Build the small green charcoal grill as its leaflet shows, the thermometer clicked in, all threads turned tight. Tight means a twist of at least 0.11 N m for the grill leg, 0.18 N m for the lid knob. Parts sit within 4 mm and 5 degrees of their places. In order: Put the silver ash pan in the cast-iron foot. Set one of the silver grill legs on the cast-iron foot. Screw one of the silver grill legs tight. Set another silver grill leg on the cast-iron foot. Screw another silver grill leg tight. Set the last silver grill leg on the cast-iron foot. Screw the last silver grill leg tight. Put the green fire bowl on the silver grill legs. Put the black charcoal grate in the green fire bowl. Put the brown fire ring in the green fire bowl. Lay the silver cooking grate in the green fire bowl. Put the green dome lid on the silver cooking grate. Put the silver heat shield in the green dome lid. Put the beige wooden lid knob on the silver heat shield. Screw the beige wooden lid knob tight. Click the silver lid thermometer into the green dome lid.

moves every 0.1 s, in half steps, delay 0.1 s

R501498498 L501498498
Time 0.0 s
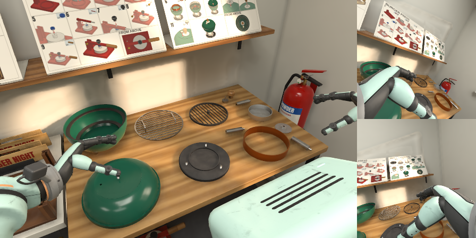C536 R573578357420552530522479595081t513490603i518589604m503590605e653615329 L457584336590533529529504405080t513510603i518411604m503411605e405622251

R501496498
R498492499503500503500
R496486505506502507500
R492480512508502510500
R489472519512502512500e499496502
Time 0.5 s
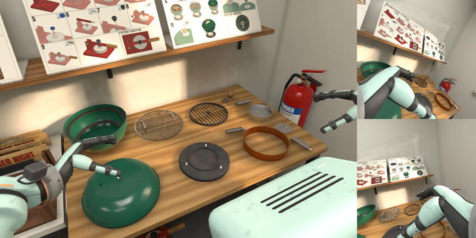C536 R572577357419550532523477595081t513490603i518589604m503590605e652615329 L457584336590533529529504405080t513510603i518411604m503411605e405622251

R488466523518502514500e501496498
R485460524522502519500e500498500
R482454525526500520500e498500505
R479446521533498519500e496494505
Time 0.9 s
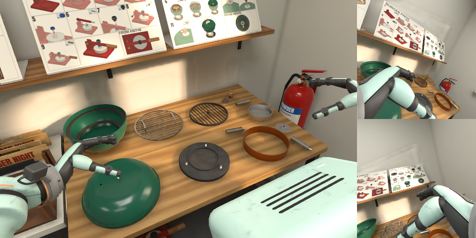C536 R569570363415536538528469591081t513490603i518589604m503590605e652614329 L457584336590533529529504405080t513510603i518411604m503411605e405622251

R478444519541496516500e494494504
R475444511546494514500e495498506
R471446502551492510500e494496508
R465452491556488503500e497498507
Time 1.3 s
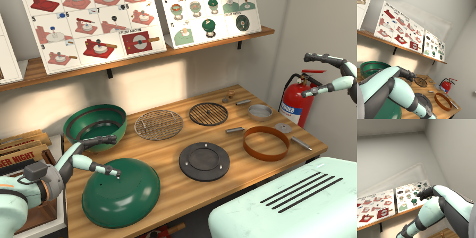C536 R563557368411514543530448580081t513490603i518589604m503590605e651613331 L457584336590533529529504405080t513510603i518411604m503411605e405622251

R459466479562484495500e495500506
R450480469563482487500e495496506
R443502461564480479500e498496505
R439528455565478468500e496496505
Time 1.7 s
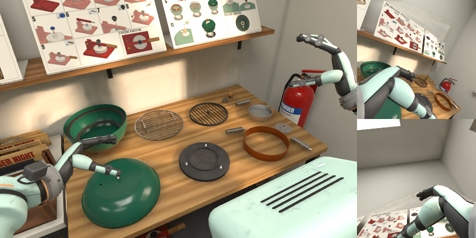C536 R554550364406500535520417553081t513490603i518589604m503590605e651611332 L457584336590533529529504405080t513510603i518411604m503411605e405622251

R437554454561476457500e495498506
R438582457558478449500e495498506
R443606466554480443500e495496506
R453624477549480439500e495496506
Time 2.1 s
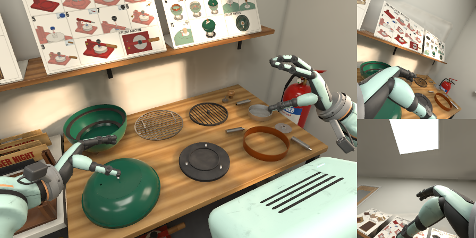C536 R540562355404515522487401509081t513490603i518589604m503590605e650611333 L457584336590533529529504405080t513510603i518411604m503411605e405622251

R469634486545482435500e495496506
R485642500538488429500e498496505
R501642512534492430500e496492505 L502496496
R516634518530496434500e497494503
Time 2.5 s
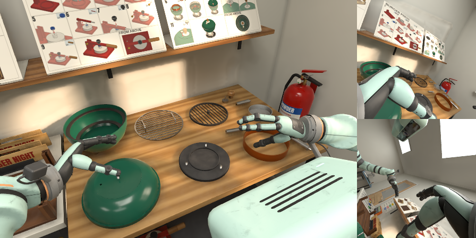C536 R533593352417551522444421473081t513490603i518589604m503590605e649611334 L457584336590533529529504405080t513510603i518411604m503411605e405622251

R527622523524498436500e497488503
R534608526520500441500e496490505
R541590527519502447500e497490503
R541574525516504455500e497492503
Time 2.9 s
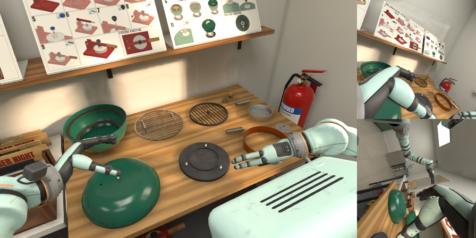C536 R539622358447578534417461460081t513490603i518589604m503590605e649611334 L457584336590533529529504405080t513510603i518411604m503411605e405622251

R537558521511504461500e496488505
R532542517509504471500e495486502
R524528511507504479500e500490500
R515514507504504486500e497490503
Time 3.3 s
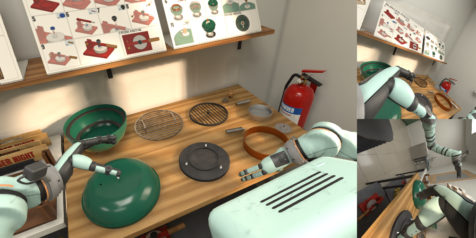C536 R548637365473586543409492460081t513490603i518589604m503590605e648610335 L457584336590533529529504405080t513510603i518411604m503411605e405622251

R506504501
hold
hold
hold
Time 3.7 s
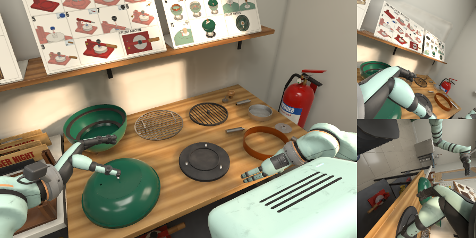C536 R549639365478587545408496461081t513490603i518589604m503590605e648610335 L457584336590533529529504405080t513510603i518411604m503411605e405622251

hold
R502496496
R502494495
hold
R503496497
hold
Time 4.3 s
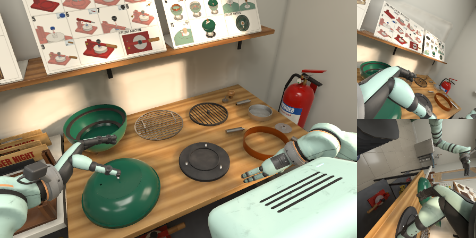C536 R549639365478587545408496461081t513490603i518589604m503590605e648610335 L457584336590533529529504405080t513510603i518411604m503411605e405622251

hold
hold
L499498502502498501500
L500498511505494504500
L498496523507490508500e500486504
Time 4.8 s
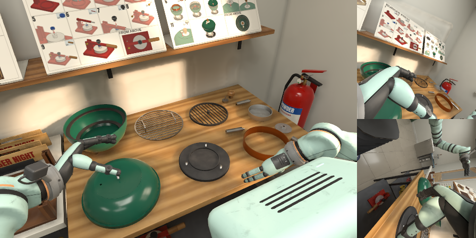C536 R550639365478587545408496461081t513490603i518589604m503590605e649610334 L457584337589533530531505405080t513510603i518411604m503411605e405622251

L496496533511486514500e500478504
L493494541516482518500e500476509
L492494547521480522500e500474509
L491490549527478528500e501468507
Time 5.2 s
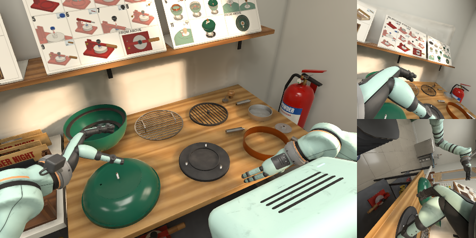C536 R550639365478587545408496461081t513490603i518589604m503590605e649610334 L455584346581540544540518410080t513510603i518411604m503410605e405618252

L489486548535480535500e503460503
L492482542538484541500e504456502
L497480536542488547500e504458502
L503484528543492555500e504460500
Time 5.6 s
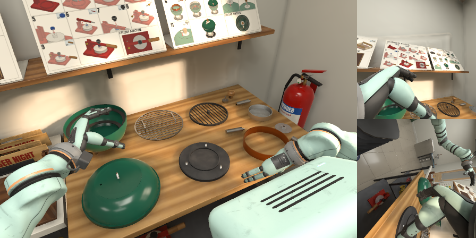C536 R550639365478587545408496461081t513490603i518589604m503590605e649610334 L452581357561546564541552425080t513510603i518411604m503410605e406609253

L509490519543500561500e506454496
L516500507540508566500e507452490
L520516496536514571500e508458486
Re499496502 L520534485527520576500e509462484
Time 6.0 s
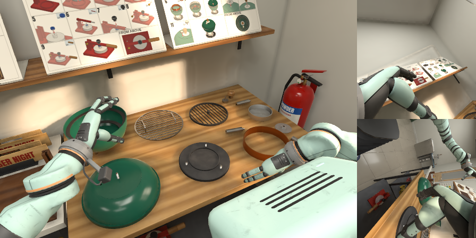C536 R550639365478587545408496461081t513490603i518589604m503590605e649610334 L454581362540548578505584446080t513510603i518411604m503410605e407599251

L514558478518526578500e508462482
L502578470507528578500e508464477
L490590463497528575500e509466475
L474602455487526573500e509470475
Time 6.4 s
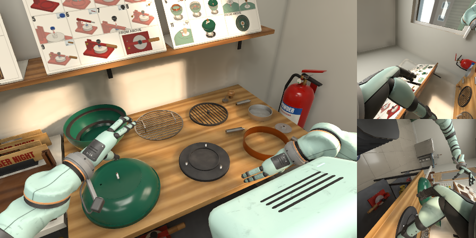C536 R550639365478587545408496461081t513490603i518589604m503590605e649610334 L456596357524559577447575460080t513510603i518411604m503410605e409591246

L459606449482524569500
L447602443476520564500
L439596442472516558500
L435584440471512550500
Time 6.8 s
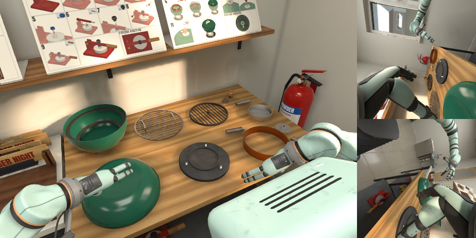C536 R550639365478587545408496461081t513490603i518589604m503590605e648610335 L446620345502576565413533464080t513510603i518411604m503410605e410586240

L436572443472508542500
L443558450475506535500e505488489
L452544456479504528500
L465528467484502521500
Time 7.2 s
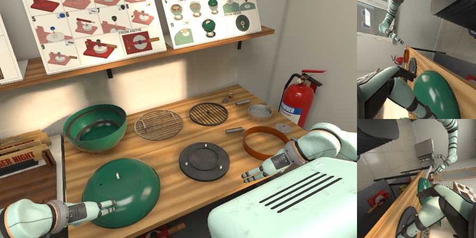C536 R549639365478587545408496461081t513490603i518589604m503590605e648610335 L432636333482585550406499467080t513510603i518411604m503410605e411585234

L477516479489500515500
L490506489
L497500497497500501500
L501496498
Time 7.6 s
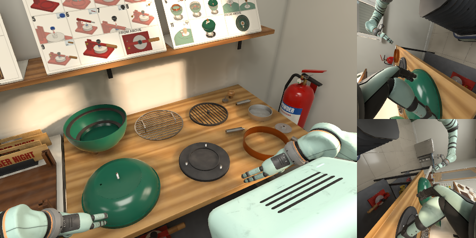C536 R550639365478587545408496461081t513490603i518589604m503590605e648610335 L427640328475587544406489468080t513510603i518411604m503410605e411585233

L503496499
hold
hold
hold
L502494496
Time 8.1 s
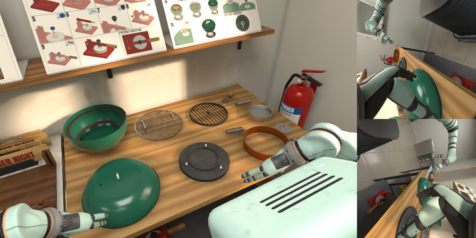C536 R550639365478587545408496461081t513490603i518589604m503590605e648610335 L427640329475587543406489468080t513510603i518411604m503410605e411584233

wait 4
Ri501500500
Rm501500500
Ri502500500m502500500
hold
hold
hold
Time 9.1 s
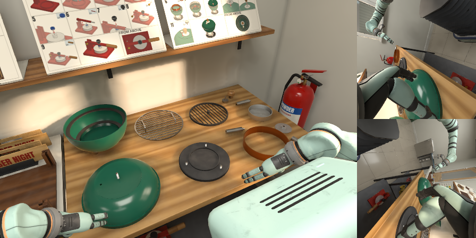C536 R550639365478587545408496461081t513490603i520589604m505590605e648610335 L427640328475587543406489468080t513510603i518411604m503410605e411584233

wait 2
B502498500
B509492501
R502498501 B518483501
B527474502
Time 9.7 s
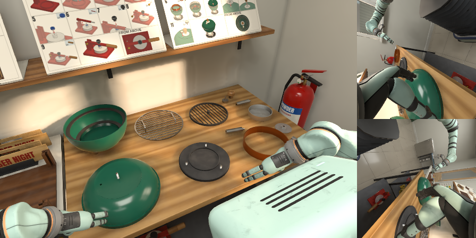C536 R550638367478586545408497461081t513490603i520589604m505590605e649610337 L427639330475587544406490468080t513510603i518411604m503410605e412584235

B535467502
B541462503
B544459503
B544458503
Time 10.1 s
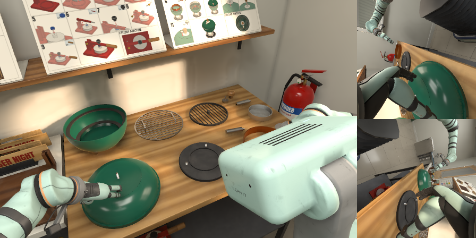C536 R555639390477587544408496460081t513490603i520589604m505590605e653610357 L433640353475587543406489467080t513510603i518411604m503410605e417584254

B543459503
B540462503
B534468502
B527475501
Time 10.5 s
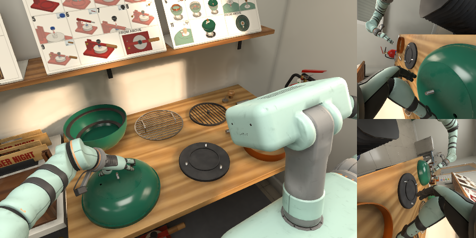C536 R561639415477587544409496459081t513490603i520589604m505590605e659610383 L439640376474587542407489466080t513510603i518411604m503410605e424584277

B519482501
B509491501
hold
hold
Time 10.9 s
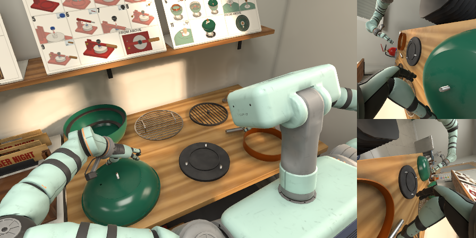C536 R563639424477587544409496459081t513490603i520589604m505590605e662610395 L441640385474587542407489466080t513510603i518411604m503410605e427585288

hold
hold
hold
hold
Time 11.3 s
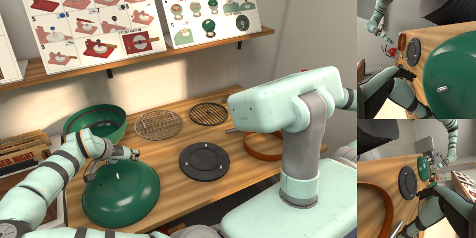C536 R562639423477587544409496459081t513490603i520589604m505590605e662610395 L441640384474587543407489466080t513510603i518411604m503410605e427584288

hold
hold
hold
R506500516498508499500t500501500i500497501m500499500
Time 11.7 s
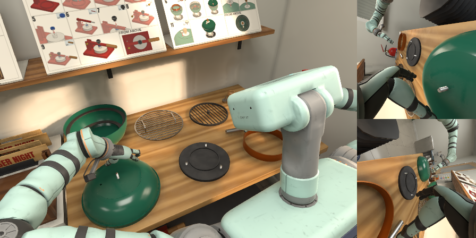C536 R563638423477587544409496459081t513490603i520589604m505590605e662610395 L441640384474587543407489466080t513510603i518411604m503410605e427584288

R510502540497518501500t500506501i500491501m500493500
R519510562497528501500t500511501i500486501m500488500
R531518579497536501500t500515501i500488500m500488500
R541520586497538501500t500513500i500490500m500488500
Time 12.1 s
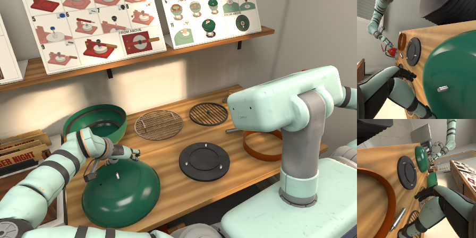C536 R566641434484588545403495474069t513498604i520577606m505581605e662608395 L441640384474587543407489466080t513510603i518411604m503410605e427584288

R550520586500540500500t500512500i500489500m500488500
R557520585502540501500t500512500i500489500m500488500
R562518580502538501500t500507500i500494500
R569518575504536502500t501512498i500496499m500495499
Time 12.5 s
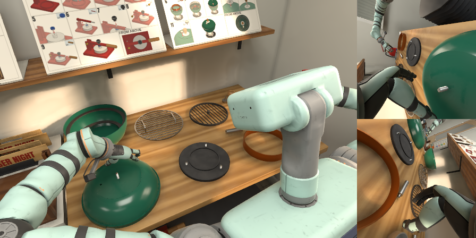C536 R577646454496588547400494503041t513513605i520565606m505567605e662609394 L441640384474587543407489466080t513510603i518411604m503410605e427584288

R574518568506536501500t500500499i500497500m500498500
R579516562506534501500t500501500i500499500m500498500
R576518554506530501500t501515497i499491498m500491498e506516492
R559520539504522500500t500500501i500499500m500498500e506508492
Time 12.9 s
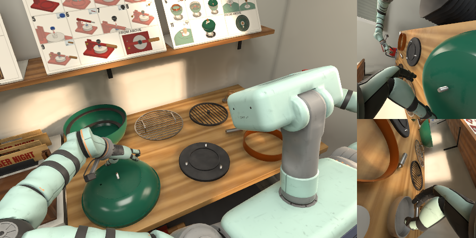C536 R593651469508587549404492528033t513517604i520562605m505563605e665614392 L441640384474587543407489466080t513510603i518411604m503410605e427584288

R540516523504514500500t500508499i500495499m500496499
R520508509503508499500t499493501i501503501m500502501
R506500501
Rm500502501
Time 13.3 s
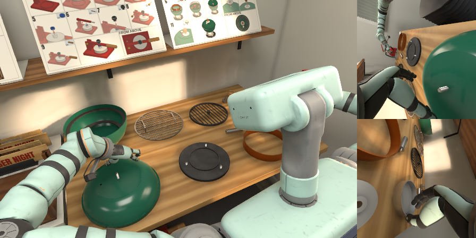C536 R600654474512586550407492537025t513522604i520558605m505559605e666616390 L441640384474587543407489466080t513510603i518411604m503410605e427585288

hold
R501498498
R501510503
R499524506
R499530506
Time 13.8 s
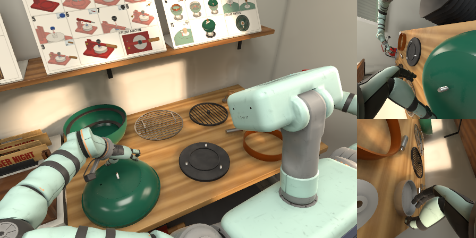C536 R600656475512586550407492537030t513518604i520560605m505560605e665617391 L441640384474587543407489466080t513510603i518411604m503410605e427584288

R502530505
R503528504
R502524501
R500512500
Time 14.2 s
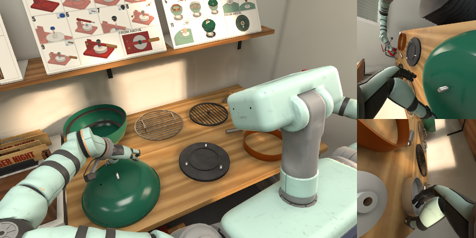C536 R600663476512586550407492537030t513518604i520560605m505560605e665619392 L441640384474587543407489466080t513510603i518411604m503410605e427584288

hold
Ri500501500
Rt500502500i500498500m500497500
Rt500504500i500496500m500495500
Rm500495500
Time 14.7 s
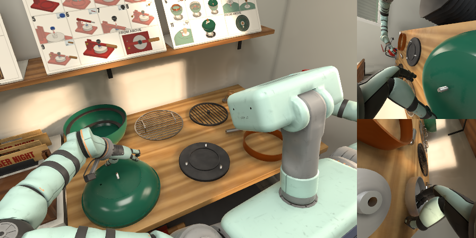C536 R600665477512586550407492537028t513519604i520559605m505559605e664621393 L441640384474587543407489466080t513510603i518411604m503410605e427584288

Rt500504500i500496500m500495500
Rt500503500i500495500m500495500
Rt500503500m500495500
R504500497t500503501i500495500m500495500
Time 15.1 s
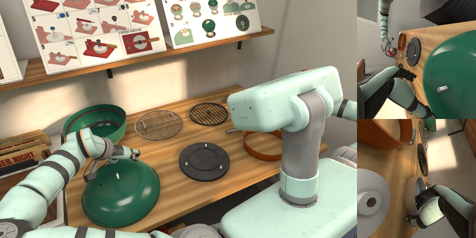C536 R600665477512586550407491537019t513523604i520556606m505553605e664621393 L441640384474587543407489466080t513510603i518411604m503410605e427584288

Rt500503501i500494500m500495500
Rt500504500i500494500m500495500
Rt500506500i501493500m500495500
Rt500506500i501492499m500495500
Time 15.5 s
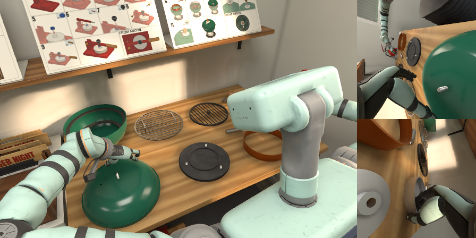C536 R600664477512586550407491537011t513527605i519553606m505547606e664621393 L441640384474587543407489466080t513510603i518411604m503410605e427584288

Rt500505500i500491499m500496500
Rt500506500i500491499m500499500
Rt500502499i500497499m500498499
Rt501515494i498493497m499492496
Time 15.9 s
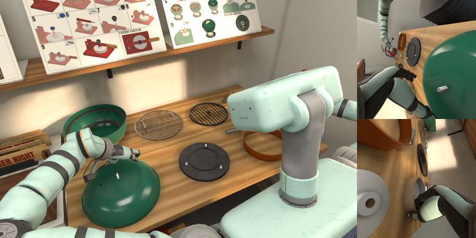C536 R600664477512586550407491537001t513531605i520545606m505544606e664621393 L441640384474587543407489466080t513510603i518411604m503410605e427584288

Rt503528486i497488494m498485491
Rt505535478i496486491m498482487
Rm498483488
Rt506536478i495486492m497481488
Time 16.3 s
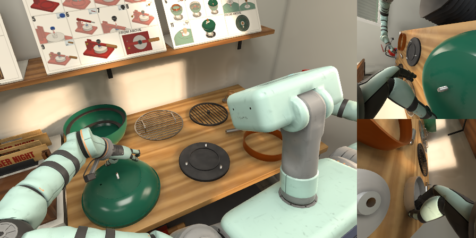C536 R600664477512586550407492537000t512533604i520541605m506542605e664621393 L441640384474587543407489466080t513510603i518411604m503410605e427584288

R504500497i495487493
R504490497t506535479
R503478499
R501466498t505534481i495489495m497482489
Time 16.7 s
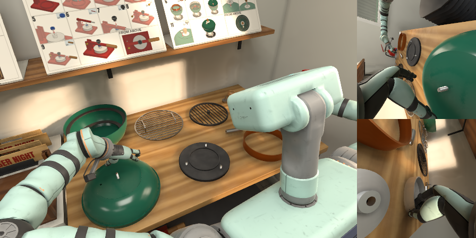C536 R600663477512586550407492537000t513533604i521541604m506542606e664620392 L441640384474587543407489466080t513510603i518411604m503410605e427585288

R500462496t503527487i496492497m498485491
R501464494
R500466496t504528485i495491495m497483489
Rt505531483i495487494m498481488
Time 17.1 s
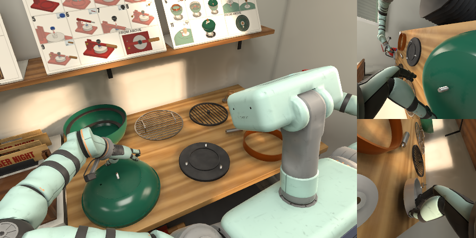C536 R600656477512586550407492537000t512534604i520542605m505543606e665616392 L441640384474587543407489466080t513510603i518411604m503410605e427584288

R501492498t506534480i495486492m497480486
Rt506535479i494486493m497479486
Rm497479485
R499492493
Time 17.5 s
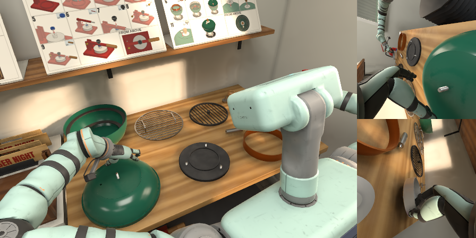C536 R600655477512586550407492537000t512534604i521542605m506543606e664616392 L441640384474587543407489466080t513510603i518411604m503410605e427584288

R492482483501498503500
R481470469501494503500
R465458452502488505500
R448448438502480510500
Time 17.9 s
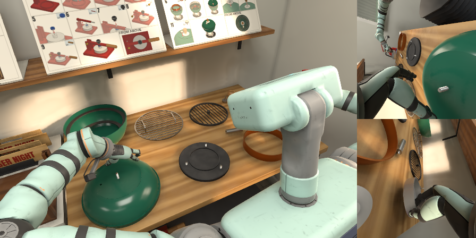C536 R597651472510586551406490534000t512534604i521542605m506543606e665616391 L441640384474587543407489466080t513510603i518411604m503410605e427584288

R438450431501472512500e504504491
R432456428500468513500
R428466428502466514500
R423474430503464512500
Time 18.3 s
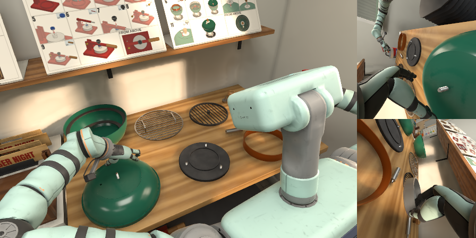C536 R583641457492585552403482514000t512534604i521542605m506543606e666618389 L441640384474587543407489466080t513510603i518411604m503410605e427584288

R420482431502462510500
R417490432502462510500t507535479m497478485
R415496433502464510500
R414502435501464507500
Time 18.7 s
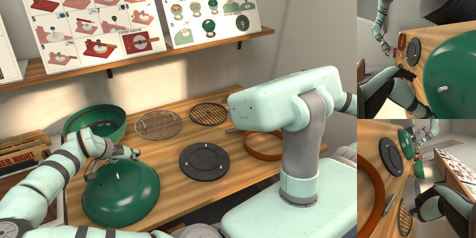C536 R564639443472583548404475487000t512534604i521542605m506543606e664617393 L441640384474587543407489466080t513510603i518411604m503410605e427584288

R415508437500464504500
R415514442499464502500
R414520444499466502500
R412526443499466502500
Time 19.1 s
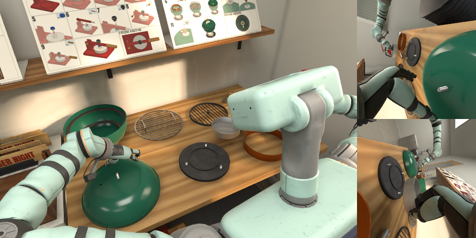C536 R545642429459582539411473462000t512534604i521542605m506543606e655616404 L441640384474587543407489466080t513510603i518411604m503410605e427584288

R416534445499468502500
R423538448500472500500
R441536461500478500500t508535479m497478484
R464528474499486502500
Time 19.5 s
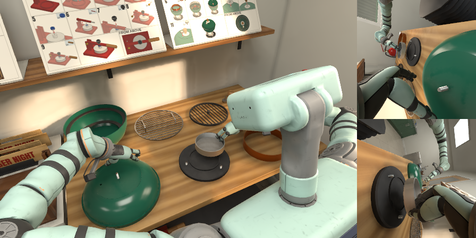C536 R527650418451582529422473444000t512534604i521542605m506543606e639630416 L441640384474587543407489466080t513510603i518411604m503410605e427584288

R485514486
R496502494500498500500
R501498498
hold
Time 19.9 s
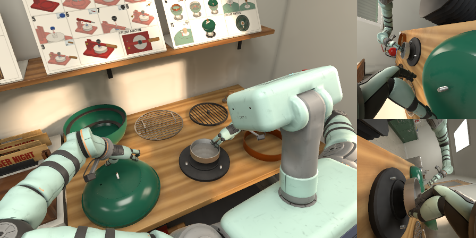C536 R524653416450582527424473441000t513534604i521542605m506543606e634635418 L441640384474587543407489466080t513510603i518411604m503410605e427584288

hold
R499504497504500497500
R495510496504500495500
R498512495
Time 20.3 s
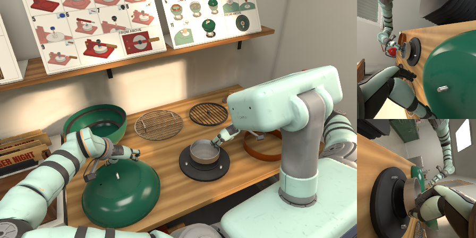C536 R523654416451583528424475440000t513534604i521542605m506543606e633635418 L441640384474587543407489466080t513510603i518411604m503410605e427584288

R502514496501500498500
R501516498i494485492m497477483
R501516498
R501514498
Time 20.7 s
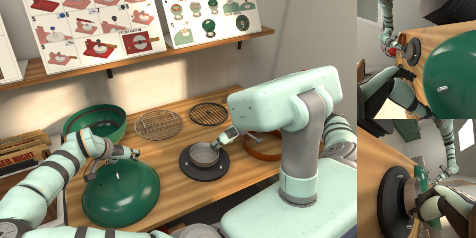C536 R523658415452583529424477440000t513534604i521542605m506543606e633636419 L441640384474587543407489466080t513510603i518411604m503410605e427584288

R501512498
R501506498
hold
hold
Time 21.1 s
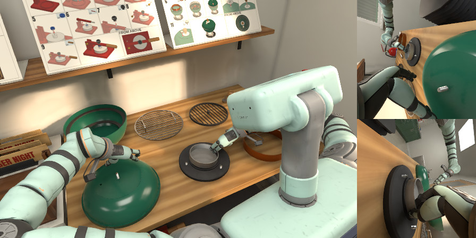C536 R523661415452583529424476440000t513534604i520542605m505542606e633638418 L441640384474587543407489466080t513510603i518411604m503410605e427584288

R503500499t504519492i498492497m499488493
Rt501500500i500499500m500499500
Rt500499500i500501500m500501500
Rt500499500i500502500m501501500
Rt500499499i500503499m500502499
R501498498t501498499m500502499
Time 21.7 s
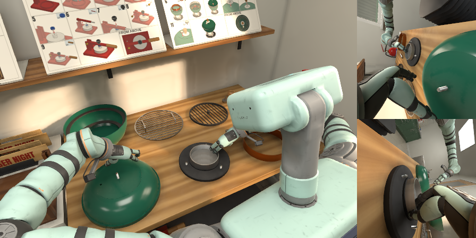C536 R523661415452583529424476440000t513531605i521544605m505545607e633638418 L441640384474587543407489466080t513510603i518411604m503410605e427584288

Rt500492500i500509500m500510499
Rt500490500i499512500m500512499
Rt500494500i499509500m500508499
Ri500504500m500503500
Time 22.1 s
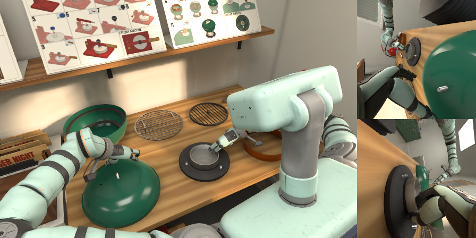C536 R523661415452583528424476440018t513524604i520554605m505555605e633638418 L441640384474587543407489466080t513510603i518411604m503410605e427584288

hold
hold
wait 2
R501476498
R503458504501496498500t500496500i500504500m500503500
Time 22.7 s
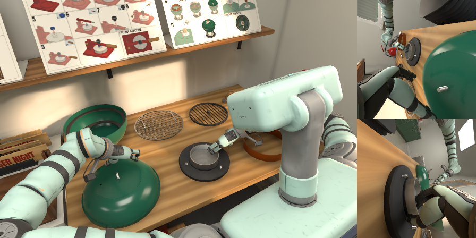C536 R523661415452583529424476440020t513523604i520556605m505556605e633638418 L441640384474587543407489466080t513510603i518411604m503410605e427584288

R510460525504478491500t500493500i500507500m500507500
R522470548507456486500
R534482565510438485500
R543494573511428485500
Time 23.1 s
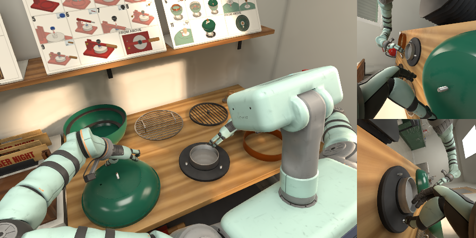C536 R525654421453585523434483427031t513518604i520561605m505561605e631631421 L441640384474587543407489466080t513510603i518411604m503410605e427584288

R554498577510424487500
R561498577511424490500
R568496576512426494500
R570496571511430496500
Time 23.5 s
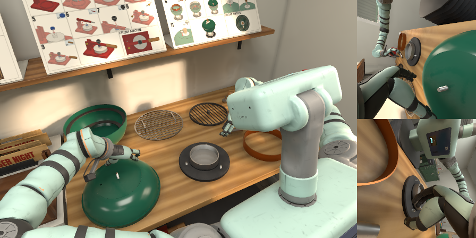C536 R536653437453588503483494402034t513516604i520563605m505563605e622623425 L441640384474587543407489466080t513510603i518411604m503410605e427584288

R558500554507446499500
R541504535507464499500
R524504516505482498500
hold
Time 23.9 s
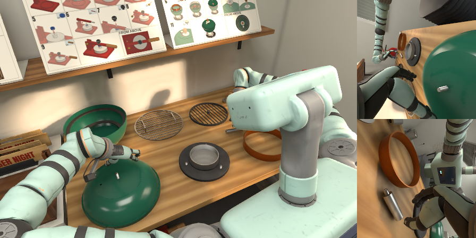C536 R548653449454588488524499403034t513516604i520563605m505563605e613614428 L441640384474587543407489466080t513510603i518411604m503410605e427584288

R503500499
hold
R501502498
R496514494500504500500
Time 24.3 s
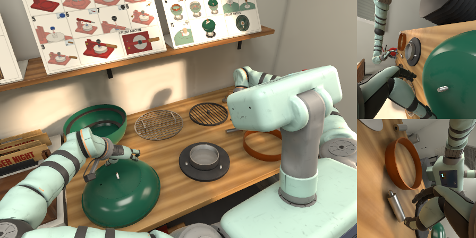C536 R549654450455588488526500403034t513516604i520563605m505563605e613613428 L441640384474587543407489466080t513510603i518411604m503410605e427584288

R493528492500508500500
R494534495
R494534495500504500500
R495532496
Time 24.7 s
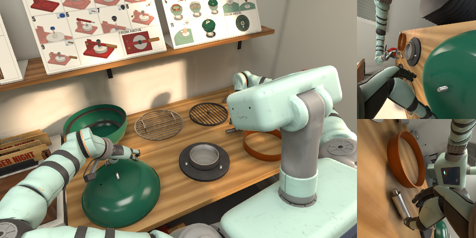C536 R548660450454588489523500403034t513516604i520563605m505563605e613617428 L441640384474587543407489466080t513510603i518411604m503410605e427584288

R497526496
R499514497
hold
Ri500500501
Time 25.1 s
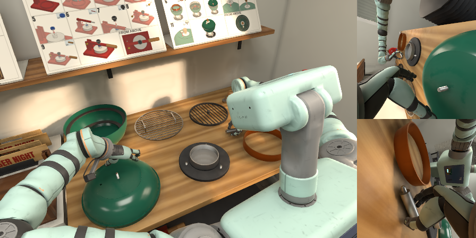C536 R547665449454588489522499402034t513516604i520562605m505563605e613620428 L441640384474587543407489466080t513510603i518411604m503410605e427584288

R501500498t500502500i500499501m500497500
Rt500508501i500493501m500491500
Rt500506500i500494500m500494500
Rt500506499i500496499m500498499
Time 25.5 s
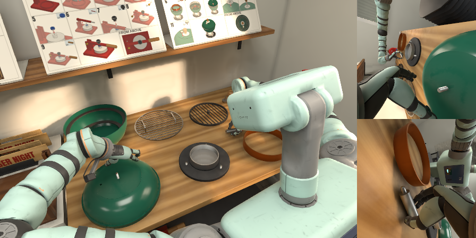C536 R547665449454588489522499402027t513520605i520560606m505558605e613620428 L441640384474587543407489466080t513510603i518411604m503410605e427584288

Rt501512497i499491498m500495498
Rt501518495i499489498m500491497
Rt501516495i499490498
hold
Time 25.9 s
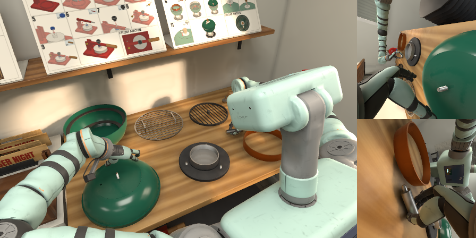C536 R547665449454588489522499402017t513526604i519556605m506555605e612620428 L441640384474587543407489466080t513510603i518411604m503410605e427584288

Rt501515495i499490497m499491497
hold
hold
hold
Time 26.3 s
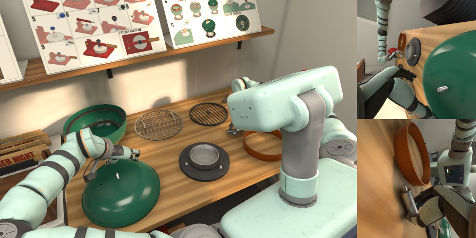C536 R547665449454588489521499402016t513526604i519555605m505555605e612620428 L441640384474587543407489466080t513510603i518411604m503410605e427584288

Li501500500
Lm501500500
Li502500500m502500500
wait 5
R503480499 Lt500495501i500508501m500506500
R499456497500502500500 L504496500t500489501i500514501m500511500
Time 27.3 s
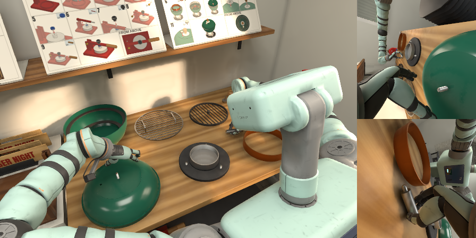C536 R547665449454588489521499402016t513526604i519555605m505554605e612620428 L441640384474587543407489466080t513510603i520411604m505411605e427584288

R489432490490508493500t500510497i500494498m500495498 L513484502498498499500t500488501i500514501m500512500
R475420482477518487500 L524472505497498496500t500488500i500511500m500512500
R454432467464530478500t500513496i499493498m500494498 L542464513494496495500t500489500i500511500m500512500
R435452456453538469500t500515495i499492498m500493497 L560460522492494494500t500488500i500510500m500512500
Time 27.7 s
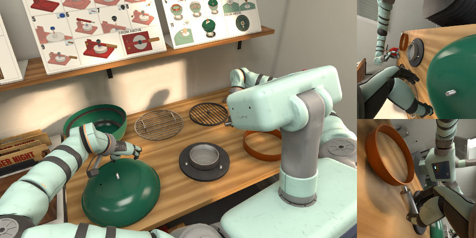C536 R543651446460590483511487401017t513525604i520555605m505554605e610615428 L445636385475588541407490465056t513496605i520428606m505425605e427583289

R426468451451542463500t500517494m500492497 L569462526490494493500t500495500i500501500m500502500
R423476448453544460500 L574462526491494491500t501480497i499508499m500509498
R423480443456544457500 L577464523491494491500t500498500i500503500m500504500
R422482441457542455500t502516494 L580466523493494492500t500501500i500502500m500502500e527462555
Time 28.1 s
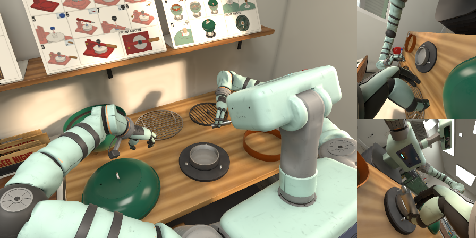C536 R527644435478589461471456415016t512526604i520554605m506555605e599620429 L460628391479592533408493461032t513481604i519437605m505435605e430577298

R421488443459542452500 L580468523491494491500t501487497i500508499m500508499
R421492443462540449500 L582472523490494493500t500501500i501500500m500501500
R422498441466538446500 L582478523490494493500
R424502442468538445500 L580482523491494491500i500496500
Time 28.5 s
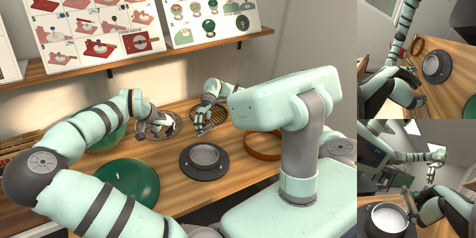C536 R509642422497579439431454444016t513526604i520554605m506555605e590626428 L478622397482595524410494457025t513478604i520441605m505440605e437568309

R427510443471536444500e454520489 L579492520491494491500
R434516447475530446500 L573506519492494494500
R454522461481522460500 L550520515495496496500
R475522477491512476500 L524528509497498496500
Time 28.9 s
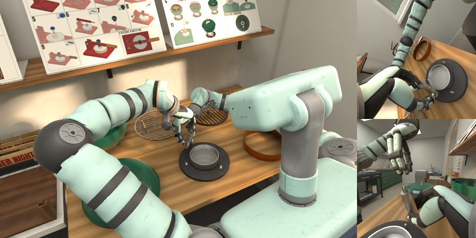C536 R495645410511564424407480470016t513526603i520554605m506555605e580629426 L494623402486598516412495453033t513484604i520438605m505438605e444564321

R490514489498506490500 L509520504
L503506499
hold
R504496497500500500500
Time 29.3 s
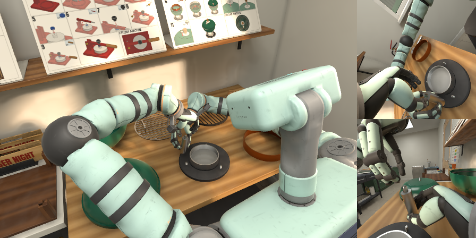C536 R492647408512561422404486475016t513526603i520554605m506555605e578631425 L496626403487598515412496453033t513484604i520438605m505438605e446564325

hold
L500500500
L501512507494498504500
L500526513488498506500
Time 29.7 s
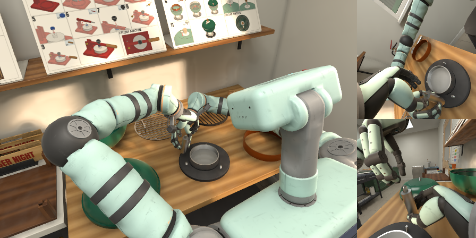C536 R493647408512561421404486475016t513526603i520554605m506555605e578631425 L496627403487598515412495453033t513484604i520438605m505438605e446564325

Rt503516495i499491498 L499532511491500505500
L498530508496500505500
L496528503
L496526498
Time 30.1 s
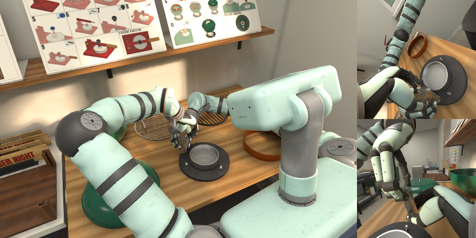C536 R493647408512561421404486475016t513526604i520554606m506554605e578631425 L495634406483598509413489453033t513484604i520438605m505438605e448566331

L499516497
hold
hold
L501496498t500497500i500502500m500502500
Lt500491500i500508500m500508500
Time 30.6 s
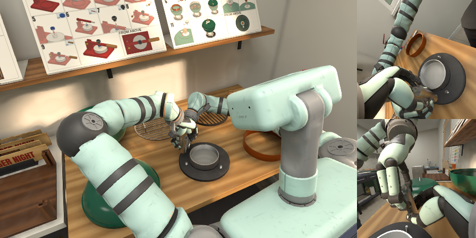C536 R493647408512561421404486475016t514526604i520554606m506554605e578631425 L494637406483598509413489452033t513484604i520438605m505438605e448567332

Lt500496500i500504500m500504500
Lt500493499
Lt500499500i500501500m500501500
Lt500497500i500504500m500504500
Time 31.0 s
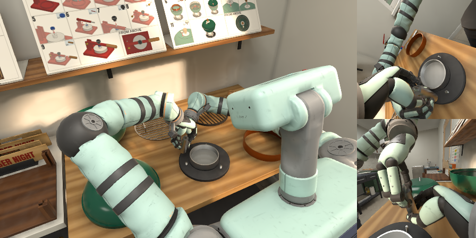C536 R493647408512561421404486475016t513526604i520554606m506554605e578631425 L494637406483598509413489452022t513477604i520442605m505442605e447567332

hold
Lt500497500i500504500m500504500
Lt500495498i500502499m500502499
Lt501486496i499506498m500505498
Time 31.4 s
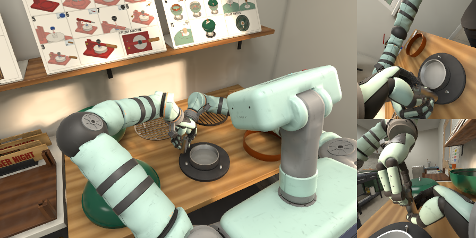C536 R493647408512561421404486475016t514525604i520554606m506554605e578631425 L494637406483598509413489452017t513476604i520446605m505446605e447567332

Lt502479492i499510497m500508496
hold
Lt502480493i498511497m499509497
Li498511496m499509496
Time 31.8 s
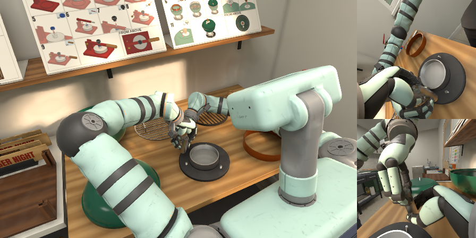C536 R493647408512561421404486475016t513525604i521554606m506554605e578631425 L494637406483598509413489452014t513473603i521446605m506447604e447567332

hold
hold
Rt501509498i499496499m500496499
Rt499500500i500499500m500499500
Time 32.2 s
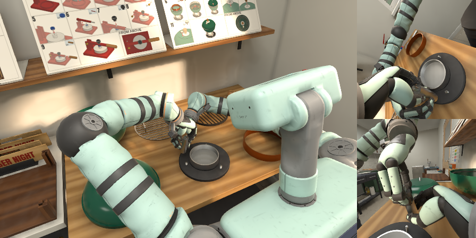C536 R493647408512561421404486475016t513525604i521554606m506554605e578631425 L494637406483598509413489452014t512474604i520446605m505447604e447567332

Rt500499500i500501500m500501500
Rt500499500i500502500m500502500
Rt500499500i500502500m500503500
Rt500498500i500503500m500503500
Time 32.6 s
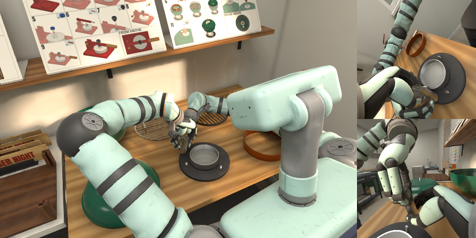C536 R493647408512561421404486475020t513523604i521556606m506556605e578631425 L494637406483598509413489452014t512474604i520446605m505447604e447567332

Rt500495500i500505500m500504500
hold
hold
hold
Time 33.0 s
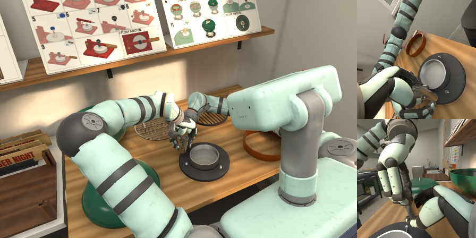C536 R493647408512561421404486475029t513519604i521561606m506560605e578631425 L494637406483598509413489452014t512474604i520446605m505447604e447567332

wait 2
R498486513 Lt504480492i498511496
R500474529502500501500
R509464546510500502500
R523458559522502506500 L500496496
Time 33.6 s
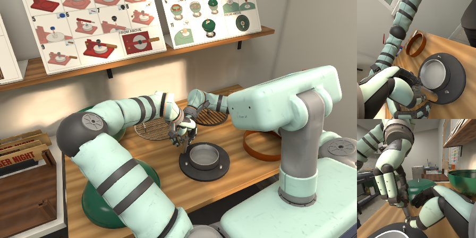C536 R492645411512561422404486475030t513518604i521561606m506560605e576628425 L494637406483598509413489452014t514473604i520446605m505448604e447567332

R551464560538502509500 L499496493501500498500
R577476552553502514500 L498498490499498497500t502481493i498512496
R589484546560504518500 L501498489
R589488545563504517500 L500498491499498497500
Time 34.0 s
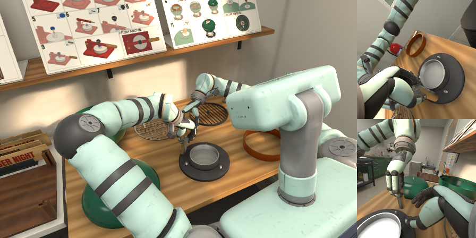C536 R502639425505581441405486472030t513518604i521561606m506560605e587619428 L494638405484598509413490452014t514473604i520446605m505448604e447567331

R589492545563502517500 L500498491498498495500
R589494542561502516500 L498498490496498494500
R587494541561504516500 L500500491495496491500
R589496540561504516500 L502502492496494489500
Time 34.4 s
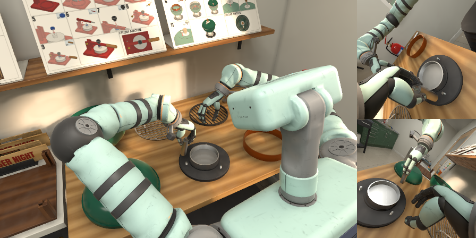C536 R521638437491599485406487469030t513518604i521561606m506560605e613613428 L494638403487599507413492451014t514473604i521446605m505448604e445568330

R588498539561504516500 L502502492494494488500
R582498537557504516500 L502504492493494488500
R562498527543502512500 L502508492494496488500
R541500517530500507500 L501510494495496491500t501481493i497513496m500508497
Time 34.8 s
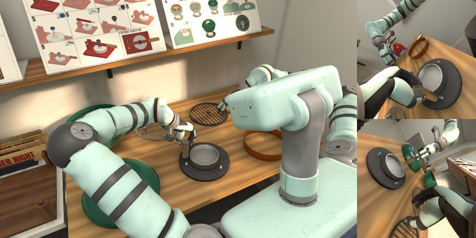C536 R540638448479593531406489467030t513518604i521561606m506560605e637610418 L494639402496600502415498447014t514473604i521446605m505448604e442571329

R518498509514500502500 L499508497
hold
R499498497 L499498497
R500498496500500500500
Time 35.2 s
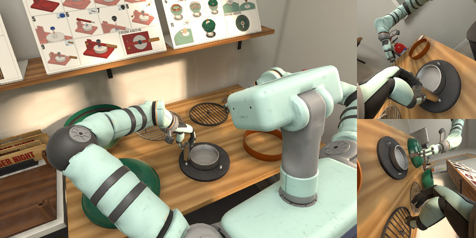C536 R545638452476587544407491466030t513518604i521561606m506560605e644608414 L495641401500600500416500446014t514473604i519446605m505448605e441573330

hold
hold
hold
R498498499
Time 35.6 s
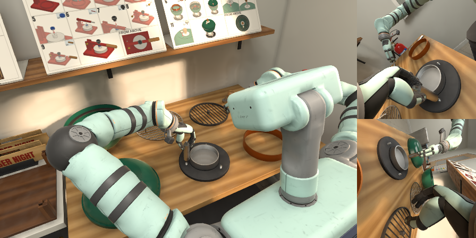C536 R545638451476587544407491466030t513518604i521561606m506560605e644608414 L495641401500600500416500446014t514474604i519446605m505448605e441573330

L497496496
Lt500481493
hold
hold
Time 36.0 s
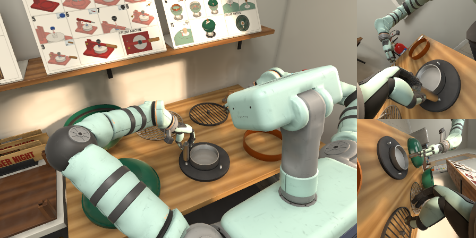C536 R545638452476587543407491466030t513518604i521561606m506560605e644608414 L494641401500600500416500446014t513474604i519446605m505448605e441573329

L499500497
L499504497501500498500
L497508496
L497508496501500498500
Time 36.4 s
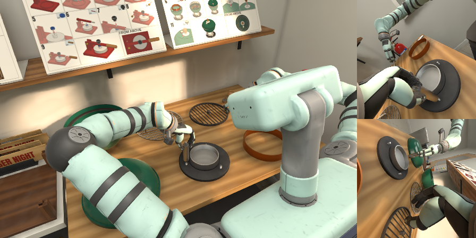C536 R545638452476587543407491466030t513518604i521561606m506560605e644608414 L494642401501600500416501446014t512474604i519446605m505448605e441574330

L499508497
L499508497
L499508497
L499508497
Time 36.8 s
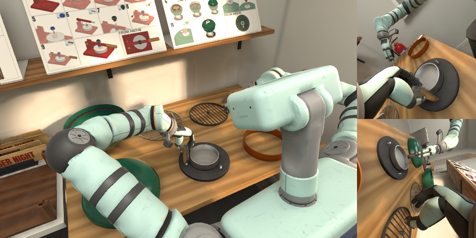C536 R545638452476587543407491466030t513518604i521561606m506560605e644608414 L494645401501600500416501446014t512474604i519446605m505448605e440575330

L499508497
L500508496
L502506496
L501504498t501486496i499509497m500505498
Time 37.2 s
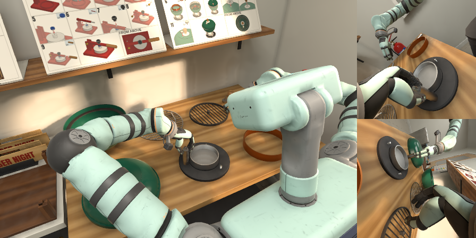C536 R545638452476587543407491466030t513518604i521561606m506560605e644608414 L494647401501600500416501446014t512474604i519446605m505448605e440576331

Lt501487496
Lt501486496
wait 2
L499498497501522498500
L499498497501546498500
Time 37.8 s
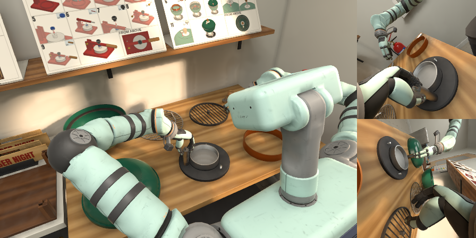C536 R545638452476587543407491466030t513518604i521561606m506560605e644608414 L494648401501600500416501446014t512474604i519446605m505447605e440577331

L498498499500574500500
L500498500502596501500t501484494i499510496m500507497
L503500499500606500500t502483494i499512496m500508497
L501500498500610500500t502481493i498513496m500509496
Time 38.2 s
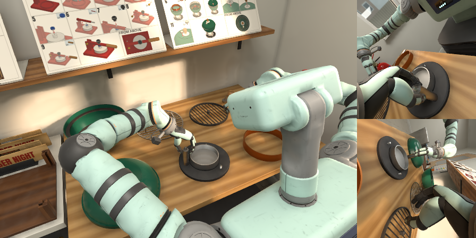C536 R545638452476587543407491466030t513518604i521561606m506560605e644608414 L494648402501600500400501496014t513473604i520445605m505447605e440586339

L501498498500610500500e577508576
L504498497500608500500
L504498497501608503500
L502498496501610503500
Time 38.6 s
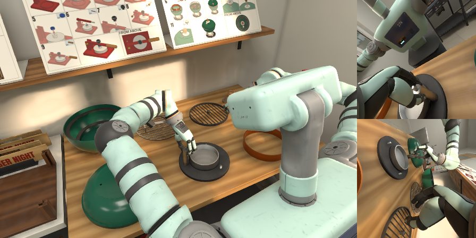C536 R545638452476587543407491466030t513518604i521561606m506560605e644608414 L494648402502600498430502571014t513473604i519446605m505447605e454588355

L502498496501610503500
L502498496501608503500
L502498496501608503500
L500498496502610501500
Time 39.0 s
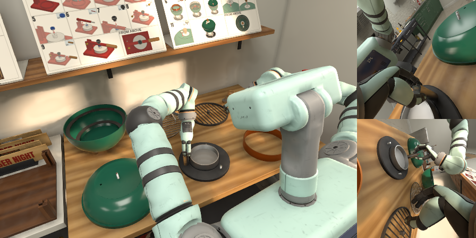C536 R545638452476587543407491466030t513518604i521561606m506560605e644608414 L495648402500600498504502600014t514473604i519446605m505448605e472584362

L500498496502612501500
L500498496501610503500
L499498497501610503500
L499498497502610501500t499482493m500508497
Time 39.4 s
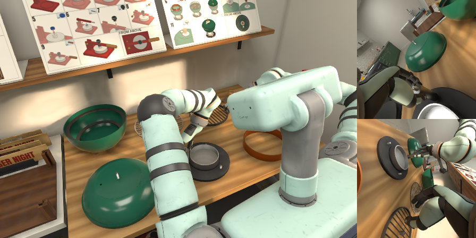C536 R545638452476587543407491466030t513518604i521561606m506560605e643608414 L495648401499600499577502564014t514473604i519445605m505448605e479575360

L497498496502610501500
L497498496500610500500
L499498497500610500500
L497498496501608498500
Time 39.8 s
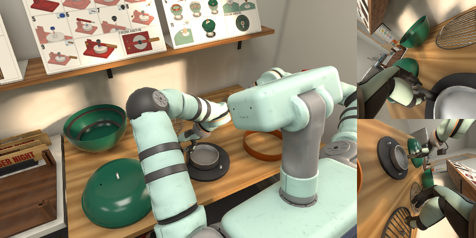C536 R545638452475587543407491466030t513518604i521561606m506560605e643608414 L495648401498600500599502486014t513473604i519446605m505447605e474567352

L497498496501608498500
L499498497500604500500t501486495i499510497m500507497
L499498497500582500500t501495499i500503499m500502499
L499498497500556500500t501500500i500499500m500499500
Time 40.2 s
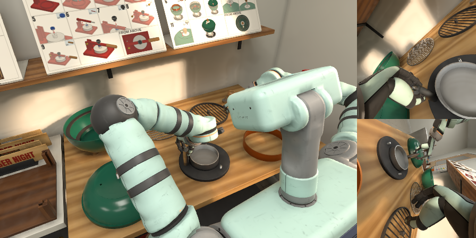C536 R545638452476587543407491466030t513518604i521561606m506560605e643608414 L494648401499600502557502418014t511473604i520446605m505447605e458565341

L500498496500530500500t500501500i499498500
Lt500502500i499498500m500498500
L501498498501482498500t500502500i500498500m500498500
L501498498501454498500t500505500i500496500m500495500
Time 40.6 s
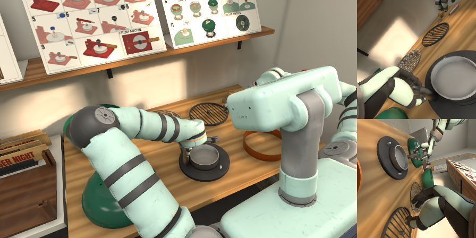C536 R545638452476587543407491466030t513518604i521561606m506560605e644608414 L494648401499600502532502405018t512475604i519443606m505445605e452567337

L501498498500424500500m500495500
L503496499500402500500i500499500m500497500e583488555
L503496499500392500500t501502500
L501498498499390502500
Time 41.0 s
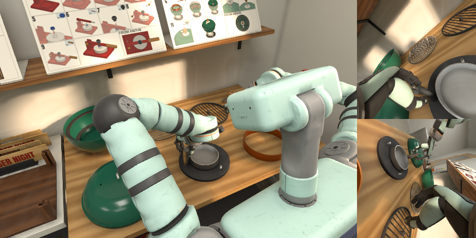C536 R545638452476587543407491466030t513518604i521561606m506560605e644608414 L495648401499600502576502435027t512480604i519440606m505440605e463564345

L501498498499390502500
L501498498500392500500
L499498497500394500500
L498498499500394500500i501500500
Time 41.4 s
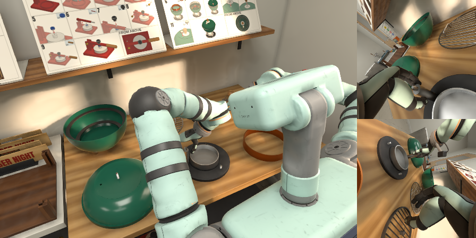C536 R545638452476587543407491466030t513518604i521561606m506560605e643608414 L495648401498600500599502513027t513480604i519441606m505440605e477568355

L498498499500392500500
L500498500501394503500
L498498499501394503500
L497498496502394501500
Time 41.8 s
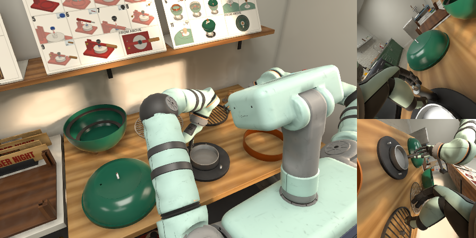C536 R545638452476587543407491466030t513518604i521561606m506560605e643608414 L495648402498600498549502587027t513481604i520441606m505440605e478579362

L497498496501394498500
L497498496500392500500
L495498496502392501500
L495498496502392501500
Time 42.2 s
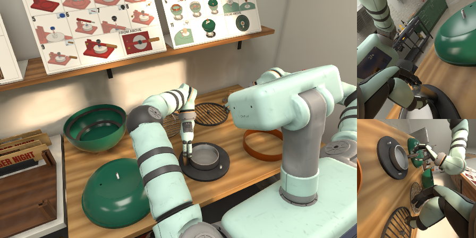C536 R545638452476587543407491466030t513518604i521561606m506560605e643608414 L495648402499600497478502598027t513481604i520441606m505440605e468585361

L497496496502392501500
L497496496503392499500
L498498495504392500500
L498498495504392500500t500498501i500504500m500503500e436484430
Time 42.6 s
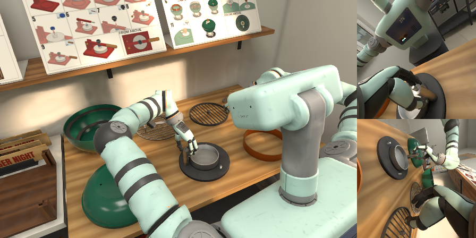C536 R545638452476587543407491466030t513518604i521561606m506560605e644608414 L494648402499600498414501550027t513481604i520441606m505440605e449589351

L500496496504392500500t500496501i500506500m500505500
L501496494503396499500t500496500i500506500m500505500
L501496494503416499500t500494500i500506500m500505500
L502494496503440499500t500495500i499500500m500505500
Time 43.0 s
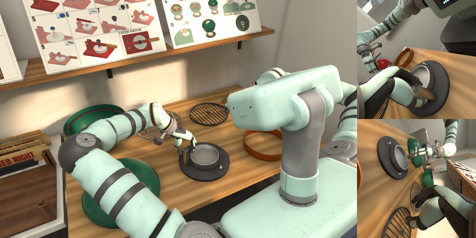C536 R545638451476587543407491466030t513518604i521561606m506560605e644608414 L494648401500600499404499471020t513478605i521445606m505444605e439583336

L501496498503468499500t500496500m500500499
Lt501492497i499506498m500504498
Lt502484494i499511497m500507497
hold
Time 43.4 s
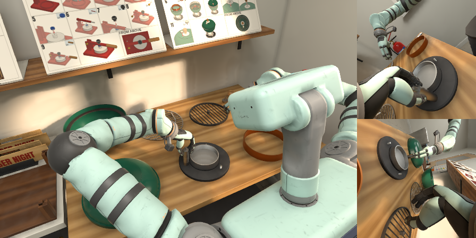C536 R545638452476587543407491466030t513518604i521561606m506560605e644608414 L494648401500600500416500445016t513475605i520446606m505445605e439578331

L500496496500504500500t501485495i498511497m499508497
L500496496500522500500i498510497
L499496497499544502500
L499498497501572503500t502484495
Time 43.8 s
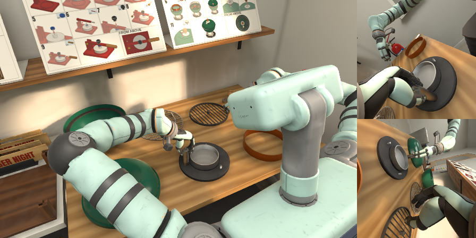C536 R545638452476587543407491466030t513518604i521561606m506560605e644608414 L494648401500600500413500452014t513474604i521447606m505447605e438580332

L498498499502596501500t502483494i498511496
L498498499500608500500t502481493i498512496m500509497
L501498498500610500500t502479492i497513495m500510496
L501498498500610500500
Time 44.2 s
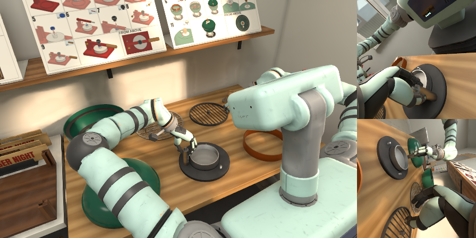C536 R545638452476587543407491466030t513518604i521561606m506560605e644608414 L494648401500600500401500516013t513474604i521447606m505447605e442588343

L501496498500608500500
L501498498501608503500
L501498498501610503500
L501496498501610503500
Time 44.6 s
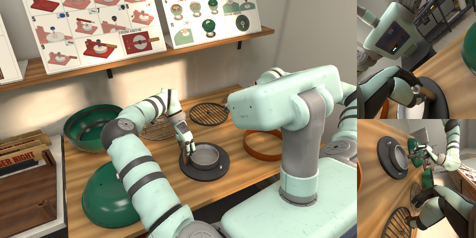C536 R545638452476587543407491466030t513518604i521561606m506560605e644608414 L494648401501600500445500584013t514474604i520448606m504447605e458589357

L501496498501608503500
L502496496501610503500
L502498496501610503500t500479491
L500496496502610501500
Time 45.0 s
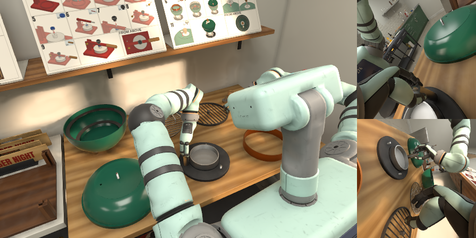C536 R545638452476587543407491466030t513518604i521561606m506560605e644608414 L495648402501600500525500597013t515474604i520447606m504448605e473582362

L499496497502610501500
L499496497502610501500
L500496496502610501500t499479492i498514495
L500496496502610501500
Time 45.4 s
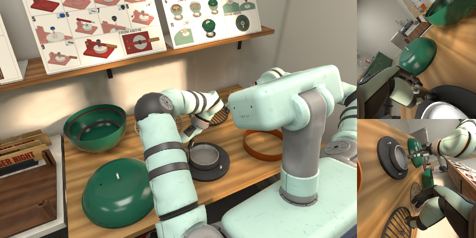C536 R545638452476587543407491466030t513518604i521561606m506560605e644608414 L495648401501600499588500547013t514473604i520447606m504447605e477573358

L499496497502610501500
L499496497502610501500
L500496496501610498500
L500496496501608498500
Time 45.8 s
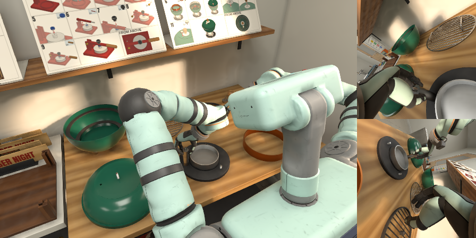C536 R545638452475587543407491466030t513518604i521561606m506560605e644608414 L495649401499600500594501466013t513474604i521448605m504447605e470566350

L500496496500604500500t500484494i498509497m500507497
L500496496500584500500t500494498i499503499m500502499
L500496496501558498500t500501500i500499500m500499500
L500496496501532498500t500501500i500499500m500499500
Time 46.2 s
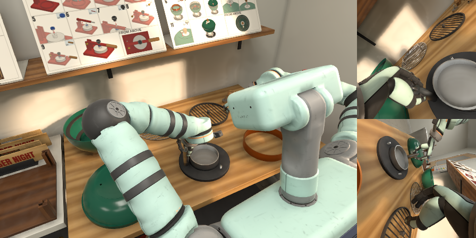C536 R545638452476587543407491466030t513518604i521561606m506560605e644608414 L495649401499600500545500411014t512474604i521448605m504447605e455566340

L499496497500508500500t500502500i500499500m500499500
L499498497498480499500t500502500i500498500m500498500
L499498497498454499500t500506500i500494500m500495500
L501498498500426500500t500505500i499494499m501494499
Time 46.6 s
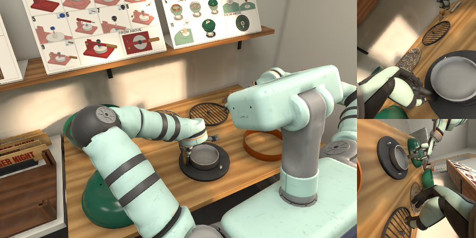C536 R545638452476587543407491466030t513518604i521561606m506560605e644608414 L495648401500600500538500408019t512476604i521445606m504444605e453567338

L501496498502402501500m501497500
L501496498502392501500i499499500
L501498498500392500500
L501498498500392500500
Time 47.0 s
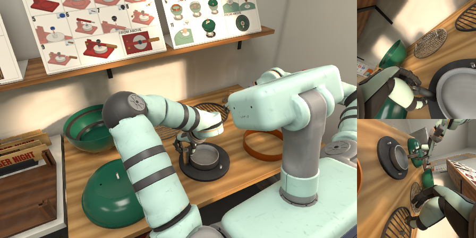C536 R545638452476587543407491466030t513518604i521561606m506560605e643608414 L495648401500600500588500452028t512481604i520440605m505440605e466566348

L499498497500390500500
L499498497500392500500
L498498499500394500500
L498498499500392500500
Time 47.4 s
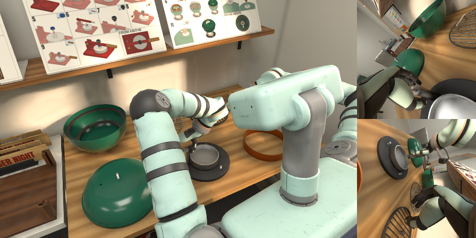C536 R545638452476587543407491466030t513518604i521561606m506560605e643608414 L495648401500600500594500533028t512481604i520440606m505440605e477571357

L499498497500392500500
L497498496500394500500
L497498496500394500500
L497498496500394500500
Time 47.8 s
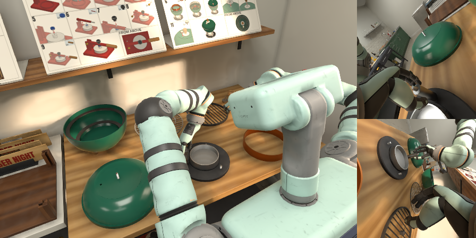C536 R545638452476587543407491466030t513518604i521561606m506560605e643608414 L495648402500600500539500592028t512481604i520440606m505440605e475580361

L495498496500394500500
L495498496500392500500
L497498496501392498500e421528467
L498498495503392499500
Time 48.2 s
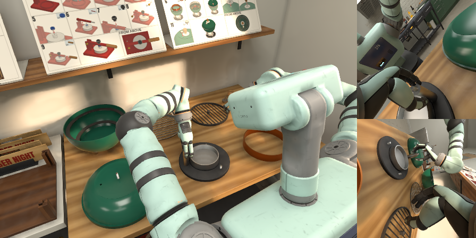C536 R545638452476587543407491466030t513518604i521561606m506560605e644608414 L494648402499600500459500591028t512481604i520440606m505440605e461588359

L498496495502392501500
L500496496501392498500
L500498496501392498500t500498501i500504500m500503500e439492433
L500498496503392499500t500496501i500506500m500505500
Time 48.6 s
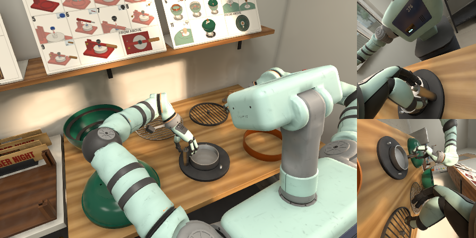C536 R545638452476587543407491466030t513518604i521561606m506560605e644608414 L494649401499600499405499532028t512481604i520440606m505440605e444590347

L500496496503396499500t500495500i500506500m500505500
L503494495503416499500t500494500i500506500m500505500
L503496495503440499500t500495500i500501500m500505500
L501496498501468498500t500495500m500500499
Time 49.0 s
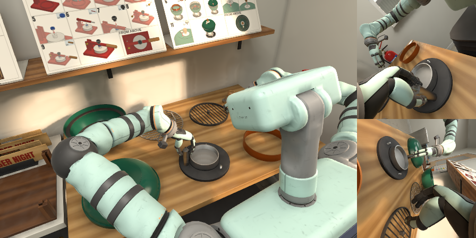C536 R545638451476587543407491466030t513518604i521561606m506560605e644608414 L494648401500600499409499458019t512477605i520445606m505445606e437583333

Lt501493498i499506498m500504498
Lt503485494i498510497m500508496
Lt502484494
L500496496502504501500t502484494i498511497m499509497
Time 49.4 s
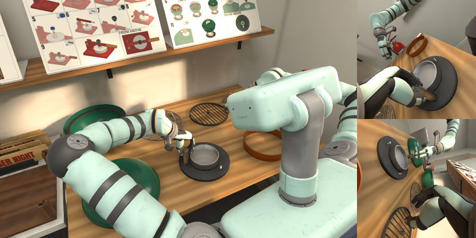C536 R545638452476587543407491466030t513518604i521561606m506560605e643608414 L494648401501600500416500445015t512474604i520447606m506446605e438580331

L500496496502522501500t502483495
L499496497500544500500t502483494
L499498497499572502500i498511496
L499498497499596502500t502481493i498512496m500509496
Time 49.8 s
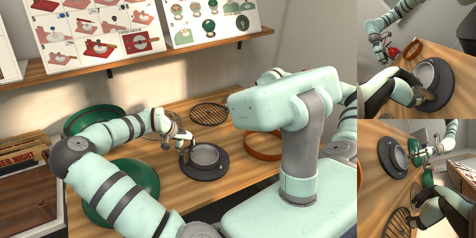C536 R545638452476587543407491466030t513518604i521561606m506560605e644608414 L494648401500600500408500461014t513474604i520447606m505447605e437584333

L499498497500608500500t502479492i498513495m500510496
L501498498501610498500i498514495
L501498498500608500500
L499498497501608503500t502478492
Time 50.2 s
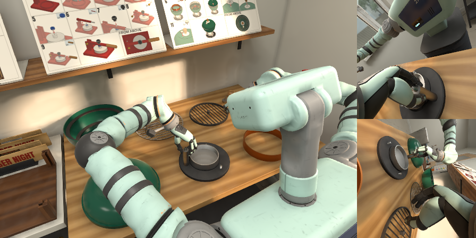C536 R545638452476587543407491466030t513518604i521561606m506560605e644608414 L494649401500600500407500537013t513474604i520447606m505447605e445591347

L499498497501610503500e590484558
L501498498502610501500
L501498498502608501500t502480492i498513496
L500498496501608503500
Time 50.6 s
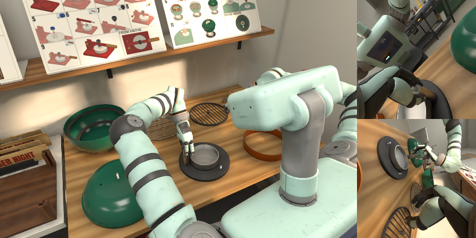C536 R545638452476587543407491466030t513518604i521561606m506560605e644608414 L494649402501600500464500593013t513474604i521447606m505447605e462588359

L500498496501610503500t502482493i497512496m500509496
L501498498501612503500i497511496m500508497
L499498497501610503500t501483494
L499498497502610501500
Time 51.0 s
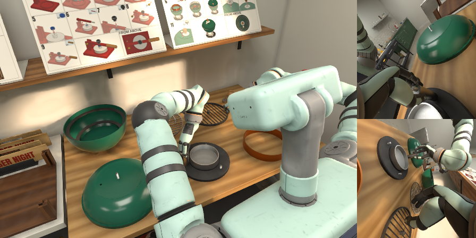C536 R545638452476587543407491466030t513518604i521561606m506560605e643608414 L495649402501600500544500590013t513474604i521447606m505447605e475580362

L499498497502610501500t501482494i498512496
L499496497502610501500
L499496497502610501500
L499498497500610500500
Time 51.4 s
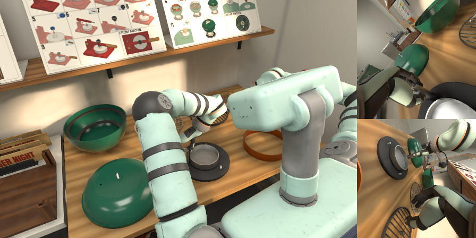C536 R545638452476587543407491466030t513518604i521561606m506560605e643608414 L495649401500600500596500528014t512474604i521447606m505447605e476571357

L500498496500608500500
L500498496501608498500
L499498497501608498500t502483494m500508497
L500498496500602500500t502487496i498508498m500506498
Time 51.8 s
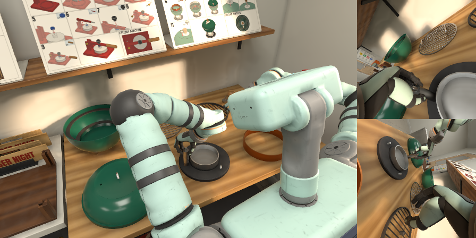C536 R545638452475587543407491466030t513518604i521561606m506560605e643608414 L495649401500600500585500447013t512474604i521448606m505447605e466566347

L500496496500582500500t501496499i499503499m500502499
L499498497501558498500t500501500i500499500m500499500
L499498497501530498500t500501500m500499500
Lt500501500i500498500m500498500
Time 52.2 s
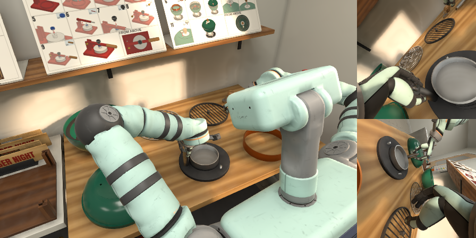C536 R545638452476587543407491466030t513518604i521561606m506560605e644608414 L494649401500600500536501407016t512475604i521447606m505446605e452568338

L501498498498480499500t500502500i500498500m500498500
L501498498498454499500t500506500i500494500m500494500
L501498498500426500500
L501496498500402500500t500503500i499497500m500497500
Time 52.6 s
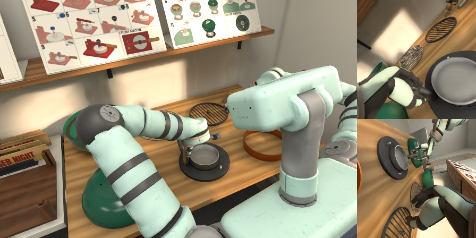C536 R545638452476587543407491466030t513518604i521561606m506560605e644608414 L494649401500600500548499412022t512478605i521443606m505443606e455567340

L501496498500392500500t501501500
L501498498499390502500i499500499
L501498498499392502500
L499496497502392501500
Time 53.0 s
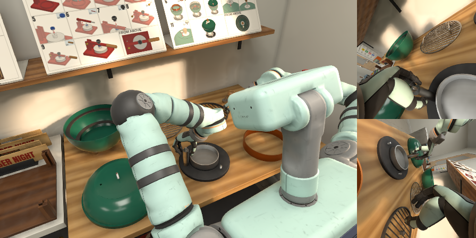C536 R545638452476587543407491466030t513518604i521561606m506560605e643608414 L495649401501600500596499471028t513481605i520440606m505440606e470567351

L499496497502392501500
L499498497500392500500
L499498497500394500500
L498498499500394500500m501500500
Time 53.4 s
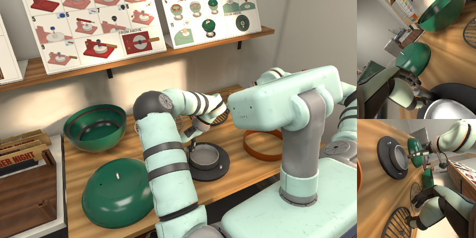C536 R545638452476587543407491466030t513518604i521561606m506560605e643608414 L495649401500600500585500552028t513481605i520440605m505440606e477573358

L496498498500394500500
L497500496500394500500
L497500496501394498500
L495498496501392498500
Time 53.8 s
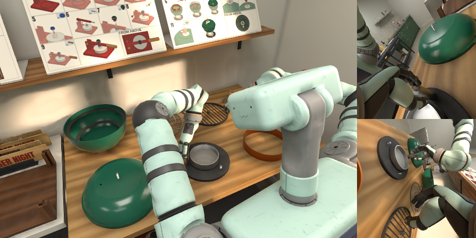C536 R545638452476587543407491466030t513518604i521561606m506560605e643608414 L495649402500600500520500598028t513481605i520440605m506440606e473582362

L495498496500392500500
L498498495500394500500
L498498495501392498500
L498498495503392499500e422512445
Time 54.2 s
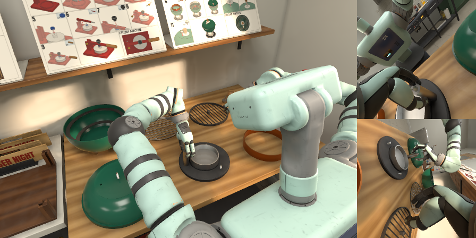C536 R545638452476587543407491466030t513518604i521561606m506560605e644608414 L494649402499600500441500581028t513481605i520440605m506440606e457590357

L500496496503392499500
L500496496503390499500t500497500i500502500m500504500
L500496496503392499500t500495500i500504500m500506500
L500496496503396499500t500495500m500506500
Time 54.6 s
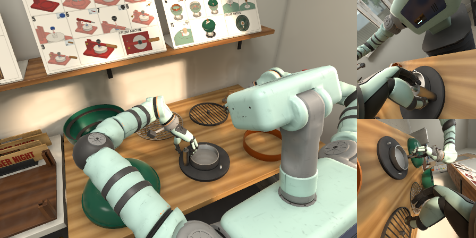C536 R545638452476587543407491466030t513518604i521561606m506560605e644608414 L494649401499600499401499511027t513481605i520440605m506441606e441590343

L502496496503416499500t500495500i500504500m500506499
L502496496504442497500t500496500i500504500m500501499
L502496496503470499500t500496500i500504500
Lt500496499i500501500m499504499
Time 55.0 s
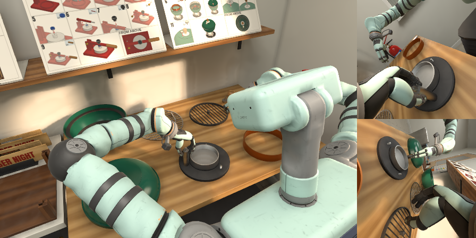C536 R545638451476587543407491466030t513518604i521561606m506560605e644608414 L494649401500600500414500449018t513476605i520445605m506445606e436583332

Lt502488496i499504498m499509497
Lt502484494i499506497m499510496
L502496496500504500500t502482493i499508497m500510496
L501496498500518500500t502481493i499508498
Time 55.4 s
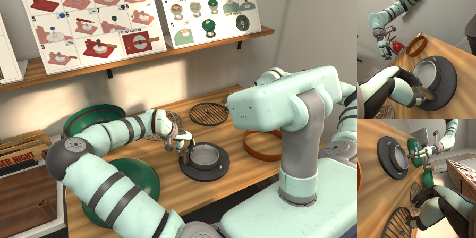C536 R545638452476587543407491466030t513518604i521561606m506560605e644608414 L494649401500600500416500446015t513474604i520446605m505446605e437582331

L499496497500540500500m500510496
L499498497500568500500m499510496
L501498498500592500500t502480492i498509497m499511495
L501498498500602500500t502478491i498511497m499513495
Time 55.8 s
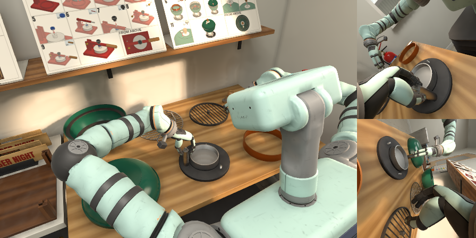C536 R545638452476587543407491466030t513518604i521561606m506560605e644608414 L494649401500600499404500474014t513473604i520446605m506446605e437588336

L501498498502606501500t502475489i498512496m500514494
L501498498502606501500t502474488i498513495
L501498498500604500500
L502498496499604502500e588480557
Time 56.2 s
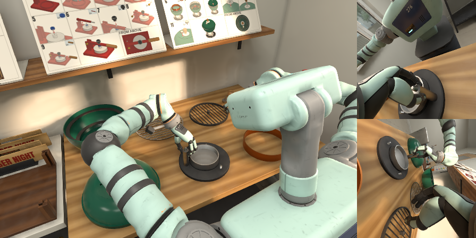C536 R545638452476587543407491466030t513518604i521561606m506560605e644608414 L494649402500600500414500550014t513473604i520446605m506447605e447592350

L502498496501606503500
L502498496501606503500
L500498496501604503500
L500498496502604501500
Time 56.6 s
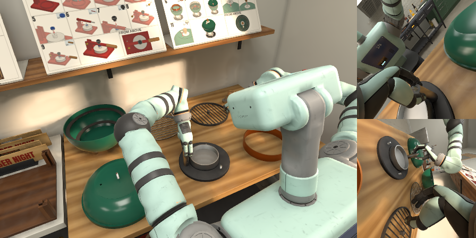C536 R545638452476587543407491466030t513518604i521561606m506560605e644608414 L494649402501600499476501597014t513473604i520446605m506447605e465587360

L500498496502606501500
L499496497503606504500
L499496497503606504500
L499498497502606501500
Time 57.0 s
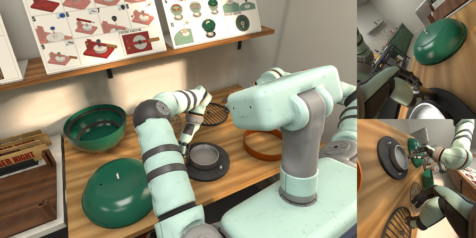C536 R545638452476587543407491466030t513518604i521561606m506560605e644608414 L495649401501600499552500586014t514473604i520446605m506446605e476579361

L499498497502606501500
L499498497502606501500
L499496497502606501500
L499496497500604500500
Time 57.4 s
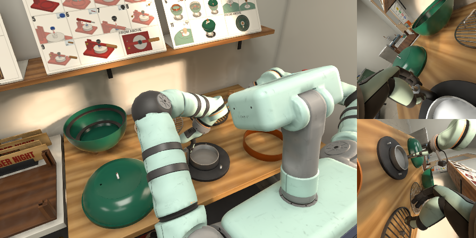C536 R545638451476587543407491466030t513518604i521561606m506560605e643608414 L495649401500600500598500522014t514473604i520446605m506446605e476571356

L499498497501602498500
L499498497501594498500
L499496497501584498500t499481492i498509497m499511495
L501496498500572500500
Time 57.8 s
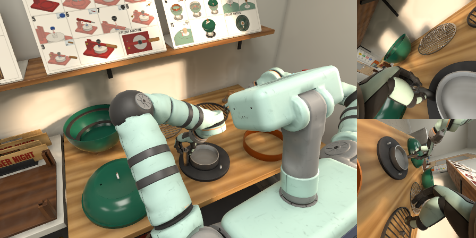C536 R545638451476587543407491466030t513518604i521561606m506560605e643608414 L495649401500600500585500448014t516473604i520446605m506447605e466566348

L502496501500564500500t496478491i499511497m499511495
L502496501501552498500t495476490i499514496m499512495
L503496499501542498500t495475489i499514495m500513494
L501496498500532500500
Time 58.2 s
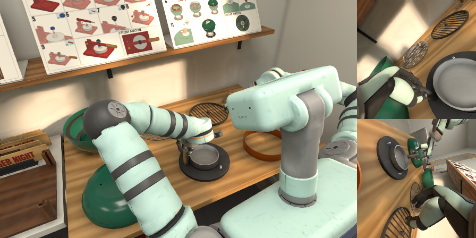C536 R545638452476587543407491466030t513518604i521561606m506560605e644608414 L494649401500600500547500412012t518472604i520446605m504448605e454567340

L501496498500524500500t493476489
L503496499501514498500
Lt490476489
hold
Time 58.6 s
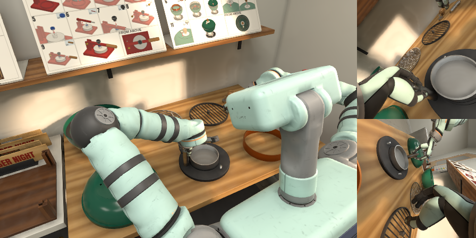C536 R545638452476587543407491466030t513518604i521561606m506560605e644608414 L494649401500600500533501406011t521472604i520446605m504449605e451568338

Lt488476488m501511494
hold
Lt487476488
hold
Lt485476488
hold
hold
L501496498500500500500
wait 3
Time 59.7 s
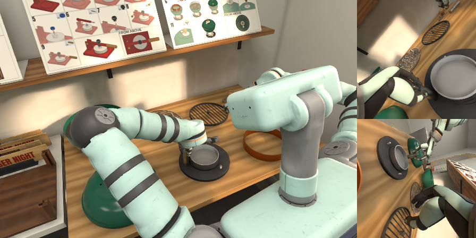C536 R545638452476587543407491466030t513518604i521561606m506560605e644608414 L494649401499600500534501406011t520471604i520445605m504449605e451568338

L499498497500500500500
hold
hold
hold
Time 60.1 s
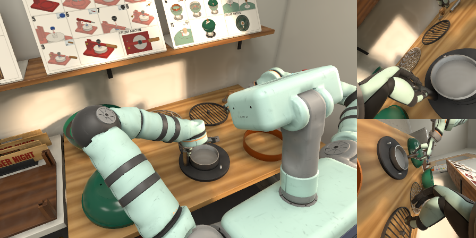C536 R545638452476587543407491466030t513518604i521561606m506560605e644608414 L494649401498600500534501406011t520471604i520445605m505449605e452568338

Lt494483493i499510497m501508496
Lt496495498i500503499m500502499
Lt500501500i500499500m500499500
Lt499501500i500499500m500498500
Lt499502500i500498500m500497500
Lt498502500i500498500m500497500
Lt497507500i499494500m500493500
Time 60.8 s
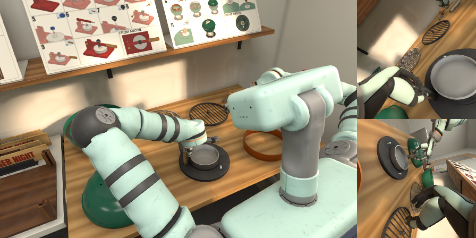C536 R545638452476587543407491466030t513518604i521561606m506560605e644608414 L494649401499600500534501406016t522474604i521443605m505447605e451568338

Lt494508501i499495500m500493500
Lt494506501i500498500m501495500
Lt495503500i500501500
Lt497501500m501500500
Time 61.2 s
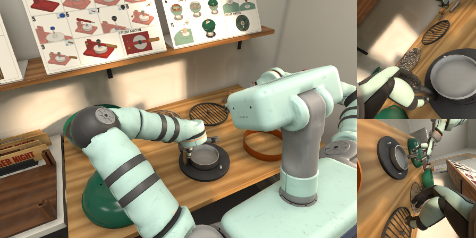C536 R545638452476587543407491466030t513518604i521561606m506560605e644608414 L494649401499600500534501406029t516481604i520438605m505440605e451568338

Lt498500500
hold
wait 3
Rt500498500i499501499m500502500 L503490499499488497500
L504484500499470497500
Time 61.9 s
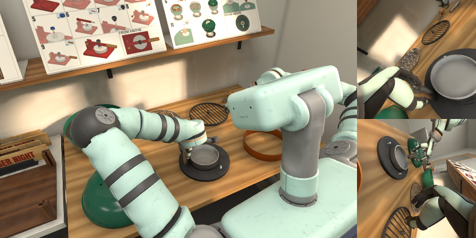C536 R545638452476587543407491466030t513518604i521561606m506560605e644608414 L494649401499600500534501406029t513481604i520440605m506440605e451568338

L503476499500452500500
Ri500501500 L501470498502438501500
L501466498500430500500
R498496499500502500500 L499466497500428500500
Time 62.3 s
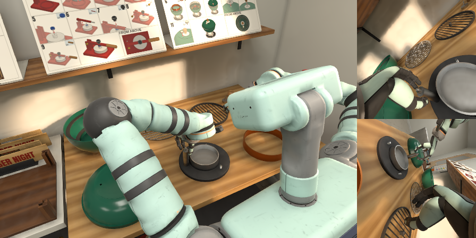C536 R545638452476587543407491466033t513517604i520562605m506562605e644608414 L494645401500600500563500423029t513481604i520440605m506440605e459564341

R498496508494506504500 L491462491504430502500
R500500522487514509500 L481462484507434503500
R508512553473530516500 L460470472514442504500
R516526578459544521500 L439480460519446507500
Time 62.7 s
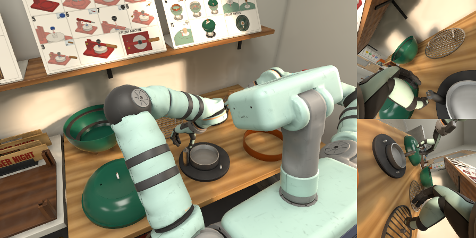C536 R545639454475588540405486471033t513516604i520562605m506562605e643609414 L493637400499600502594502466029t513481604i520440605m506440605e468560343

R523530591453552520500 L427488452523448507500
R532528595452554517500 L426494451526448506500
R541524595451556514500 L426498451527448504500
R548518596453556511500 L426498451528448502500
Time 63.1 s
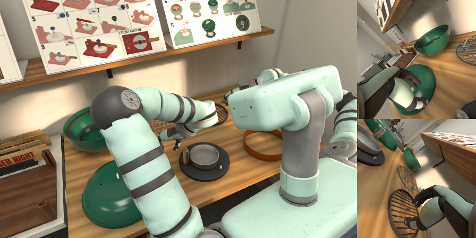C536 R550645473473595517406470515033t513516604i520562605m506562605e640616417 L478635391491598518599508508029t513481604i520440605m506440605e463557336

R553512594453554506500 L426500451528448498500
R556510591453554502500 L427502452529450496500
R561508586456552499500 L429504453529454494500
R562508578460546496500 L436502458529458494500
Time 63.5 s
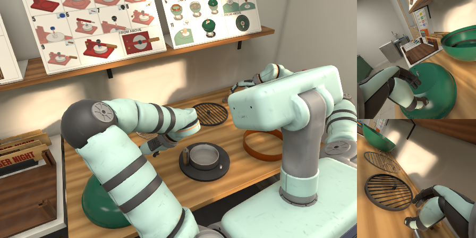C536 R562650494470595493423480560033t513516604i520562605m506562605e631618422 L462635381482592533589501546029t513481604i520440605m506440605e452559327

R548512554469534494500 L453500469520468496500
R530514530482522496500 L470500479512482497500
R516508512 L487498490507492499500
R504500500499504497500 L498498495
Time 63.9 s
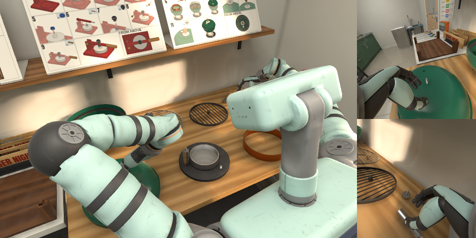C536 R572653507468592478441499581033t513516604i520562605m506562605e617616427 L451635375476587543575488565029t513481604i520440605m506440605e444562317

hold
hold
hold
hold
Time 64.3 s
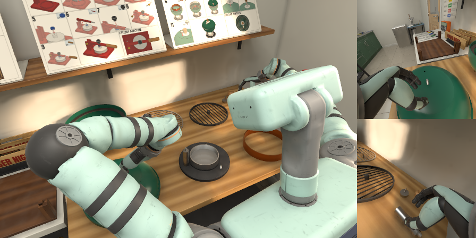C536 R573654507469592478443500582033t513516604i520562605m506562605e616616427 L451635375476587544574488566029t513481604i520440605m506440605e444563317

hold
R499494493
hold
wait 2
R496502494500510500500
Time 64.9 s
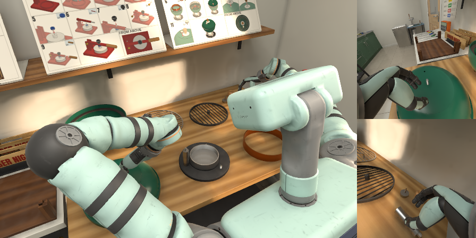C536 R572653507469592478443500582033t513516604i520562605m506562605e617616427 L451635375476587544574488566029t513481604i520440605m506440605e444562317

R494510490500520500500
R492514489500526500500
R488520488500528500500e527528491
R485522489502522501500e511570492
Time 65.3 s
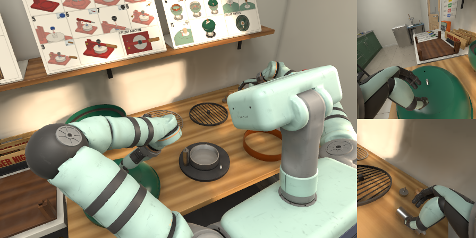C536 R571656506466592482454501589034t513516604i520562605m506562605e623617425 L451635375476587544574488566029t513481604i520440605m506440605e444562317

R492526494502514501500e490586493
R501530498500508500500e482566496
R502526496e486538498
R498516495
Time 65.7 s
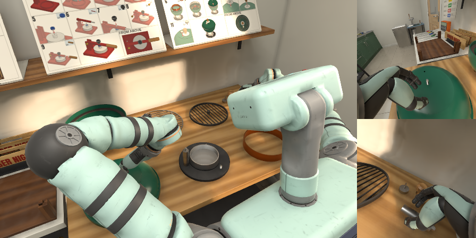C536 R569662505464592486465500594034t513516604i520562605m506562605e624632423 L451635375476587544574488566029t513481604i520440605m506440605e444562317

hold
hold
Rt500503500i500498500m500497500
Rt500509500i500492500m500491500
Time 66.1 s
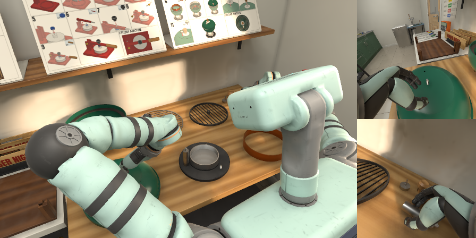C536 R569665505464592486465500594033t513517604i520562605m506562605e624634423 L451635375476587544574488566029t513481604i520440605m506440605e444562317

Rt500501500i500498500m500499500
Rt500506499i500498500m499498499
Rt500501500i500498500m499497500
Rt500503500i500496500
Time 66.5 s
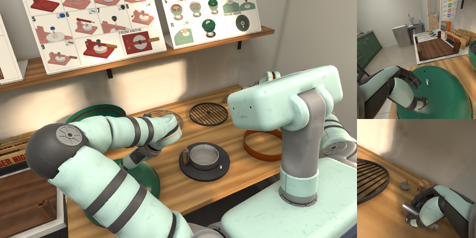C536 R569665505464592486465500594023t513523604i520558605m505557605e624634423 L451635375476587544574488566029t513481604i520440605m506440605e444562317

Rt500503500i500496500m500496500
Ri500496500m500498500
Ri500499499m500498499
Rt501510497i499496499m500495498
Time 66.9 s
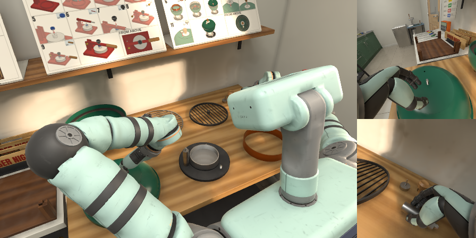C536 R569665505464592486465500594019t513523604i520554605m505555605e624634423 L451635375476587544574488566029t513481604i520440605m506440605e444562317

Rt502517495i499493498m500492497
Rt502518494m500492497
Ri499492498m500491497
Ri499491497m499490496
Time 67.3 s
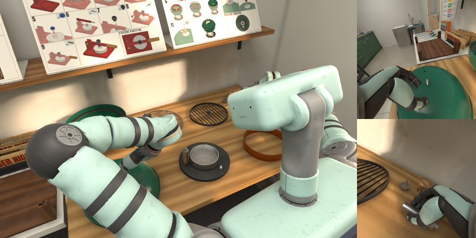C536 R569665505464592486465500594016t513525604i520554605m505554605e624634423 L451635375476587544574488566029t513481604i520440605m506440605e444562317

Rt501516495
hold
hold
hold
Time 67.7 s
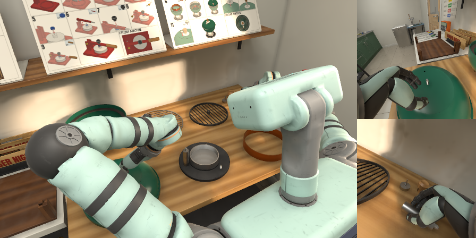C536 R569665505464592486465500594016t513525604i520554605m505554605e624634423 L451635375476587544574488566029t513481604i520440605m506440605e444562317

hold
hold
R501498498
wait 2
R499494497 Lt499501500i500499500m500499500
R499478497 Lt499503500i500498500m500498500
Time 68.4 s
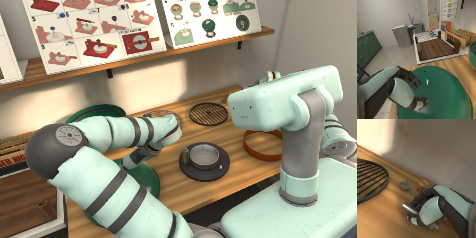C536 R569665505464592486465500594016t513525604i520553605m505553605e624634423 L451635375476587544574488566029t513481604i520440605m506440605e444562317

R498456495 L501496498501498498500
R493436488504496502500 L507492499500488491500t500502500
R485428480507490503500 L516490503500474480500
R471444464515480505500 L530496512500458471500
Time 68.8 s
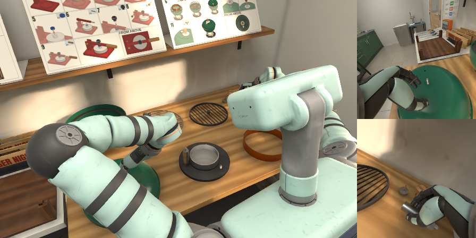C536 R569657505464592487464499593016t513525604i520553605m505553605e625630423 L451635375476587543571486569033t512484604i520438605m506438605e444563317

R458466449522472506500 L542504520498446462500
R450482438525466508500 L548510525497440459500
R448488433528460507500 L550512526497438461500
R446490428531458508500 L552510527495438464500
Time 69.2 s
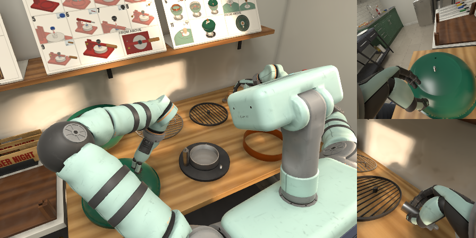C536 R560649495462592494447484583016t513525604i520553605m505553605e630632421 L460636379485593534534472590033t513484604i520438605m506438605e443567325

R444490422534456507500 L553506528492438465500
R443490415538452505500 L553504528490436464500
R442492413538450505500 L552502529489434466500
R441494410539450503500t500517494i499493498m500492497 L552500531488434470500
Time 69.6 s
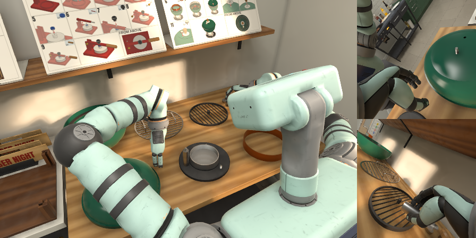C536 R548648479459591505425463554016t513525604i520553605m505553605e635638417 L472638386496597524481476595033t513484604i520438605m506438605e442576334

R442492408542448500500 L549496532484436473500e500538529
R443492406545448499500 L546490533483436474500e501532525
R445492405546448497500 L544486532483436476500e498528514
R446492404545448493500 L543482531482438478500
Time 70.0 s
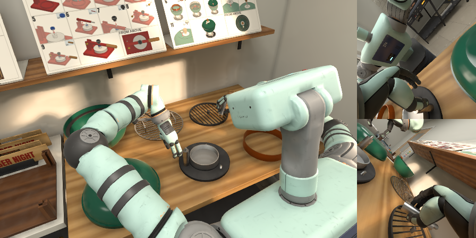C536 R534646457454587518412452502016t513525604i520554605m505554605e633643415 L485637394509599512430498571033t513484604i520438605m506438605e442585341

R447492402546448491500 L538478531481440480500
R450492401548448492500 L536472532479442483500
R452492400547450489500 L534470532478442485500
R457490400549452486500 L532466531477442487500
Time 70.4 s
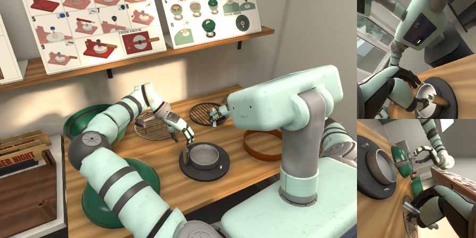C536 R524645439450582529416464459016t513525604i520554605m505554605e630642418 L493633401518598503409516537033t513484604i520438605m506438605e442588342

R458490398550452484500 L530462530477444487500
R461492400550454484500 L528462529477448489500
R465496406548458483500 L526466525477454492500
R476502429535468486500 L521486517485466495500
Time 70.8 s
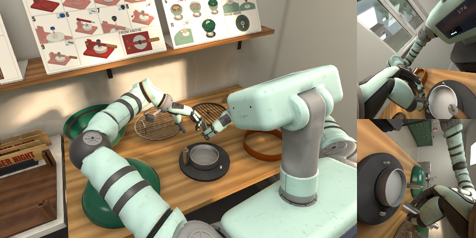C536 R515644418447574541435495424016t513525604i520554605m505554605e620635424 L500625408528596494404527493033t513484604i520438605m506438605e442587343

R487504456520480490500 L517504506490478498500
R495502478509490495500 L511506501
hold
hold
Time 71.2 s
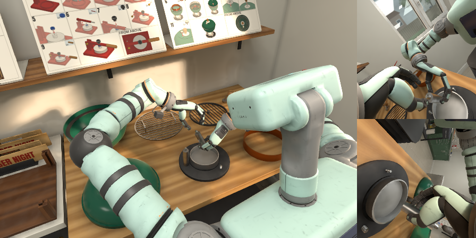C536 R512645408445570546449515415016t513525604i520554605m505554605e612630427 L504625411531594491408528474033t513484604i520438605m506438605e443586343

L502498496
hold
hold
Ri499492498m500490496 L500514496500498491500
L501532494501498483500
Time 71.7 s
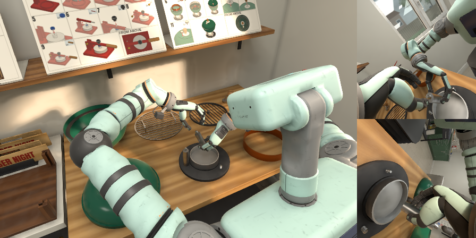C536 R512645408445570545449515415016t513525604i520554605m505554605e612630427 L504625411532594491408529474033t513484604i520438605m506438605e443586343

L503534493500500487500
L508532493499500493500
L512528493
L513524495
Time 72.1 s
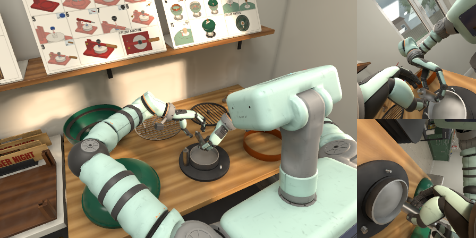C536 R512645408445570545449515415016t513525604i520553605m505554605e612630427 L505633410540591491411537473033t513484604i520438605m506438605e439593343

L509514495
hold
hold
Lt500497500i500502500m500502500
Rt502517495 Lt500491500i500508500m500508500
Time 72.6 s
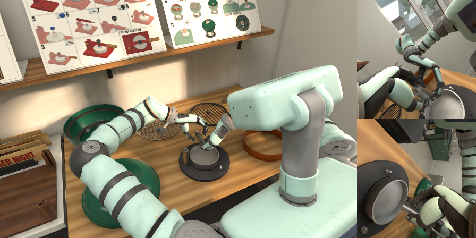C536 R512645408445570545449515415016t513525604i520553605m505554605e612630427 L507636409540591491411537473033t513484604i520438605m506438605e439595343

Lt500496500i500504500m500504500
Lt501493499i500502500m500503499
Lt500499500i500501500m500502500
Lt500497500i500504500m500504500
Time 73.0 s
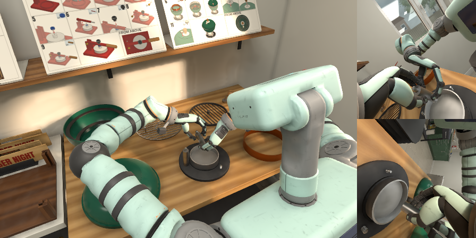C536 R512645408445570545449515415016t513525604i520554605m505554605e612630427 L507636409540591491411537473022t513478604i520443605m506443605e439595343

Lt500497500
Li500504500m500504500
Lt500495499m500502499
Lt501486496i499505498m499506497
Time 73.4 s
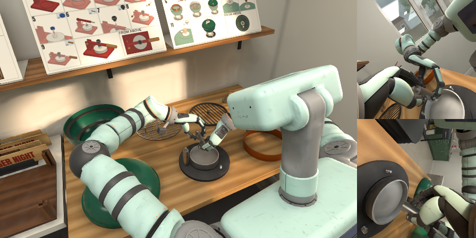C536 R512645408445570545449515415016t513525604i520554605m505554605e612630427 L506636409540591491411537473017t513476604i520446605m506445605e439595343

Lt502478492i498509497m499510496
Lm499510496
Li499510497m500511496
hold
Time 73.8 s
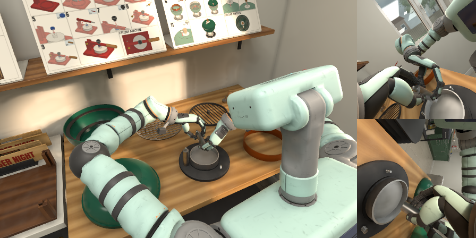C536 R512645408445570545449515415016t513525604i520554605m505554605e612630427 L506636409540591491411537473014t513474604i520447605m505446605e439595343

hold
hold
Rt501509498i499496499m500495498
Rt500499500i500499500m500499500
Ri500501500m500501500
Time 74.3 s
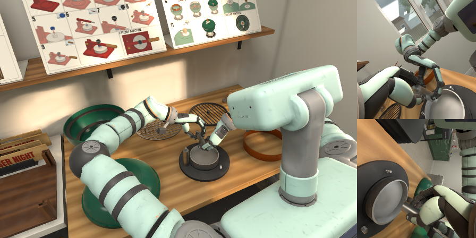C536 R512645408445570545449515415017t513525604i520554605m506554605e612630427 L507636409540591491411537473014t513474604i521447605m506446605e439595343

Rt500499500i500502500m500502500
Rt500499500i500503500m500502500
Rt500498500i500503500m500503500
Rt500495500i500505500m500505500
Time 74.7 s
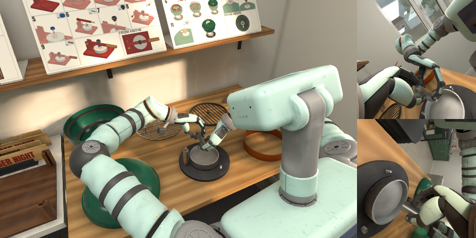C536 R512645408445570545449515415021t513523605i520556605m506556606e612630427 L507636409540591491411537473014t513474604i521447605m506446605e439595343

hold
Ri500502500
hold
hold
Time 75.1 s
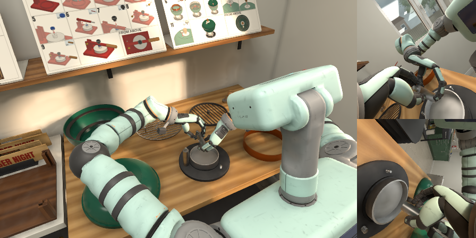C536 R512645408445570545449515415030t513518605i520560605m506561606e612630427 L507636409540591491411537473014t513474604i521447605m506446605e439595343

hold
R510486489
R522474482 L502494496502500501500
R538460480501500498500 L503486493503504504500
R551456486500502496500 L507478486506506507500
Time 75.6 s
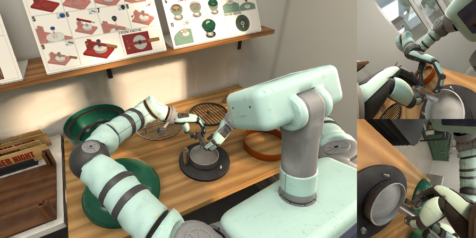C536 R515641406445570545449515415030t513518605i520560605m506561606e614629427 L507636409540591492411536474014t513474604i521447605m506446605e439595343

R562470514499502488500 L512476475508512515500
R570488544497502483500 L515482463509518522500e513456495
R570498558496504480500 L515490463511518523500
R564504557496504480500 L514496467510516520500
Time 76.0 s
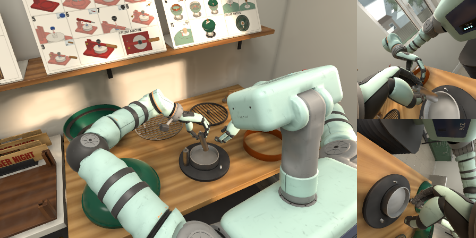C536 R531637413454576545449519416030t513518605i520560605m506561606e629620423 L509632403525597495404524487014t513474604i521447605m506446605e441586341

R547504545496504485500 L509500476506512516500
R530502530498502490500 L504502482504508511500
R514500513
R504496502501502498500 L500498496499502502500
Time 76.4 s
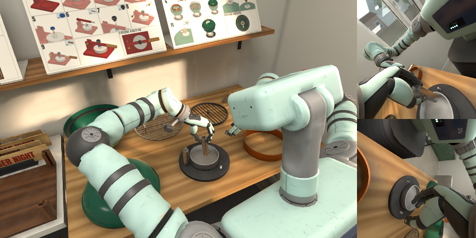C536 R539638420460581544450521416030t513518605i520560605m506561606e634618420 L510633399516599497401516494014t513474604i521447605m506446605e442583340

hold
L502496496
B500500499
B496496489
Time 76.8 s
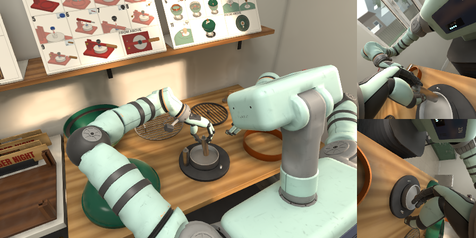C536 R539638421461581545449522417030t513518605i520560605m506561606e634617420 L510633399516599496401516494014t513474604i521447605m506446605e443583341

B491491474
B487488466
Lt503480492i497510496m499511495 B489490471
R505498498 B495495485
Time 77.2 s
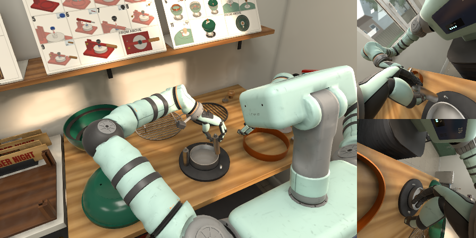C536 R553638420465581548443522421030t513518605i520560605m506561606e646617414 L523633401515599495401516502014t513474604i521447605m506446605e450582347

L489500500501500498500
hold
hold
hold
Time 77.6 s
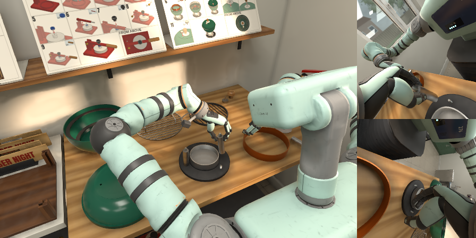C536 R555638420466581548442522422030t513518605i520560605m506561606e650618411 L524634402516599495401516503014t514474604i519446605m505447605e453583349

hold
hold
hold
L496498499t500480493
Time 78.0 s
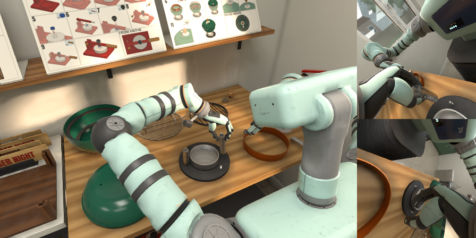C536 R556638420465580548442522422030t513518605i520560605m506561606e651617411 L526633401516599495401516503014t514474604i519446605m505447605e453583349

hold
R503498499 L499498496
R518498509499500496500 L502500490502504505500
R533500525497502490500 L504504482505508510500
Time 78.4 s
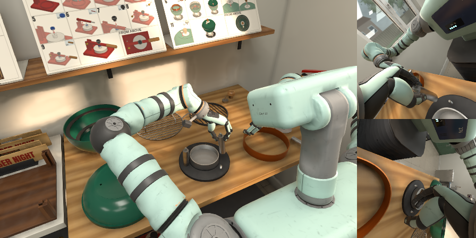C536 R556638421466581548442522422030t513518605i520560605m506561606e651617411 L525633401515599495401515504014t514474604i519447605m505447605e453583349

R553504543497504486500 L507512475507512515500
R565508554496504482500 L506520472506514517500
R557506547495504483500 L504526478505512515500
R538502531498502489500 L501528485505510510500
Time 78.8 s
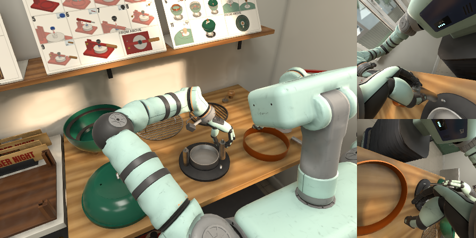C536 R569640431476585546443526422030t513518605i520560605m506561606e656614407 L526637397504600499401504513014t514474604i519447605m505447605e455580349

R518500515 L499518491
hold
L499496496499500502500t499480492i499510497
hold
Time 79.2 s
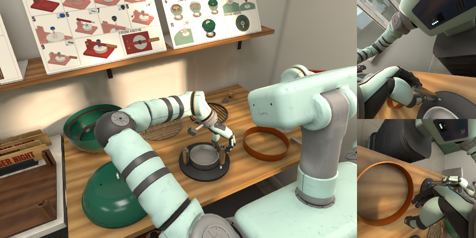C536 R572641434479587545443527422030t513518605i520560605m506561606e657612406 L526641395500600500401500517014t514474604i519447605m505447605e456580350

hold
L499498497
L498502499501500498500
L497506497
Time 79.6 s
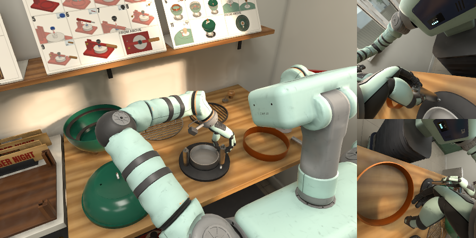C536 R572641434479587546443527422030t513518605i520560605m506561606e657612406 L526641395500600500401500517014t512474604i519447605m505447605e456580350

L497508497
L497508497
L497508497
L499508497
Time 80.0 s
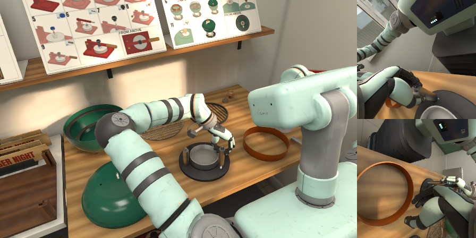C536 R572641434479587546443527422030t513518605i520560605m506561606e657612406 L526644395500600500401500517014t512474604i519447605m505447605e455581351

L499508497
L499508496
L499508496
L499508497
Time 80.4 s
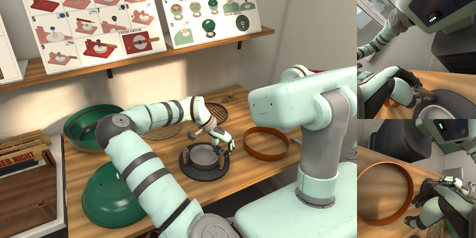C536 R572641434479587546443527422030t513518605i520560605m506561606e657612406 L526646395500600500401500517014t512474604i519447605m505447605e455582351

L499506497
L499504497
hold
L499498497
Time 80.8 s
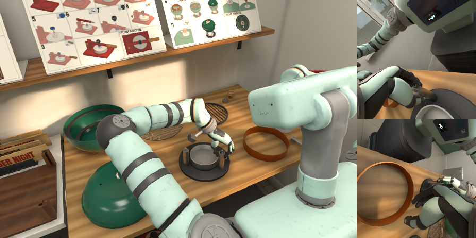C536 R572641434479586546443527422030t513518605i520560605m506561606e657612406 L526648395500600500401500517014t512474604i520447605m505447605e455583352

hold
Lt502480492
L499498497501516498500
L499498497501540498500
L500498500500568500500
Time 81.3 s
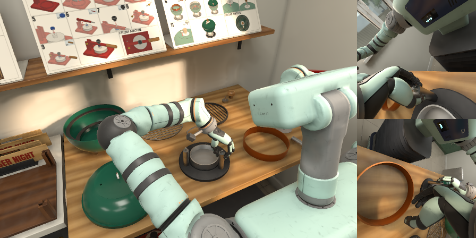C536 R572641434479586546443527422030t513518605i520560605m506561606e657612406 L526648395501600500405501531014t512474604i519447605m505447605e456585354

L500498500501592503500
L500498500502606501500
L501498498500608500500
L501498498499608502500
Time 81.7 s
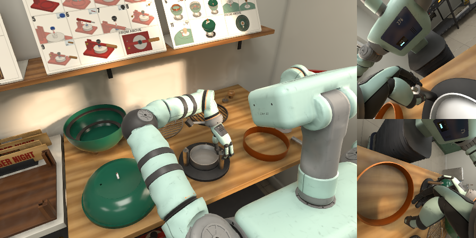C536 R572641434479586546443527422030t513518605i520560605m506561606e657612406 L526648396501600500443501582014t513473604i520447605m505446605e467587362

L501498498501610503500e600476528
L501498498502610501500
L501498496502608501500
L501498496501608503500
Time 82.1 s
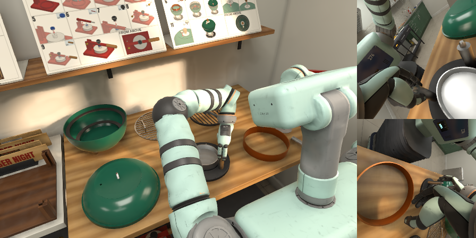C536 R572641434479587546443527422030t513518605i520560605m506561606e657612406 L526648396501600499522501597014t513473604i520447605m505447605e486582368

L501498498501610503500
L501498496502610501500
L501498496502610501500
L499498497502610501500
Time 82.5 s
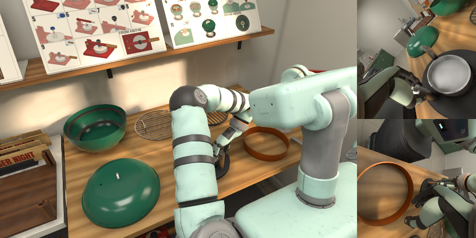C536 R572641434479587546443527422030t513518605i520560605m506561606e657612406 L527648396500600499587501550014t513473604i520447605m505447605e497574365

L499498496500610500500
L499498496500610500500
L499498497500608500500
L499498496501608498500
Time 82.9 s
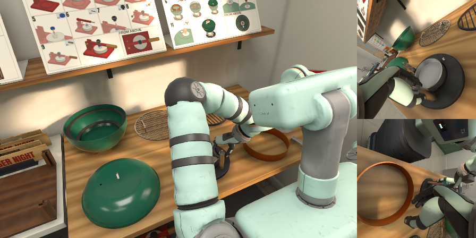C536 R572641434479586546443527422030t513518605i520560605m506561606e657612406 L527648395499600500591501459014t513474604i519447605m505447605e493564358

L499498496501608498500
L499498497500608500500
L499498497500606500500
L497498497501606498500
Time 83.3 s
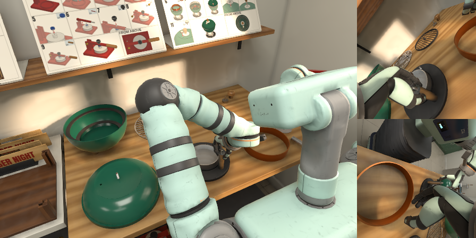C536 R572641434479586546443527422030t513518605i520560605m506561606e657612406 L527648395499600500540501408014t513474604i519447605m505447605e481562353

L497498497501606498500t500483494i499508497m500510496
L499498497500588500500t500493498i500504499m500504499
L499498497500562500500t500501500i500499500m500499500
L499498497498534499500t500501500
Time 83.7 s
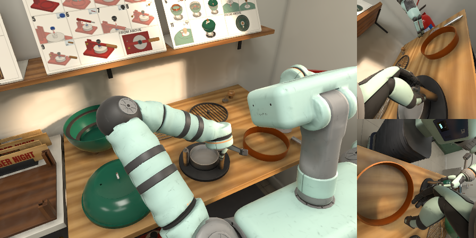C536 R572641434479587546443527422030t513518605i520560605m506561606e657612406 L526648395499600501470501405015t513474604i520446605m505446605e462567345

L499498497498512499500t500501500i500498500m500498500
L501498498501486498500t500502500i500498500m500498500
L501498498501460498500t500504500i500496500m500496500e525490513
L501498496500432500500t500504500i500497500
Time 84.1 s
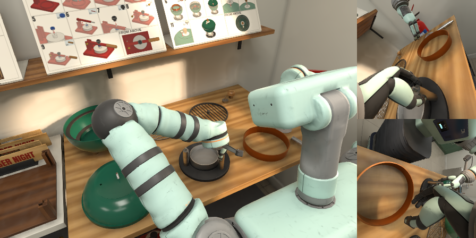C536 R572641434479586546443527422030t513518605i520560605m506561606e657612406 L526648395500600501469501405020t513477604i520444605m505444605e459568344

L501498498499406502500m500498500
L503496499500394500500t500502500
L503496499502390501500
L501498498501390503500i500499500
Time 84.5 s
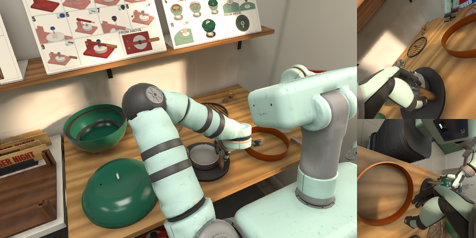C536 R572641434479586546443527422030t513518605i520560605m506561606e657612406 L527648395500600500538500407026t513480604i520441605m505441605e474563351

L501498498499390502500
L501496498500390500500
L501498498502392501500
L499498497500392500500
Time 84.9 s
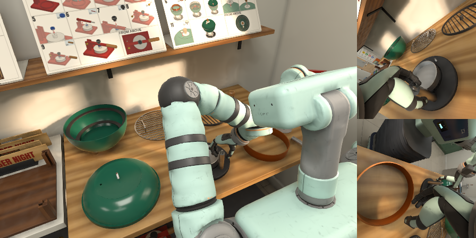C536 R572641434479587546443527422030t513518605i520560605m506561606e657612406 L527648396499600500594501466027t513480604i520440605m505441605e492564358

L499498497500392500500
L498498499500392500500
L498498499500394500500m500499500
L498498499500394500500
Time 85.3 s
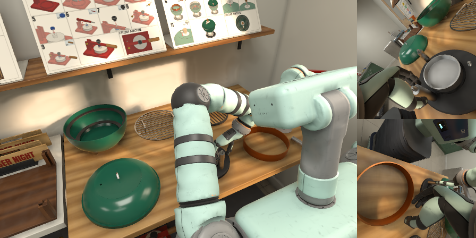C536 R572641434479586546443527422030t513518605i520560605m506561606e657612406 L527648396499600500588501548027t513480604i520440605m505441605e498571364

L499498497500394500500
L497498497502394501500
L494498498502392501500
L495498496500392500500
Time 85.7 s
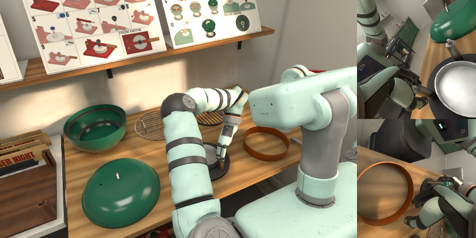C536 R572641434479586546443527422030t513518605i520560605m506561606e657612406 L527648396499600500525501597027t513480604i520440605m505440605e491580368

L497498497500392500500
L497498497503392499500e416524480
L498498495503392499500t500499500i500501500m500501500
L498496493503392499500t500496500i500504500m500505500
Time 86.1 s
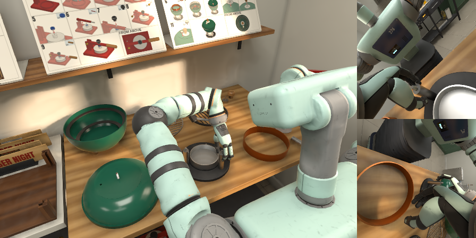C536 R572641434479587546443527422030t513518605i520560605m506561606e657612406 L526648396499600500445500584027t513480604i520440605m505440605e473587365

L498496495503394499500
L499498496501412498500i500504500m500505500
L499498496501436498500t500497500i500504500m500505500
L501496498503464499500t500497500i500504500m500505500
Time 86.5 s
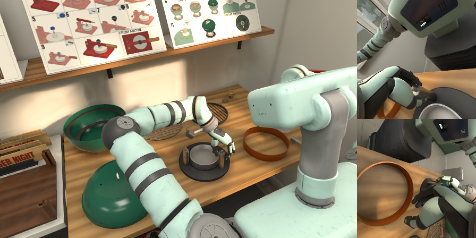C536 R572641434479586546443527422030t513518605i520560605m506561606e657612406 L526648396500600499404500527019t513477604i520445605m505445605e457587355

L501496498i500499500m500500499
L499498497500498500500i500501500m500502499
Lt501489497i499505498m500506497
Lt502481494i499510497m499510496
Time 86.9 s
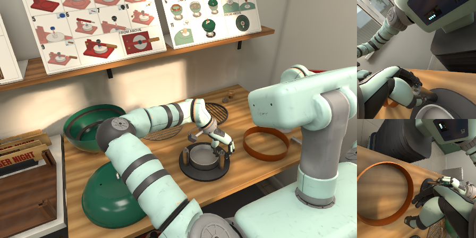C536 R572641434479587546443527422030t513518605i520560605m506561606e657612406 L526648396500600499401500516016t513475604i520446605m506446605e454586352

L499496497501518498500t502479492i498511496m499511495
L499496497500540500500t502479492i498511497m499511496
L501498498502568501500
L501498498502592501500i499512496
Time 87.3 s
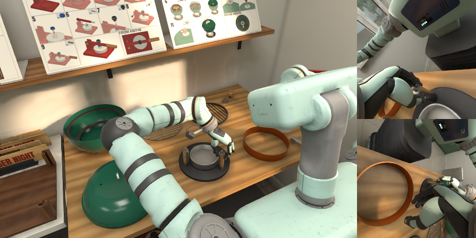C536 R572641434479586546443527422030t513518605i520560605m506561606e657612406 L526648396500600500407500537014t514474604i520446605m505447605e456587355

L501498498500604500500
L501498498500610500500e590492546
L501498498501610503500
L501498496501608503500
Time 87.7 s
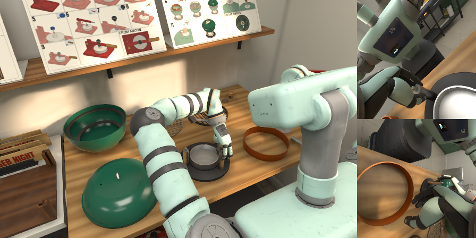C536 R572641434479587546443527422030t513518605i520560605m506561606e657612406 L526648396501600500462500592013t514474604i521447605m504448605e471588365

L501498496502608501500
L499498497502608501500
L499498497501610503500t500480492i497512496
L499498497501610503500
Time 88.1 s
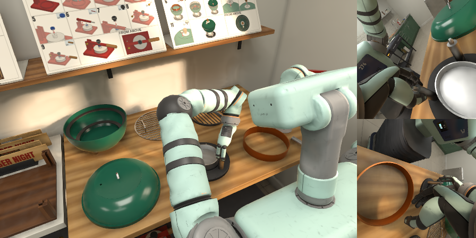C536 R572641434479587546443527422030t513518605i520560605m506561606e657612406 L527648396501600500542500591013t514474604i521447605m504448605e489581368

L499498497502610501500
L499498497502610501500
L499498497502608501500
L501496498500608500500
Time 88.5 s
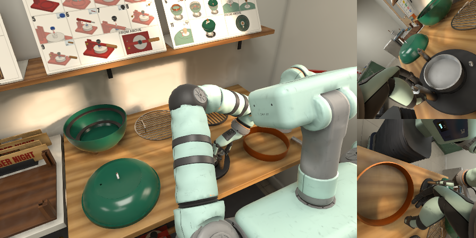C536 R572641434479587546443527422030t513518605i520560605m506561606e657612406 L527648395500600500595500530013t514474604i520447605m504448605e497572364

L501496498500608500500
L499498497500608500500
L499498497501608498500
L499498497501608498500
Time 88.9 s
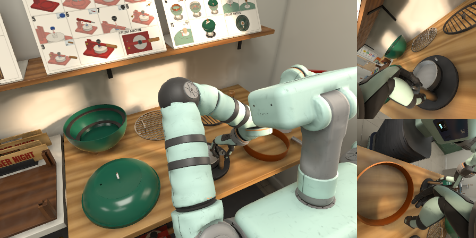C536 R572641434479586546443527422030t513518605i520560605m506561606e657612406 L527648395500600500586500449013t513474604i520447605m504448605e492565358

L499498497500608500500
L499498497500606500500
L499498497498606499500
L499498497498606499500t500483494i498509497m501509496
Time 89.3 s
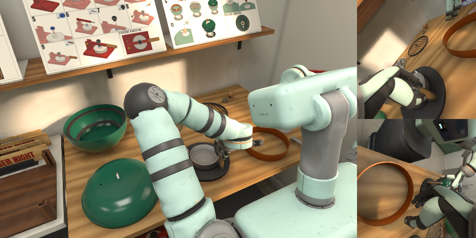C536 R572641434479586546443527422030t513518605i520560605m506561606e657612406 L526648395500600500520500402014t513474604i520447605m504448605e475563351

L499496497501586498500t500493498i499504499m500504499e430526470
L499496497501562498500t501500500i500499500m499500500
L501498498500536500500t500501500m499499500
L501498498500514500500t500501500i500499500m500498500
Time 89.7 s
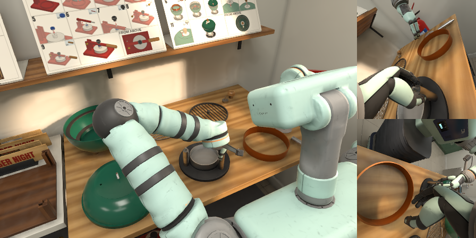C536 R572641434479586546443527422030t513518605i520560605m506561606e657612406 L526648395500600500463500407016t513476604i520446605m504447606e460568344

L501498498500486500500t500502500i500498500m500497500
L499498497500460500500t500504500i500496500m500495500
L501498496498430499500t500505500i500496500m501494500
L503496497500406500500t500503500m501496500
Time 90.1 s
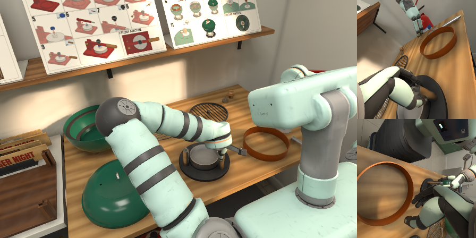C536 R572641434479587546443527422030t513518605i520560605m506561606e657612406 L526649395500600500480500402023t513479604i520443605m504443606e461568345

L503496499502394501500e594474539
L501496498502390501500i500499500
L501498498500390500500
L501498498500390500500
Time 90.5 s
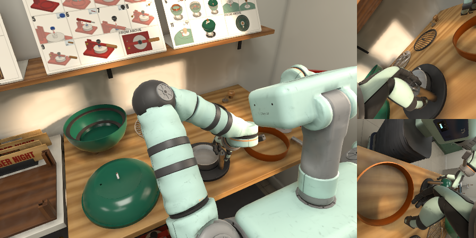C536 R572641434479586546443527422030t513518605i520560605m506561606e657612406 L527648395500600500556500417027t513481604i520441605m505440606e479563353

L499498497499392502500
L499498497499392502500
L499498497500392500500
L499498497502392501500
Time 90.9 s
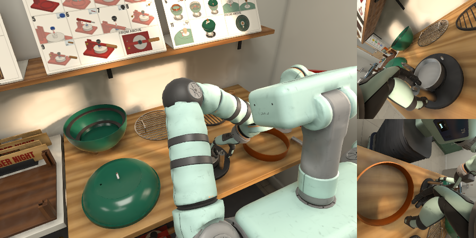C536 R572641434479587546443527422030t513518605i520560605m506561606e657612406 L527648396500600500599500487028t513481604i520440605m505440606e494566360

L499496497500394500500
L499498497500394500500
L498498499500394500500
L498498499500394500500
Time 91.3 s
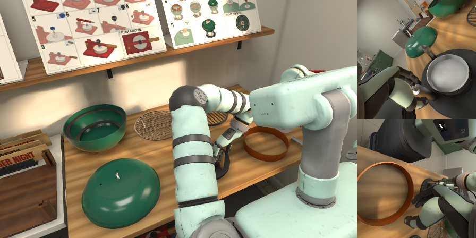C536 R572641434479586546443527422030t513518605i520560605m506561606e657612406 L527648396500600500577500564028t513481604i520440605m505440606e497574365

L497498497500392500500
L497498497500392500500
L496498499500394500500
L495498496500394500500
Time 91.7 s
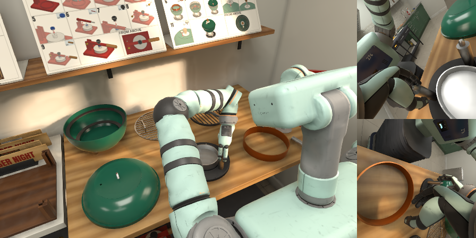C536 R572641434479586546443527422030t513518605i520560605m506561606e657612406 L527648396500600500504500600028t513481604i520440605m505440606e486583368

L496498494503392499500
L498498495503392499500t500499501i500502500m501503500
L499498497501392498500t500496501i500505500m501506500e418510457
L499498497501394498500t500495500i500505500
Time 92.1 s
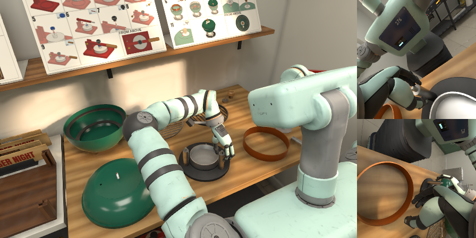C536 R572641434479586546443527422030t513518605i520560605m506561606e657612406 L526649396499600500430500571026t513480605i520441605m505441606e466590363

L499496496501412498500t500494500i500506500m500506500
L499496496501434498500t500494500i500501500m500501500
L499496496503464499500t500495498i500502499m499503498
L501496498503488499500t501487496i499506498m499507497
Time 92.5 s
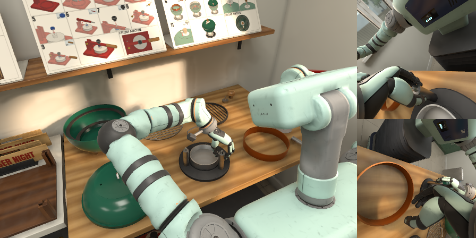C536 R572641434479586546443527422030t513518605i520560605m506561606e657612406 L526648396500600499402500519017t512476605i520445606m506445606e454588353

L501498498t503479492i498511497m499511495
Lt503479491i498511496m500511495
L501496496500502500500t503478491i498512496m500511495
L501496498500518500500m500511496
L499496497502538501500t503478492
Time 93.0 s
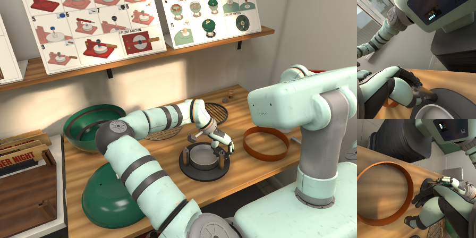C536 R572641434479587546443527422030t513518605i520560605m506561606e657612406 L526649396501600500401501517014t513474604i520447605m505447605e453588352

L499498497501568503500
L501498498501594503500
L501498498500606500500
L499498497500608500500
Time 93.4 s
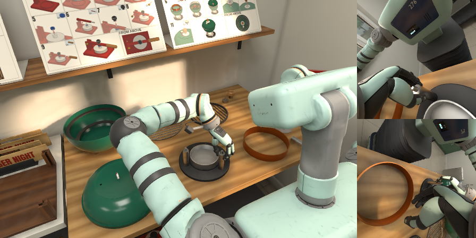C536 R572641434479586546443527422030t513518605i520560605m506561606e657612406 L526649396500600500421500561014t513474604i520447605m506447605e461590360

L499498497500608500500
L501498498502608501500
L501498498502608501500
L499498497501610503500e585456501
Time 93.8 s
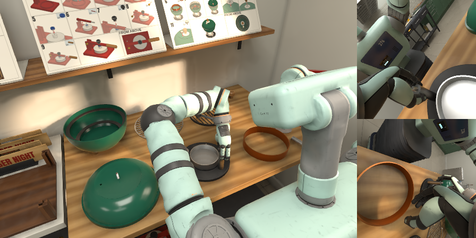C536 R572641434479586546443527422030t513518605i520560605m506561606e657612406 L527649396501600500491500600014t513474604i520446605m506447605e480587368

L501498498501610503500
L501498498502610501500
L499498497502610501500
L499498497502610501500
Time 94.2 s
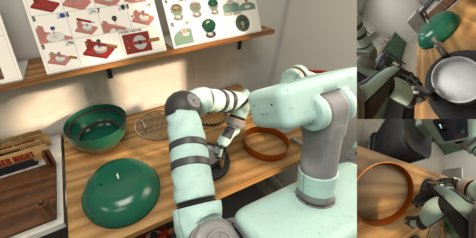C536 R572641434479586546443527422030t513518605i520560605m506561606e657612406 L527649396500600500568500574014t514473604i520446605m506447606e495577367

L499498497500608500500
L499498497500608500500
L501498498501608498500
L499498497501608498500
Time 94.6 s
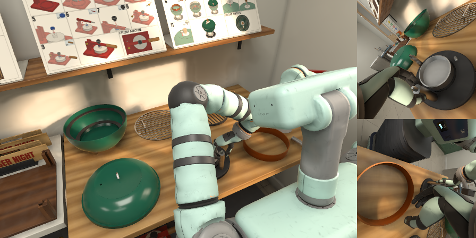C536 R572641434479586546443527422030t513518605i520560605m506561606e657612406 L527649395499600500600501499014t513473604i520446605m506447606e496568362

L499498497500608500500
L501498498500608500500
L501498498498606499500
L499498497498606499500
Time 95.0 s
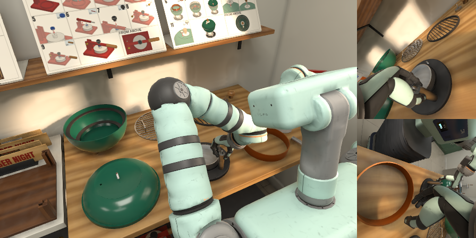C536 R572641434479587546443527422030t513518605i520560605m506561606e657612406 L526649395499600500566501425014t513474604i520447605m506447606e485563355

L499498497499608497500
L499498497501606498500t502482493i499510497m499509496
L501498498501586498500t501492498i499504499m500504499
L501496498500562500500t500501500i500499500m500499500
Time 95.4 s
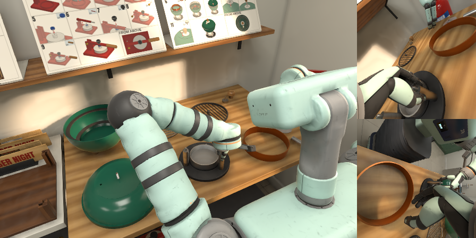C536 R572641434479587546443527422030t513518605i520560605m506561606e657612406 L526649395500600500490500400014t513474604i520447605m505447605e464567347

L501496498500536500500
L501498496500514500500t500501500i500498500m500498500
L501498498500486500500t500501500i500498500m500498500
L501498498501460498500t500504500i500496500m500495500
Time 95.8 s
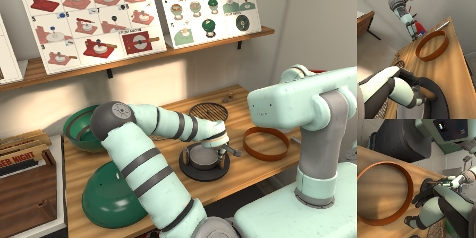C536 R572641434479586546443527422030t513518605i520560605m506561606e657612406 L526649395500600500460500408018t513476605i520445605m505445606e458570344

L501498496498432499500t500506500i500496500m500495500e548480526
L501498498498406499500t500504500
L503496499502394501500
L501498498501390503500
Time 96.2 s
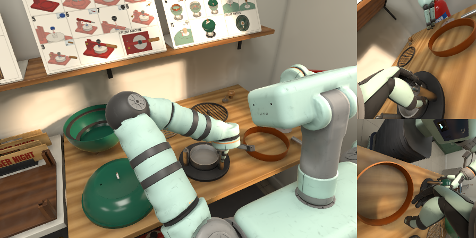C536 R572641434479586546443527422030t513518605i520560605m506561606e657612406 L526649395501600499508499400027t513481605i520441605m505440606e468566349

L499498497499390502500
L499498497500390500500
L499496497502390501500
L501496498501392503500
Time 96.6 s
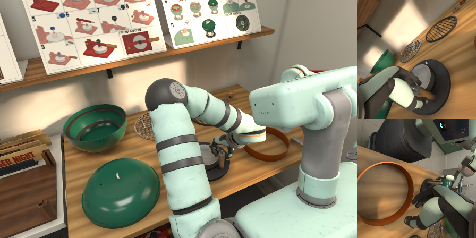C536 R572641434479587546443527422030t513518605i520560605m506561606e657612406 L527649395501600500579499439028t513481605i520440605m505440606e487564357

L501498498499394502500
L499498497500392500500
L499498497500392500500
L498498499500394500500
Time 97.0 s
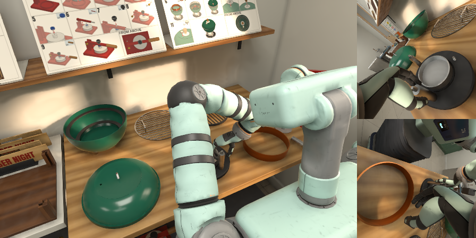C536 R572641434479586546443527422030t513518605i520560605m506561606e657612406 L527649396500600500596500528028t513481605i520440605m505440606e497572364

L498498499500394500500
L497498497501394498500
L497498497501394498500
L497498497500392500500
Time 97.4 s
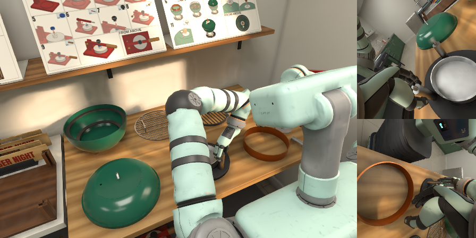C536 R572641434479586546443527422030t513518605i520560605m506561606e657612406 L527649396500600500553500585028t513481605i520440605m505440606e493579368

L497498497500392500500
L497498497500392500500
L497498497500392500500
L498498495500392500500t500497500i500502500m500503500
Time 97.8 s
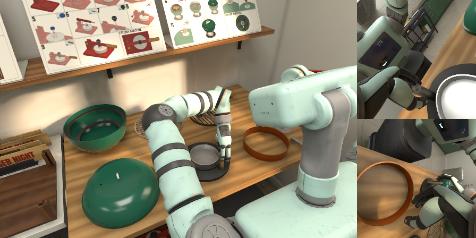C536 R572641434479586546443527422030t513518605i520560605m506561606e657612406 L526649396500600500474500596028t513481605i520440605m505440606e476588367

L498498495501392498500t500494500i500505500m500506500e416512456
L498498495503394499500t500494500i500505500
L499496496503412499500t500495500i500506500m500506499
L501494496501436498500t500496500i500506500m500501499
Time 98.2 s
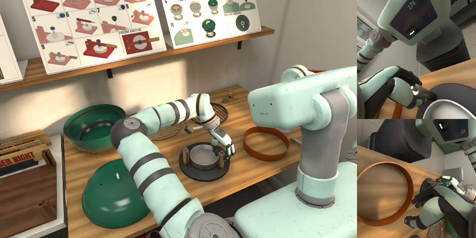C536 R572641434479587546443527422030t513518605i520560605m506561606e657612406 L526649396499600500411500546019t513477605i520444605m505444606e458591358

L501496498501464498500t500498499i499502499m500502499
Lt502489497i499504498m500506498
Lt503480493i498508497m500510496
L499498497500500500500t503477491i498511496m499511495
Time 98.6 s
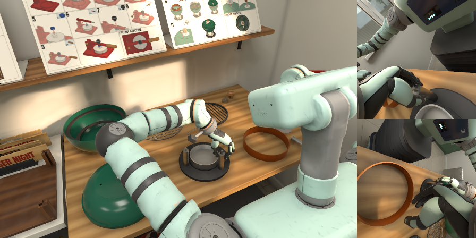C536 R572641434479586546443527422030t513518605i520560605m506561606e657612406 L526649396500600500401500517016t512475604i520446605m505446605e453590353

L499496496m499510496
Li498512496m499511496
hold
hold
L501496498502518501500t504475490i498513496m500512495
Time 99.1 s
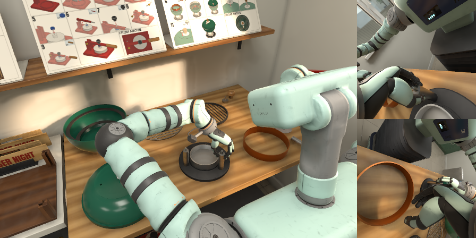C536 R572641434479587546443527422030t513518605i520560605m506561606e657612406 L526649396500600500401500517013t512474604i520447605m505447605e452590353

L501498498502542501500t504473488i497514495m500513494
L501498498500570500500
L501498498500592500500
L501498498499602502500
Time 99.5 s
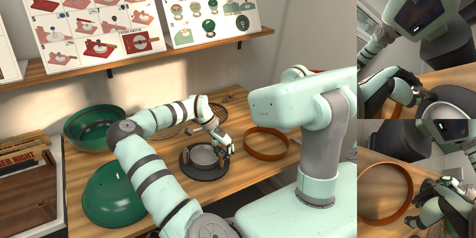C536 R572641434479586546443527422030t513518605i520560605m506561606e657612406 L526649396500600500416500554013t513473604i520447605m505448605e457591358

L501498498501604503500
L501498498502604501500
L501498498502606501500
L501498498501606503500
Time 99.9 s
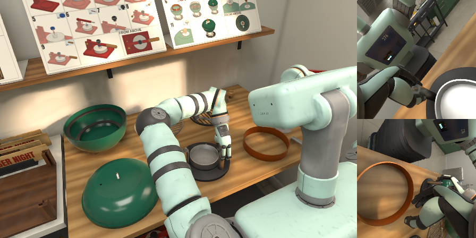C536 R572641434479587546443527422030t513518605i520560605m506561606e657612406 L526649396501600500479500598013t513473604i519447605m505448605e474589367

L501498498501604503500
L501498498502604501500
L499498497502606501500
L499498497502606501500
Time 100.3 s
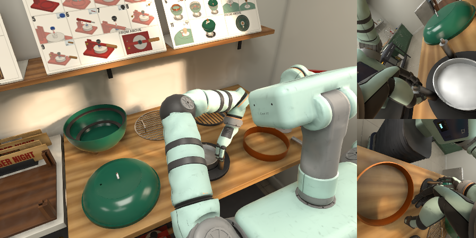C536 R572641434479587546443527422030t513518605i520560605m506561606e657612406 L527649396501600500555500583013t514473604i519446605m505447605e491581368

L499498497502606501500
L499498497502606501500
L499498497502604501500
L501498498500604500500
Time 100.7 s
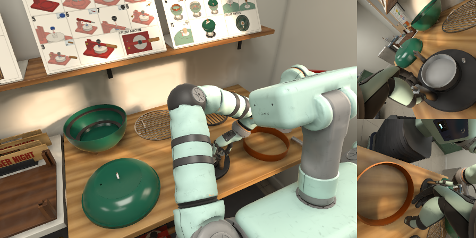C536 R572641434479586546443527422030t513518605i520560605m506561606e657612406 L527649395500600500598500517013t513473604i519446605m505447605e496572364

L501498498500604500500
L499498497500602500500
L499498497501602498500
L499498497501604498500t502473488i498516494
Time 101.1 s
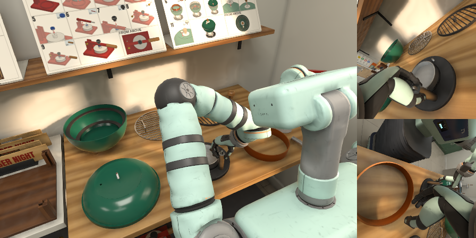C536 R572641434479587546443527422030t513518605i520560605m506561606e657612406 L527649395499600500581500441013t513473604i519446605m505447605e490565358

L499498497500602500500
L501498498500592500500
L501498498498582499500
L501498498498572499500
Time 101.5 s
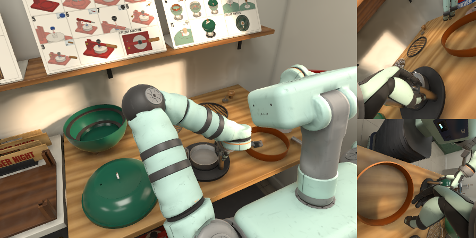C536 R572641434479587546443527422030t513518605i520560605m506561606e657612406 L526649395500600500520500402013t514473604i519446605m505447605e474564352

L501498498501562498500
L501496496501552498500t498473487
L503496497500544500500
L503496497500534500500t495474488m501511495
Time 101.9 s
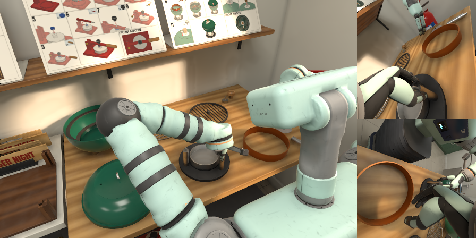C536 R572641434479587546443527422030t513518605i520560605m506561606e657612406 L526649395500600500475500403013t518473604i519446605m504449605e461569346

L503496497498524499500
L505496498498512499500t492474488
hold
hold
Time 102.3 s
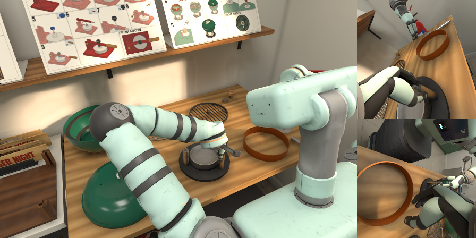C536 R572641434479587546443527422030t513518605i520560605m506561606e657612406 L525649395500600500461500408012t519473604i519445606m505449605e458570344

Lt491474488
hold
Lt490474487m500509495
hold
Lt489474487
hold
hold
L501498498500500500500t489474487m501510495
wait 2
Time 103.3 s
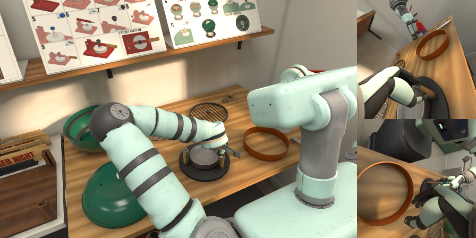C536 R572641434479587546443527422030t513518605i520560605m506561606e657612406 L526649395500600501462501408012t516473604i519445606m504449605e458570344

hold
L499498497500500500500
hold
L501498498
hold
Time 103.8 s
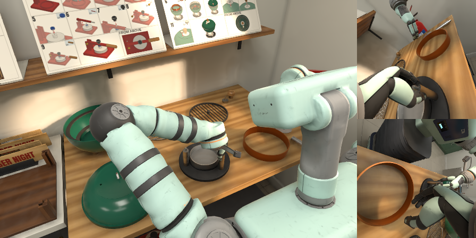C536 R572641434479587546443527422030t513518605i520560605m506561606e657612406 L526649395499600501462501407012t515473604i519445606m504449605e458570344

Lt496482493i499512496m501507497
Lt497495498i500504499m500502499
Lt500501500i500499500m500499500
Lt499501500i500499500m500498500
Lt499501500i500498500m500497500
Lt499502500i500498500m500497500
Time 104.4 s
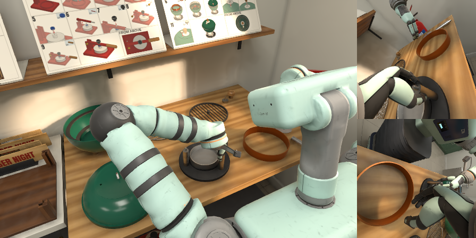C536 R572641434479587546443527422030t513518605i520560605m506561606e657612406 L526649395499600501462501408016t516475604i519444606m504448605e458570344

Lt499506500i500494500m500492500
Lt498507500i500496500m501491500
Lt498505500i500499499m501495500
Lt499502500
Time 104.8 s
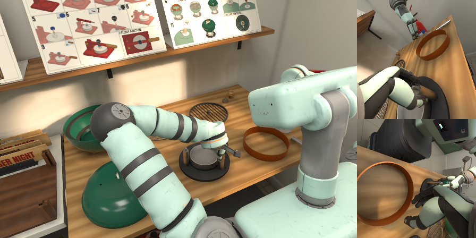C536 R572641434479587546443527422030t513518605i520560605m506561606e657612406 L526649395499600501462500408027t514480604i519439606m504441605e458570344

Lt499500500i501501500
hold
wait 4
Rt500498500i500502500m500502500 L501492496498488499500
L503484497498474499500
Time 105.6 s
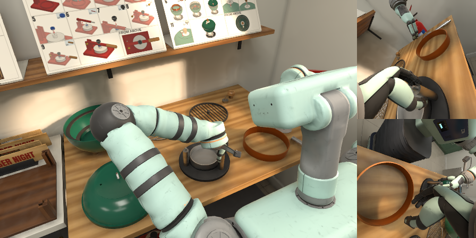C536 R572641434479587546443527422030t513518605i520560605m506561606e657612406 L526649395499600501462500408029t513482604i520440605m505440605e458570344

L503478497500458500500
L501474496500442500500
L501470496500434500500
L501468496502432501500
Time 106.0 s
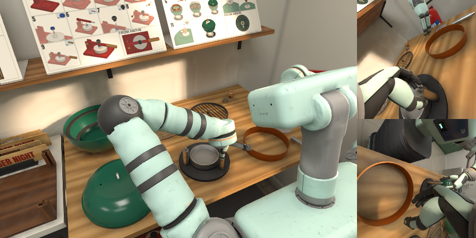C536 R572641434479587546443527422034t513516605i520562605m506563606e657612406 L526645395500600500492500400029t513482604i520440605m505440605e464566346

R501492498 L499466497502432501500
R507484498 L493464495502436501500
R533464504500502500500 L468464488508442503500
R561448508497506501500 L439464482513446505500
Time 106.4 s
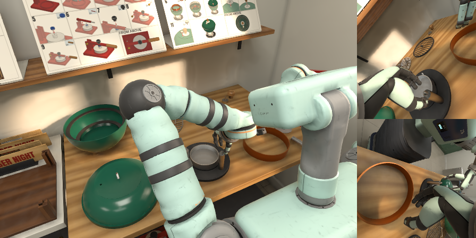C536 R573639434479586546443527422034t513516605i520562605m506563606e657611406 L526638395500600500542500409029t513482604i520440605m505440605e475559347

R577452505497508503500 L420468475519444505500
R583468501496510505500 L408474471522438504500
R580486497493512506500 L404476471525434501500
R573502493491514507500 L403480473526434499500
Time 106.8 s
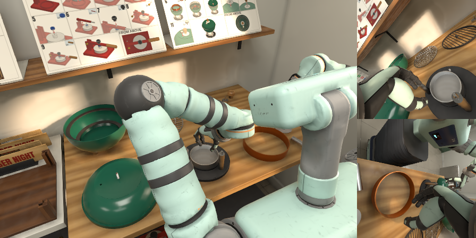C536 R591630436479587545437523426034t513516605i520562605m506563606e669598389 L507631390494599515581513443029t513482604i520440605m505440605e473553337

R562514487493516508500 L403482473527436497500e460508475
R556524482493520508500 L401484472528436493500
R549534477490522509500 L401486472529436491500
R544546473490524511500 L403484473528438489500
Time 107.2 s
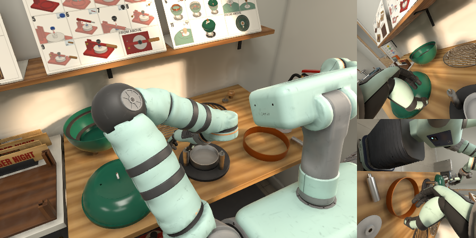C536 R604634434479588542428515433034t513516605i520562605m506563606e670582375 L489628385488595529598517485029t513482604i520440605m505440605e465554331

R537560469489524513500 L408484473528440487500e436532459
R528566465488524510500 L415488475528446487500e436538459
R514558473491518507500 L439492482521462489500
R504542482494510504500 L464496489513478494500
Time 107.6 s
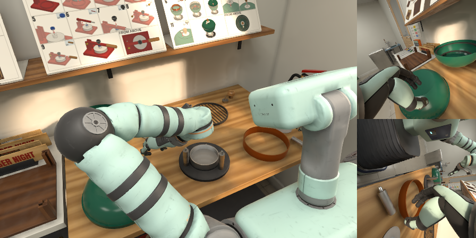C536 R612647428478590539416503446034t513516605i520562605m506563606e670577367 L469624380481589543595505532029t513482604i520440605m505440605e452559321

R501520492 L483496494
R501504496
L499498497500500500500
hold
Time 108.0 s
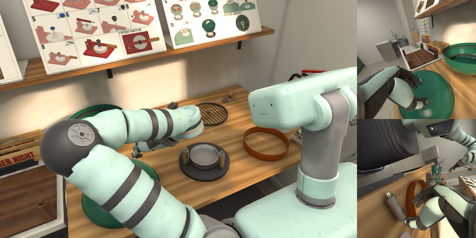C536 R613653426478590537413500450034t513516605i520562605m506563606e671578367 L464624379479587546591500541029t513482604i520440605m505440605e450561318

R497498497
R496512501500498500500
R496528505500496500500
R498534506500496500500
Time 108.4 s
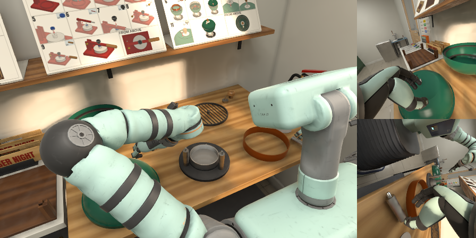C536 R612655426478590537414500450034t513516605i520562605m506563606e671579368 L464624379479587546591500541029t513482604i520440605m505440605e450561318

R497532503
R497530501
R498526499
R499514497
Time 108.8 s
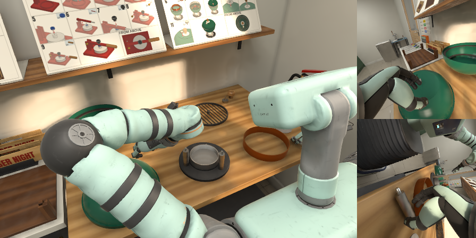C536 R612663428477590536415499448034t513516605i520562605m506563606e672583373 L464624379479587546591500541029t513482604i520440605m505440605e450561318

hold
R499496497
Rt500504500i500497500m500496500
Rt500506500i500491500m500491500
Ri500495500m500494500
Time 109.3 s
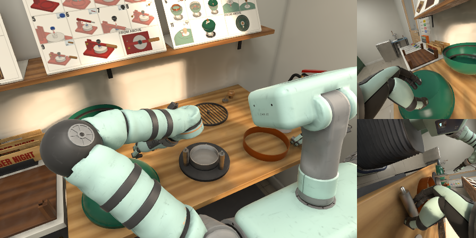C536 R612665428477590537414500448033t513517605i520562605m506562606e672584374 L464624379479587546591500541029t513482604i520440605m505440605e450561318

Rt500505500i500494500m500494500
Rt500504500i500495500m500495500
Rt499504500
Rt500504499i499498499m500497499
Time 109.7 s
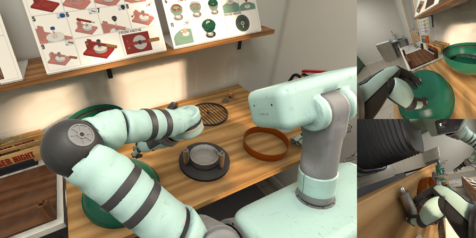C536 R612665428477590537414500448020t513522605i520554606m506554606e672584374 L464624379479587546591500541029t513482604i520440605m505440605e450561318

Rt501512496i499496498m499495497
Rt502518494i498493497m499492496
Rt502518494i499492497m499492496
hold
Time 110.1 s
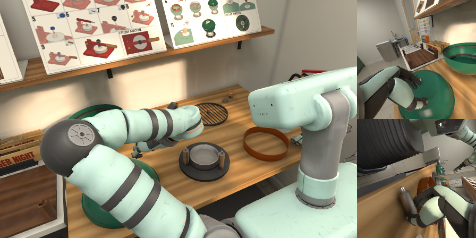C536 R612665428477590537414500448017t513524604i520553605m505553605e672584374 L464624379479587546591500541029t513482604i520440605m505440605e450561318

Ri499491497m500492496
Rt501517494
hold
hold
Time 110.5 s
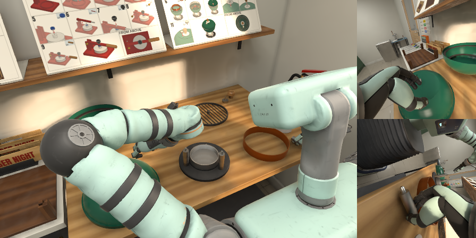C536 R612665428477590537414500448016t513524604i520553605m506553605e672584374 L464624379479587546591500541029t513482604i520440605m505440605e450561318

R499476497 Lt500502500i500497500m500498500
R499454497498500499500 L501496498500498500500
R492430497487502502500 L503490499501492496500
R482416496473506505500 L506482500503484491500
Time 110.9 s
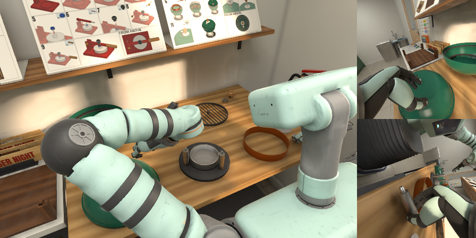C536 R612661428478591536414499448016t513524604i520553605m506553605e671582373 L464624379479587545591500542032t513483604i520438605m505438605e450561318

R459430491457512506500 L516478504507466481500
R432452488445516503500 L527478508510446472500
R420470486445516503500 L535482515512438468500
R414482485452514502500 L539486516512436466500
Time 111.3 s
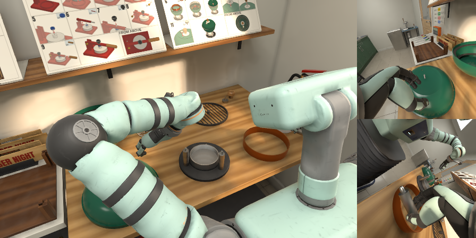C536 R602646425477597509411483458016t513524604i520553605m506553605e671585377 L468620380479587544576486564033t513483604i520437605m505438605e451561321

R410486484459512502500e493592572 L542486513512436466500
R405486480461512501500e478586573 L542486513512436468500
R401486481464510500500e462574575 L544486514512436468500
R400488483468510499500e450566571 L545488517512436466500
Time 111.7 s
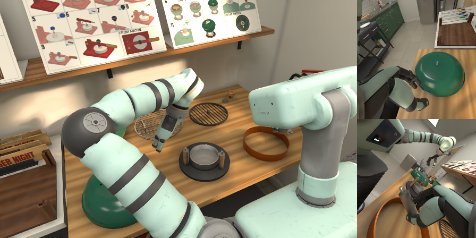C536 R583643421477595479407472475016t513524604i520553605m506553605e669603392 L477617385479588542531465588033t513483604i520437605m505438605e452564329

R397488486471510498500 L546486519512436468500
R395488485471508498500 L548486520511436470500
R395484485473508499500 L550488520513436471500
R396484487475508497500 L550488520513436471500
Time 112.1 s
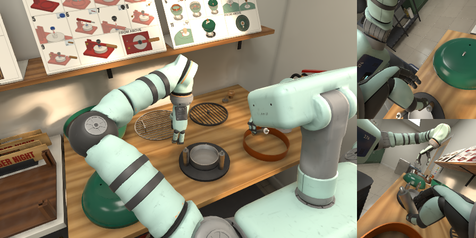C536 R561641418477588458405470488016t513524604i520553605m506553605e656616407 L488615389480590540476456587033t513483604i520437605m505438605e451570336

R396482487477506498500 L552488521513438471500
R395480489480506497500 L554488522513440471500
R395480491480506497500 L553488524512442473500
R396480492482506498500 L552490526512444474500e498514510
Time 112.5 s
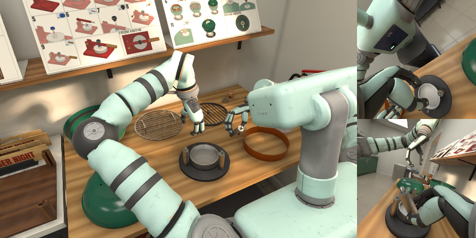C536 R538637415478580444404472497016t513524604i520553605m506553605e637621418 L499613395480590538431460560033t513483604i520437605m505438605e449577340

R400480493484504498500 L552494527511446476500
R407482493485504499500 L550498527510448478500
R427490497490504498500 L536506524509462482500
R452498497494504498500 L523514519507476488500
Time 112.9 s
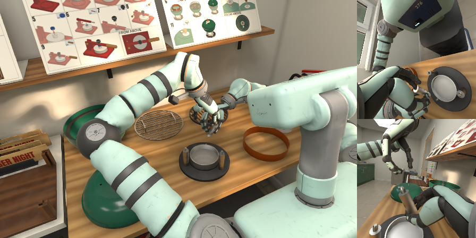C536 R516633413478571433403474504016t513524604i520553605m506553605e616622423 L511612401480591536407471523033t513483604i520437605m505438605e449579342

R477500498 L511510510504488495500
hold
hold
hold
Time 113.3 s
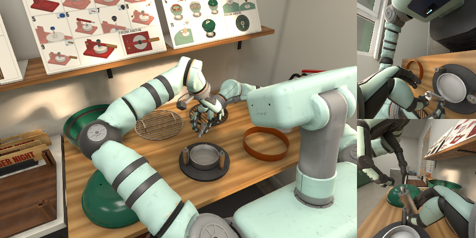C536 R509633413478570432403475506016t513524604i520553605m506553605e610622423 L513614404481592536404476511033t513483604i520437605m505438605e449581344

L501498498
hold
hold
R503498499 L503498499
hold
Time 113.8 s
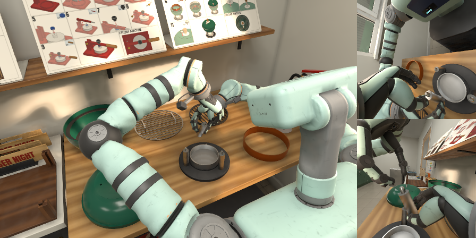C536 R509633413478570432403475506016t513524604i520553605m506553605e610622423 L513614404481591536404476511033t513483604i520437605m505438605e449581344

L501498498
R501496498
hold
B500501495
B502502480
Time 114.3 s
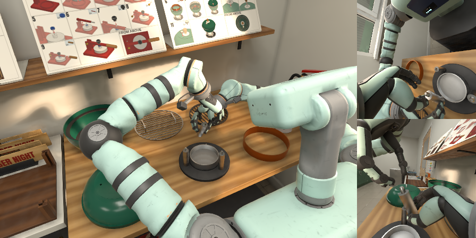C536 R509633414478570432403475506016t513524604i520553605m506553605e611622423 L513614404481591536404476511033t513483604i520437605m505438605e449581344

B504504463
B505506453
B505506454
B504504465
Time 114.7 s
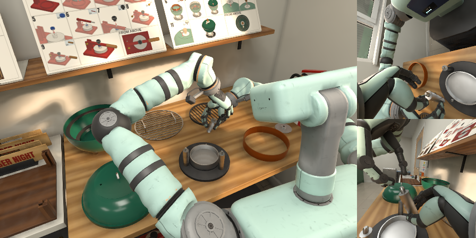C536 R520634420470570435405475517016t513524604i520553605m506553605e620622419 L523614411485591538406476522033t513483604i520437605m505438605e452581356

B502502483
hold
hold
hold
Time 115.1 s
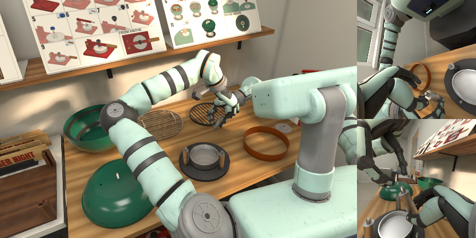C536 R525633422467570436406475521016t513524604i520553605m506553605e627622416 L528614413487591539407476527033t513483604i520437605m505438605e454581364

hold
hold
L499512504502500500500
L498528508504500499500
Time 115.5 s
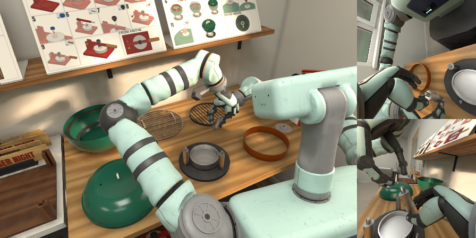C536 R525634422467570436406475521016t513524604i520553605m506553605e626622416 L527615413487591539407476527033t513483604i520437605m505438605e454581364

L498532510504500499500
L496530509
L496528511
L498524510
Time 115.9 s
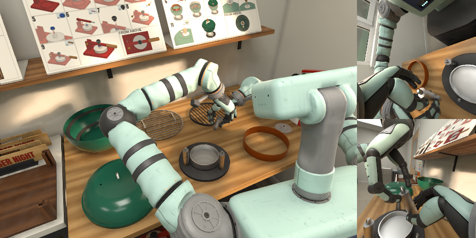C536 R525633422467570436405475521016t513524604i520553605m506553605e626622416 L527622416487591541407475526033t513483604i520437605m505438605e453585365

L499512504
hold
hold
Lt500495500i500506500m500505500
L500498498t500490500i500511500m500511500
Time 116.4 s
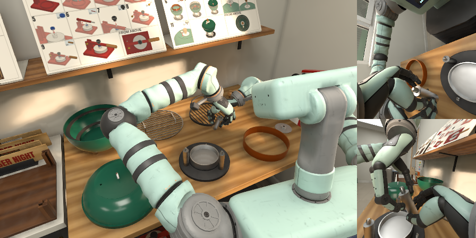C536 R525633422467570436406475521016t513524604i520553605m506553605e626622416 L526625417487590541407475526033t513483604i520437605m505438605e453587365

Lt500494499i499503499m500502499
Lt500500501i500502500m500501500
Lt500502500i500504500m500503500
Lt501494499i500505500m500504500
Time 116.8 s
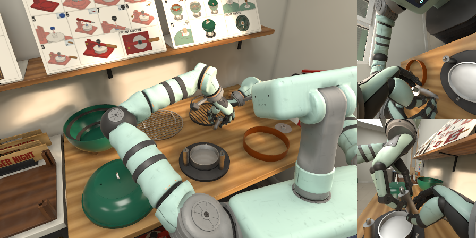C536 R525634422467570436406475521016t513524604i520553605m506553605e626622416 L526625417488590541407475526022t513478604i520443605m505443605e453587365

Lt501484495i499509497m500508497
Lt502477492i498511496m500510496
Rm499493497
Lt502480493
Lm499509496
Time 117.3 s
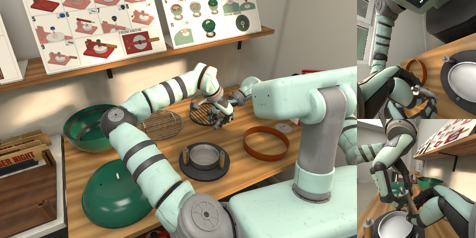C536 R525633422467570436406475521016t513524604i520553605m505553605e626622416 L526625417487590541407475526014t513474604i520448605m505447604e453587365

hold
hold
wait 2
L501494496
hold
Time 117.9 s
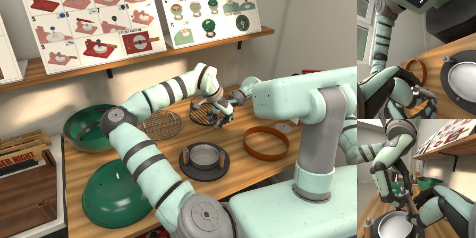C536 R525633422467570436406475521016t512524604i520553605m505553605e626622416 L526625417487590541407475526014t513474604i520448605m504447604e453587365

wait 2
Rt501509498i499496499m500496499
Rt499500500i500499500m500499500
Rt500499500i500501500m500501500
Rt500499500i500502500m500502500
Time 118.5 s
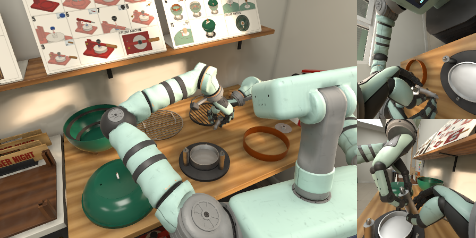C536 R525633422467570436406475521018t513523604i520553605m505554605e626622416 L526625417487590541407475526014t513474604i520448605m504447604e453587365

Rt500499500i500503500m500503500
Rt500498500i500503500m500503500
Rt500496500i500504500m500505500
Rt500496500i500504500
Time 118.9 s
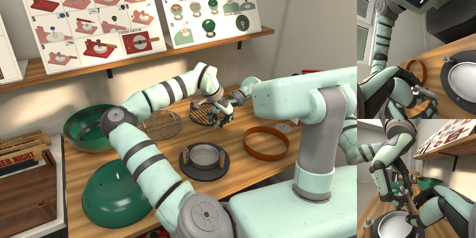C536 R525633422467570436405475521023t513521604i520556605m505557605e626622416 L526625417487590541407475526014t513474604i520448605m504447604e453587365

Rt500498500
hold
Lt501481493
hold
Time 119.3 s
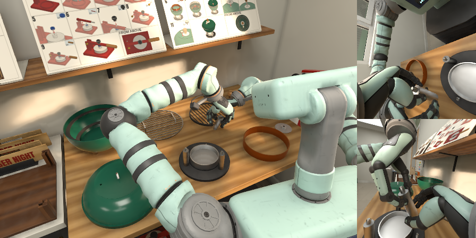C536 R525633422467570436406475521030t512518604i520560605m505560605e626622416 L526625417488590541407475526014t513474604i520448605m504447604e453587365

hold
R507484507
R514470521
R528458534506500499500 L502498498498498498500
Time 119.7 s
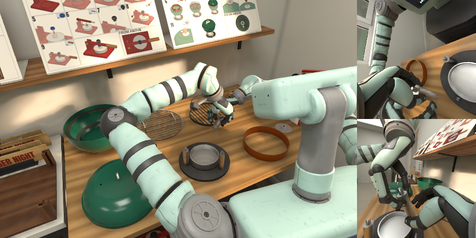C536 R526631424467570436406475521030t512518604i520560605m505560605e626621416 L526625417488590541407475526014t513474604i520448605m504447604e453587365

R545454541515502497500 L502502502496496497500
R566462539532504494500 L499510506491492494500
R584474530547504491500 L496518509485488491500
R591484524553504488500 L491520513484484489500
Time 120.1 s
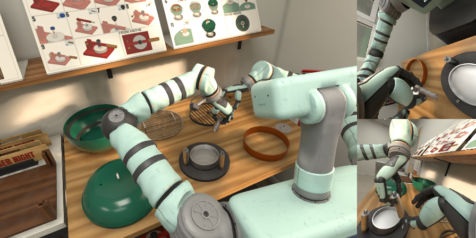C536 R537624433469581450405475519030t512518604i520560605m505560605e631613415 L526627418489593535405480523014t513474604i520448605m504447604e453588366

R592488520556504486500 L489520514482482488500
R592490518558504487500 L485520513482482488500
R592494518557504489500 L481518513481484490500
R593496516557504489500 L479516514481484492500
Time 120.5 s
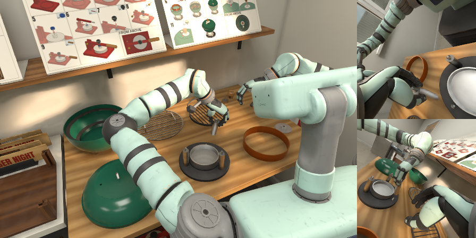C536 R558623440475596491404476512030t512518604i520560605m505560605e649605407 L523632421494598521401491512014t513474604i520448605m504447604e452593367

R591496515558504487500 L477516516481482492500
R589498515556504486500 L475518516481482492500
R581498513551504487500 L473520513483484493500
R559498509538504491500 L478522510489488496500
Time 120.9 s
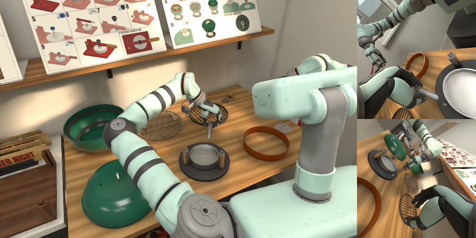C536 R579623446484593534402481506030t512518604i520560605m505560605e666600393 L518637425498600505400498500014t513474604i520448605m504447604e451598368

R538498505525502495500 L485524505492492498500
R518498501 L492514500496496499500
R504498499502500498500 L496502499
hold
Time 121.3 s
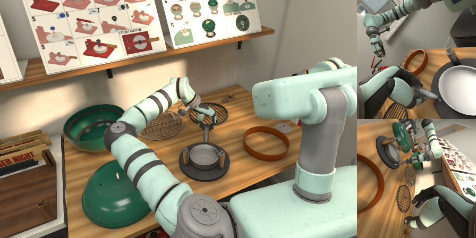C536 R586623448487587548401483504030t512518604i520560605m505560605e672598384 L516641426500600500400500495014t513474604i520448605m504447604e450601368

hold
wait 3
R496496497
hold
hold
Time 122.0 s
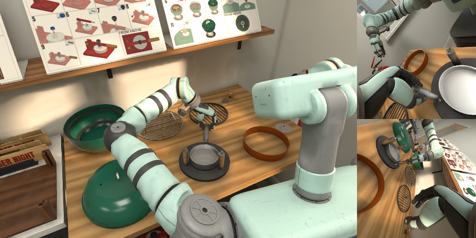C536 R586623448488587548401484504030t512518604i520560605m505560605e672598384 L516641426500600500400500495014t512474604i520448605m504447604e450601368

hold
L497502495503500496500
L495506495503500493500
Lt500481493
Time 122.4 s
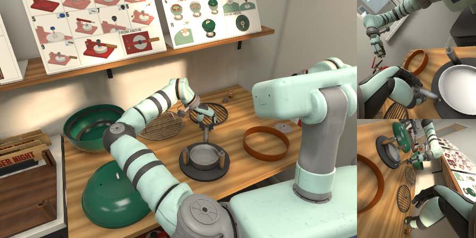C536 R586623448488587548401484504030t512518604i520560605m505560605e672598384 L515642426502600501400502495014t512474604i520448605m504447604e449602368

L499500496
L501498496500500498500
Lt501484495i498509497m501508497
Lt501488496i499507498m501507497
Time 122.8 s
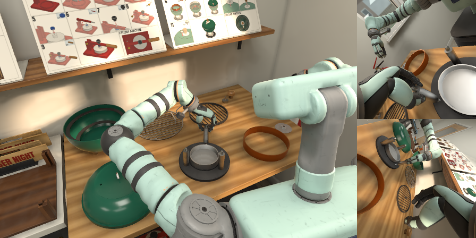C536 R586623448488587548401484504030t512518604i520560605m505560605e672598384 L515642426504600502400504495014t511474604i520448605m504447604e448603367

L499500496
L499506496
L498508498t502487496
L500508498
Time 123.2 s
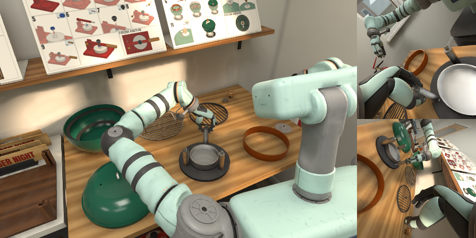C536 R586623448488587548401484504030t512518604i520560605m505560605e672598384 L515644426504600502400504495014t511475604i520449605m506447604e448603367

L501508496
L499508496
L498508498
L498508498
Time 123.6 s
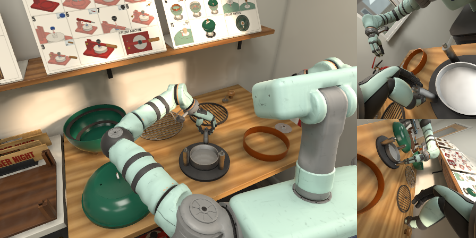C536 R586623448488587548401484504030t512518604i520560605m505560605e672598385 L515646425504600502400504495014t511475604i520448605m506447604e448605367

L500508498
Lt503486496
hold
L499498496
hold
Lt504484495
L498498498500516500500t504482494i498508497m499509497
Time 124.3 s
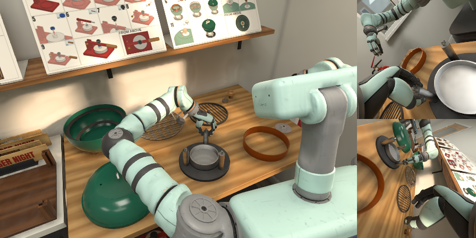C536 R586623448488587548401484504030t512518604i520560605m505560605e672598384 L515648426504600502400504495014t511475604i520449605m506447604e448606367

L498498498500538500500t504479493i498509497m499510496
L498498498500568500500
L498498500500594500500t503480493
L500500500500606500500i498510496
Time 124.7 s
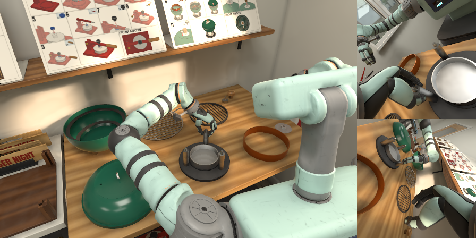C536 R586623448488587548401484504030t512518604i520560605m505560605e672598384 L515648426504600500403504524014t513474604i520448605m505447605e454606372

L500500500502610500500
L500500500502608500500
L502498500500608502500
L502498500502608502500
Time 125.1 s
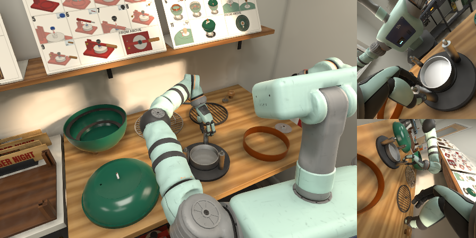C536 R586623448488587548401484504030t512518604i520560605m505560605e672598385 L515648426504600497451505587014t514474604i520447605m505447604e476600383

L502498500502608500500
L502498498502610502500t499482493i498513496
L502498498502610502500
L500498498502610502500
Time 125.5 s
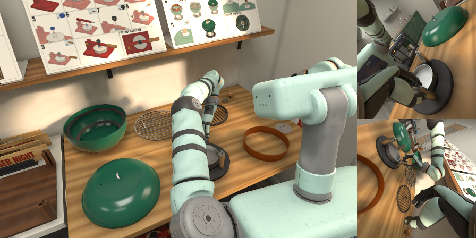C536 R586623448488587548401484504030t512518604i520560605m505560605e672598385 L516648427501600495530504595013t516473604i520446605m504447605e498592385

L502498498502612502500t497484493i498514495
L502498498500610500500
L502498498500610500500
L503498496502610500500
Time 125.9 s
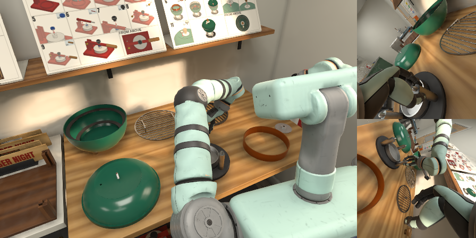C536 R586623448488587548401484504030t512518604i520560605m505560605e672598385 L516648426497600496591505542013t513473603i520446605m504446605e498581381

L505498495502610498500e439470478
L503498494500610498500
L503498494500610498500t502483494i498512496m500512494
L503498494500610498500
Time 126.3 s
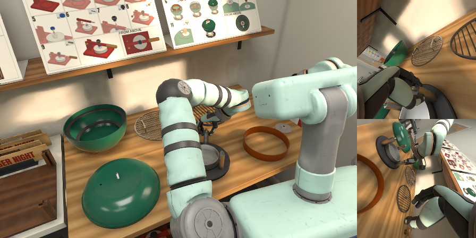C536 R586623448487587548401484504030t512518604i520560605m505560605e672598385 L516648426495600500592505461013t511473603i520447605m504446605e486574376

L501498494500610498500
L501498494498610498500
L501498494498608498500t503485495i499509497m500510496
L499496494500588498500t501493498i500503499m500504499
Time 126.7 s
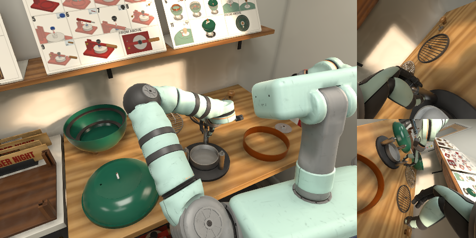C536 R586623448487587548401484504030t512518604i520560605m505560605e672598385 L516648426497600503532504405013t510474603i519448605m504446604e467573367

L501496494502562498500t501500500i500499500m500499500
L501498496500536500500t500501500i500499500
L501498496500514500500t500502500i500498500m500499500
L502496498500486500500t500502500i500498500m500498500
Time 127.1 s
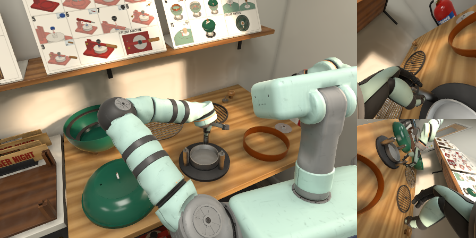C536 R586623448488587548401484504030t512518604i520560605m505560605e672598384 L516648425499600505482504402017t511475604i520446605m504444605e455578361

L500498498500460500500t500503500i500497500m500497500
L502498500500430500500t500503500
L502498502500406500500
L502496502500394500500t501502500i500498500m501500500
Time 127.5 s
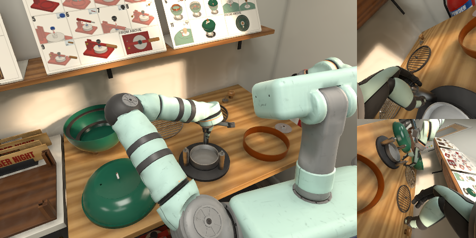C536 R586623448488587548401484504030t512518604i520560605m505560605e672598385 L516648426498600504511504401022t510478604i520444605m504442605e461575365

L502496500500390502500t502502501i500498500m501500500
L500496500502390502500t502502501i500498500
L498496502502390502500m501499500
L496498501500390502500
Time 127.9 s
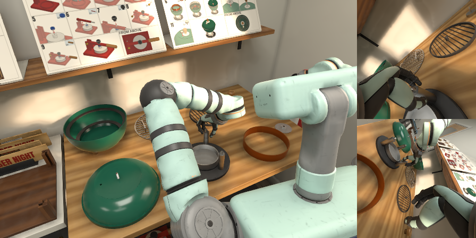C536 R586623448488587548401484504030t512518604i520560605m505560605e672598385 L517648426495600501579504439026t512480604i520442605m505441605e481573374

L496498499500390502500
L498498500502392502500
L498496500501394504500
L496496499501394504500
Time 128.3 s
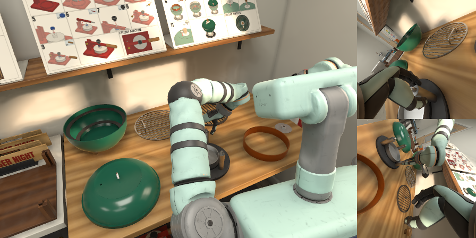C536 R586623448488587548401484504030t512518604i520560605m505560605e672598385 L516648427495600497598505520027t512481604i520441605m505440605e497579380

L494498497504394503500
L494498497504394503500
L494498497502392500500
L495498495504392501500
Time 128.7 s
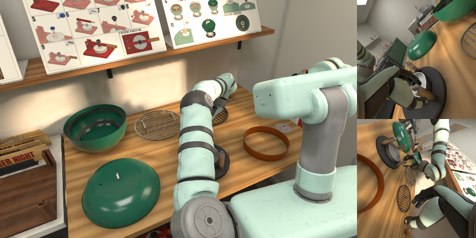C536 R586623448488587548401484504030t512518604i520560605m505560605e672598385 L516648427496600494552507585027t512481604i520441605m506440605e503589384

L495500493504394503500e425542510
L494500491504394503500
L494500491504394503500
R499496496 L498496491504392501500
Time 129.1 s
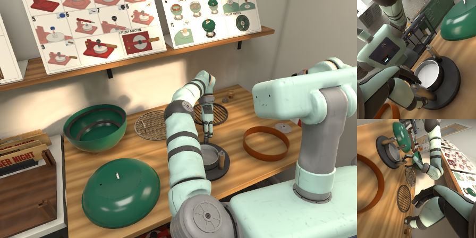C536 R586623448488587548401484504030t512518604i520560605m505560605e672598385 L515649427499600495473504596027t512481604i520441605m506440605e487597385

L500496492504390501500t500498500i500501500m500501500
L502494492506390501500t500495500i500504500m500504500
L501494494506392501500
L501494494506410499500t500495500i500504500m500504500
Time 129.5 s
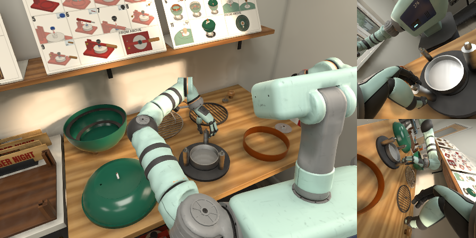C536 R586623448487587548401484504030t512518604i520560605m505560605e672598384 L515648426499600497411500545024t512479604i520442605m505441605e461604377

L503496494505436497500t500496500i500504500m500504500
L503496496502464498500t500496500i500499500m500504500
Lt501497499i500501500m500501500
Lt502489496i499504498m500504498
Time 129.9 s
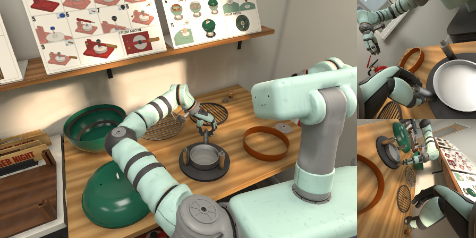C536 R586623447488587548401484504030t512518604i520560605m505560605e672598384 L515648426500600499400500495017t512476605i520445605m506445605e449606369

Lt503484494i499508498m499507497
Lt502486496i499506499m499505498
L501496496502516500500t502484495i499506499m499506498
L500496498502538500500t502483494i499507498m500507497
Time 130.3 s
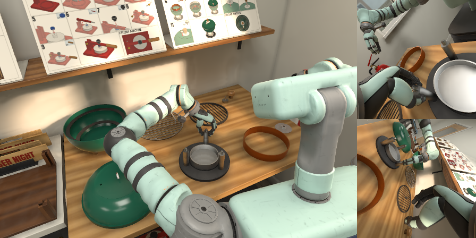C536 R586623448488587548401484504030t512518604i520560605m505560605e672598384 L515648426500600499400500495015t512474604i520446605m505446605e449606368

L502498498500568500500t502482494i499508497
L502498498500594500500t502480493i499509497m500508497
L502498498500606500500t502480492i498510497m500508496
L502498498500610502500
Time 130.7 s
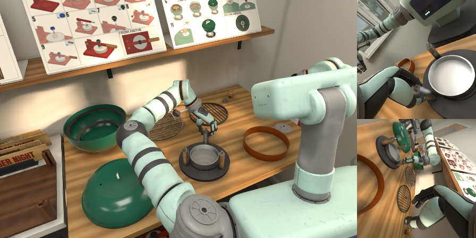C536 R586623448488587548401484504030t512518604i520560605m505560605e672598384 L515648426500600500414500551014t513473604i520446605m505447605e464603378

L503498496502610502500t502480492
L503498496502610500500
L503496496500610502500
L503496496502610502500
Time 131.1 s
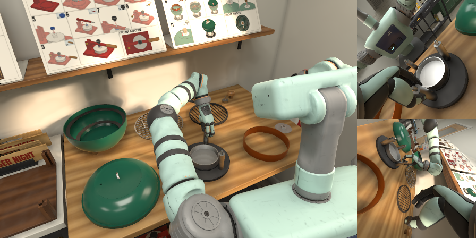C536 R586623448488587548401484504030t512518604i520560605m505560605e672598384 L515648426501600500470500595014t513473604i520446605m505447604e481597384

L501498496502608502500
L501496496500610502500
L499496496500610502500
L499498496502610500500t500481493i499512496
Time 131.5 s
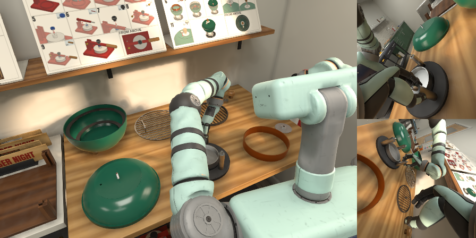C536 R586623448488587548401484504030t512518604i520560605m505560605e672598384 L516648426500600500550500587014t514472604i520445605m505446604e496588384

L499496496502610500500
L499496496500608500500
L499498496500608500500
L498496498500608500500e443476479
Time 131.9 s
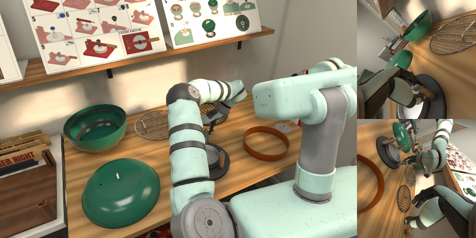C536 R586623448487587548401484504030t512518604i520560605m505560605e672598385 L516648426500600500598500521014t513473604i521446605m505446604e493578379

L498496498500608500500
L498498498500606498500
L498496498500606498500
L498496498500608500500
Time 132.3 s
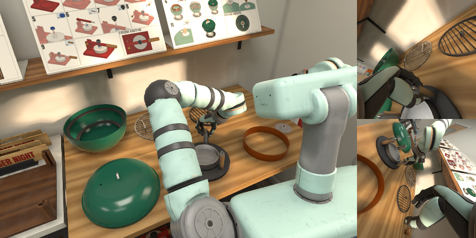C536 R586623447487587548401484504030t512518604i520560605m505560605e672598384 L516648426500600500581500442014t511473604i521447605m505446604e479573373

L498498498500608500500
L498498498498604498500t503483494i498508497m500508497
L498496498500586498500t501493498i499503499m500503499
L500496498500562498500t500501500i500499500m500499500
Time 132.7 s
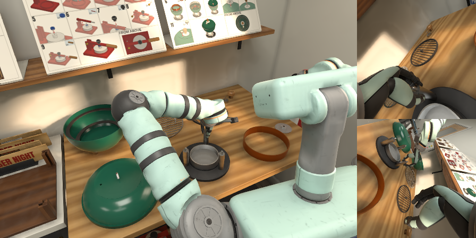C536 R586623448488587548401484504030t512518604i520560605m505560605e672598384 L516649426500600500513500401014t511473604i521447605m505446604e460576365

L502496498500536500500t500501500i500499500m500499500
L500496498500514500500t500501500i500499500m500498500
L500498498500488500500t500501500i500498500m500498500
L500498498500460500500t500503500i500496500m500496500
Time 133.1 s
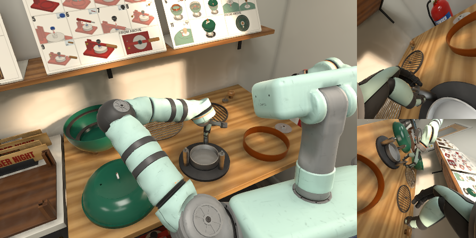C536 R586623448488587548401484504030t512518604i520560605m505560605e672598384 L516648426500600500481500402018t511475604i521445605m505444605e454579362

L500498498500430500500t500504500i500497500
L500498498500406500500t501504500m500499500
L500496500500394500500t501503500i500499500
L500496500500390500500t501502500
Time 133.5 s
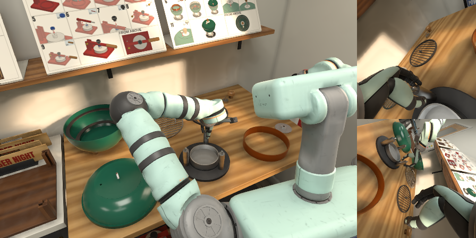C536 R586623448488587548401484504030t512518604i520560605m505560605e672598384 L516649426500600499529499404025t511479604i521442605m505440605e463575367

L500498498502390502500t501501500
L500498498502390502500
L499498496500390500500i499499500
L499496496500392500500
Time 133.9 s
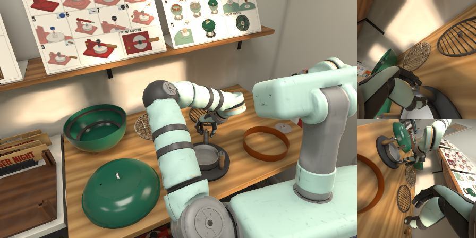C536 R586623448488587548401484504030t512518604i520560605m505560605e672598384 L516648426500600500591500458026t512480604i521441605m505441605e482574375

L500496498500392500500
L498498500500392500500
L498498498500394500500m500499500
L498498498500394500500
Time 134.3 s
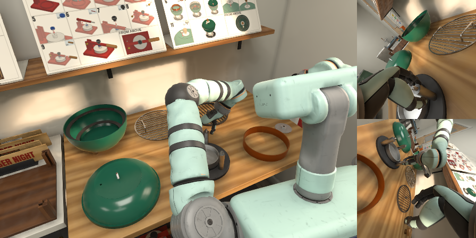C536 R586623448488587548401484504030t512518604i520560605m505560605e672598384 L516648426500600500592500539027t512480604i520440605m505441605e494580380

L496498497500394500500
L496498497500394500500
L496498497500394500500
L497498495500392500500e437550508
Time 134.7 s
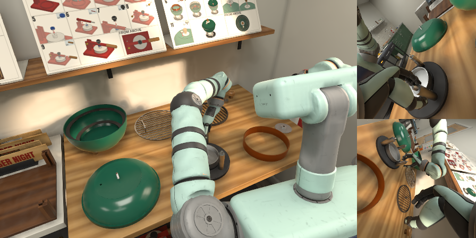C536 R586623448488587548401484504030t512518604i520560605m505560605e672598384 L516648427500600500534500594027t512480604i520440605m505440605e495589384

L495500495500392500500
L493500495500392498500
L495498495502392498500
L499496494502392500500t500499500i500501500
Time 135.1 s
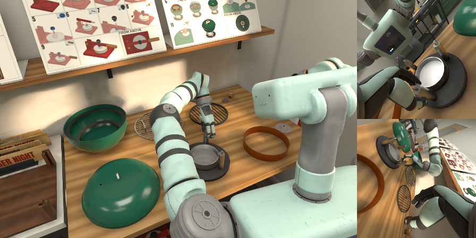C536 R586623448488587548401484504030t512518604i520560605m505560605e672598384 L516649427500600500453500588027t512480604i520440605m505440605e477599383

L501496494500392498500t500496500i500506500m500506500
L501496496502394498500i500509500m500509500
L498494498502410498500t500496500i500504500m500504500
L499494496503434496500t500496500i500504500m500504500
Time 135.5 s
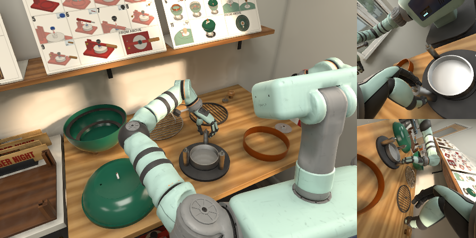C536 R586623448487587548401484504030t512518604i520560605m505560605e672598384 L515649426499600499403499526020t512478604i520445605m505445605e456606374

L500496498503464496500i500499500m500499500
Lt501500500i500501500m500501500
L500498498t502491497i499505498m500505498
Lt502483494i499510497m500509496
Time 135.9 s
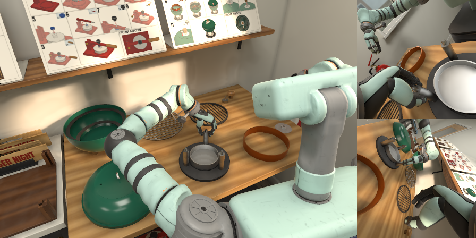C536 R586623447488587548401484504030t512518604i520560605m505560605e672598384 L515648426500600500400500494018t512476605i520446606m505445605e449608369

Lt502479492i498512496m500510496
hold
L501496496500508500500t502479492
L500496498500526502500
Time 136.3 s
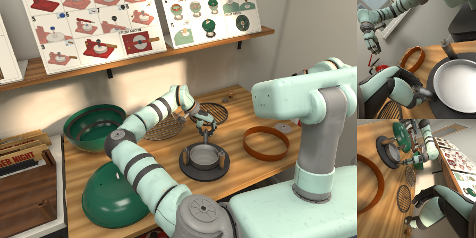C536 R586623448488587548401484504030t512518604i520560605m505560605e672598384 L515648426501600500400501495014t513474604i520447605m506447605e449608369

L500496498500552502500m499510496
L500498498502582500500
L500498498502602500500
L500498498500608502500
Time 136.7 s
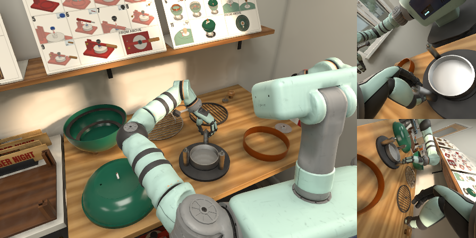C536 R586623448488587548401484504030t512518604i520560605m505560605e672598384 L515649426500600500409500542014t513474604i520447605m505447605e457606374

L502498498500608502500
L502498498500608500500
L500498498500610500500
L502498498502610502500t500480492m500509496
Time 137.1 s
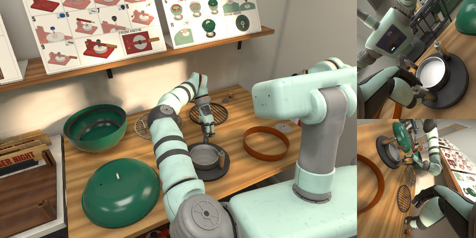C536 R586623448488587548401484504030t512518604i520560605m505560605e672598384 L515649426501600500470501595014t514474604i520447605m505448605e478599384

L503498496502608502500
L501496496502610502500
L501498496502610502500
L501498496502610500500t498481493i498513496
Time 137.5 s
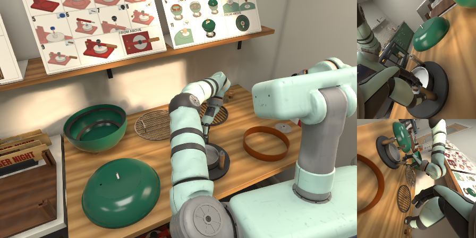C536 R586623448488587548401484504030t512518604i520560605m505560605e672598384 L516649426500600500550500587014t514473603i520446605m505447605e495590384

L501496496500610500500
L501496496500610500500
L501498496502610500500
L501498496502610500500
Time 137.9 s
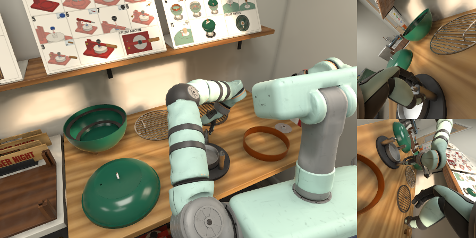C536 R586623448487587548401484504030t512518604i520560605m505560605e672598384 L516649426500600500598500522014t513474604i520447605m505447605e494580380

L501496496500610500500e439480478
L501496496500610498500
L499498496500610498500
L499498496500610500500
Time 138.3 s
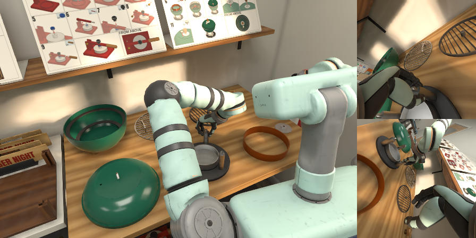C536 R586623448487587548401484504030t512518604i520560605m505560605e672598384 L516649426500600500582500442014t511474604i520448605m505447605e481574374

L499498496500608500500
L499498496498608498500
L499496496498600498500t501488497i499507498m500506498
L499496496500576498500t501498500i500501500m500501500
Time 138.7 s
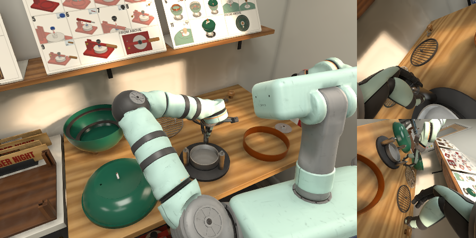C536 R586623448487587548401484504030t512518604i520560605m505560605e672598384 L516649426500600499513500401014t510474604i520448605m505447605e462576366

L498496498502550498500t500501500i500499500m500499500
L498498498500526498500t500501500i500498500m500499500
L500498498500502500500t500501500i500498500m500498500
L500498498500474500500t500502500i500498500m500497500
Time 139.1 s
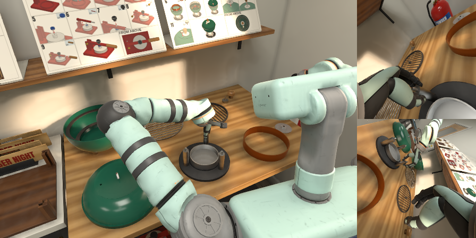C536 R586623447488587548401484504030t512518604i520560605m505560605e672598384 L516649426500600500482500402018t511476604i520446606m505445605e453580362

L500498498498446500500t500505500i500495500m500495500
L500498498500416500500t501504500
L500498498500398500500m501498500
L502496498500392500500t502501500
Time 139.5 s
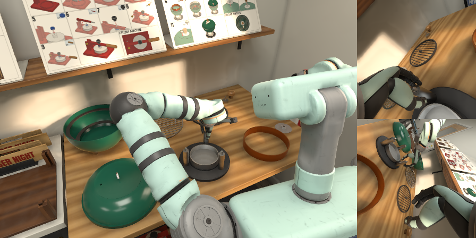C536 R586623448488587548401484504030t512518604i520560605m505560605e672598384 L516649426500600500530499405026t511480604i520441606m505440605e461577366

L500496498502390502500
L498496498502390502500
L500496498500390500500
L500498498500392500500
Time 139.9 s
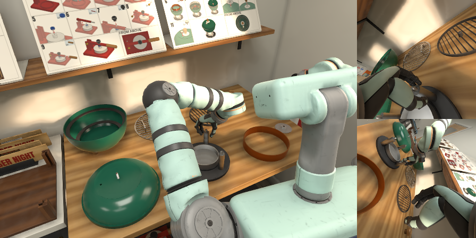C536 R586623448488587548401484504030t512518604i520560605m505560605e672598385 L516649426500600500591500458027t513480604i520440606m506440605e480574374

L498498498500392502500
L498498498500392500500
L498498498500394500500
L496498497500394500500
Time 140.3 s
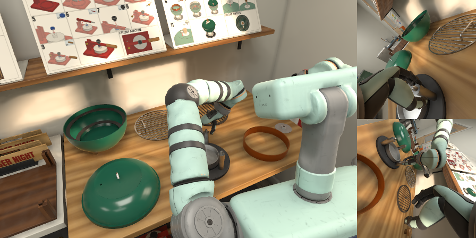C536 R586623448488587548401484504030t512518604i520560605m505560605e672598385 L516649426500600500592500539027t513480604i520440606m506440605e493580380

L498498498500392500500
L498498498500392500500
L496498497502394500500
L495498495500394500500
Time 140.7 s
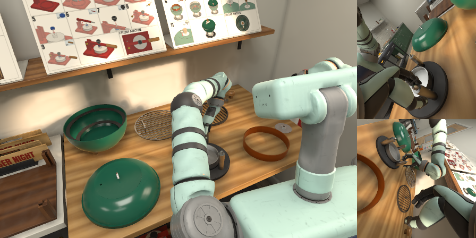C536 R586623448488587548401484504030t512518604i520560605m505560605e672598384 L516649427500600500533500594027t513480604i520440606m506440605e496589384

L495498495500394500500e426550502
L495498495500394500500
L495498495500392498500
L497498495502392498500
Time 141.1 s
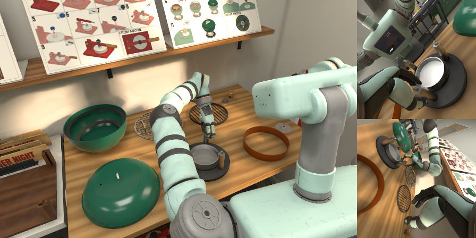C536 R586623448488587548401484504030t512518604i520560605m505560605e672598384 L516649426499600500454500589027t513480604i520440606m506440605e480598384

L499498496502392500500t500496500i500506500m500505500
L499496496502390498500
L499496496503400496500t500496500i500507500m500505500
L501496496503424496500t500496501i500507500m500505500
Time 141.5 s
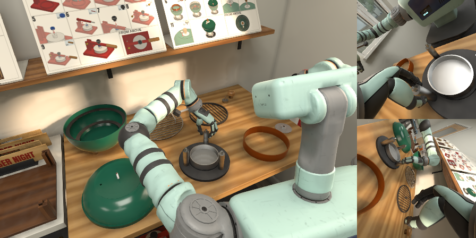C536 R586623448487587548401484504030t512518604i520560605m505560605e672598384 L515649426499600499403499526020t513477604i520445606m506444605e457607375

L501496496502450498500t500497500i500501499m500501499
L500496498502476498500t500499500i499503499m500502499
Lt501490497i498507498m499506498
L500498498500500500500t502482494i498511497m499510497
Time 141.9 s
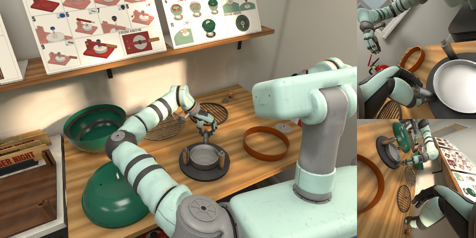C536 R586623448488587548401484504030t512518604i520560605m505560605e672598384 L515649426500600500400500494017t512476605i520447606m506446605e449609369

Lt503478491i498513495m499511495
L498496498502508500500t503477491i498513495m500511495
L498496498502524500500t503481493i498511496m500508496
L500496498500548500500
L500498498500578500500
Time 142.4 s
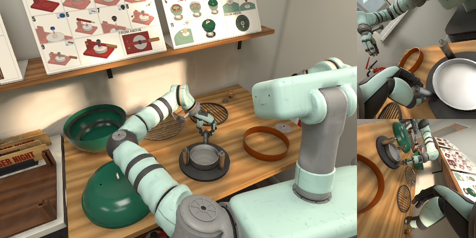C536 R586623448488587548401484504030t512518604i520560605m505560605e672598384 L515649426500600500400500503014t513475604i521449605m505448605e450609370

L500498498500598502500t502478491i497512495m500509496
L500498498500604502500t503476490i497514495m500511496
L500498498502604500500t503473488i497516494m499512495
L500498498502604500500
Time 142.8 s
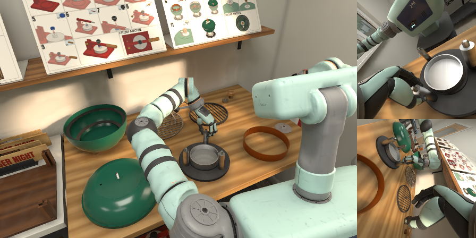C536 R586623448488587548401484504030t512518604i520560605m505560605e672598384 L515649426500600500424500565013t513474604i521448605m506448605e466604380

L500498498500606502500i496516494
L502496498502606502500m500512494
L503496496502604502500
L503496496502604502500
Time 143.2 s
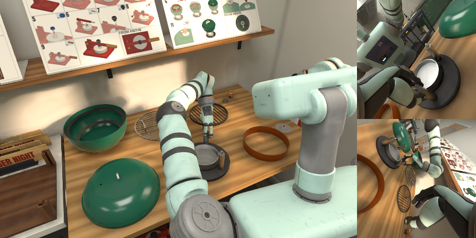C536 R586623448488587548401484504030t512518604i520560605m505560605e672598384 L515649426501600500493500600012t514473604i522448606m504448605e487595385

L503496496502606500500
L501496496502606500500
L501496496502606502500t501475489i495517493
L501496496502606502500
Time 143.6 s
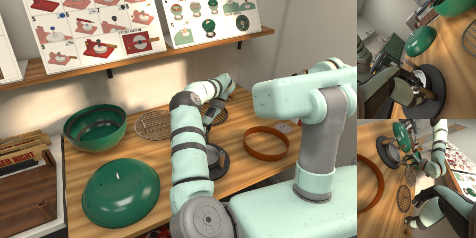C536 R586623448488587548401484504030t512518604i520560605m505560605e672598384 L516649426501600500566500575012t514473604i522448606m504447605e496586383

L501496496500606500500
L501496496500606500500
L501496496500606498500e447476480
L501496496500606498500
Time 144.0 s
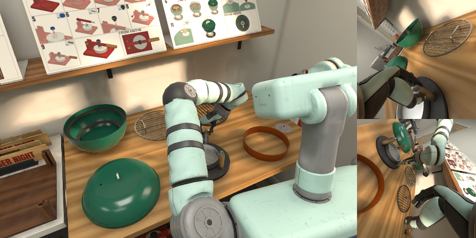C536 R586623448487587548401484504030t512518604i520560605m505560605e672598384 L516649426499600500600501504013t514473604i520448606m504447605e491577378

L501496496500604498500t500475489
L501496496500604498500
L501496496500600500500
L499496496500590500500
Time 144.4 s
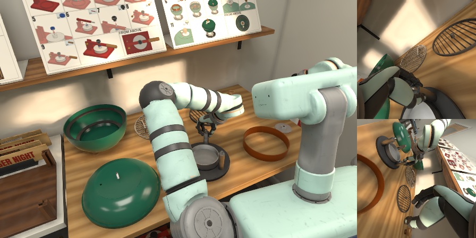C536 R586623448487587548401484504030t512518604i520560605m505560605e672598384 L516649426500600500572500431013t514473604i520448606m504447605e476574372

L499496496500580498500
L501496496500570498500t498475489
L501496496500560500500
L501496496498550500500t495475489m501511495
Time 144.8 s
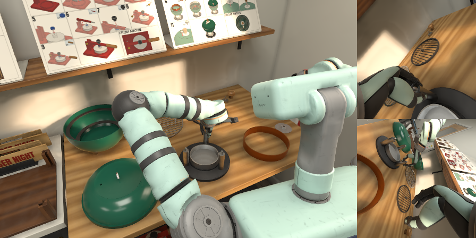C536 R586623448488587548401484504030t512518604i520560605m505560605e672598384 L515649426500600501518501402012t517473604i519448606m504449605e461576366

L503496496498540500500
L503496496500532498500t490476489
L503496496500522498500
Lt486476488i498519492m501508496
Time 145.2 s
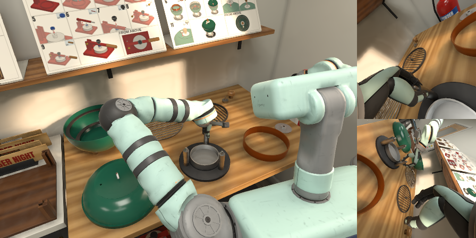C536 R586623448488587548401484504030t512518604i520560605m505560605e672598384 L515649426500600500487500401011t522472604i519447606m504451604e454579362

hold
Lt484476488m501507496
hold
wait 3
L501496496500500500500
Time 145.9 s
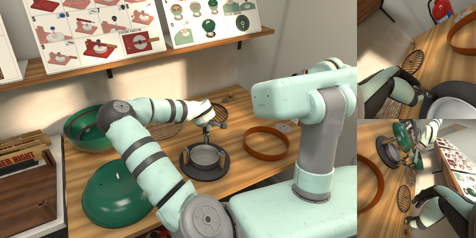C536 R586623448488587548401484504030t512518604i520560605m505560605e672598384 L515649426500600501483501401011t522472603i517446606m504451604e454580362

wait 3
Lt492483493i500516494m501505497
Lt496495499i501504499m500502499
Lt500501500i500499500m500499500
Lt499502500i499499500m500498500
Lt499502500i499499500m500497500
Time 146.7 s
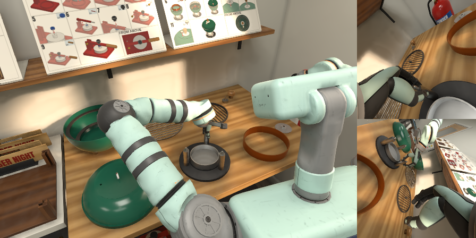C536 R586623448488587548401484504030t512518604i520560605m505560605e672598384 L515649426499600501483501402012t524473603i518445606m504450604e454579362

Lt499502500i499498500m500497500
Lt497507500i500495499m500493500
Lt494507501i502495499m501491500
Lt492505501i503497499m501494500
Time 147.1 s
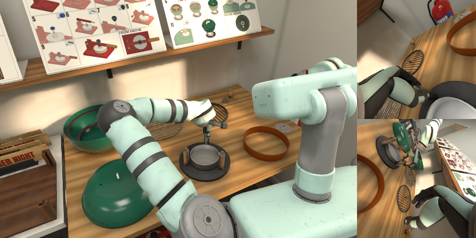C536 R586623448488587548401484504030t512518604i520560605m505560605e672598384 L516649426500600501483501402019t522476603i516442606m504446605e454579362

Li503500500
Lt495501500
Lm501500500
L498498498
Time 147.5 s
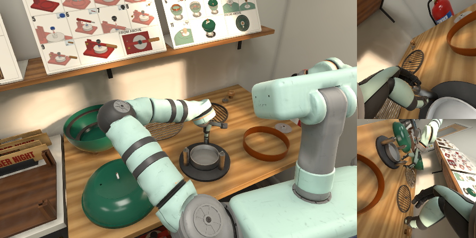C536 R586623448488587548401484504030t512518604i520560605m505560605e672598384 L516649426500600501483501402028t515481604i520440605m505440605e454580362

hold
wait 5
L496498497498502500500
hold
L498496498
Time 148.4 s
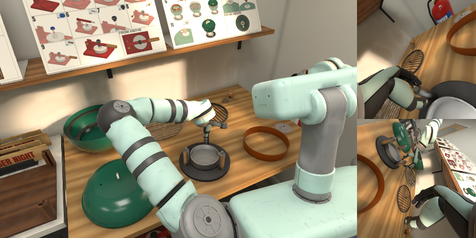C536 R586623448488587548401484504030t512518604i520560605m505560605e672598384 L515649426500600500482500402028t513481604i520440605m505440605e453580362

hold
hold
L500494498502492500500
L501490496502480500500
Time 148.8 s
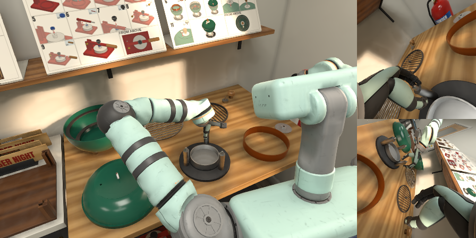C536 R586623448488587548401484504030t512518604i520560605m505560605e672598384 L515649426500600500483500401028t513481604i520440605m505440605e453580362

L501482496500464500500
L500474498500448498500
L500470498500438500500
L501470496500434500500i500499500
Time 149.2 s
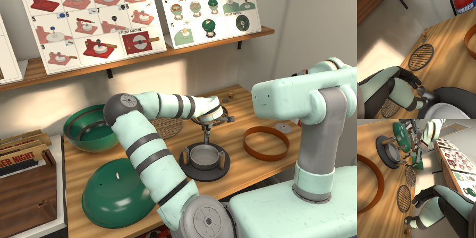C536 R586623448488587548401484504030t512518604i520560605m505560605e672598384 L515645426500600500515500401028t513481604i520440605m505440605e458576363

L501468496500432500500
R498494498 L498466498500432500500
R496488501502498498500 L495466493502434502500
R490480508505494495500 L493470482506436503500
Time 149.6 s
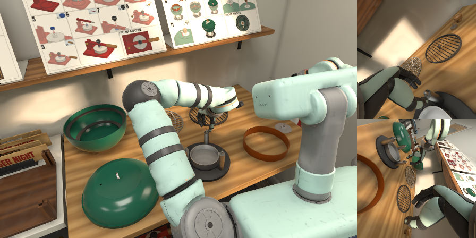C536 R586622448488587548401484504030t512518604i520560605m505560605e672598385 L515638426500600500562500421029t513481604i520439605m505440605e470569366

R488480510505494495500 L492476480508446502500
R488488508503496496500 L492484486506462501500
R493494505 L494492491504478503500
hold
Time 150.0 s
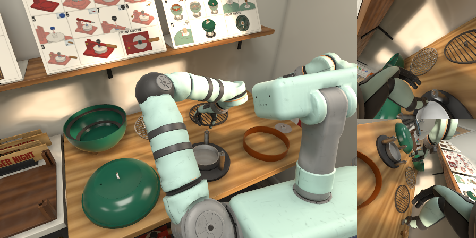C536 R584620450488586550401487500030t512518604i520560605m505560605e670599388 L514634423498600505586504449029t513481604i520439605m505440605e478565367

hold
hold
L498496498 B500503501
B500512504
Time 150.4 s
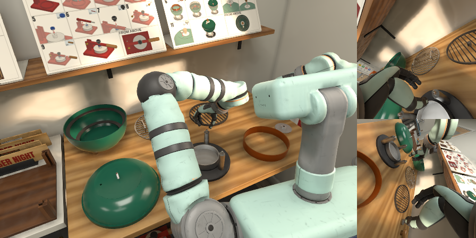C536 R584620450488586550401487500030t512518604i520560605m505560605e670599388 L514634422497600505586505450029t513481604i520439605m505440605e479565367

L496498497500500498500 B499524508
B499535512
R485492493 B499545515
B498553518
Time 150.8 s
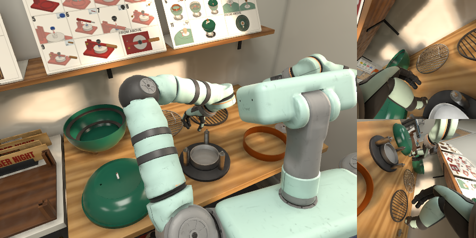C536 R568620448487586550401486497030t512518604i520560605m505560605e658599388 L499634418498600505588504453029t513481604i520439605m505440605e467565362

B497559520
L501496496 B497563521
B498564521
B498563521
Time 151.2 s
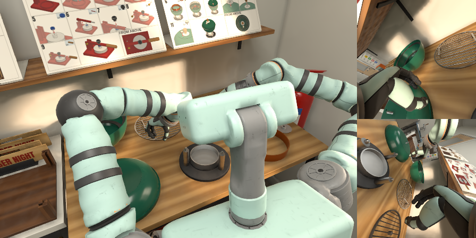C536 R534620440484586549401487491030t512518604i520560605m505560605e629599386 L467634405498600505591504458029t513481604i520439605m505440605e440565349

B498559520
B498554519
B498546516
B498537512
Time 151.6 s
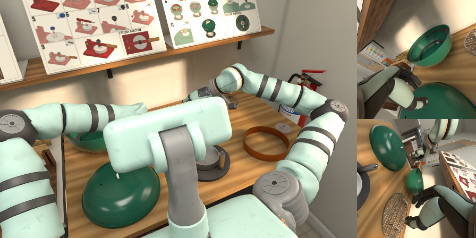C536 R500620430481586548402487485030t512518604i520560605m505560605e598599382 L435634392498600505593504464029t513481604i520439605m505440605e413565333

B499526509
B500515505
hold
hold
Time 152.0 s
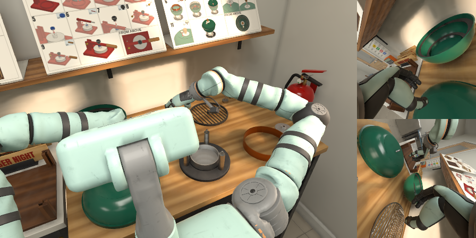C536 R488619425480586548402487483030t512518604i520560605m505560605e584599379 L424634386498600505594504466029t513481604i520439605m505440605e400565325

hold
hold
hold
hold
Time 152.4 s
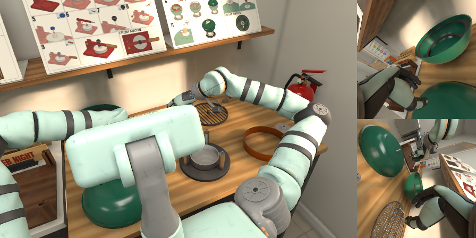C536 R489620426480586547402487483030t512518604i520560605m505560605e584599379 L425634387497600504594504466029t513481604i520439605m505440605e400565326

hold
hold
R497496501501498498500 L498494493502486501500
R490494505 L493490489506470500500
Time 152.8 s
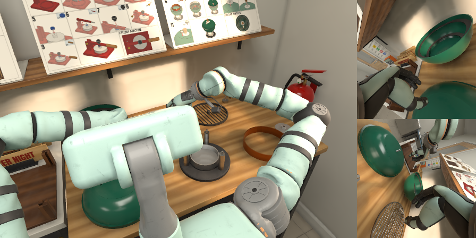C536 R489620426480586547402487483030t512518604i520560605m505560605e584599379 L425634386497600505594504467029t513481604i520439605m505440605e400565325

R482492508503496497500 L490488486508452501500
R478492513506494496500 L487486484511438500500
R475492516506494496500 L486486486513430499500
R473494515504496495500 L483488489513426499500
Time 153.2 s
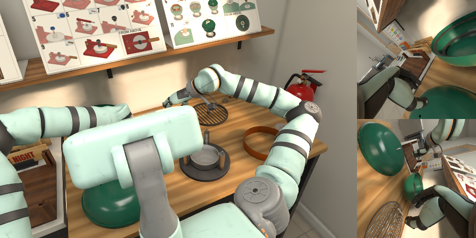C536 R485619429480585549403490479030t512518604i520560605m505560605e580599383 L423632384494599510600505507029t513481604i520439605m505440605e404564327

R473496515504496495500 L482488491514426497500
R470496517505494498500 L481488493515428495500
R468496516505494498500 L478490496517428494500
R468496516504496495500 L477492500517428494500
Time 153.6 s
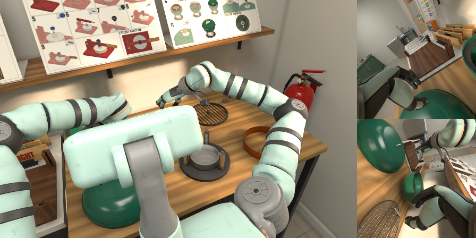C536 R479618434481584550404493474030t512518604i520560605m505560605e573600388 L419630383489598517580498560029t513481604i520439605m505440605e406565329

R468498516504496495500 L475492503518428492500
R466498515503496497500 L474492507519428490500
R465500514503496497500 L470492510519430488500
R465500514505496498500 L470492512522430487500
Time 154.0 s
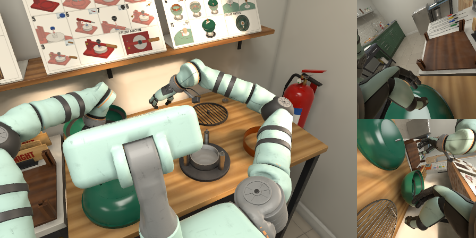C536 R472619438482584551404497471030t512518604i520560605m505560605e565601392 L413629385485596523536484592029t513481604i520439605m505440605e402570331

R463500514505496498500 L469494514522430487500e455540500
R463500514503496497500 L468494518523430485500
R460502515503496497500 L466496523523430483500
R460504515503496497500 L464496527524432481500
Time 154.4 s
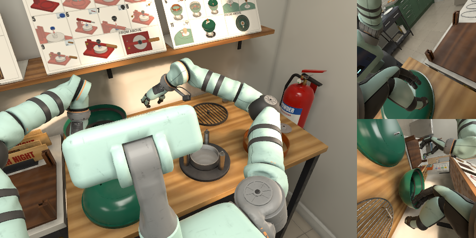C536 R464620442482583553405500468030t512518604i520560605m505560605e556601395 L406627390480593530482466592029t513481604i520439605m505440605e392577330

R460502515503498497500 L463496529526432482500
R458502514503498497500 L462496533527432480500
R456506513503496497500 L461496536527434478500
R455506513505496498500 L457496539527434478500
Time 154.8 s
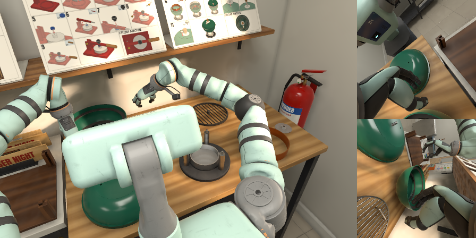C536 R454621446483582554406503466030t512518604i520560605m505560605e546601397 L397627398476590537434458562029t513481604i520439605m505440605e383585328

R455506513505498498500 L455498545528434476500
R454508515503498497500 L455500551531434475500
R452510514503496497500 L453500557531436475500
R450510513 L451502561531438473500
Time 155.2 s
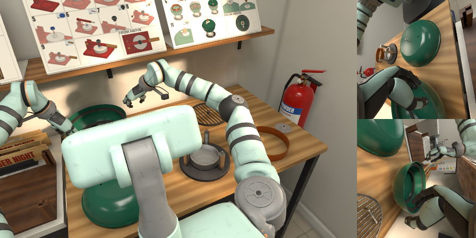C536 R444624449484582555407506463030t512518604i520560605m505560605e534601398 L387627409472586542407464512029t513481604i520439605m505440605e376593325

R450514513503498499500 L449504566531440473500
R452518514503498497500 L449506566531444475500
R462520511 L461510553524458481500
R476520506 L475510538517472489500
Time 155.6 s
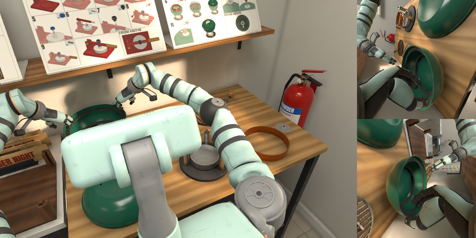C536 R431629453484581556408509461030t512518604i520560605m505560605e516603396 L374629425469582548408488462029t513481604i520439605m505440605e374603326

R491510501502500501500 L492504521510486495500
L502498505
hold
hold
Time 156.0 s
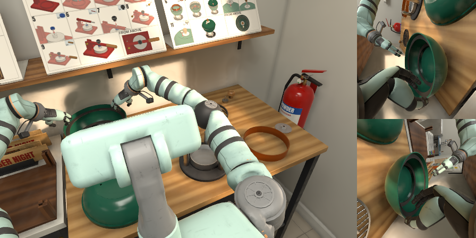C536 R430630454484581557408509461030t512518604i520560605m505560605e514604395 L372630428468581549411492456029t513481604i520439605m505440605e375605327

hold
hold
L506498496
L508496497
R506496496
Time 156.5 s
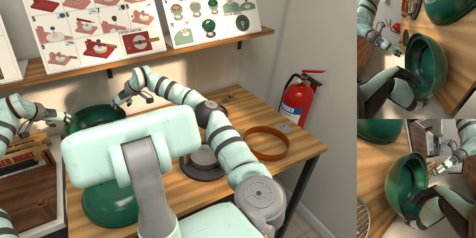C536 R430630454484581557408509461030t512518604i520560605m505560605e514604395 L372630428468581549411491456029t513481604i520439605m505440605e374605327

hold
R503498497
hold
R503506499 L501506498
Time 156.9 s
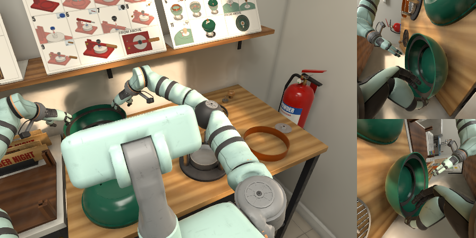C536 R430630454484581557408509462030t512518604i520560605m505560605e514604395 L373630428468581549411491456029t513481604i520439605m505440605e375605327

R500520504 L499520504
R500528506 L497528507
R500532506 L498532506
R500530504 L499530504
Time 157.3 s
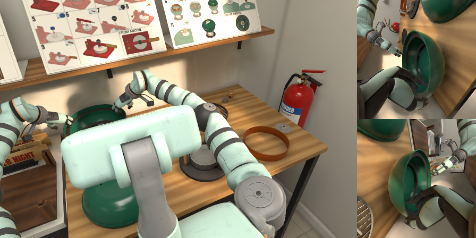C536 R430636456484581557408509461030t512518604i520560605m505560605e513606395 L372636429468581549411491456029t513481604i520439605m505440605e375607328

R502528501 L500528500
R503520499 L501520498
hold
hold
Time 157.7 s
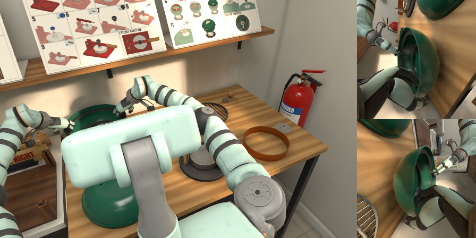C536 R429641457484581557408509461030t512518604i520560605m505560605e512610395 L371641430468581550411491456029t513481604i520439605m505440605e376611329

Rt500503500i500501500m500497500 L503498497t500499501m500502501
Rt500505500m500495500 Lt500496501m500504501
Rt500505500m500495500 Lt500496500m500504500
Rt500504500m500495500 Lt500494500m500506500
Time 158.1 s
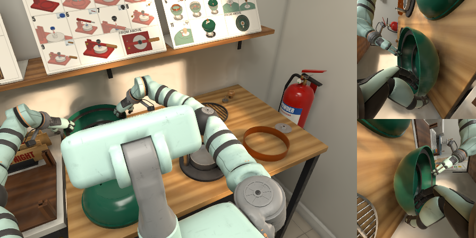C536 R429641457484581557408509462026t513521604i520561605m505557605e512610395 L371641430468581549411491456026t513479605i520439605m505442606e376611329

Rt500504500m500495500 Lt500495500m500506500
Rm500495500 Lm500505500
Rt500503500m500495500 Lt499495500m500506500
Rt500504500m500495500 Lt499495500m500506500
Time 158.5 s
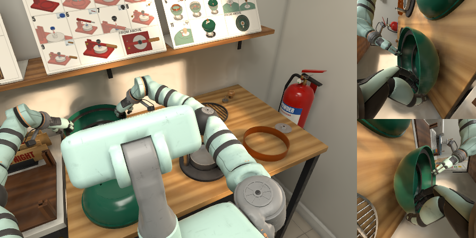C536 R429641457484581557408509462019t513526604i520562605m505551605e512610395 L371641430468581549411491456017t513474605i520439605m505449605e376611329

Rm500495500 Lt500495500m500506500
Rt500504500m500495500 Lt500495500m500506500
Rt500504500m500500499 Lt500495500m500501500
Rt500504500m500500499 Lt500494500m500500499
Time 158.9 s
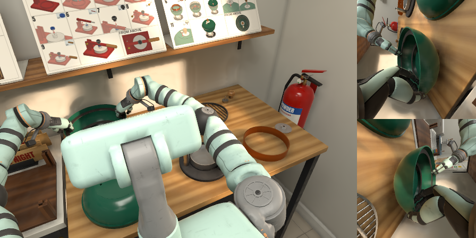C536 R429641457484581557408509461012t513530604i520562605m505547606e512610395 L371641430468581550411491456009t513468605i520439605m506454607e376611329

Rt500504500 Lt501493497i500503499m499506497
Rt500504500 Lt502482492i499510498m499513494
Rt500504500 Lt504472484i498516496m498518490
Rt500505498i500497500m500497499 Lt504470482i498516495m497518489
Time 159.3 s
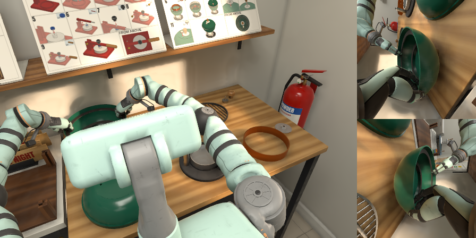C536 R429641457484581557408509461009t513533605i520562605m505548605e512610395 L371641430468581550411491456004t513466604i519442605m507454606e376611329

Rt502516492i499491498m499491495 Lt503469482i499513496m496519489
Rt504526485i498485496m499485492
Rt504528483i498484495m499485491
Ri499487497
hold
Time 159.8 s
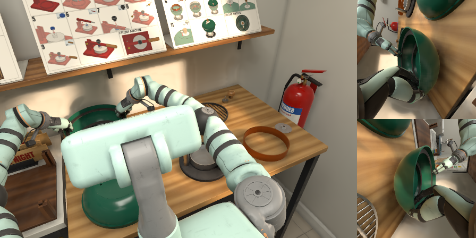C536 R429641457484581557408509461004t513535604i519557604m501547605e512610395 L371641430468581550411492456003t513465604i519443604m506455606e376611329

R503498497500500500500m502485492
R503498497t503527484
hold
hold
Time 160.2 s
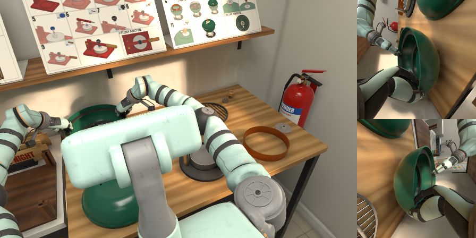C536 R429641457483581556408508461004t514536603i520558605m505547605e512610395 L371641430468581550411492456003t513466604i519443604m506455606e376611329

R503486497 L503486497
R503474497 L503474497
R504462495 L504462495
R505458493 L505456493
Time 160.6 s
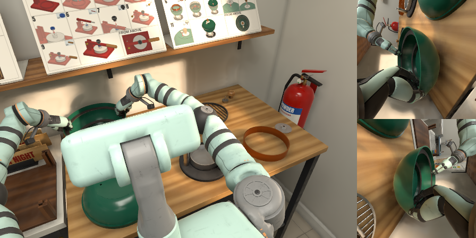C536 R429639457483581556408508461004t514536603i520558605m505547605e511609395 L371639431468581549411492456003t514465604i519443605m506455606e376610329

R505458491 L505458491
R505466491 L505464493
R504480495t501527484 L502478494
hold
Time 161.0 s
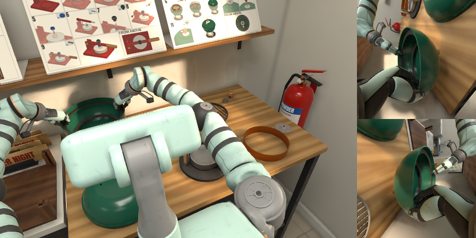C536 R429631457483581556408508461004t514536603i520558605m505547605e510604394 L371631430468581550411492456003t514465604i519443605m506455606e378605330

hold
R505494493
L505494493
R507492492 L505492491499500502500t502470482
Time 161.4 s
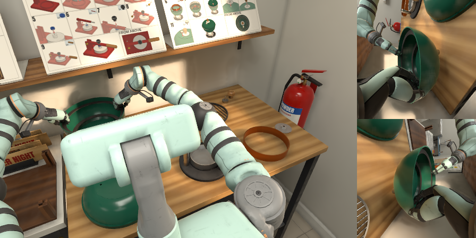C536 R429631457483581556408508461004t514536603i520558605m505547605e510604394 L371631431468581550411492456003t514465604i519443605m506455606e378605330

R515484484 L513484483
R524474475 L523474474
R536460460 L536458462
R547446449 L547444449
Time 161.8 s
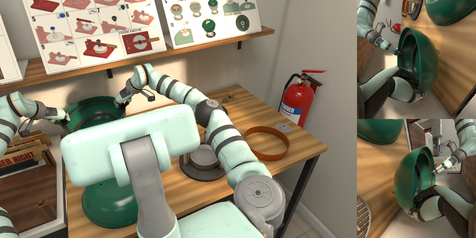C536 R432628454483581556408508461004t514536603i520558605m505547605e515603396 L374628427468581549411491456003t514465604i519443605m506455606e375604327

R554436443 L552436441
R555434440t500527484 L555434440
R555432440 L555432440
R556434442499504497500 L553434445498502499500
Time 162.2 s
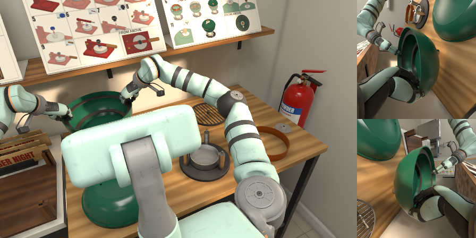C536 R443615442483581557408508461004t514536603i520558605m505547605e532597397 L385615416467580550411491456003t514465604i519443605m506455606e369598317

R554440443499514497500 L541440471498512499500
R548450446501526498500 L527450497498524499500
R538466457501528498500 L518468513498528499500
R527482468498524499500 L513484518500524500500
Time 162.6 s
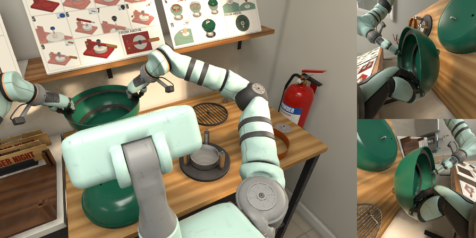C536 R454604431491580559404509473004t514536603i520558605m505547605e545589394 L393604412475581553406492467003t514465604i519443605m506455606e369592316

R516492480498516499500 L507492509500514500500
Rt500526485i499488496 Lt501470483i500512497m497520488
L502492494501500503500
hold
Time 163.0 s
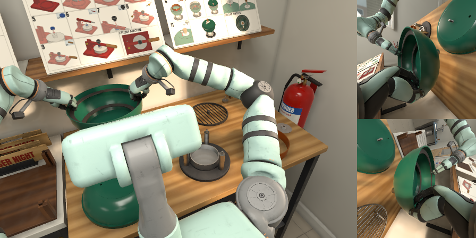C536 R457604428496581558402508481004t514536603i520558605m505547605e549587393 L394604414480581555403492476003t514465604i520443605m506455606e373592320

hold
L501496496 B499502494
B496504482
B494507469
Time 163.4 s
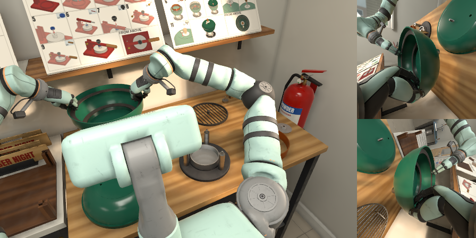C536 R459604428497581558402508483004t514536603i520558605m505547605e549587392 L396604415480581555403492477003t514466604i520443605m506455606e373592320

B492510458
B490513448
B488515439
B487516433
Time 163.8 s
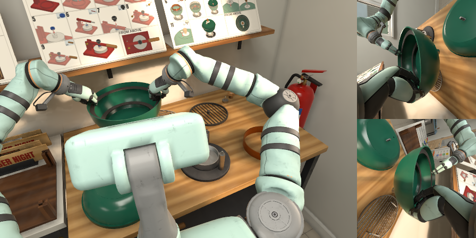C536 R478603426505581558400508497004t514536603i520558605m505547605e561587380 L414604422488581557401492491003t514466604i520443605m506455606e376592330

B486517428
B485518425
B485519425
B486518428
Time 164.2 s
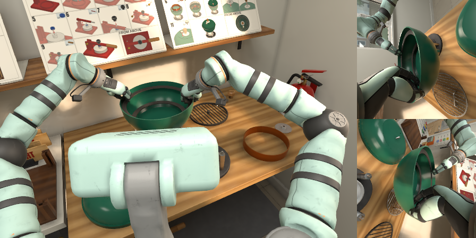C536 R507604417518581556402508519004t514536603i520558605m505547605e577587354 L444604427501581558401492514003t514466604i520443605m506455606e387592346

Rt499526485 B487517433
R498496498 B489515439
B490513447
Lt500470482 B492510457
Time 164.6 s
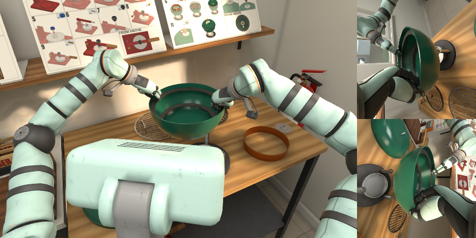C536 R530603403529581551408508538004t513536603i520558605m505547605e587587327 L470604426513581557406492533003t514466604i520443605m506455606e399592358

B494507468
B496504481
B498502493
hold
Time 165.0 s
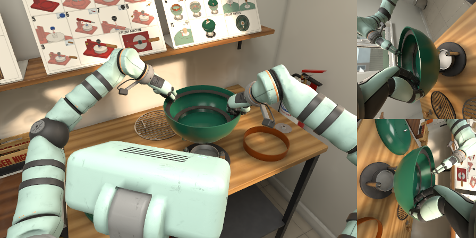C536 R539603397533581548411508546004t513536603i520558605m505547605e589587313 L481604424518581556409492541003t514466604i520443605m506455606e406592364

hold
hold
hold
R500494492499502498500 L500494494500502500500
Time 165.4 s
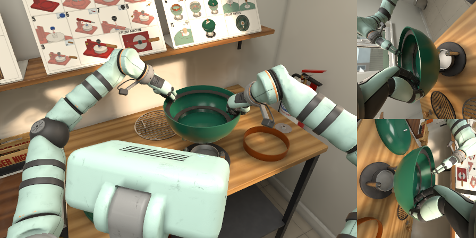C536 R539604397533581548411509546004t513536603i520558605m505547605e589587313 L481604425518581556409492541003t514466604i520443605m506455606e406592364

R497498482499510498500 L506498498500508500500
R495504470499518498500 L514504506501518502500
R492516461499526498500 L522516510501526502500t499470483m497520487
R490526455499530498500 L526526509503528501500
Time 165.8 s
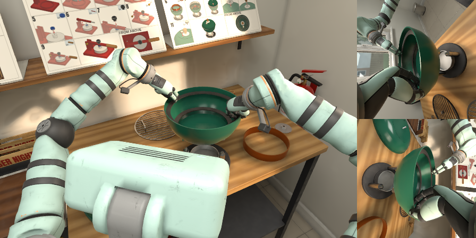C536 R538605393538581545416509554004t513536603i520558605m505547605e590586311 L484605426523581553413493550003t513466604i520443605m506455606e409592365

R491526463499524498500t498525485 L520528504503522501500
R492520475499516498500 L511522501503514501500
R493510485 L501510497501508502500
L497500497
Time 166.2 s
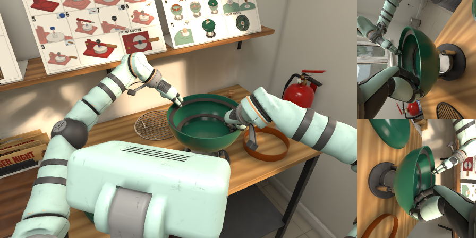C536 R537611386545581539426509566004t513536603i520558605m505547605e591585310 L488612428531581549422493562004t513466604i520443605m506455606e417595366

hold
L498496494503498501500
hold
hold
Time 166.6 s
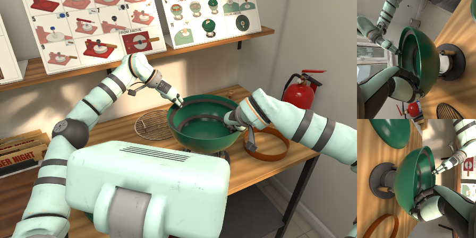C536 R536612386545581539426509566004t513536603i520558605m505547605e591586310 L488612428531581549422492562004t513466604i520443605m506455606e417595367

R502502499 L497500497
R503510501500500500500 L497508497503498501500
R502514499 L497512497
R499514498 L497512497
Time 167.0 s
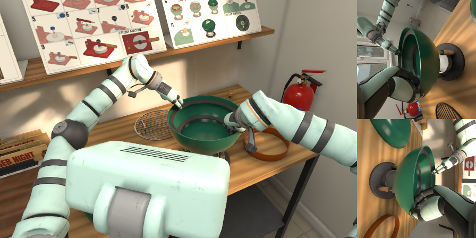C536 R537614387544581539426509566004t513536603i520558605m505547605e592587310 L488614428531581550422492562004t513466604i520443605m506455606e417596367

R499512496 L496512495
R500512494 L496514495
R500514494 L498512494
R501512496 L499510496
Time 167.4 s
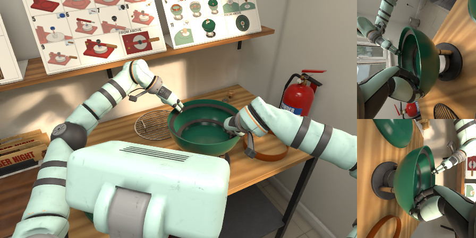C536 R537618387544581539425509566004t513536603i520558605m505547605e592589310 L488618428531581550422492562004t513466604i520443605m506455606e415599367

R499504496 L497506497
R499500496
L497500497
hold
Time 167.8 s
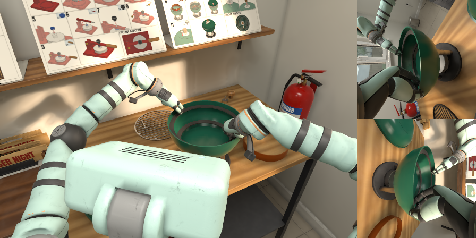C536 R537619387544581540426508566004t513536603i520558604m505547605e593589310 L488619428531581550422492562003t513466604i520443605m506455606e414600367

R499496498 L499496496500500500500
hold
hold
L499496496
R499494496 L499494496500500500500
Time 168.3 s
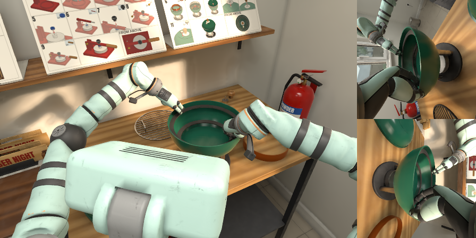C536 R537619387544581539425509566004t513536603i520557604m505546605e593589310 L488619428532581549422493562003t513466604i520444605m506455606e414600367

hold
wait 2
Rt498524487i499489497 Lt499472485i499510497m497519488
R499496496500500500500t498512495i500495499m499493497 L498496494t498485494i500505499m499510495
Rt500499500i500501500m500500501 Lt500501500i500499500m500501500
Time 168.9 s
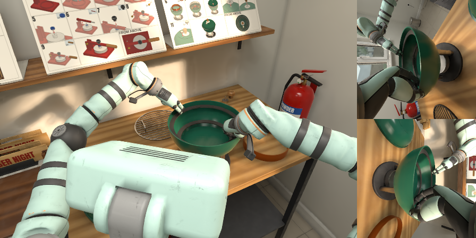C536 R537619387544581539425509566004t513535603i520557604m505546605e592589310 L488619428532581549422494562003t513466604i520444605m506455606e414600367

Rm500501500 Lm500499500
Rt500499500i500502500m500502500 Lt500501500i500498500m499498500
R499498498t500498500i500503500m500502499 L499498496t500501499i500497500m500498499
Rt500497499i500504500m500503499 Lt500503499i500496500m500497499
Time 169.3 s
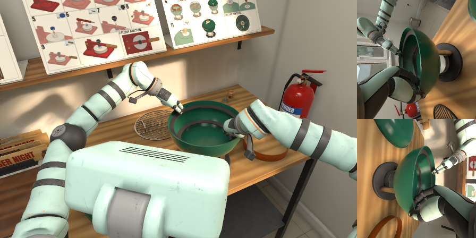C536 R537619387544581539425509566008t513533604i520559604m505548605e593589310 L488619428532581549422493562008t513468605i520443605m506453607e414600367

Rt500496499i500505500m500503499 Lt500510499i500493500m499490499
Rt500498500i500503500m500502500 Lt499509500i500494500m499491499
Rt500494501m500505501 Lt499506501m499494500
Rt500494501i500499501 Li500501500
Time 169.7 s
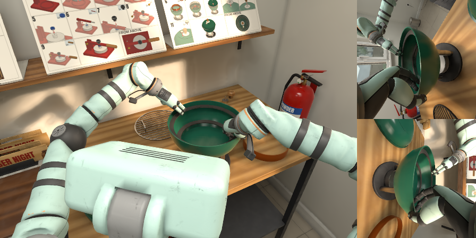C536 R537619387544581539425509566016t513529604i520563604m505552605e592589310 L488619428532581549422493562024t513477604i520435605m506444605e414600367

Ri500498501 Li500503500
Rt500497500i500497500 Li500504500m500501500
Rt500498500i500496500 Li500504501
Ri500496500 Li500504501
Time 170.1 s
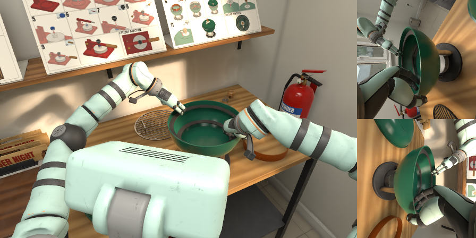C536 R537619387544581539425509566021t513524604i520561605m505555605e592589310 L488619428532581549422493562023t512478605i520439605m505444605e414600367

Li500505500
hold
R501494497i500497500 L499492496i500504499
R501478497 L499478498503500503500i500504500
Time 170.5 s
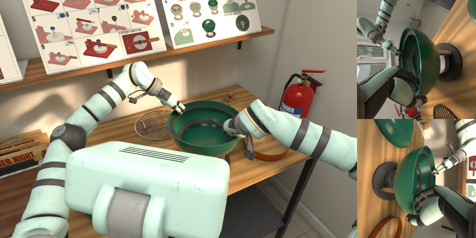C536 R537619387544581539425509566021t512524604i520559605m505555605e592589310 L488618427532581549422493562021t512478605i520443605m505445605e414600367

R506462498498498501500t500495501i500502500m500504500 L497458497i500502500
R526456502493494504500 L484434490501498504500
R551464509488490508500i500502500 L468424485499496504500i500499500
R577492518483484514500 L449448478497496505500i500499500
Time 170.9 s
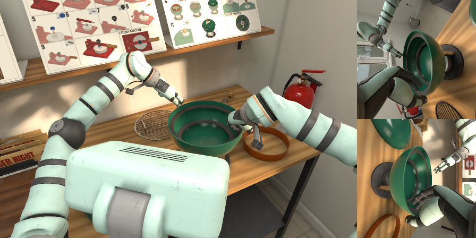C536 R541612388541583537423510563027t512520605i520560605m505559605e593588309 L485608427529581550421490561020t512478605i520445605m505445605e416594366

R594520525480482517500 L435480474498494507500
R596540531481482514500 L433502475499494509500
R591550530483484514500 L432512475496494508500
R584560528485484513500 L433518473496494508500
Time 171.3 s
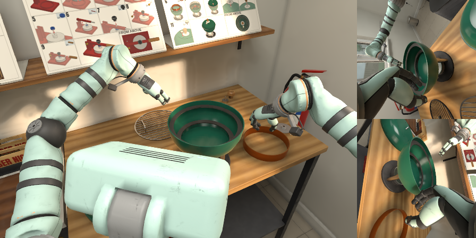C536 R560618394526592529414508551028t512519605i520560605m505559605e597593307 L472605422523583551419487558020t512478605i520444605m505445605e405591363

R577568526487484512500 L435520472496494508500
R571574526490486509500 L438520475496496508500
R565580526490488509500 L443520478496496508500
R556584525492490509500 L450520480498496507500
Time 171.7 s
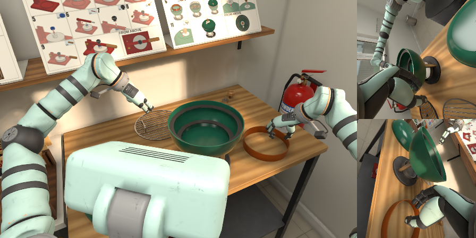C536 R577634400514597521409504540028t512519605i520560605m505559605e596602311 L458610417516585549418484554020t512478605i520444605m505445605e391593358

R544582522494492506500 L457516482497496505500
R528566514497494503500 L471510486
R513546507 L485504492499500503500
R504522501499498498500
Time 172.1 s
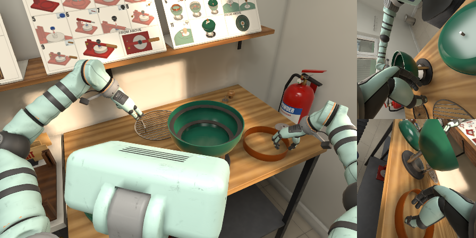C536 R585651405507598518406501535028t512519605i520560605m505559605e590611320 L450613414512586549417482553020t512478605i520444605m505445605e383594354

hold
hold
L499498496
hold
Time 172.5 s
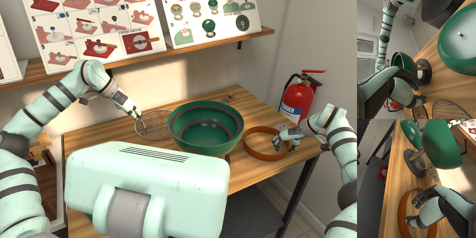C536 R586653405508598517406501534028t512519605i520560605m505559605e588612321 L449613413512587548417482553020t512478605i520444605m505445605e383594354

hold
R497494497
hold
hold
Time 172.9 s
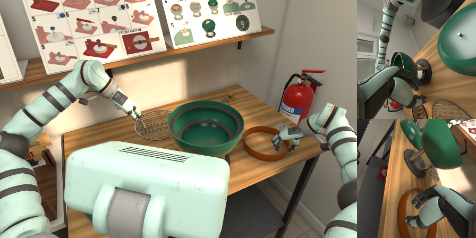C536 R586653405508598517406502534028t512519605i520560605m505559605e588612322 L449614413512587548417482553020t512478605i520444605m505445605e383594354

hold
B501498503
B503491511
B506482522
B509473533
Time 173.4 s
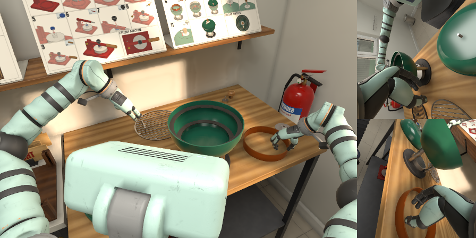C536 R584652407508598517406502533028t512519605i520560605m505559605e589612323 L448614413511587549416482552020t512478605i520444605m505445605e383594353

B512466542
B516459551
B518452559
B520447566
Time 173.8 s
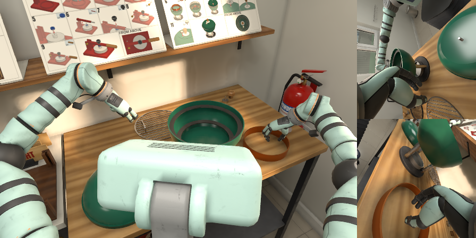C536 R580652422505598518402502521028t512519605i520560605m505559605e594612340 L444613411505587550411482541020t512478605i520444605m505445605e387594343

B522444572
B524441575
B525439577
B525439577
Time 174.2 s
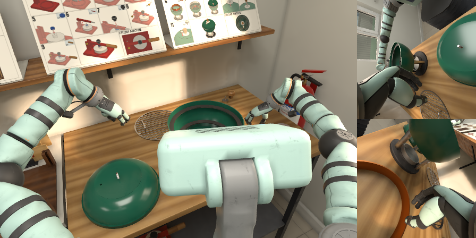C536 R567652445501598519400502499028t512519605i520560605m505559605e599612368 L437613405494587550404482520020t512478605i520444605m505445605e396594327

B524439576
B523441574
R499496494 B522445570
B520450564
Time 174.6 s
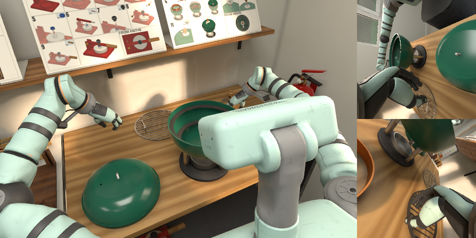C536 R549653468497598519403501476028t512519605i520560605m505559605e597612400 L432614399483587547402482497020t512478605i520444605m505445605e409594312

B517455557
B515461549
B512468539
L498496495 B508476529
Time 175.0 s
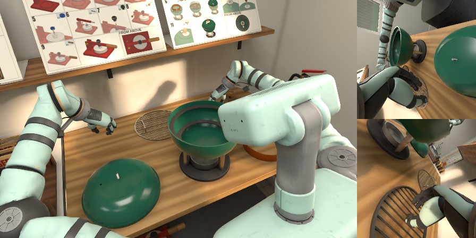C536 R531653482494598518409501459028t512519605i520560605m505559605e591612423 L428614393474587543404482480020t512478605i520444605m505445605e421594303

B505485519
hold
hold
hold
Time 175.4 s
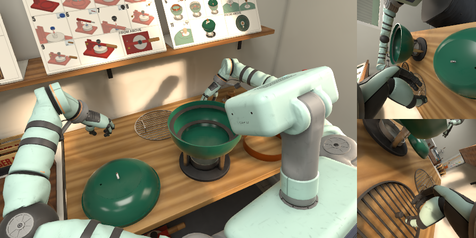C536 R524653486492598517412501453028t512519605i520560605m505559605e588612431 L427613390472587541405481474020t512478605i520444605m505445605e426594300

hold
hold
hold
hold
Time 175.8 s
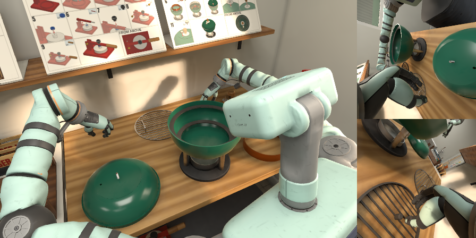C536 R524653485493598518412502453028t512519605i520560605m505559605e588612431 L426613390472587541405482474020t512478605i520444605m505445605e426594301

hold
hold
R505512499
R508526502500502500500
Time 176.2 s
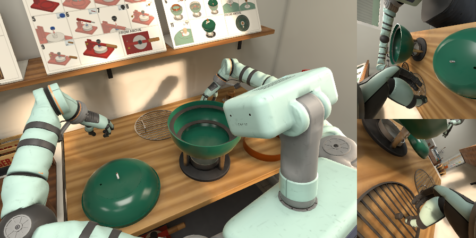C536 R524653485493598518412502453028t512519605i520560605m505559605e588612431 L427613390472587541405482474020t512478605i520444605m505445605e426594301

R507532504
R503532502
R501530498
R502524497
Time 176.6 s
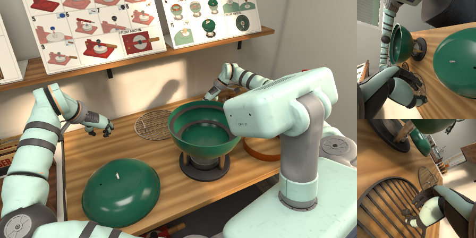C536 R525660487493598517411502454028t512519605i520560605m505559605e587615431 L427613390472587541405482474020t512478605i520444605m505445605e426594301

R503512495
hold
hold
Rt500505500i500497500m500497500
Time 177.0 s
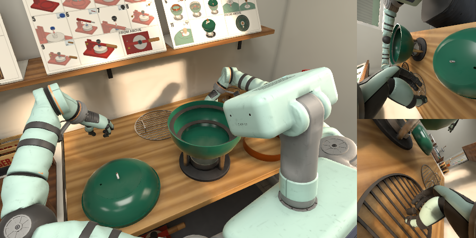C536 R525664487493598517411502454028t512519605i520560605m505559605e587617431 L427613390472587541405482474020t512478605i520444605m505445605e426594301

Rt500507500i500495500m500495500
Rt500507500i500495500m500495500
Rt500506500i500494500m500495500
Rt500506500i500494500m500495500
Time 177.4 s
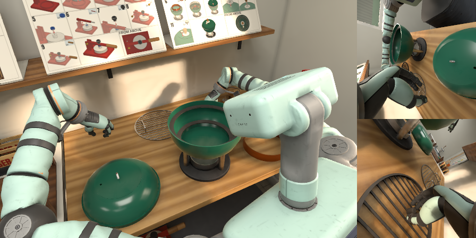C536 R525664487493598517411502454017t512525605i520555605m505555605e587617431 L427613390472587541405482474020t512478605i520444605m505445605e426594301

Rt500506500i500494500m500495500
Rt500501500i500494500m500495500
Rt500500499i500494500m500495500
Rt501509497i499497498m500497498
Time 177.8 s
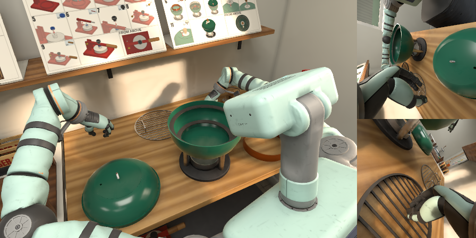C536 R525663487493598517411502454009t512528605i520549606m505550606e587617431 L427613390472587541405482474020t512478605i520444605m505445605e426594301

R502498497t502516495i499495497m500496497
Rt502521492i498494496m500495496
Rt502519493m500494497
Rm499493497
Rt501516494i499491497
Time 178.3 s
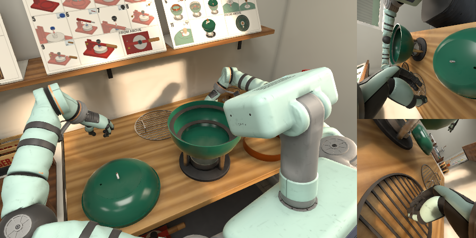C536 R525664487493598517411502454006t513531604i520549605m505550605e586618431 L427613390472587541405482474020t512478605i520444605m505445605e426594301

hold
Rt501514495i499493498m500493497
Rt501511497i498495499m501494498
R503494495
R503484495t501512496
R503472495
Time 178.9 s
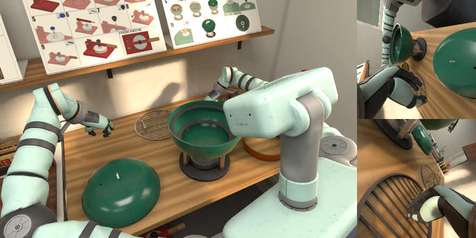C536 R525663487493598517411502454007t512531605i520549606m506550606e586617431 L426613390472587541405482474020t512478605i520444605m505445605e426594301

R503464495i499494498m499493497
R501458494t502514495i499493497m499492496
R501460494t502516494i498492497
R501466494m500491496
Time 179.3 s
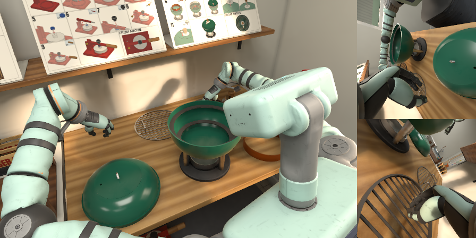C536 R525655487493598517411502454006t513531605i520549605m505550605e587613431 L427613390472587541405482474020t512478605i520444605m505445605e426594300

R503480495
hold
hold
hold
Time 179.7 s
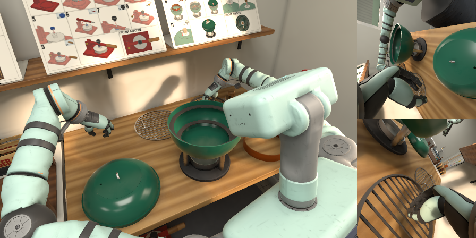C536 R525653487493598517411502454006t513531605i520549605m506550605e586612431 L427613390472587541405482474020t512478605i520444605m505445605e426594301

hold
hold
R502496492
hold
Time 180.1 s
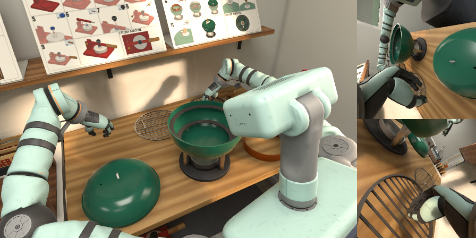C536 R525653487493598517411502454006t513531605i520549605m506550605e586612431 L427613390472587541405482474020t512478605i520444605m505445605e426594301

hold
hold
R516480489500502500500
R532464482
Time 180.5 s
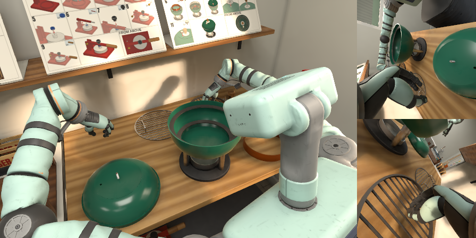C536 R525653487493598517411502454006t513531605i520549605m506550605e587612431 L426613390472587541405482474020t512478605i520444605m505445605e426594301

R550446474499504502500
R563430465
R567422458499504502500
R565420453497504501500
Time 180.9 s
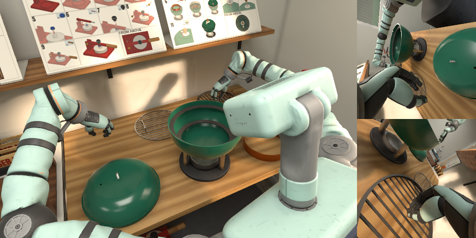C536 R537641481493598518410501457006t513531605i520549605m506550605e603607430 L427613390472587541405482474020t512478605i520444605m505445605e426594300

R560418449
R555418446498502499500
R549416441498504499500
R543416435496504500500
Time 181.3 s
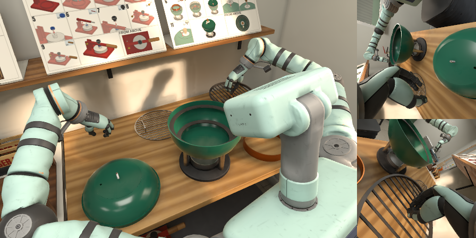C536 R549624471493598517409501459006t513531605i520549605m506550605e620599425 L427613390472587541405482474020t512478605i520444605m505445605e426594301

R534416430
R524420424497504501500
R508426416
R492432412497502501500
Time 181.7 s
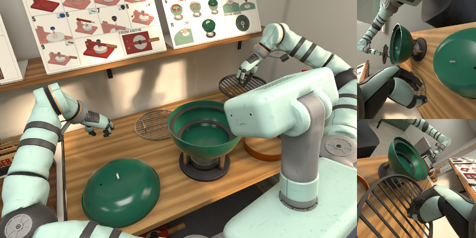C536 R556608455494598516407500462006t513531605i520549605m506550605e631593418 L427613390472587541405482474020t512478605i520444605m505445605e426594301

R475442409497502501500
R459452408498504499500
R443466411
R432480414497502501500m499491495
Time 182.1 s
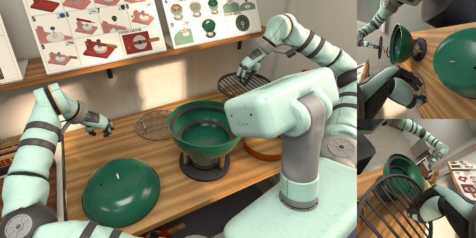C536 R550597436495599516407501464006t513531605i520549605m506550605e632589416 L427613390472587541405482474020t512478605i520444605m505445605e426594301

R424492420
R418502426499500502500e442488524
R415512431
R415522436499502502500
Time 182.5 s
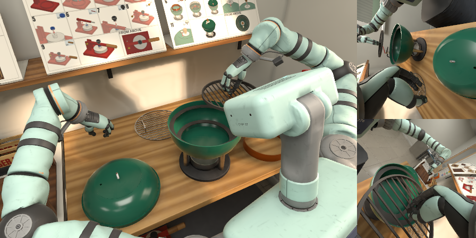C536 R533597419495599515406501465006t513531605i520549605m505550605e622587420 L427613390472587541405482474020t512478605i520444605m505445605e426594301

R417534444
R424540453
R445540467
R470534480
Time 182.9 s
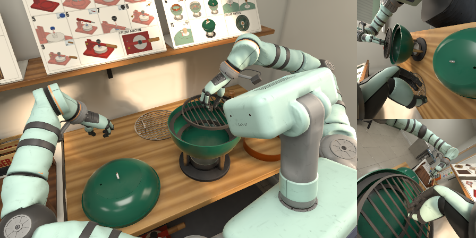C536 R516606408496599515406501466006t513531605i520549605m505550605e607587425 L426614390472587541405482474020t512478605i520444605m505445605e426594301

R489518491
R498502496
R502496497
hold
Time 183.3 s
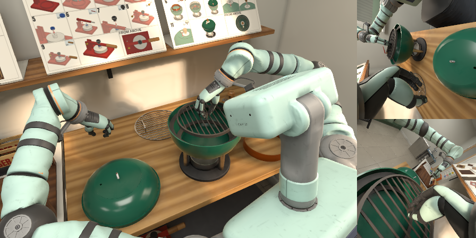C536 R513610407495599515406500466006t513531605i520549605m505550605e604589426 L427613390472587541405482474020t512478605i520444605m505445605e426594301

hold
hold
R502496501t500516494i499492497
R501496503
R502496501
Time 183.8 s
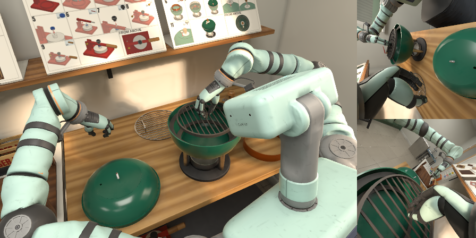C536 R513610407495599515406500466006t513531605i520549605m505550605e604589426 L426613390472587541405482474020t512478605i520444605m505445605e426594301

hold
hold
R501506498498500499500
R501518498497498498500
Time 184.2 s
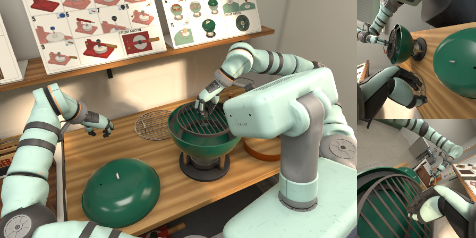C536 R513610407495599514406500466006t513531605i521548605m505550605e604589426 L426613390472587541405482474020t512478605i520444605m505445605e426594301

R503532499
R503542499
R503546499
R502546497
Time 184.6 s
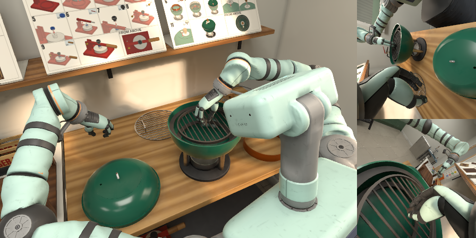C536 R513619407496599513406500465006t513531605i521548605m505550605e604593427 L426614390472587541405482474020t512478605i520444605m505445605e426594301

R502538497
R503528499
R503520499
R501514498
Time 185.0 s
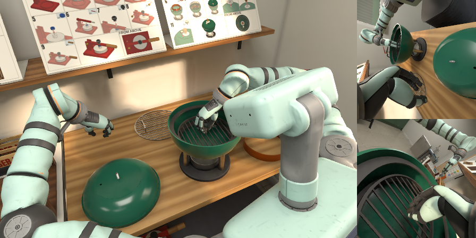C536 R513628407496599513406501465006t513531605i521548605m505550605e606597428 L426613390472587541405482474020t512478605i520444605m505445605e426594301

R501514498
R502512497
R502504497
hold
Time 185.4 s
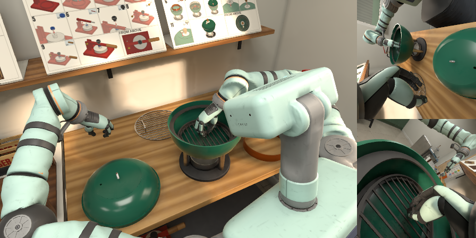C536 R513631407496599513406500465006t513531605i521548605m505550605e606599429 L426613390472587541405482474020t512478605i520444605m505445605e426594301

R503498499
hold
Rt501512496i498495498m500493497
Rt500504499i499498499m500498499
Rt500499500i500501500m500501500
Rt500499500i500501500m500501500
R501500498t500498500i500502500m500502500
Rt500498500i500502500m500502500
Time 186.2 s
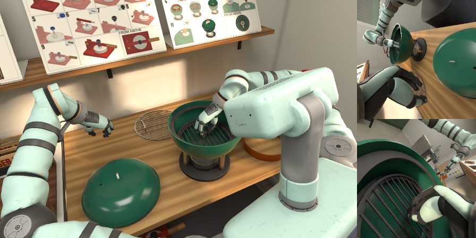C536 R513631407496599513406500465009t513529605i521550605m505551605e606599429 L426613390472587541405482474020t512478605i520444605m505445605e426594301

Rt500494500i500505500m500506500
Rt500492499i500507500m500507500
Rt500494500i500505500m500504500
Rt500497500
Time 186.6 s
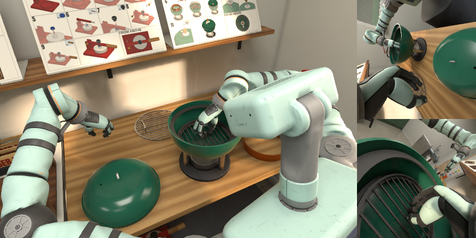C536 R513632407496599513406500465021t513523605i521556605m505557605e606599429 L426613390472587541405482474020t512478605i520444605m505445605e426594301

Rt500499500i499501500
hold
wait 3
Le505486503
Le508472498
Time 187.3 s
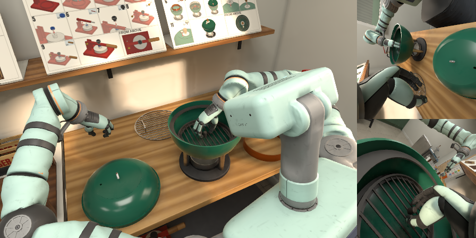C536 R513632407496599513406500465024t512521605i520558605m505558605e606599429 L426614390472587541405482474020t512478605i520444605m505445605e426594301

Le511464497
Le514462496
Le513468498
Le511472504
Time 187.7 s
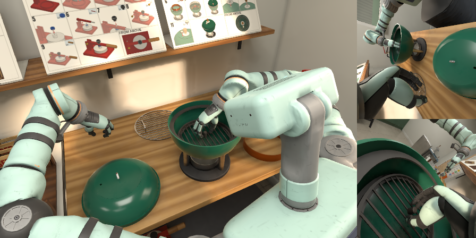C536 R513632407496599513406500465024t512521605i520558605m505558605e606599429 L427614390472587541405482474020t512478605i520444605m505445605e428586299

hold
hold
hold
R501494498 Lt500499500
R503478499 Lt500501500i500499500m500499500
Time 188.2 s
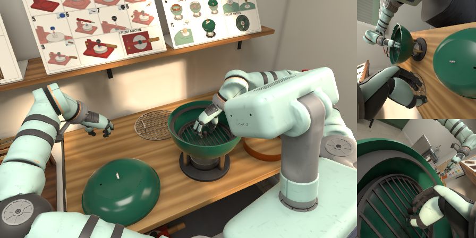C536 R513632407496599513406500465024t512521605i520558605m505558605e606599429 L426613390472587541405482474020t512478605i520444605m505445605e430582298

R504460498t500501500
R502436497i500499500m500499500
R501416498 L504496498
R501406503501498498500 L510490503
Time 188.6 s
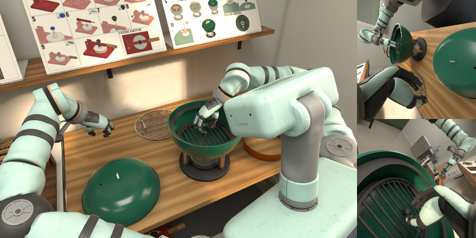C536 R513623407496599513406500465024t512521605i520558605m505557605e605596428 L426613390472587541405482474022t512478605i520444605m505444605e430583298

R503410506504496498500 L522482510
R508442518506492497500 L545474522497496501500
R510480527508490498500 L564468533497494501500e520474537
R510502527508492498500 L561474531497494501500
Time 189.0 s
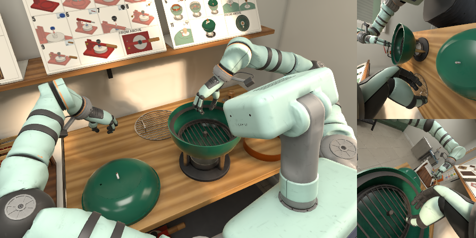C536 R513606409497599515408503462023t513522605i520557605m505557605e602588426 L431610393471587540406482473022t512478605i520443605m505444605e431581301

R509508519508494498500 L543482521
R505506508 L523490509500498500500
hold
hold
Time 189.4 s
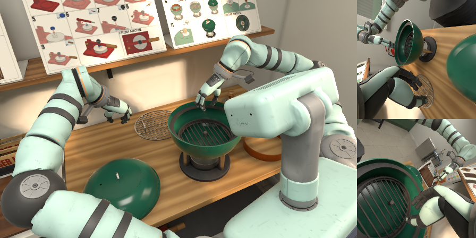C536 R515608414497598520410506458023t513522605i520557605m505557605e603588426 L441607398470588538407481470022t512478605i520443605m505444605e434577306

hold
hold
L503496499
hold
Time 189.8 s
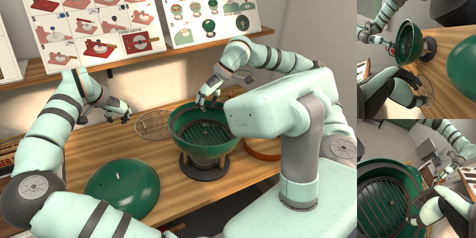C536 R515608414497598520409506458023t513522605i520557605m505557605e603588426 L440607398470588538407481470022t512478605i520443605m505444605e434577306

L501496498
L501496498
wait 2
B496498495
B486494482
L506494497500500500500 B472489465
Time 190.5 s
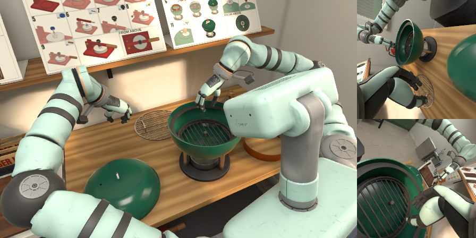C536 R515608414498598520409506459023t513522605i520557605m505557605e605588426 L441607399470588538406481471022t512478605i520443605m505444605e434577306

B460485450
B453483442
B452483442
B458484448
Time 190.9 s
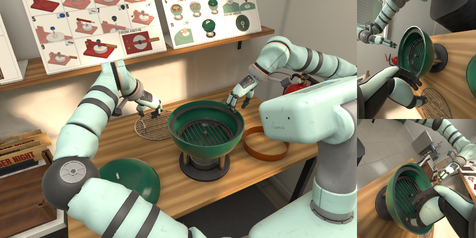C536 R546608409500598521404506472022t513522605i520557605m505557605e636588408 L470606404476588542403481484022t512478605i520443605m505444605e450576313

B470488461
R485502508 B484494480
hold
hold
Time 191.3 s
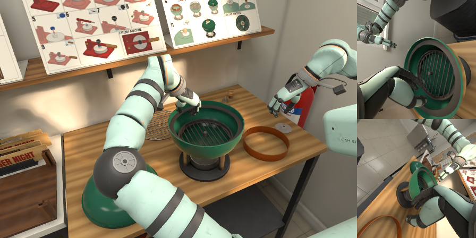C536 R572607401502598521402506483022t513522605i520557605m505557605e659589390 L496606405480587544402480496022t512478605i520443605m505444605e464577319

hold
hold
hold
hold
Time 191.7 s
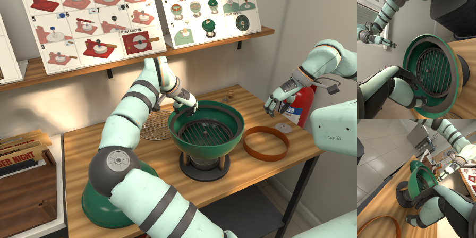C536 R570608402503598520402506483022t513522605i520557605m505557605e659588390 L494607406481588544402481496022t512478605i520443605m505444605e464577318

L501498498
hold
hold
R502498499 L505496497
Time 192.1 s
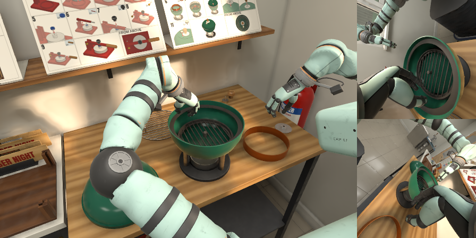C536 R570608401503598520402506483022t513522605i520557605m505557605e659588390 L494607405481588544402481495022t512478605i520443605m505444605e464577318

R508506502502498499500 L521490500500498500500
R511516511505494497500 L540488505498494501500
R516532523508490494500 L567486512495490503500
R522546533511488491500 L588484518495488503500
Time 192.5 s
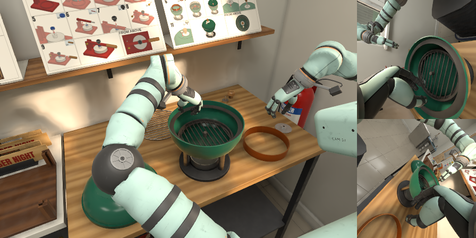C536 R571610403503597522402508481022t513522605i520557605m505557605e660589390 L499606406480588543402481494022t512478605i520443605m505444605e466576320

R527556539511488491500 L599488519493486502500
R531560540511486491500 L603494518493482504500
R531560540511486489500 L603502516492480506500
R531560540512486487500 L602510514492478506500
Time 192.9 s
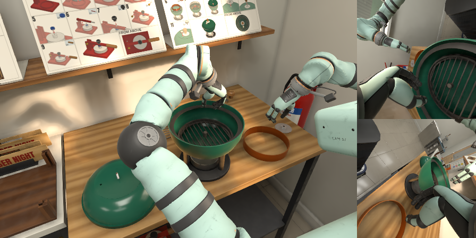C536 R577622412507595530405516472022t513522605i520557605m505557605e663594390 L519604411473590535404477484022t512478605i520443605m505444605e477570329

R531558540514486487500 L599520511492476506500
R531556540512486487500 L597528510494474507500
R531552540512486487500 L593542507493474509500
R529548539512486487500 L586552505493472510500e589502537
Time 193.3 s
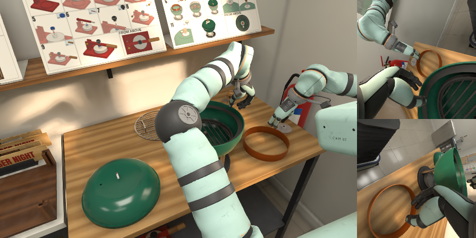C536 R584636422513591540411528464022t513522605i520557605m505557605e665598390 L541609414462590523410470468022t512478605i520443605m505444605e494567339

R527540537510488486500 L576564502495472511500e586510534
R526532532510488488500 L566574500495474511500e576522532
R524524527510490488500 L551584497495476511500e568530531
R521518522507492490500 L537590496497480512500
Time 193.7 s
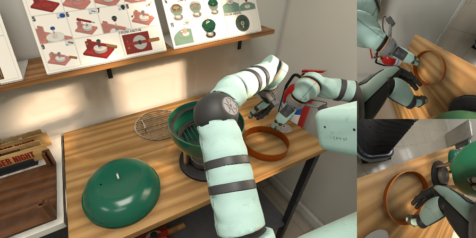C536 R591647432517586549419540458022t513522605i520557605m505557605e666601390 L560626415450586507423459450022t512478605i520443605m505444605e517570348

R514514516506494493500 L521592493499484510500
R509510511504496495500 L508590494500488506500
R506506508503498497500 L497570495499494502500
R501504502 L493546496
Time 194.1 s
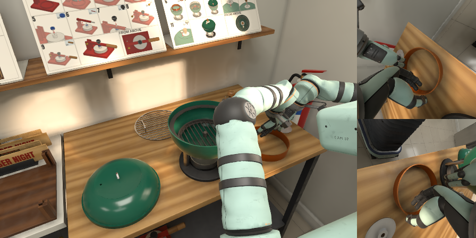C536 R594650436519583552423546456022t513522605i520557605m505557605e666602391 L564644414444583500432454443022t512478605i520443605m505444605e522576352

L493522496
hold
hold
hold
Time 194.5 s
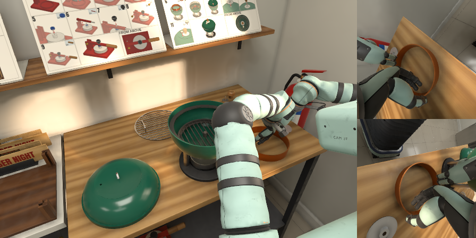C536 R595651437519583553423546456022t513522605i520557605m505557605e666602391 L563651414444583500432454443022t512478605i520443605m505444605e522579353

hold
hold
L497498497
R497496497 L495498496
hold
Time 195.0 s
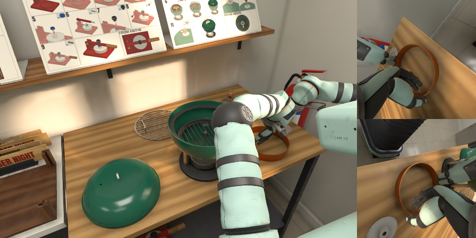C536 R595651437519583553423546456022t513522605i520557605m505557605e666602391 L563651414444583500432454443022t512478605i520443605m505444605e522579353

hold
hold
R501512502 L495512496
R502526507 L488526497
R502532507 L487532496
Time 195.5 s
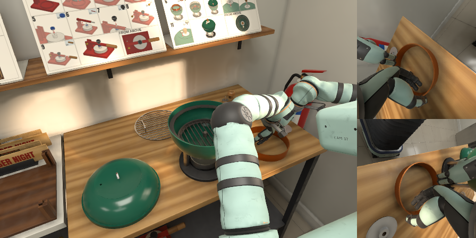C536 R595652437519583553423546456022t513522605i520557605m505557605e666603391 L562652414444583500432454443022t512478605i520443605m505444605e521579354

R503532505 L488532497
R501528502 L493530496
R502524501 L495524496
R500512500 L497514497
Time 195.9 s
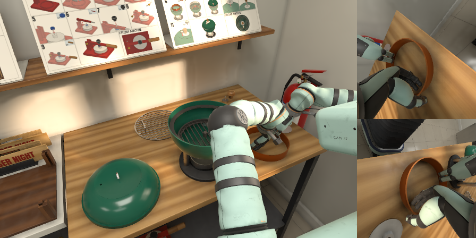C536 R595660439519583553423546456022t513522605i520557605m505557605e666606391 L560660414444583499432454443022t512478605i520443605m505444605e520583355

hold
hold
Rt500503500i500497500m500498500 Lt500495500i500503500m500503500
Rt500505500i500495500m500495500 Lt500493500i500505500m500505500
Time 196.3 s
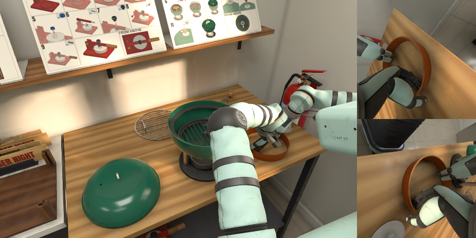C536 R595662439519583553423546456022t513522605i520557605m505557605e666607392 L560662414444583500432454443022t512478605i520443605m505444605e519584356

Rt500505500i500495500 Lt500493500i500506500m500505500
Rt500505500i500495500m500495500 Lt500493500i500506500m500506500
Rt500505500i500495500m500495500 Lt500494500i500506500m500506500
Rt500505500i500495500m500495500 Lt500494500i500506500m500506500
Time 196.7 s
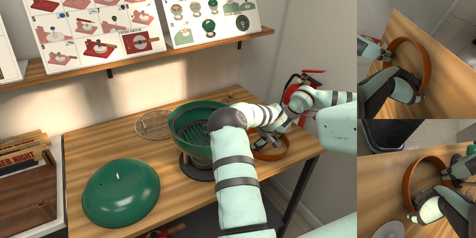C536 R595662439519583553423546456011t513528605i520551606m505551605e666607392 L560662414444583500432454443007t512470605i520450606m505450606e519584356

Rt500505500i500496500m500495500 Lt500494500i500506500m500506500
Rt500505500i500500499m500495500 Lt501495499i499503499m500502499
Rt500505500i500500499m500499500 Lt501489495i498505497m499505496
R501498498t500503499i500496499m500498499 Lt502483492i498508496m499507495
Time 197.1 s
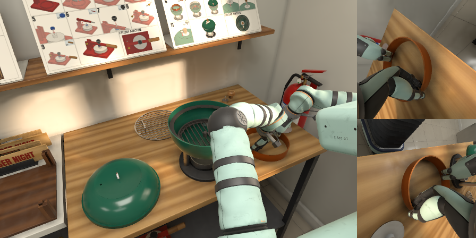C536 R595662439519583553423546456003t513533605i520549606m506547606e666607392 L560662414444583500432454443002t513467606i520453606m506453606e520584355

Rt501508496i499493498m499495497 Lt502483492i498509496m499509495
Rt502514494i498490497m499492496
Rt502515494m499491496 Lt502485494
hold
hold
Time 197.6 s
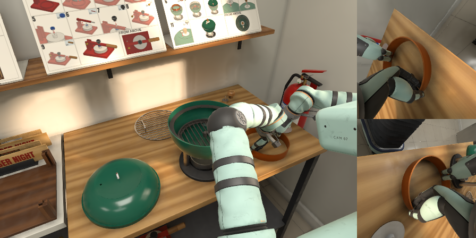C536 R595662439519583553423546456000t513534604i520547605m505546605e666607392 L560662414444583500432454443000t513466604i520454605m505453605e519584356

hold
R501484498 L497484497
R501472498 L497472497
R501464498 L497466495
R499462498 L497464495
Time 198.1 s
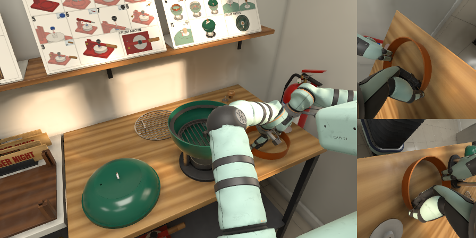C536 R595659439519583553423546456000t513534604i520547605m505546605e666606391 L560658414444583500432454443000t513466604i520454605m505453605e519582355

R499462498 L497464495
R501468498 L497468495
R501480498
R500490500 L499492498
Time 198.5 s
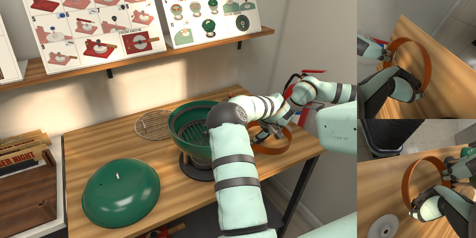C536 R595652439519583553423546456000t513534604i520547605m505546605e666604391 L560652414444583500432454443000t513466604i520454605m505453605e519579353

hold
hold
R497482497 L493482494
R493464494t500514494 L490464493t500485494i499507497
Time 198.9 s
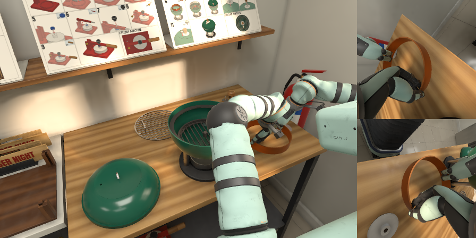C536 R595652439519583553423546456000t513534604i520547605m505546605e666603391 L560652414444583500432454443000t513466604i520454605m505453605e519579353

R490442493 L486446490
R485426494 L482430489
R481414493 L480416490
R480408490501502498500 L478408490
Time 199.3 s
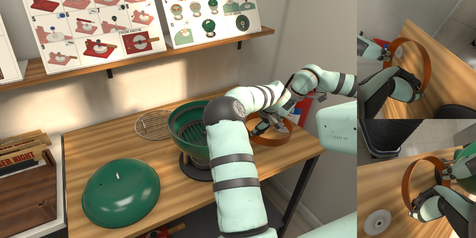C536 R592639438519583553423546456000t513534604i520547605m505547606e663599391 L557639413444583500432454443000t512465604i520453605m505453605e516573350

R485406486499504498500 L480406488498502501500
R491404481499508498500 L482408489498508501500
R490406476501512498500e475450491 L478410490498512499500
R483410472501516496500 L472412490498514499500
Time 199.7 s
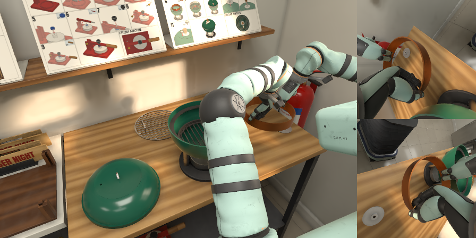C536 R590619435522583551422546458000t512534604i520547605m505546606e659590391 L553619412445583502429454446000t512465604i520453605m505453605e514565344

R464420471499516496500 L452424487498514499500
R444434470499514498500 L432436483498512499500
R428452470501512498500 L419456479498510501500
R419468469502508499500 L410470479499508502500
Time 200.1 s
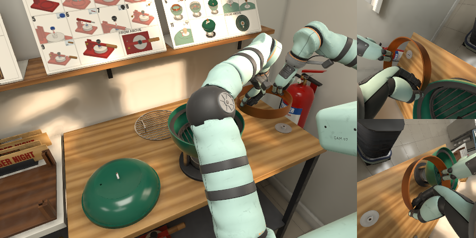C536 R581604429528583547418547466000t512534604i520547605m505547606e650580389 L542604409446584507423455454000t512465604i520453605m505453605e507560338

R415482470501506498500 L408482479499506502500
R412490472500506500500 L406492478499504502500
R412498474502506501500 L406500478499504502500
R411504475502506501500 L406504478
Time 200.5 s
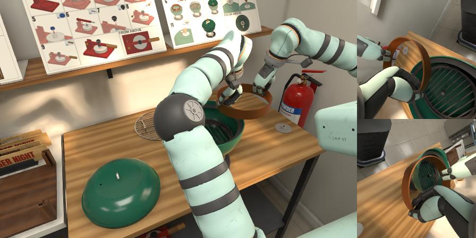C536 R562600423531583546417547470000t512534604i520547605m505546606e633576390 L522601405447584510421455458000t512465604i520453605m505453605e493559331

R411510475 L408508481499502502500e452510470
R415514476502504499500 L410514481
R421518478 L418518481499502502500
R431520481502502501500 L428520484
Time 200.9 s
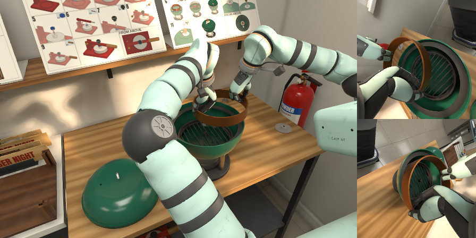C536 R542603417533583545416548473000t512534604i520547605m505547606e615576388 L502604401447584511420455460000t512465604i520453605m505453605e481561322

R452522487 L447520488
R473518493 L469516491499500504500
R490510497 L489508495
Rt501513495i498491497
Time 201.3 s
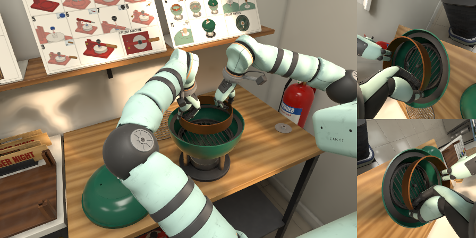C536 R532608415533583545416547474000t512534604i520547605m505546606e604578385 L491608399447584512420455461000t512465604i520453605m505452605e474565318

hold
L502498499
R504502499 L502500499
R508512500502502501500 L504510499501500502500
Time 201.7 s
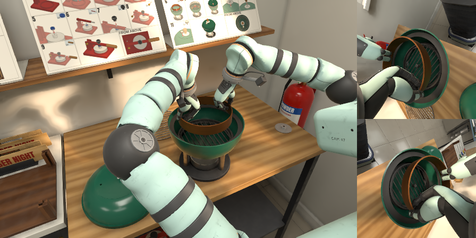C536 R532608415532583545416547474000t513534604i519547606m505546606e604578385 L491608399447584511420455461000t512465604i520453605m505453605e473565318

R512524501504500501500 L508522500503500503500
R512542501504500501500 L508538500
R508556500 L504552499
R504556499 L502556499
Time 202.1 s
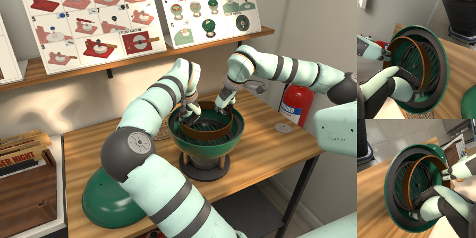C536 R533615415532583547415547475000t513534604i519547606m505546606e607581388 L492615399446583513420455460000t512465604i520453605m505453605e472567318

R504550499 L502550499
R504538499 L503538497
R507528498 L503526497
R507522498 L503520497
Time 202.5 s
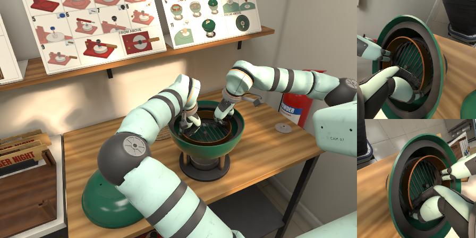C536 R532625415532583547415547475000t512534604i519547606m505546606e609587391 L492626399446583513420455460000t512465604i520453605m505453605e469570319

R504520499 L502518499
R504512501 L502510499
L502502499
hold
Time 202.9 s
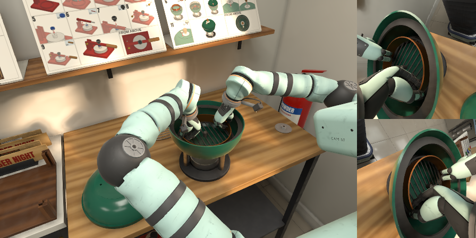C536 R533629415531583547415547475000t512534604i519546606m505546606e609589392 L492629399446583513420455460000t512465604i520453605m505453605e469572320

hold
R504500499t500507498i499495498m500496498 Lt501493498i499504499m500505498
R502500499t500501500i500499500m500499500 L504500501t499500500i500501500m500501500
Rt500499500i500501500m500501500 L506500502t500501500i500499500m500499500
R502500499t500499500i500502500m500503500 Lt500501500i500498500m500498500
Rt500499499i500503500m500503500 Lt500501499i500497500m500496500
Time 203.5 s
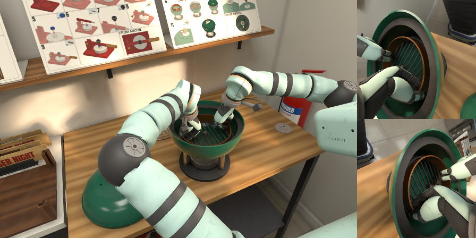C536 R532629415532582547415547475003t512532605i519547606m505546605e609590392 L493629399446583513420454460002t512468605i520453605m505453605e469572320

Rt500498499i500503500m500504500 Lt500502499i500496500m500496500
Rt500495500i500504500m500504500 Lt500503499
hold
Lt500502500
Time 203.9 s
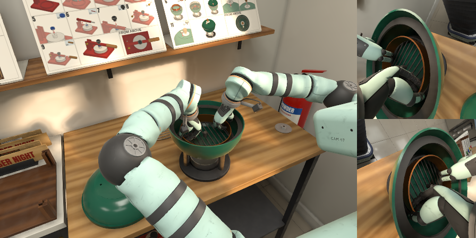C536 R532629415532582547415547475010t512528604i519551606m505551605e609590392 L493629399446583512421454460009t512470604i520449605m505449605e469572320

Rt501499500 Lt501502500
Ri501500500 L506496500t501502501
R505498497 L508496500
hold
R504496499 L503496497
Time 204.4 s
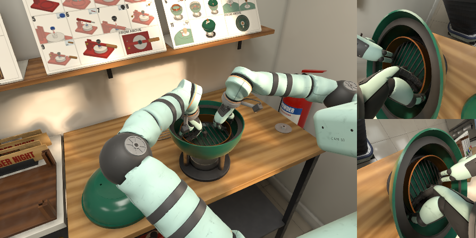C536 R533629415532582547415547475013t513527604i520552606m505552605e609590392 L493629400446583513421454460012t512473604i520448605m505448605e469572321

hold
hold
hold
Le491520510
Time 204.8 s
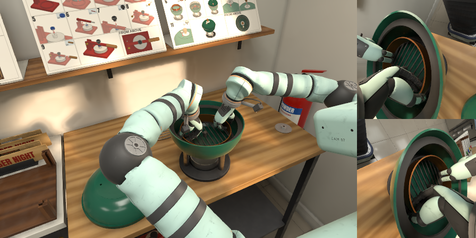C536 R533629415532582547415547475013t513527604i520552606m505552605e609590392 L493629399446583513421454460012t513473605i520448605m505448605e469572320

Le480540513
Le479548517
Le481550517
Le483550516
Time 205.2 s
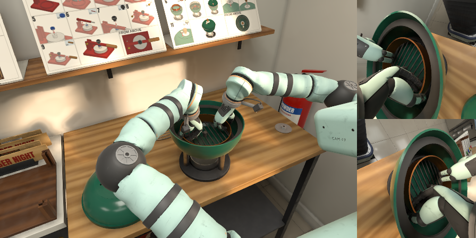C536 R533629415532582547415547475013t513527604i520552606m505552605e609589392 L493629399446583512421454460012t513473605i520448605m505448605e466578322

Le487548517
hold
hold
hold
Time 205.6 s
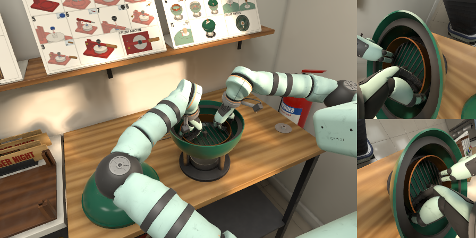C536 R533629415532582547415547475013t513527604i520552606m505552605e609589392 L493629399446583513421454460012t513473605i520448605m505448605e462586324

R503482497 L502480499
R502464499t500497500i500503500m500503500 L502462499t500502500i500497500m500497500
R502440499t500495500i500504500m500505500 L502440499t500505500i500495500m500495500
R504422501501500502500 L504424501
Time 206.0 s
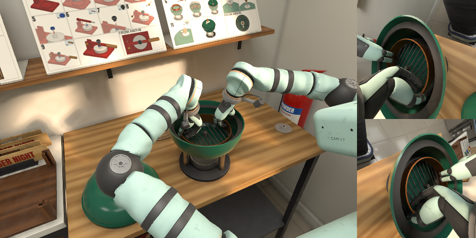C536 R533624415532582547415547475016t513525604i520553606m505554605e609588391 L493624399446583512421454460014t513474605i520447605m505447605e463585324

R512418518503498513500 L500424515502500501500t500503500
R520426539502496523500 L495434532504502501500
R523448560503496528500 L494456550506504500500
R522468570503496528500 L496478561508504500500
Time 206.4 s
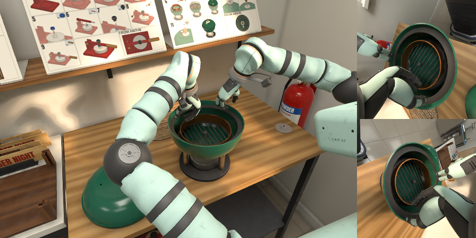C536 R535608421521585548411537474022t513522604i520556606m505557605e611581390 L492609405446583515420455460021t512478605i520444605m505443605e468579326

R517484559502496521500 L496492553508502500500
R510492540502498515500 L498498537506502500500
R504496516 L500498516
R502496501
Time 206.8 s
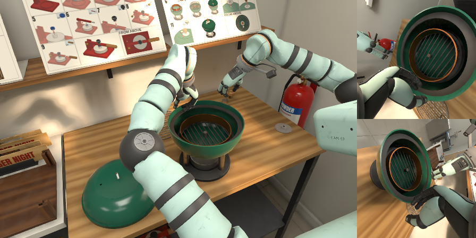C536 R537605433508587549407524472022t513522604i520556606m505557605e616585392 L491608416447583519419457460021t512478605i520443605m505443605e473579333

hold
hold
hold
hold
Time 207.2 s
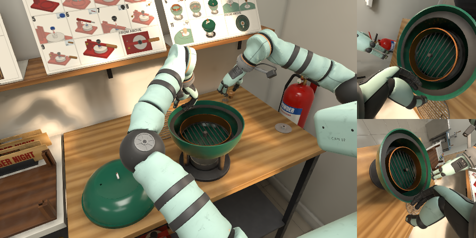C536 R537605433508587549407524472022t513522604i520556606m505557605e617585393 L491608415447583520419457460021t512478605i520443605m505443605e474580333

hold
hold
R503498497
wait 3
B503502502
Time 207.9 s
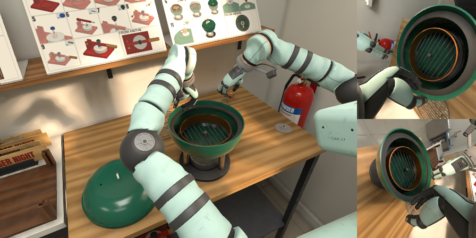C536 R537605433508587549407524472022t513522604i520556606m505557605e617585393 L491608416447583520419457460021t512478605i520443605m505443605e474580333

B513507508
B526513516
B536519523
B543523528
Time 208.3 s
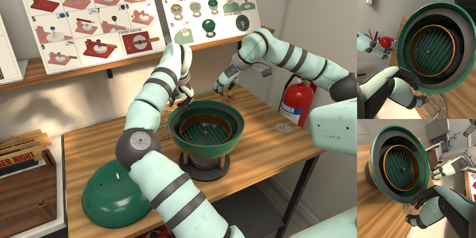C536 R530604435506586550408523470022t513522604i520556606m505557605e609585398 L485607416446582519420457458021t512478605i520443605m505443605e468580335

L491502501 B545524529
B542522527
B534518522
B522512515
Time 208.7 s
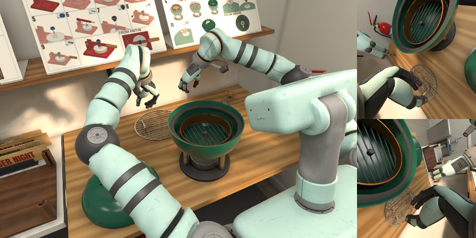C536 R498606446503587549411524462022t513522604i520556606m505557605e583585414 L454609424446583513424458451021t512478605i520443605m505443605e447580339

B509505506
hold
hold
hold
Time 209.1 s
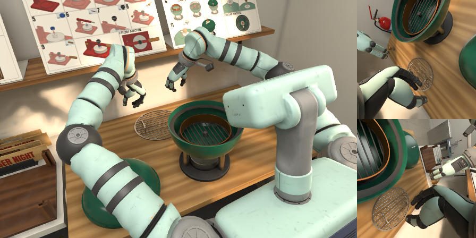C536 R490605447501587550412524460022t513522604i520556606m505557605e576585418 L447608424445583512425458449021t512478605i520443605m505443605e441579339

hold
hold
R498498499
hold
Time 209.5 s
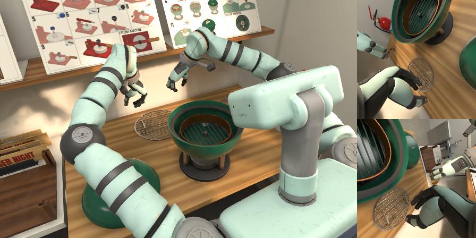C536 R490606448501587550412524460022t513522604i520556606m505557605e575585418 L447608424445583512425457449021t512478605i520443605m505443605e441580340

hold
hold
R503500499 L501500498
R499514502e494516504 L499514502e499520513
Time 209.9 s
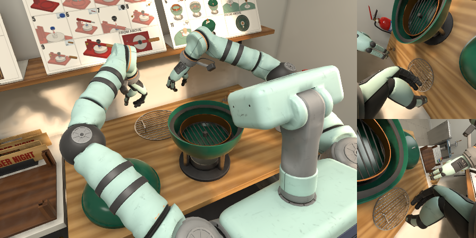C536 R490605447501587550412524460022t513522604i520556606m505557605e575585418 L447608424445582512425457449021t512478605i520443605m505443605e441580340

R498532504498500499500e494534513 L498532504498500499500e491544516
R500548504e497548518 L498548504e486558518
R501550503e501552522 L501552503e481562514
R502548496e501554522 L503548499e481564514
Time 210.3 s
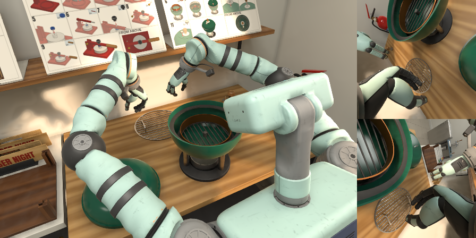C536 R490613448501587549412524460022t513522604i520556606m505557605e575591421 L447615425445583511425457450021t512478605i520443605m505443605e439587341

R504536495e500548520 L504534495e484558513
R506522492e497542518 L506522492e486554513
R507504490502500501500e495530511 L505504489502500501500e491540511
R504492491 L506492492e499518508
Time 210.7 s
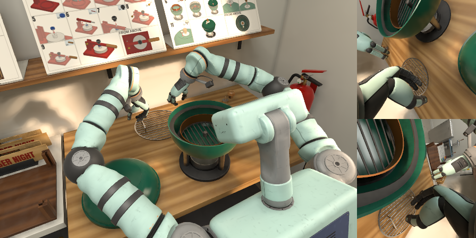C536 R490622448501587549412524460022t513522604i520556606m505557605e576602425 L447625425445583512425457449021t512478605i520443605m505443605e434600343

R504492495 Le502506505
hold
L502500496
hold
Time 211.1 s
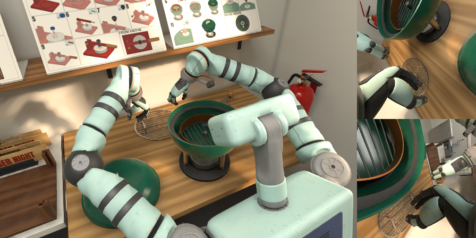C536 R490621447501587550412524460022t513522604i520556606m505557605e576602426 L448624423445582512425458449021t512478605i520443605m505443605e434602343

R501502509499500502500 L500504511500500500500
R500502524499498508500 L499506523504502500500
R500508541501498513500 L497512542506504501500
R498520560501498518500 L497522562509504499500
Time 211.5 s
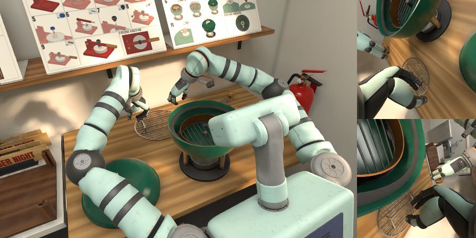C536 R490622450498587549411522459022t513522604i520556606m505557605e576604426 L447625426445582514425458449021t512478605i520443605m505443605e434603345

R492532569500496520500 L500532576511504500500
R488542569498496519500 L502544581513506501500
R484550563499496517500 L504550578513506501500
R482558553500498515500 L506556572513506501500
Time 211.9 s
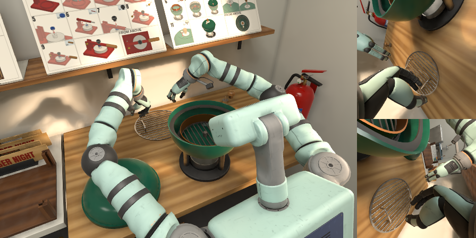C536 R487629464485586548410509457022t513522604i520556606m505557605e577613430 L446632443446581521423462449021t512478605i520443605m505443605e440608355

R481564544501498513500 L507558564513506501500
R482570538502498512500 L509560556511506500500
R486564529501500507500 L508552543508504501500
R490548518500500504500 L503536523
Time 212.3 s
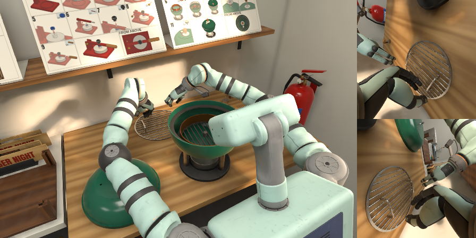C536 R482644475476585547411500455022t513522604i520556606m505557605e573624431 L447645458447579529421466450021t512478605i520443605m505443605e446617364

R496528505 L501518507504500500500
R499510497502500501500 L503504499
hold
hold
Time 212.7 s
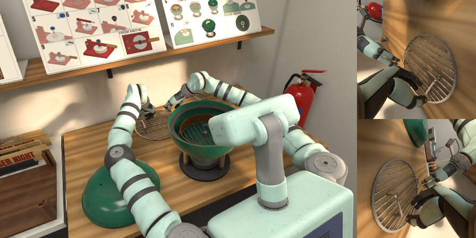C536 R480651478474584548411498455022t513522604i520556606m505557605e572629431 L447651462447578532421467449021t512478605i520443605m505443605e447621366

hold
hold
hold
R502496494 L501496494
hold
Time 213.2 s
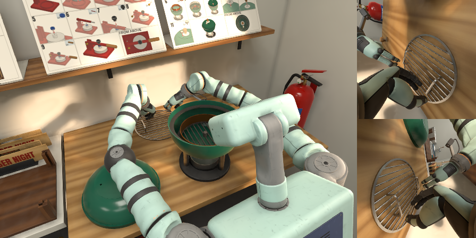C536 R480651478474584548411498455022t513522604i520556606m505557605e572629431 L447651462447578532421467449021t512478605i520443605m505443605e447621366

R502496494 L500498496
hold
hold
R502512496500506500500 L495514502500508500500
R500530496500512500500 L489530510500514500500
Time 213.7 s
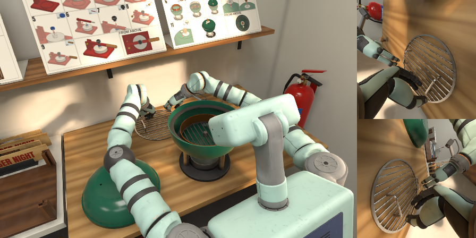C536 R480651478474584548411498455022t513522604i520556606m505557605e572629431 L447651461447578532421467449021t512478605i520443605m505443605e447621366

R498538499500512500500 L489536510500512500500
R499538502500508500500 L491536505500508500500
R502534501500504500500 L495534502
R501530498 L498530499
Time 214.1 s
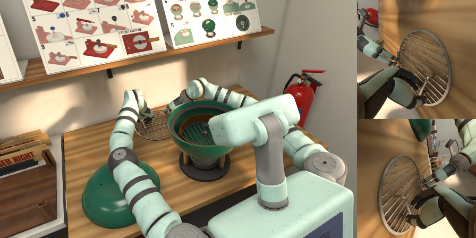C536 R480659478478584550407498462022t513522604i520556606m505557605e573633432 L444659464450579536416467456021t512478605i520443605m505443605e448625368

R501516498 L500516496
hold
hold
Rt500503500i500496500m500497500 Lt500496500i500502500m500502500
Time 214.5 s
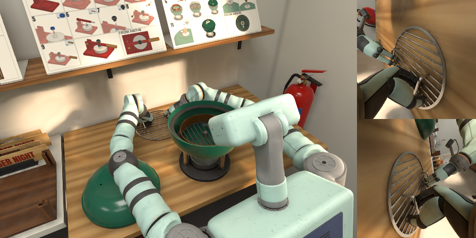C536 R480664479478584550407498463022t513522604i520556606m505557605e573635432 L444663465450579536416467456021t512478605i520444605m505443605e448628368

R502498496t500505500i500494500m500495500 Lt500494500i500505500m500504500
Rt500505500i500494500m500495500 Lt500494500m500504500
Rt500504500i500493500m500495500 Lt500494500i500505500m500504500
Rt500504500i500493500m500495500 L502496496t500495500i500505500m500504500
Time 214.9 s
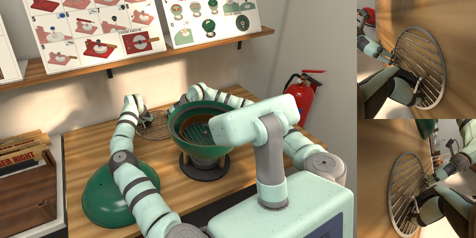C536 R480664479478584550407498463013t513526604i520550606m505552605e573635432 L444664465450579536416467456012t513472605i520448605m505447605e448628368

Rt500504500i500493500m500495500 Lt500495500i500505500m500504500
Rt500504500i499494499m500494500 Lt500495500i500505500m500505500
Rt500504500m500494500 Lt500495500i500505500m500505500
Rt500504500m500495499 Lt500496500i500505500m500505500
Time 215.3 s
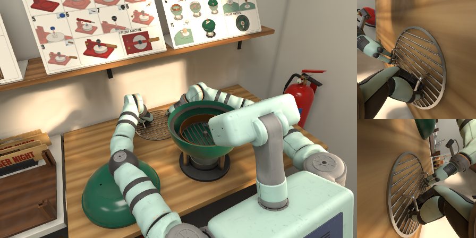C536 R480664479478584550407498463001t513531604i520543606m505546606e573635432 L444663465450579536416467456001t513467605i520453606m505452605e448628368

Rt500504500 Li500504500m500505500
Rt500505500m500498500 Lt500496499i499502499m500501500
Rt500504498i500498499m500498499 Lt501492497i499504498m500503498
Rt501509496i499495498m500495497 Lt501484495i498508497m499506497
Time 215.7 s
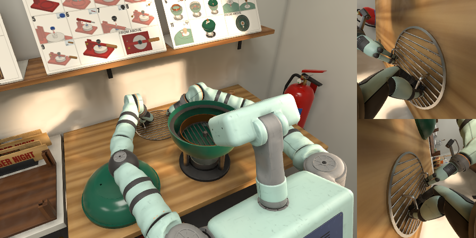C536 R480664479478584550407498463000t513534605i520542605m505543605e573635432 L444664465450579536416467456000t513464605i520457606m505456605e448628368

Rt500504498i499497499m500497498 Lt501486495i498506497m499505497
Rt500503499m500498499
Rm500498500 Lt502486495m500505498
Li499506497
hold
Ri500497499 L505494493
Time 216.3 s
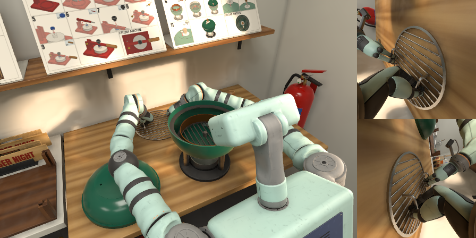C536 R480664479478584550407498463000t513535604i520542605m506542605e573635432 L444664465450579536416467456000t512463605i520458606m505457605e448628368

hold
Ri500498499 L502494494
hold
hold
R503484497 L502484494
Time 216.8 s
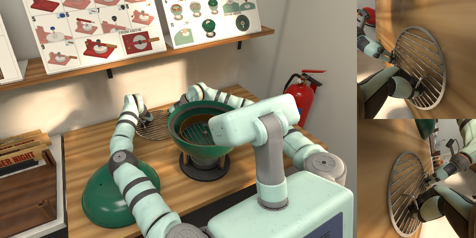C536 R480664479478584550407498463000t513535604i521541605m506541605e573635432 L444663465450579536416467456000t512463605i521458605m505457605e447628368

R503472497 L502472494
R502464496i499498500 L502464494
R502462494i499497499 L502462494t502489496i498505498m500503498
R502464494 L503464493t502490496
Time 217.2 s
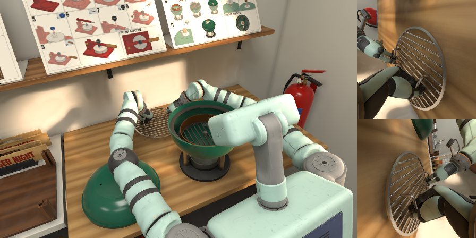C536 R480660479479584550407498463000t513535604i521542605m506542606e573633432 L444659465450579536416467456000t512463605i521458605m505457605e448625368

R503468497t501508498i498495498m499496498 L503468493t502488496
R502478496t501509497i498495498m499495497 L502480494t502486495i498506498m499504498
Rt501511496i498494498m499494497 Lt502485494i497507497m499505497
Rt501512495i498493497m499494496 Lt502483493m499506497
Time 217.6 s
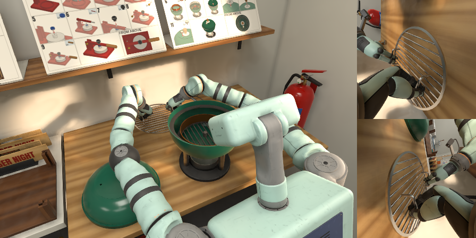C536 R480654479478584550407498463000t513536604i520541605m505541605e572630431 L444653464450579536416467456000t513463605i521458606m506457605e450622369

Rt501513495i497492497m499493496 Lt502482493i497509496
Rt501515494 Lt502484494
hold
R502488490i497492497 L504488491t502484493
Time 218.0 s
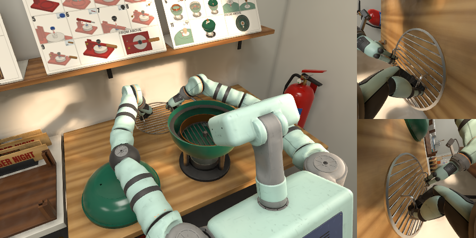C536 R480654479478584550407498463000t513536604i520541605m505540604e572630431 L444653464450579536416467456000t513461605i521458605m505457605e450622369

R503476482 L503476482t502483493i496509496m500508496
R504458471t502515494 L504460471
R503442462 L504444460
R503430453498500499500 L503430451498500499500
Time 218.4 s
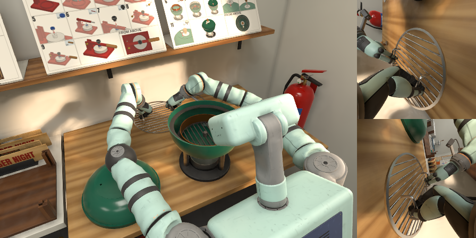C536 R480649476478584550407498463000t512536604i519541605m505540604e573627432 L444649462450579536416467456000t513461605i520457606m506458605e447620366

R502422449496500498500 L503422447496500498500m498507497
R503416451496500498500 L503418451494500498500i498511496
R503414458496500498500 L503414458494500498500
R502410470494498498500 L503410468494498498500
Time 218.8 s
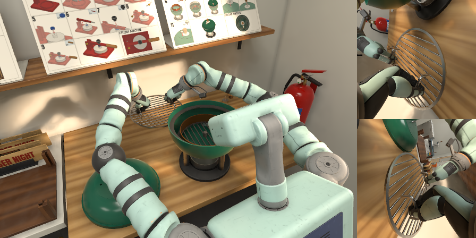C536 R480631465479585548407499463000t512536604i519541605m505540604e574615430 L445631451451580535416467457000t513461605i521457606m506458605e443608358

R503406484494498498500 L504406480494496498500t501482493i496512495m499507496
R506406487494496498500 L508406482494494498500
R509408484496492498500 L516408474496492498500
R517414477496486498500 L524414460496488498500t501481492i494510496
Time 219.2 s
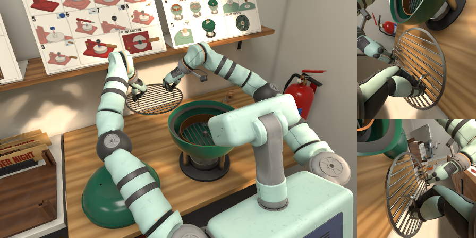C536 R480614462480587544408499461000t512536604i519541605m505540605e569606425 L445614447452582530416467456000t514462605i523458605m507459605e450599360

R522426468498482499500 L534426447496482498500
R530442465498478499500 L546442439498478499500
R537460464500474500500 L554460434498474499500
R542478468500472500500 L562476437498472499500
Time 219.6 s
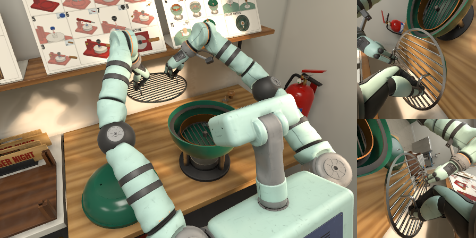C536 R485598456475589539414499449000t512536604i519541605m505540604e565596418 L452598437449583523422467447000t514462605i520456606m507459605e453590355

R544490473501472498500 L565490445500472500500
R539498480500476500500 L558498457500476500500
R529502484500482500500 L544498469498482499500
R517502490498490499500 L526500481498490499500
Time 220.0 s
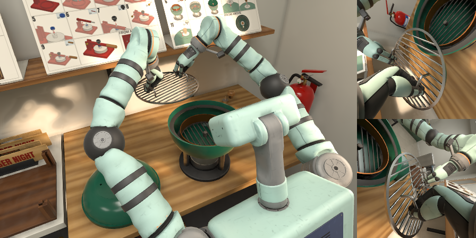C536 R493595451468588534426499433000t512536604i519541605m505540604e573596421 L464595425445583512435467432000t514462605i520456606m507459605e449586347

R509500495 L511498490
L502496494501498498500
hold
Lt500482492
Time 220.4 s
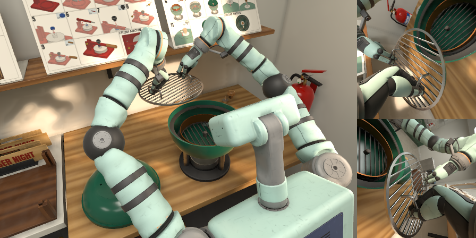C536 R495596450466589532429498430000t512537604i519541605m505540604e575596422 L468596423445583509438467429000t514461605i520456606m507459605e449585347

B499498503
B496491512
R504496495 L503496497t500482493 B491482525
B487473538
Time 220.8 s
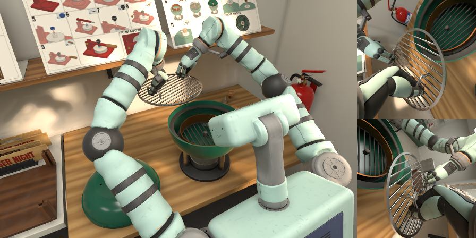C536 R493596449466589531430499429000t512537604i519541605m505540604e575596422 L467596421445583508439467428000t514461605i520456606m507459605e450585345

B484464549
B481457559
B479452566
Lt499481492 B478449571
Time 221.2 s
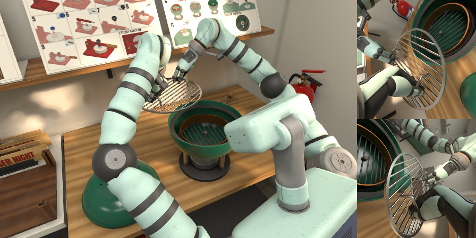C536 R490596439462589526441499419000t512537604i519541605m505540604e574596425 L468595407445583500450467420000t514462605i520456606m507459604e462585330

B477447573
B477447573
B478449570
B479453565
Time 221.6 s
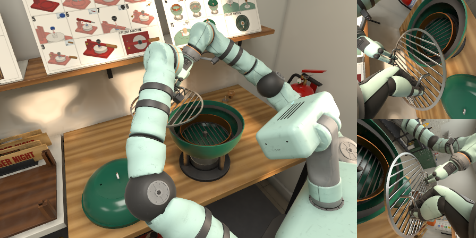C536 R486596423457589517460499408000t512537604i519541605m505540604e571596427 L472596387446583488469467411000t514462605i520456606m507459604e483586310

B481458557
B484465548
B488474537
B492483524
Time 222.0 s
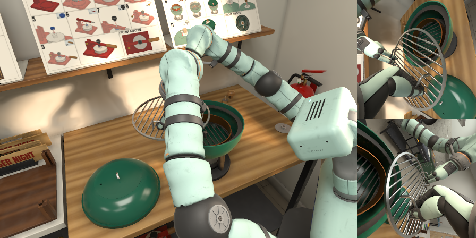C536 R487596411455589509477498403000t512537604i519541605m505540604e569597429 L479595373449583478486467407000t514462605i520456606m507459604e503586299

B496492511
hold
hold
hold
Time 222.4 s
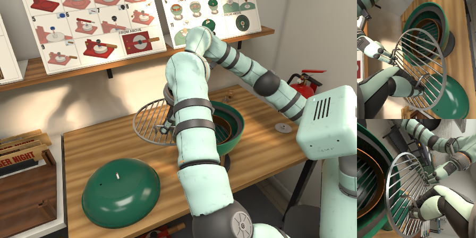C536 R487596407454589507482498402000t512537604i519541605m505540604e568597429 L481596369450583476490467406000t514462605i520456606m507459604e509586296

hold
hold
hold
Lt498482493i498511496
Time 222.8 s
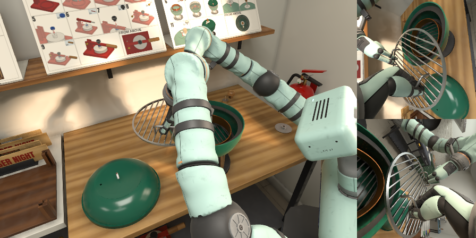C536 R487596407454589507482499402000t512537604i519541605m505540604e568596430 L481596369450583476490467406000t514462605i520456606m507459604e509585296

hold
hold
R513498502500494500500 L519498500500496500500
R522500505500490500500 L534500502500490500500
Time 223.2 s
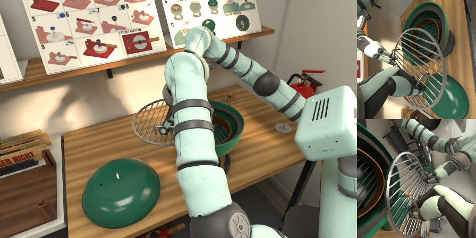C536 R487596407454589507482499402000t512537604i519541605m505540604e568596430 L480596369450583476490467406000t514462605i522457606m507459604e508586296

R532504511500482500500 L554504507500482500500t498481492i496509497
R540508515500476500500 L569508513500476500500
R544512522500472500500 L578512523500472500500
R544516529500468500500 L582514529500470500500
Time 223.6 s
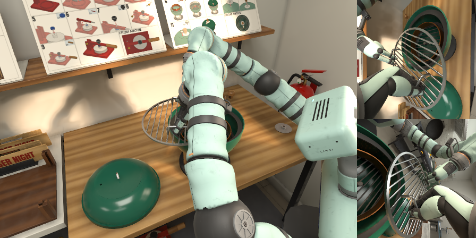C536 R492597409454589502495499400000t512537604i519541605m505540604e571598434 L491597371454583470502467406000t514461605i522457606m507459604e510584297

R543518535500468500500 L583516538499470498500
R540516539500470500500 L577516544499472498500
R535516542500472500500 L566514546502476499500
R529514539500478500500 L556514545502478499500
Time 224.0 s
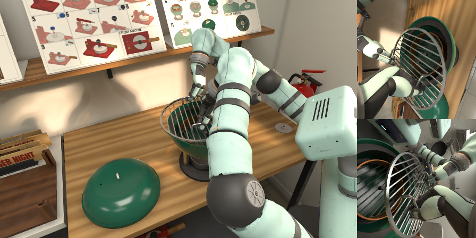C536 R501602417454588491518499402000t512537604i519541605m505540604e575600440 L508602379462583459524466409000t514461605i522457606m507459604e516580308

R520514528502484499500i498491496 L540514534502484499500i496511496
R513512518502490499500 L523512521500492500500
R506506506 L509504506
R503500498 L503498498502500499500
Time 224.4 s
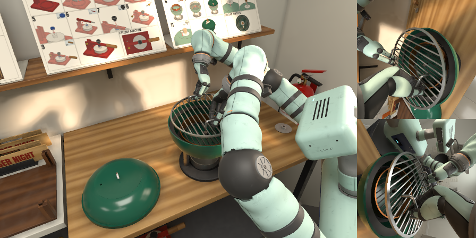C536 R505605424456588485531499405000t513537604i520541605m505540605e576601441 L517605388467583455535466413000t514461605i522457606m507459604e522580318

hold
R504496495500500500500m500493496
R504498495 L502498496501500502500
R502508496498500504500 L501504497499500506500
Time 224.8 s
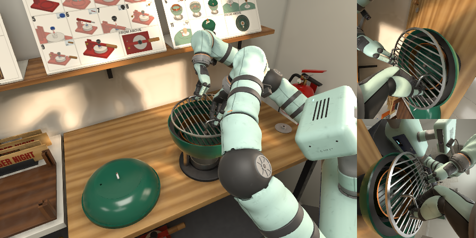C536 R505606425456589485531499405000t513537604i520541605m505540605e576601442 L517606388468583455535466413000t514461605i523457606m507459604e522580318

R502516496497500507500 L501512497497502507500
R503518498 L502516499498502504500
R503516498 L501516497
R503516493 L501516494
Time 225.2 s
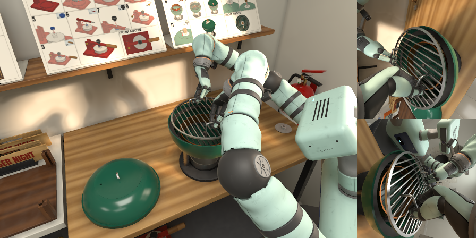C536 R505609425454587483531498405000t514537604i520541605m506540604e578605445 L517609388465581454536466413000t514461605i523458606m507459604e521581319

R503518493 L501516494
R502518496 L502518496
R503516498 L503518498
R502516496 L503516498
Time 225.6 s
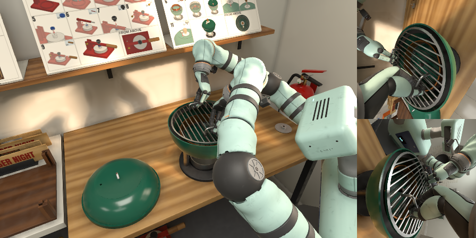C536 R505614425454587483531498405000t514537604i520541605m506540604e579608448 L517613388465581454536466413000t514461605i523457606m507459604e519583318

R502514496 L502512496
R504508495 L501506494t499481492
L500500496
Rm498494497
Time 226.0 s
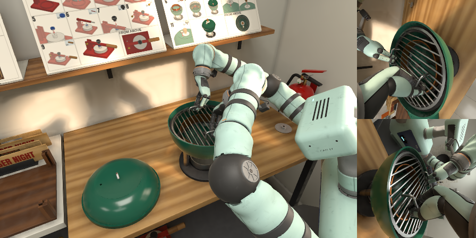C536 R505617425454587483531498405000t514537604i520541605m506539604e580610449 L517617388465581454536466413000t514461605i523457606m507459604e518584319

hold
hold
hold
R500496496
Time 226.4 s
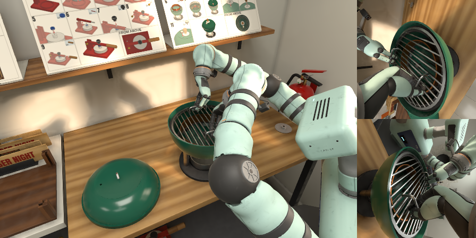C536 R505617425454587483531498405000t513538604i520541605m504539604e580610449 L517617388465581454536466413000t514461605i523458606m507459604e517584319

R499496494
hold
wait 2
R502498496t501507497i499495498m500497498 L502498496t500490496i497505498m499503498
Rt500501500i500499500m500499500 Lt500501500i500499500m500501500
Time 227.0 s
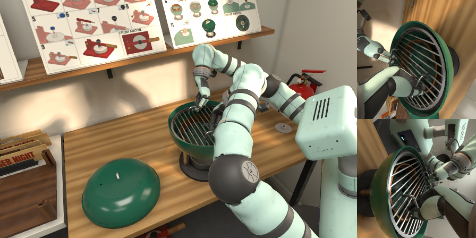C536 R505617425454587483531498405000t513538604i520541605m504539604e580610449 L517617388465581454536466413000t514461605i523458606m507459604e517584319

Rt500499500i500501500m500501500 Lm500499500
Rt500498500i500502500m500502500 Lt500501500i500498501m500498500
Rt500498500i500504501m500502500 Lt499501499i500497501m500497500
Rt500498500i500504500m500503500 Lt499502499i500496501m501496500
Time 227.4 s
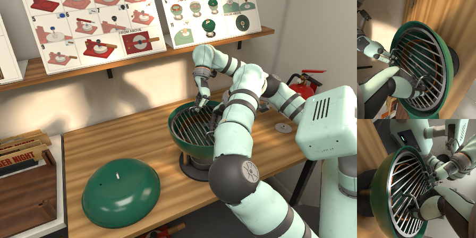C536 R505617424454587483531498405000t513536604i521543606m504540605e580610449 L517617388465581454536466413000t514464605i522457606m507458604e517584319

Rt500491500i500510498m500510500 Lt499508499i499491499m501492500
Rt499489500i501516497m500513500 L501498497t499512500i498484499m501487501
Ri500513497 Lt499511500i499481498m500489501
Ri500507500m501506500 Li499484497m498494501
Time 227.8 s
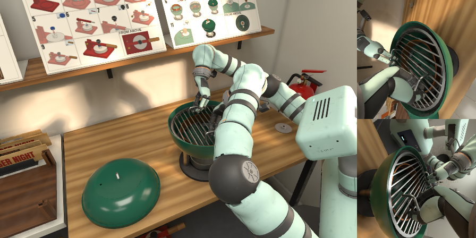C536 R505617425454587483531498405008t513529604i520550605m504549605e580610449 L517617388465581454536466413006t514470604i520452605m507450604e517584319

Ri499500502 Li499489498
Rt500499500m501502500 Li499493499
R505490497 L506492501i499498500
R512480500i500499500 L509482506i500500502
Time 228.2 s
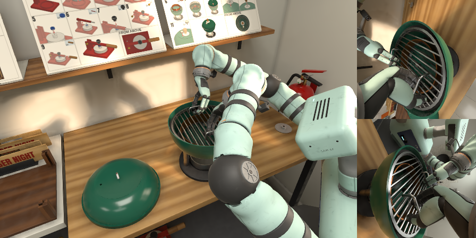C536 R505618425454587483531498405019t512524604i520557605m505555605e580610449 L517617388465581454536466413023t513477604i519437602m506444605e517585319

R517472501 L511474510i501505503
R520468502 L515470512i502507502
R518468503 L515468512i501507501
R517470501 L512470511
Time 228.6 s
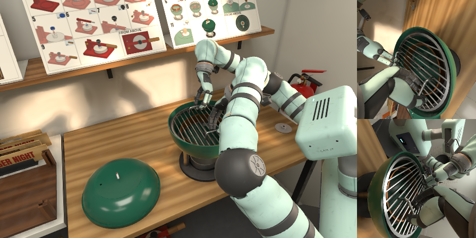C536 R508613425454587483531498405020t512524604i520556605m506556605e581608449 L519612390465581454536466413022t513477604i519440605m506444605e521582321

R511478498 L509478506
R505488497
L501496497
hold
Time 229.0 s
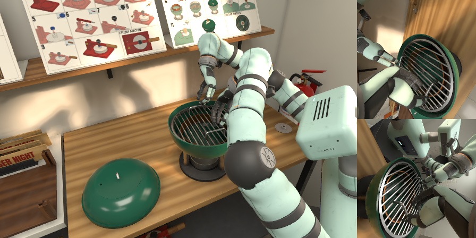C536 R510608426453587483531498405020t512524604i520556605m506556605e582605448 L521608393465581454536466413020t513477604i520444605m506444605e525581323

hold
hold
hold
L498498497
hold
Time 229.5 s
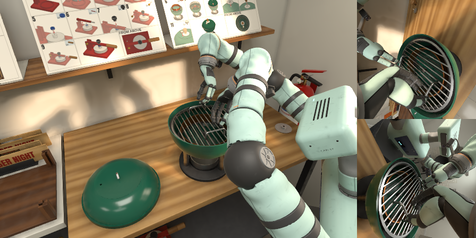C536 R510608426454587483531498405020t512524604i520556605m506556605e582605448 L521608393465581454536466413020t513477604i520444605m506444605e525581323

hold
hold
R502496496 L502496496
R506484494501500502500e499490494 L504484495501500502500e504490500
R507464493e503468489 L506466494e512472497
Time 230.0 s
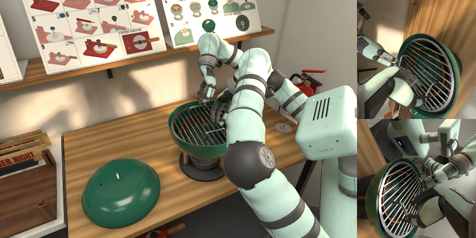C536 R510608426454587483531498405020t512524604i520556605m506556605e582605448 L521608393465581454536466413020t513477604i520444605m506444605e525581323

R509448492501500502500e503448479 L509450492501500502500e517458497
R506442491501500502500e499440472 L507444493501500502500e520454497
R504448495e497444472 L502450496e516456499
R501458497e495448473 L499458498e512460500
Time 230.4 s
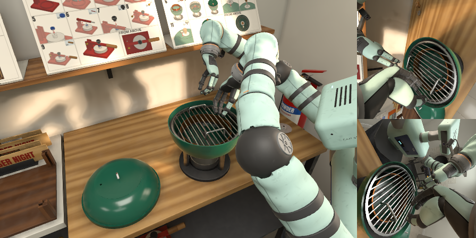C536 R511596425452586484531499405020t512524604i520556605m506556605e584595445 L522597392464581454536467413020t513477604i520444605m506444605e529571322

R497460499e494446471 L497458499e513460499
R497462499e494450471 L496460498e512462500
R498462497e493450469 L496462498e510464501
R498468497500500500500e490452469 L497466499e511464503
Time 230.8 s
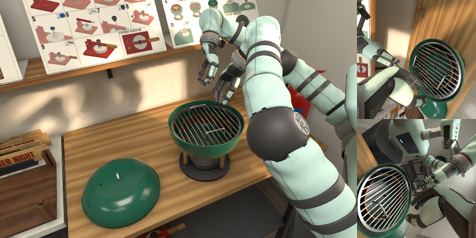C536 R511588426452586483531499405020t512524604i520556605m506556605e584583439 L521588392464581454536467413020t513477604i520444605m506444605e533561321

R499480498499500498500e490462473 L497476499499500498500e507470503
R499494498 L497492499e499488503
R499502498 L497502499e497502502
hold
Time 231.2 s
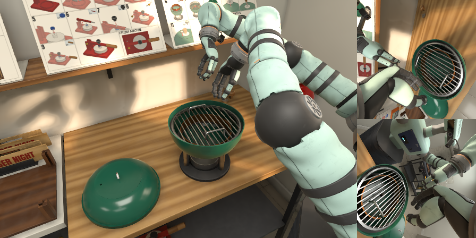C536 R510585426453587483531498405020t512524604i520556605m506556605e583574434 L521585392465581453536466413020t513477604i520444605m506444605e535554321

hold
hold
hold
B500502498
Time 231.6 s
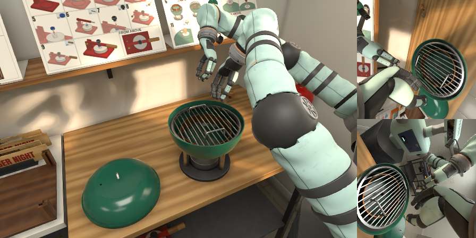C536 R509585427453587483531498405020t512524604i520556605m506556605e583575434 L520585393465581453536466413020t513477604i520444605m506444605e534555321

B499506494
B498512489
B498517484
B497522479
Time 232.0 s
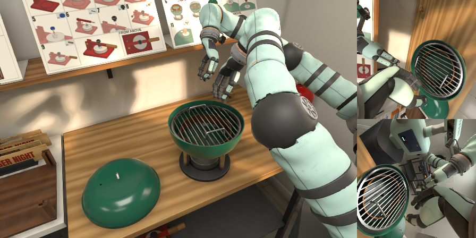C536 R511585426453587484529498404020t512524604i520556605m506556605e584575432 L521585392463581454534466412020t513477604i520444605m506444605e533555320

B497526475
B497531471
L500496497 B496535466
B495539462
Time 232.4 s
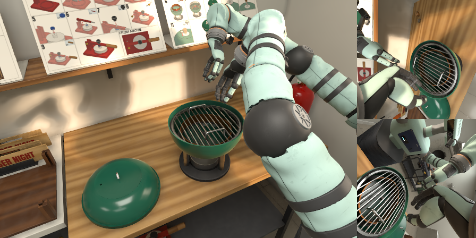C536 R515585423451587488521498402020t512524604i520556605m506556605e588575424 L522585389460581457527466410020t513477604i520444605m506444605e529555316

B495544458
B496548454
B495552451
B495555448
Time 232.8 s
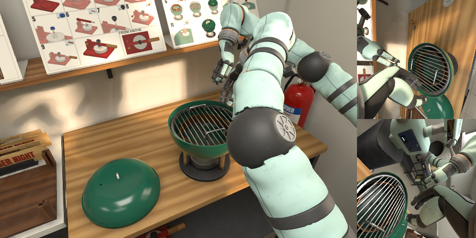C536 R522584419450587495508498400020t512524604i520556605m506556605e594575411 L524585383454581463514466407020t513477604i520444605m506444605e521555311

R500498494 B495558444
B495561441
B494564439
B494566437
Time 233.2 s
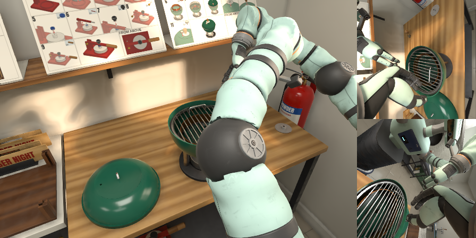C536 R529585411450587503490498401020t512524604i520556605m506556605e598575391 L525585376449581472498466406020t513477604i520444605m506444605e510555305

B495568435
B495570434
B494571432
B494572431
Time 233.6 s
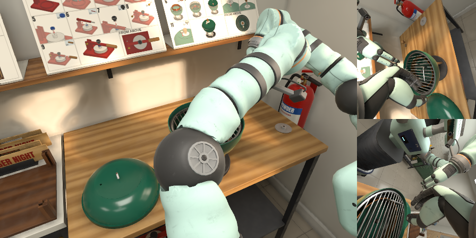C536 R535585401452587513470498405020t512524604i520556605m506556605e599575368 L524585367444581483479466408020t513477604i520444605m506444605e496555301

B495573430
B495573430
B494573431
B494573431
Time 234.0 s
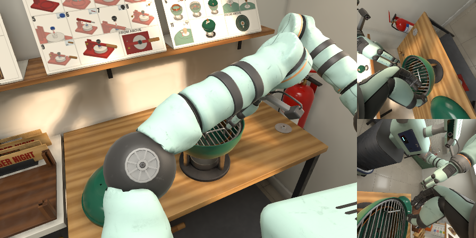C536 R540584389456587524450498413020t512524604i520556605m506556605e595575343 L522585358442581495460466415020t513477604i520444605m506444605e480555300

B495572431
B495571432
B494569434
B494567435
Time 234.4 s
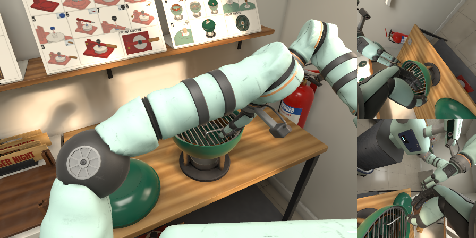C536 R541585377462587532433498426020t512524604i520556605m506556605e586575320 L518585351442581508443466425020t513477604i520444605m506444605e464555303

B495566437
B495564440
B495560442
B495557445
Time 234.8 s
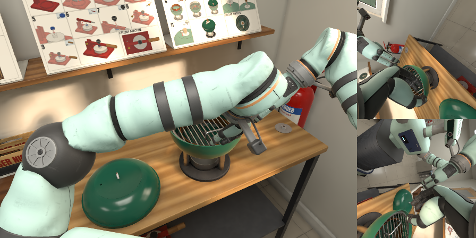C536 R541584366469587539420498440020t512524604i520556605m506556605e573575301 L512585345444581519430466438020t513477604i520444605m506444605e451555308

B495555448
B495551451
B495547455
B496543459
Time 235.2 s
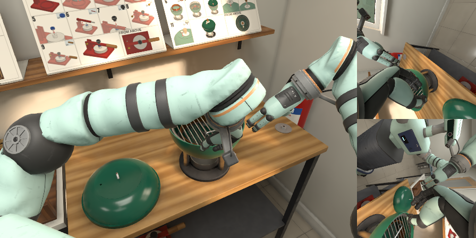C536 R539584357475587543412498453020t512524604i520556605m506556605e560575288 L507585340448581527421466450020t513477604i520444605m506444605e440555314

B496539462
B496535467
B497530471
B497525475
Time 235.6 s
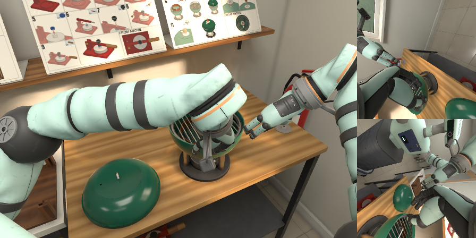C536 R536585351480587546407498463020t512524604i520556605m506556605e549575279 L503585338451581533415466459020t513477604i520444605m506444605e434555319

B497521480
B498516485
B499511490
B499506495
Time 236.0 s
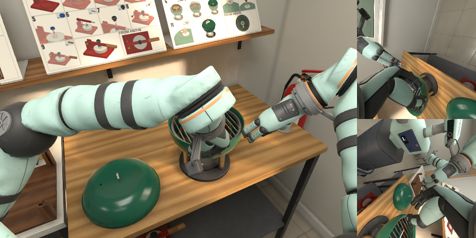C536 R535584348483587547405498469020t512524604i520556605m506556605e543575275 L501585337454581535413466464020t513477604i520444605m506444605e430555323

hold
hold
R497496492t500496501i500503500m500502501 L499496494492510503500t500503500i500497500m500497500
R493492493t500491501i500508500m500508501 L494496494482522504500t500508500i500492500m500492500
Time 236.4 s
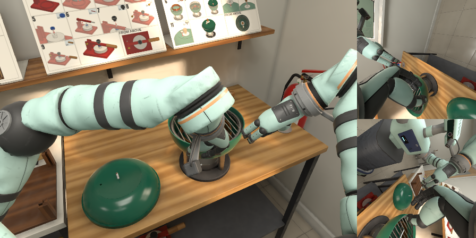C536 R535585348483587547405498469020t512524604i520556605m506556605e542575274 L501585337454581536413465465020t513477604i520444605m506444605e429555323

R486492490t500486500i500513500m500513500 L487502491468536506500t500513500i500487500m500487500
R480494484502498499500t500483500i500516500m500517500 L483508485459548507500t500517500i500484500m500484500
R479498478502496499500t500482500i500518500m500518500 L483512480457556506500t500518500i500482500m500482500
R480500475501496497500t500481500i500518500m500518500 L481516477455558504500t500519500i500482500m500482500
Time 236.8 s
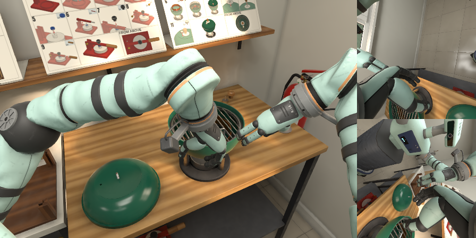C536 R533583345483586548405499468050t512508605i520571606m506571606e545575272 L499587334460587528410457503050t513492605i520429605m506429606e427558328

R479504473501496497500t501484498i500515498m500515499 L479520473455560504500t500516498i500485499m500484499
R476504473502494499500 L475522475456562501500t500510498
R473506472502494499500i500504499m500505500 L473526476458564498500
R470508471502492496500 L472528478460564497500
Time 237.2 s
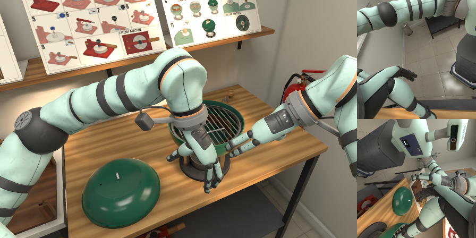C536 R529585340483586548406501465081t513491603i520588604m506588605e551577266 L496592328469594515424466556080t513510603i520411604m506411605e425566336

R469508472502490496500 L468528480462566496500
R469510472505490497500 L467530481464566492500
R466512472505490497500 L465532482465566489500
R464514473504488495500 L464530485467566488500
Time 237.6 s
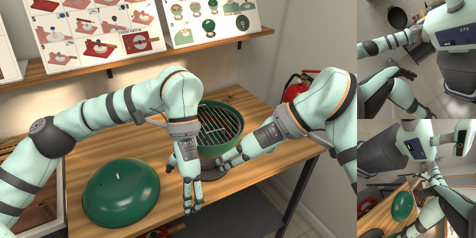C536 R523588334483585550409505459081t513490603i520589604m506590606e555579260 L490599324478598501461490592080t513511603i520411604m506410605e424575342

R462514474503486493500 L463530490470568486500
R461516475506486494500 L461532494471568483500
R459518476507486493500 L460532497474566481500
R459520476506484491500 L458532500475566478500
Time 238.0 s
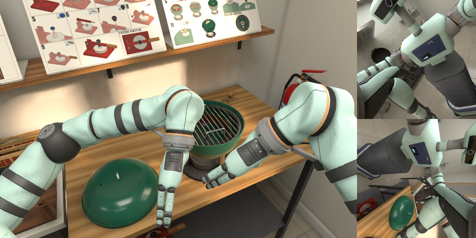C536 R515592329482584552414512451081t513490603i520589604m506590606e557581257 L482606321488598487512514598080t513511603i520411604m506410605e424582345

R457520477506482491500 L455532507477568474500
R455522481506480491500 L454532513479568473500
R452524483508480490500 L452530518480566472500
R451524486510478489500 L451530524483566468500e473464498
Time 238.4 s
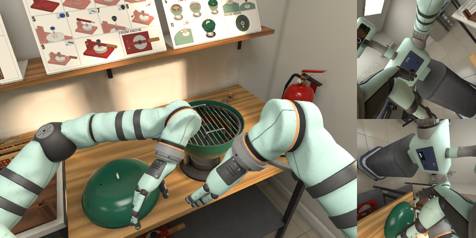C536 R506597324480582554423521440081t513490603i520589604m506590606e558583257 L474613323497596474561522576080t513511603i520411604m506410605e420583347

R449526487510478489500 L450530529485564465500e470450493
R448530488510476486500 L448528537484564463500e465452493
R445532492512474485500 L444528547487564461500
R444534497512474485500 L443528557488562458500
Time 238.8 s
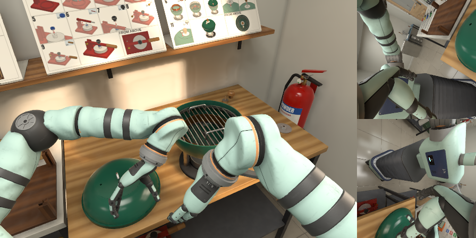C536 R495604322478579557437533430081t513490603i520589604m506590606e557584260 L463620331507592461593508535080t513511603i520411604m506410605e413574347

R443536503514472484500 L441526568490562457500
R440538507517470482500 L439526576493560455500
R439538508516470480500 L440522582495556454500
R441538511516472480500 L444520587496550455500
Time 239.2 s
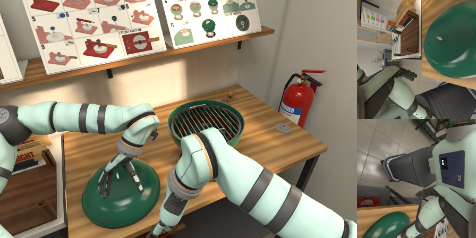C536 R482613323475576561459548423081t513490603i520589604m506590606e552584267 L450627346517584448596475491080t513511603i520411604m506410605e398572349

R446540515516472480500 L446518591498546459500
R450540517516474480500 L449518591499542461500
R451540519517474482500 L452516594500536462500
R453540522515476483500 L455516594501532464500
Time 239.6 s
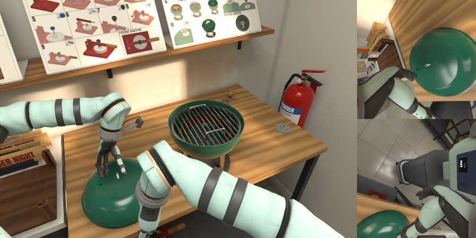C536 R470622327473572564483562424081t513490603i520589604m506590606e544583277 L438631366523576439576447462080t513511603i520411604m506410605e381574350

R457540525514476482500 L458516595499530465500
R459542528514478482500 L461516595500528467500
R458544531515478483500 L463520596501524468500
R459548533515478483500 L466524597503522470500
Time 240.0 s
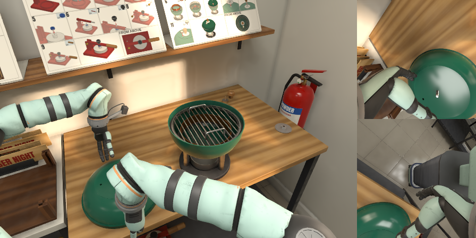C536 R460632334471569567506571430081t513490603i520589604m506590606e533584286 L429635388527569433549430448080t513511603i520411604m506410605e375580351

R464556537515480483500 L472534591503518475500
R467560537515484486500 L479544577502516477500
R478552528511490491500 L490548544502510485500
R487536517504494495500 L500542514502504492500
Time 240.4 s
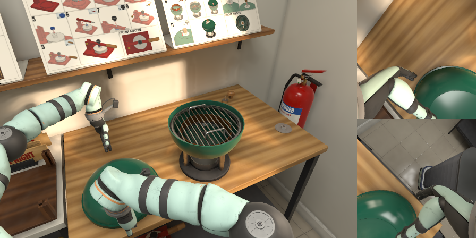C536 R451645342469565570524576440081t513490603i520589604m506590606e522587293 L422644406530564429528423442080t513511603i520411604m506410605e382591355

R496518505502498499500 L503522498502500496500
hold
hold
R501496497
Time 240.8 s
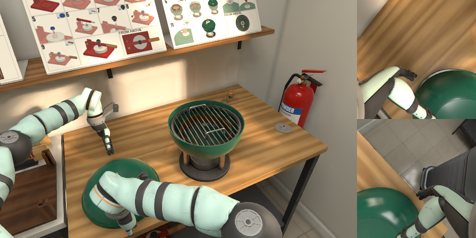C536 R450649344469564570526577441081t513490603i520589604m506590606e519590295 L422649407531564430526423441080t513511603i520411604m506410605e383595356

hold
hold
R503496498 L504496495
hold
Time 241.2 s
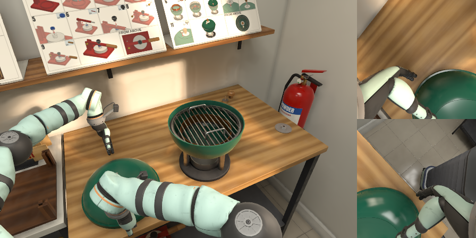C536 R450649344469564570526577441081t513490603i520589604m506590606e519590295 L422649407531564430526423441080t513511603i520411604m506410605e383595356

L503496493
R502496496
hold
hold
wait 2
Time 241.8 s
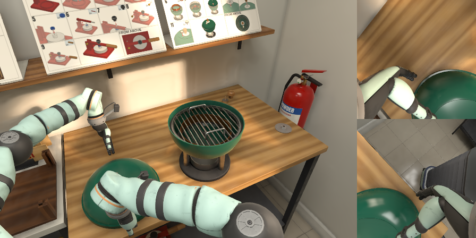C536 R451649344469564570526577441081t513490603i520589604m506590606e519590295 L423649407531564430526423441080t513511603i520411604m506410605e384595356

hold
hold
hold
R501498497
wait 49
L500496493
hold
hold
hold
R500514500 L502514492
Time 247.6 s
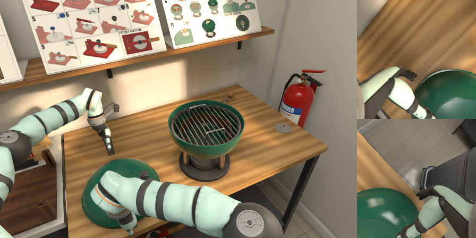C536 R451649344469564570526577441081t513490603i520589604m506590606e519590295 L423649407531564430526423441080t513511603i520411604m506410605e383595356

R498532504 L504530488
R496534509 L505534485
R494528513 L507528481
R492518514 L508518476
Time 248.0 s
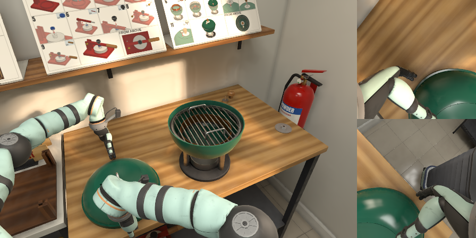C536 R450654346469564570526576441081t513490603i520589604m506590606e518593296 L424654405531564430526423441080t513511603i520411604m506410605e382597356

R492508514 L507506474
R493500516 L507498474
R492498517 L510498475
R491498520 L510498478m500500501
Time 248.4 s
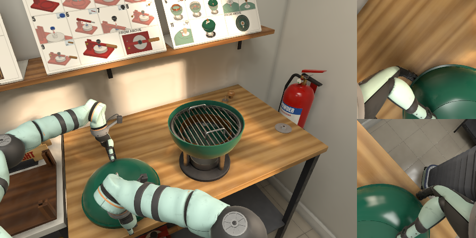C536 R448657350469565570526576441081t513490603i520589604m506589606e515596298 L425657401531564430526423441080t513511603i520411604m506410605e377597355

R492500521 L511498476
R493502519i500496501m499497501 L511502479m500504502
Ri499494502m499494502 Li500508503m499508503
Ri499492503m499492503 Li500510504m499510504
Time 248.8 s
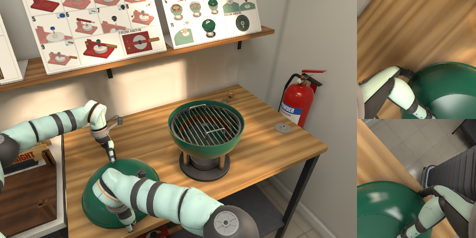C536 R447657352469567568527575439081t513489603i521595602m506595603e512595298 L426656399531566432527425439080t513511603i520404601m506403603e375596355

Ri499490504m499491504 Li499511504m500511504
Ri499489504m499490504 Li499512504m500512504
Ri499488504m499489504 Li499513505m500514504
Ri499487504m499488504 Li499514505m500514504
Ri499487504m499487504 Li499515505m500515504
Ri499486505m499487505 Li499515505m500516504
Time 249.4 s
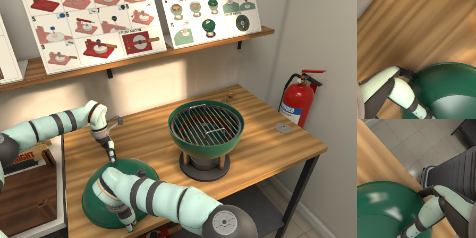C536 R447657352470568567527574438081t513489603i520594602m506594603e511595299 L426657399530567432527426439080t513511603i520406602m505405604e375596355

Ri499485505m499486505 Li499515505m500516504
Rm499485504 Li499516505m500517504
Ri499484505m499485504 Li499516505m500518504
Rm499484503 Li499517505
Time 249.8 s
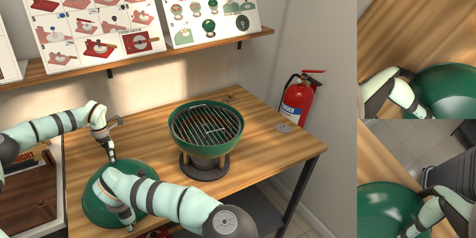C536 R447657351470568567527573438081t513490603i520592603m506593605e511595298 L426657399530567433527426438080t513511603i520408603m506407605e375596355

Ri499484504 L509502480m499519503
R495500515m499484503 L509500480i499517505
R493488516i499483504m499483503 L509490480m499519502
R492476514 L511478479i499518504m500520502
R494466513m499481503 L511466479i499518505
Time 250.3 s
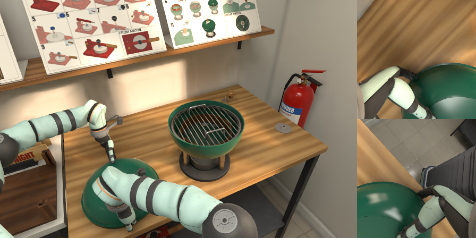C536 R447656352470568567527573438081t513490603i520593603m505594605e511595298 L426656400530567432528426439080t513511603i520409604m505407605e375596354

R496460509i499480505m500480503 L511462476m500521502
R496460509m500479503 L512464478i498519505
R496466512i499479505m500478503 L511470479m500522502
R495480515i499478505m500477502 L509482480i498519505m500522502
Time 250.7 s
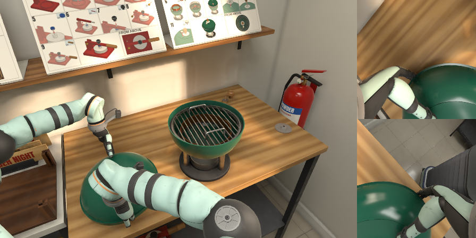C536 R447649351470567567527574438081t513489603i520593603m505594605e512591298 L426649399530567432527426439080t513511603i520409604m505408605e374592354

R495490515m500476502 Lm500523501
Ri499479505m500475502 Li499520504
Rm500475502 Lm500523501
Ri499480505m500474502 L512498478i499520504m500523501
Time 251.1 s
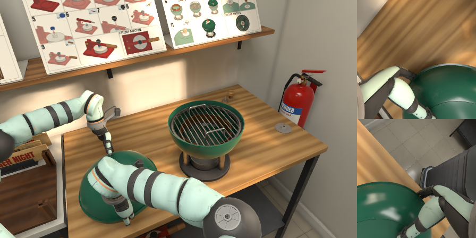C536 R447648351470568567527574438081t513489603i520592603m505593605e512589297 L426647400530567432527426439080t513511603i520410604m505409605e374591354

Ri499481505
Ri499482504m500473501 Lm500523501
Lm500524501
Rm500472501
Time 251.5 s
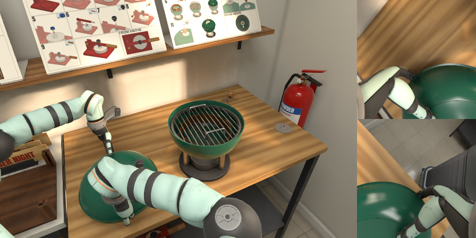C536 R447648351470568567527574438081t513490603i520592603m505593605e512589297 L426647400530567433528426439080t513511603i520410604m505409605e374591354

hold
Rm500472501
Lm500525501
Rm500471501
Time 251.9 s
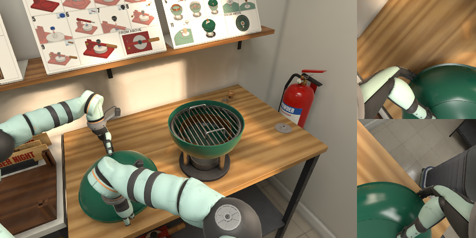C536 R447648351470568567527574438081t513490603i520591603m505592605e512589297 L426647400530567433528426438080t513511603i520410604m505409605e374591354

hold
Rm501470501 Li498520504
Lm501526501
hold
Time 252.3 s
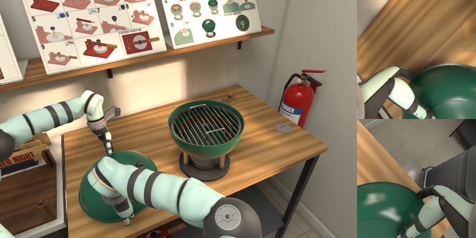C536 R447648351470568567527573438081t513490603i521591603m505592605e512589297 L426647400530567433528426438080t513511603i520410604m505409605e374591354

Rm500469500 Li499521504
hold
Lm500527501
Rm499468500 Li498520504
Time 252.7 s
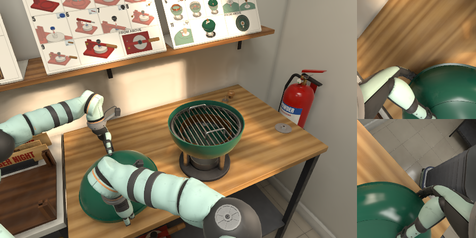C536 R447648351470568567527573438081t513490603i521591603m506592605e512589297 L426647400530568433528426438080t513511603i521410604m506409605e374591354

hold
Li498519504
Rm500468500 Li498518504m500528501
Ri498484504m500467500
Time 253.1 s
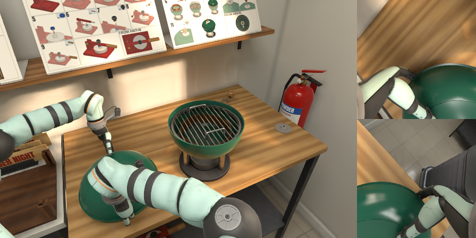C536 R447648351470568567527573438081t513490603i520590603m505591605e512589297 L426647400530568433528426438080t513511603i521410604m506409605e374591354

Li498517504
hold
Lm500529501
Li497517503
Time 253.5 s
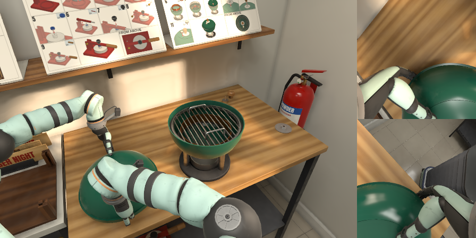C536 R447648351470568567527573438081t513490603i520590604m505591605e512589297 L426647400530568433528426438080t513511603i521410604m506409605e374591354

hold
Li498516503m500530500
Rm500467499
R497492514 L515498474
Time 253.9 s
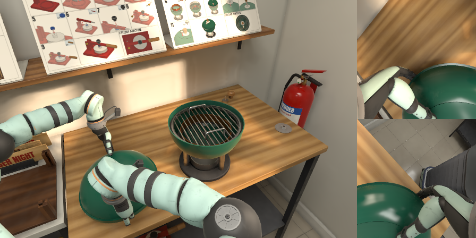C536 R447648351470568567527573438081t513490603i520590604m505591605e512589297 L426647400530568433528426438080t513511603i520410604m505409605e374591354

R504484507 L522488467m500531500
R514472496 L530476458
R526458481 L544462442
R536446471m501467499 L555450430
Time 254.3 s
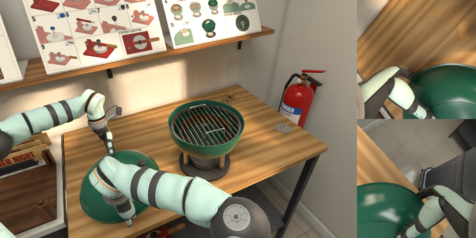C536 R450645348470568567527573438081t513490603i520590604m505591605e515588296 L428644397530568433528426438080t513511603i520410604m505409605e374590353

R543440464i499484503 L561442424m500532500
R547436459 L565440419
R547434459 L565438419
R548434460 L565438419
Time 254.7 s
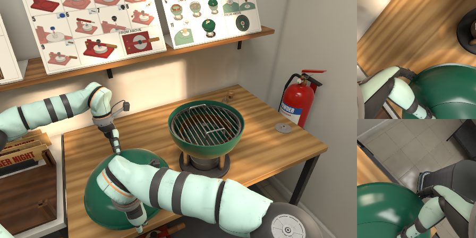C536 R461632336470568567527574438081t513490603i521589604m506590605e527580288 L440632385530568433528427438080t513511603i520410604m505409605e374584352

R554436469509494504500 L561438424490496495500m500533500
R560438479509486504500 L557440429490488495500
R568442488511478503500m499467499 L553442429491480496500
R576444493512472504500 L549444427489474497500
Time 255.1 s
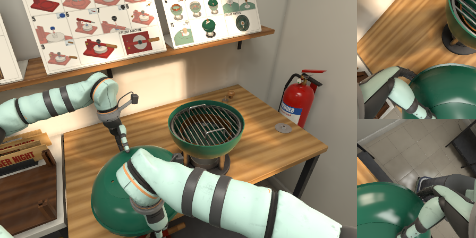C536 R475620327465568565531573439081t513490603i521589604m506590605e540573276 L450620375535568436532427440080t513511603i520410604m505409605e377578350

R579444495510470505500 L549446424490472495500
R578446493509470504500 L553448422491472494500
R576448493509468504500 L555450418490472495500
R575452491510468505500 L558450416489472493500
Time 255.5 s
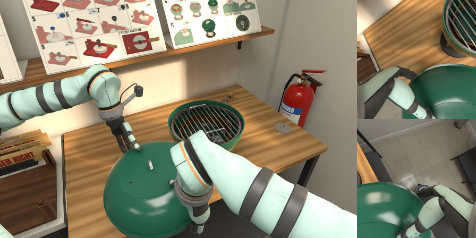C536 R494608323452568555543573448081t513490603i520589604m505591605e551570259 L459608363549568445544427448080t513511603i520410604m505409605e378573348

R576454490510470505500 L562452414490472492500m499534499
R575454488510468505500 L565456412491472494500
R574456487509468506500 L570458412493470493500
R574462487509468506500 L573460409495470492500
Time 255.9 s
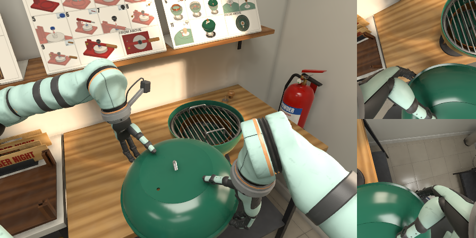C536 R514599318440567543554574460081t513490603i520589604m505591605e557569245 L470599349560568458555427461080t513511603i520410603m505408605e384568347

R571466486509466506500 L576464410494470490500
R569468485506466506500 L577468412494470490500i499516504e568482484
R565474487504468507500 L579472411494470490500m501535499
R563478487505468508500 L581478414495470489500
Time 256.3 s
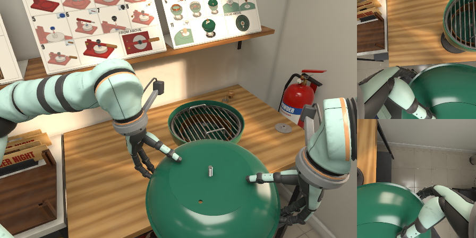C536 R534592313431567528562574474081t513490603i520589604m505591605e558568237 L484592333568568473563427475080t513511603i519410604m505408605e396562343

R556484488505468508500 L579484420495472489500
R545490489503470508500 L574490426496476490500
R528494492503478508500i498485503 L561496443498480489500m500535498
R510496496504484510500 L545498462499486487500
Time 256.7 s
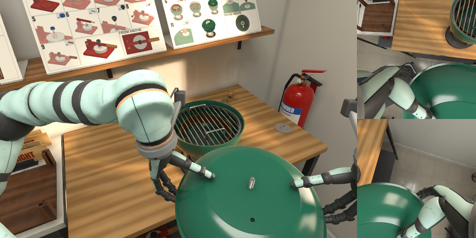C536 R550590310427567513566574487081t513490603i520589604m505591605e558567236 L498590318572569488568427488080t513511603i520410604m506409605e412557336

R490498499 L529498479
R477496500501496509500
L515496498498500489500
hold
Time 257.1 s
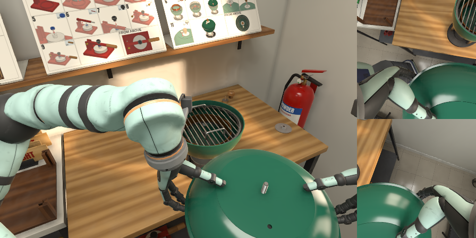C536 R554590309427567509567574491081t513490603i520589604m505591605e557567237 L500590315573568491567427492080t513511603i520410604m506409605e416557334

hold
hold
hold
B500499501
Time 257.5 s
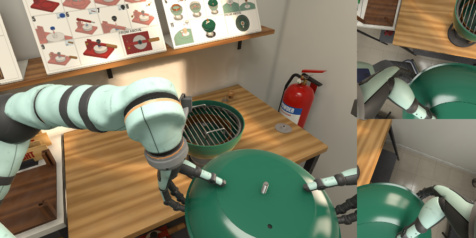C536 R554590309427567509567574491081t513490603i520589604m505591605e557567237 L501590315573568491568427492080t513511603i520410604m506409605e416557334

B500498503
B500497504
B500496504
B500495505
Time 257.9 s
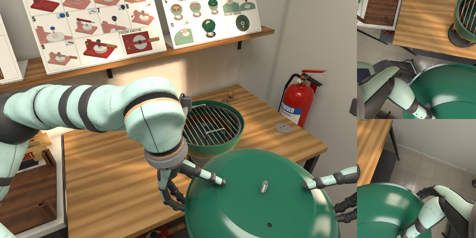C536 R554590310427568509567574492081t513490603i520589604m505591605e558567237 L500590315573568491568427493080t513511603i520410604m506409605e416557334

B500494506
B500494507
B501493508
B501492509
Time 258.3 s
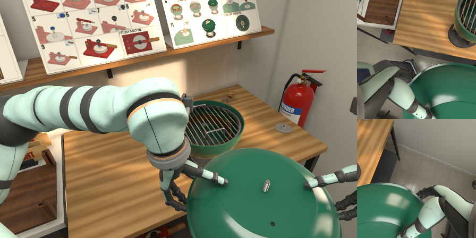C536 R555590311427567507567574493081t513490603i520589604m505591605e560567238 L501590315573568493568427494080t513511603i520410604m506409605e417557332

B500492510
B500491510
B500491511
B500490511
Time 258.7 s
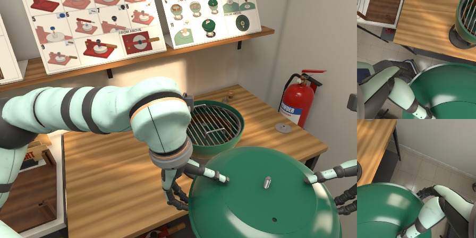C536 R556590313426568505567574495081t513490603i520589604m505591605e563567241 L502590316573568495568427496080t513511603i520410604m506409605e417557330

B501490511
B501490512
B500490512
Lm500534499 B500489512
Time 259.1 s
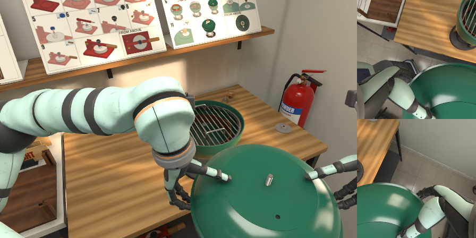C536 R557590316426567502567574498081t513490603i520589604m505591605e567567243 L503590317573568498568427499080t513511603i520410604m506409605e418557328

B501489512
B501489512
B500490512
B500490512
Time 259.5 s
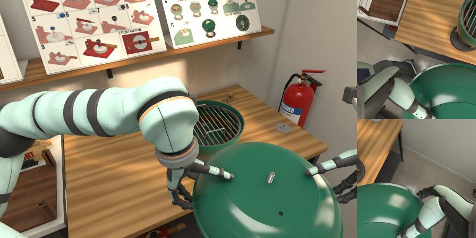C536 R558590318426567500567574500081t513490603i520589604m505591605e571567246 L504590317573568500568427501080t513511603i520410604m506409605e418557325

B500490511
B500490511
B501491510
B501492510
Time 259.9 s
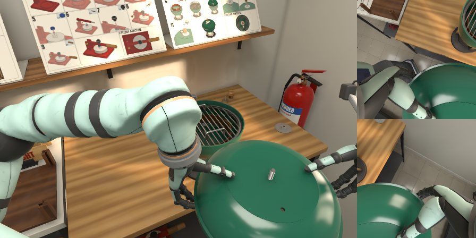C536 R559590321426568497567574502081t513490603i520589604m505591605e574567249 L505590318573568503568427504080t513511603i520410604m506409605e419557323

Rm500466498 B500492509
R473496498 B500492508
B500493508
Lm499533499 B500494507
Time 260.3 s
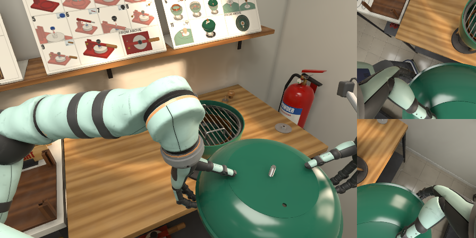C536 R560590323426568495567574504081t513490603i520589604m505590605e577567252 L506590318573568505568427506080t513511603i520410604m506409605e420557321

B500495506
B500496505
Rm500467499 B500497504
B500497503
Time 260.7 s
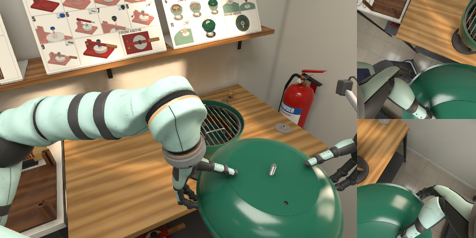C536 R560590324426568494567574506081t513490603i520589604m505590605e579567254 L506590319573568506568427507080t513511603i519410604m504409605e420557319

Lm501533499
Li500516503 B500499501
Rm501467499
B501499501
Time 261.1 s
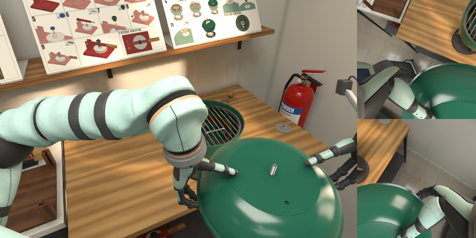C536 R560590324427568493567574506081t513490603i520589604m505590605e579567254 L507590318573568507568427507080t513511603i520411604m505409605e420557319

B501498502
Rm500468499 B500498503
B500497504
L516496498 B500495505
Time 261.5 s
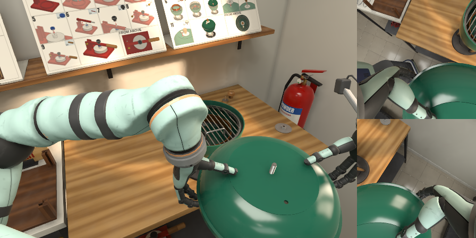C536 R560590325427567493567574506081t513490603i521589604m506590605e580567255 L507590319573568507568427508080t513511603i521411604m506410605e421557319

B500494506
B500494507
Rm499468500 B500494508
B500493508
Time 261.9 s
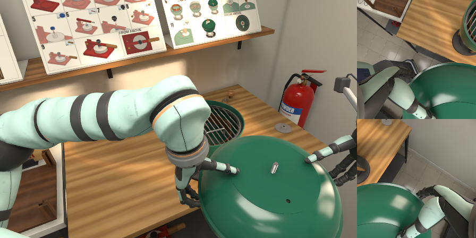C536 R561590326427568492567574508081t513490603i521589604m506590605e581567256 L508590319573568509567427509080t513511603i521411604m506409605e421557317

B500492509
B501492510
Li498515503 B501491510
B500490510
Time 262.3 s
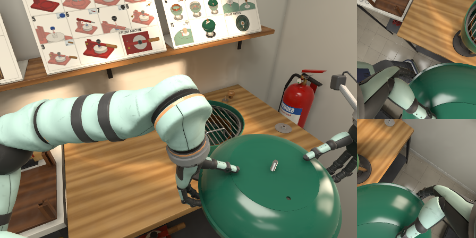C536 R561590329427568489567574510081t513490603i520589604m505591605e584567259 L508590320573568511567427511080t513511603i521411604m506409605e422557316

B500490511
B500490512
B500490512
B501490512
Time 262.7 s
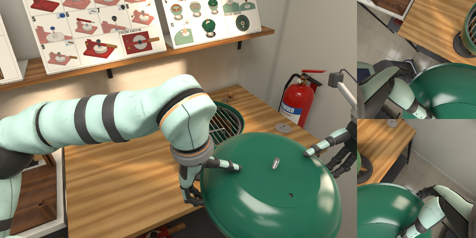C536 R562590331427567487566574512081t513490603i520589604m505591605e587567262 L509590320572568513567427513080t513511603i520411604m506409605e423557313

B501489512
B500489512
B500490512
B501490512
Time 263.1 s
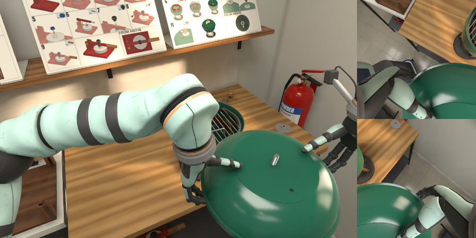C536 R562590334428567484566574514081t513490603i520589604m505591605e590567266 L510590322572568516566427516080t513511603i520411604m506409605e424557311

B501490512
B500490511
B500490511
B500491510
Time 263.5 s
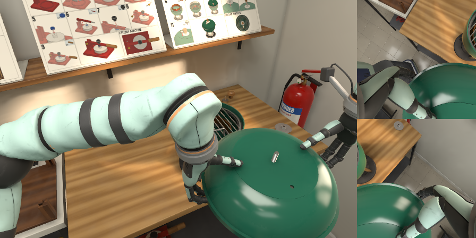C536 R562590337429568482565574517081t513490603i520589604m505591605e592567270 L511590322571568518565427518080t513511603i520411604m506409605e425557309

B500491510
B500492509
B501493509
B501493508
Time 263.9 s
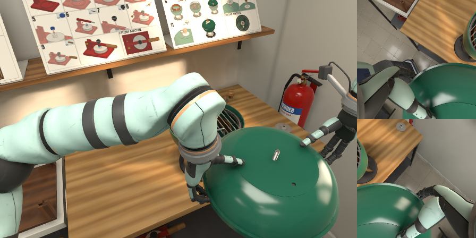C536 R563590339429567480565574519081t513490603i520589604m505591605e595567273 L512590323570568521565427520080t513511603i520411604m505409605e427557307

B500493507
B500495506
B500496505
B500496504
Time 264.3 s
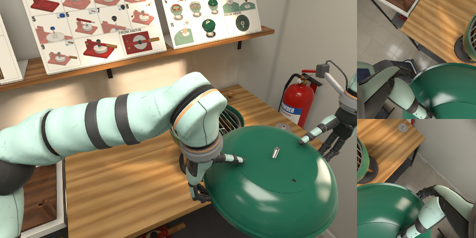C536 R563590341430567478564574520081t513490603i520589604m505591605e596567276 L512590323570568522565427521080t513511603i520411604m505409605e427557306

Li498515504m499533500 B500497503
B500498503
hold
Rm500467499
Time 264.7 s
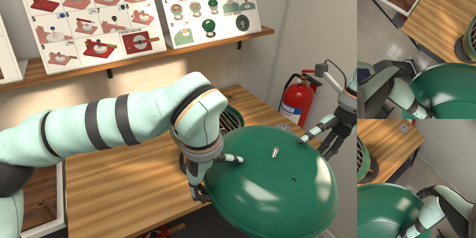C536 R563590341430567477564574521081t513490603i520589604m505591605e597567277 L512590324570568523564427522080t513511603i519410604m504409605e428557305

B500499500
Li500516503 B500498501
Lm501534499 B500498503
B500497504
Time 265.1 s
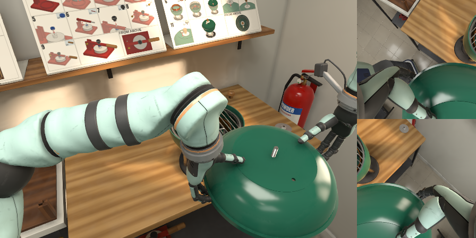C536 R563590341430568477564574521081t513490603i520589604m505591605e597567277 L512590324570568523564427522080t513511603i519410604m504409605e428557305

Li500516504 B500496505
B501495506
B501494506
B500494507
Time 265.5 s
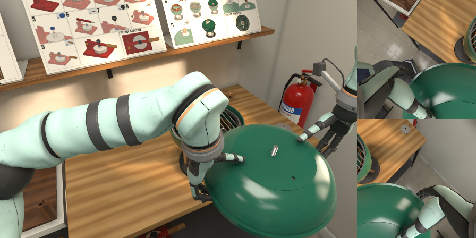C536 R563590343430568476564574522081t513490603i520589604m505591605e598567279 L512590324569568524564427523080t513511603i521410604m506409605e429557304

B500493508
B500492509
B500492509
B500491510
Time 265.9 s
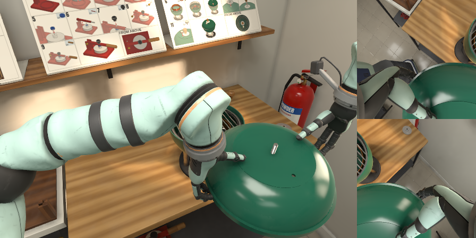C536 R563590344431567474563574523081t513490603i520589604m505591605e600567282 L513590325569568526563427525080t513511603i521410604m506409605e430557302

Li498516503 B501491511
B501490511
Lm500534498 B500490511
B500490512
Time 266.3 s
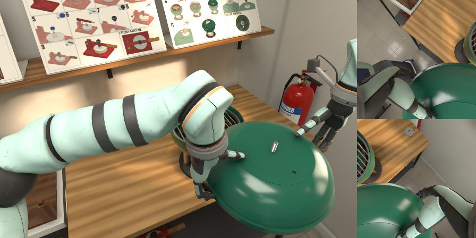C536 R563590347432568472563574525081t513490603i520589604m505591605e602567285 L514590326568568528562427527080t513511603i520410604m505409605e431557301

B500490512
B500489512
B501489512
B501489512
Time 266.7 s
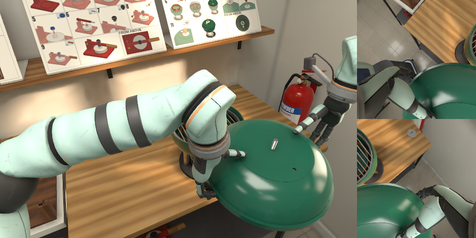C536 R563590350433568469561574528081t513490603i520589604m505591605e604567291 L515590327567568531561427530080t513511603i520411604m506410605e433557298

B500490512
B500490512
Lm500533499 B501490511
B501490511
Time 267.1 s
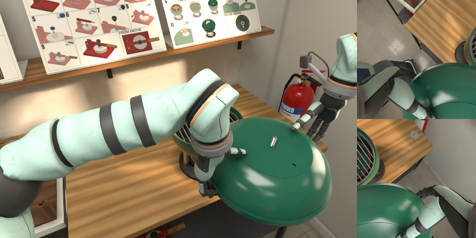C536 R563590353434568467560574530081t513490603i520589604m505591605e606567294 L515590328565568533560427532080t513511603i520411604m506410605e435557297

B500491511
B500491510
B500491509
B500492509
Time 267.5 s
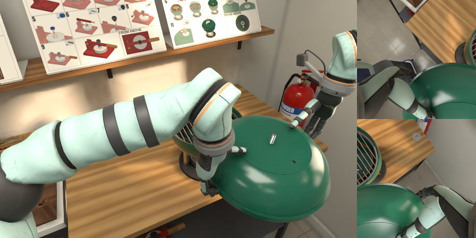C536 R563590355435568465559574532081t513490603i520589604m505591605e608567298 L516590329564568535559427533080t513511603i520411604m506410605e436557295

B500493508
Lm499533499 B501494507
B501494507
B500495506
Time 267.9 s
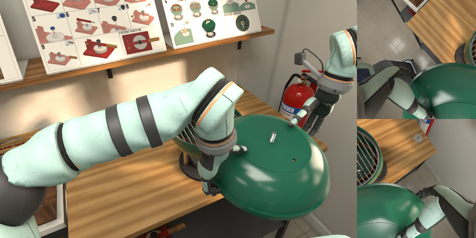C536 R562590357436568463559574534081t513490603i520589604m505591605e609567301 L516590329564568537558427535080t513511603i520411604m505410605e438557294

B500496505
B500497504
B500497503
hold
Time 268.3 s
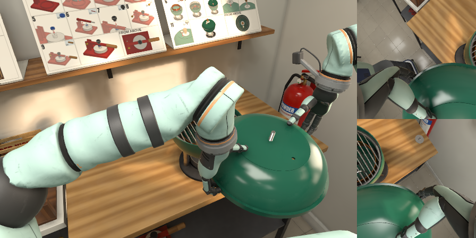C536 R562590358437568462558574534081t513490603i520589604m505591605e609567303 L516590330563568538558427536080t513511603i519411604m505410605e438557293

hold
Lm501532499 B500500501
B500499502
Ri498485504 B500498502
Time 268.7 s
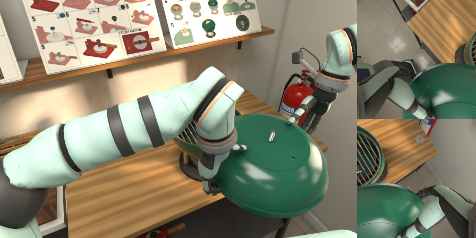C536 R562590358437568462558574535081t513490603i520589604m505591605e610567303 L516590330563568538558427536080t513511603i520411604m505410605e439557293

B500497503
Lm500532500 B500496504
B500495505
B500495506
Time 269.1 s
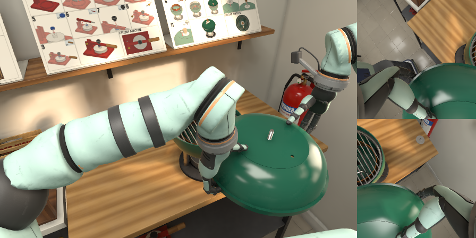C536 R562590359437568462558574535081t513490603i520590604m505591605e610567304 L517590330562568538557427537080t513511603i520411604m505410605e439557292

B500494507
B501493508
B501493508
B500492509
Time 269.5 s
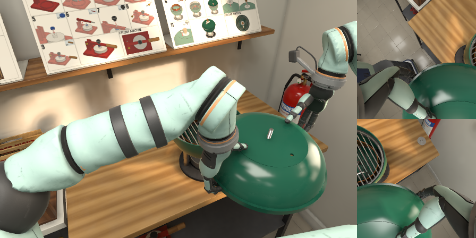C536 R561590361438568460557574536081t513490603i520590604m505591605e611567307 L517590331562568540556427538080t513511603i520411604m505409605e440557291

B500491510
B500491510
B500491511
B501490511
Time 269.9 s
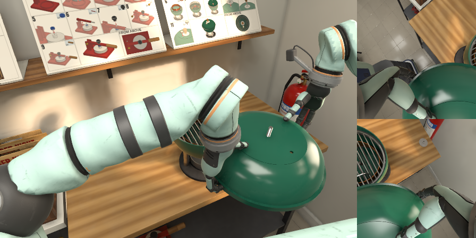C536 R561590363439567458556574538081t513490603i520590604m505591605e612567311 L518590332560568542555427539080t513511603i520411604m505409605e442557290

B501490512
B500490512
B500489512
B501489512
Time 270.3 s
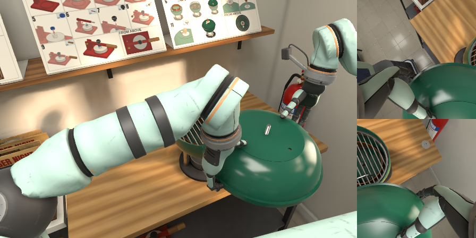C536 R560590366441567456554574540081t513490603i520590604m505591605e613567315 L518590333559568544554427542080t513511603i520411604m505409605e444557288

B501490512
B500490512
B500489512
Rm500466499 B500490511
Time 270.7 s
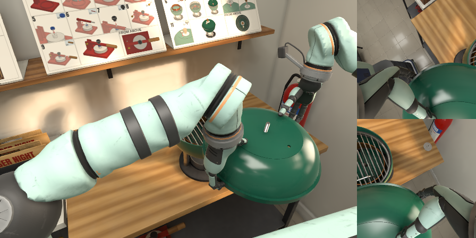C536 R559590369442567454553574542081t513490603i520590604m505591605e614567320 L518590334557568546552427544080t513511603i520411604m505409605e446557287

B500490511
B501490511
B501491511
B500492510
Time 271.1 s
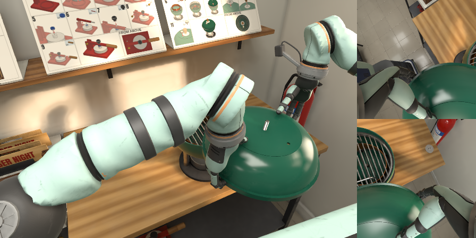C536 R559590371444567452551574544081t513490603i520590604m505591605e615567324 L519590335555568548551427545080t513511603i520411604m505409605e448557285

B500492509
B500493508
B500493507
Ri499485503 Lm500533499 B500494507
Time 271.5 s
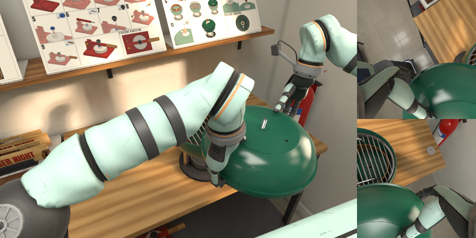C536 R558590373445567450550574545081t513490603i520590604m505591605e615567328 L519590336554568549549427547080t513511603i520411604m505409605e450557284

B501495506
B501496505
Ri498485503 B500496504
B500497503
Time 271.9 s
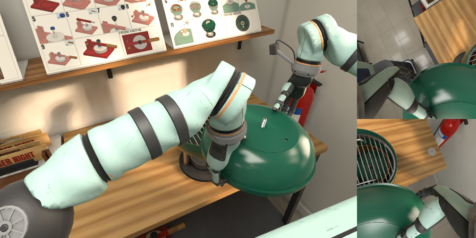C536 R557590374446567449549574546081t513490603i520589604m506591605e616567331 L519590337553568550549427548080t513511603i520411604m505409605e451557284

B500498502
hold
hold
B500499501
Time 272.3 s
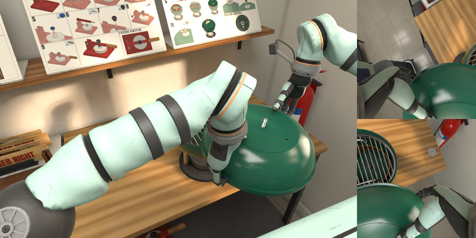C536 R558590374446567449549574546081t513490603i520589604m506591605e616567331 L519590337553568551548427548080t513511603i520411604m505409605e451557283

B500498502
B500498503
B500497504
B500495505
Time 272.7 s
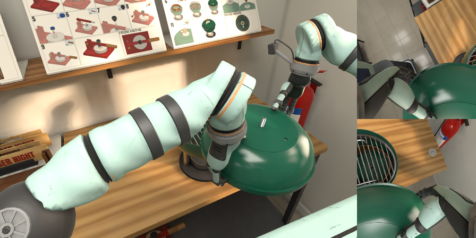C536 R557590375447567449549574547081t513490603i520589604m506591605e616567332 L519590337553568551548427548080t513511603i520411604m505409605e452557283

B500495506
Rm500466498 B500494507
B500493508
B501493508
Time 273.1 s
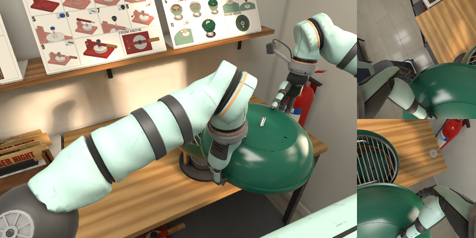C536 R557590376448568448548574548081t513490603i520589604m506590605e616567334 L519590337552568552547427549080t513511603i520411604m505409605e453557282

B501492509
B500491510
B500491510
B500491510
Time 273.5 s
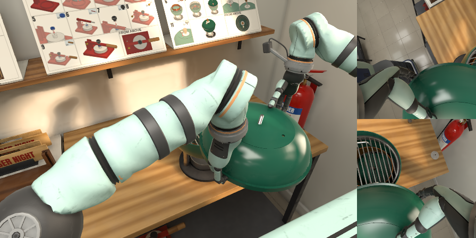C536 R556590379449568446546574549081t513490603i520589604m506590605e616567338 L520590339550568553546427550080t513511603i520411604m505409605e455557282

Rm500467499 B500490511
B501490512
B501490512
B500490512
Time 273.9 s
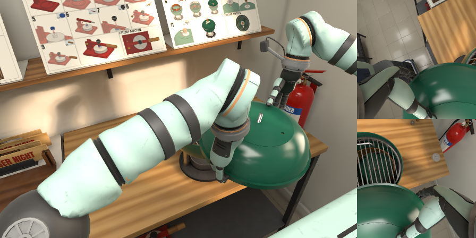C536 R555590381451568445545574551081t513490603i520589604m506590605e617567342 L520590339548568555544427552080t513511603i520411604m505409605e457557280

B500489512
B501489512
B501490512
B500490512
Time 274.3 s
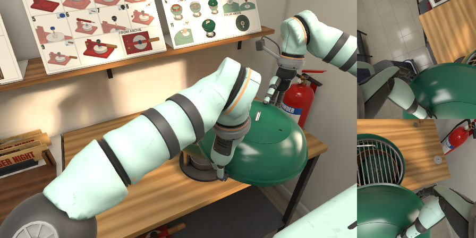C536 R553590383453568443543574552081t513490603i520589604m506590605e617567347 L520590341546568557542427553080t513511603i520411604m505409605e459557279

B500490512
B500490511
B500490511
B501491510
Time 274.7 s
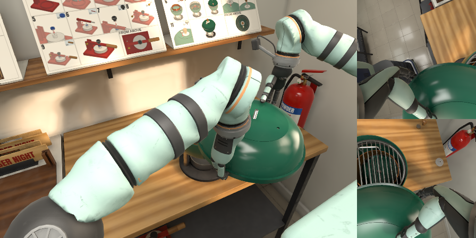C536 R552590385456568441541574554081t513490603i520589604m506590605e616567352 L520590342544568559540427555080t513511603i520411604m505409605e462557278

B501491510
B500492509
B500493509
Ri497485503 B500493508
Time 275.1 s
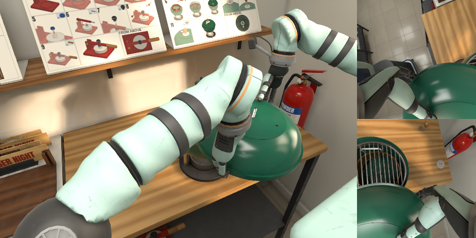C536 R550590388457567440539574555081t513490603i520589604m506590605e616567356 L520590343542568560538427556080t513511603i520411604m505409605e464557278

B500494507
Rm499468499 B500495506
B500495505
Ri498485503 B500496504
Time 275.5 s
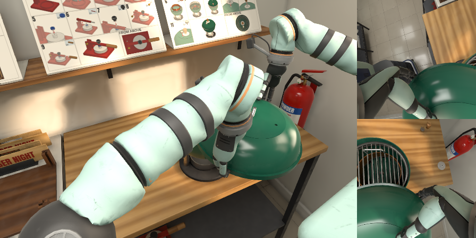C536 R550590389459568439538574556081t513490603i519589604m505590605e616567359 L520590344541568561537427557080t513511603i520411604m505409605e465557277

B500497503
hold
Ri499485503 B500499501
hold
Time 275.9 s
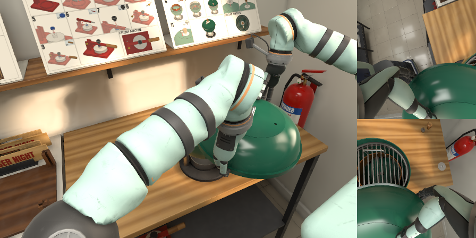C536 R550590389459567439538574556081t513490603i519589604m504590605e616567360 L521590344541568561537427557080t513511603i520411604m505409605e466557277

Rm501468500 Lm499534499 B500499501
Ri500485503 B500499502
Rm501468500 B501498503
Lm500534499 B501497504
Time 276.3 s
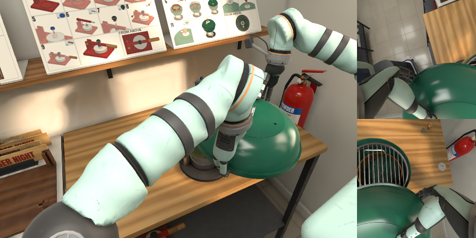C536 R549590389459568438537574556081t513490603i520589604m505591605e616567360 L520590344540568561536427557080t513511603i520411604m505409605e466557277

B500495505
B500495506
B500494506
B500493507
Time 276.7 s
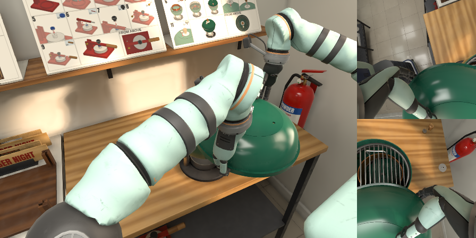C536 R548590391460567438536574557081t513490603i521589604m506591605e615567362 L520590345539568562536427558080t513511603i519411604m505409605e467557277

B500493508
Ri498485503 Lm501534498 B500493509
B500492510
B501491510
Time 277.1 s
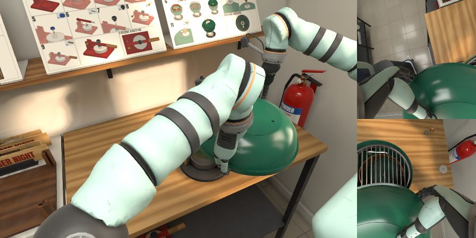C536 R547590392462567437535574558081t513490603i521589604m506591605e615567365 L520590345538568563534427559080t513511603i520411604m505410605e469557276

B501490510
Ri497485503 Lm500533499 B500490511
B500490512
B501490512
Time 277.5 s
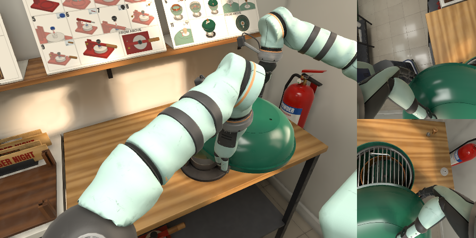C536 R546590394464567436533574559081t513490603i520589604m506591605e614567370 L520590347536568564532427560080t513511603i520411604m506410605e471557276

Rm500467499 B501490512
B500489512
B500489512
B500490512
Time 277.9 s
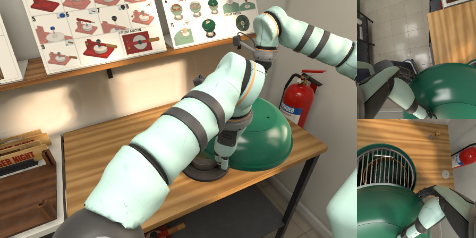C536 R543590396467568434531574560081t513490603i520589604m505591605e613567374 L520590348533568565530427561080t513511603i520411604m506410605e474557275

B500490512
B501489512
B501490511
B500491511
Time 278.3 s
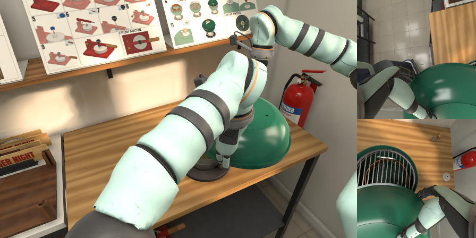C536 R542590398469568433529574561081t513490603i520589604m505591605e612567379 L520590349531568567528427562080t513511603i520411604m506410605e477557275

B500491511
B500491510
Ri498485504 B500491509
B501492509
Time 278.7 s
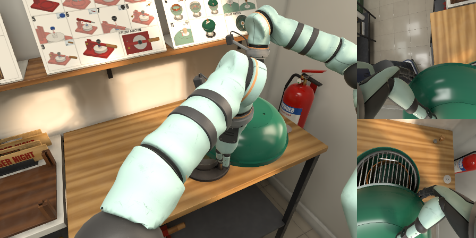C536 R540590400471568432527574562081t513490603i520589604m505591605e611567383 L520590350529568568525427563080t513511603i520411604m506410605e479557274

B501493508
Rm500466499 B500494507
B500494507
B500495506
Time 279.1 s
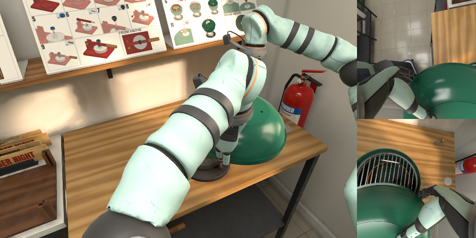C536 R539590401473567431525574563081t513490603i520590604m505591605e610567386 L520590351527568568524427564080t513511603i520411604m506410605e481557274

Ri499484503 B500496505
B500497503
B500497502
B500498502
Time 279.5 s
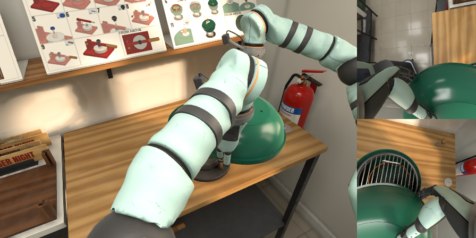C536 R538590402474568431524574563081t513490603i520589604m506591605e609567388 L520590351526568569523427564080t513511603i520411604m506410605e482557274

hold
Ri498485503
B500499501
B500498502
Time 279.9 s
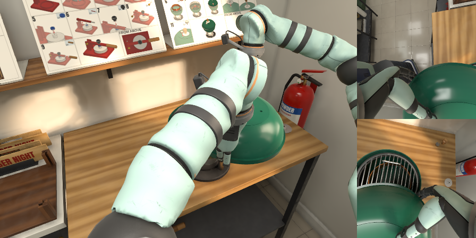C536 R538590402474568431524574563081t513490603i521589604m506591605e609567389 L520590351526568569523427564080t513511603i520411604m506410605e482557274

Rm499466498 Lm499532500 B500497503
B500496504
B500496506
Ri498485503 B501495507
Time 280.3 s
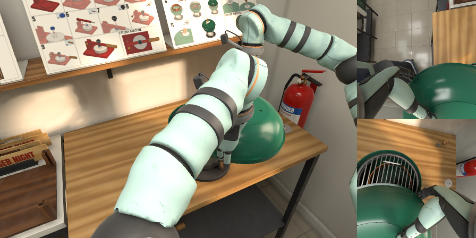C536 R537590403475568431523574563081t513490603i520589604m505590605e609567390 L520590352525568569522427564080t513511603i520411604m505409605e483557274

B501494507
B500493507
Rm500467499 Lm501533500 B500492508
B500492509
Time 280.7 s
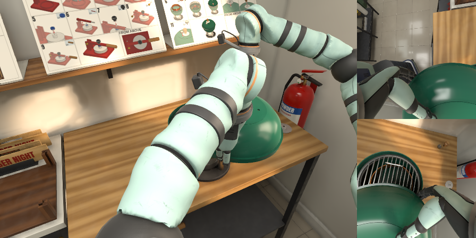C536 R536590404476568430522574564081t513489603i520589604m505590605e608567392 L519590353524568569521427565080t513511603i520411604m505409605e484557274

B500492510
B500491511
B501490511
B501490511
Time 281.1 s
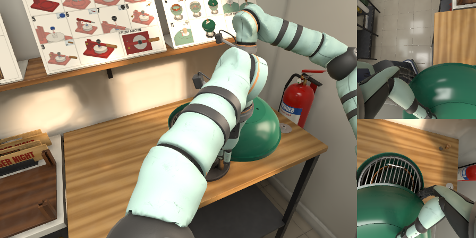C536 R534590405478568430520574565081t513489603i520589604m505590605e606567396 L519590353521568570519427565080t513511603i520410604m506409605e486557274

B500490511
Lm500533499 B500490512
B501489512
B501489512
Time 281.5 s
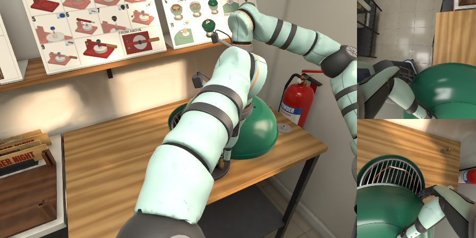C536 R532590407481568429517574565081t513489603i520589604m505590605e605567400 L519590355519568571516427566080t513511603i520410604m506409605e489557274

B500490512
Rm500468499 B500490512
B500489512
B500490512
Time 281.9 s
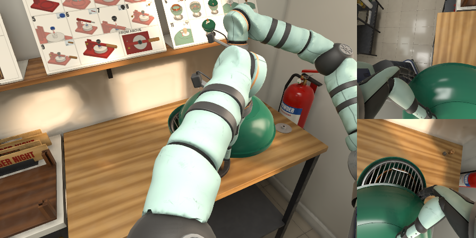C536 R530590409484568428515574566081t513489603i520589604m505590605e602567404 L519590356516568572514427567080t513511603i520411604m506409605e492557274

Ri499485503 B501490511
B501490511
B500491510
Rm501468500 B500492510
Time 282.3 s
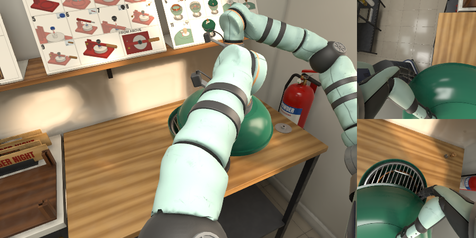C536 R527590410486568428513574566081t513489603i520589604m505590605e600567409 L518590357514568572511427567080t513511603i520411604m506409605e494557274

Lm500534499 B500492509
B500493508
B500493508
B501494507
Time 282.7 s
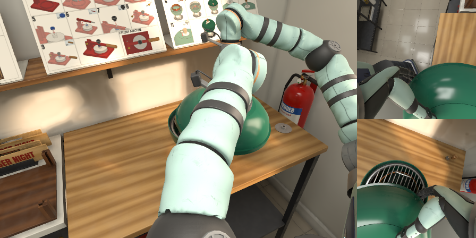C536 R526590411488568427511574567081t513489603i521589604m506591605e599567412 L518590358512568572510427567080t513511603i520411604m506409605e496557274

Lm499534499 B501495506
B500496505
B500496504
B500497503
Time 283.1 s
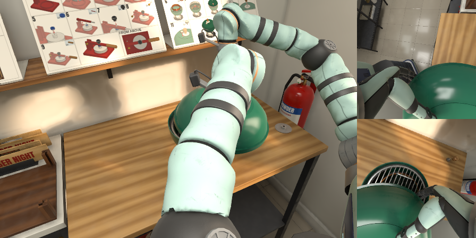C536 R524590412489567427510574567081t513489603i521589604m506591605e597567414 L518590359510568573508427567080t513511603i520411604m505409605e497557274

hold
Rm499467499 B500499501
hold
B500499501
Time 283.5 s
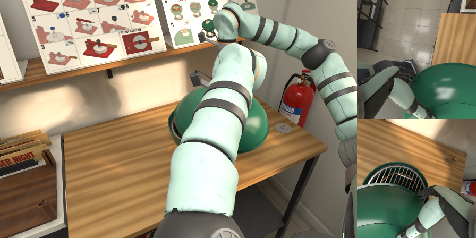C536 R524590412490568427509574567081t513489603i521589604m506591605e597567415 L518590359510568573508427567080t513511603i520411604m505409605e498557275

B500499502
Lm501534498 B500497503
Ri498485503 B500496504
B500496505
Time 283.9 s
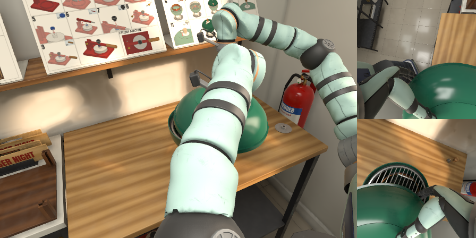C536 R524590412490568427509574567081t513489603i520589604m506591605e596567415 L518590359510568573508427567080t513511603i520411604m505409605e498557275

B500495506
B500494507
B500493507
B501493508
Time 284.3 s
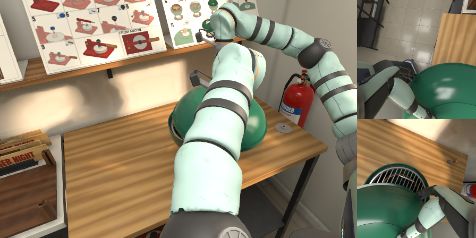C536 R522590413492568427508574567081t513489603i520589604m505591605e595567417 L517590359508568573506427568080t513511603i520411604m506410605e500557275

B501492509
B500492510
B500491510
B500490511
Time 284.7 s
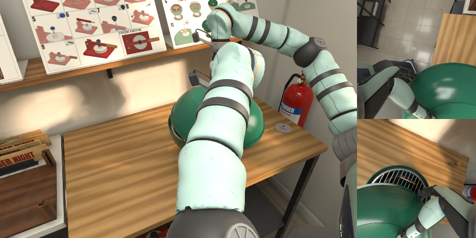C536 R520590414494567426506574567081t513489603i520589604m505591605e593567420 L517590360506568573504427568080t513511603i520411604m506410605e502557275

Lm499533499 B500490511
B501490512
B501490512
Rm499467499 B500490512
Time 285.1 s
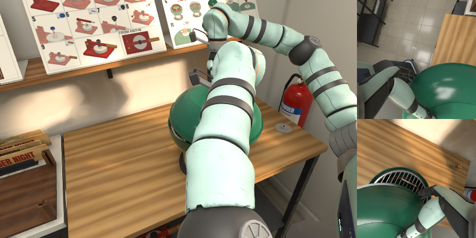C536 R518590415496568426503574567081t513489603i520589604m505591605e590567424 L517590361503568573502427568080t513511603i520411604m505410605e504557276

B500490512
B501489512
B501489512
B500490512
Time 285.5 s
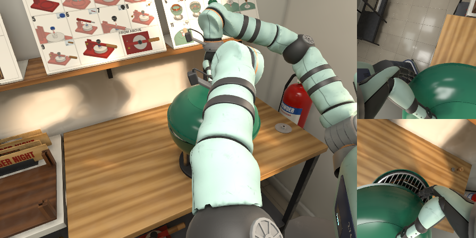C536 R515590416499568426501574568081t513489603i520589604m505591605e587567427 L516590362501568573500427568080t513511603i520411604m505410605e507557276

B500490511
B500490511
Rm501467499 B500490511
Li500515504m501533499 B501491510
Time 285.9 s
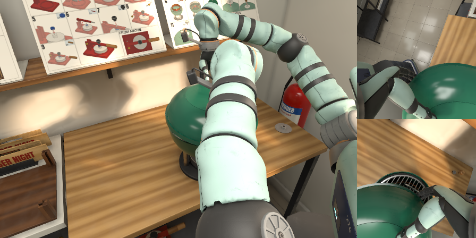C536 R513590417502568426498574568081t513489603i519589604m505591605e584567431 L515590363498568573497427568080t513511603i520411604m505410605e509557277

B501492510
B500492509
B500492508
Lm499533499 B500493508
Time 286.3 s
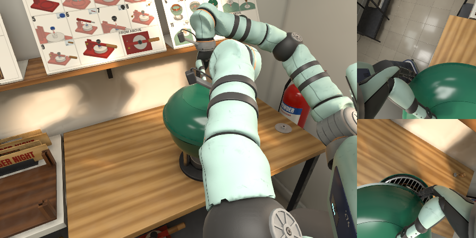C536 R511590418504568426497574567081t513489603i520589604m505591605e582567434 L514590364496568573495427568080t513511603i521410604m506410605e511557278

Li498515503 B500494507
B500495506
Li498515503 B500496505
B500497504
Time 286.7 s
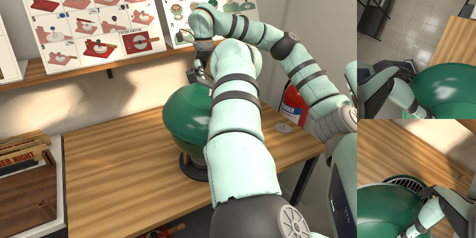C536 R509590418505568426495574567081t513489603i520589604m505591605e580567436 L514590365494568573494427568080t513511603i521411604m506410605e513557278

B501497503
B501498502
hold
B500499501
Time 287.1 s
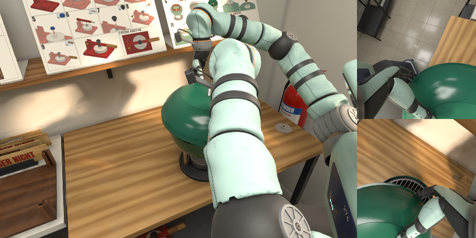C536 R508590419506568426495574567081t513489603i520589604m506591605e579567437 L514590365494568573493427568080t513511603i520411604m505410605e513557279

Li498515503 B500497503
B500497504
hold
hold
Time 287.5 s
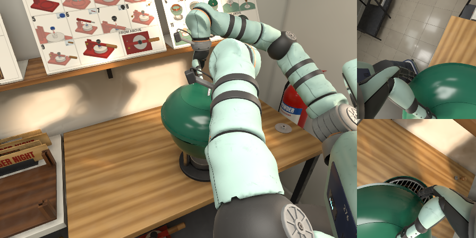C536 R508590419507568427494574567081t513489603i520589604m506591605e578567438 L514590365493568573493427568080t513511603i520411604m505410605e514557279

hold
hold
hold
hold
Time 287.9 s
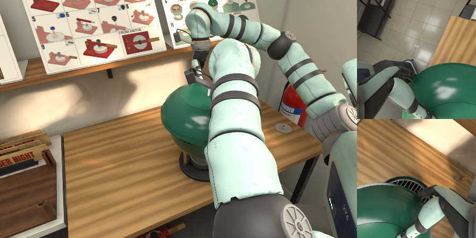C536 R508590418507568427494574567081t513489603i520589604m506591605e578567438 L514590365493568573493427568080t513511603i520411604m505410605e514557279

R503496497500500500500 L503498497500500500500
hold
Ri498489503 Lm500526498
Rt499503501i498492502m500476498 Lt500497501i499509502m500523499
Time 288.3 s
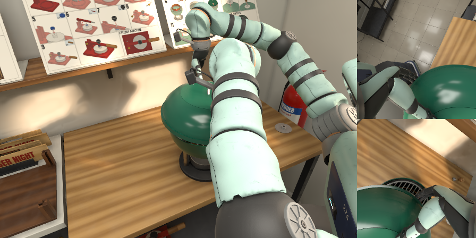C536 R508590420506570428494572569081t513487602i520582606m505583606e578566437 L514590364494570571492429570080t513513602i519418606m505418606e514556279

Rm500477498 Lm501521499
Rt499504502m500479499 Lt500496501i500508501m501520499
R505496490496498499500i499493501m500480499 L503496516507498502500m501519499
R503498501496492499500m500481499 L510498528507494502500t500496501i499508501m501518499
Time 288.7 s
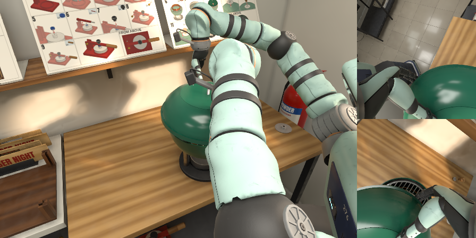C536 R508590420506569428494572569081t513488603i519582606m505583606e578567437 L514590364493570571492428569080t513512603i520418606m505417606e514556278

R500502511493486498500t499504501i499494501m500482499 L516500545507490502500m500517500
R496506518491482499500m500483500 L518506564510484503500t500496501m500516500
R493512522489480500500m500484500 L520514576512480504500m500516501
R490520519489478498500 L519520578512480504500t500498500m500517500
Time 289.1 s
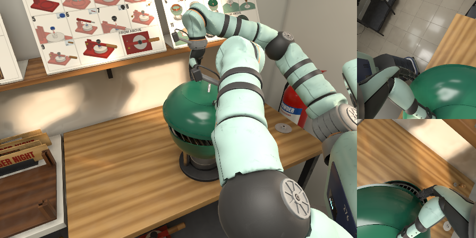C536 R506592427514568428487573567081t512491604i519587605m505588606e576567437 L517592373486568572486427567080t513509603i520414605m506412606e516557286

R493524509490482497500t500499500m501480501 L515522567512484504500t500502500m500519501
R499524496491488499500t501498499i499485503 L508522548512490504500
R504516486i499483504 L504516528510494503500
R505504479493496498500m500474502 L500506517m500523502
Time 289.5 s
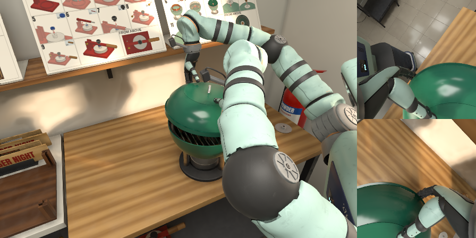C536 R504598433522567429481575564081t513491603i520592603m506593604e572569436 L521597383478567571479426564080t513510603i520409603m506407604e519559297

Rt500499500 Lm500524502
Ri499482504m500473501
Lm500525502
Rm500472501
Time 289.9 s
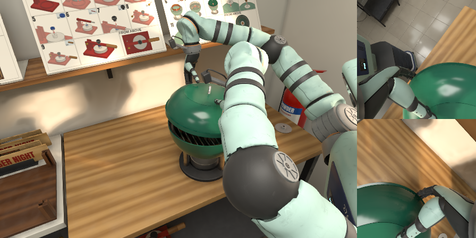C536 R504598433523567429480574564081t513489603i520591603m506593604e571569436 L521598383477567571479426564080t513510603i520409603m506408604e519560298

Lm500526502
Rm499472502
R508496476m499471502 Lm500527502
hold
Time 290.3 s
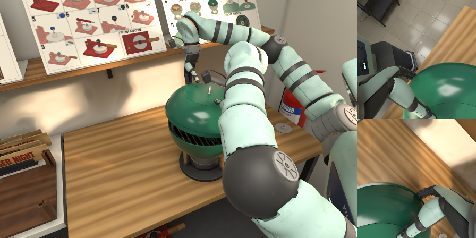C536 R504598434523567430480574564081t513489603i520591603m506592604e571569436 L521598383478567570479426564080t513510603i520409603m506408604e519560298

Lm500528501
Rm500470501
Lm500529501
Rm499469501
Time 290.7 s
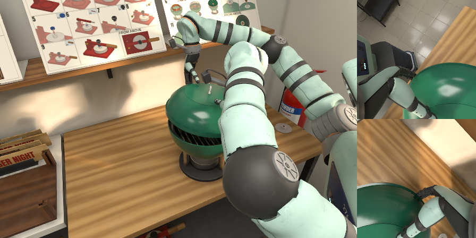C536 R504598434523567430480574564081t513489603i520591603m506592605e572569436 L521598383478567570479426564080t513510603i520409603m506408604e519560298

Lm500530501
Li499517504
Rm500469500 Lm499531501
Rm500468500
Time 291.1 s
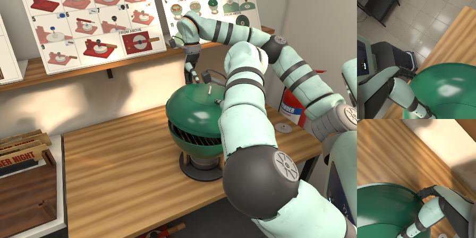C536 R504598434523567430480574564081t513490603i520590603m505592605e572569436 L521598383478567570479426564080t513510603i520409603m506408605e519560298

Lm499532501
Ri499484504
Lm500532500
Rm499467500 Lm500532500
Lm500533500
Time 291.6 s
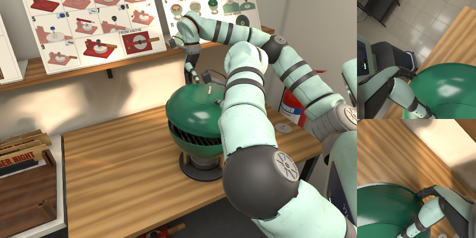C536 R504598434523567430480574564081t513490603i520590604m505591605e572569436 L521598383478568570479426564080t513510603i520410603m505408605e519560298

hold
hold
Lm500534500
Rm500466499
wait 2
Lm500534499
hold
R503498471492500490500 L489500512514500497500
R499500468494500483500 L484502510516500490500i499516504
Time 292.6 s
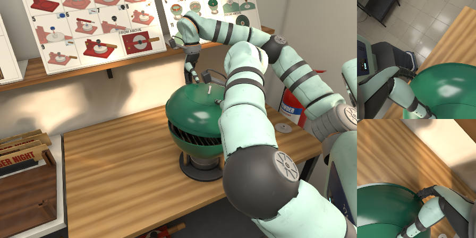C536 R504598434523568430480574565081t513490603i520590604m506591605e572569436 L521598383478568570478426564080t513510603i520410604m506409605e519560298

R495502468496500478500 L482504509516500486500
R497504467496500478500 L484504510516500486500
Re472492476 L487500511514500493500
R506498475492500494500
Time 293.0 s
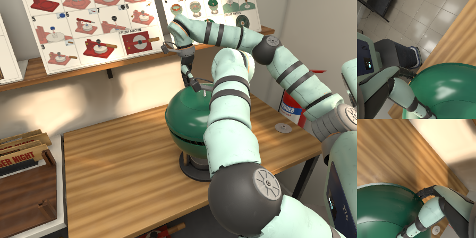C536 R502600433531567433490573568081t513490603i520590604m506591605e564567430 L519600382487567573469427561080t513510603i521410604m506409605e514564295

R510496475
R510496475490500497500
hold
L492498513511498502500
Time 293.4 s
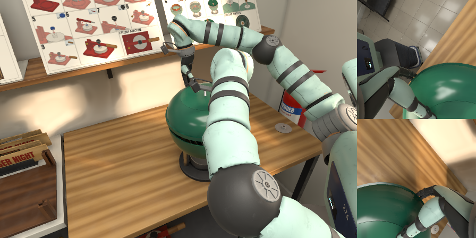C536 R503599433532567433490572568081t513490603i520590604m506591605e564566429 L520599382487567573469427561080t513510603i521410604m506409605e514564294

hold
hold
hold
hold
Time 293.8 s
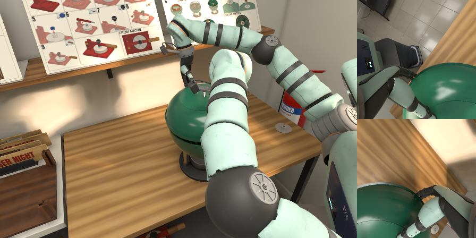C536 R503600433532567433490572568081t513490603i520590604m506591605e563566429 L519600382488566574468427560080t513510603i521410604m506409605e513565294

Ri498484504 Li498516503m499534498
hold
L493498515510498505500
R510504473486500503500i498484503 L495502517508498510500
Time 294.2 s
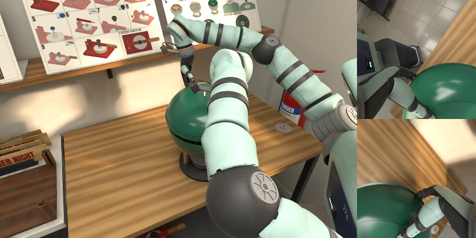C536 R503600433532567433490572568081t513490603i520590604m505591605e563566429 L520600382488566574468427560080t513510603i520411604m505410605e513565294

R512510474484500508500 L500508517505500515500m500533499
R513514476485502505500 L500512519507500513500
R510518475 L498516518
R507520472 L493520515
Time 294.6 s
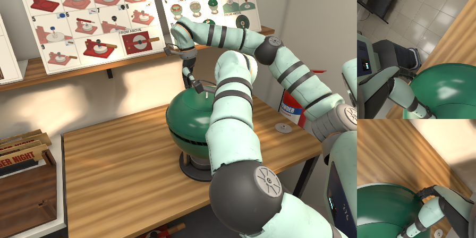C536 R504603433529567432486574566081t513490603i520590604m505591605e567569433 L520602382484568572472427563080t513510603i520411604m505410605e515564295

R505520471490500497500 L490520514m500532499
R505518473 L492520513
R510518473 L495518515
R510510473 L495510517m500532500
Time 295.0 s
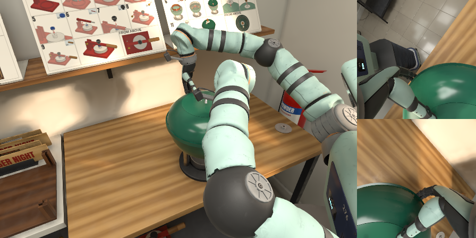C536 R503608433529567432486573567081t513490603i520590604m505591605e568571435 L520608382484568572472427562080t513510603i520411604m505410605e513566295

hold
R507498472
Lm501532500
hold
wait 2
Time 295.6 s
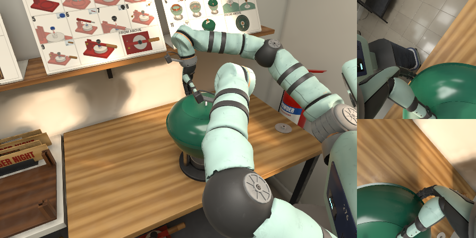C536 R503609433529567432486573567081t513490603i520590604m505591605e568572436 L520609382484568572472427563080t513510603i520411604m506409605e512567295

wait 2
R507498476
R506498481i499484504
R505498483 L494496513
R505496483 L495496510
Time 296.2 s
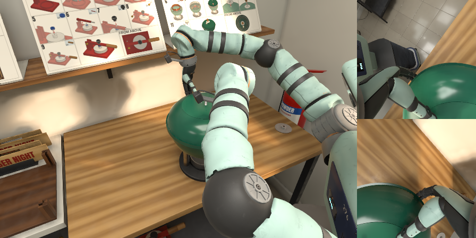C536 R503609434529567432486574566081t513489603i520589604m505589605e568572436 L520609382484567572472427562080t513510603i520411604m506410605e512567295

R502496489i499486503 L499496503
R502496493 L501496496
R500496500m500473498 L500496489
R499498504m500477498 L504496486i499509502m499523499
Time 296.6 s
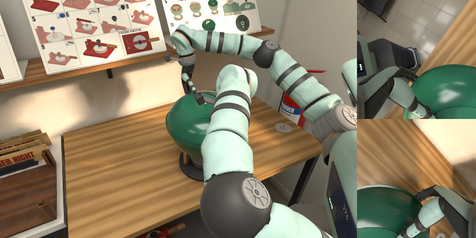C536 R502609436529566431487575565079t513489603i520580606m505581606e566572435 L521609380484566573472426561079t513511603i520419606m506418607e512567293

R498498507i499496500m500483498 L505496483i499507501m499518498
R497496510i499499500m500490499 L505496483i499504501m499511499
R499496504i501511498m501501500 L504496488i501489498m500503499
Ri501514497m500521501 Li501485497m501489501
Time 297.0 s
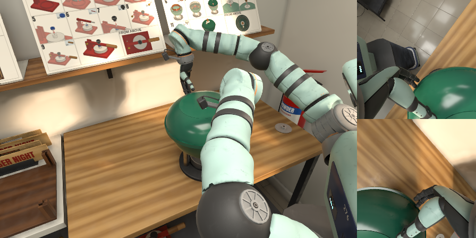C536 R501609439529564429487576563068t513489603i519575607m505564605e563573433 L522608377483564575473424559066t513510603i519427607m505435606e510567290

R504498499m500524500 L501498497i501487497m501479500
Ri501506498m500519499 Li501493498m500479499
hold
Ri500501500 Li500499500m500493499
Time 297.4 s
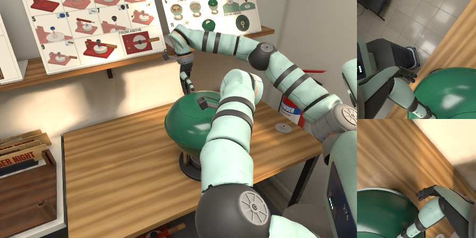C536 R501609439529564429487577563081t513489603i520589604m506588606e563573433 L521609377483564575473424559080t513510603i520411604m505415606e510567289

R504496492 L501496496
R504496492 L500496494
R504496492 L500496494
hold
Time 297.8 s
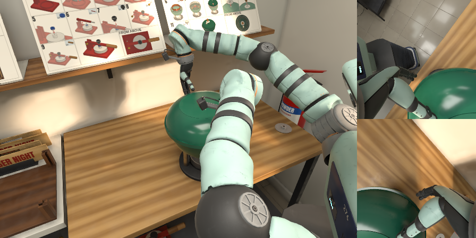C536 R501609438529564429487577563081t513489603i520589604m506589605e563573433 L521608376483564575473424559080t513510603i520411604m506410605e509567289

hold
R503496497 L501498497
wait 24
R516494498501512502500 L489494498499510503500
R529492498501524504500 L474492499499522504500
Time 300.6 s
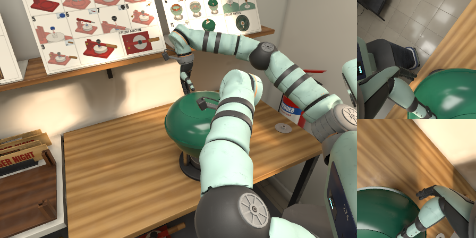C536 R501609438529564429487577563081t513489603i520589604m506589605e563573433 L521609376483564575473424559080t513510603i520411604m506410605e509567289

R538492499500528506500 L466492499500530506500
R538492499498530507500 L463492498498530507500
R530492496498524505500 L471492502499524504500
R520494491499516503500 L481494507501516504500
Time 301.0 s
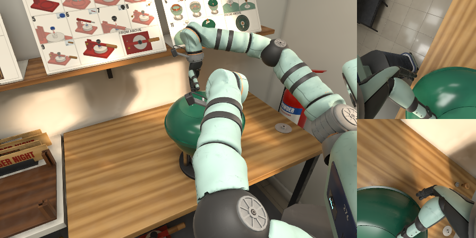C536 R508608438512564424497576565081t513490603i520589604m506589605e576574441 L514607377496565576489424564080t513510603i520411604m506410605e509568287

R510496486 L490498508
R505496483 L499498509
R502496482 L501496510
R502496482 L504496511
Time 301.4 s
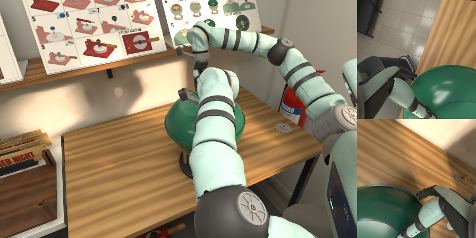C536 R510607436505564423501577564081t513490603i520589604m506589605e581574443 L511607379500564577494424564080t513510603i520411604m506410605e509568289

R504498486 L505496509
R505498490
R505498490497500499500m500497501 L505498502m500504501
R507498491i500497501m499496501 L508498504i500504502
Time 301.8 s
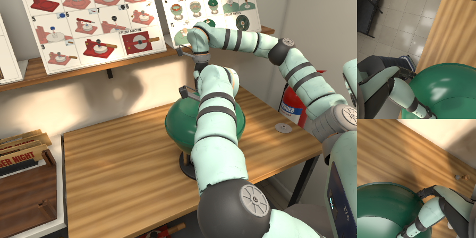C536 R510607435505565424501576565081t513490603i520591603m506593604e582574443 L512607381500565576494424565080t513510603i520408603m506407604e510568291

R507500491498500501500 L508498504i500505502m499506501
R506500492497500503500i500496502m499495502 L507500502503500503500i499506502m499507501
R506502494497500503500m500494502 L507502502i499507503m499508502
R506502494497500503500i499494502 L505500502504500505500i499508503m500509502
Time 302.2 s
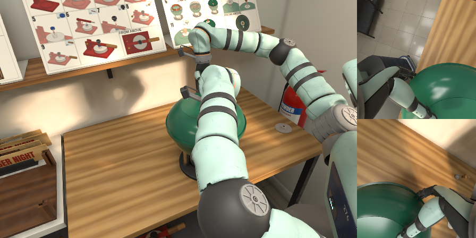C536 R511608434505565424500576565081t513489603i520592603m505594604e583575443 L513608381500565576495424565080t513510603i520407603m505406604e510568291

R505502490498500505500i499494502m500492502 L504500501i499509503m500509502
R503502490m500492502 L504502501504500505500m500510502
R502502489m500492502 Li499509503m500510502
hold
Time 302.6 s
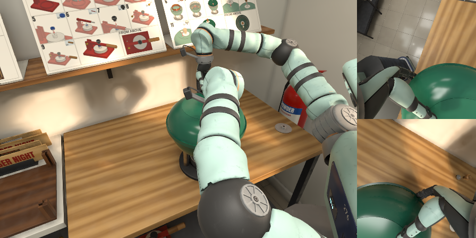C536 R512608435502565424498576565081t513489603i520589604m505591605e585575444 L513608380498565576497424565080t513510603i520409604m505408605e510567291

Rm501492501 Li500509503m501510502
hold
Rm501492501
Li499509503
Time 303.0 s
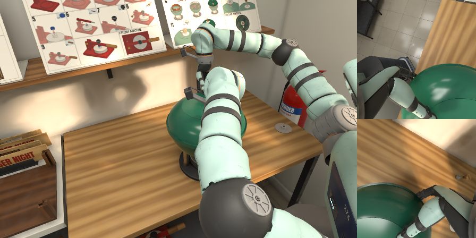C536 R512608435502565424499576565081t513490603i520589604m505591605e585575444 L513608380497565576497424565080t513510603i520410604m505409605e510567291

Rm501492502 Lm500510502
hold
Rm501491502
R502500489 L504498505
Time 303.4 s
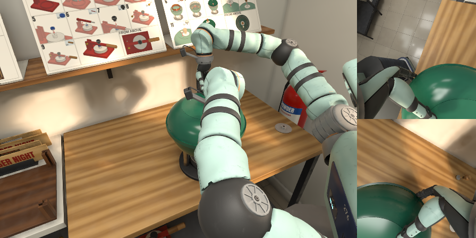C536 R512608435502566425498575566081t513489603i521589604m506591605e585575444 L513609380497565576497424565080t513510603i520411604m505410605e510567291

R503500490 L503498503
R502500493i498496501 L502498499
R501498496e494496496 L502496499
R501498496 L501496497m501507501
R501498496 L501496496i499505502
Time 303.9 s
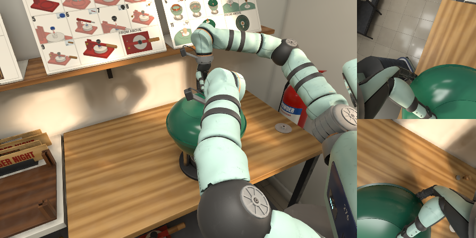C536 R512609436502565424498576565081t513489603i520587605m505589606e585575444 L513609380497565576497424565080t513510603i520413605m505412606e510567290

R501498496i499500500 L502496495i499504501m501505500
R501496497 L502494495i499503501
R503496501i499502499m501497500 L502494493i499502501m500503500
R503496503i500503499 L503496490i499500500m500501500
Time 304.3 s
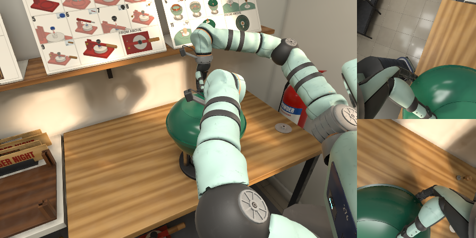C536 R511609437503564423498577564081t513489603i519585606m506586606e585575444 L513609379497564577498423564080t513510603i519416606m506415606e509567289

R503496508i500504499m500499500 L504496486i500499500m500499500
R501494515i501505498m499503499 L503496480500500500500i501496499m500496500
R501494515i501503499m499505499 L502496480i501495498m500495499
Rm499505499 L502496487m500496499
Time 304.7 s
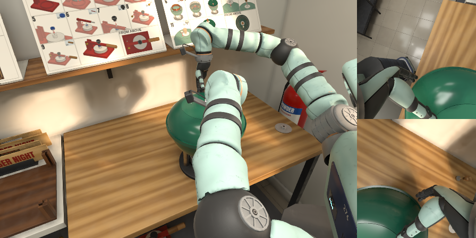C536 R512608439503564423498577564081t513489603i519588605m506584606e584575444 L513608376497564577498423564080t513510603i519415606m506415606e509567286

R502496499
hold
Rm500501500
hold
hold
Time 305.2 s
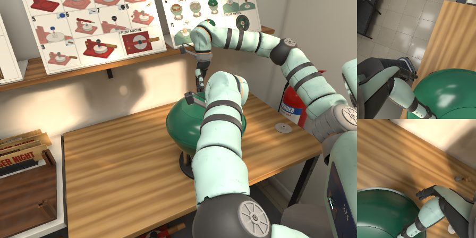C536 R511608440503564423498577564081t513489603i520589604m505590605e584575444 L513608375497564577498423564080t513510603i519415606m506411605e508567285

R501498497
R499498498
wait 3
R503496497m500497500
Ri497500500m499480498
Ri495500500m499457484
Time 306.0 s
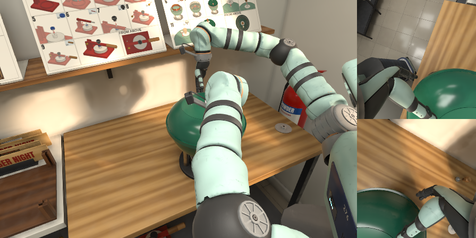C536 R511608440503564423498577564081t513489603i520589604m505589605e584575444 L513608375497564577498423564080t513510603i519415606m506411605e508567285

Ri494500500m500453463
Rm501470463
Rm501489476
hold
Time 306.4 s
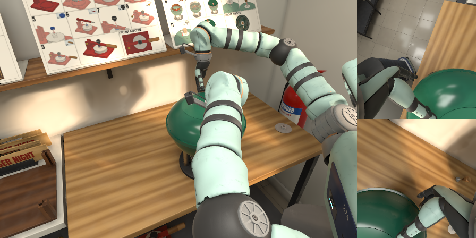C536 R511608440503564423498577564062t513489603i514588604m505539573e584575444 L513608375497564577498423564080t513510603i519415606m506411605e508567285

Rm500499495
Rt500501500i499498500 L501496497
R501480497t500507501i499493501 L501480497
R504462499t500512501i500488500 L502460495
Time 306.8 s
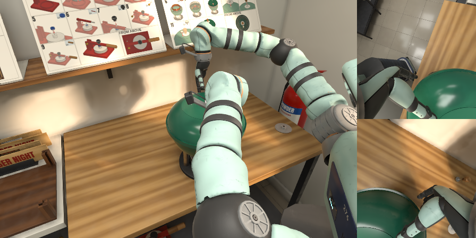C536 R511608440503564423498577564059t513490603i513586605m505537563e584575444 L513608375497564577498423564080t513510603i519415606m506411605e509567285

R519486517511506494500t500515501i500491500 L494454466493498505500
R538530542523516486500t500513500 L484462431484494508500
R550558550531524480500t500512500i500493499 L477476411480492509500
R552570550537530478500t500503500i500499500 L474488403479492512500
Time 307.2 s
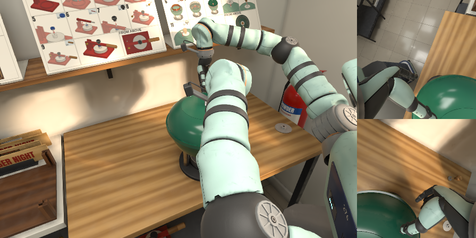C536 R515608446502570428506572570038t513505605i513574606m505537562e586574444 L511600368494568573498427568080t513510603i519415606m506411605e511561281

R551574543541534479500t501512499i501488499m500500498 L472498397475490513500
R549572536543538478500t500502500i500498500m501500500 L469502394473490514500
R546566528545540482500t500502500i500496500m500500501 L471504394475490513500
R542560521544542487500m500500501 L472506397475490513500
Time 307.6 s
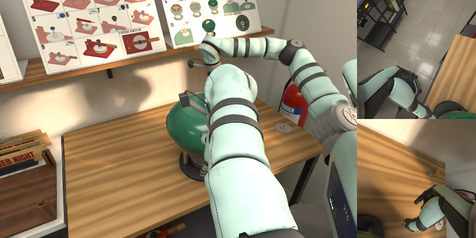C536 R526625457499588452536545582024t513515604i513565605m505537561e593577446 L505600346483579559500440580080t513510603i519415606m506411605e513555267

R534546513535536490500 L478506414478492510500
R524532508525528493500 L484504438486492507500
R513516502516516497500 L492502465491496505500
L497500486
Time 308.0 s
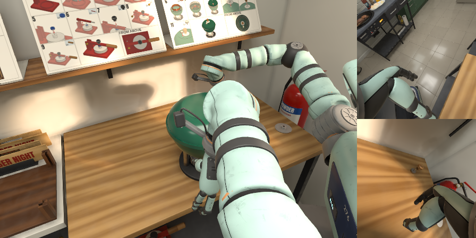C536 R533637462497597478560520578025t513513605i513565606m505537562e594580448 L500601327473584546498451587080t513510603i519415606m506411605e516553256

hold
hold
R501496497
B501502495
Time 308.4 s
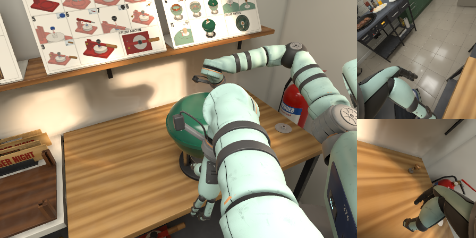C536 R533638462497598481562517577025t513513605i513565606m505537562e594580448 L499602326472585545498453588080t513510603i519415606m506411605e517552256

B504506485
B509511473
B513515462
B515519452
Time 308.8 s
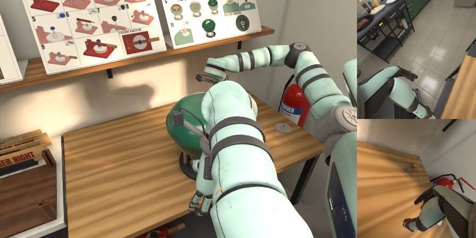C536 R538638463496598481565518574026t513513605i513565606m505537562e598580446 L498601329474585546503453588080t513510603i519415606m506411605e512552258

B518523443
B521526435
B523528429
B524529426
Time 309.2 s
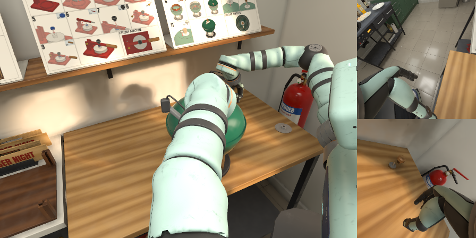C536 R553638466493598482577517562026t513513605i513565606m505537562e610580439 L491602341483585550517453587080t513510603i519415606m506411605e493552268

B525530424
B525530425
B524529427
B522526432
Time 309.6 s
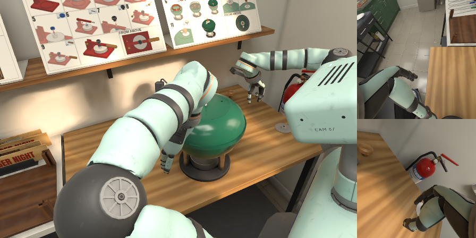C536 R575638466488598484589517542026t513513605i513565606m505537562e624580427 L485602358494585552537453580080t513510603i519415606m506411605e471552288

B520524438
B517521446
B514518456
B511514467
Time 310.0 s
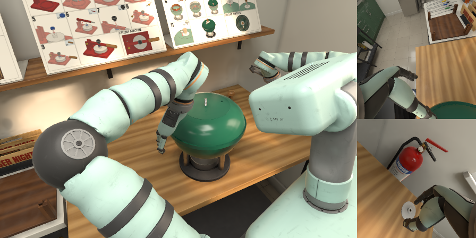C536 R593638462486598486595517524026t513513605i513565606m505537562e634580414 L484602374505585552552453572080t513510603i519415606m506411605e456552307

B507509478
B503504490
hold
hold
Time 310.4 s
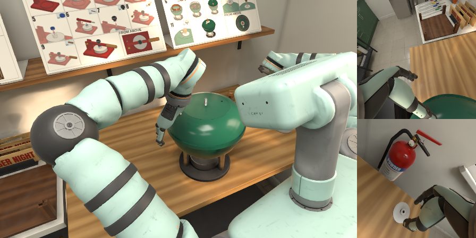C536 R599638460485598487597517517026t513513605i513565606m505537562e636580409 L484602380509585552557453568080t513510603i519415606m506411605e452552315

hold
hold
hold
R503506495506508494500 L482500487500498504500
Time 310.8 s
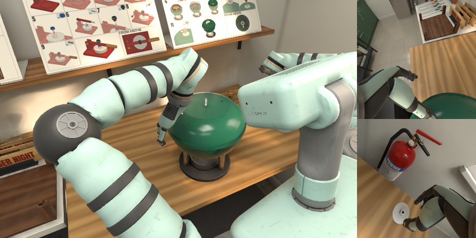C536 R600638460485598487597518517026t513513605i513565606m505537562e636580409 L485602379508585552557453568080t513510603i519415606m506411605e452552315

R510516490513518489500 L468502475497496510500
R516526484522530482500 L449504460494494515500
R519534479529540477500 L431506452494492519500
R517536475533546478500 L422508447493490524500
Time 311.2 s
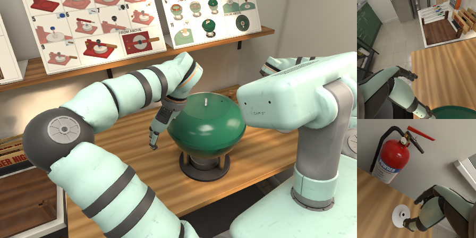C536 R602642459492600498600508505026t513513605i513565606m505537562e636581410 L477603375501587550558459570080t513510603i519415606m506411605e450552310

R510536474537548480500 L419510445493488524500
R505534471540548482500 L420510446493490524500
R501530470542544487500 L427510450493490524500
R498524476533534491500 L445506459495492518500
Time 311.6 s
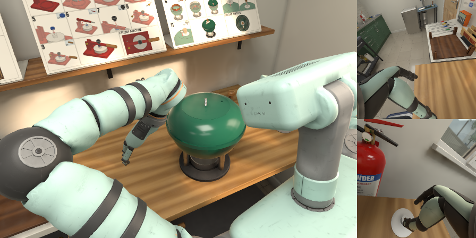C536 R605651454512596526595497470026t513513605i513565606m505537562e634584412 L460605363483588545558472576080t513510603i519415606m506411605e446551299

R498520483521524496500 L463502472496496511500
R499510490513512498500 L481500485498498508500
hold
L499498497
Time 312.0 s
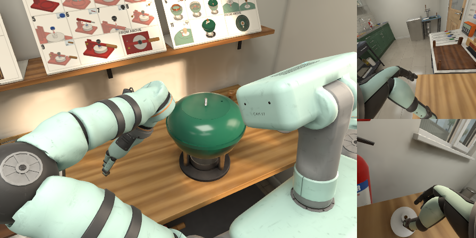C536 R605655451522589540588500453026t513513605i513565606m505537562e632587414 L451607357473587542558480579080t513510603i519415606m506411605e445552294

hold
hold
hold
L501498498
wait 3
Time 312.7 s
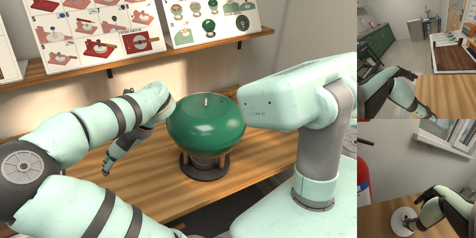C536 R605655451522589540588500453026t513513605i513565606m505537562e632587414 L451607357472587542558480579080t513510603i519415606m506411605e445552294

E492503
E469512
E436525
E404538
E382546
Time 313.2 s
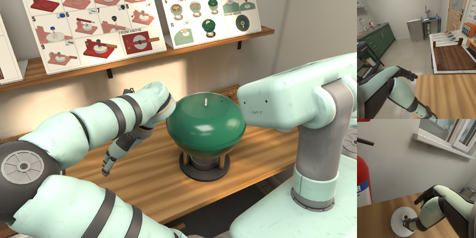C536 R605655451522589540588500453026t513513605i513565606m505537562e632587414 L451607357472587542558480579080t513510603i519415606m506411605e445552294

E375549
E386545
E412534
E448520
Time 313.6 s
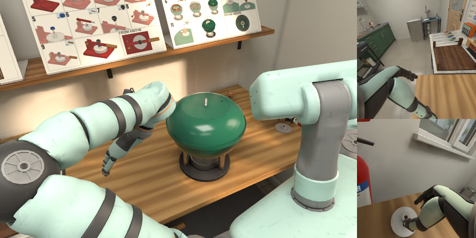C536 R605655451522589540588500453026t513513605i513565606m505537562e632587414 L451607357472587542558480579080t513510603i519415606m506411605e445552294

hold
hold
hold
hold
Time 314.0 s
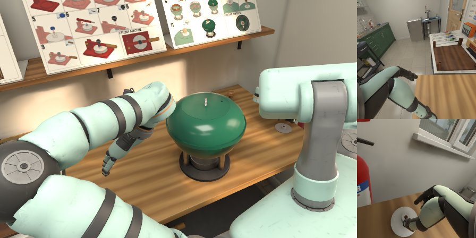C536 R605655451522589540588500453026t513513605i513565606m505537562e632587414 L451607357472587542558480579080t513510603i519415606m506411605e445552294

hold
hold
R502510499
R503522503
R504528505
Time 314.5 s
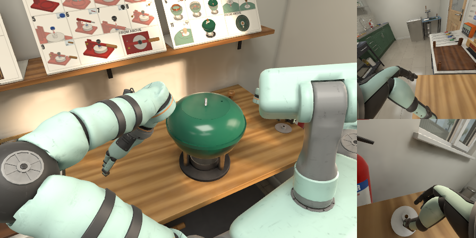C536 R605657451522589540588500453026t513513605i513565606m505537562e632587414 L451607357472587542558480579080t513510603i519415606m506411605e445552294

R506528505
R502526501
R502522499
R502510499
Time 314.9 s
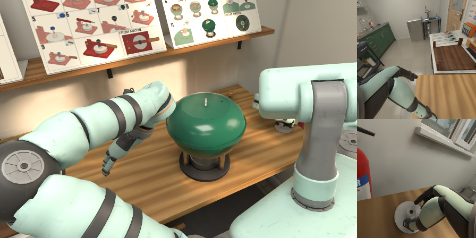C536 R606664453522589540588500453026t513513605i513565606m505537562e631591416 L451607357472587542558480579080t513510603i519415606m506411605e445552294

hold
hold
Rt500506500i500494500
Rt500511500i500488500
Rt500512500i500487500
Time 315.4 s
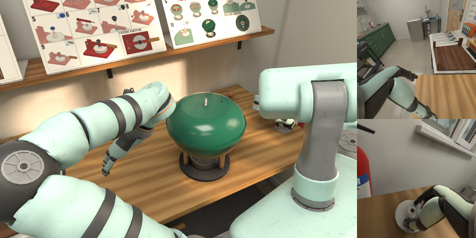C536 R606665453522589540588500453021t513516605i513562606m505537562e631591416 L451607357472587542558480579080t513510603i519415606m506411605e445552294

Rt500510500i500493500
Rt500504500i500495500
R499498498t500502499i501494498
Rt500506497i501488496m500500498
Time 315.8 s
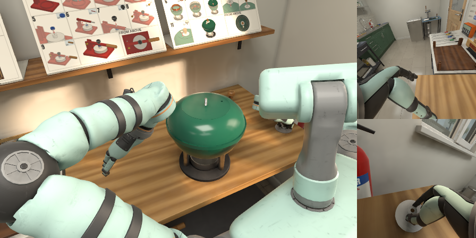C536 R606665453522589540588500453010t513524605i513554606m505537562e631591416 L451607357472587542558480579080t513510603i519415606m506411605e445552294

Rt500512496i502485495m500500497
Rt501514496
Rm500500497
Rt501514496
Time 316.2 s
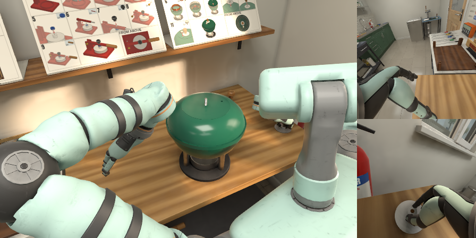C536 R606665453522589540588500453009t513523604i513551605m505537560e630591416 L451607357472587542558480579080t513510603i519415606m506411605e445552294

Rm500500497
hold
hold
Rm500500498
hold
hold
R501496498m500500498
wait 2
R499496498t500509498i501491497m500501498
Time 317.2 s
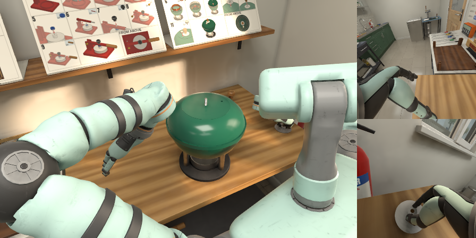C536 R606665453522589540588500453009t513523604i513552605m505537554e631591416 L451607357472587542558480579080t513510603i519415606m506411605e445552294

R499492498t500506499i501494499m500501499
R499478498m500500501
R497458497i501494498
R482438497
R465426496500498500500
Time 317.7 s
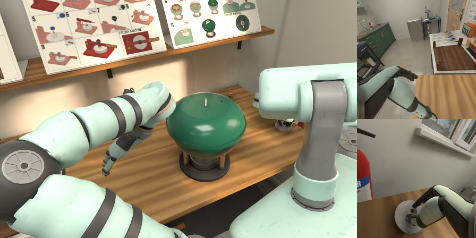C536 R606661453522589540588500453010t513523604i513552606m505537554e631589415 L451607357472587542558480579080t513510603i519415606m506411605e445552294

R447420497502492499500t500508498i501493498e468458504
R437420498502488499500t500510498i501491498e455446503
R436418496500484500500t500511497i501490497m500500499e456444499
R438414494500478500500t501512496i502488496e462444493
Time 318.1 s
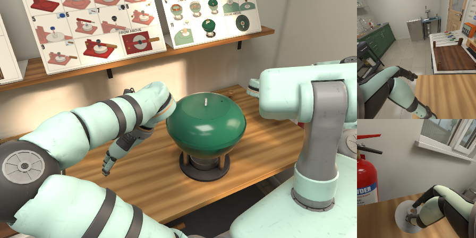C536 R595645453519589542591501458009t513523604i513552606m505537554e626580415 L451607357472587542558480579080t513510603i519415606m506411605e445552294

R441412491502474499500t501513496i503487495e465444488
R442414486502472499500i503486495e466444483
R441416484501468502500e469448480
R440418483501464502500
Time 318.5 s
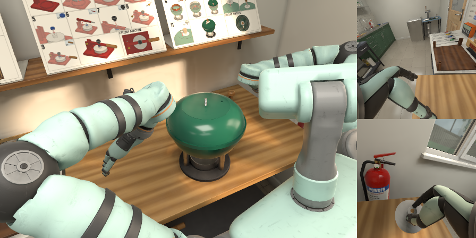C536 R581626451511588546597501476008t513523604i514552605m505537553e618567412 L451607357472587542558480579080t513510603i519415606m506411605e445552294

R439420479502462499500
R436424474502462499500
R434428468500458500500
R433430466500456500500
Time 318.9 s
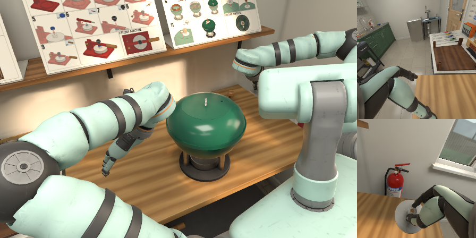C536 R567609447497588547600501504008t513523604i515551605m505537553e614557406 L450607357472587542558480579080t513510603i519415606m506411605e445552294

R432434462501456502500
R428440457501454502500
R427448453500452500500
R426454449500452500500e479492498
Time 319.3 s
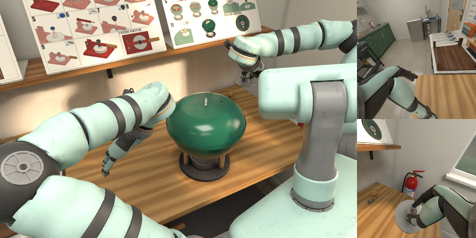C536 R551595438481588543593502538008t513523604i515551605m505537553e610550401 L450607357472587542558480579080t513510603i519415606m506411605e445552294

R425460447501452502500t502514496i500487496e476498505
R425468445501450502500
R426478441500452500500
R425486437498452501500
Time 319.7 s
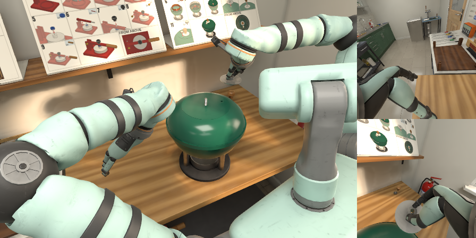C536 R534586426466588534572501569008t513524604i513552606m505537553e605548400 L450607357472587542558480579080t513510603i519415606m506411605e445551294

R425494437499454502500
R432502441499460502500
R451512454498470501500
R468516470501480502500
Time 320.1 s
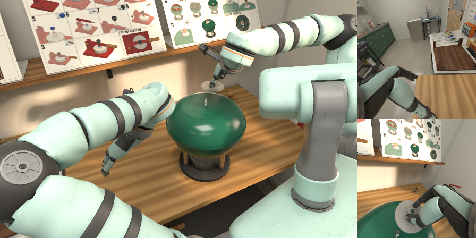C536 R517585412458588520545501589008t514524604i513552606m505537553e597547401 L450607357472587542558480579080t513510603i519415606m506411605e445551294

R487510485
R499502496498498501500t501509498i502491497m500501499
Rt500505499i501494498m500501500
Rm500500501
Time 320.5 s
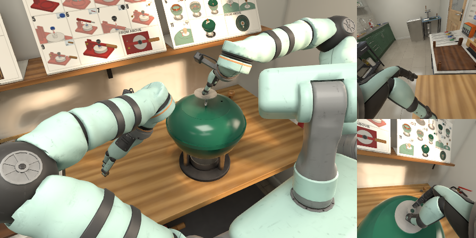C536 R513588408456588516537501593009t514524604i513552606m505537553e594548402 L450607357472587542558480579080t513510603i519415606m506411605e445551294

R502496499501500502500
hold
E507499
R503498497 E530495
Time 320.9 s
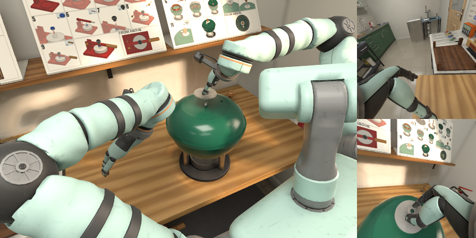C536 R513588408455588516537502593009t514523604i513552605m505537554e594549402 L450607357472587542558480579080t513510603i519415606m506411605e445551294

E563489
E595483
E618479
E627478
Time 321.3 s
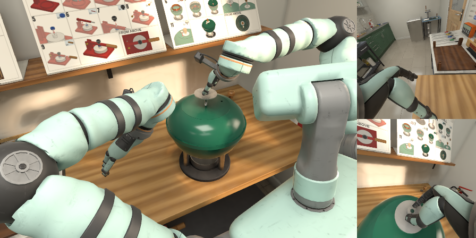C536 R513588408455588516537502593010t514523604i513552605m505537554e594549402 L450607357472587542558480579080t513510603i519415606m506411605e445551294

E619479
E596483
E562489
hold
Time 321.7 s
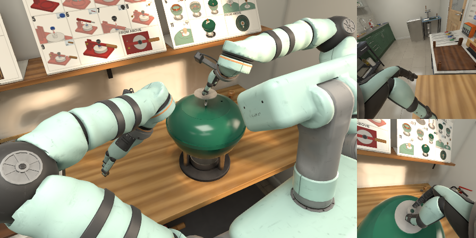C536 R513588408455588516537502593010t514523604i513552605m505537554e594549402 L450607357472587542558480579080t513510603i519415606m506411605e445551294

hold
hold
hold
hold
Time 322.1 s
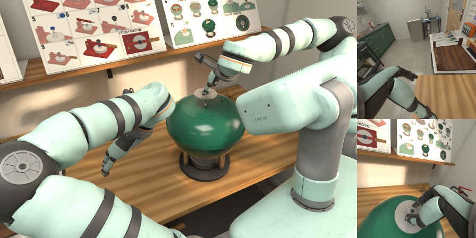C536 R513588408455588516537502593010t514523604i513552605m505537554e594549402 L450607357472587542558480579080t513510603i519415606m506411605e445551294

Rt499507498m500500501
hold
R503500499501500498500
R503504499502500497500
R501508498502500497500
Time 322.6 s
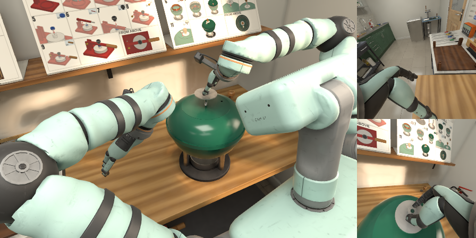C536 R513588408456588516537501593009t513523604i513552605m506537554e594549402 L450607357472587542558480579080t513510603i519415606m506411605e445551294

R502508497
R504508498
R503508499
R501508498498500499500
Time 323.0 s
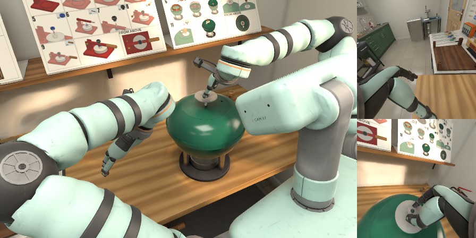C536 R513591408457589517537500593009t513523604i513552605m506537554e593549402 L450607357472587542558480579080t513510603i519415606m506411605e445551294

R501508498
R501508498
R502508497
R504508498
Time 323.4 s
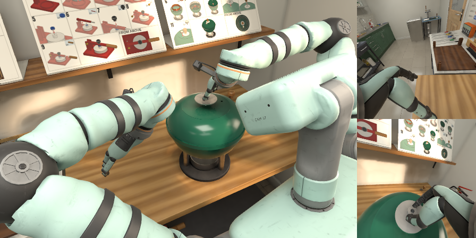C536 R513593408458589517537500593009t513523604i513552605m506537554e592550403 L450607357472587542558480579080t513510603i519415606m506411605e445551294

R503508499
R503508499
R501508498
R501508498
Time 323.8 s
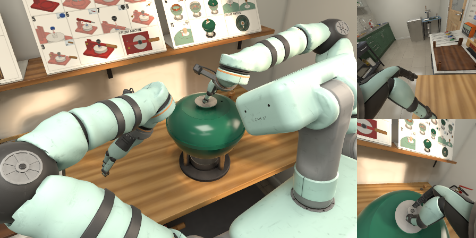C536 R513596408458589517537500593009t513523604i513552606m506537554e592551404 L450607357472587542558480579080t513510603i519415606m506411605e445551294

R501508498
R504508498
R504506498
hold
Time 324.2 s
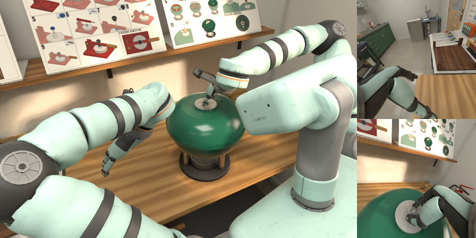C536 R513598408458589517537500593009t513523604i513552606m506537554e592551404 L450607357472587542558480579080t513510603i519415606m506411605e445551294

hold
hold
Rt500504499i501495499
Rt500501500i500498500
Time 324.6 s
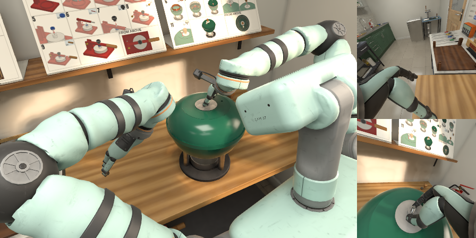C536 R513599408458589517537500593009t513524604i513553606m506537554e591552405 L450607357472587542558480579080t513510603i519415606m506411605e445551294

Rt500499500i500501500
Rt500498500i500501500
Rt500497500i500501500
Rt500497500i500502500
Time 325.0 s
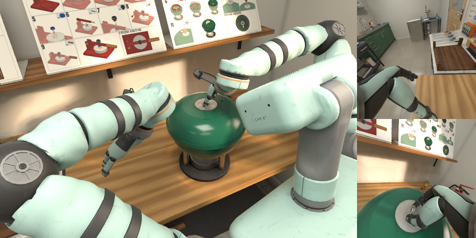C536 R513599408458589517537500593012t513522604i513555606m506537555e591552404 L450607357472587542558480579080t513510603i519415606m506411605e445551294

Rt500494500i500508499m500500501
R501498498t500494500i500511499m500499504
Ri500510499m500499506
Ri500503500m500500505
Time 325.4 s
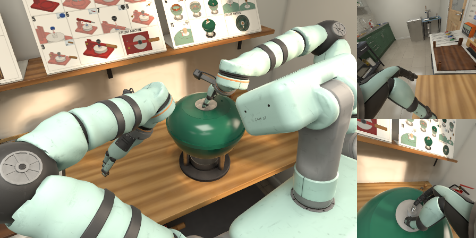C536 R513599408458589517537500593021t513517604i513563605m506537557e591552404 L450607357472587542558480579080t513510603i519415606m506411605e445551294

Ri500499500m500500504
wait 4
R503498499
hold
hold
R503496499
R503480499
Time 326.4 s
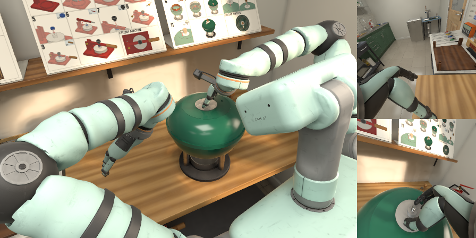C536 R513599408458589517537500593023t513515604i513564605m505536562e592552405 L450607357472587542558480579080t513510603i519415606m506411605e445551294

R503464499
R502458497
R502460497
R502474497
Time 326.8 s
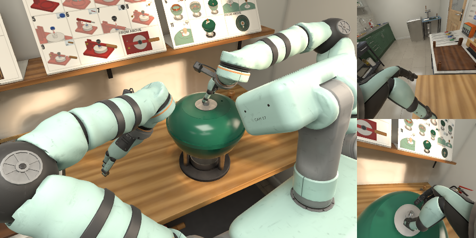C536 R513593408458589516537500593023t513515604i513564605m505536562e593550403 L450607357472587542558480579080t513510603i519415606m506411605e445551294

R503488499
hold
hold
hold
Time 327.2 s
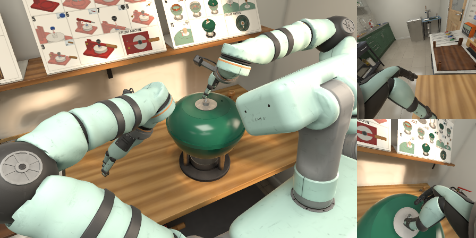C536 R513590408458589517537500593023t513515604i513564605m505536562e593548402 L450607357472587542558480579080t513510603i519415606m506411605e445551294

Rt500497501i500503501m500500504
Rt500490502i502512502m499503519
R501498498t500481500i504519500m498523536
Rt500479498i506517499m499544537
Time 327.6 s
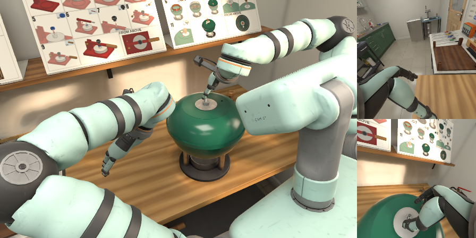C536 R513590408458589517537500593034t513508606i514572607m505537574e593548402 L450607357472587542558480579080t513510603i519415606m506411605e445551294

Rt500484497i506514497m500548523
Rt500491498m502532507
Rm502516500
Ri500501500
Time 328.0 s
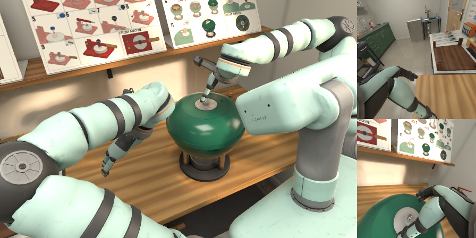C536 R513590408458589517537500593081t513490603i520589604m505585605e593548402 L450607357472587542558480579080t513510603i519415606m506411605e445551294

hold
Rm500501500
R507496504501500498500t500510501i500492501m500495500
R514490518500500496500i500488501m500489500
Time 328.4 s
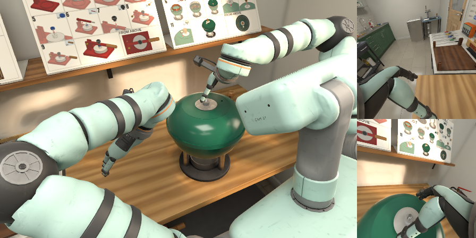C536 R513590408458589517537500593081t513490603i520589604m506589605e593548402 L450607357472587542558480579080t513510603i519415606m506411605e445551294

R527488540499498494500t500509501i500488500m500488500
R542500566496498491500t500507500i500496500m500495500
R554512583496498488500i500497500m500495500
R560520589497496489500t500505500i500498500m500498500
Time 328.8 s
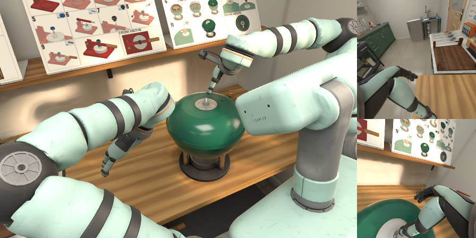C536 R520590419463592514536500593064t513501604i520577605m506578605e600550403 L450607357472587542558480579080t513510603i519415606m506411605e445551294

R560524589497498489500t500502500i500499500m500499500
R559526586497498489500i500499500m500498500
R562526583497498489500
R562528583497498489500
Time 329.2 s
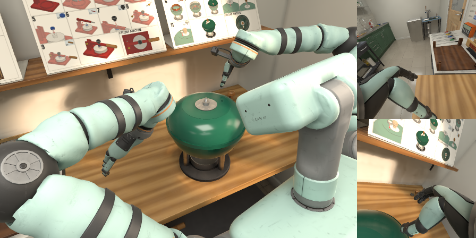C536 R533596439471595511533499594059t513504604i520575605m506576605e612557407 L450607357472587542558480579080t513510603i519415606m506411605e445551294

R562530583499498490500
R563532581499498490500
R563534581499498490500
R562534578498498492500
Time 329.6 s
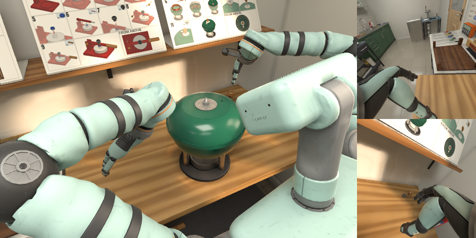C536 R547604458478597508531499595058t513504604i520575605m506575605e621564409 L450607357472587542558480579080t513510603i519415606m506411605e445551294

R563534577498498492500
R565536578498498492500
R565538578498498492500
R563538577499498490500
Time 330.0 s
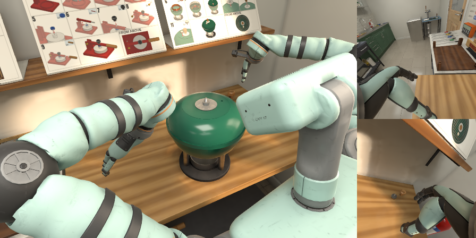C536 R561612476484599505529499596058t513504604i520575605m506575605e625571411 L451607357472587542558480579080t513510603i519415606m506411605e445551294

R562540574498498492500
R563540572498498492500
R563542572500498493500
R563544572500498493500
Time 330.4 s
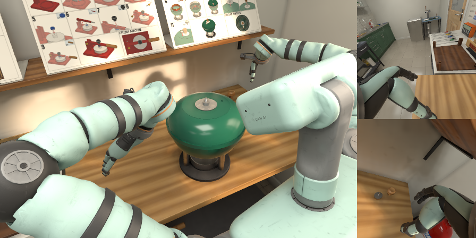C536 R576622494491600503527500596058t513504604i520575605m506575605e625576414 L451607357472587542558480579080t513510603i519415606m506411605e445551294

R563548570500498493500
R562552567500500493500
R558556562500500493500
R554562557499498494500 L499498497
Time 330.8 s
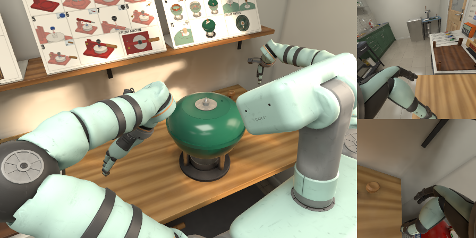C536 R590634510497600501526500596058t513504604i520575605m506575605e621584419 L451607357472587542558480579080t513510603i519415606m506411605e445551294

R545562545499498494500
R526554526
R510538511
R502516501
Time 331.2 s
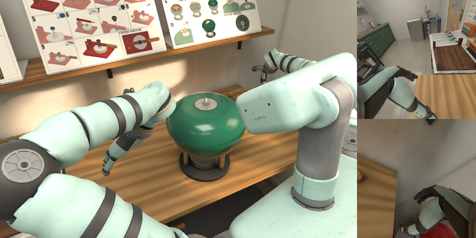C536 R599647518500600499525501597058t513504604i520575605m506575605e613595423 L451607357472587542558480579080t513510603i519415606m506411605e445551294

R498502496
hold
hold
hold
hold
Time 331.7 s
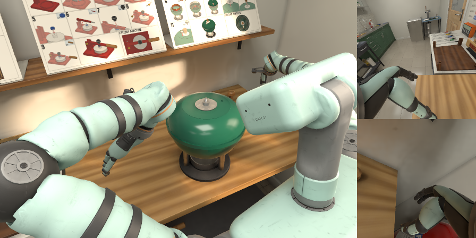C536 R599649519500600500525500597058t513504604i520575605m506575605e612597424 L451607357472587542558480579080t513510603i519415606m506411605e445551294

R497494493
hold
R499494494
hold
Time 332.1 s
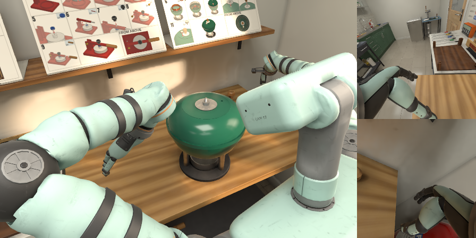C536 R599649519500600500526500597058t513504604i520575605m506575605e612597424 L451607357472587542558480579080t513510603i519415606m506411605e445551294

hold
B500499502
B498495513
B495489531
B493483547
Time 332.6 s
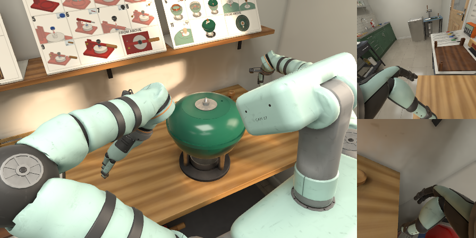C536 R594649520500600500523500597058t513504604i520575605m506575605e611597425 L450607354471587541555480581080t513510603i519415606m506411605e446551292

B493480555
B493480554
B494483546
B496489531
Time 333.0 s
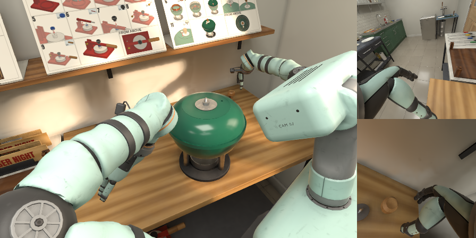C536 R568649525500600500507500600058t513504604i520575605m506575605e599597433 L452607338465586536542480589080t513510603i519415606m506411605e457551277

B498496513
hold
hold
hold
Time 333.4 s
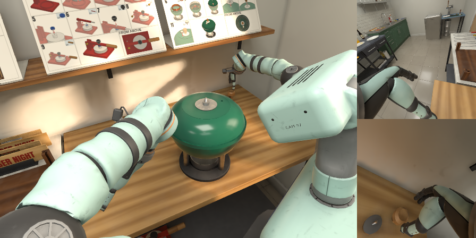C536 R560649525500600500503500600058t513504604i520575605m506575605e595597436 L452607335464587534538480590080t513510603i519415606m506411605e461552272

hold
hold
hold
hold
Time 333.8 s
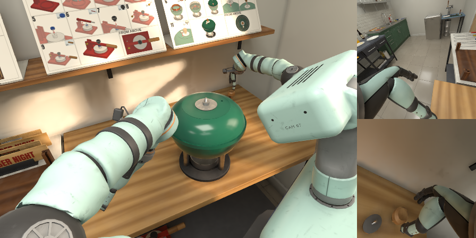C536 R561649525500600500503500600058t513504604i520575605m506575605e595597436 L452607335464587534539480590080t513510603i519415606m506411605e461551272

R500498494
R497512494
R497526494
R499532496
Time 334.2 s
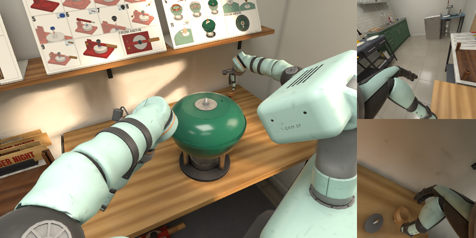C536 R560651525500600500503500600058t513504604i520575605m506575605e595597436 L452607335464587535539480590080t513510603i519415606m506411605e461551272

R499534496
R499530496
R500526494
R500512494
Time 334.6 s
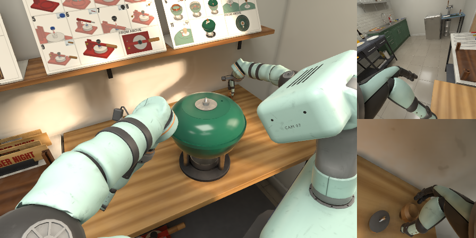C536 R560660525500600500503500600058t513504604i520575605m506575605e594602436 L452607335464587534539480590080t513510603i519415606m506411605e461551272

hold
R501496496
Rt500504500i500497500m500497500
Rt500509500i500492500m500492500
Rt500513500i500488500m500488500
Rt500512500i500488500m500488500
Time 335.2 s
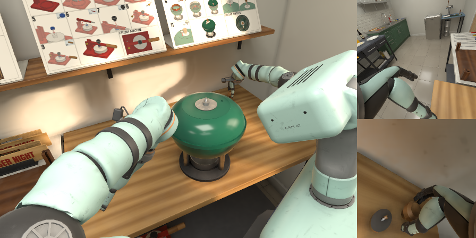C536 R560661525500600500503500600052t513507604i520571605m506572605e594603436 L452607335464587534539480590080t513510603i519415606m506411605e461551272

Rt500502500i500499500m500499500
Rt500508499i500498499m500497499
Rt501517497i499494499m500494498
Rt502521495i499490498m499490497
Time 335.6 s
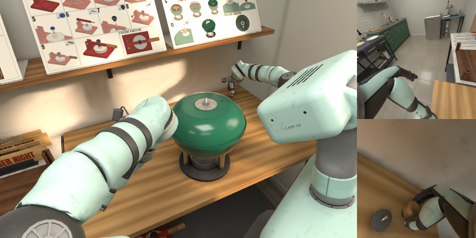C536 R560661525500600500503500600035t513516604i520564605m506564605e594603436 L452607335464587534539480590080t513510603i519415606m506411605e461551272

hold
Rt502520495i499488498m500488497
hold
hold
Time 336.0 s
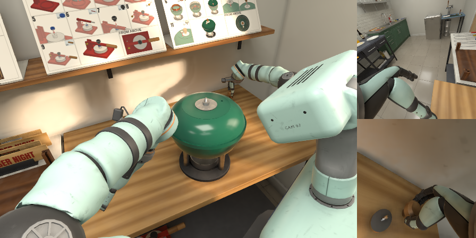C536 R560661525500600500503500600033t513518604i520563605m505564605e594603436 L452607335464587534539480590080t513510603i519415606m506411605e461551272

Rt501521494
hold
hold
R500476494 Lt500491501i501503500m499506500
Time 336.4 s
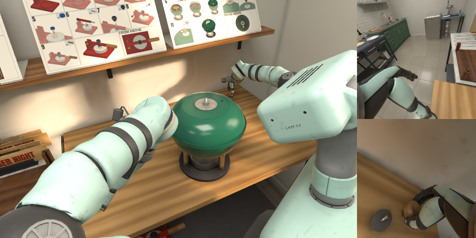C536 R560661525500600500503500600033t513518604i520563605m506563605e594603436 L452607335464587534539480590080t513510603i519415606m506411605e461551272

R500454492 L501496499501498499500t500485501i501509500m499512500
R496436479500498500500 L508488503508490491500t500486500i500508499m500512500
R489430460500496500500 L517484511515480482500t500489500m500512500
R479442434503492500500 L530488524521468470500t500488500i500506499m500512500
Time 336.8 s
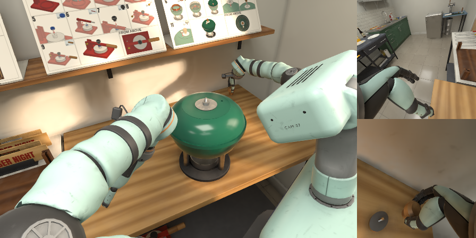C536 R559653524500600500503500600033t513518604i520563605m506563605e597597436 L453606336465587535535477591062t513497605i520424606m505421605e461552272

R470458411500488500500 L538496535527458462500t500486500i500511500m500512500
R467466403499486501500 L543502539527456459500t500487500i500512500m500512500
R466470401500484500500 L544506541524458459500t500489500i500512500m500512500
R464470400499482499500 L543508542521458459500t500491500i500512500m500512500
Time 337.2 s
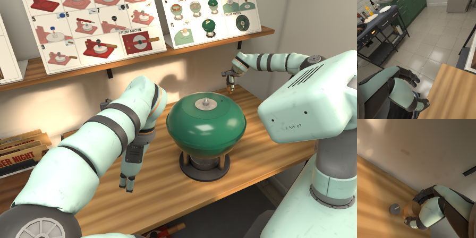C536 R554643507499600501494499600033t513518604i520563605m506563605e610586432 L461605343476587543500456590036t513483605i520434605m505435605e457556276

R463468401497480500500 L543510542520460460500t500497500i500511500m500505500
R463468404497480500500 L543510539518464462500t500497500i500506500m500505500
R466472410497480500500 L540508537515468462500t500501500i500501500m500501500
R473476428497484500500 L530506530513474470500t500492498i500503499m500505499
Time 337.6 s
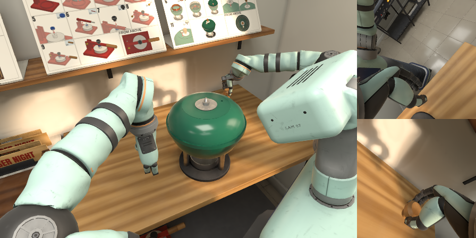C536 R545636484500600501479499598033t513518604i520563605m506563605e619581428 L472608355489586551456450574017t513476605i520447605m505446605e451566282

R480482449497488500500 L521506521508482480500t500498500i500502500m500501500
R489490472 L513502510506492489500t500492498i500505499m500504499
L506498500501498496500t501485495i499509498m500508497
Lt500502500i500499500m500499500
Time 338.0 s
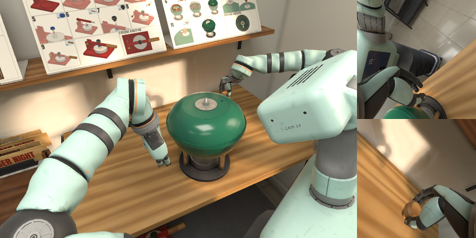C536 R542634475500600500472499596033t513518604i520563605m506563605e620580428 L476609359494584554442453566010t513472604i520449605m505449605e449569283

Rt503521495 L500498497
Lt499509503m500495502
hold
hold
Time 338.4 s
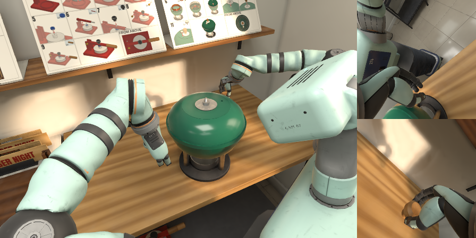C536 R542634475500600500472500596033t513517605i520563605m506563605e619580428 L476609359494584554441454566011t513472604i520449605m505448605e449569283

hold
hold
R501492499 L501494496
R503480497e497490500 L503482494e501490501
R501464496503500500500e499478499 L503466494501500501500e504480501
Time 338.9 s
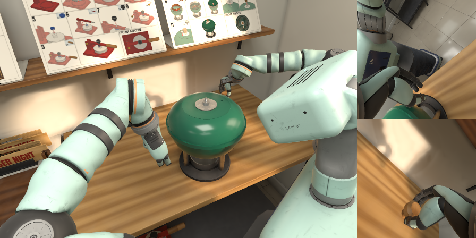C536 R542634475500600500472500596033t513517605i520562605m506563605e619580428 L476608359494584554441453566013t513473605i520448605m505448605e449569283

R503450494e499470499 L504454496e507472501
R503448494e496470499 L503450494e506470503
R500448497e494466500 L501450496e507464501
R500456497e493462499 L501456499e510462501
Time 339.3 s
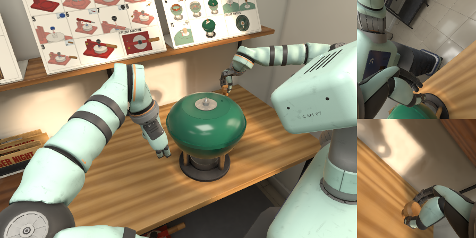C536 R542624474499600501472499596033t514517605i520562605m506563605e620574427 L477599358494584554442453566013t513473605i520448605m505448605e451563283

R500460497e494464497 L499460499e508464500
R499460499e494466497 L499462499e507466501
R499458499e494464497 L500460497e507464501
R500456497e494464497 L500456497e508462500
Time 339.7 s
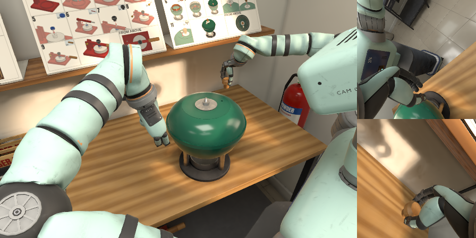C536 R542615475500600501472499596033t514517605i520562605m506563605e620566426 L477590358494584554442453566013t513473605i520448605m505448605e453554283

R501458496e494466497 L500460497e508464500
R500464497e493470499 L500466497e507470501
R499468499t501521494e494472500 L499468499e504472501
R499464499e494470500 L499464499e506468503
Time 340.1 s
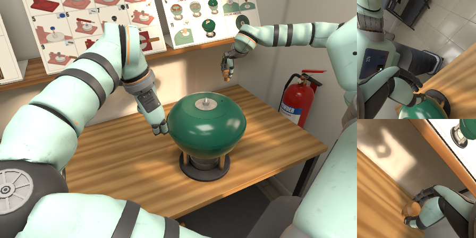C536 R542606474500600501472499596033t514517605i520562605m506563605e619558425 L477581358494584554442453566013t513473605i520448605m505448605e454546282

R499462499e493466499 L499462499e506464503
R500470497e493468499 L500472497e504470501
Re494484500 L500484497e501482504
R500494497
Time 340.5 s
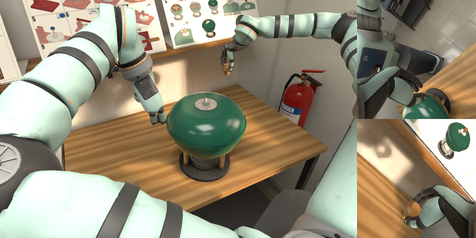C536 R542599475500600501472499596033t513517605i520562605m506563605e619551425 L476575359494584554442453566013t513473605i520448605m505448605e456539282

hold
R499496499500500500500 L499496499499500499500
hold
hold
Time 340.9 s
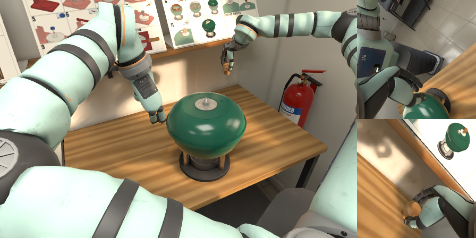C536 R541600475500600501472499596033t513517605i520562605m506563605e618550425 L476574359494584554441454566013t513473605i520448605m505448605e455538283

R496486479500496500500 L511498503504494493500
R486480458500490500500 L520500514506486486500
R476476436500486500500 L527506524507480476500
R467472420500480500500 L533508535508474469500
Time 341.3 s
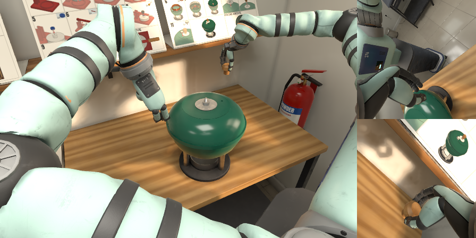C536 R540598471500600501468499595033t513517605i520562605m506563605e619550425 L478575361496583555436456563013t513473605i520448605m505448605e455540284

R463468410499476499500 L537510539508470463500
R461466405499476499500 L541510541508470463500
R460464404499476501500 L541512541508472463500
R460464404499474501500 L541514541507474462500
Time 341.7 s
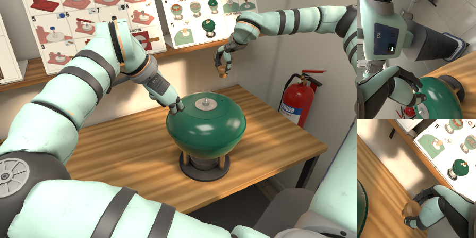C536 R532592452500600501453499588033t513517605i520562605m506563605e618546424 L486577370504580560415472544013t513473605i520448605m505448605e453550287

R460466404499474499500 L540516542506474463500
R460466404499474499500 L540516542506474463500
R460470407500472500500 L540520542504474462500
R459472405499470501500 L540526542503476463500
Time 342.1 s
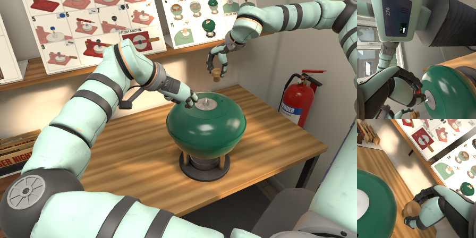C536 R523585432500600501437500578033t513517605i520562605m506563605e613543423 L495581381514575564403496525013t513473605i520448605m505448605e452561292

R459478408497470500500 L537536542503478466500
R462488417499474499500 L535544538503480469500
R473500442500482500500 L526546525503486477500
R487510468499490501500 L514540511501492487500
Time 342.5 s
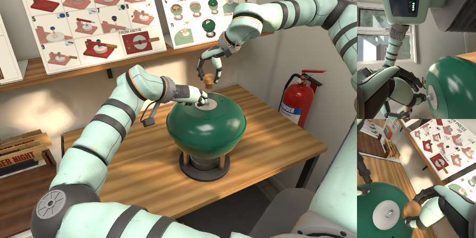C536 R515582412501600500422500562033t513517605i520562605m506563605e603540423 L503589390521570568403521508013t513473605i520448605m505448605e453575296

R497508486499496501500 L507522504
R501502496
hold
hold
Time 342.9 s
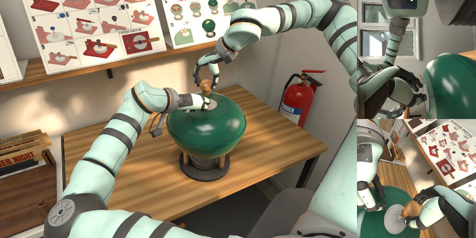C536 R513584408500600500419500559033t513517605i520562605m506563605e601541423 L505595393523568569404527505013t513473605i520448605m505448605e454581296

hold
R500502497
R501506499
R503508497
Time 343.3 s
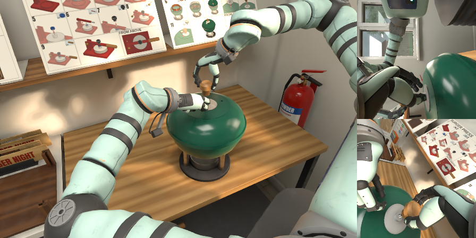C536 R513585408500600500419500559033t513517605i520562605m506563605e601541423 L505595392523568569404527505013t513473605i520448605m505448605e454581296

R503508497
R501508499
R501508499
R501508496
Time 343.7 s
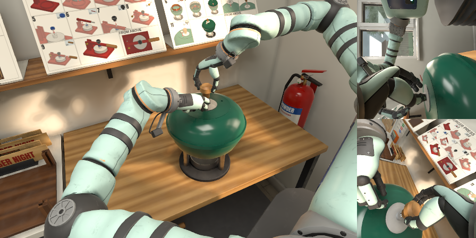C536 R513587408500600500419500559033t513517605i520562605m506563605e601542424 L505595393523568569404527505013t513473605i520448605m505448605e454581296

R501508496
R501508499
R501508499
R500504497
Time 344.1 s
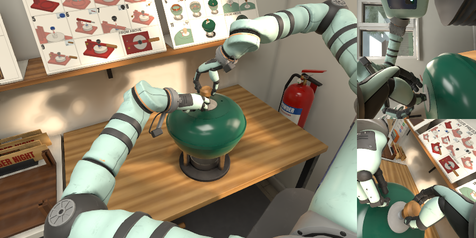C536 R513590408500600500419500559033t513517605i520562605m506563605e601543424 L505595392523568569404527505013t513473605i520448605m505448605e454581296

hold
R501500499
L500498497
hold
L501506499
L501518499
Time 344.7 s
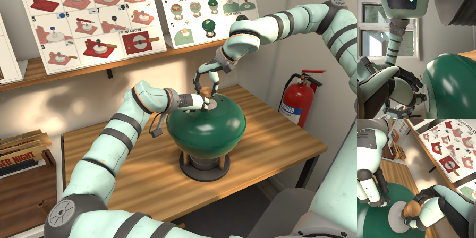C536 R513590408500600500419500559033t513517604i520562605m506563605e601543424 L505595392523568569404527505013t513473605i520448605m505448605e454581296

L501524499
L501520499
L501510499
L501506499
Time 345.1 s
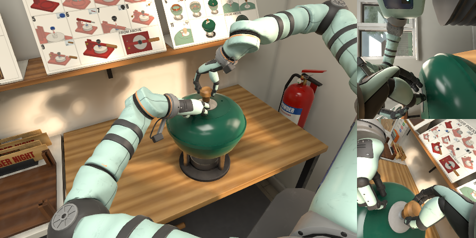C536 R513590408500600500419500559033t513517604i520562605m506563605e601543424 L505599392523568569404527505011t511472604i520448605m505448605e454583296

L501504499t503502501
Lt504502501
R501498499 Lt505503501
hold
Lt506503501
Lt507504501
Li501500501
Lt508504501
hold
Lt508504501i501500500
Lt508505501
R501498499500506500500 Lt509505501
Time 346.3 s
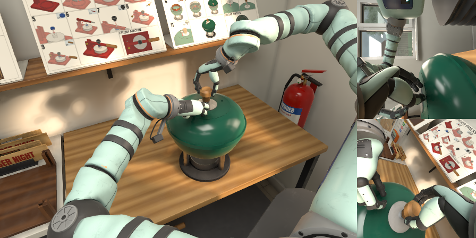C536 R513590408500600500419500559033t513517604i520563605m506563605e601543424 L505600392523568570404527505011t511472604i520448606m505448605e454583296

R501498499500522500500
R500500497500546500500 Lt509505501
R500500497500578500500 Lt510505501
R500500497500600500500
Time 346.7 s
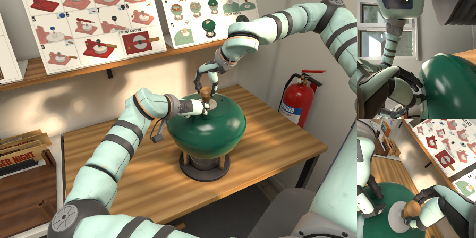C536 R513590408500600500431500572033t513518604i520563605m506563605e597542423 L505599392523568570404527505012t511473604i520448606m505448605e454583296

R500500497500608500500 Li500499500
R500500497501610499500
R500500497501610499500 Lt511505502
R501500496501608499500
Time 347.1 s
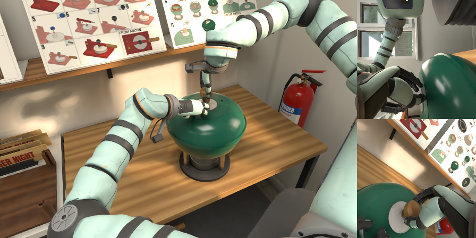C536 R513590408499600500503500600033t513517604i520563605m506563605e579534416 L505599392523568570404527505012t511473604i520448605m505448605e454583296

R501500496501608499500e435486455 Lt512506502
R500500497500610500500 Lt512507501
R501500499500610500500e450500465
R501500499500608500500e457502469
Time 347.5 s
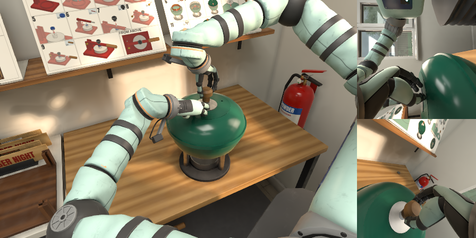C536 R512590408500600500576500565033t513518604i521563605m506563605e565532407 L505599392523568570404526505011t512472604i520448605m505448605e454583296

R501500499500608500500e467508479 Lt512508501
R500500500500608500500e480518494
R500500500500610500500e494528514
R500500500499610501500 Lt512508502
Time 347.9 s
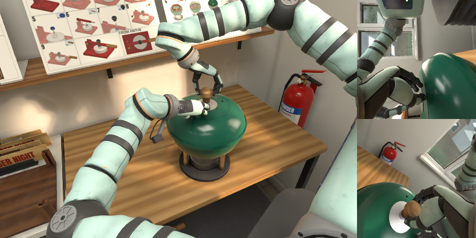C536 R512590408501600501599499488033t513518604i521563605m506563605e559533402 L505599392523568570404526505012t512472604i520448605m505448605e454583296

R500500500499608501500 Lt512508502
R501502501500608500500
R501502501500608500500
R501500504499608501500
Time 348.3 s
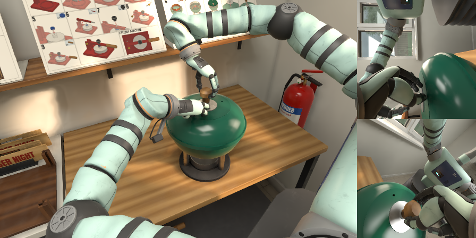C536 R512590408501600501558500419033t513517604i521563605m506563605e566543413 L505599392522568570404526505013t513473604i520448605m505448605e454583295

R501500504499610501500e589554552
R501502504500610503500 Lt512508501
R501500504500610503500
R503500503500610503500
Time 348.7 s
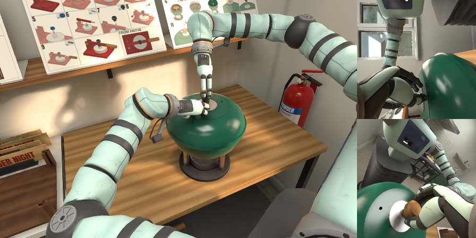C536 R512590408501600501480501402033t513518604i521563605m506563605e585553424 L505599392522568570404526505013t513474605i520448605m505448605e454583295

R503502503500610503500 Lt512507501
R500500503500602503500t502514497i498492499m500493499
R500500503499578504500t500503500i500498500m500498500
R500500503500550503500t500499500i500501500m500501500e527482496 Lt512506501
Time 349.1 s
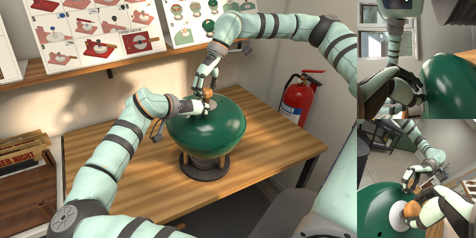C536 R513590408501600500415501448033t513517604i520563605m506563605e603553427 L505599392522568570404526505014t513474605i520448605m505448605e454583296

R500500503500526500500t500499500i500501500m500501500
R500500500500504500500t500498500i500502500m500502500
R500498500500478500500t500498500i500502500m500503500
R500498500500452500500t500493500i500506500m500506500
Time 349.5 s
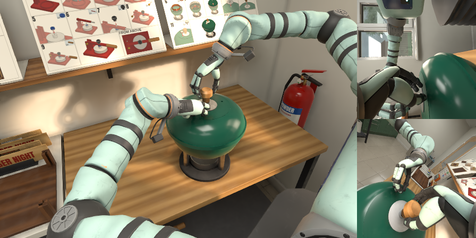C536 R513590408500600499405500469037t513515605i521565606m506565605e606551426 L505599392522568570404526505013t513473604i520448605m505448605e454583296

R500498500500422500500i499505500m500504500
R497498500500400500500t500496500i499503500
R496500499500392500500 Lt511507501
R497500497500390500500
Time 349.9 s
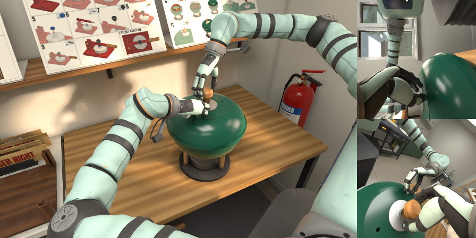C536 R513590408501600500435500424048t513509605i520570606m506570605e597554427 L505599392522568570404526505013t513473604i520448605m505448605e454583296

R497496497500390500500
R499496496503390500500 Lt510508501
R499498496503390500500
R499498496501392499500
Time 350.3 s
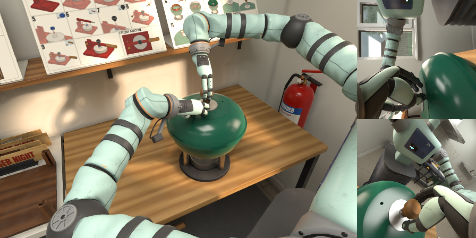C536 R512591408500600499514499401048t513509605i520570606m506570605e577550421 L505599392522568570404526505012t513472604i520448605m505448605e454583296

R501496496501392499500 Lt510509502
R503496497503392500500 Lt509509502
R501496499503390500500
R503498500503390500500
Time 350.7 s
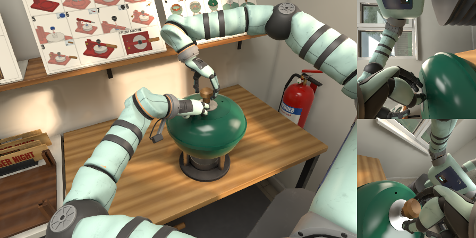C536 R511591407500600499582499442048t513509605i520570606m506570605e561539408 L505599392523568570404526505012t513473604i520448605m505448605e454583296

R506498500503390500500
R504498501503390500500 Lt509509502
R504496501501392499500
R504498501501392499500
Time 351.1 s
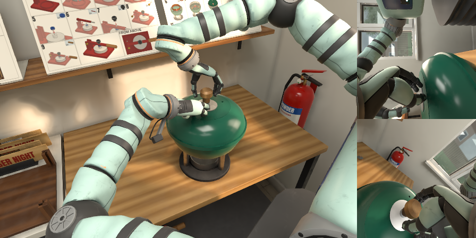C536 R512590407500600500597500523048t513509605i520570606m506570605e559529400 L505599392523568570404526505013t512474604i520448605m505448605e454583296

R504498501500392500500 Lt509508502
R504498501499394501500e557480525
R504498504499394501500 Lt509507502
R504498504500392500500 Lt509507501
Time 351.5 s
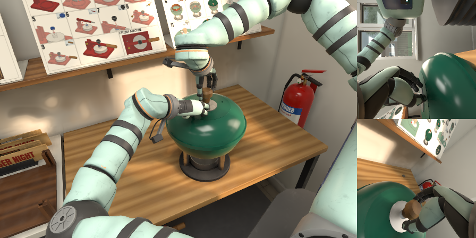C536 R512590407500600500549499587048t513509605i520570606m506570605e569522402 L505599392523568570404526505014t512475605i520448605m505448605e454583296

R503498503500394500500
R503498503499394501500t500505500i500497500m500496500 Lt509506501
R503498503497394500500t500506500i500491500m500495500
R503498503497402500500i500490500m500495500
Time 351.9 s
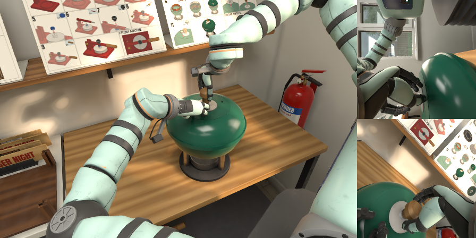C536 R512590407500600501468499595047t513510605i520569606m506569605e586522411 L505599392522568570404526505014t511475605i520448605m505448605e454583296

R501498504499424501500t500504500i500495500m500495500 Lt509505501
R501498504499450501500t500504500i500501500m500494500
R500498503499476501500t500501500i500497500m500499500
Rt500509498i499492498m500497498 Lt509504501
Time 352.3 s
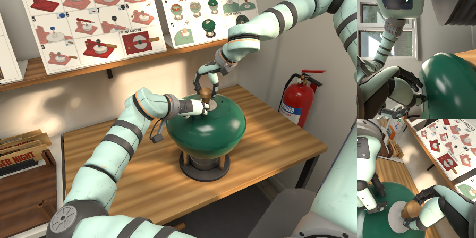C536 R513590407500600501420500561036t513515605i520564606m506563606e600528417 L505599392522568570404526505014t511475605i520448605m505448605e454583295

Rt501516497i499490498m499494498
hold
Rt501516496i499491498m500493498 Lt508504501
hold
R503500503 Lt508503501
Rt501516497
Rt501517497
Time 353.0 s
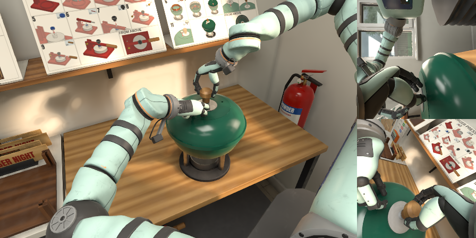C536 R512590408499600500419500559034t513516604i520562605m506561605e601529418 L504599392522568570404526505013t511474604i520448605m505448605e454583296

Rt501516497m500494499
hold
hold
R500500500500518500500 Lt509504501
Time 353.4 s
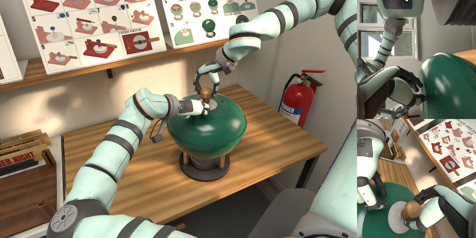C536 R513590408499600500419500559034t512516604i520562605m506562605e601529418 L505599392522568570404526505013t511473604i520448605m505448605e454583296

R500500500500542500500t501517496
R500500497500572497500t502519496i499490499m499493498
R499500499500598497500t503522495i499489498m499491498 Lt510504501
R497500497500608500500t503522494i499488497m499491497
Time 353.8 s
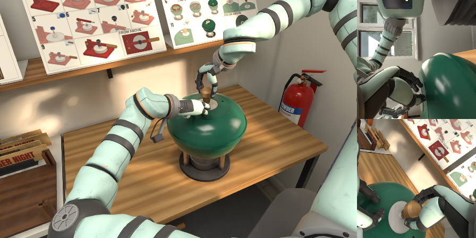C536 R513590408500600499449501586033t512516604i520562606m505562605e594526415 L505599392522568570404526505013t511473604i520448606m505448605e454583296

R497500497501610501500i499488497 Lt510504501
R499500499501610499500
R499500499501610499500 Li499501500
R499500499501610499500
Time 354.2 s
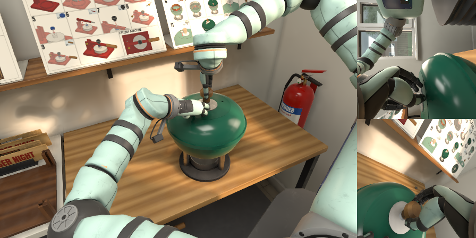C536 R513591408500600499529500596033t511516604i521561605m505561605e575522406 L505599392523568570404526505012t511473604i520447606m505448605e454583296

R500498497500610500500
R501500499500610500500t505522495
R500500500500608500500 Li501500500
R500498500500608500500
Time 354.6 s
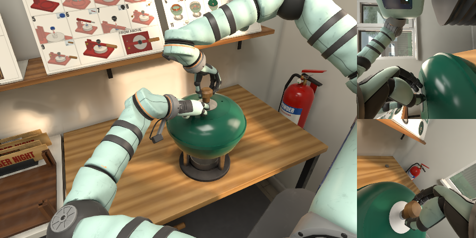C536 R513591408500600500590500543033t511516604i521561605m505562605e563526400 L504599392522568570404526505012t511473604i519448606m505448605e454583296

R500500500500610500500e482546518 Lt511505501
R500500500500610500500
R501500501500608500500 Li500499500
R503500500500610500500
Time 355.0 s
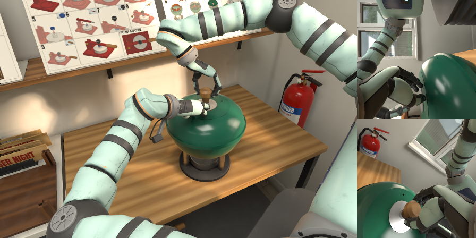C536 R512591408500600500593500462033t512516604i521562605m505562605e559534404 L505599392522568570404526505012t511473604i520448605m505448605e454583296

R504500501500610500500t504520495 Lt511504501
R504500501499610501500
R504500501499610501500
R503500503499610501500t504522495e585554551
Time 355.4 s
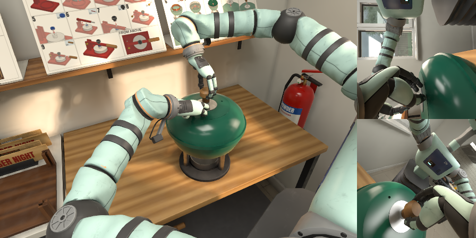C536 R512591408500600501535501406033t513516604i521562605m505562605e570546417 L504599392522568570404526505012t511473604i520448606m505448605e454583296

R503500503499612501500
R503500503499612501500
R503500503499610501500
R503500500499610501500
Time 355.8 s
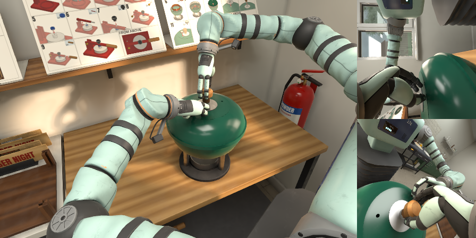C536 R512591408501600501454501411033t513517605i521562605m505562605e590554426 L505599392523568570404526505012t511473604i520448606m505448605e454583296

R503500500499606501500t502516496i498490498m500493498
R501500501497584503500t500506499i499497500m500498500
R500500500500556503500t500499500i500501500m500501500
R500500500500532500500t500499500m500501500 Lt510506502
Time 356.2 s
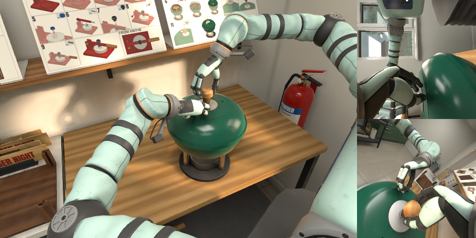C536 R513591408500600500407500464035t513515605i520563606m505563605e605552427 L505599392522568570404526505012t512472604i520448606m505448605e454583296

R500500500499510501500t500499500i500502500m500502500
R500498500499484501500t500498500i500502500m500502500
R500498500500458500500t500494500i500506500m500506500 Lt510507501
R500498500501426499500t500494500
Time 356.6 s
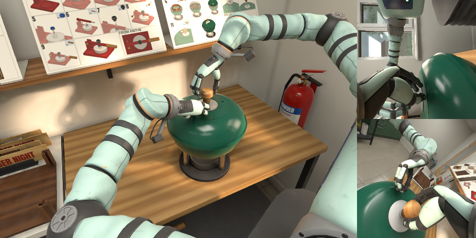C536 R513591408500600500408500460039t513513605i521565605m505565605e606553427 L505599392522568570404526505011t512472605i520448606m505448605e454583296

R500498500500402500500t500496500
R500498500500394500500 Lt509508501
R499498499500392500500i499500500
R499498499500390500500
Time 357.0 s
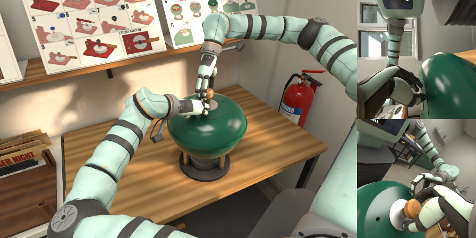C536 R513591409500600500458500409048t513509605i521570605m505569605e594555427 L505599392522568570404526505012t512472604i520448606m505448605e454583296

R499498499501390501500 Lt509508502
R500496497503392500500
R500496497501392499500
R501498499501390499500
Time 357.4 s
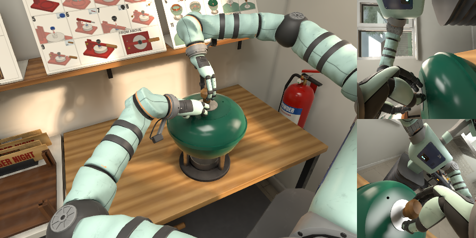C536 R512591408500600499548499412049t513508605i520570605m505569605e570547417 L505599392522568570404526505012t512473604i520448606m505448605e454583296

R500498500503390500500
R501496501503392500500
R503496500503390500500
R504496501503390500500
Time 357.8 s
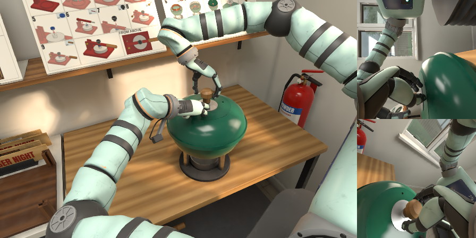C536 R512591408500600499594500466049t513508605i520570605m505569605e560538407 L505599392523568570404526505012t512473604i520448606m505448605e454583296

R503498503503390500500
R503498503503392500500 Lt509507502
R504498501500392500500
R503498500500392500500
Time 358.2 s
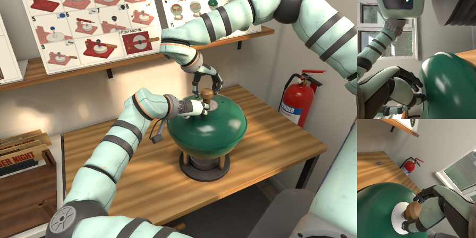C536 R512591408500600500588500548049t513508605i520570605m505569605e561528400 L505599392523568570404526505013t512473604i520448606m505448605e454583296

R501498501500392500500e551480522
R503498503500394500500
R503498503499394501500
R503498500499394501500 Lt508507501
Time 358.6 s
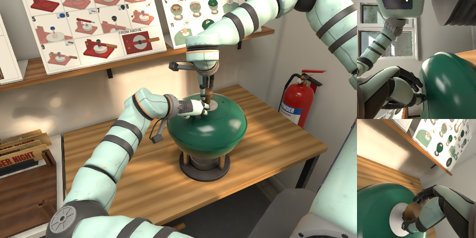C536 R512591408501600500524500597049t513508605i520570605m505569605e572523405 L505599392523568570404526505013t512473605i520448606m505448605e454583296

R503498500499394501500t500503500i500498500m500497500
R501498501499392501500t500508500i500492500m500492500
R503498503500396500500t500502500i500499500m500499500
R503498503500420500500t500509499i500496499m500497499
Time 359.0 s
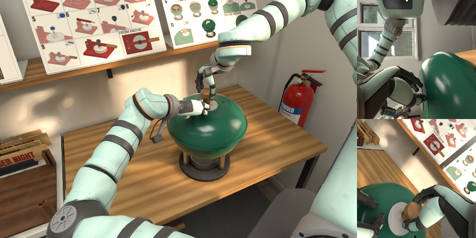C536 R512591408501600500444500583041t513512605i520565606m505565605e590525413 L505599392522568570404526505013t511474604i520448606m505448605e454583296

R501498504499446501500t500516497i500494499m500495498
R500498503499472501500t501521496i499491499m500491498
Rt500519496 Lt509505501
R499498501497500500500t500521495i499489498m500491498
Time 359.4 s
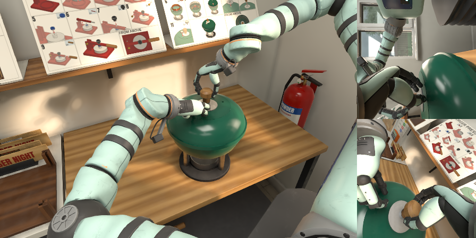C536 R513591408500600501418499558034t514517604i520563605m505562604e601529418 L505599392522568570404526505014t511475605i520448606m505448605e454583296

R499498501i499488498m500490498 Lt510504501
hold
Rt501522494 Lt510504501
R501498501500506500500 Lt510503501
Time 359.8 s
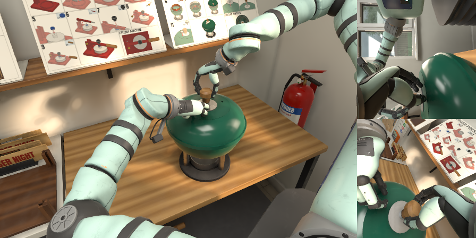C536 R513591408500600500418500558033t514516605i520562605m505561604e601530418 L505599392522568570404526505014t511474604i520448606m505448605e454583296

R501498501500522500500
R500498500500544500500
R500500500499576499500 Lt510503501
R500500500499600499500
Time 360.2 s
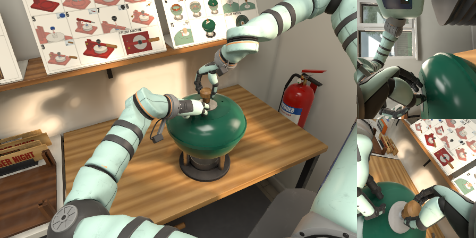C536 R513591408500600500435500576033t514516605i520562605m505561605e597528417 L505599392522568570404526505013t511474604i520448606m505448605e454583296

R497498500501608499500
R499498501501610499500
R500500500500610500500
R500500500500610500500
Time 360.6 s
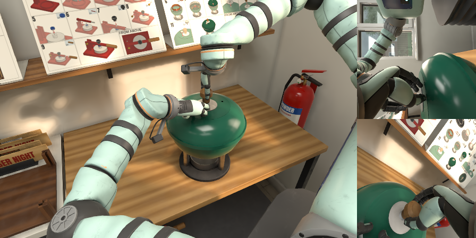C536 R513591408500600500511500599033t512516605i520561605m505561605e579523408 L504599392522568570404526505012t511473604i520448606m505448605e454583296

R501498501501610499500t503521495i499491498 Lt511504501
R501500501501608499500
R501500501500610500500
R501498501500610500500t504520495i499492498m500492498
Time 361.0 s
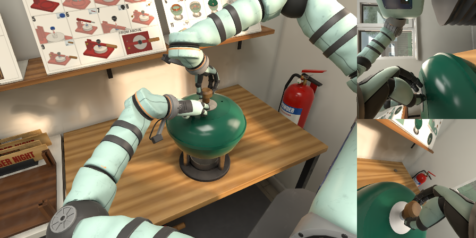C536 R512591408500600500581500559033t512516605i520561605m505561605e564525401 L504599392522568570404526505012t511473604i520448606m505448605e454583296

R501500501500610500500
R501500501501610501500t504519495
R503500503500608500500t504521495i498490498m500491497e504550535
R503500503499608501500
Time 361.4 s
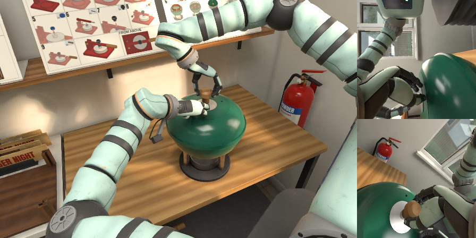C536 R512591408500600501598500480033t513517604i520562605m505562605e559532402 L504599392522568570404526505012t511473604i520448606m505448605e454583296

R503500503499610501500t503522494m500490497
R504500504499610501500i499489498
R504500504499610501500
R504500504500610500500
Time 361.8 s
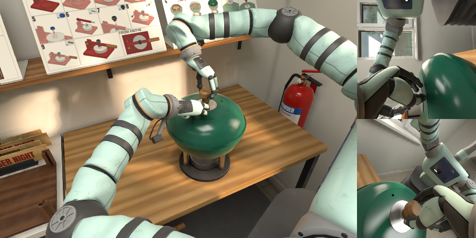C536 R512591408500600501552501415033t514517604i520562605m505562605e567544414 L504599392522568570404526505012t511473604i520448606m505448605e454583295

R504500501499610501500
R504500501499612501500
R503500503499612501500 Lt510505501
R501500501499610501500
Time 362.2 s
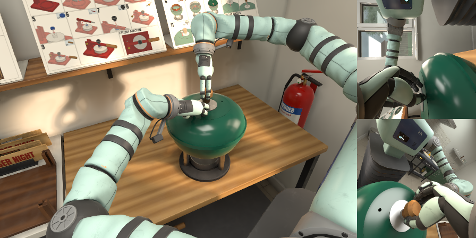C536 R512591408501600501472501404033t514517604i520562605m505562605e585555425 L505599392523568570404526505011t512472604i520448606m505448605e454583296

R501500501499610501500 Lt510506501
R501500501499604501500t501515496i499492498m500493498
R501498499500582503500t500504500i500498500m500498500
R501498499500554503500t500499500i500501500m500501500
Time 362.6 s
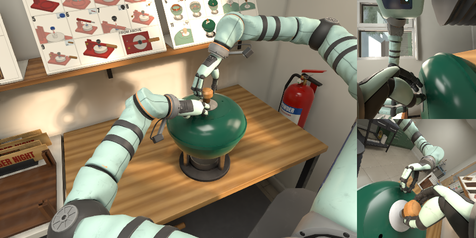C536 R513591408501600500412501452033t515517604i520563605m505562605e602556428 L505599392522568570404526505012t512472604i520448606m505448605e454583296

R500498500499528501500t500499500i500502500m500501500
R500500500500506500500t500499500i500502500m500502500
R500500500500480500500t500498500i500502500m500503500 Lt510507502
R500498500500456500500t500493500i500506500m500506500
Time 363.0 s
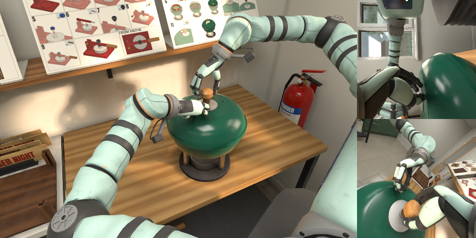C536 R513591408500600500406500466038t514514605i521565605m505564605e606555427 L505599392523568570404526505011t512472604i520448606m505448605e454583296

R500498500500426500500t499494500
R499498499501402499500t499496500i499503500
R499498499500392500500t499499500
R499498499500390500500
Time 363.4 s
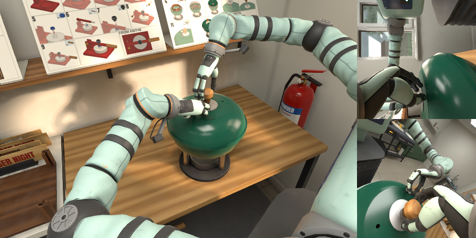C536 R513591408500600501442501419048t514509605i520570605m505569605e598557427 L505599392522568570404526505012t512472604i520448606m505448605e454583296

R499498499500390500500 Lt509508502
R499498499501392499500
R501496499501392499500
R501496499501390499500 Lt509508501
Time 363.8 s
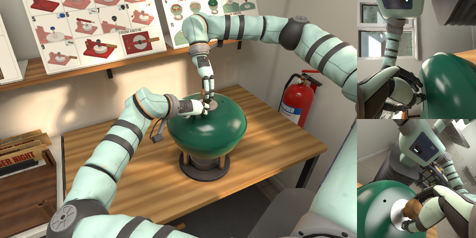C536 R512591408500600499521500402048t513509605i520570605m505569605e578553422 L505599392522568570404526505012t512472604i520448606m505448605e454583296

R500498497503390500500 Lt509508501
R500496500503392500500 Lt509508501
R501496501503392500500
R503496500503390500500
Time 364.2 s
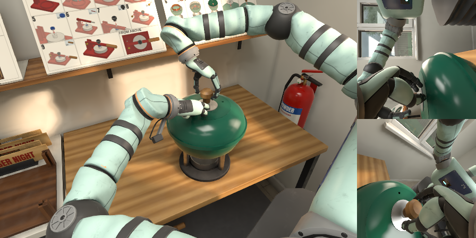C536 R512591408499600499586500449048t513509605i520570605m505569605e562541410 L505599392523568570404526505012t512473604i520448606m505448605e454583296

R504498501503390500500
R504498501503390500500
R504498501503392500500
R503498503501392499500 Lt508507502
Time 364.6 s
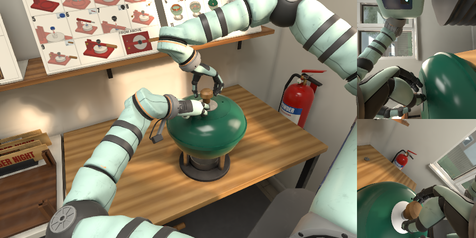C536 R512591408500600500595500531048t513509605i520570605m505569605e560530401 L505599392523568570404526505013t512473604i520448606m505448605e454583296

R501498501500392500500
R501498501500394500500e552482524
R503496500500394500500
R504498501499392501500
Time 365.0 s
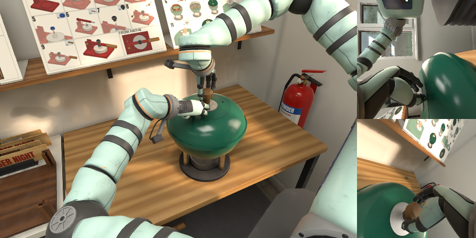C536 R512591408501600500541500591048t513509605i520570605m505569605e569524403 L505599392523568570404526505013t511474605i520448606m505448605e454583296

R503498503499392501500
R501498501500394500500t499503500i500497500m500497501
R503498500500394500500t499509500i500491500m500491501
R501498501499400501500t500503500i500499500m500499500
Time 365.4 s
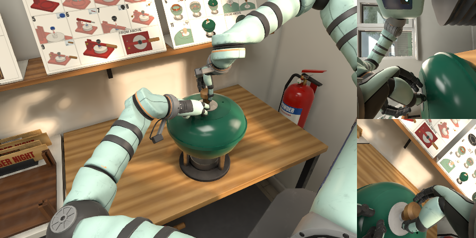C536 R512591408501600501460500592046t513510605i520568605m505568605e585523412 L505599392522568570404526505013t511474605i520448606m505448605e454583296

R503498503499422501500t501510499i500496500m500496499
R501498504499448501500t501517497i500494499m500495498 Lt509506501
R500500503497474500500t501521495i499491498m500491497 Lt509505501
Rm500493498
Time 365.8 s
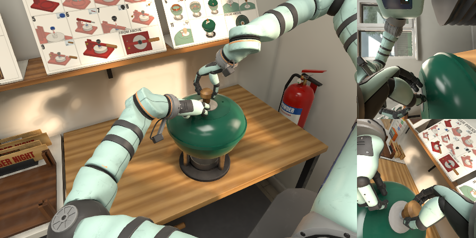C536 R513591408500600501419499559035t514516604i520563605m505563605e600529418 L505599392522568570404526505014t511475605i520448606m505448605e454583296

Rt500521494i499489498m500489497
hold
Lt510504501
R500498500500506500500
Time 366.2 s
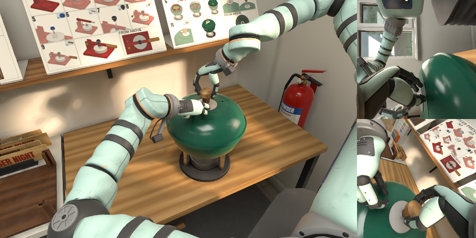C536 R513591408500600500419500558033t514517604i520562605m505562604e601530418 L505599392522568570404526505014t510474605i520448606m505448605e454583296

R500498500500522500500 Lt510504501
R500498500500544500500
R499498499500574500500 Lt511503501
R500498497500598500500
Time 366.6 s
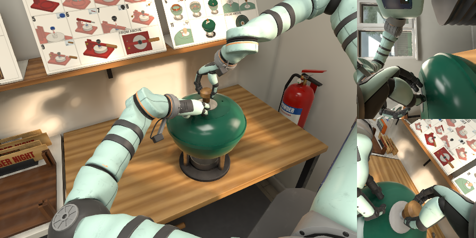C536 R513591408500600500436500576033t513516604i520562605m506562604e597528417 L505599392522568570404526505013t510474604i520447606m505448605e454583296

R499498499501608499500
R499498499501610499500
R500498497500610500500t503522494i499491498 Li500501500
R500498497500608500500
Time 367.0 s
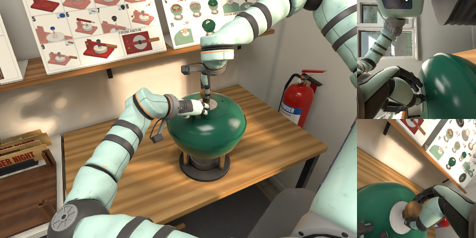C536 R512591408500600500511500599033t512516604i520562605m506562605e579523409 L505600392523568570404526505013t510473604i520447606m505448605e454583296

R500498497500608500500
R500498497500610500500
R500498497500610500500 Lt512504500
R500498497500608500500 Li500501499
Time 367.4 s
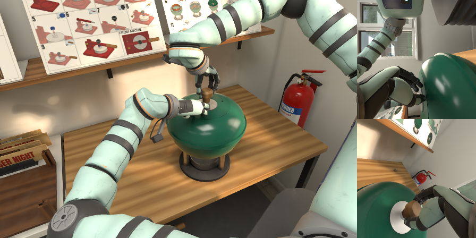C536 R513591408500600501581500558033t513517604i520562605m506562605e565525402 L505599392523568570404526505012t510473604i520448606m505448605e454583296

R500498500499608501500
R500498500499608501500e485548521
R500500500500608500500 Lt507502501m500501500
R500500500499608501500 Lt504495500i499502500m500504499
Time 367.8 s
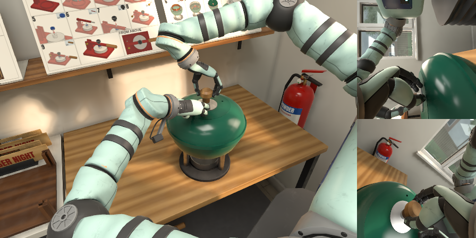C536 R512591408500600501598500480033t514517604i520562605m506563605e559533403 L505600392522568570404526505012t511474604i520449605m505448605e454583296

R501500499499608501500 Lt503488497i499505499m500506497
R501500499499610501500 Lt504485495i499507498m500507497
R503500500499610501500 Lt502491497i500505498m500503498
R503498500499608501500 Lt500510503i501498501m500494502
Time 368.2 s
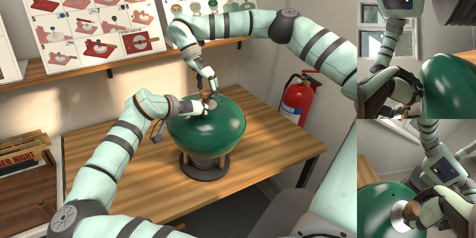C536 R512591408500600501551500414033t514517604i520562605m506562605e567545415 L505600392523568570404527505000t514462601i519450604m505454603e454583296

R501500499499608501500 Lt499512504i501496501
R501500499499610501500t503521495i499489498 Lm500495502
R501498499500610503500 Lt500507502i501496501
R501498499500610503500 Lt501507502i502496502
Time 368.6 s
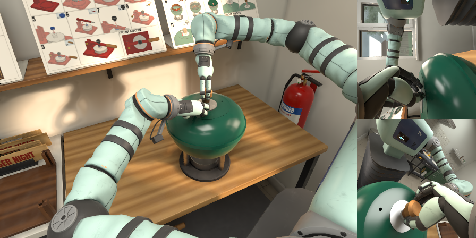C536 R512591408501600501471501404033t514517604i520562605m506562604e585556425 L505600392523568570404527505007t512469603i519450604m505448605e454584296

R501498499499610501500 Lt501507502i502496502
R501500499499604501500t502516497i499493499m499493499 Lt502507502
R501498499500580503500t500505500i500498500m500498500 Lt503507501i501496501
R500498497500552503500t500499500i500501500m500501500 Lt503507501
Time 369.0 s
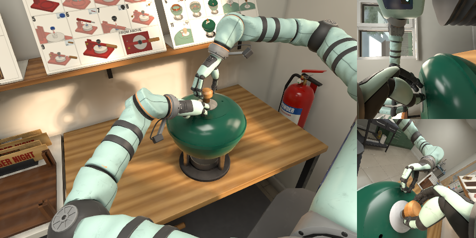C536 R513591408501600500412500453034t514516605i520562605m505562605e602558428 L505600392523568570404527505010t511472604i520449606m505448605e454583296

R499500499501528501500i500501500m500501500 Lt504507501
R500498500500506500500t501499500i500502500m500502500 Li501496501
R501498499500480500500t501498500i500503500m500502500 Lt505507502
R500498497500454500500t500493500i500506500m500506500
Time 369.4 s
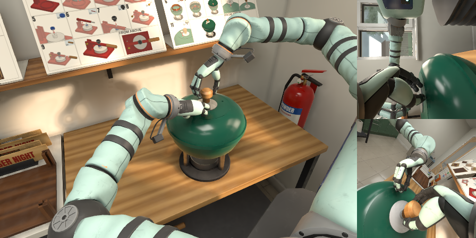C536 R513591408500600500406500466038t514514605i521564605m505564605e606556428 L505600392523568570404527505012t511473604i520447606m505448605e454584296

R499498499500426500500t499495500 Li501497500
R500498500500402500500m500503500 Lt506507502
R499498499500392500500t499499500m500501500 Lt507507502i501500500
R499498499500390500500 Li500501500
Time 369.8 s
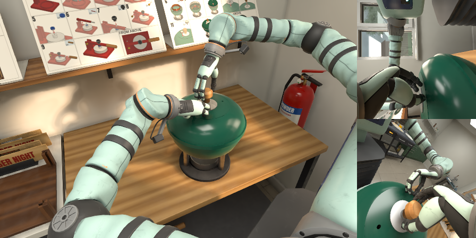C536 R513592408500600500442500418048t514509605i521569605m505569605e597558428 L505600392523568570404527505013t510473604i521445606m505448605e454583296

R499498499503390500500t499500500 Lt508508502
R499498499503392500500 Li500502499
R499498499501392499500 Li500503499
R500496497501390499500 Lt509508501
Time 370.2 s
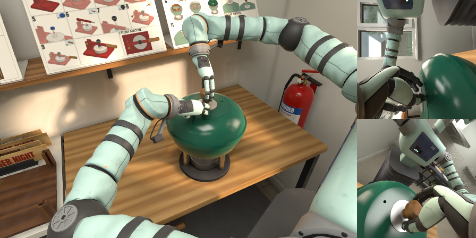C536 R513592409500600500521500402048t513509605i521569605m505569605e578553422 L505599392523568570404527505013t511473604i521446606m505448605e454583296

R500496497503392500500 Li499502499
R499496499503392500500
R500496500503390500500 Lt510509502i499502500
R503496500503390500500
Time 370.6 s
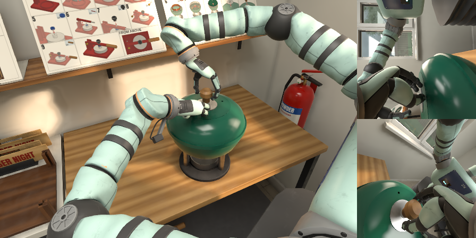C536 R512592408499600499586500450048t513509605i521569605m505569605e562541410 L505600392523568570404527505011t511472604i520448605m505448605e454583296

R504498499503390500500 Li500500501
R503498500503392500500 Lt511509502
R501496501503392500500
R501496501501392499500 Lt512509502
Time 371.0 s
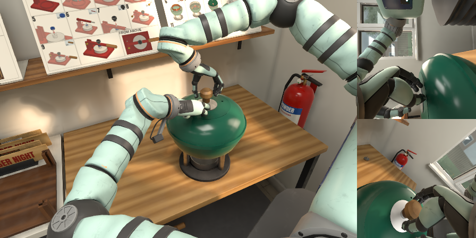C536 R512592408500600500595500530048t513509605i521569605m505569605e560530401 L505599392523568570404527506012t511473604i520448606m505448605e454583296

R501498499500392500500e540476514
R501498499500392500500 Lt512510502
R503498500501394501500
R501498499500394500500 Lt512510501
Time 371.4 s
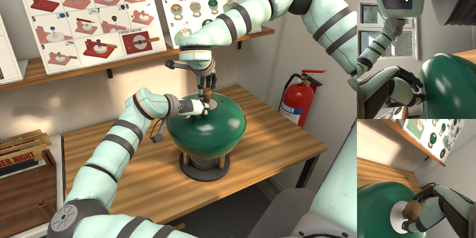C536 R512592408500600500541500591048t513509605i521569605m505569605e569524404 L505599392523568570404527506012t511473604i520448606m505448605e454583296

R500496500500394500500 Lt513510501
R500498500499394501500t500503500i499496500m500497500
R501498499497394500500t500508500i499491500m500491500
R501498499497398500500t500511500i500488500m500488500
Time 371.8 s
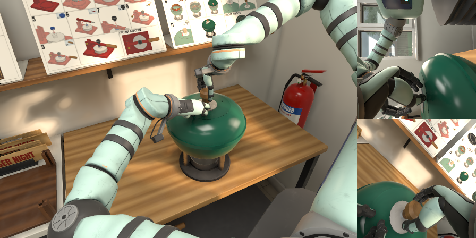C536 R512592408500600500461500592045t513510605i520568605m505568605e585524412 L505599392523568570404526506012t512473604i520448606m505448605e454583296

R501498501499420501500t500511500i500490500m500490500 Lt513509501
R500498500499448501500t500501500i500499500m500500499 Lt513509501
R499498499500474500500t500509498i499497499m500497498
Rt501518495i499493498m500493497 Lt513510502
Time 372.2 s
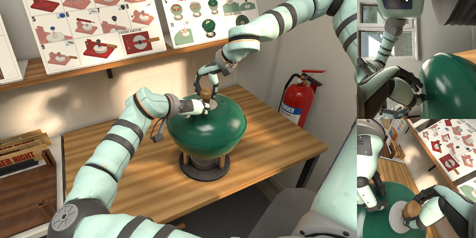C536 R513591408500600501419500559036t513515605i520562606m505563605e600529418 L505599392522568570404526505012t513473604i520448606m505448605e454583296

Rt501521494i499491497m500491497
Rt501522494i499488497m500489497
Ri498487497m500488497
hold
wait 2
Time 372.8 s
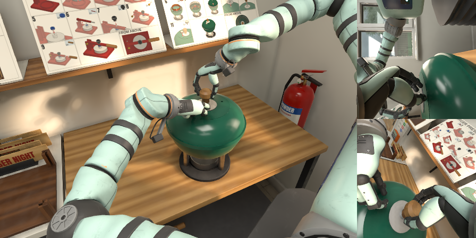C536 R512591408500600501419500558033t514517605i520562605m505562605e600530418 L505599392522568570404526505013t512474605i520448606m505448605e454583296

R500498500500520500500t501525493i498487497m500488496 Lt514509501
R500498500500542500500t501526492i498486497m500487496
R500498500500568500500t501527492 Lt514508501
R500498500500592500500m499487496 Lt513508501
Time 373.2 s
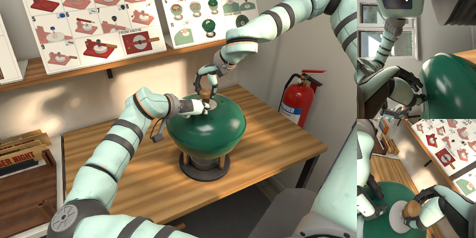C536 R512591408500600500434500575033t513517605i520561605m506562605e597528417 L505599392522568570404526505013t513474605i520448606m505448605e454583296

R500498500500604500500i498486497
R499498501500604500500t502528491 Lt513508501
R500498500500604500500 Lt513508501
R500498500500604500500
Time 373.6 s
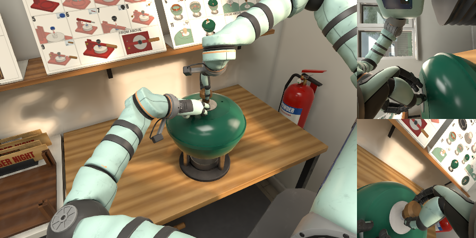C536 R512591408500600500505500600032t512516605i520561605m505561605e580523409 L505599392522568570404526505013t512474604i520448606m505448605e454583296

R501498501500604500500 Lt512508501
R501498501501602499500
R501498501500602500500
R501498501500604500500
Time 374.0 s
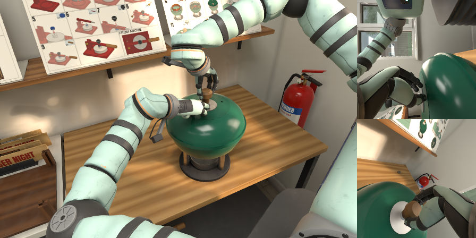C536 R512591408500600500575500566032t512516605i520561605m505561605e565525402 L505599392522568570404526505013t513474604i520448606m505448605e454583296

R501498501500604500500e469540503 Lt511507501
R501498501499602501500
R503498503499602501500 Lt511507502
R503498503500602500500
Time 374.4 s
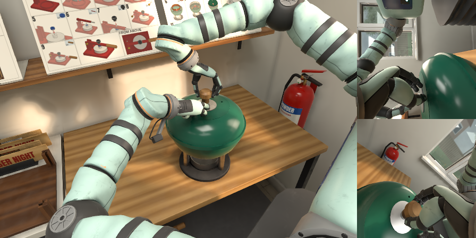C536 R512591408500600500600500492032t512517605i520561605m505562605e559533402 L504599392522568570404526505013t512474604i520448606m505448605e454583296

R501498501500604500500 Lt511506502
R503500503499604501500 Lt511506501
R503500503499602501500 Lt511505501
R503500503501604501500
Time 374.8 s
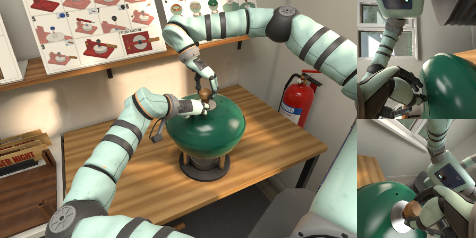C536 R512592408500600500564500423032t512517605i520561606m505562605e564543412 L504599392522568570404526505014t512475605i520448606m505448605e454583295

R503500503501604501500 Lt510504501
R503500503500604500500
R503500503499606501500 Lt510504500
R503498503500604503500
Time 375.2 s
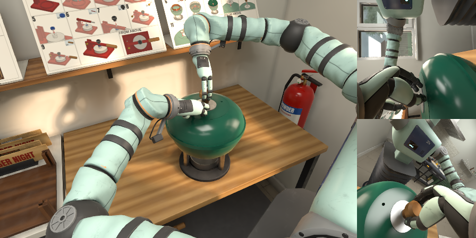C536 R512592408501600500491500400032t512517604i520561606m505562605e580555423 L505599392522568570404526505013t511474605i520448606m505448605e454583295

R503498500501594501500
R503498500501584501500 Lt510504501
R500498500500574503500t505526491i498485496m500486495e551508505
R500498500500564503500 Lt510503501
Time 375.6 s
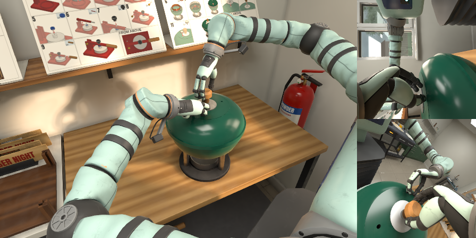C536 R512592408501600500429500430032t511517604i520562606m505562605e597559428 L505599392522568570404526505013t511474604i520448606m505448605e454583296

R501498499501552501500
R501498499500542500500
R501498499500534500500 Lt511503501
R501498499501524499500
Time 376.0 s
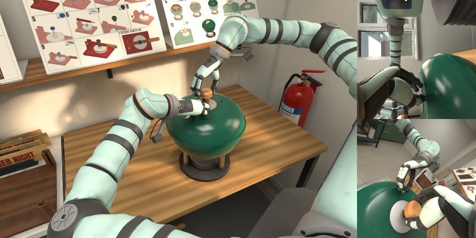C536 R512592408500600499407500463032t511517604i520561605m505562605e605559428 L505599392522568570404526505013t511474604i520448606m505448605e454583296

R500498500501514499500 Lt511503501
hold
Rt508527492
hold
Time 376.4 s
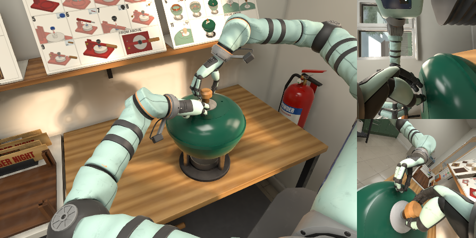C536 R512592408500600500405500468032t510517604i521561605m505562605e605558428 L505599392522568570404526505013t511474604i520448606m505448605e454583296

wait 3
Rt504514497i499493498m500493498
Rt499500500i500499500m500499500 Lt511503501
Rt500499500i500501500m500501500
Rt500499500i500502500m500502500
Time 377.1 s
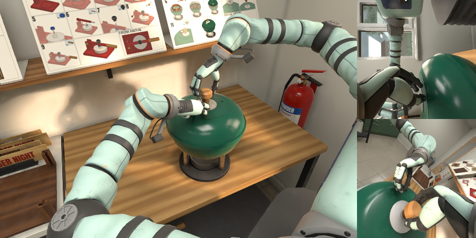C536 R512592408500600500405500468035t510515604i521561605m505562605e605558428 L505599392522568570404526505012t511473604i520448606m505448605e454583296

Rt501499500i499502500m500502500
Rt500498500i499503500m500503500
Rt501492500i499509500m500508500 Lt511503500
Rt502492500i500509500
Rt502495500i500506500
hold
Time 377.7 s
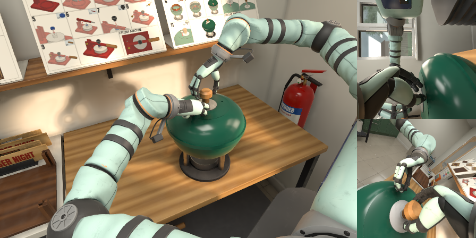C536 R512592408500600500405500469049t511508604i520570605m506570605e605558428 L504599392522568570404526505012t511473604i520448606m505448605e454583296

hold
hold
hold
Lt512503501
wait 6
R503498497
hold
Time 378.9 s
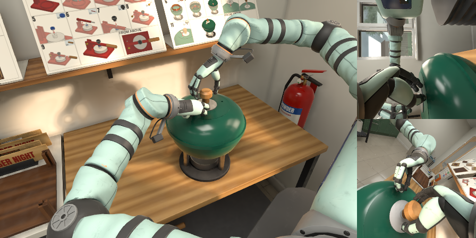C536 R512592408500600500405500469053t512507604i520572605m506572605e605558428 L505599392522568570404526505012t511473604i520448606m505448605e454583295

Lt512503501
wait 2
R500498497500486500500
R500498497500466500500
R500498500500436500500
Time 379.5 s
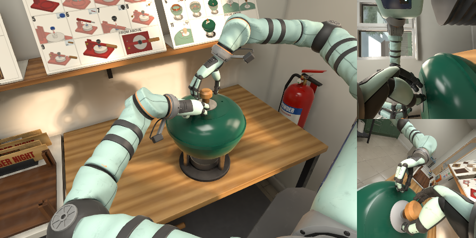C536 R512592408500600500406500465053t512507604i520572605m506572605e605558428 L505599392522568570404526505012t511473604i520448606m505448605e454583295

R500498500500412500500
R500496500499426501500 Lt512502501
R499496499499454501500
R501498499501478501500
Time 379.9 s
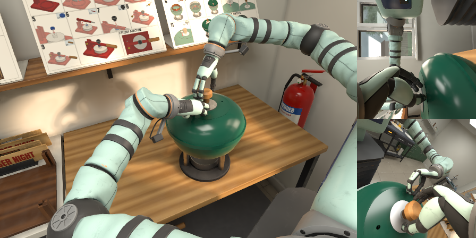C536 R512592408500600499437500422053t512507604i520572605m505572605e596560428 L504599392522568570404526505012t511473604i520448606m505448605e454583295

Lt512504501
hold
R501498499t500504500i500497500m500497500
Rt500510500i500492500m500492500
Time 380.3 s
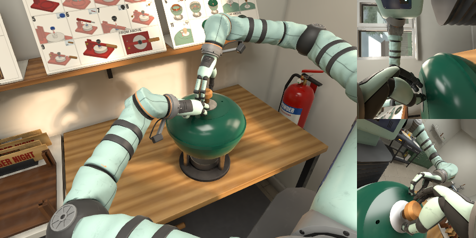C536 R512592408500600500445500416053t512507604i520572605m505572605e595560427 L505599392522568570404526505012t511473605i520448606m505448605e454583295

Rt500513500i500488500m500488500
Rt500512500i500488500m500488500
Rt500501500i499500500m500501500 Lt511504501
Rt501510498i499498499m500498498
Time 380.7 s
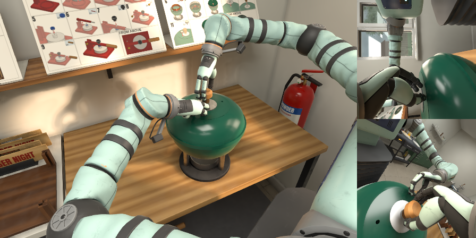C536 R512592408500600500445500417035t512515605i520562606m506562606e594560427 L505599392522568570404526505012t512473605i520448606m505448605e454583295

Rt502521495i499493498m499493497
Rt503526492i499489497m499489496
Rt502524493
Rt503527492i499486497m500487496
hold
Lt511504500
Ri498487497
R501496499500502500500
R501496499500514500500
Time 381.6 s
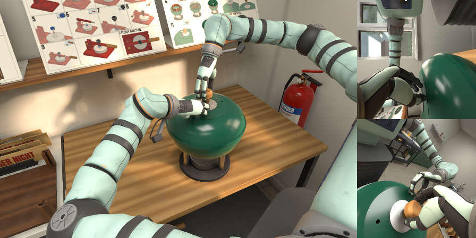C536 R512592408500600500445500417033t512516604i521562605m505562604e594560427 L505599392522568570404526505012t512473604i520448606m505448605e454583295

R501498499500528500500
R501498499500540500500
R499498499500550500500 Lt511504501
R500496500500550500500
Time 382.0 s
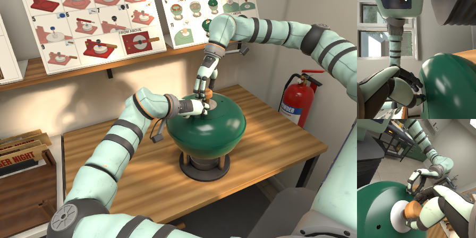C536 R513592408500600500430500428033t509517604i521561605m506563605e598560428 L505599392522568570404526505013t511474604i520448606m505448605e454583296

R500496500500546500500t510527492m499486496
R499496499500540500500
R500496500500532500500
R500496500500524500500t513527492
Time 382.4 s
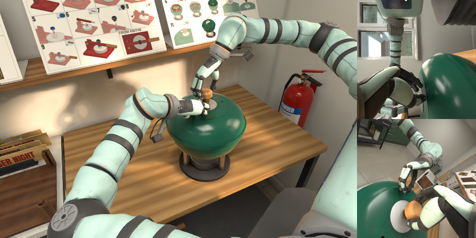C536 R512592408500600500409500458032t506517604i521561605m505562605e604559428 L505599392522568570404526505013t511474604i520448606m505448605e454583296

R500496500500518500500 Lt511503502
R500496500500510500500
Rt515527491
hold
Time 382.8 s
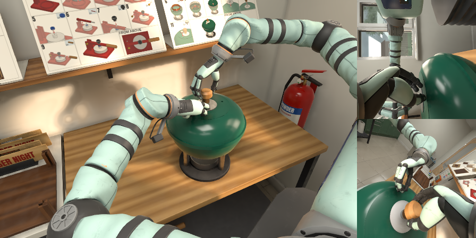C536 R512592408500600500406500467032t506517604i522561605m505562605e605558428 L505599392522568570404526505012t511473605i520448606m505448605e454583295

hold
Rt516527491i496487497 Lt511504500
hold
hold
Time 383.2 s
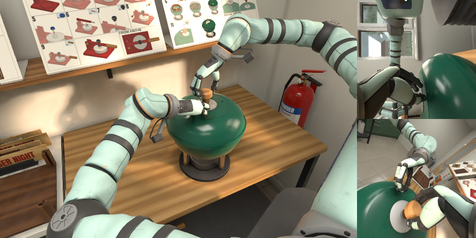C536 R512592408500600500406500467032t507517604i522561605m505562605e605558428 L505599392522568570404526505012t511473605i520448606m505448605e454583295

hold
hold
Rt508514497i498493499m500493498
R500498497500504500500t499500500i501500500m500499500
Rt500499500i500501500m500501500
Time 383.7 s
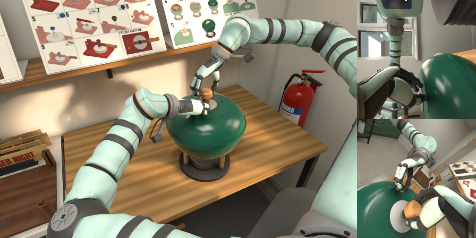C536 R512592408500600500406500467032t509517604i521561605m505562605e605558428 L505599392522568570404526505012t511473604i520448606m505448605e454583295

R501498499t500499500i500502500m500502500
Rt501499500i499502500m500502500
Rt501498500i500503500m500503500
Rt502491500i500508500m500508500
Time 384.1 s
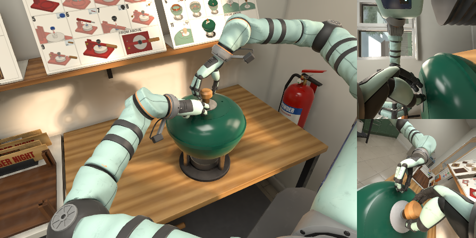C536 R512592408500600500405500468038t508514604i521564605m505565605e605558428 L505599392522568570404526505012t511473604i520448606m505448605e454583296

Rt503492500i499508500
Ri499505500m500504500
Rt502498500m500501500
hold
hold
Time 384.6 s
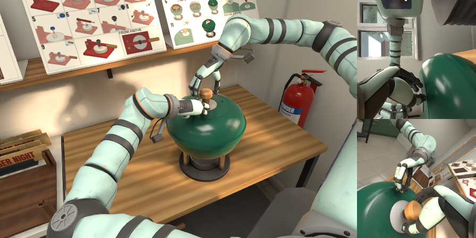C536 R512592408500600500405500468053t512506604i520571605m505571605e605558428 L505599392522568570404526505012t511473604i520448606m505448605e454583295

Rt501501500
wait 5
R501494499500490500500 L503502500
R501488499500476500500 L503498500
R500484500500462500500 L501492499t510503501
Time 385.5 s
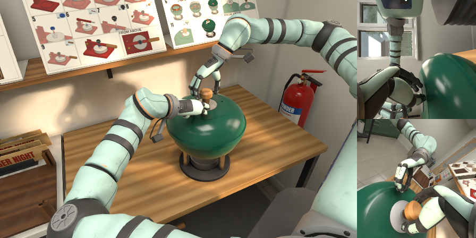C536 R513592408500600500406500465052t512507604i520571605m505571605e605558428 L505599392522568570404526505013t512474604i520448606m505448605e454583296

R499480499500450500500 L503484497
R500476497500442500500 L501478496t506502501
R501474496500438500500 L501474496t501500501
R500476494500438500500 L501474496t494498500
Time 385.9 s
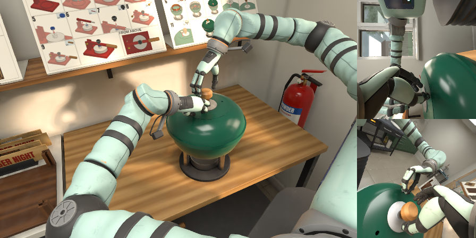C536 R512588408500600500424500435052t512507604i520571605m505571605e600558428 L505596393523568569404527505015t521476605i520448606m505448605e454581296

R501478496501444501500 L500478497t492497499
R501482496503456500500 L500482497
R500486497501470499500 L501486499
R501492499500486500500
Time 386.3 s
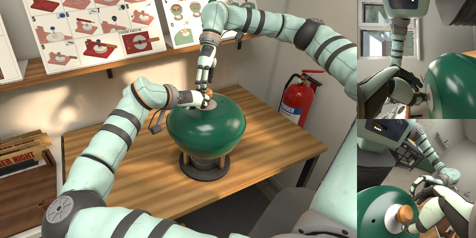C536 R512583408500600500460500409052t512507604i520571605m505571605e589554426 L505592392523568569404527505012t513474605i520448606m505448605e454578296

hold
L503496497
hold
hold
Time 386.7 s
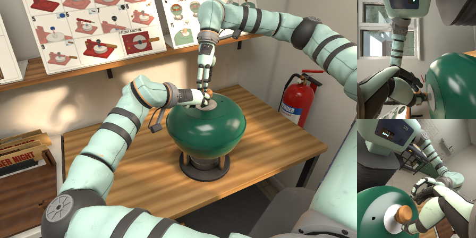C536 R512583408500600500463500407052t512507604i520571605m505571605e589554426 L505591393523568569404527505012t513473605i520448606m505448605e454578296

L500498497
Rt500499500i499501500
Rt500496501i498506501m499490497
Rt500490500i496512500m499475484
Rt500486499i494514498m499470469
Rt501487499i495511498m500477466
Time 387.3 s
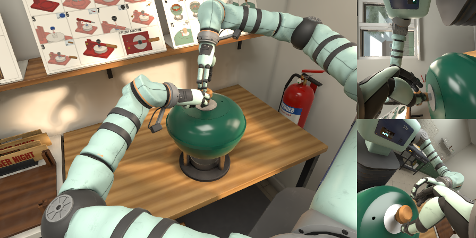C536 R512583408500600500463500407054t512503605i518578606m505560601e589554426 L505591393523568569404527505012t513473605i520448606m505448605e454578296

Ri498507499m501489476
Rt500496499i498503499m501496487
Ri499500500m501499493
hold
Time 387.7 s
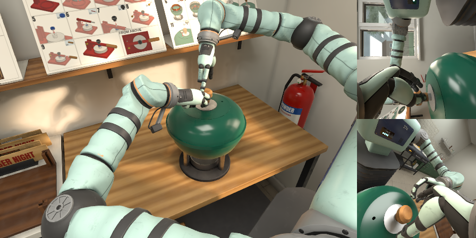C536 R512583408500600500463500407060t513490603i514589604m505537566e589554426 L505591393523568569404527505012t513473605i520448606m505448605e454578296

hold
R506486506503502500500t500507501i500498501 L494482489499500504500
R511478520503506500500t500512501i500492501 L483466480497500508500
R526488545506516500500t500516501i500489501 L466464463494502514500
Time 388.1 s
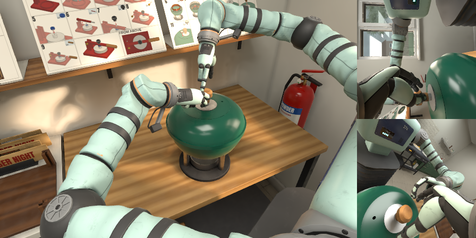C536 R513582409500600500462500407059t513491603i513588604m506537562e589553426 L504590392522569569403526505012t513473605i520448606m505448605e453577296

R537506571511526500500i500488500 L450468448490502521500
R540522582514530500500t500506500i500495500 L443476444489502525500
R540530585514532500500i500495500 L443484444487502524500
R538536586514534500500t500501500 L445490445487502524500
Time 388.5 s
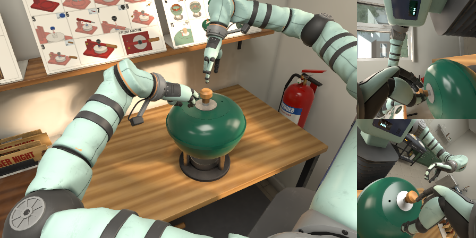C536 R519583423501600507447506415037t513506604i513575605m506537562e598553427 L494584382512576564401512505012t513473605i520448606m505448605e450566288

R536538586514534503500i500497500 L445492448489502523500
R536538586516532504500 L447494451487502521500
R536538583516532504500 L450496451487502521500
R534540582516534504500 L450498451487502521500
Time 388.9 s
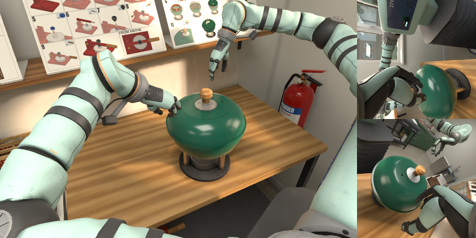C536 R528593446502598518425514435035t512507604i513572605m506537562e610557428 L480583369498582556400494506012t513473605i520448606m505448605e449556277

R533542583514534506500 L452498452489502520500
R533542583516532507500 L455498455489502520500
R533542583517532508500 L456500456487502518500
R531544585517532508500 L456498456489502517500
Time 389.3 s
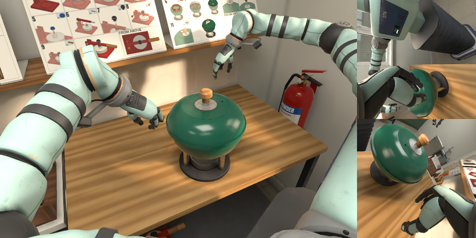C536 R534602463503596527412516455035t512507604i513572605m506537562e615560427 L470583360488585550402481508012t513473605i520448606m505448605e450552272

R530544583516532510500 L457498458489502517500
R529544582516530510500 L457500458489502517500
R527544583516530510500 L459500459489502517500
R527546583517530511500 L462500459489502517500
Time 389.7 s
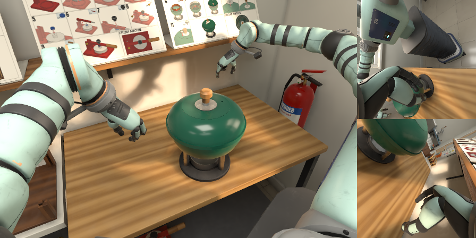C536 R541612483504593536403513479035t512507604i513572605m506537562e617566428 L460584351478587544405470512012t513473605i520448606m505448605e450548266

R526548582517530511500 L463500461490502516500
R526548579516528513500 L465500465492502514500
R523546573514524511500 L467500468490502513500
R516540555511518508500 L477500475493500510500
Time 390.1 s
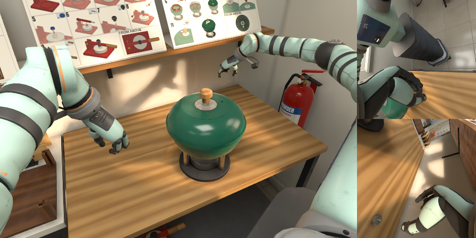C536 R547623502506589545400505502035t512507604i513572605m506537562e614574428 L451584343468587538410460516012t513473605i520448606m505448605e451546261

R509530534509512506500 L486498483496500507500
R503514514
R501502501 L499498496
R500496497501500501500
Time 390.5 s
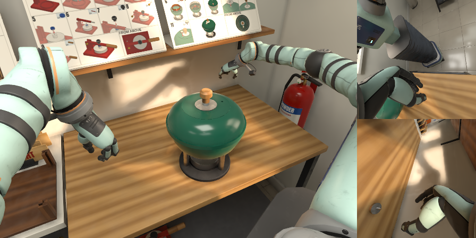C536 R550630511506587549401501512035t512507604i513572605m506537562e608580428 L447584339464587534412456519012t513473605i520448606m505448605e452544260

R499496496
hold
hold
hold
R500494494
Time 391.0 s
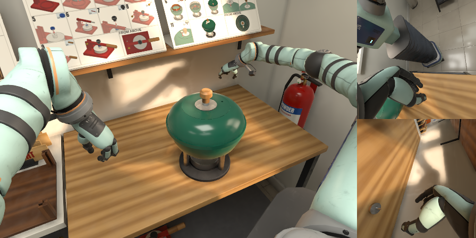C536 R550631512506587549401500512035t512507604i513572605m506537562e608581428 L447584339464587534412456519012t513473605i520448606m505448605e452545260

hold
hold
hold
R501500496e497504503 L501502499e499510504
R500514497e499516504 L501514499e494528506
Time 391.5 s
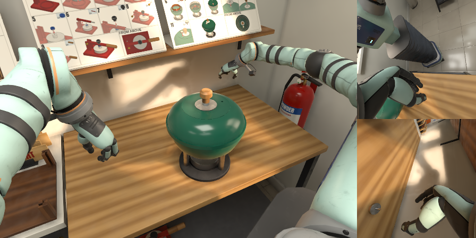C536 R550630511506587549401500512035t512507604i513572605m506537562e609580428 L447584339464587534412456519012t513473605i520448606m505448605e452545260

R500532497e500532506 L499532499e490548507
R500544497e500542506 L499544499499500499500e489556506
R501544499e500542506 L499544499e490552504
R500536497500500500500e501538507 L501536499e490546504
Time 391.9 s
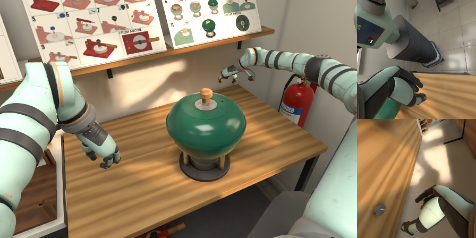C536 R550638511506587549401500512035t512507604i513572605m506537562e610586429 L447592339464587534412456519012t513473605i520448606m505448605e450553261

R501530496e503536508 L503532497e492546503
R503528497e504536507 L501532496e492546503
R500530497500500500500e503536508 L501532496e490546504
R500532497e506540508 L500534497e490550504
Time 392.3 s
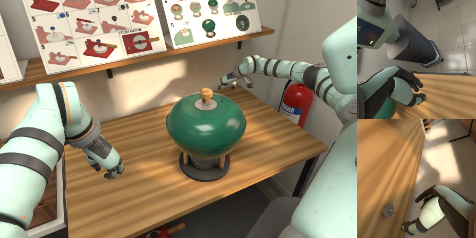C536 R549647511506587549401500512035t512507604i513572605m506537562e611594430 L447600339464587534412456519012t513473605i520448606m505448605e448564261

R500530497e509540508 L500532497e489552506
R503518497e510532507 L503522497e490548504
R501502496501500501500e507518504 L504504496501500501500e492528503
R501492496
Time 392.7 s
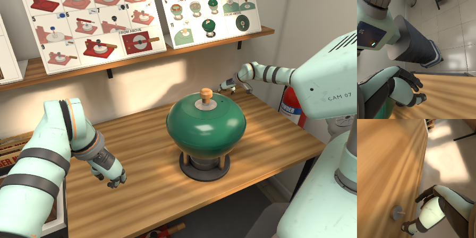C536 R549654511506587549401501512035t512507604i513572605m506537562e614602432 L447608339464587534412457519012t513473605i520448606m505448605e446575261

hold
hold
hold
R501518504
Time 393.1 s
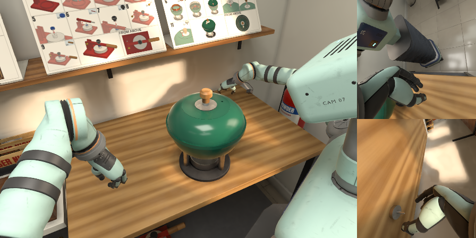C536 R550653511506587550401500512035t512507604i513572605m506537562e615602432 L447607339464587534412456518012t513473605i520448606m505448605e446575261

R503536508
R504540507
R504536504
R501534501
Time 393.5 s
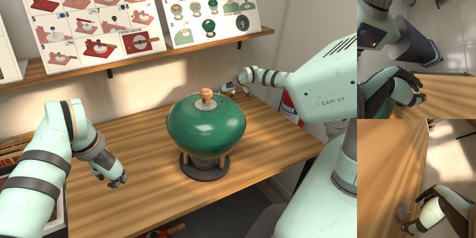C536 R550659513506587549401500512035t512507604i513572605m506537562e612606432 L447607339464587534412456519012t513473605i520448606m505448605e446575261

R501530501
R501518499
hold
hold
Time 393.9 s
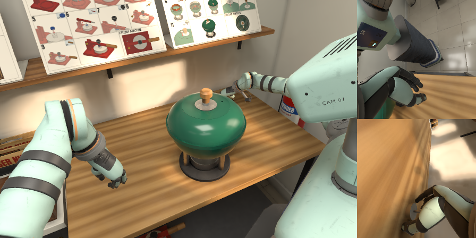C536 R550666514506587550401500512035t512507604i513572605m506537562e609610432 L447607339464587534412456519012t513473605i520448606m505448605e446575261

Rt501502500i500497500
Rt501508500i500491500
Rt500511500i500488500
Rt500511500i500488500
Rt500510500i500495500
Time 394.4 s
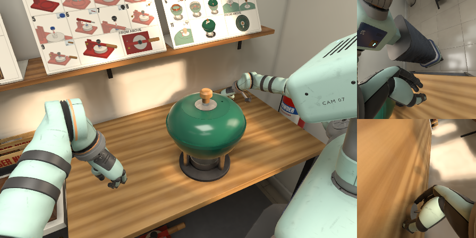C536 R550666514506587550401500512026t513512605i513564605m506537562e609610432 L447607339464587534412456519012t513473605i520448606m505448605e446575261

Rt500503500i500496500
Rt501503499i501494499
Rt501508498i501488497m500500497
Rt501507499i501490498
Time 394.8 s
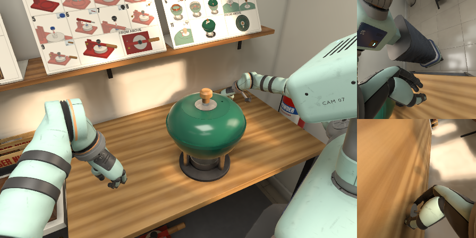C536 R550666514506587550401500512019t512517605i513560606m506537562e609610432 L447607339464587534412456519012t513473605i520448606m505448605e446575261

hold
Ri501492499m500500497
hold
Rm500500497
hold
Rm500500497
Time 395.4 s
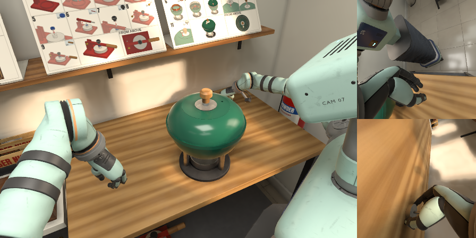C536 R550666514506587550401500512018t512517605i513558606m506537557e609610432 L447607339464587534412456519012t513473605i520448606m505448605e446575261

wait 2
R501498499
hold
R501498499t501509498i501492498m500501499
Rt501508498
Rt501510498i501491498
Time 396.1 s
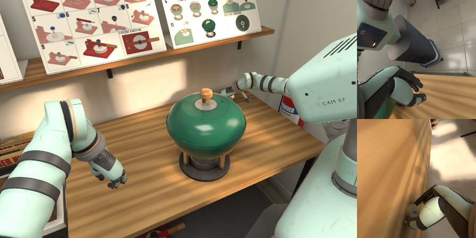C536 R550666514506587550401500512019t512517604i513558605m506537554e609611432 L447607339464587534412456519012t513473605i520448606m505448605e446575261

Rt501508499i501493499
R501486499i501492498 Lt500505500i500495500m500495501
R501468499t501510498i502490497 Lt500511500i500489500m500489501
R497444489497500503500t500508499i501492498 L507494504499508501500t500516500i500484500m500484500
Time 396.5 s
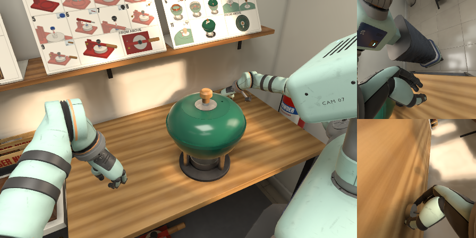C536 R550664514506587550401500512019t513517604i513558605m506538553e609610432 L447607339464587534412456519017t513476605i520446606m505445605e446575261

R494420475490498507500 L517486520497520503500t500515500i500485500m500485500
R489412458482494516500t500509499 L531480539496536504500
R481418439470492524500t501511498i501490498 L545476559494554506500
R477424429463492528500t501513497i502489497 L553474572497564508500
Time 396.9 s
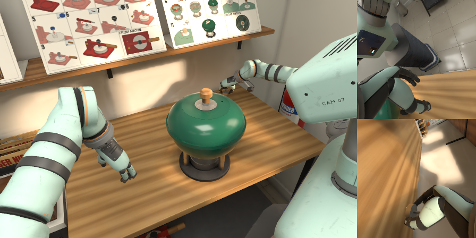C536 R548648507497591541401493510019t512517605i513558605m506538553e615602432 L452605346470587539419455538049t513491605i520430606m506429606e446573268

R476426428462490533500t501514497i502487497 L557476576500566511500
R474426427461488534500t501515497i502485496 L557476573500566514500t500501500
R473426425459488536500t501516496i502484495 L555474572504566516500
R471428424458488537500 L555472572509566517500
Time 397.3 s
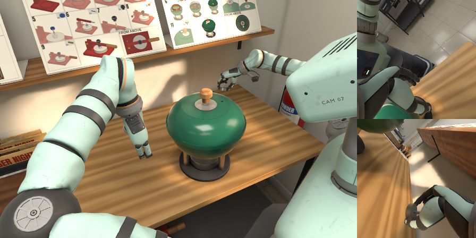C536 R541633491473596512404472508018t512517604i513558605m506538553e622597430 L465600364485586549452450572051t513493605i520429606m506429606e449566289

R471428424458488540500 L555472572511566520500
R471428424458488540500 L557472573514566523500
R470430425459488541500 L557474573516564524500
R469432427458488543500 L557472571520564525500
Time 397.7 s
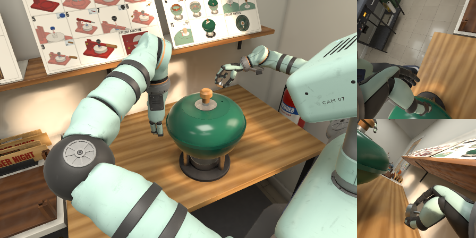C536 R534618474448583481415449512018t512517604i513558605m506538553e626598429 L478594381500580560501440580051t513493605i520429606m506429606e459558305

R469432427456488544500 L557472571524562527500
R467432425455488545500 L555470572526562528500
R466434424456490547500 L555470572528560531500
R466434424455490548500 L557470573533558532500
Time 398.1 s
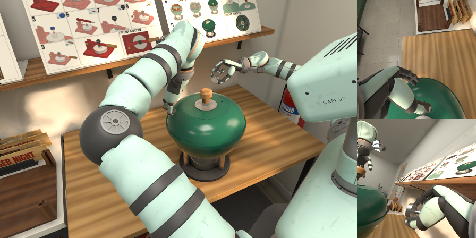C536 R527603457429552453433431526018t512517604i513558605m506538553e628605428 L491588398514572568549435558051t513493605i520429606m506428606e468554315

R466436427454490550500 L558468572535558532500
R464440428455490551500e458602483 L558468572538554535500
R464444431456492550500e441612475 L555470572541550535500
R470458442462494541500 L548476562535542530500
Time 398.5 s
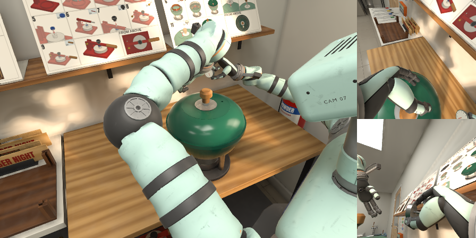C536 R519588441422506438457423547018t512517604i513558605m506538553e624622425 L504582416527559576582444514051t513493605i520429606m506428606e475553322

R479480459473496530500 L537486545527528521500e510524524
R489494475485498518500t502514497i502487497m500500499 L521492527517516511500
Rt502509498i501492498 L507494510510506504500
R500496494497500503500t501507499i500493499
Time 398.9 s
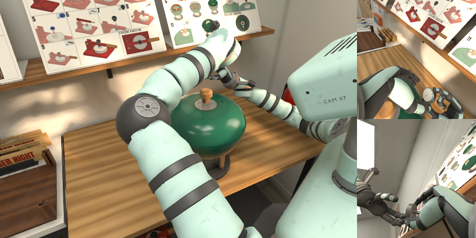C536 R515584434425481437470425559018t512517604i513558605m506538553e614638419 L511579425534551579589456490051t513493605i520429606m506428606e478556326

hold
Rm500500501
hold
hold
R499496496 L499498496
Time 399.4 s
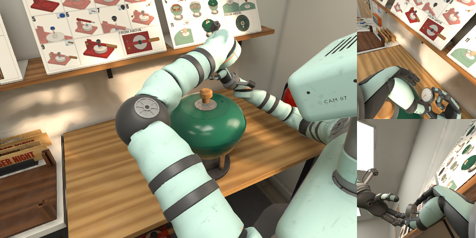C536 R515584434425479437470425560019t513516604i512558605m506538553e614639419 L511579425534550579589456489051t513493605i520429606m506428606e478556326

R499496496
hold
hold
L503506508503502497500
L507514521504504496500
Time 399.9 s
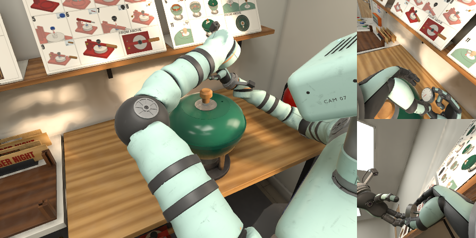C536 R515584434425479437470425560019t513516604i512558605m506538553e613639419 L511579425534550579589456489051t513493605i520429606m506428606e478557326

L510514524503504497500
L511512523501502499500
L509506511
L503500500
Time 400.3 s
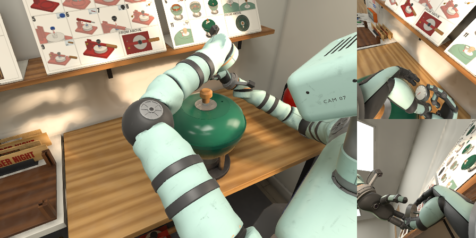C536 R515584434425479437470425560019t513516604i512558605m506538553e613639419 L513583431537548579588454486051t513493605i520429606m506428606e480560330

hold
Lt500498500i500501500m500503500
Lt500492500i500507500m500509500
Lt500489500i500511500m500512500
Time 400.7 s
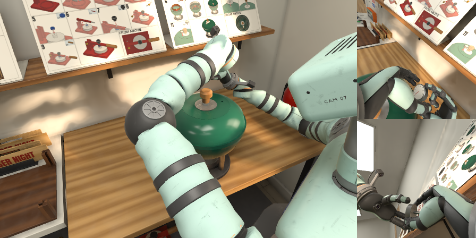C536 R515584434425479437470425560019t513516604i512558605m506538553e613639419 L513583431537548579588454486051t513493605i520429606m506429606e480561331

Lt500489500i500511500m500512500
Rt499508499 Lt500490500i500506500m500506500
Lt500500499i500505500m500504500
Lt500495499i500504499m500505498
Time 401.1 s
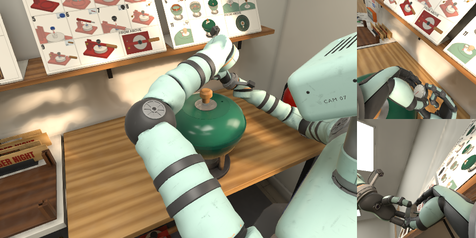C536 R515584434425479437470425560019t512516604i512558605m506538553e613639419 L513583432537548579588454486029t513482605i520440606m506440606e480561331

Lt501487497i499507498m500508497
Lt502481495i499508497m499510496
hold
Lt501486497i499507499m500508497
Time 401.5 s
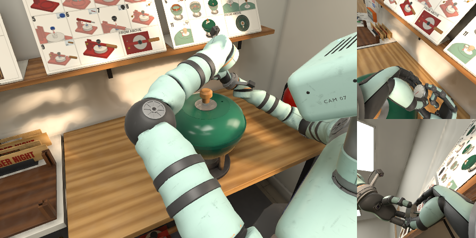C536 R515584434425479437470425560019t512517604i512558605m506538553e614639419 L513583432537548579588454486027t513482604i520442605m506442606e480561331

Lm500509497
hold
hold
hold
hold
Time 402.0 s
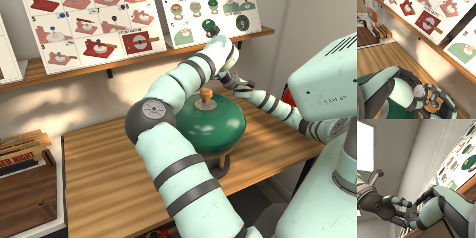C536 R515584434425479437470425560019t512517605i512558605m506538553e614639419 L513583432537548579588454486027t513482604i520442606m505442606e480561331

L501496496
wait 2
Rt500504499i501496499
Rt500499500i500499500
Ri500501500
Rt500499500i500502500 L500496494
Rt500498500i500503500
Rt500497500i500503500
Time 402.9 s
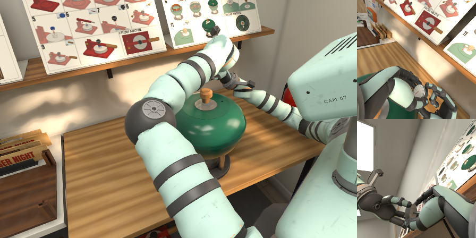C536 R515584434425479437470425560022t512515605i512560606m506538553e614639419 L513583431537548579588454486027t513482604i520442606m505442606e480561331

Rt500492500i500509500m500499503
Ri500510500m500499506 L500496497
Rt500496500i500507500m500499506
Rm499500505
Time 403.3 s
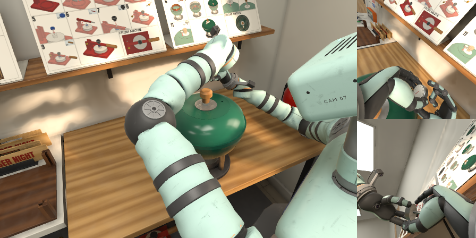C536 R515584434425479437470425560033t512508605i512569606m506537557e613639419 L513583431537548579588454486027t513482604i520442606m505442606e480561331

Rm499500504
hold
hold
hold
R507506513
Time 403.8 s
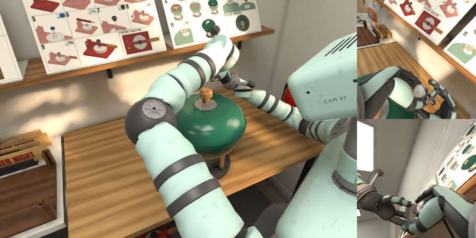C536 R515584434425479437470425560033t512508605i512570606m505536562e613639419 L513583431537548579588454486027t513482604i520442606m505442606e480561331

R516518530 L501496496500502503500
R520520537504500499500 L503494494496508516500
R520518537508502497500 L507492493492516534500
R516510524517504491500 L516490487487528550500
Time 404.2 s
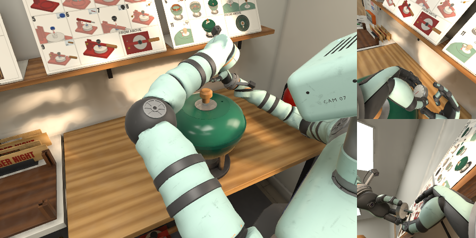C536 R518588441425481437470424558033t512508605i512570606m505536562e615637420 L513583431536553577591462483027t513482604i520442606m505442606e482558330

R509500508527506484500 L521490482485536558500t501485497i499507498
R503494500537508480500 L524492476480542559500
R501492496547510479500 L527494473478546557500
R500490494555512473500 L530498470478550551500t501486497m500508498
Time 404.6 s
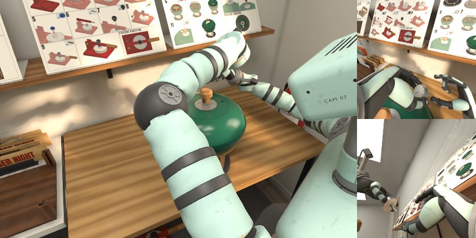C536 R520590444421500438464418545033t512508605i512570606m505536562e619630423 L517583428529573561593494463027t513482605i520443605m505442605e486552329

R500488494562512469500 L530500470476552547500
R500486492566510467500 L527500470476550541500
R497486489569508464500e514404514 L525502469476548535500
R496486487568506463500e509406508 L521502470476546530500
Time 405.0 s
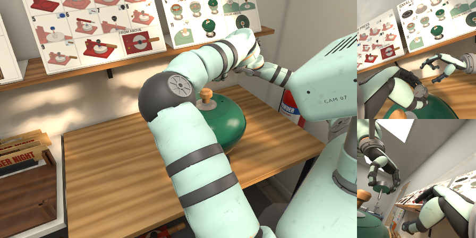C536 R519589443423548459446416504033t512508605i512570606m505536562e626606428 L524584421516593534566515427027t513482605i520443605m505442606e489546326

R496488487568506463500e501408504 L517504474479542524500
R496488484566504462500 L511504477480540520500m500508497
R496488484566504462500 L507506479479536516500
R496490484565504460500 L503510480480534514500
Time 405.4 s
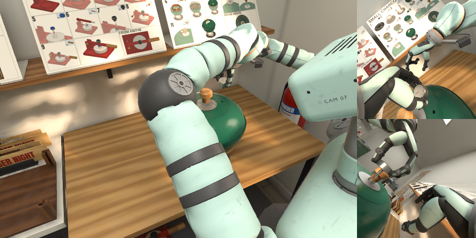C536 R519589442438578490427438472033t512508605i512570606m505536562e626591429 L527585416508598516540512409027t513482605i520443605m506442606e489545326

R494490486561502462500 L497510483482530513500
R494492489547502470500 L494510489486522509500
R496494490532502479500 L496510493492514503500
R499494493517500489500 L500504494496508501500
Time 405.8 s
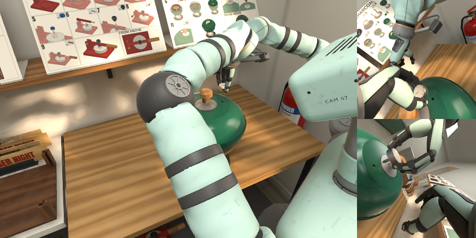C536 R518588441460587528414476454033t512508605i512570606m505536562e622579428 L527588412501600502518502402027t513482605i520443605m506442606e488547326

R501496496506500497500 L500498494
R501496496
hold
L500498497
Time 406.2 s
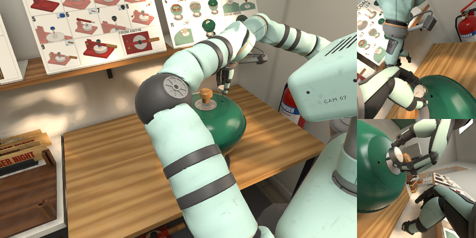C536 R519588441465587535413484453033t512508605i512570606m505536562e621577428 L526589412500600500515500401027t513482605i520443605m506442606e488547327

L499502499
L499506499497498500500
L500508500496500501500
L501508499
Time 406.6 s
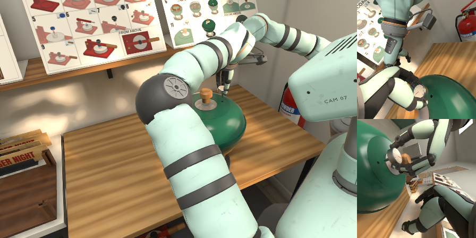C536 R518588441465587535413484453033t512508605i512570606m505536562e620577429 L526590412500600499515499401027t513482605i520443605m506442606e488548327

L500508497
L499508496
L499508496
L500506497
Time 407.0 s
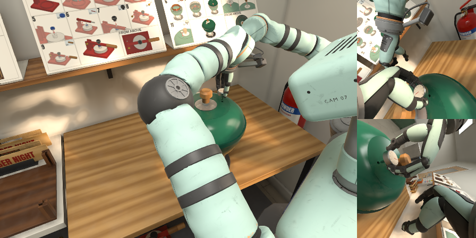C536 R518588441465587535413484453033t512508605i512570606m505536562e620577429 L526593412499600498515498401027t513482605i520443605m506442606e488549328

L501508496
L501508496
L500508497
L500508497
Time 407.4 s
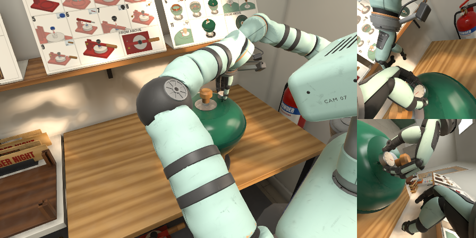C536 R518588441465587535413484453033t512508605i512570606m505536562e620577429 L526595412499600498515498401027t513482605i520443605m506442606e487550328

L499508496t502485497
L499508496t502482495i499507498m499509496
Lt502480495i499508498m499510496
L500506497
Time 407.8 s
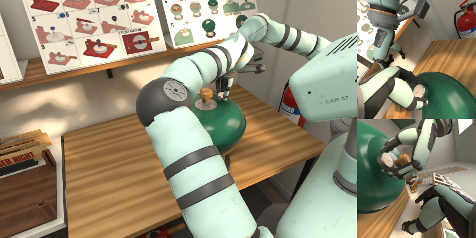C536 R518588441465587535413484453033t512508605i512570606m505536562e620577429 L526597412499600498515498401027t513482605i520443605m506443605e487550328

hold
L500498497
hold
hold
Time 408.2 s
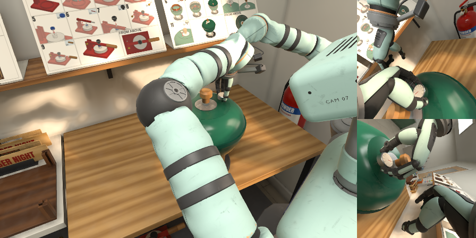C536 R518588441465587535413484453033t512508605i512570606m505536562e620577429 L526596412499600498515498401026t513482604i520443605m505443605e487550328

L499498496
hold
hold
L500504497
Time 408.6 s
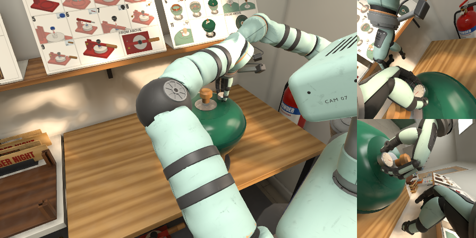C536 R518588441465587535413484453033t512508605i512570606m505536562e620577429 L526596412499600498515498401026t513482604i520443605m505443605e487550328

L500508497
L500508497
hold
hold
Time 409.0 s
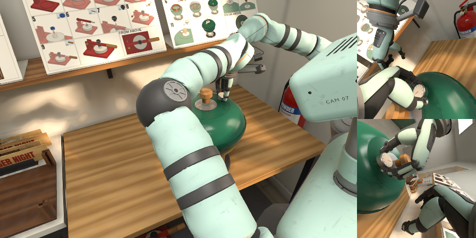C536 R518588441465587535413484453033t512508605i512570606m505536562e620577429 L526597412499600498515498401026t513482604i520443605m505443605e487550329

L500504497t500490498i499504499m500505499
L500498497t500499500i500500501m500501500
L499492496t500501500i500499500m500499500
L500486494501500499500t500501500i500498500m500498500
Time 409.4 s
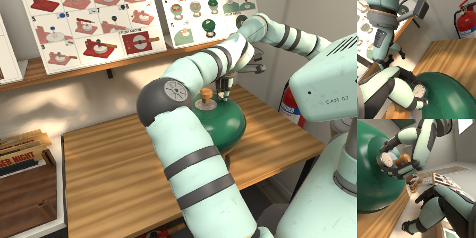C536 R518588441465587535413484453033t512508605i512570606m505536562e620577429 L526597412499600498515498401028t513483605i520442605m505442605e487550329

L501480493t500502500m500498500
L501474493503500500500t500502500i500497500m500497500
L500482494t500503500i500497500m500497500
Lt500501500i500496500m500497500
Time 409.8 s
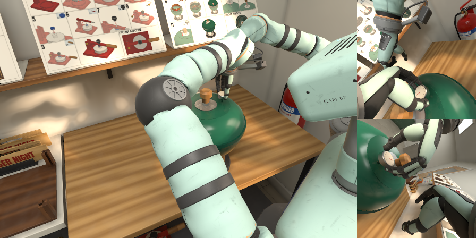C536 R518588441465587535413484453033t512508605i512570606m505536562e620577429 L526593412500600499515499401032t513485605i520440605m505440605e487549327

Lt500495500i500504500m500503500
Lt500489500i500507500m500509500
Lt500492500m500506500
Lt500493499i500503499m500503499
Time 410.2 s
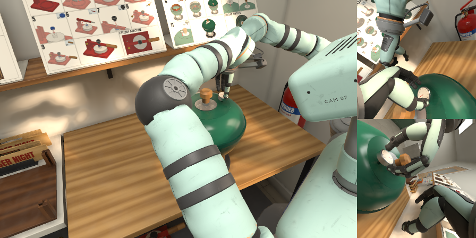C536 R518588441465587535413484453033t512508605i512570606m505536562e620577429 L526593412500600499515499401028t513482605i520441606m505441606e487549327

Lt499499500i500503500m500502500
Lt499496500i500504500m500504500
hold
L500496497t500495499m500502499
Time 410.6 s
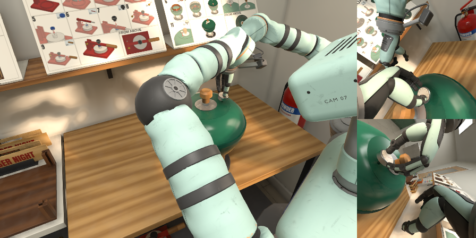C536 R518588441465587535413484453033t512508605i512570606m505536562e620577429 L526593412500600499515499401018t513476605i520446605m505446605e487549327

Lt501489496i499506498m500506497
Lt500497499i500502499m500501499
Lt501494498i499503499m500503499
Lt501490497i499504499m500504499
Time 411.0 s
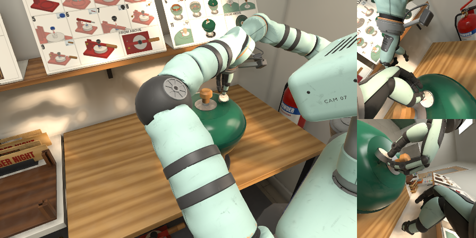C536 R518588441465587535413484453033t512508605i512570606m505536562e620577429 L526592412500600499515499401004t513468602i520451604m505451603e487549327

Lt502487495i499506498m500506498
Lt501491497
Lt499512504i501495502m500495503
hold
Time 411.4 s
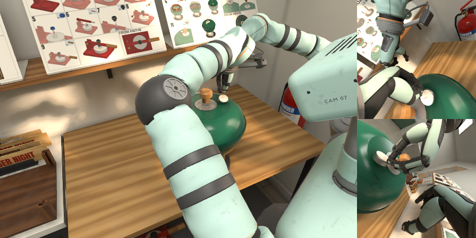C536 R518588441465587535413484453033t512508605i512570606m505536562e620577429 L526592412500600499515499401000t514461600i519454603m505455602e487549327

hold
hold
hold
hold
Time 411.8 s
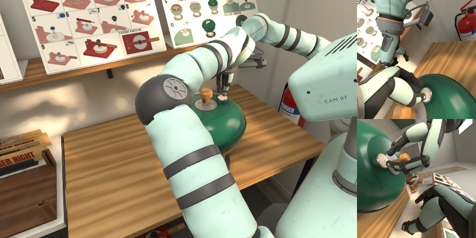C536 R518588441465587535413484453033t512508605i512570606m505536562e620577429 L526592412500600499515499401011t513473604i520449605m505449606e487549327

L499502496
L499508496
L500510497
L501510496
L501508496
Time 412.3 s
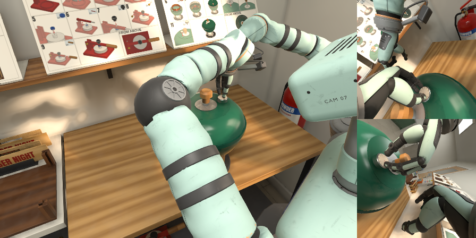C536 R518588441465587535413484453033t512508605i512570606m505536562e620577429 L526594412500600499515499401011t513473604i520449605m505449606e487549328

L500508497
L500512497
L500516497m500499500
Lt500499500m501499500
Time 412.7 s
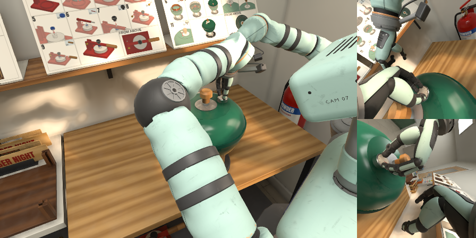C536 R519588441465587535413484453033t512508605i512570606m505536562e620577429 L526595412500600500515500401011t513473604i520449605m505449605e486550328

L500514497i500499500
Lm501498500
hold
hold
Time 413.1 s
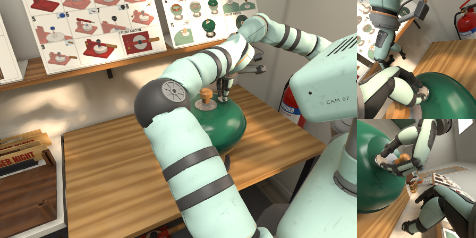C536 R518588441465587535413484453033t512508605i512570606m505536562e620577429 L527596412500600500515500401012t513473604i520448605m506448605e486550328

Rt501495500i501505500 L497490497m500499501
L496468496500498500500t500503500i501496500m499495501
R503490500 L487438487504486501500t500509500i500491500m499491500
R506486500500502500500 L473422476510474504500t500514500i500486500m500487500
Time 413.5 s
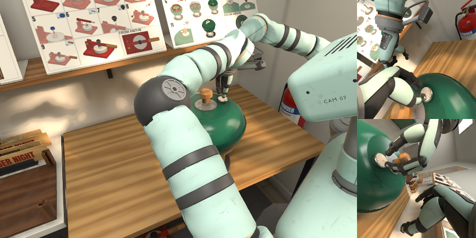C536 R518588442465587535413484453039t513504605i513574606m505536562e620577429 L526592412500600500517500401015t513474604i520446605m506445605e487549327

R510486504500504500500 L449438461514454506500t500518500i500484500m500485500
R513490513500506500500 L426464447518440504500t500517500i500484500m500485500
R514494520500508500500 L414482442521434504500
R514498523500510500500 L409490444523434503500i500495500
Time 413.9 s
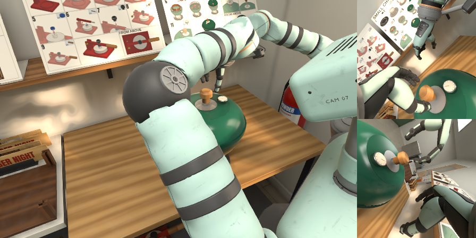C536 R521586444466587536412483456041t513503605i513575606m505536562e621577428 L513581403495599511551512415053t513493605i520427605m505428605e486539317

R517496523499510501500 L409494447523436500500
R520494523499508501500 L409496447521436499500
R521494521500510500500 L411496445523436497500
R523492523500510500500 L409494447525438494500
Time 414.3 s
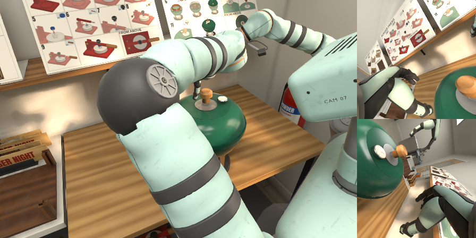C536 R525586450468587537409482462041t513502605i513575606m505536562e624576427 L493580392487596524585523452059t513497605i520425605m505425605e483533306

R524490524500510500500 L408492448525440491500
R524490524501512501500 L406490449527440490500e474506472
R526488525501512501500 L408488451528440489500e472508475
R527486527499512501500 L414488456527444487500
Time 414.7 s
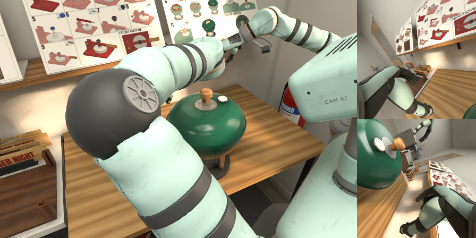C536 R530584456470587540406482470041t513502605i513575606m505536562e628575425 L472579382480591536598521500059t513497605i520425605m505425605e478532298

R523490520499510501500 L435494466523456489500
R517498511500506500500 L457502478516470493500
R509498506 L479502487
L493500496501496499500
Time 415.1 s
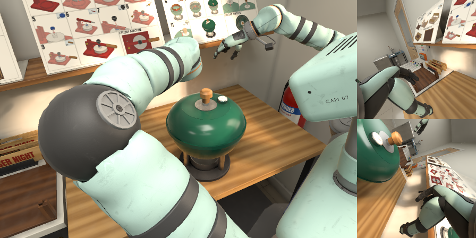C536 R534583461472587541405481476041t513502605i513575606m505536562e631574424 L460578376475587543595512530059t513497605i520425605m505425605e473534293

L500498497
hold
R500496494
hold
hold
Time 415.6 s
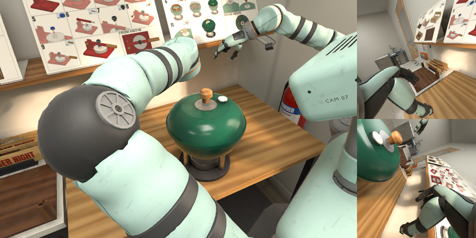C536 R534583461472587541405481476041t513502605i513575606m505536562e631574424 L459578376475587543594511531059t513497605i520425605m505425605e473534293

hold
hold
hold
hold
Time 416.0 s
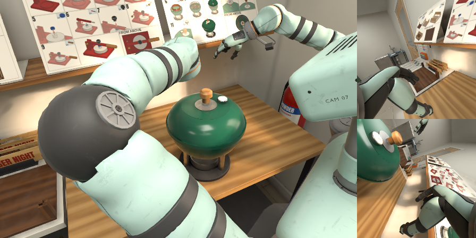C536 R534583461472587541405481476041t513502605i513575606m505536562e631574424 L459578376475587543594512531059t513497605i520425605m505425605e473534293

hold
hold
hold
hold
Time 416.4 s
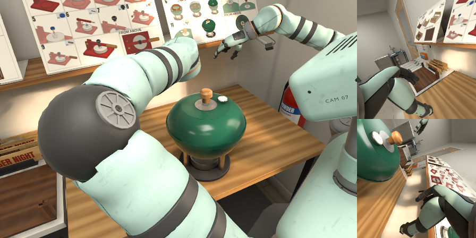C536 R534583461472587541405481476041t513502605i513575606m505536562e631574424 L459578376475587543594512531059t513497605i520425605m505425605e473534293

done
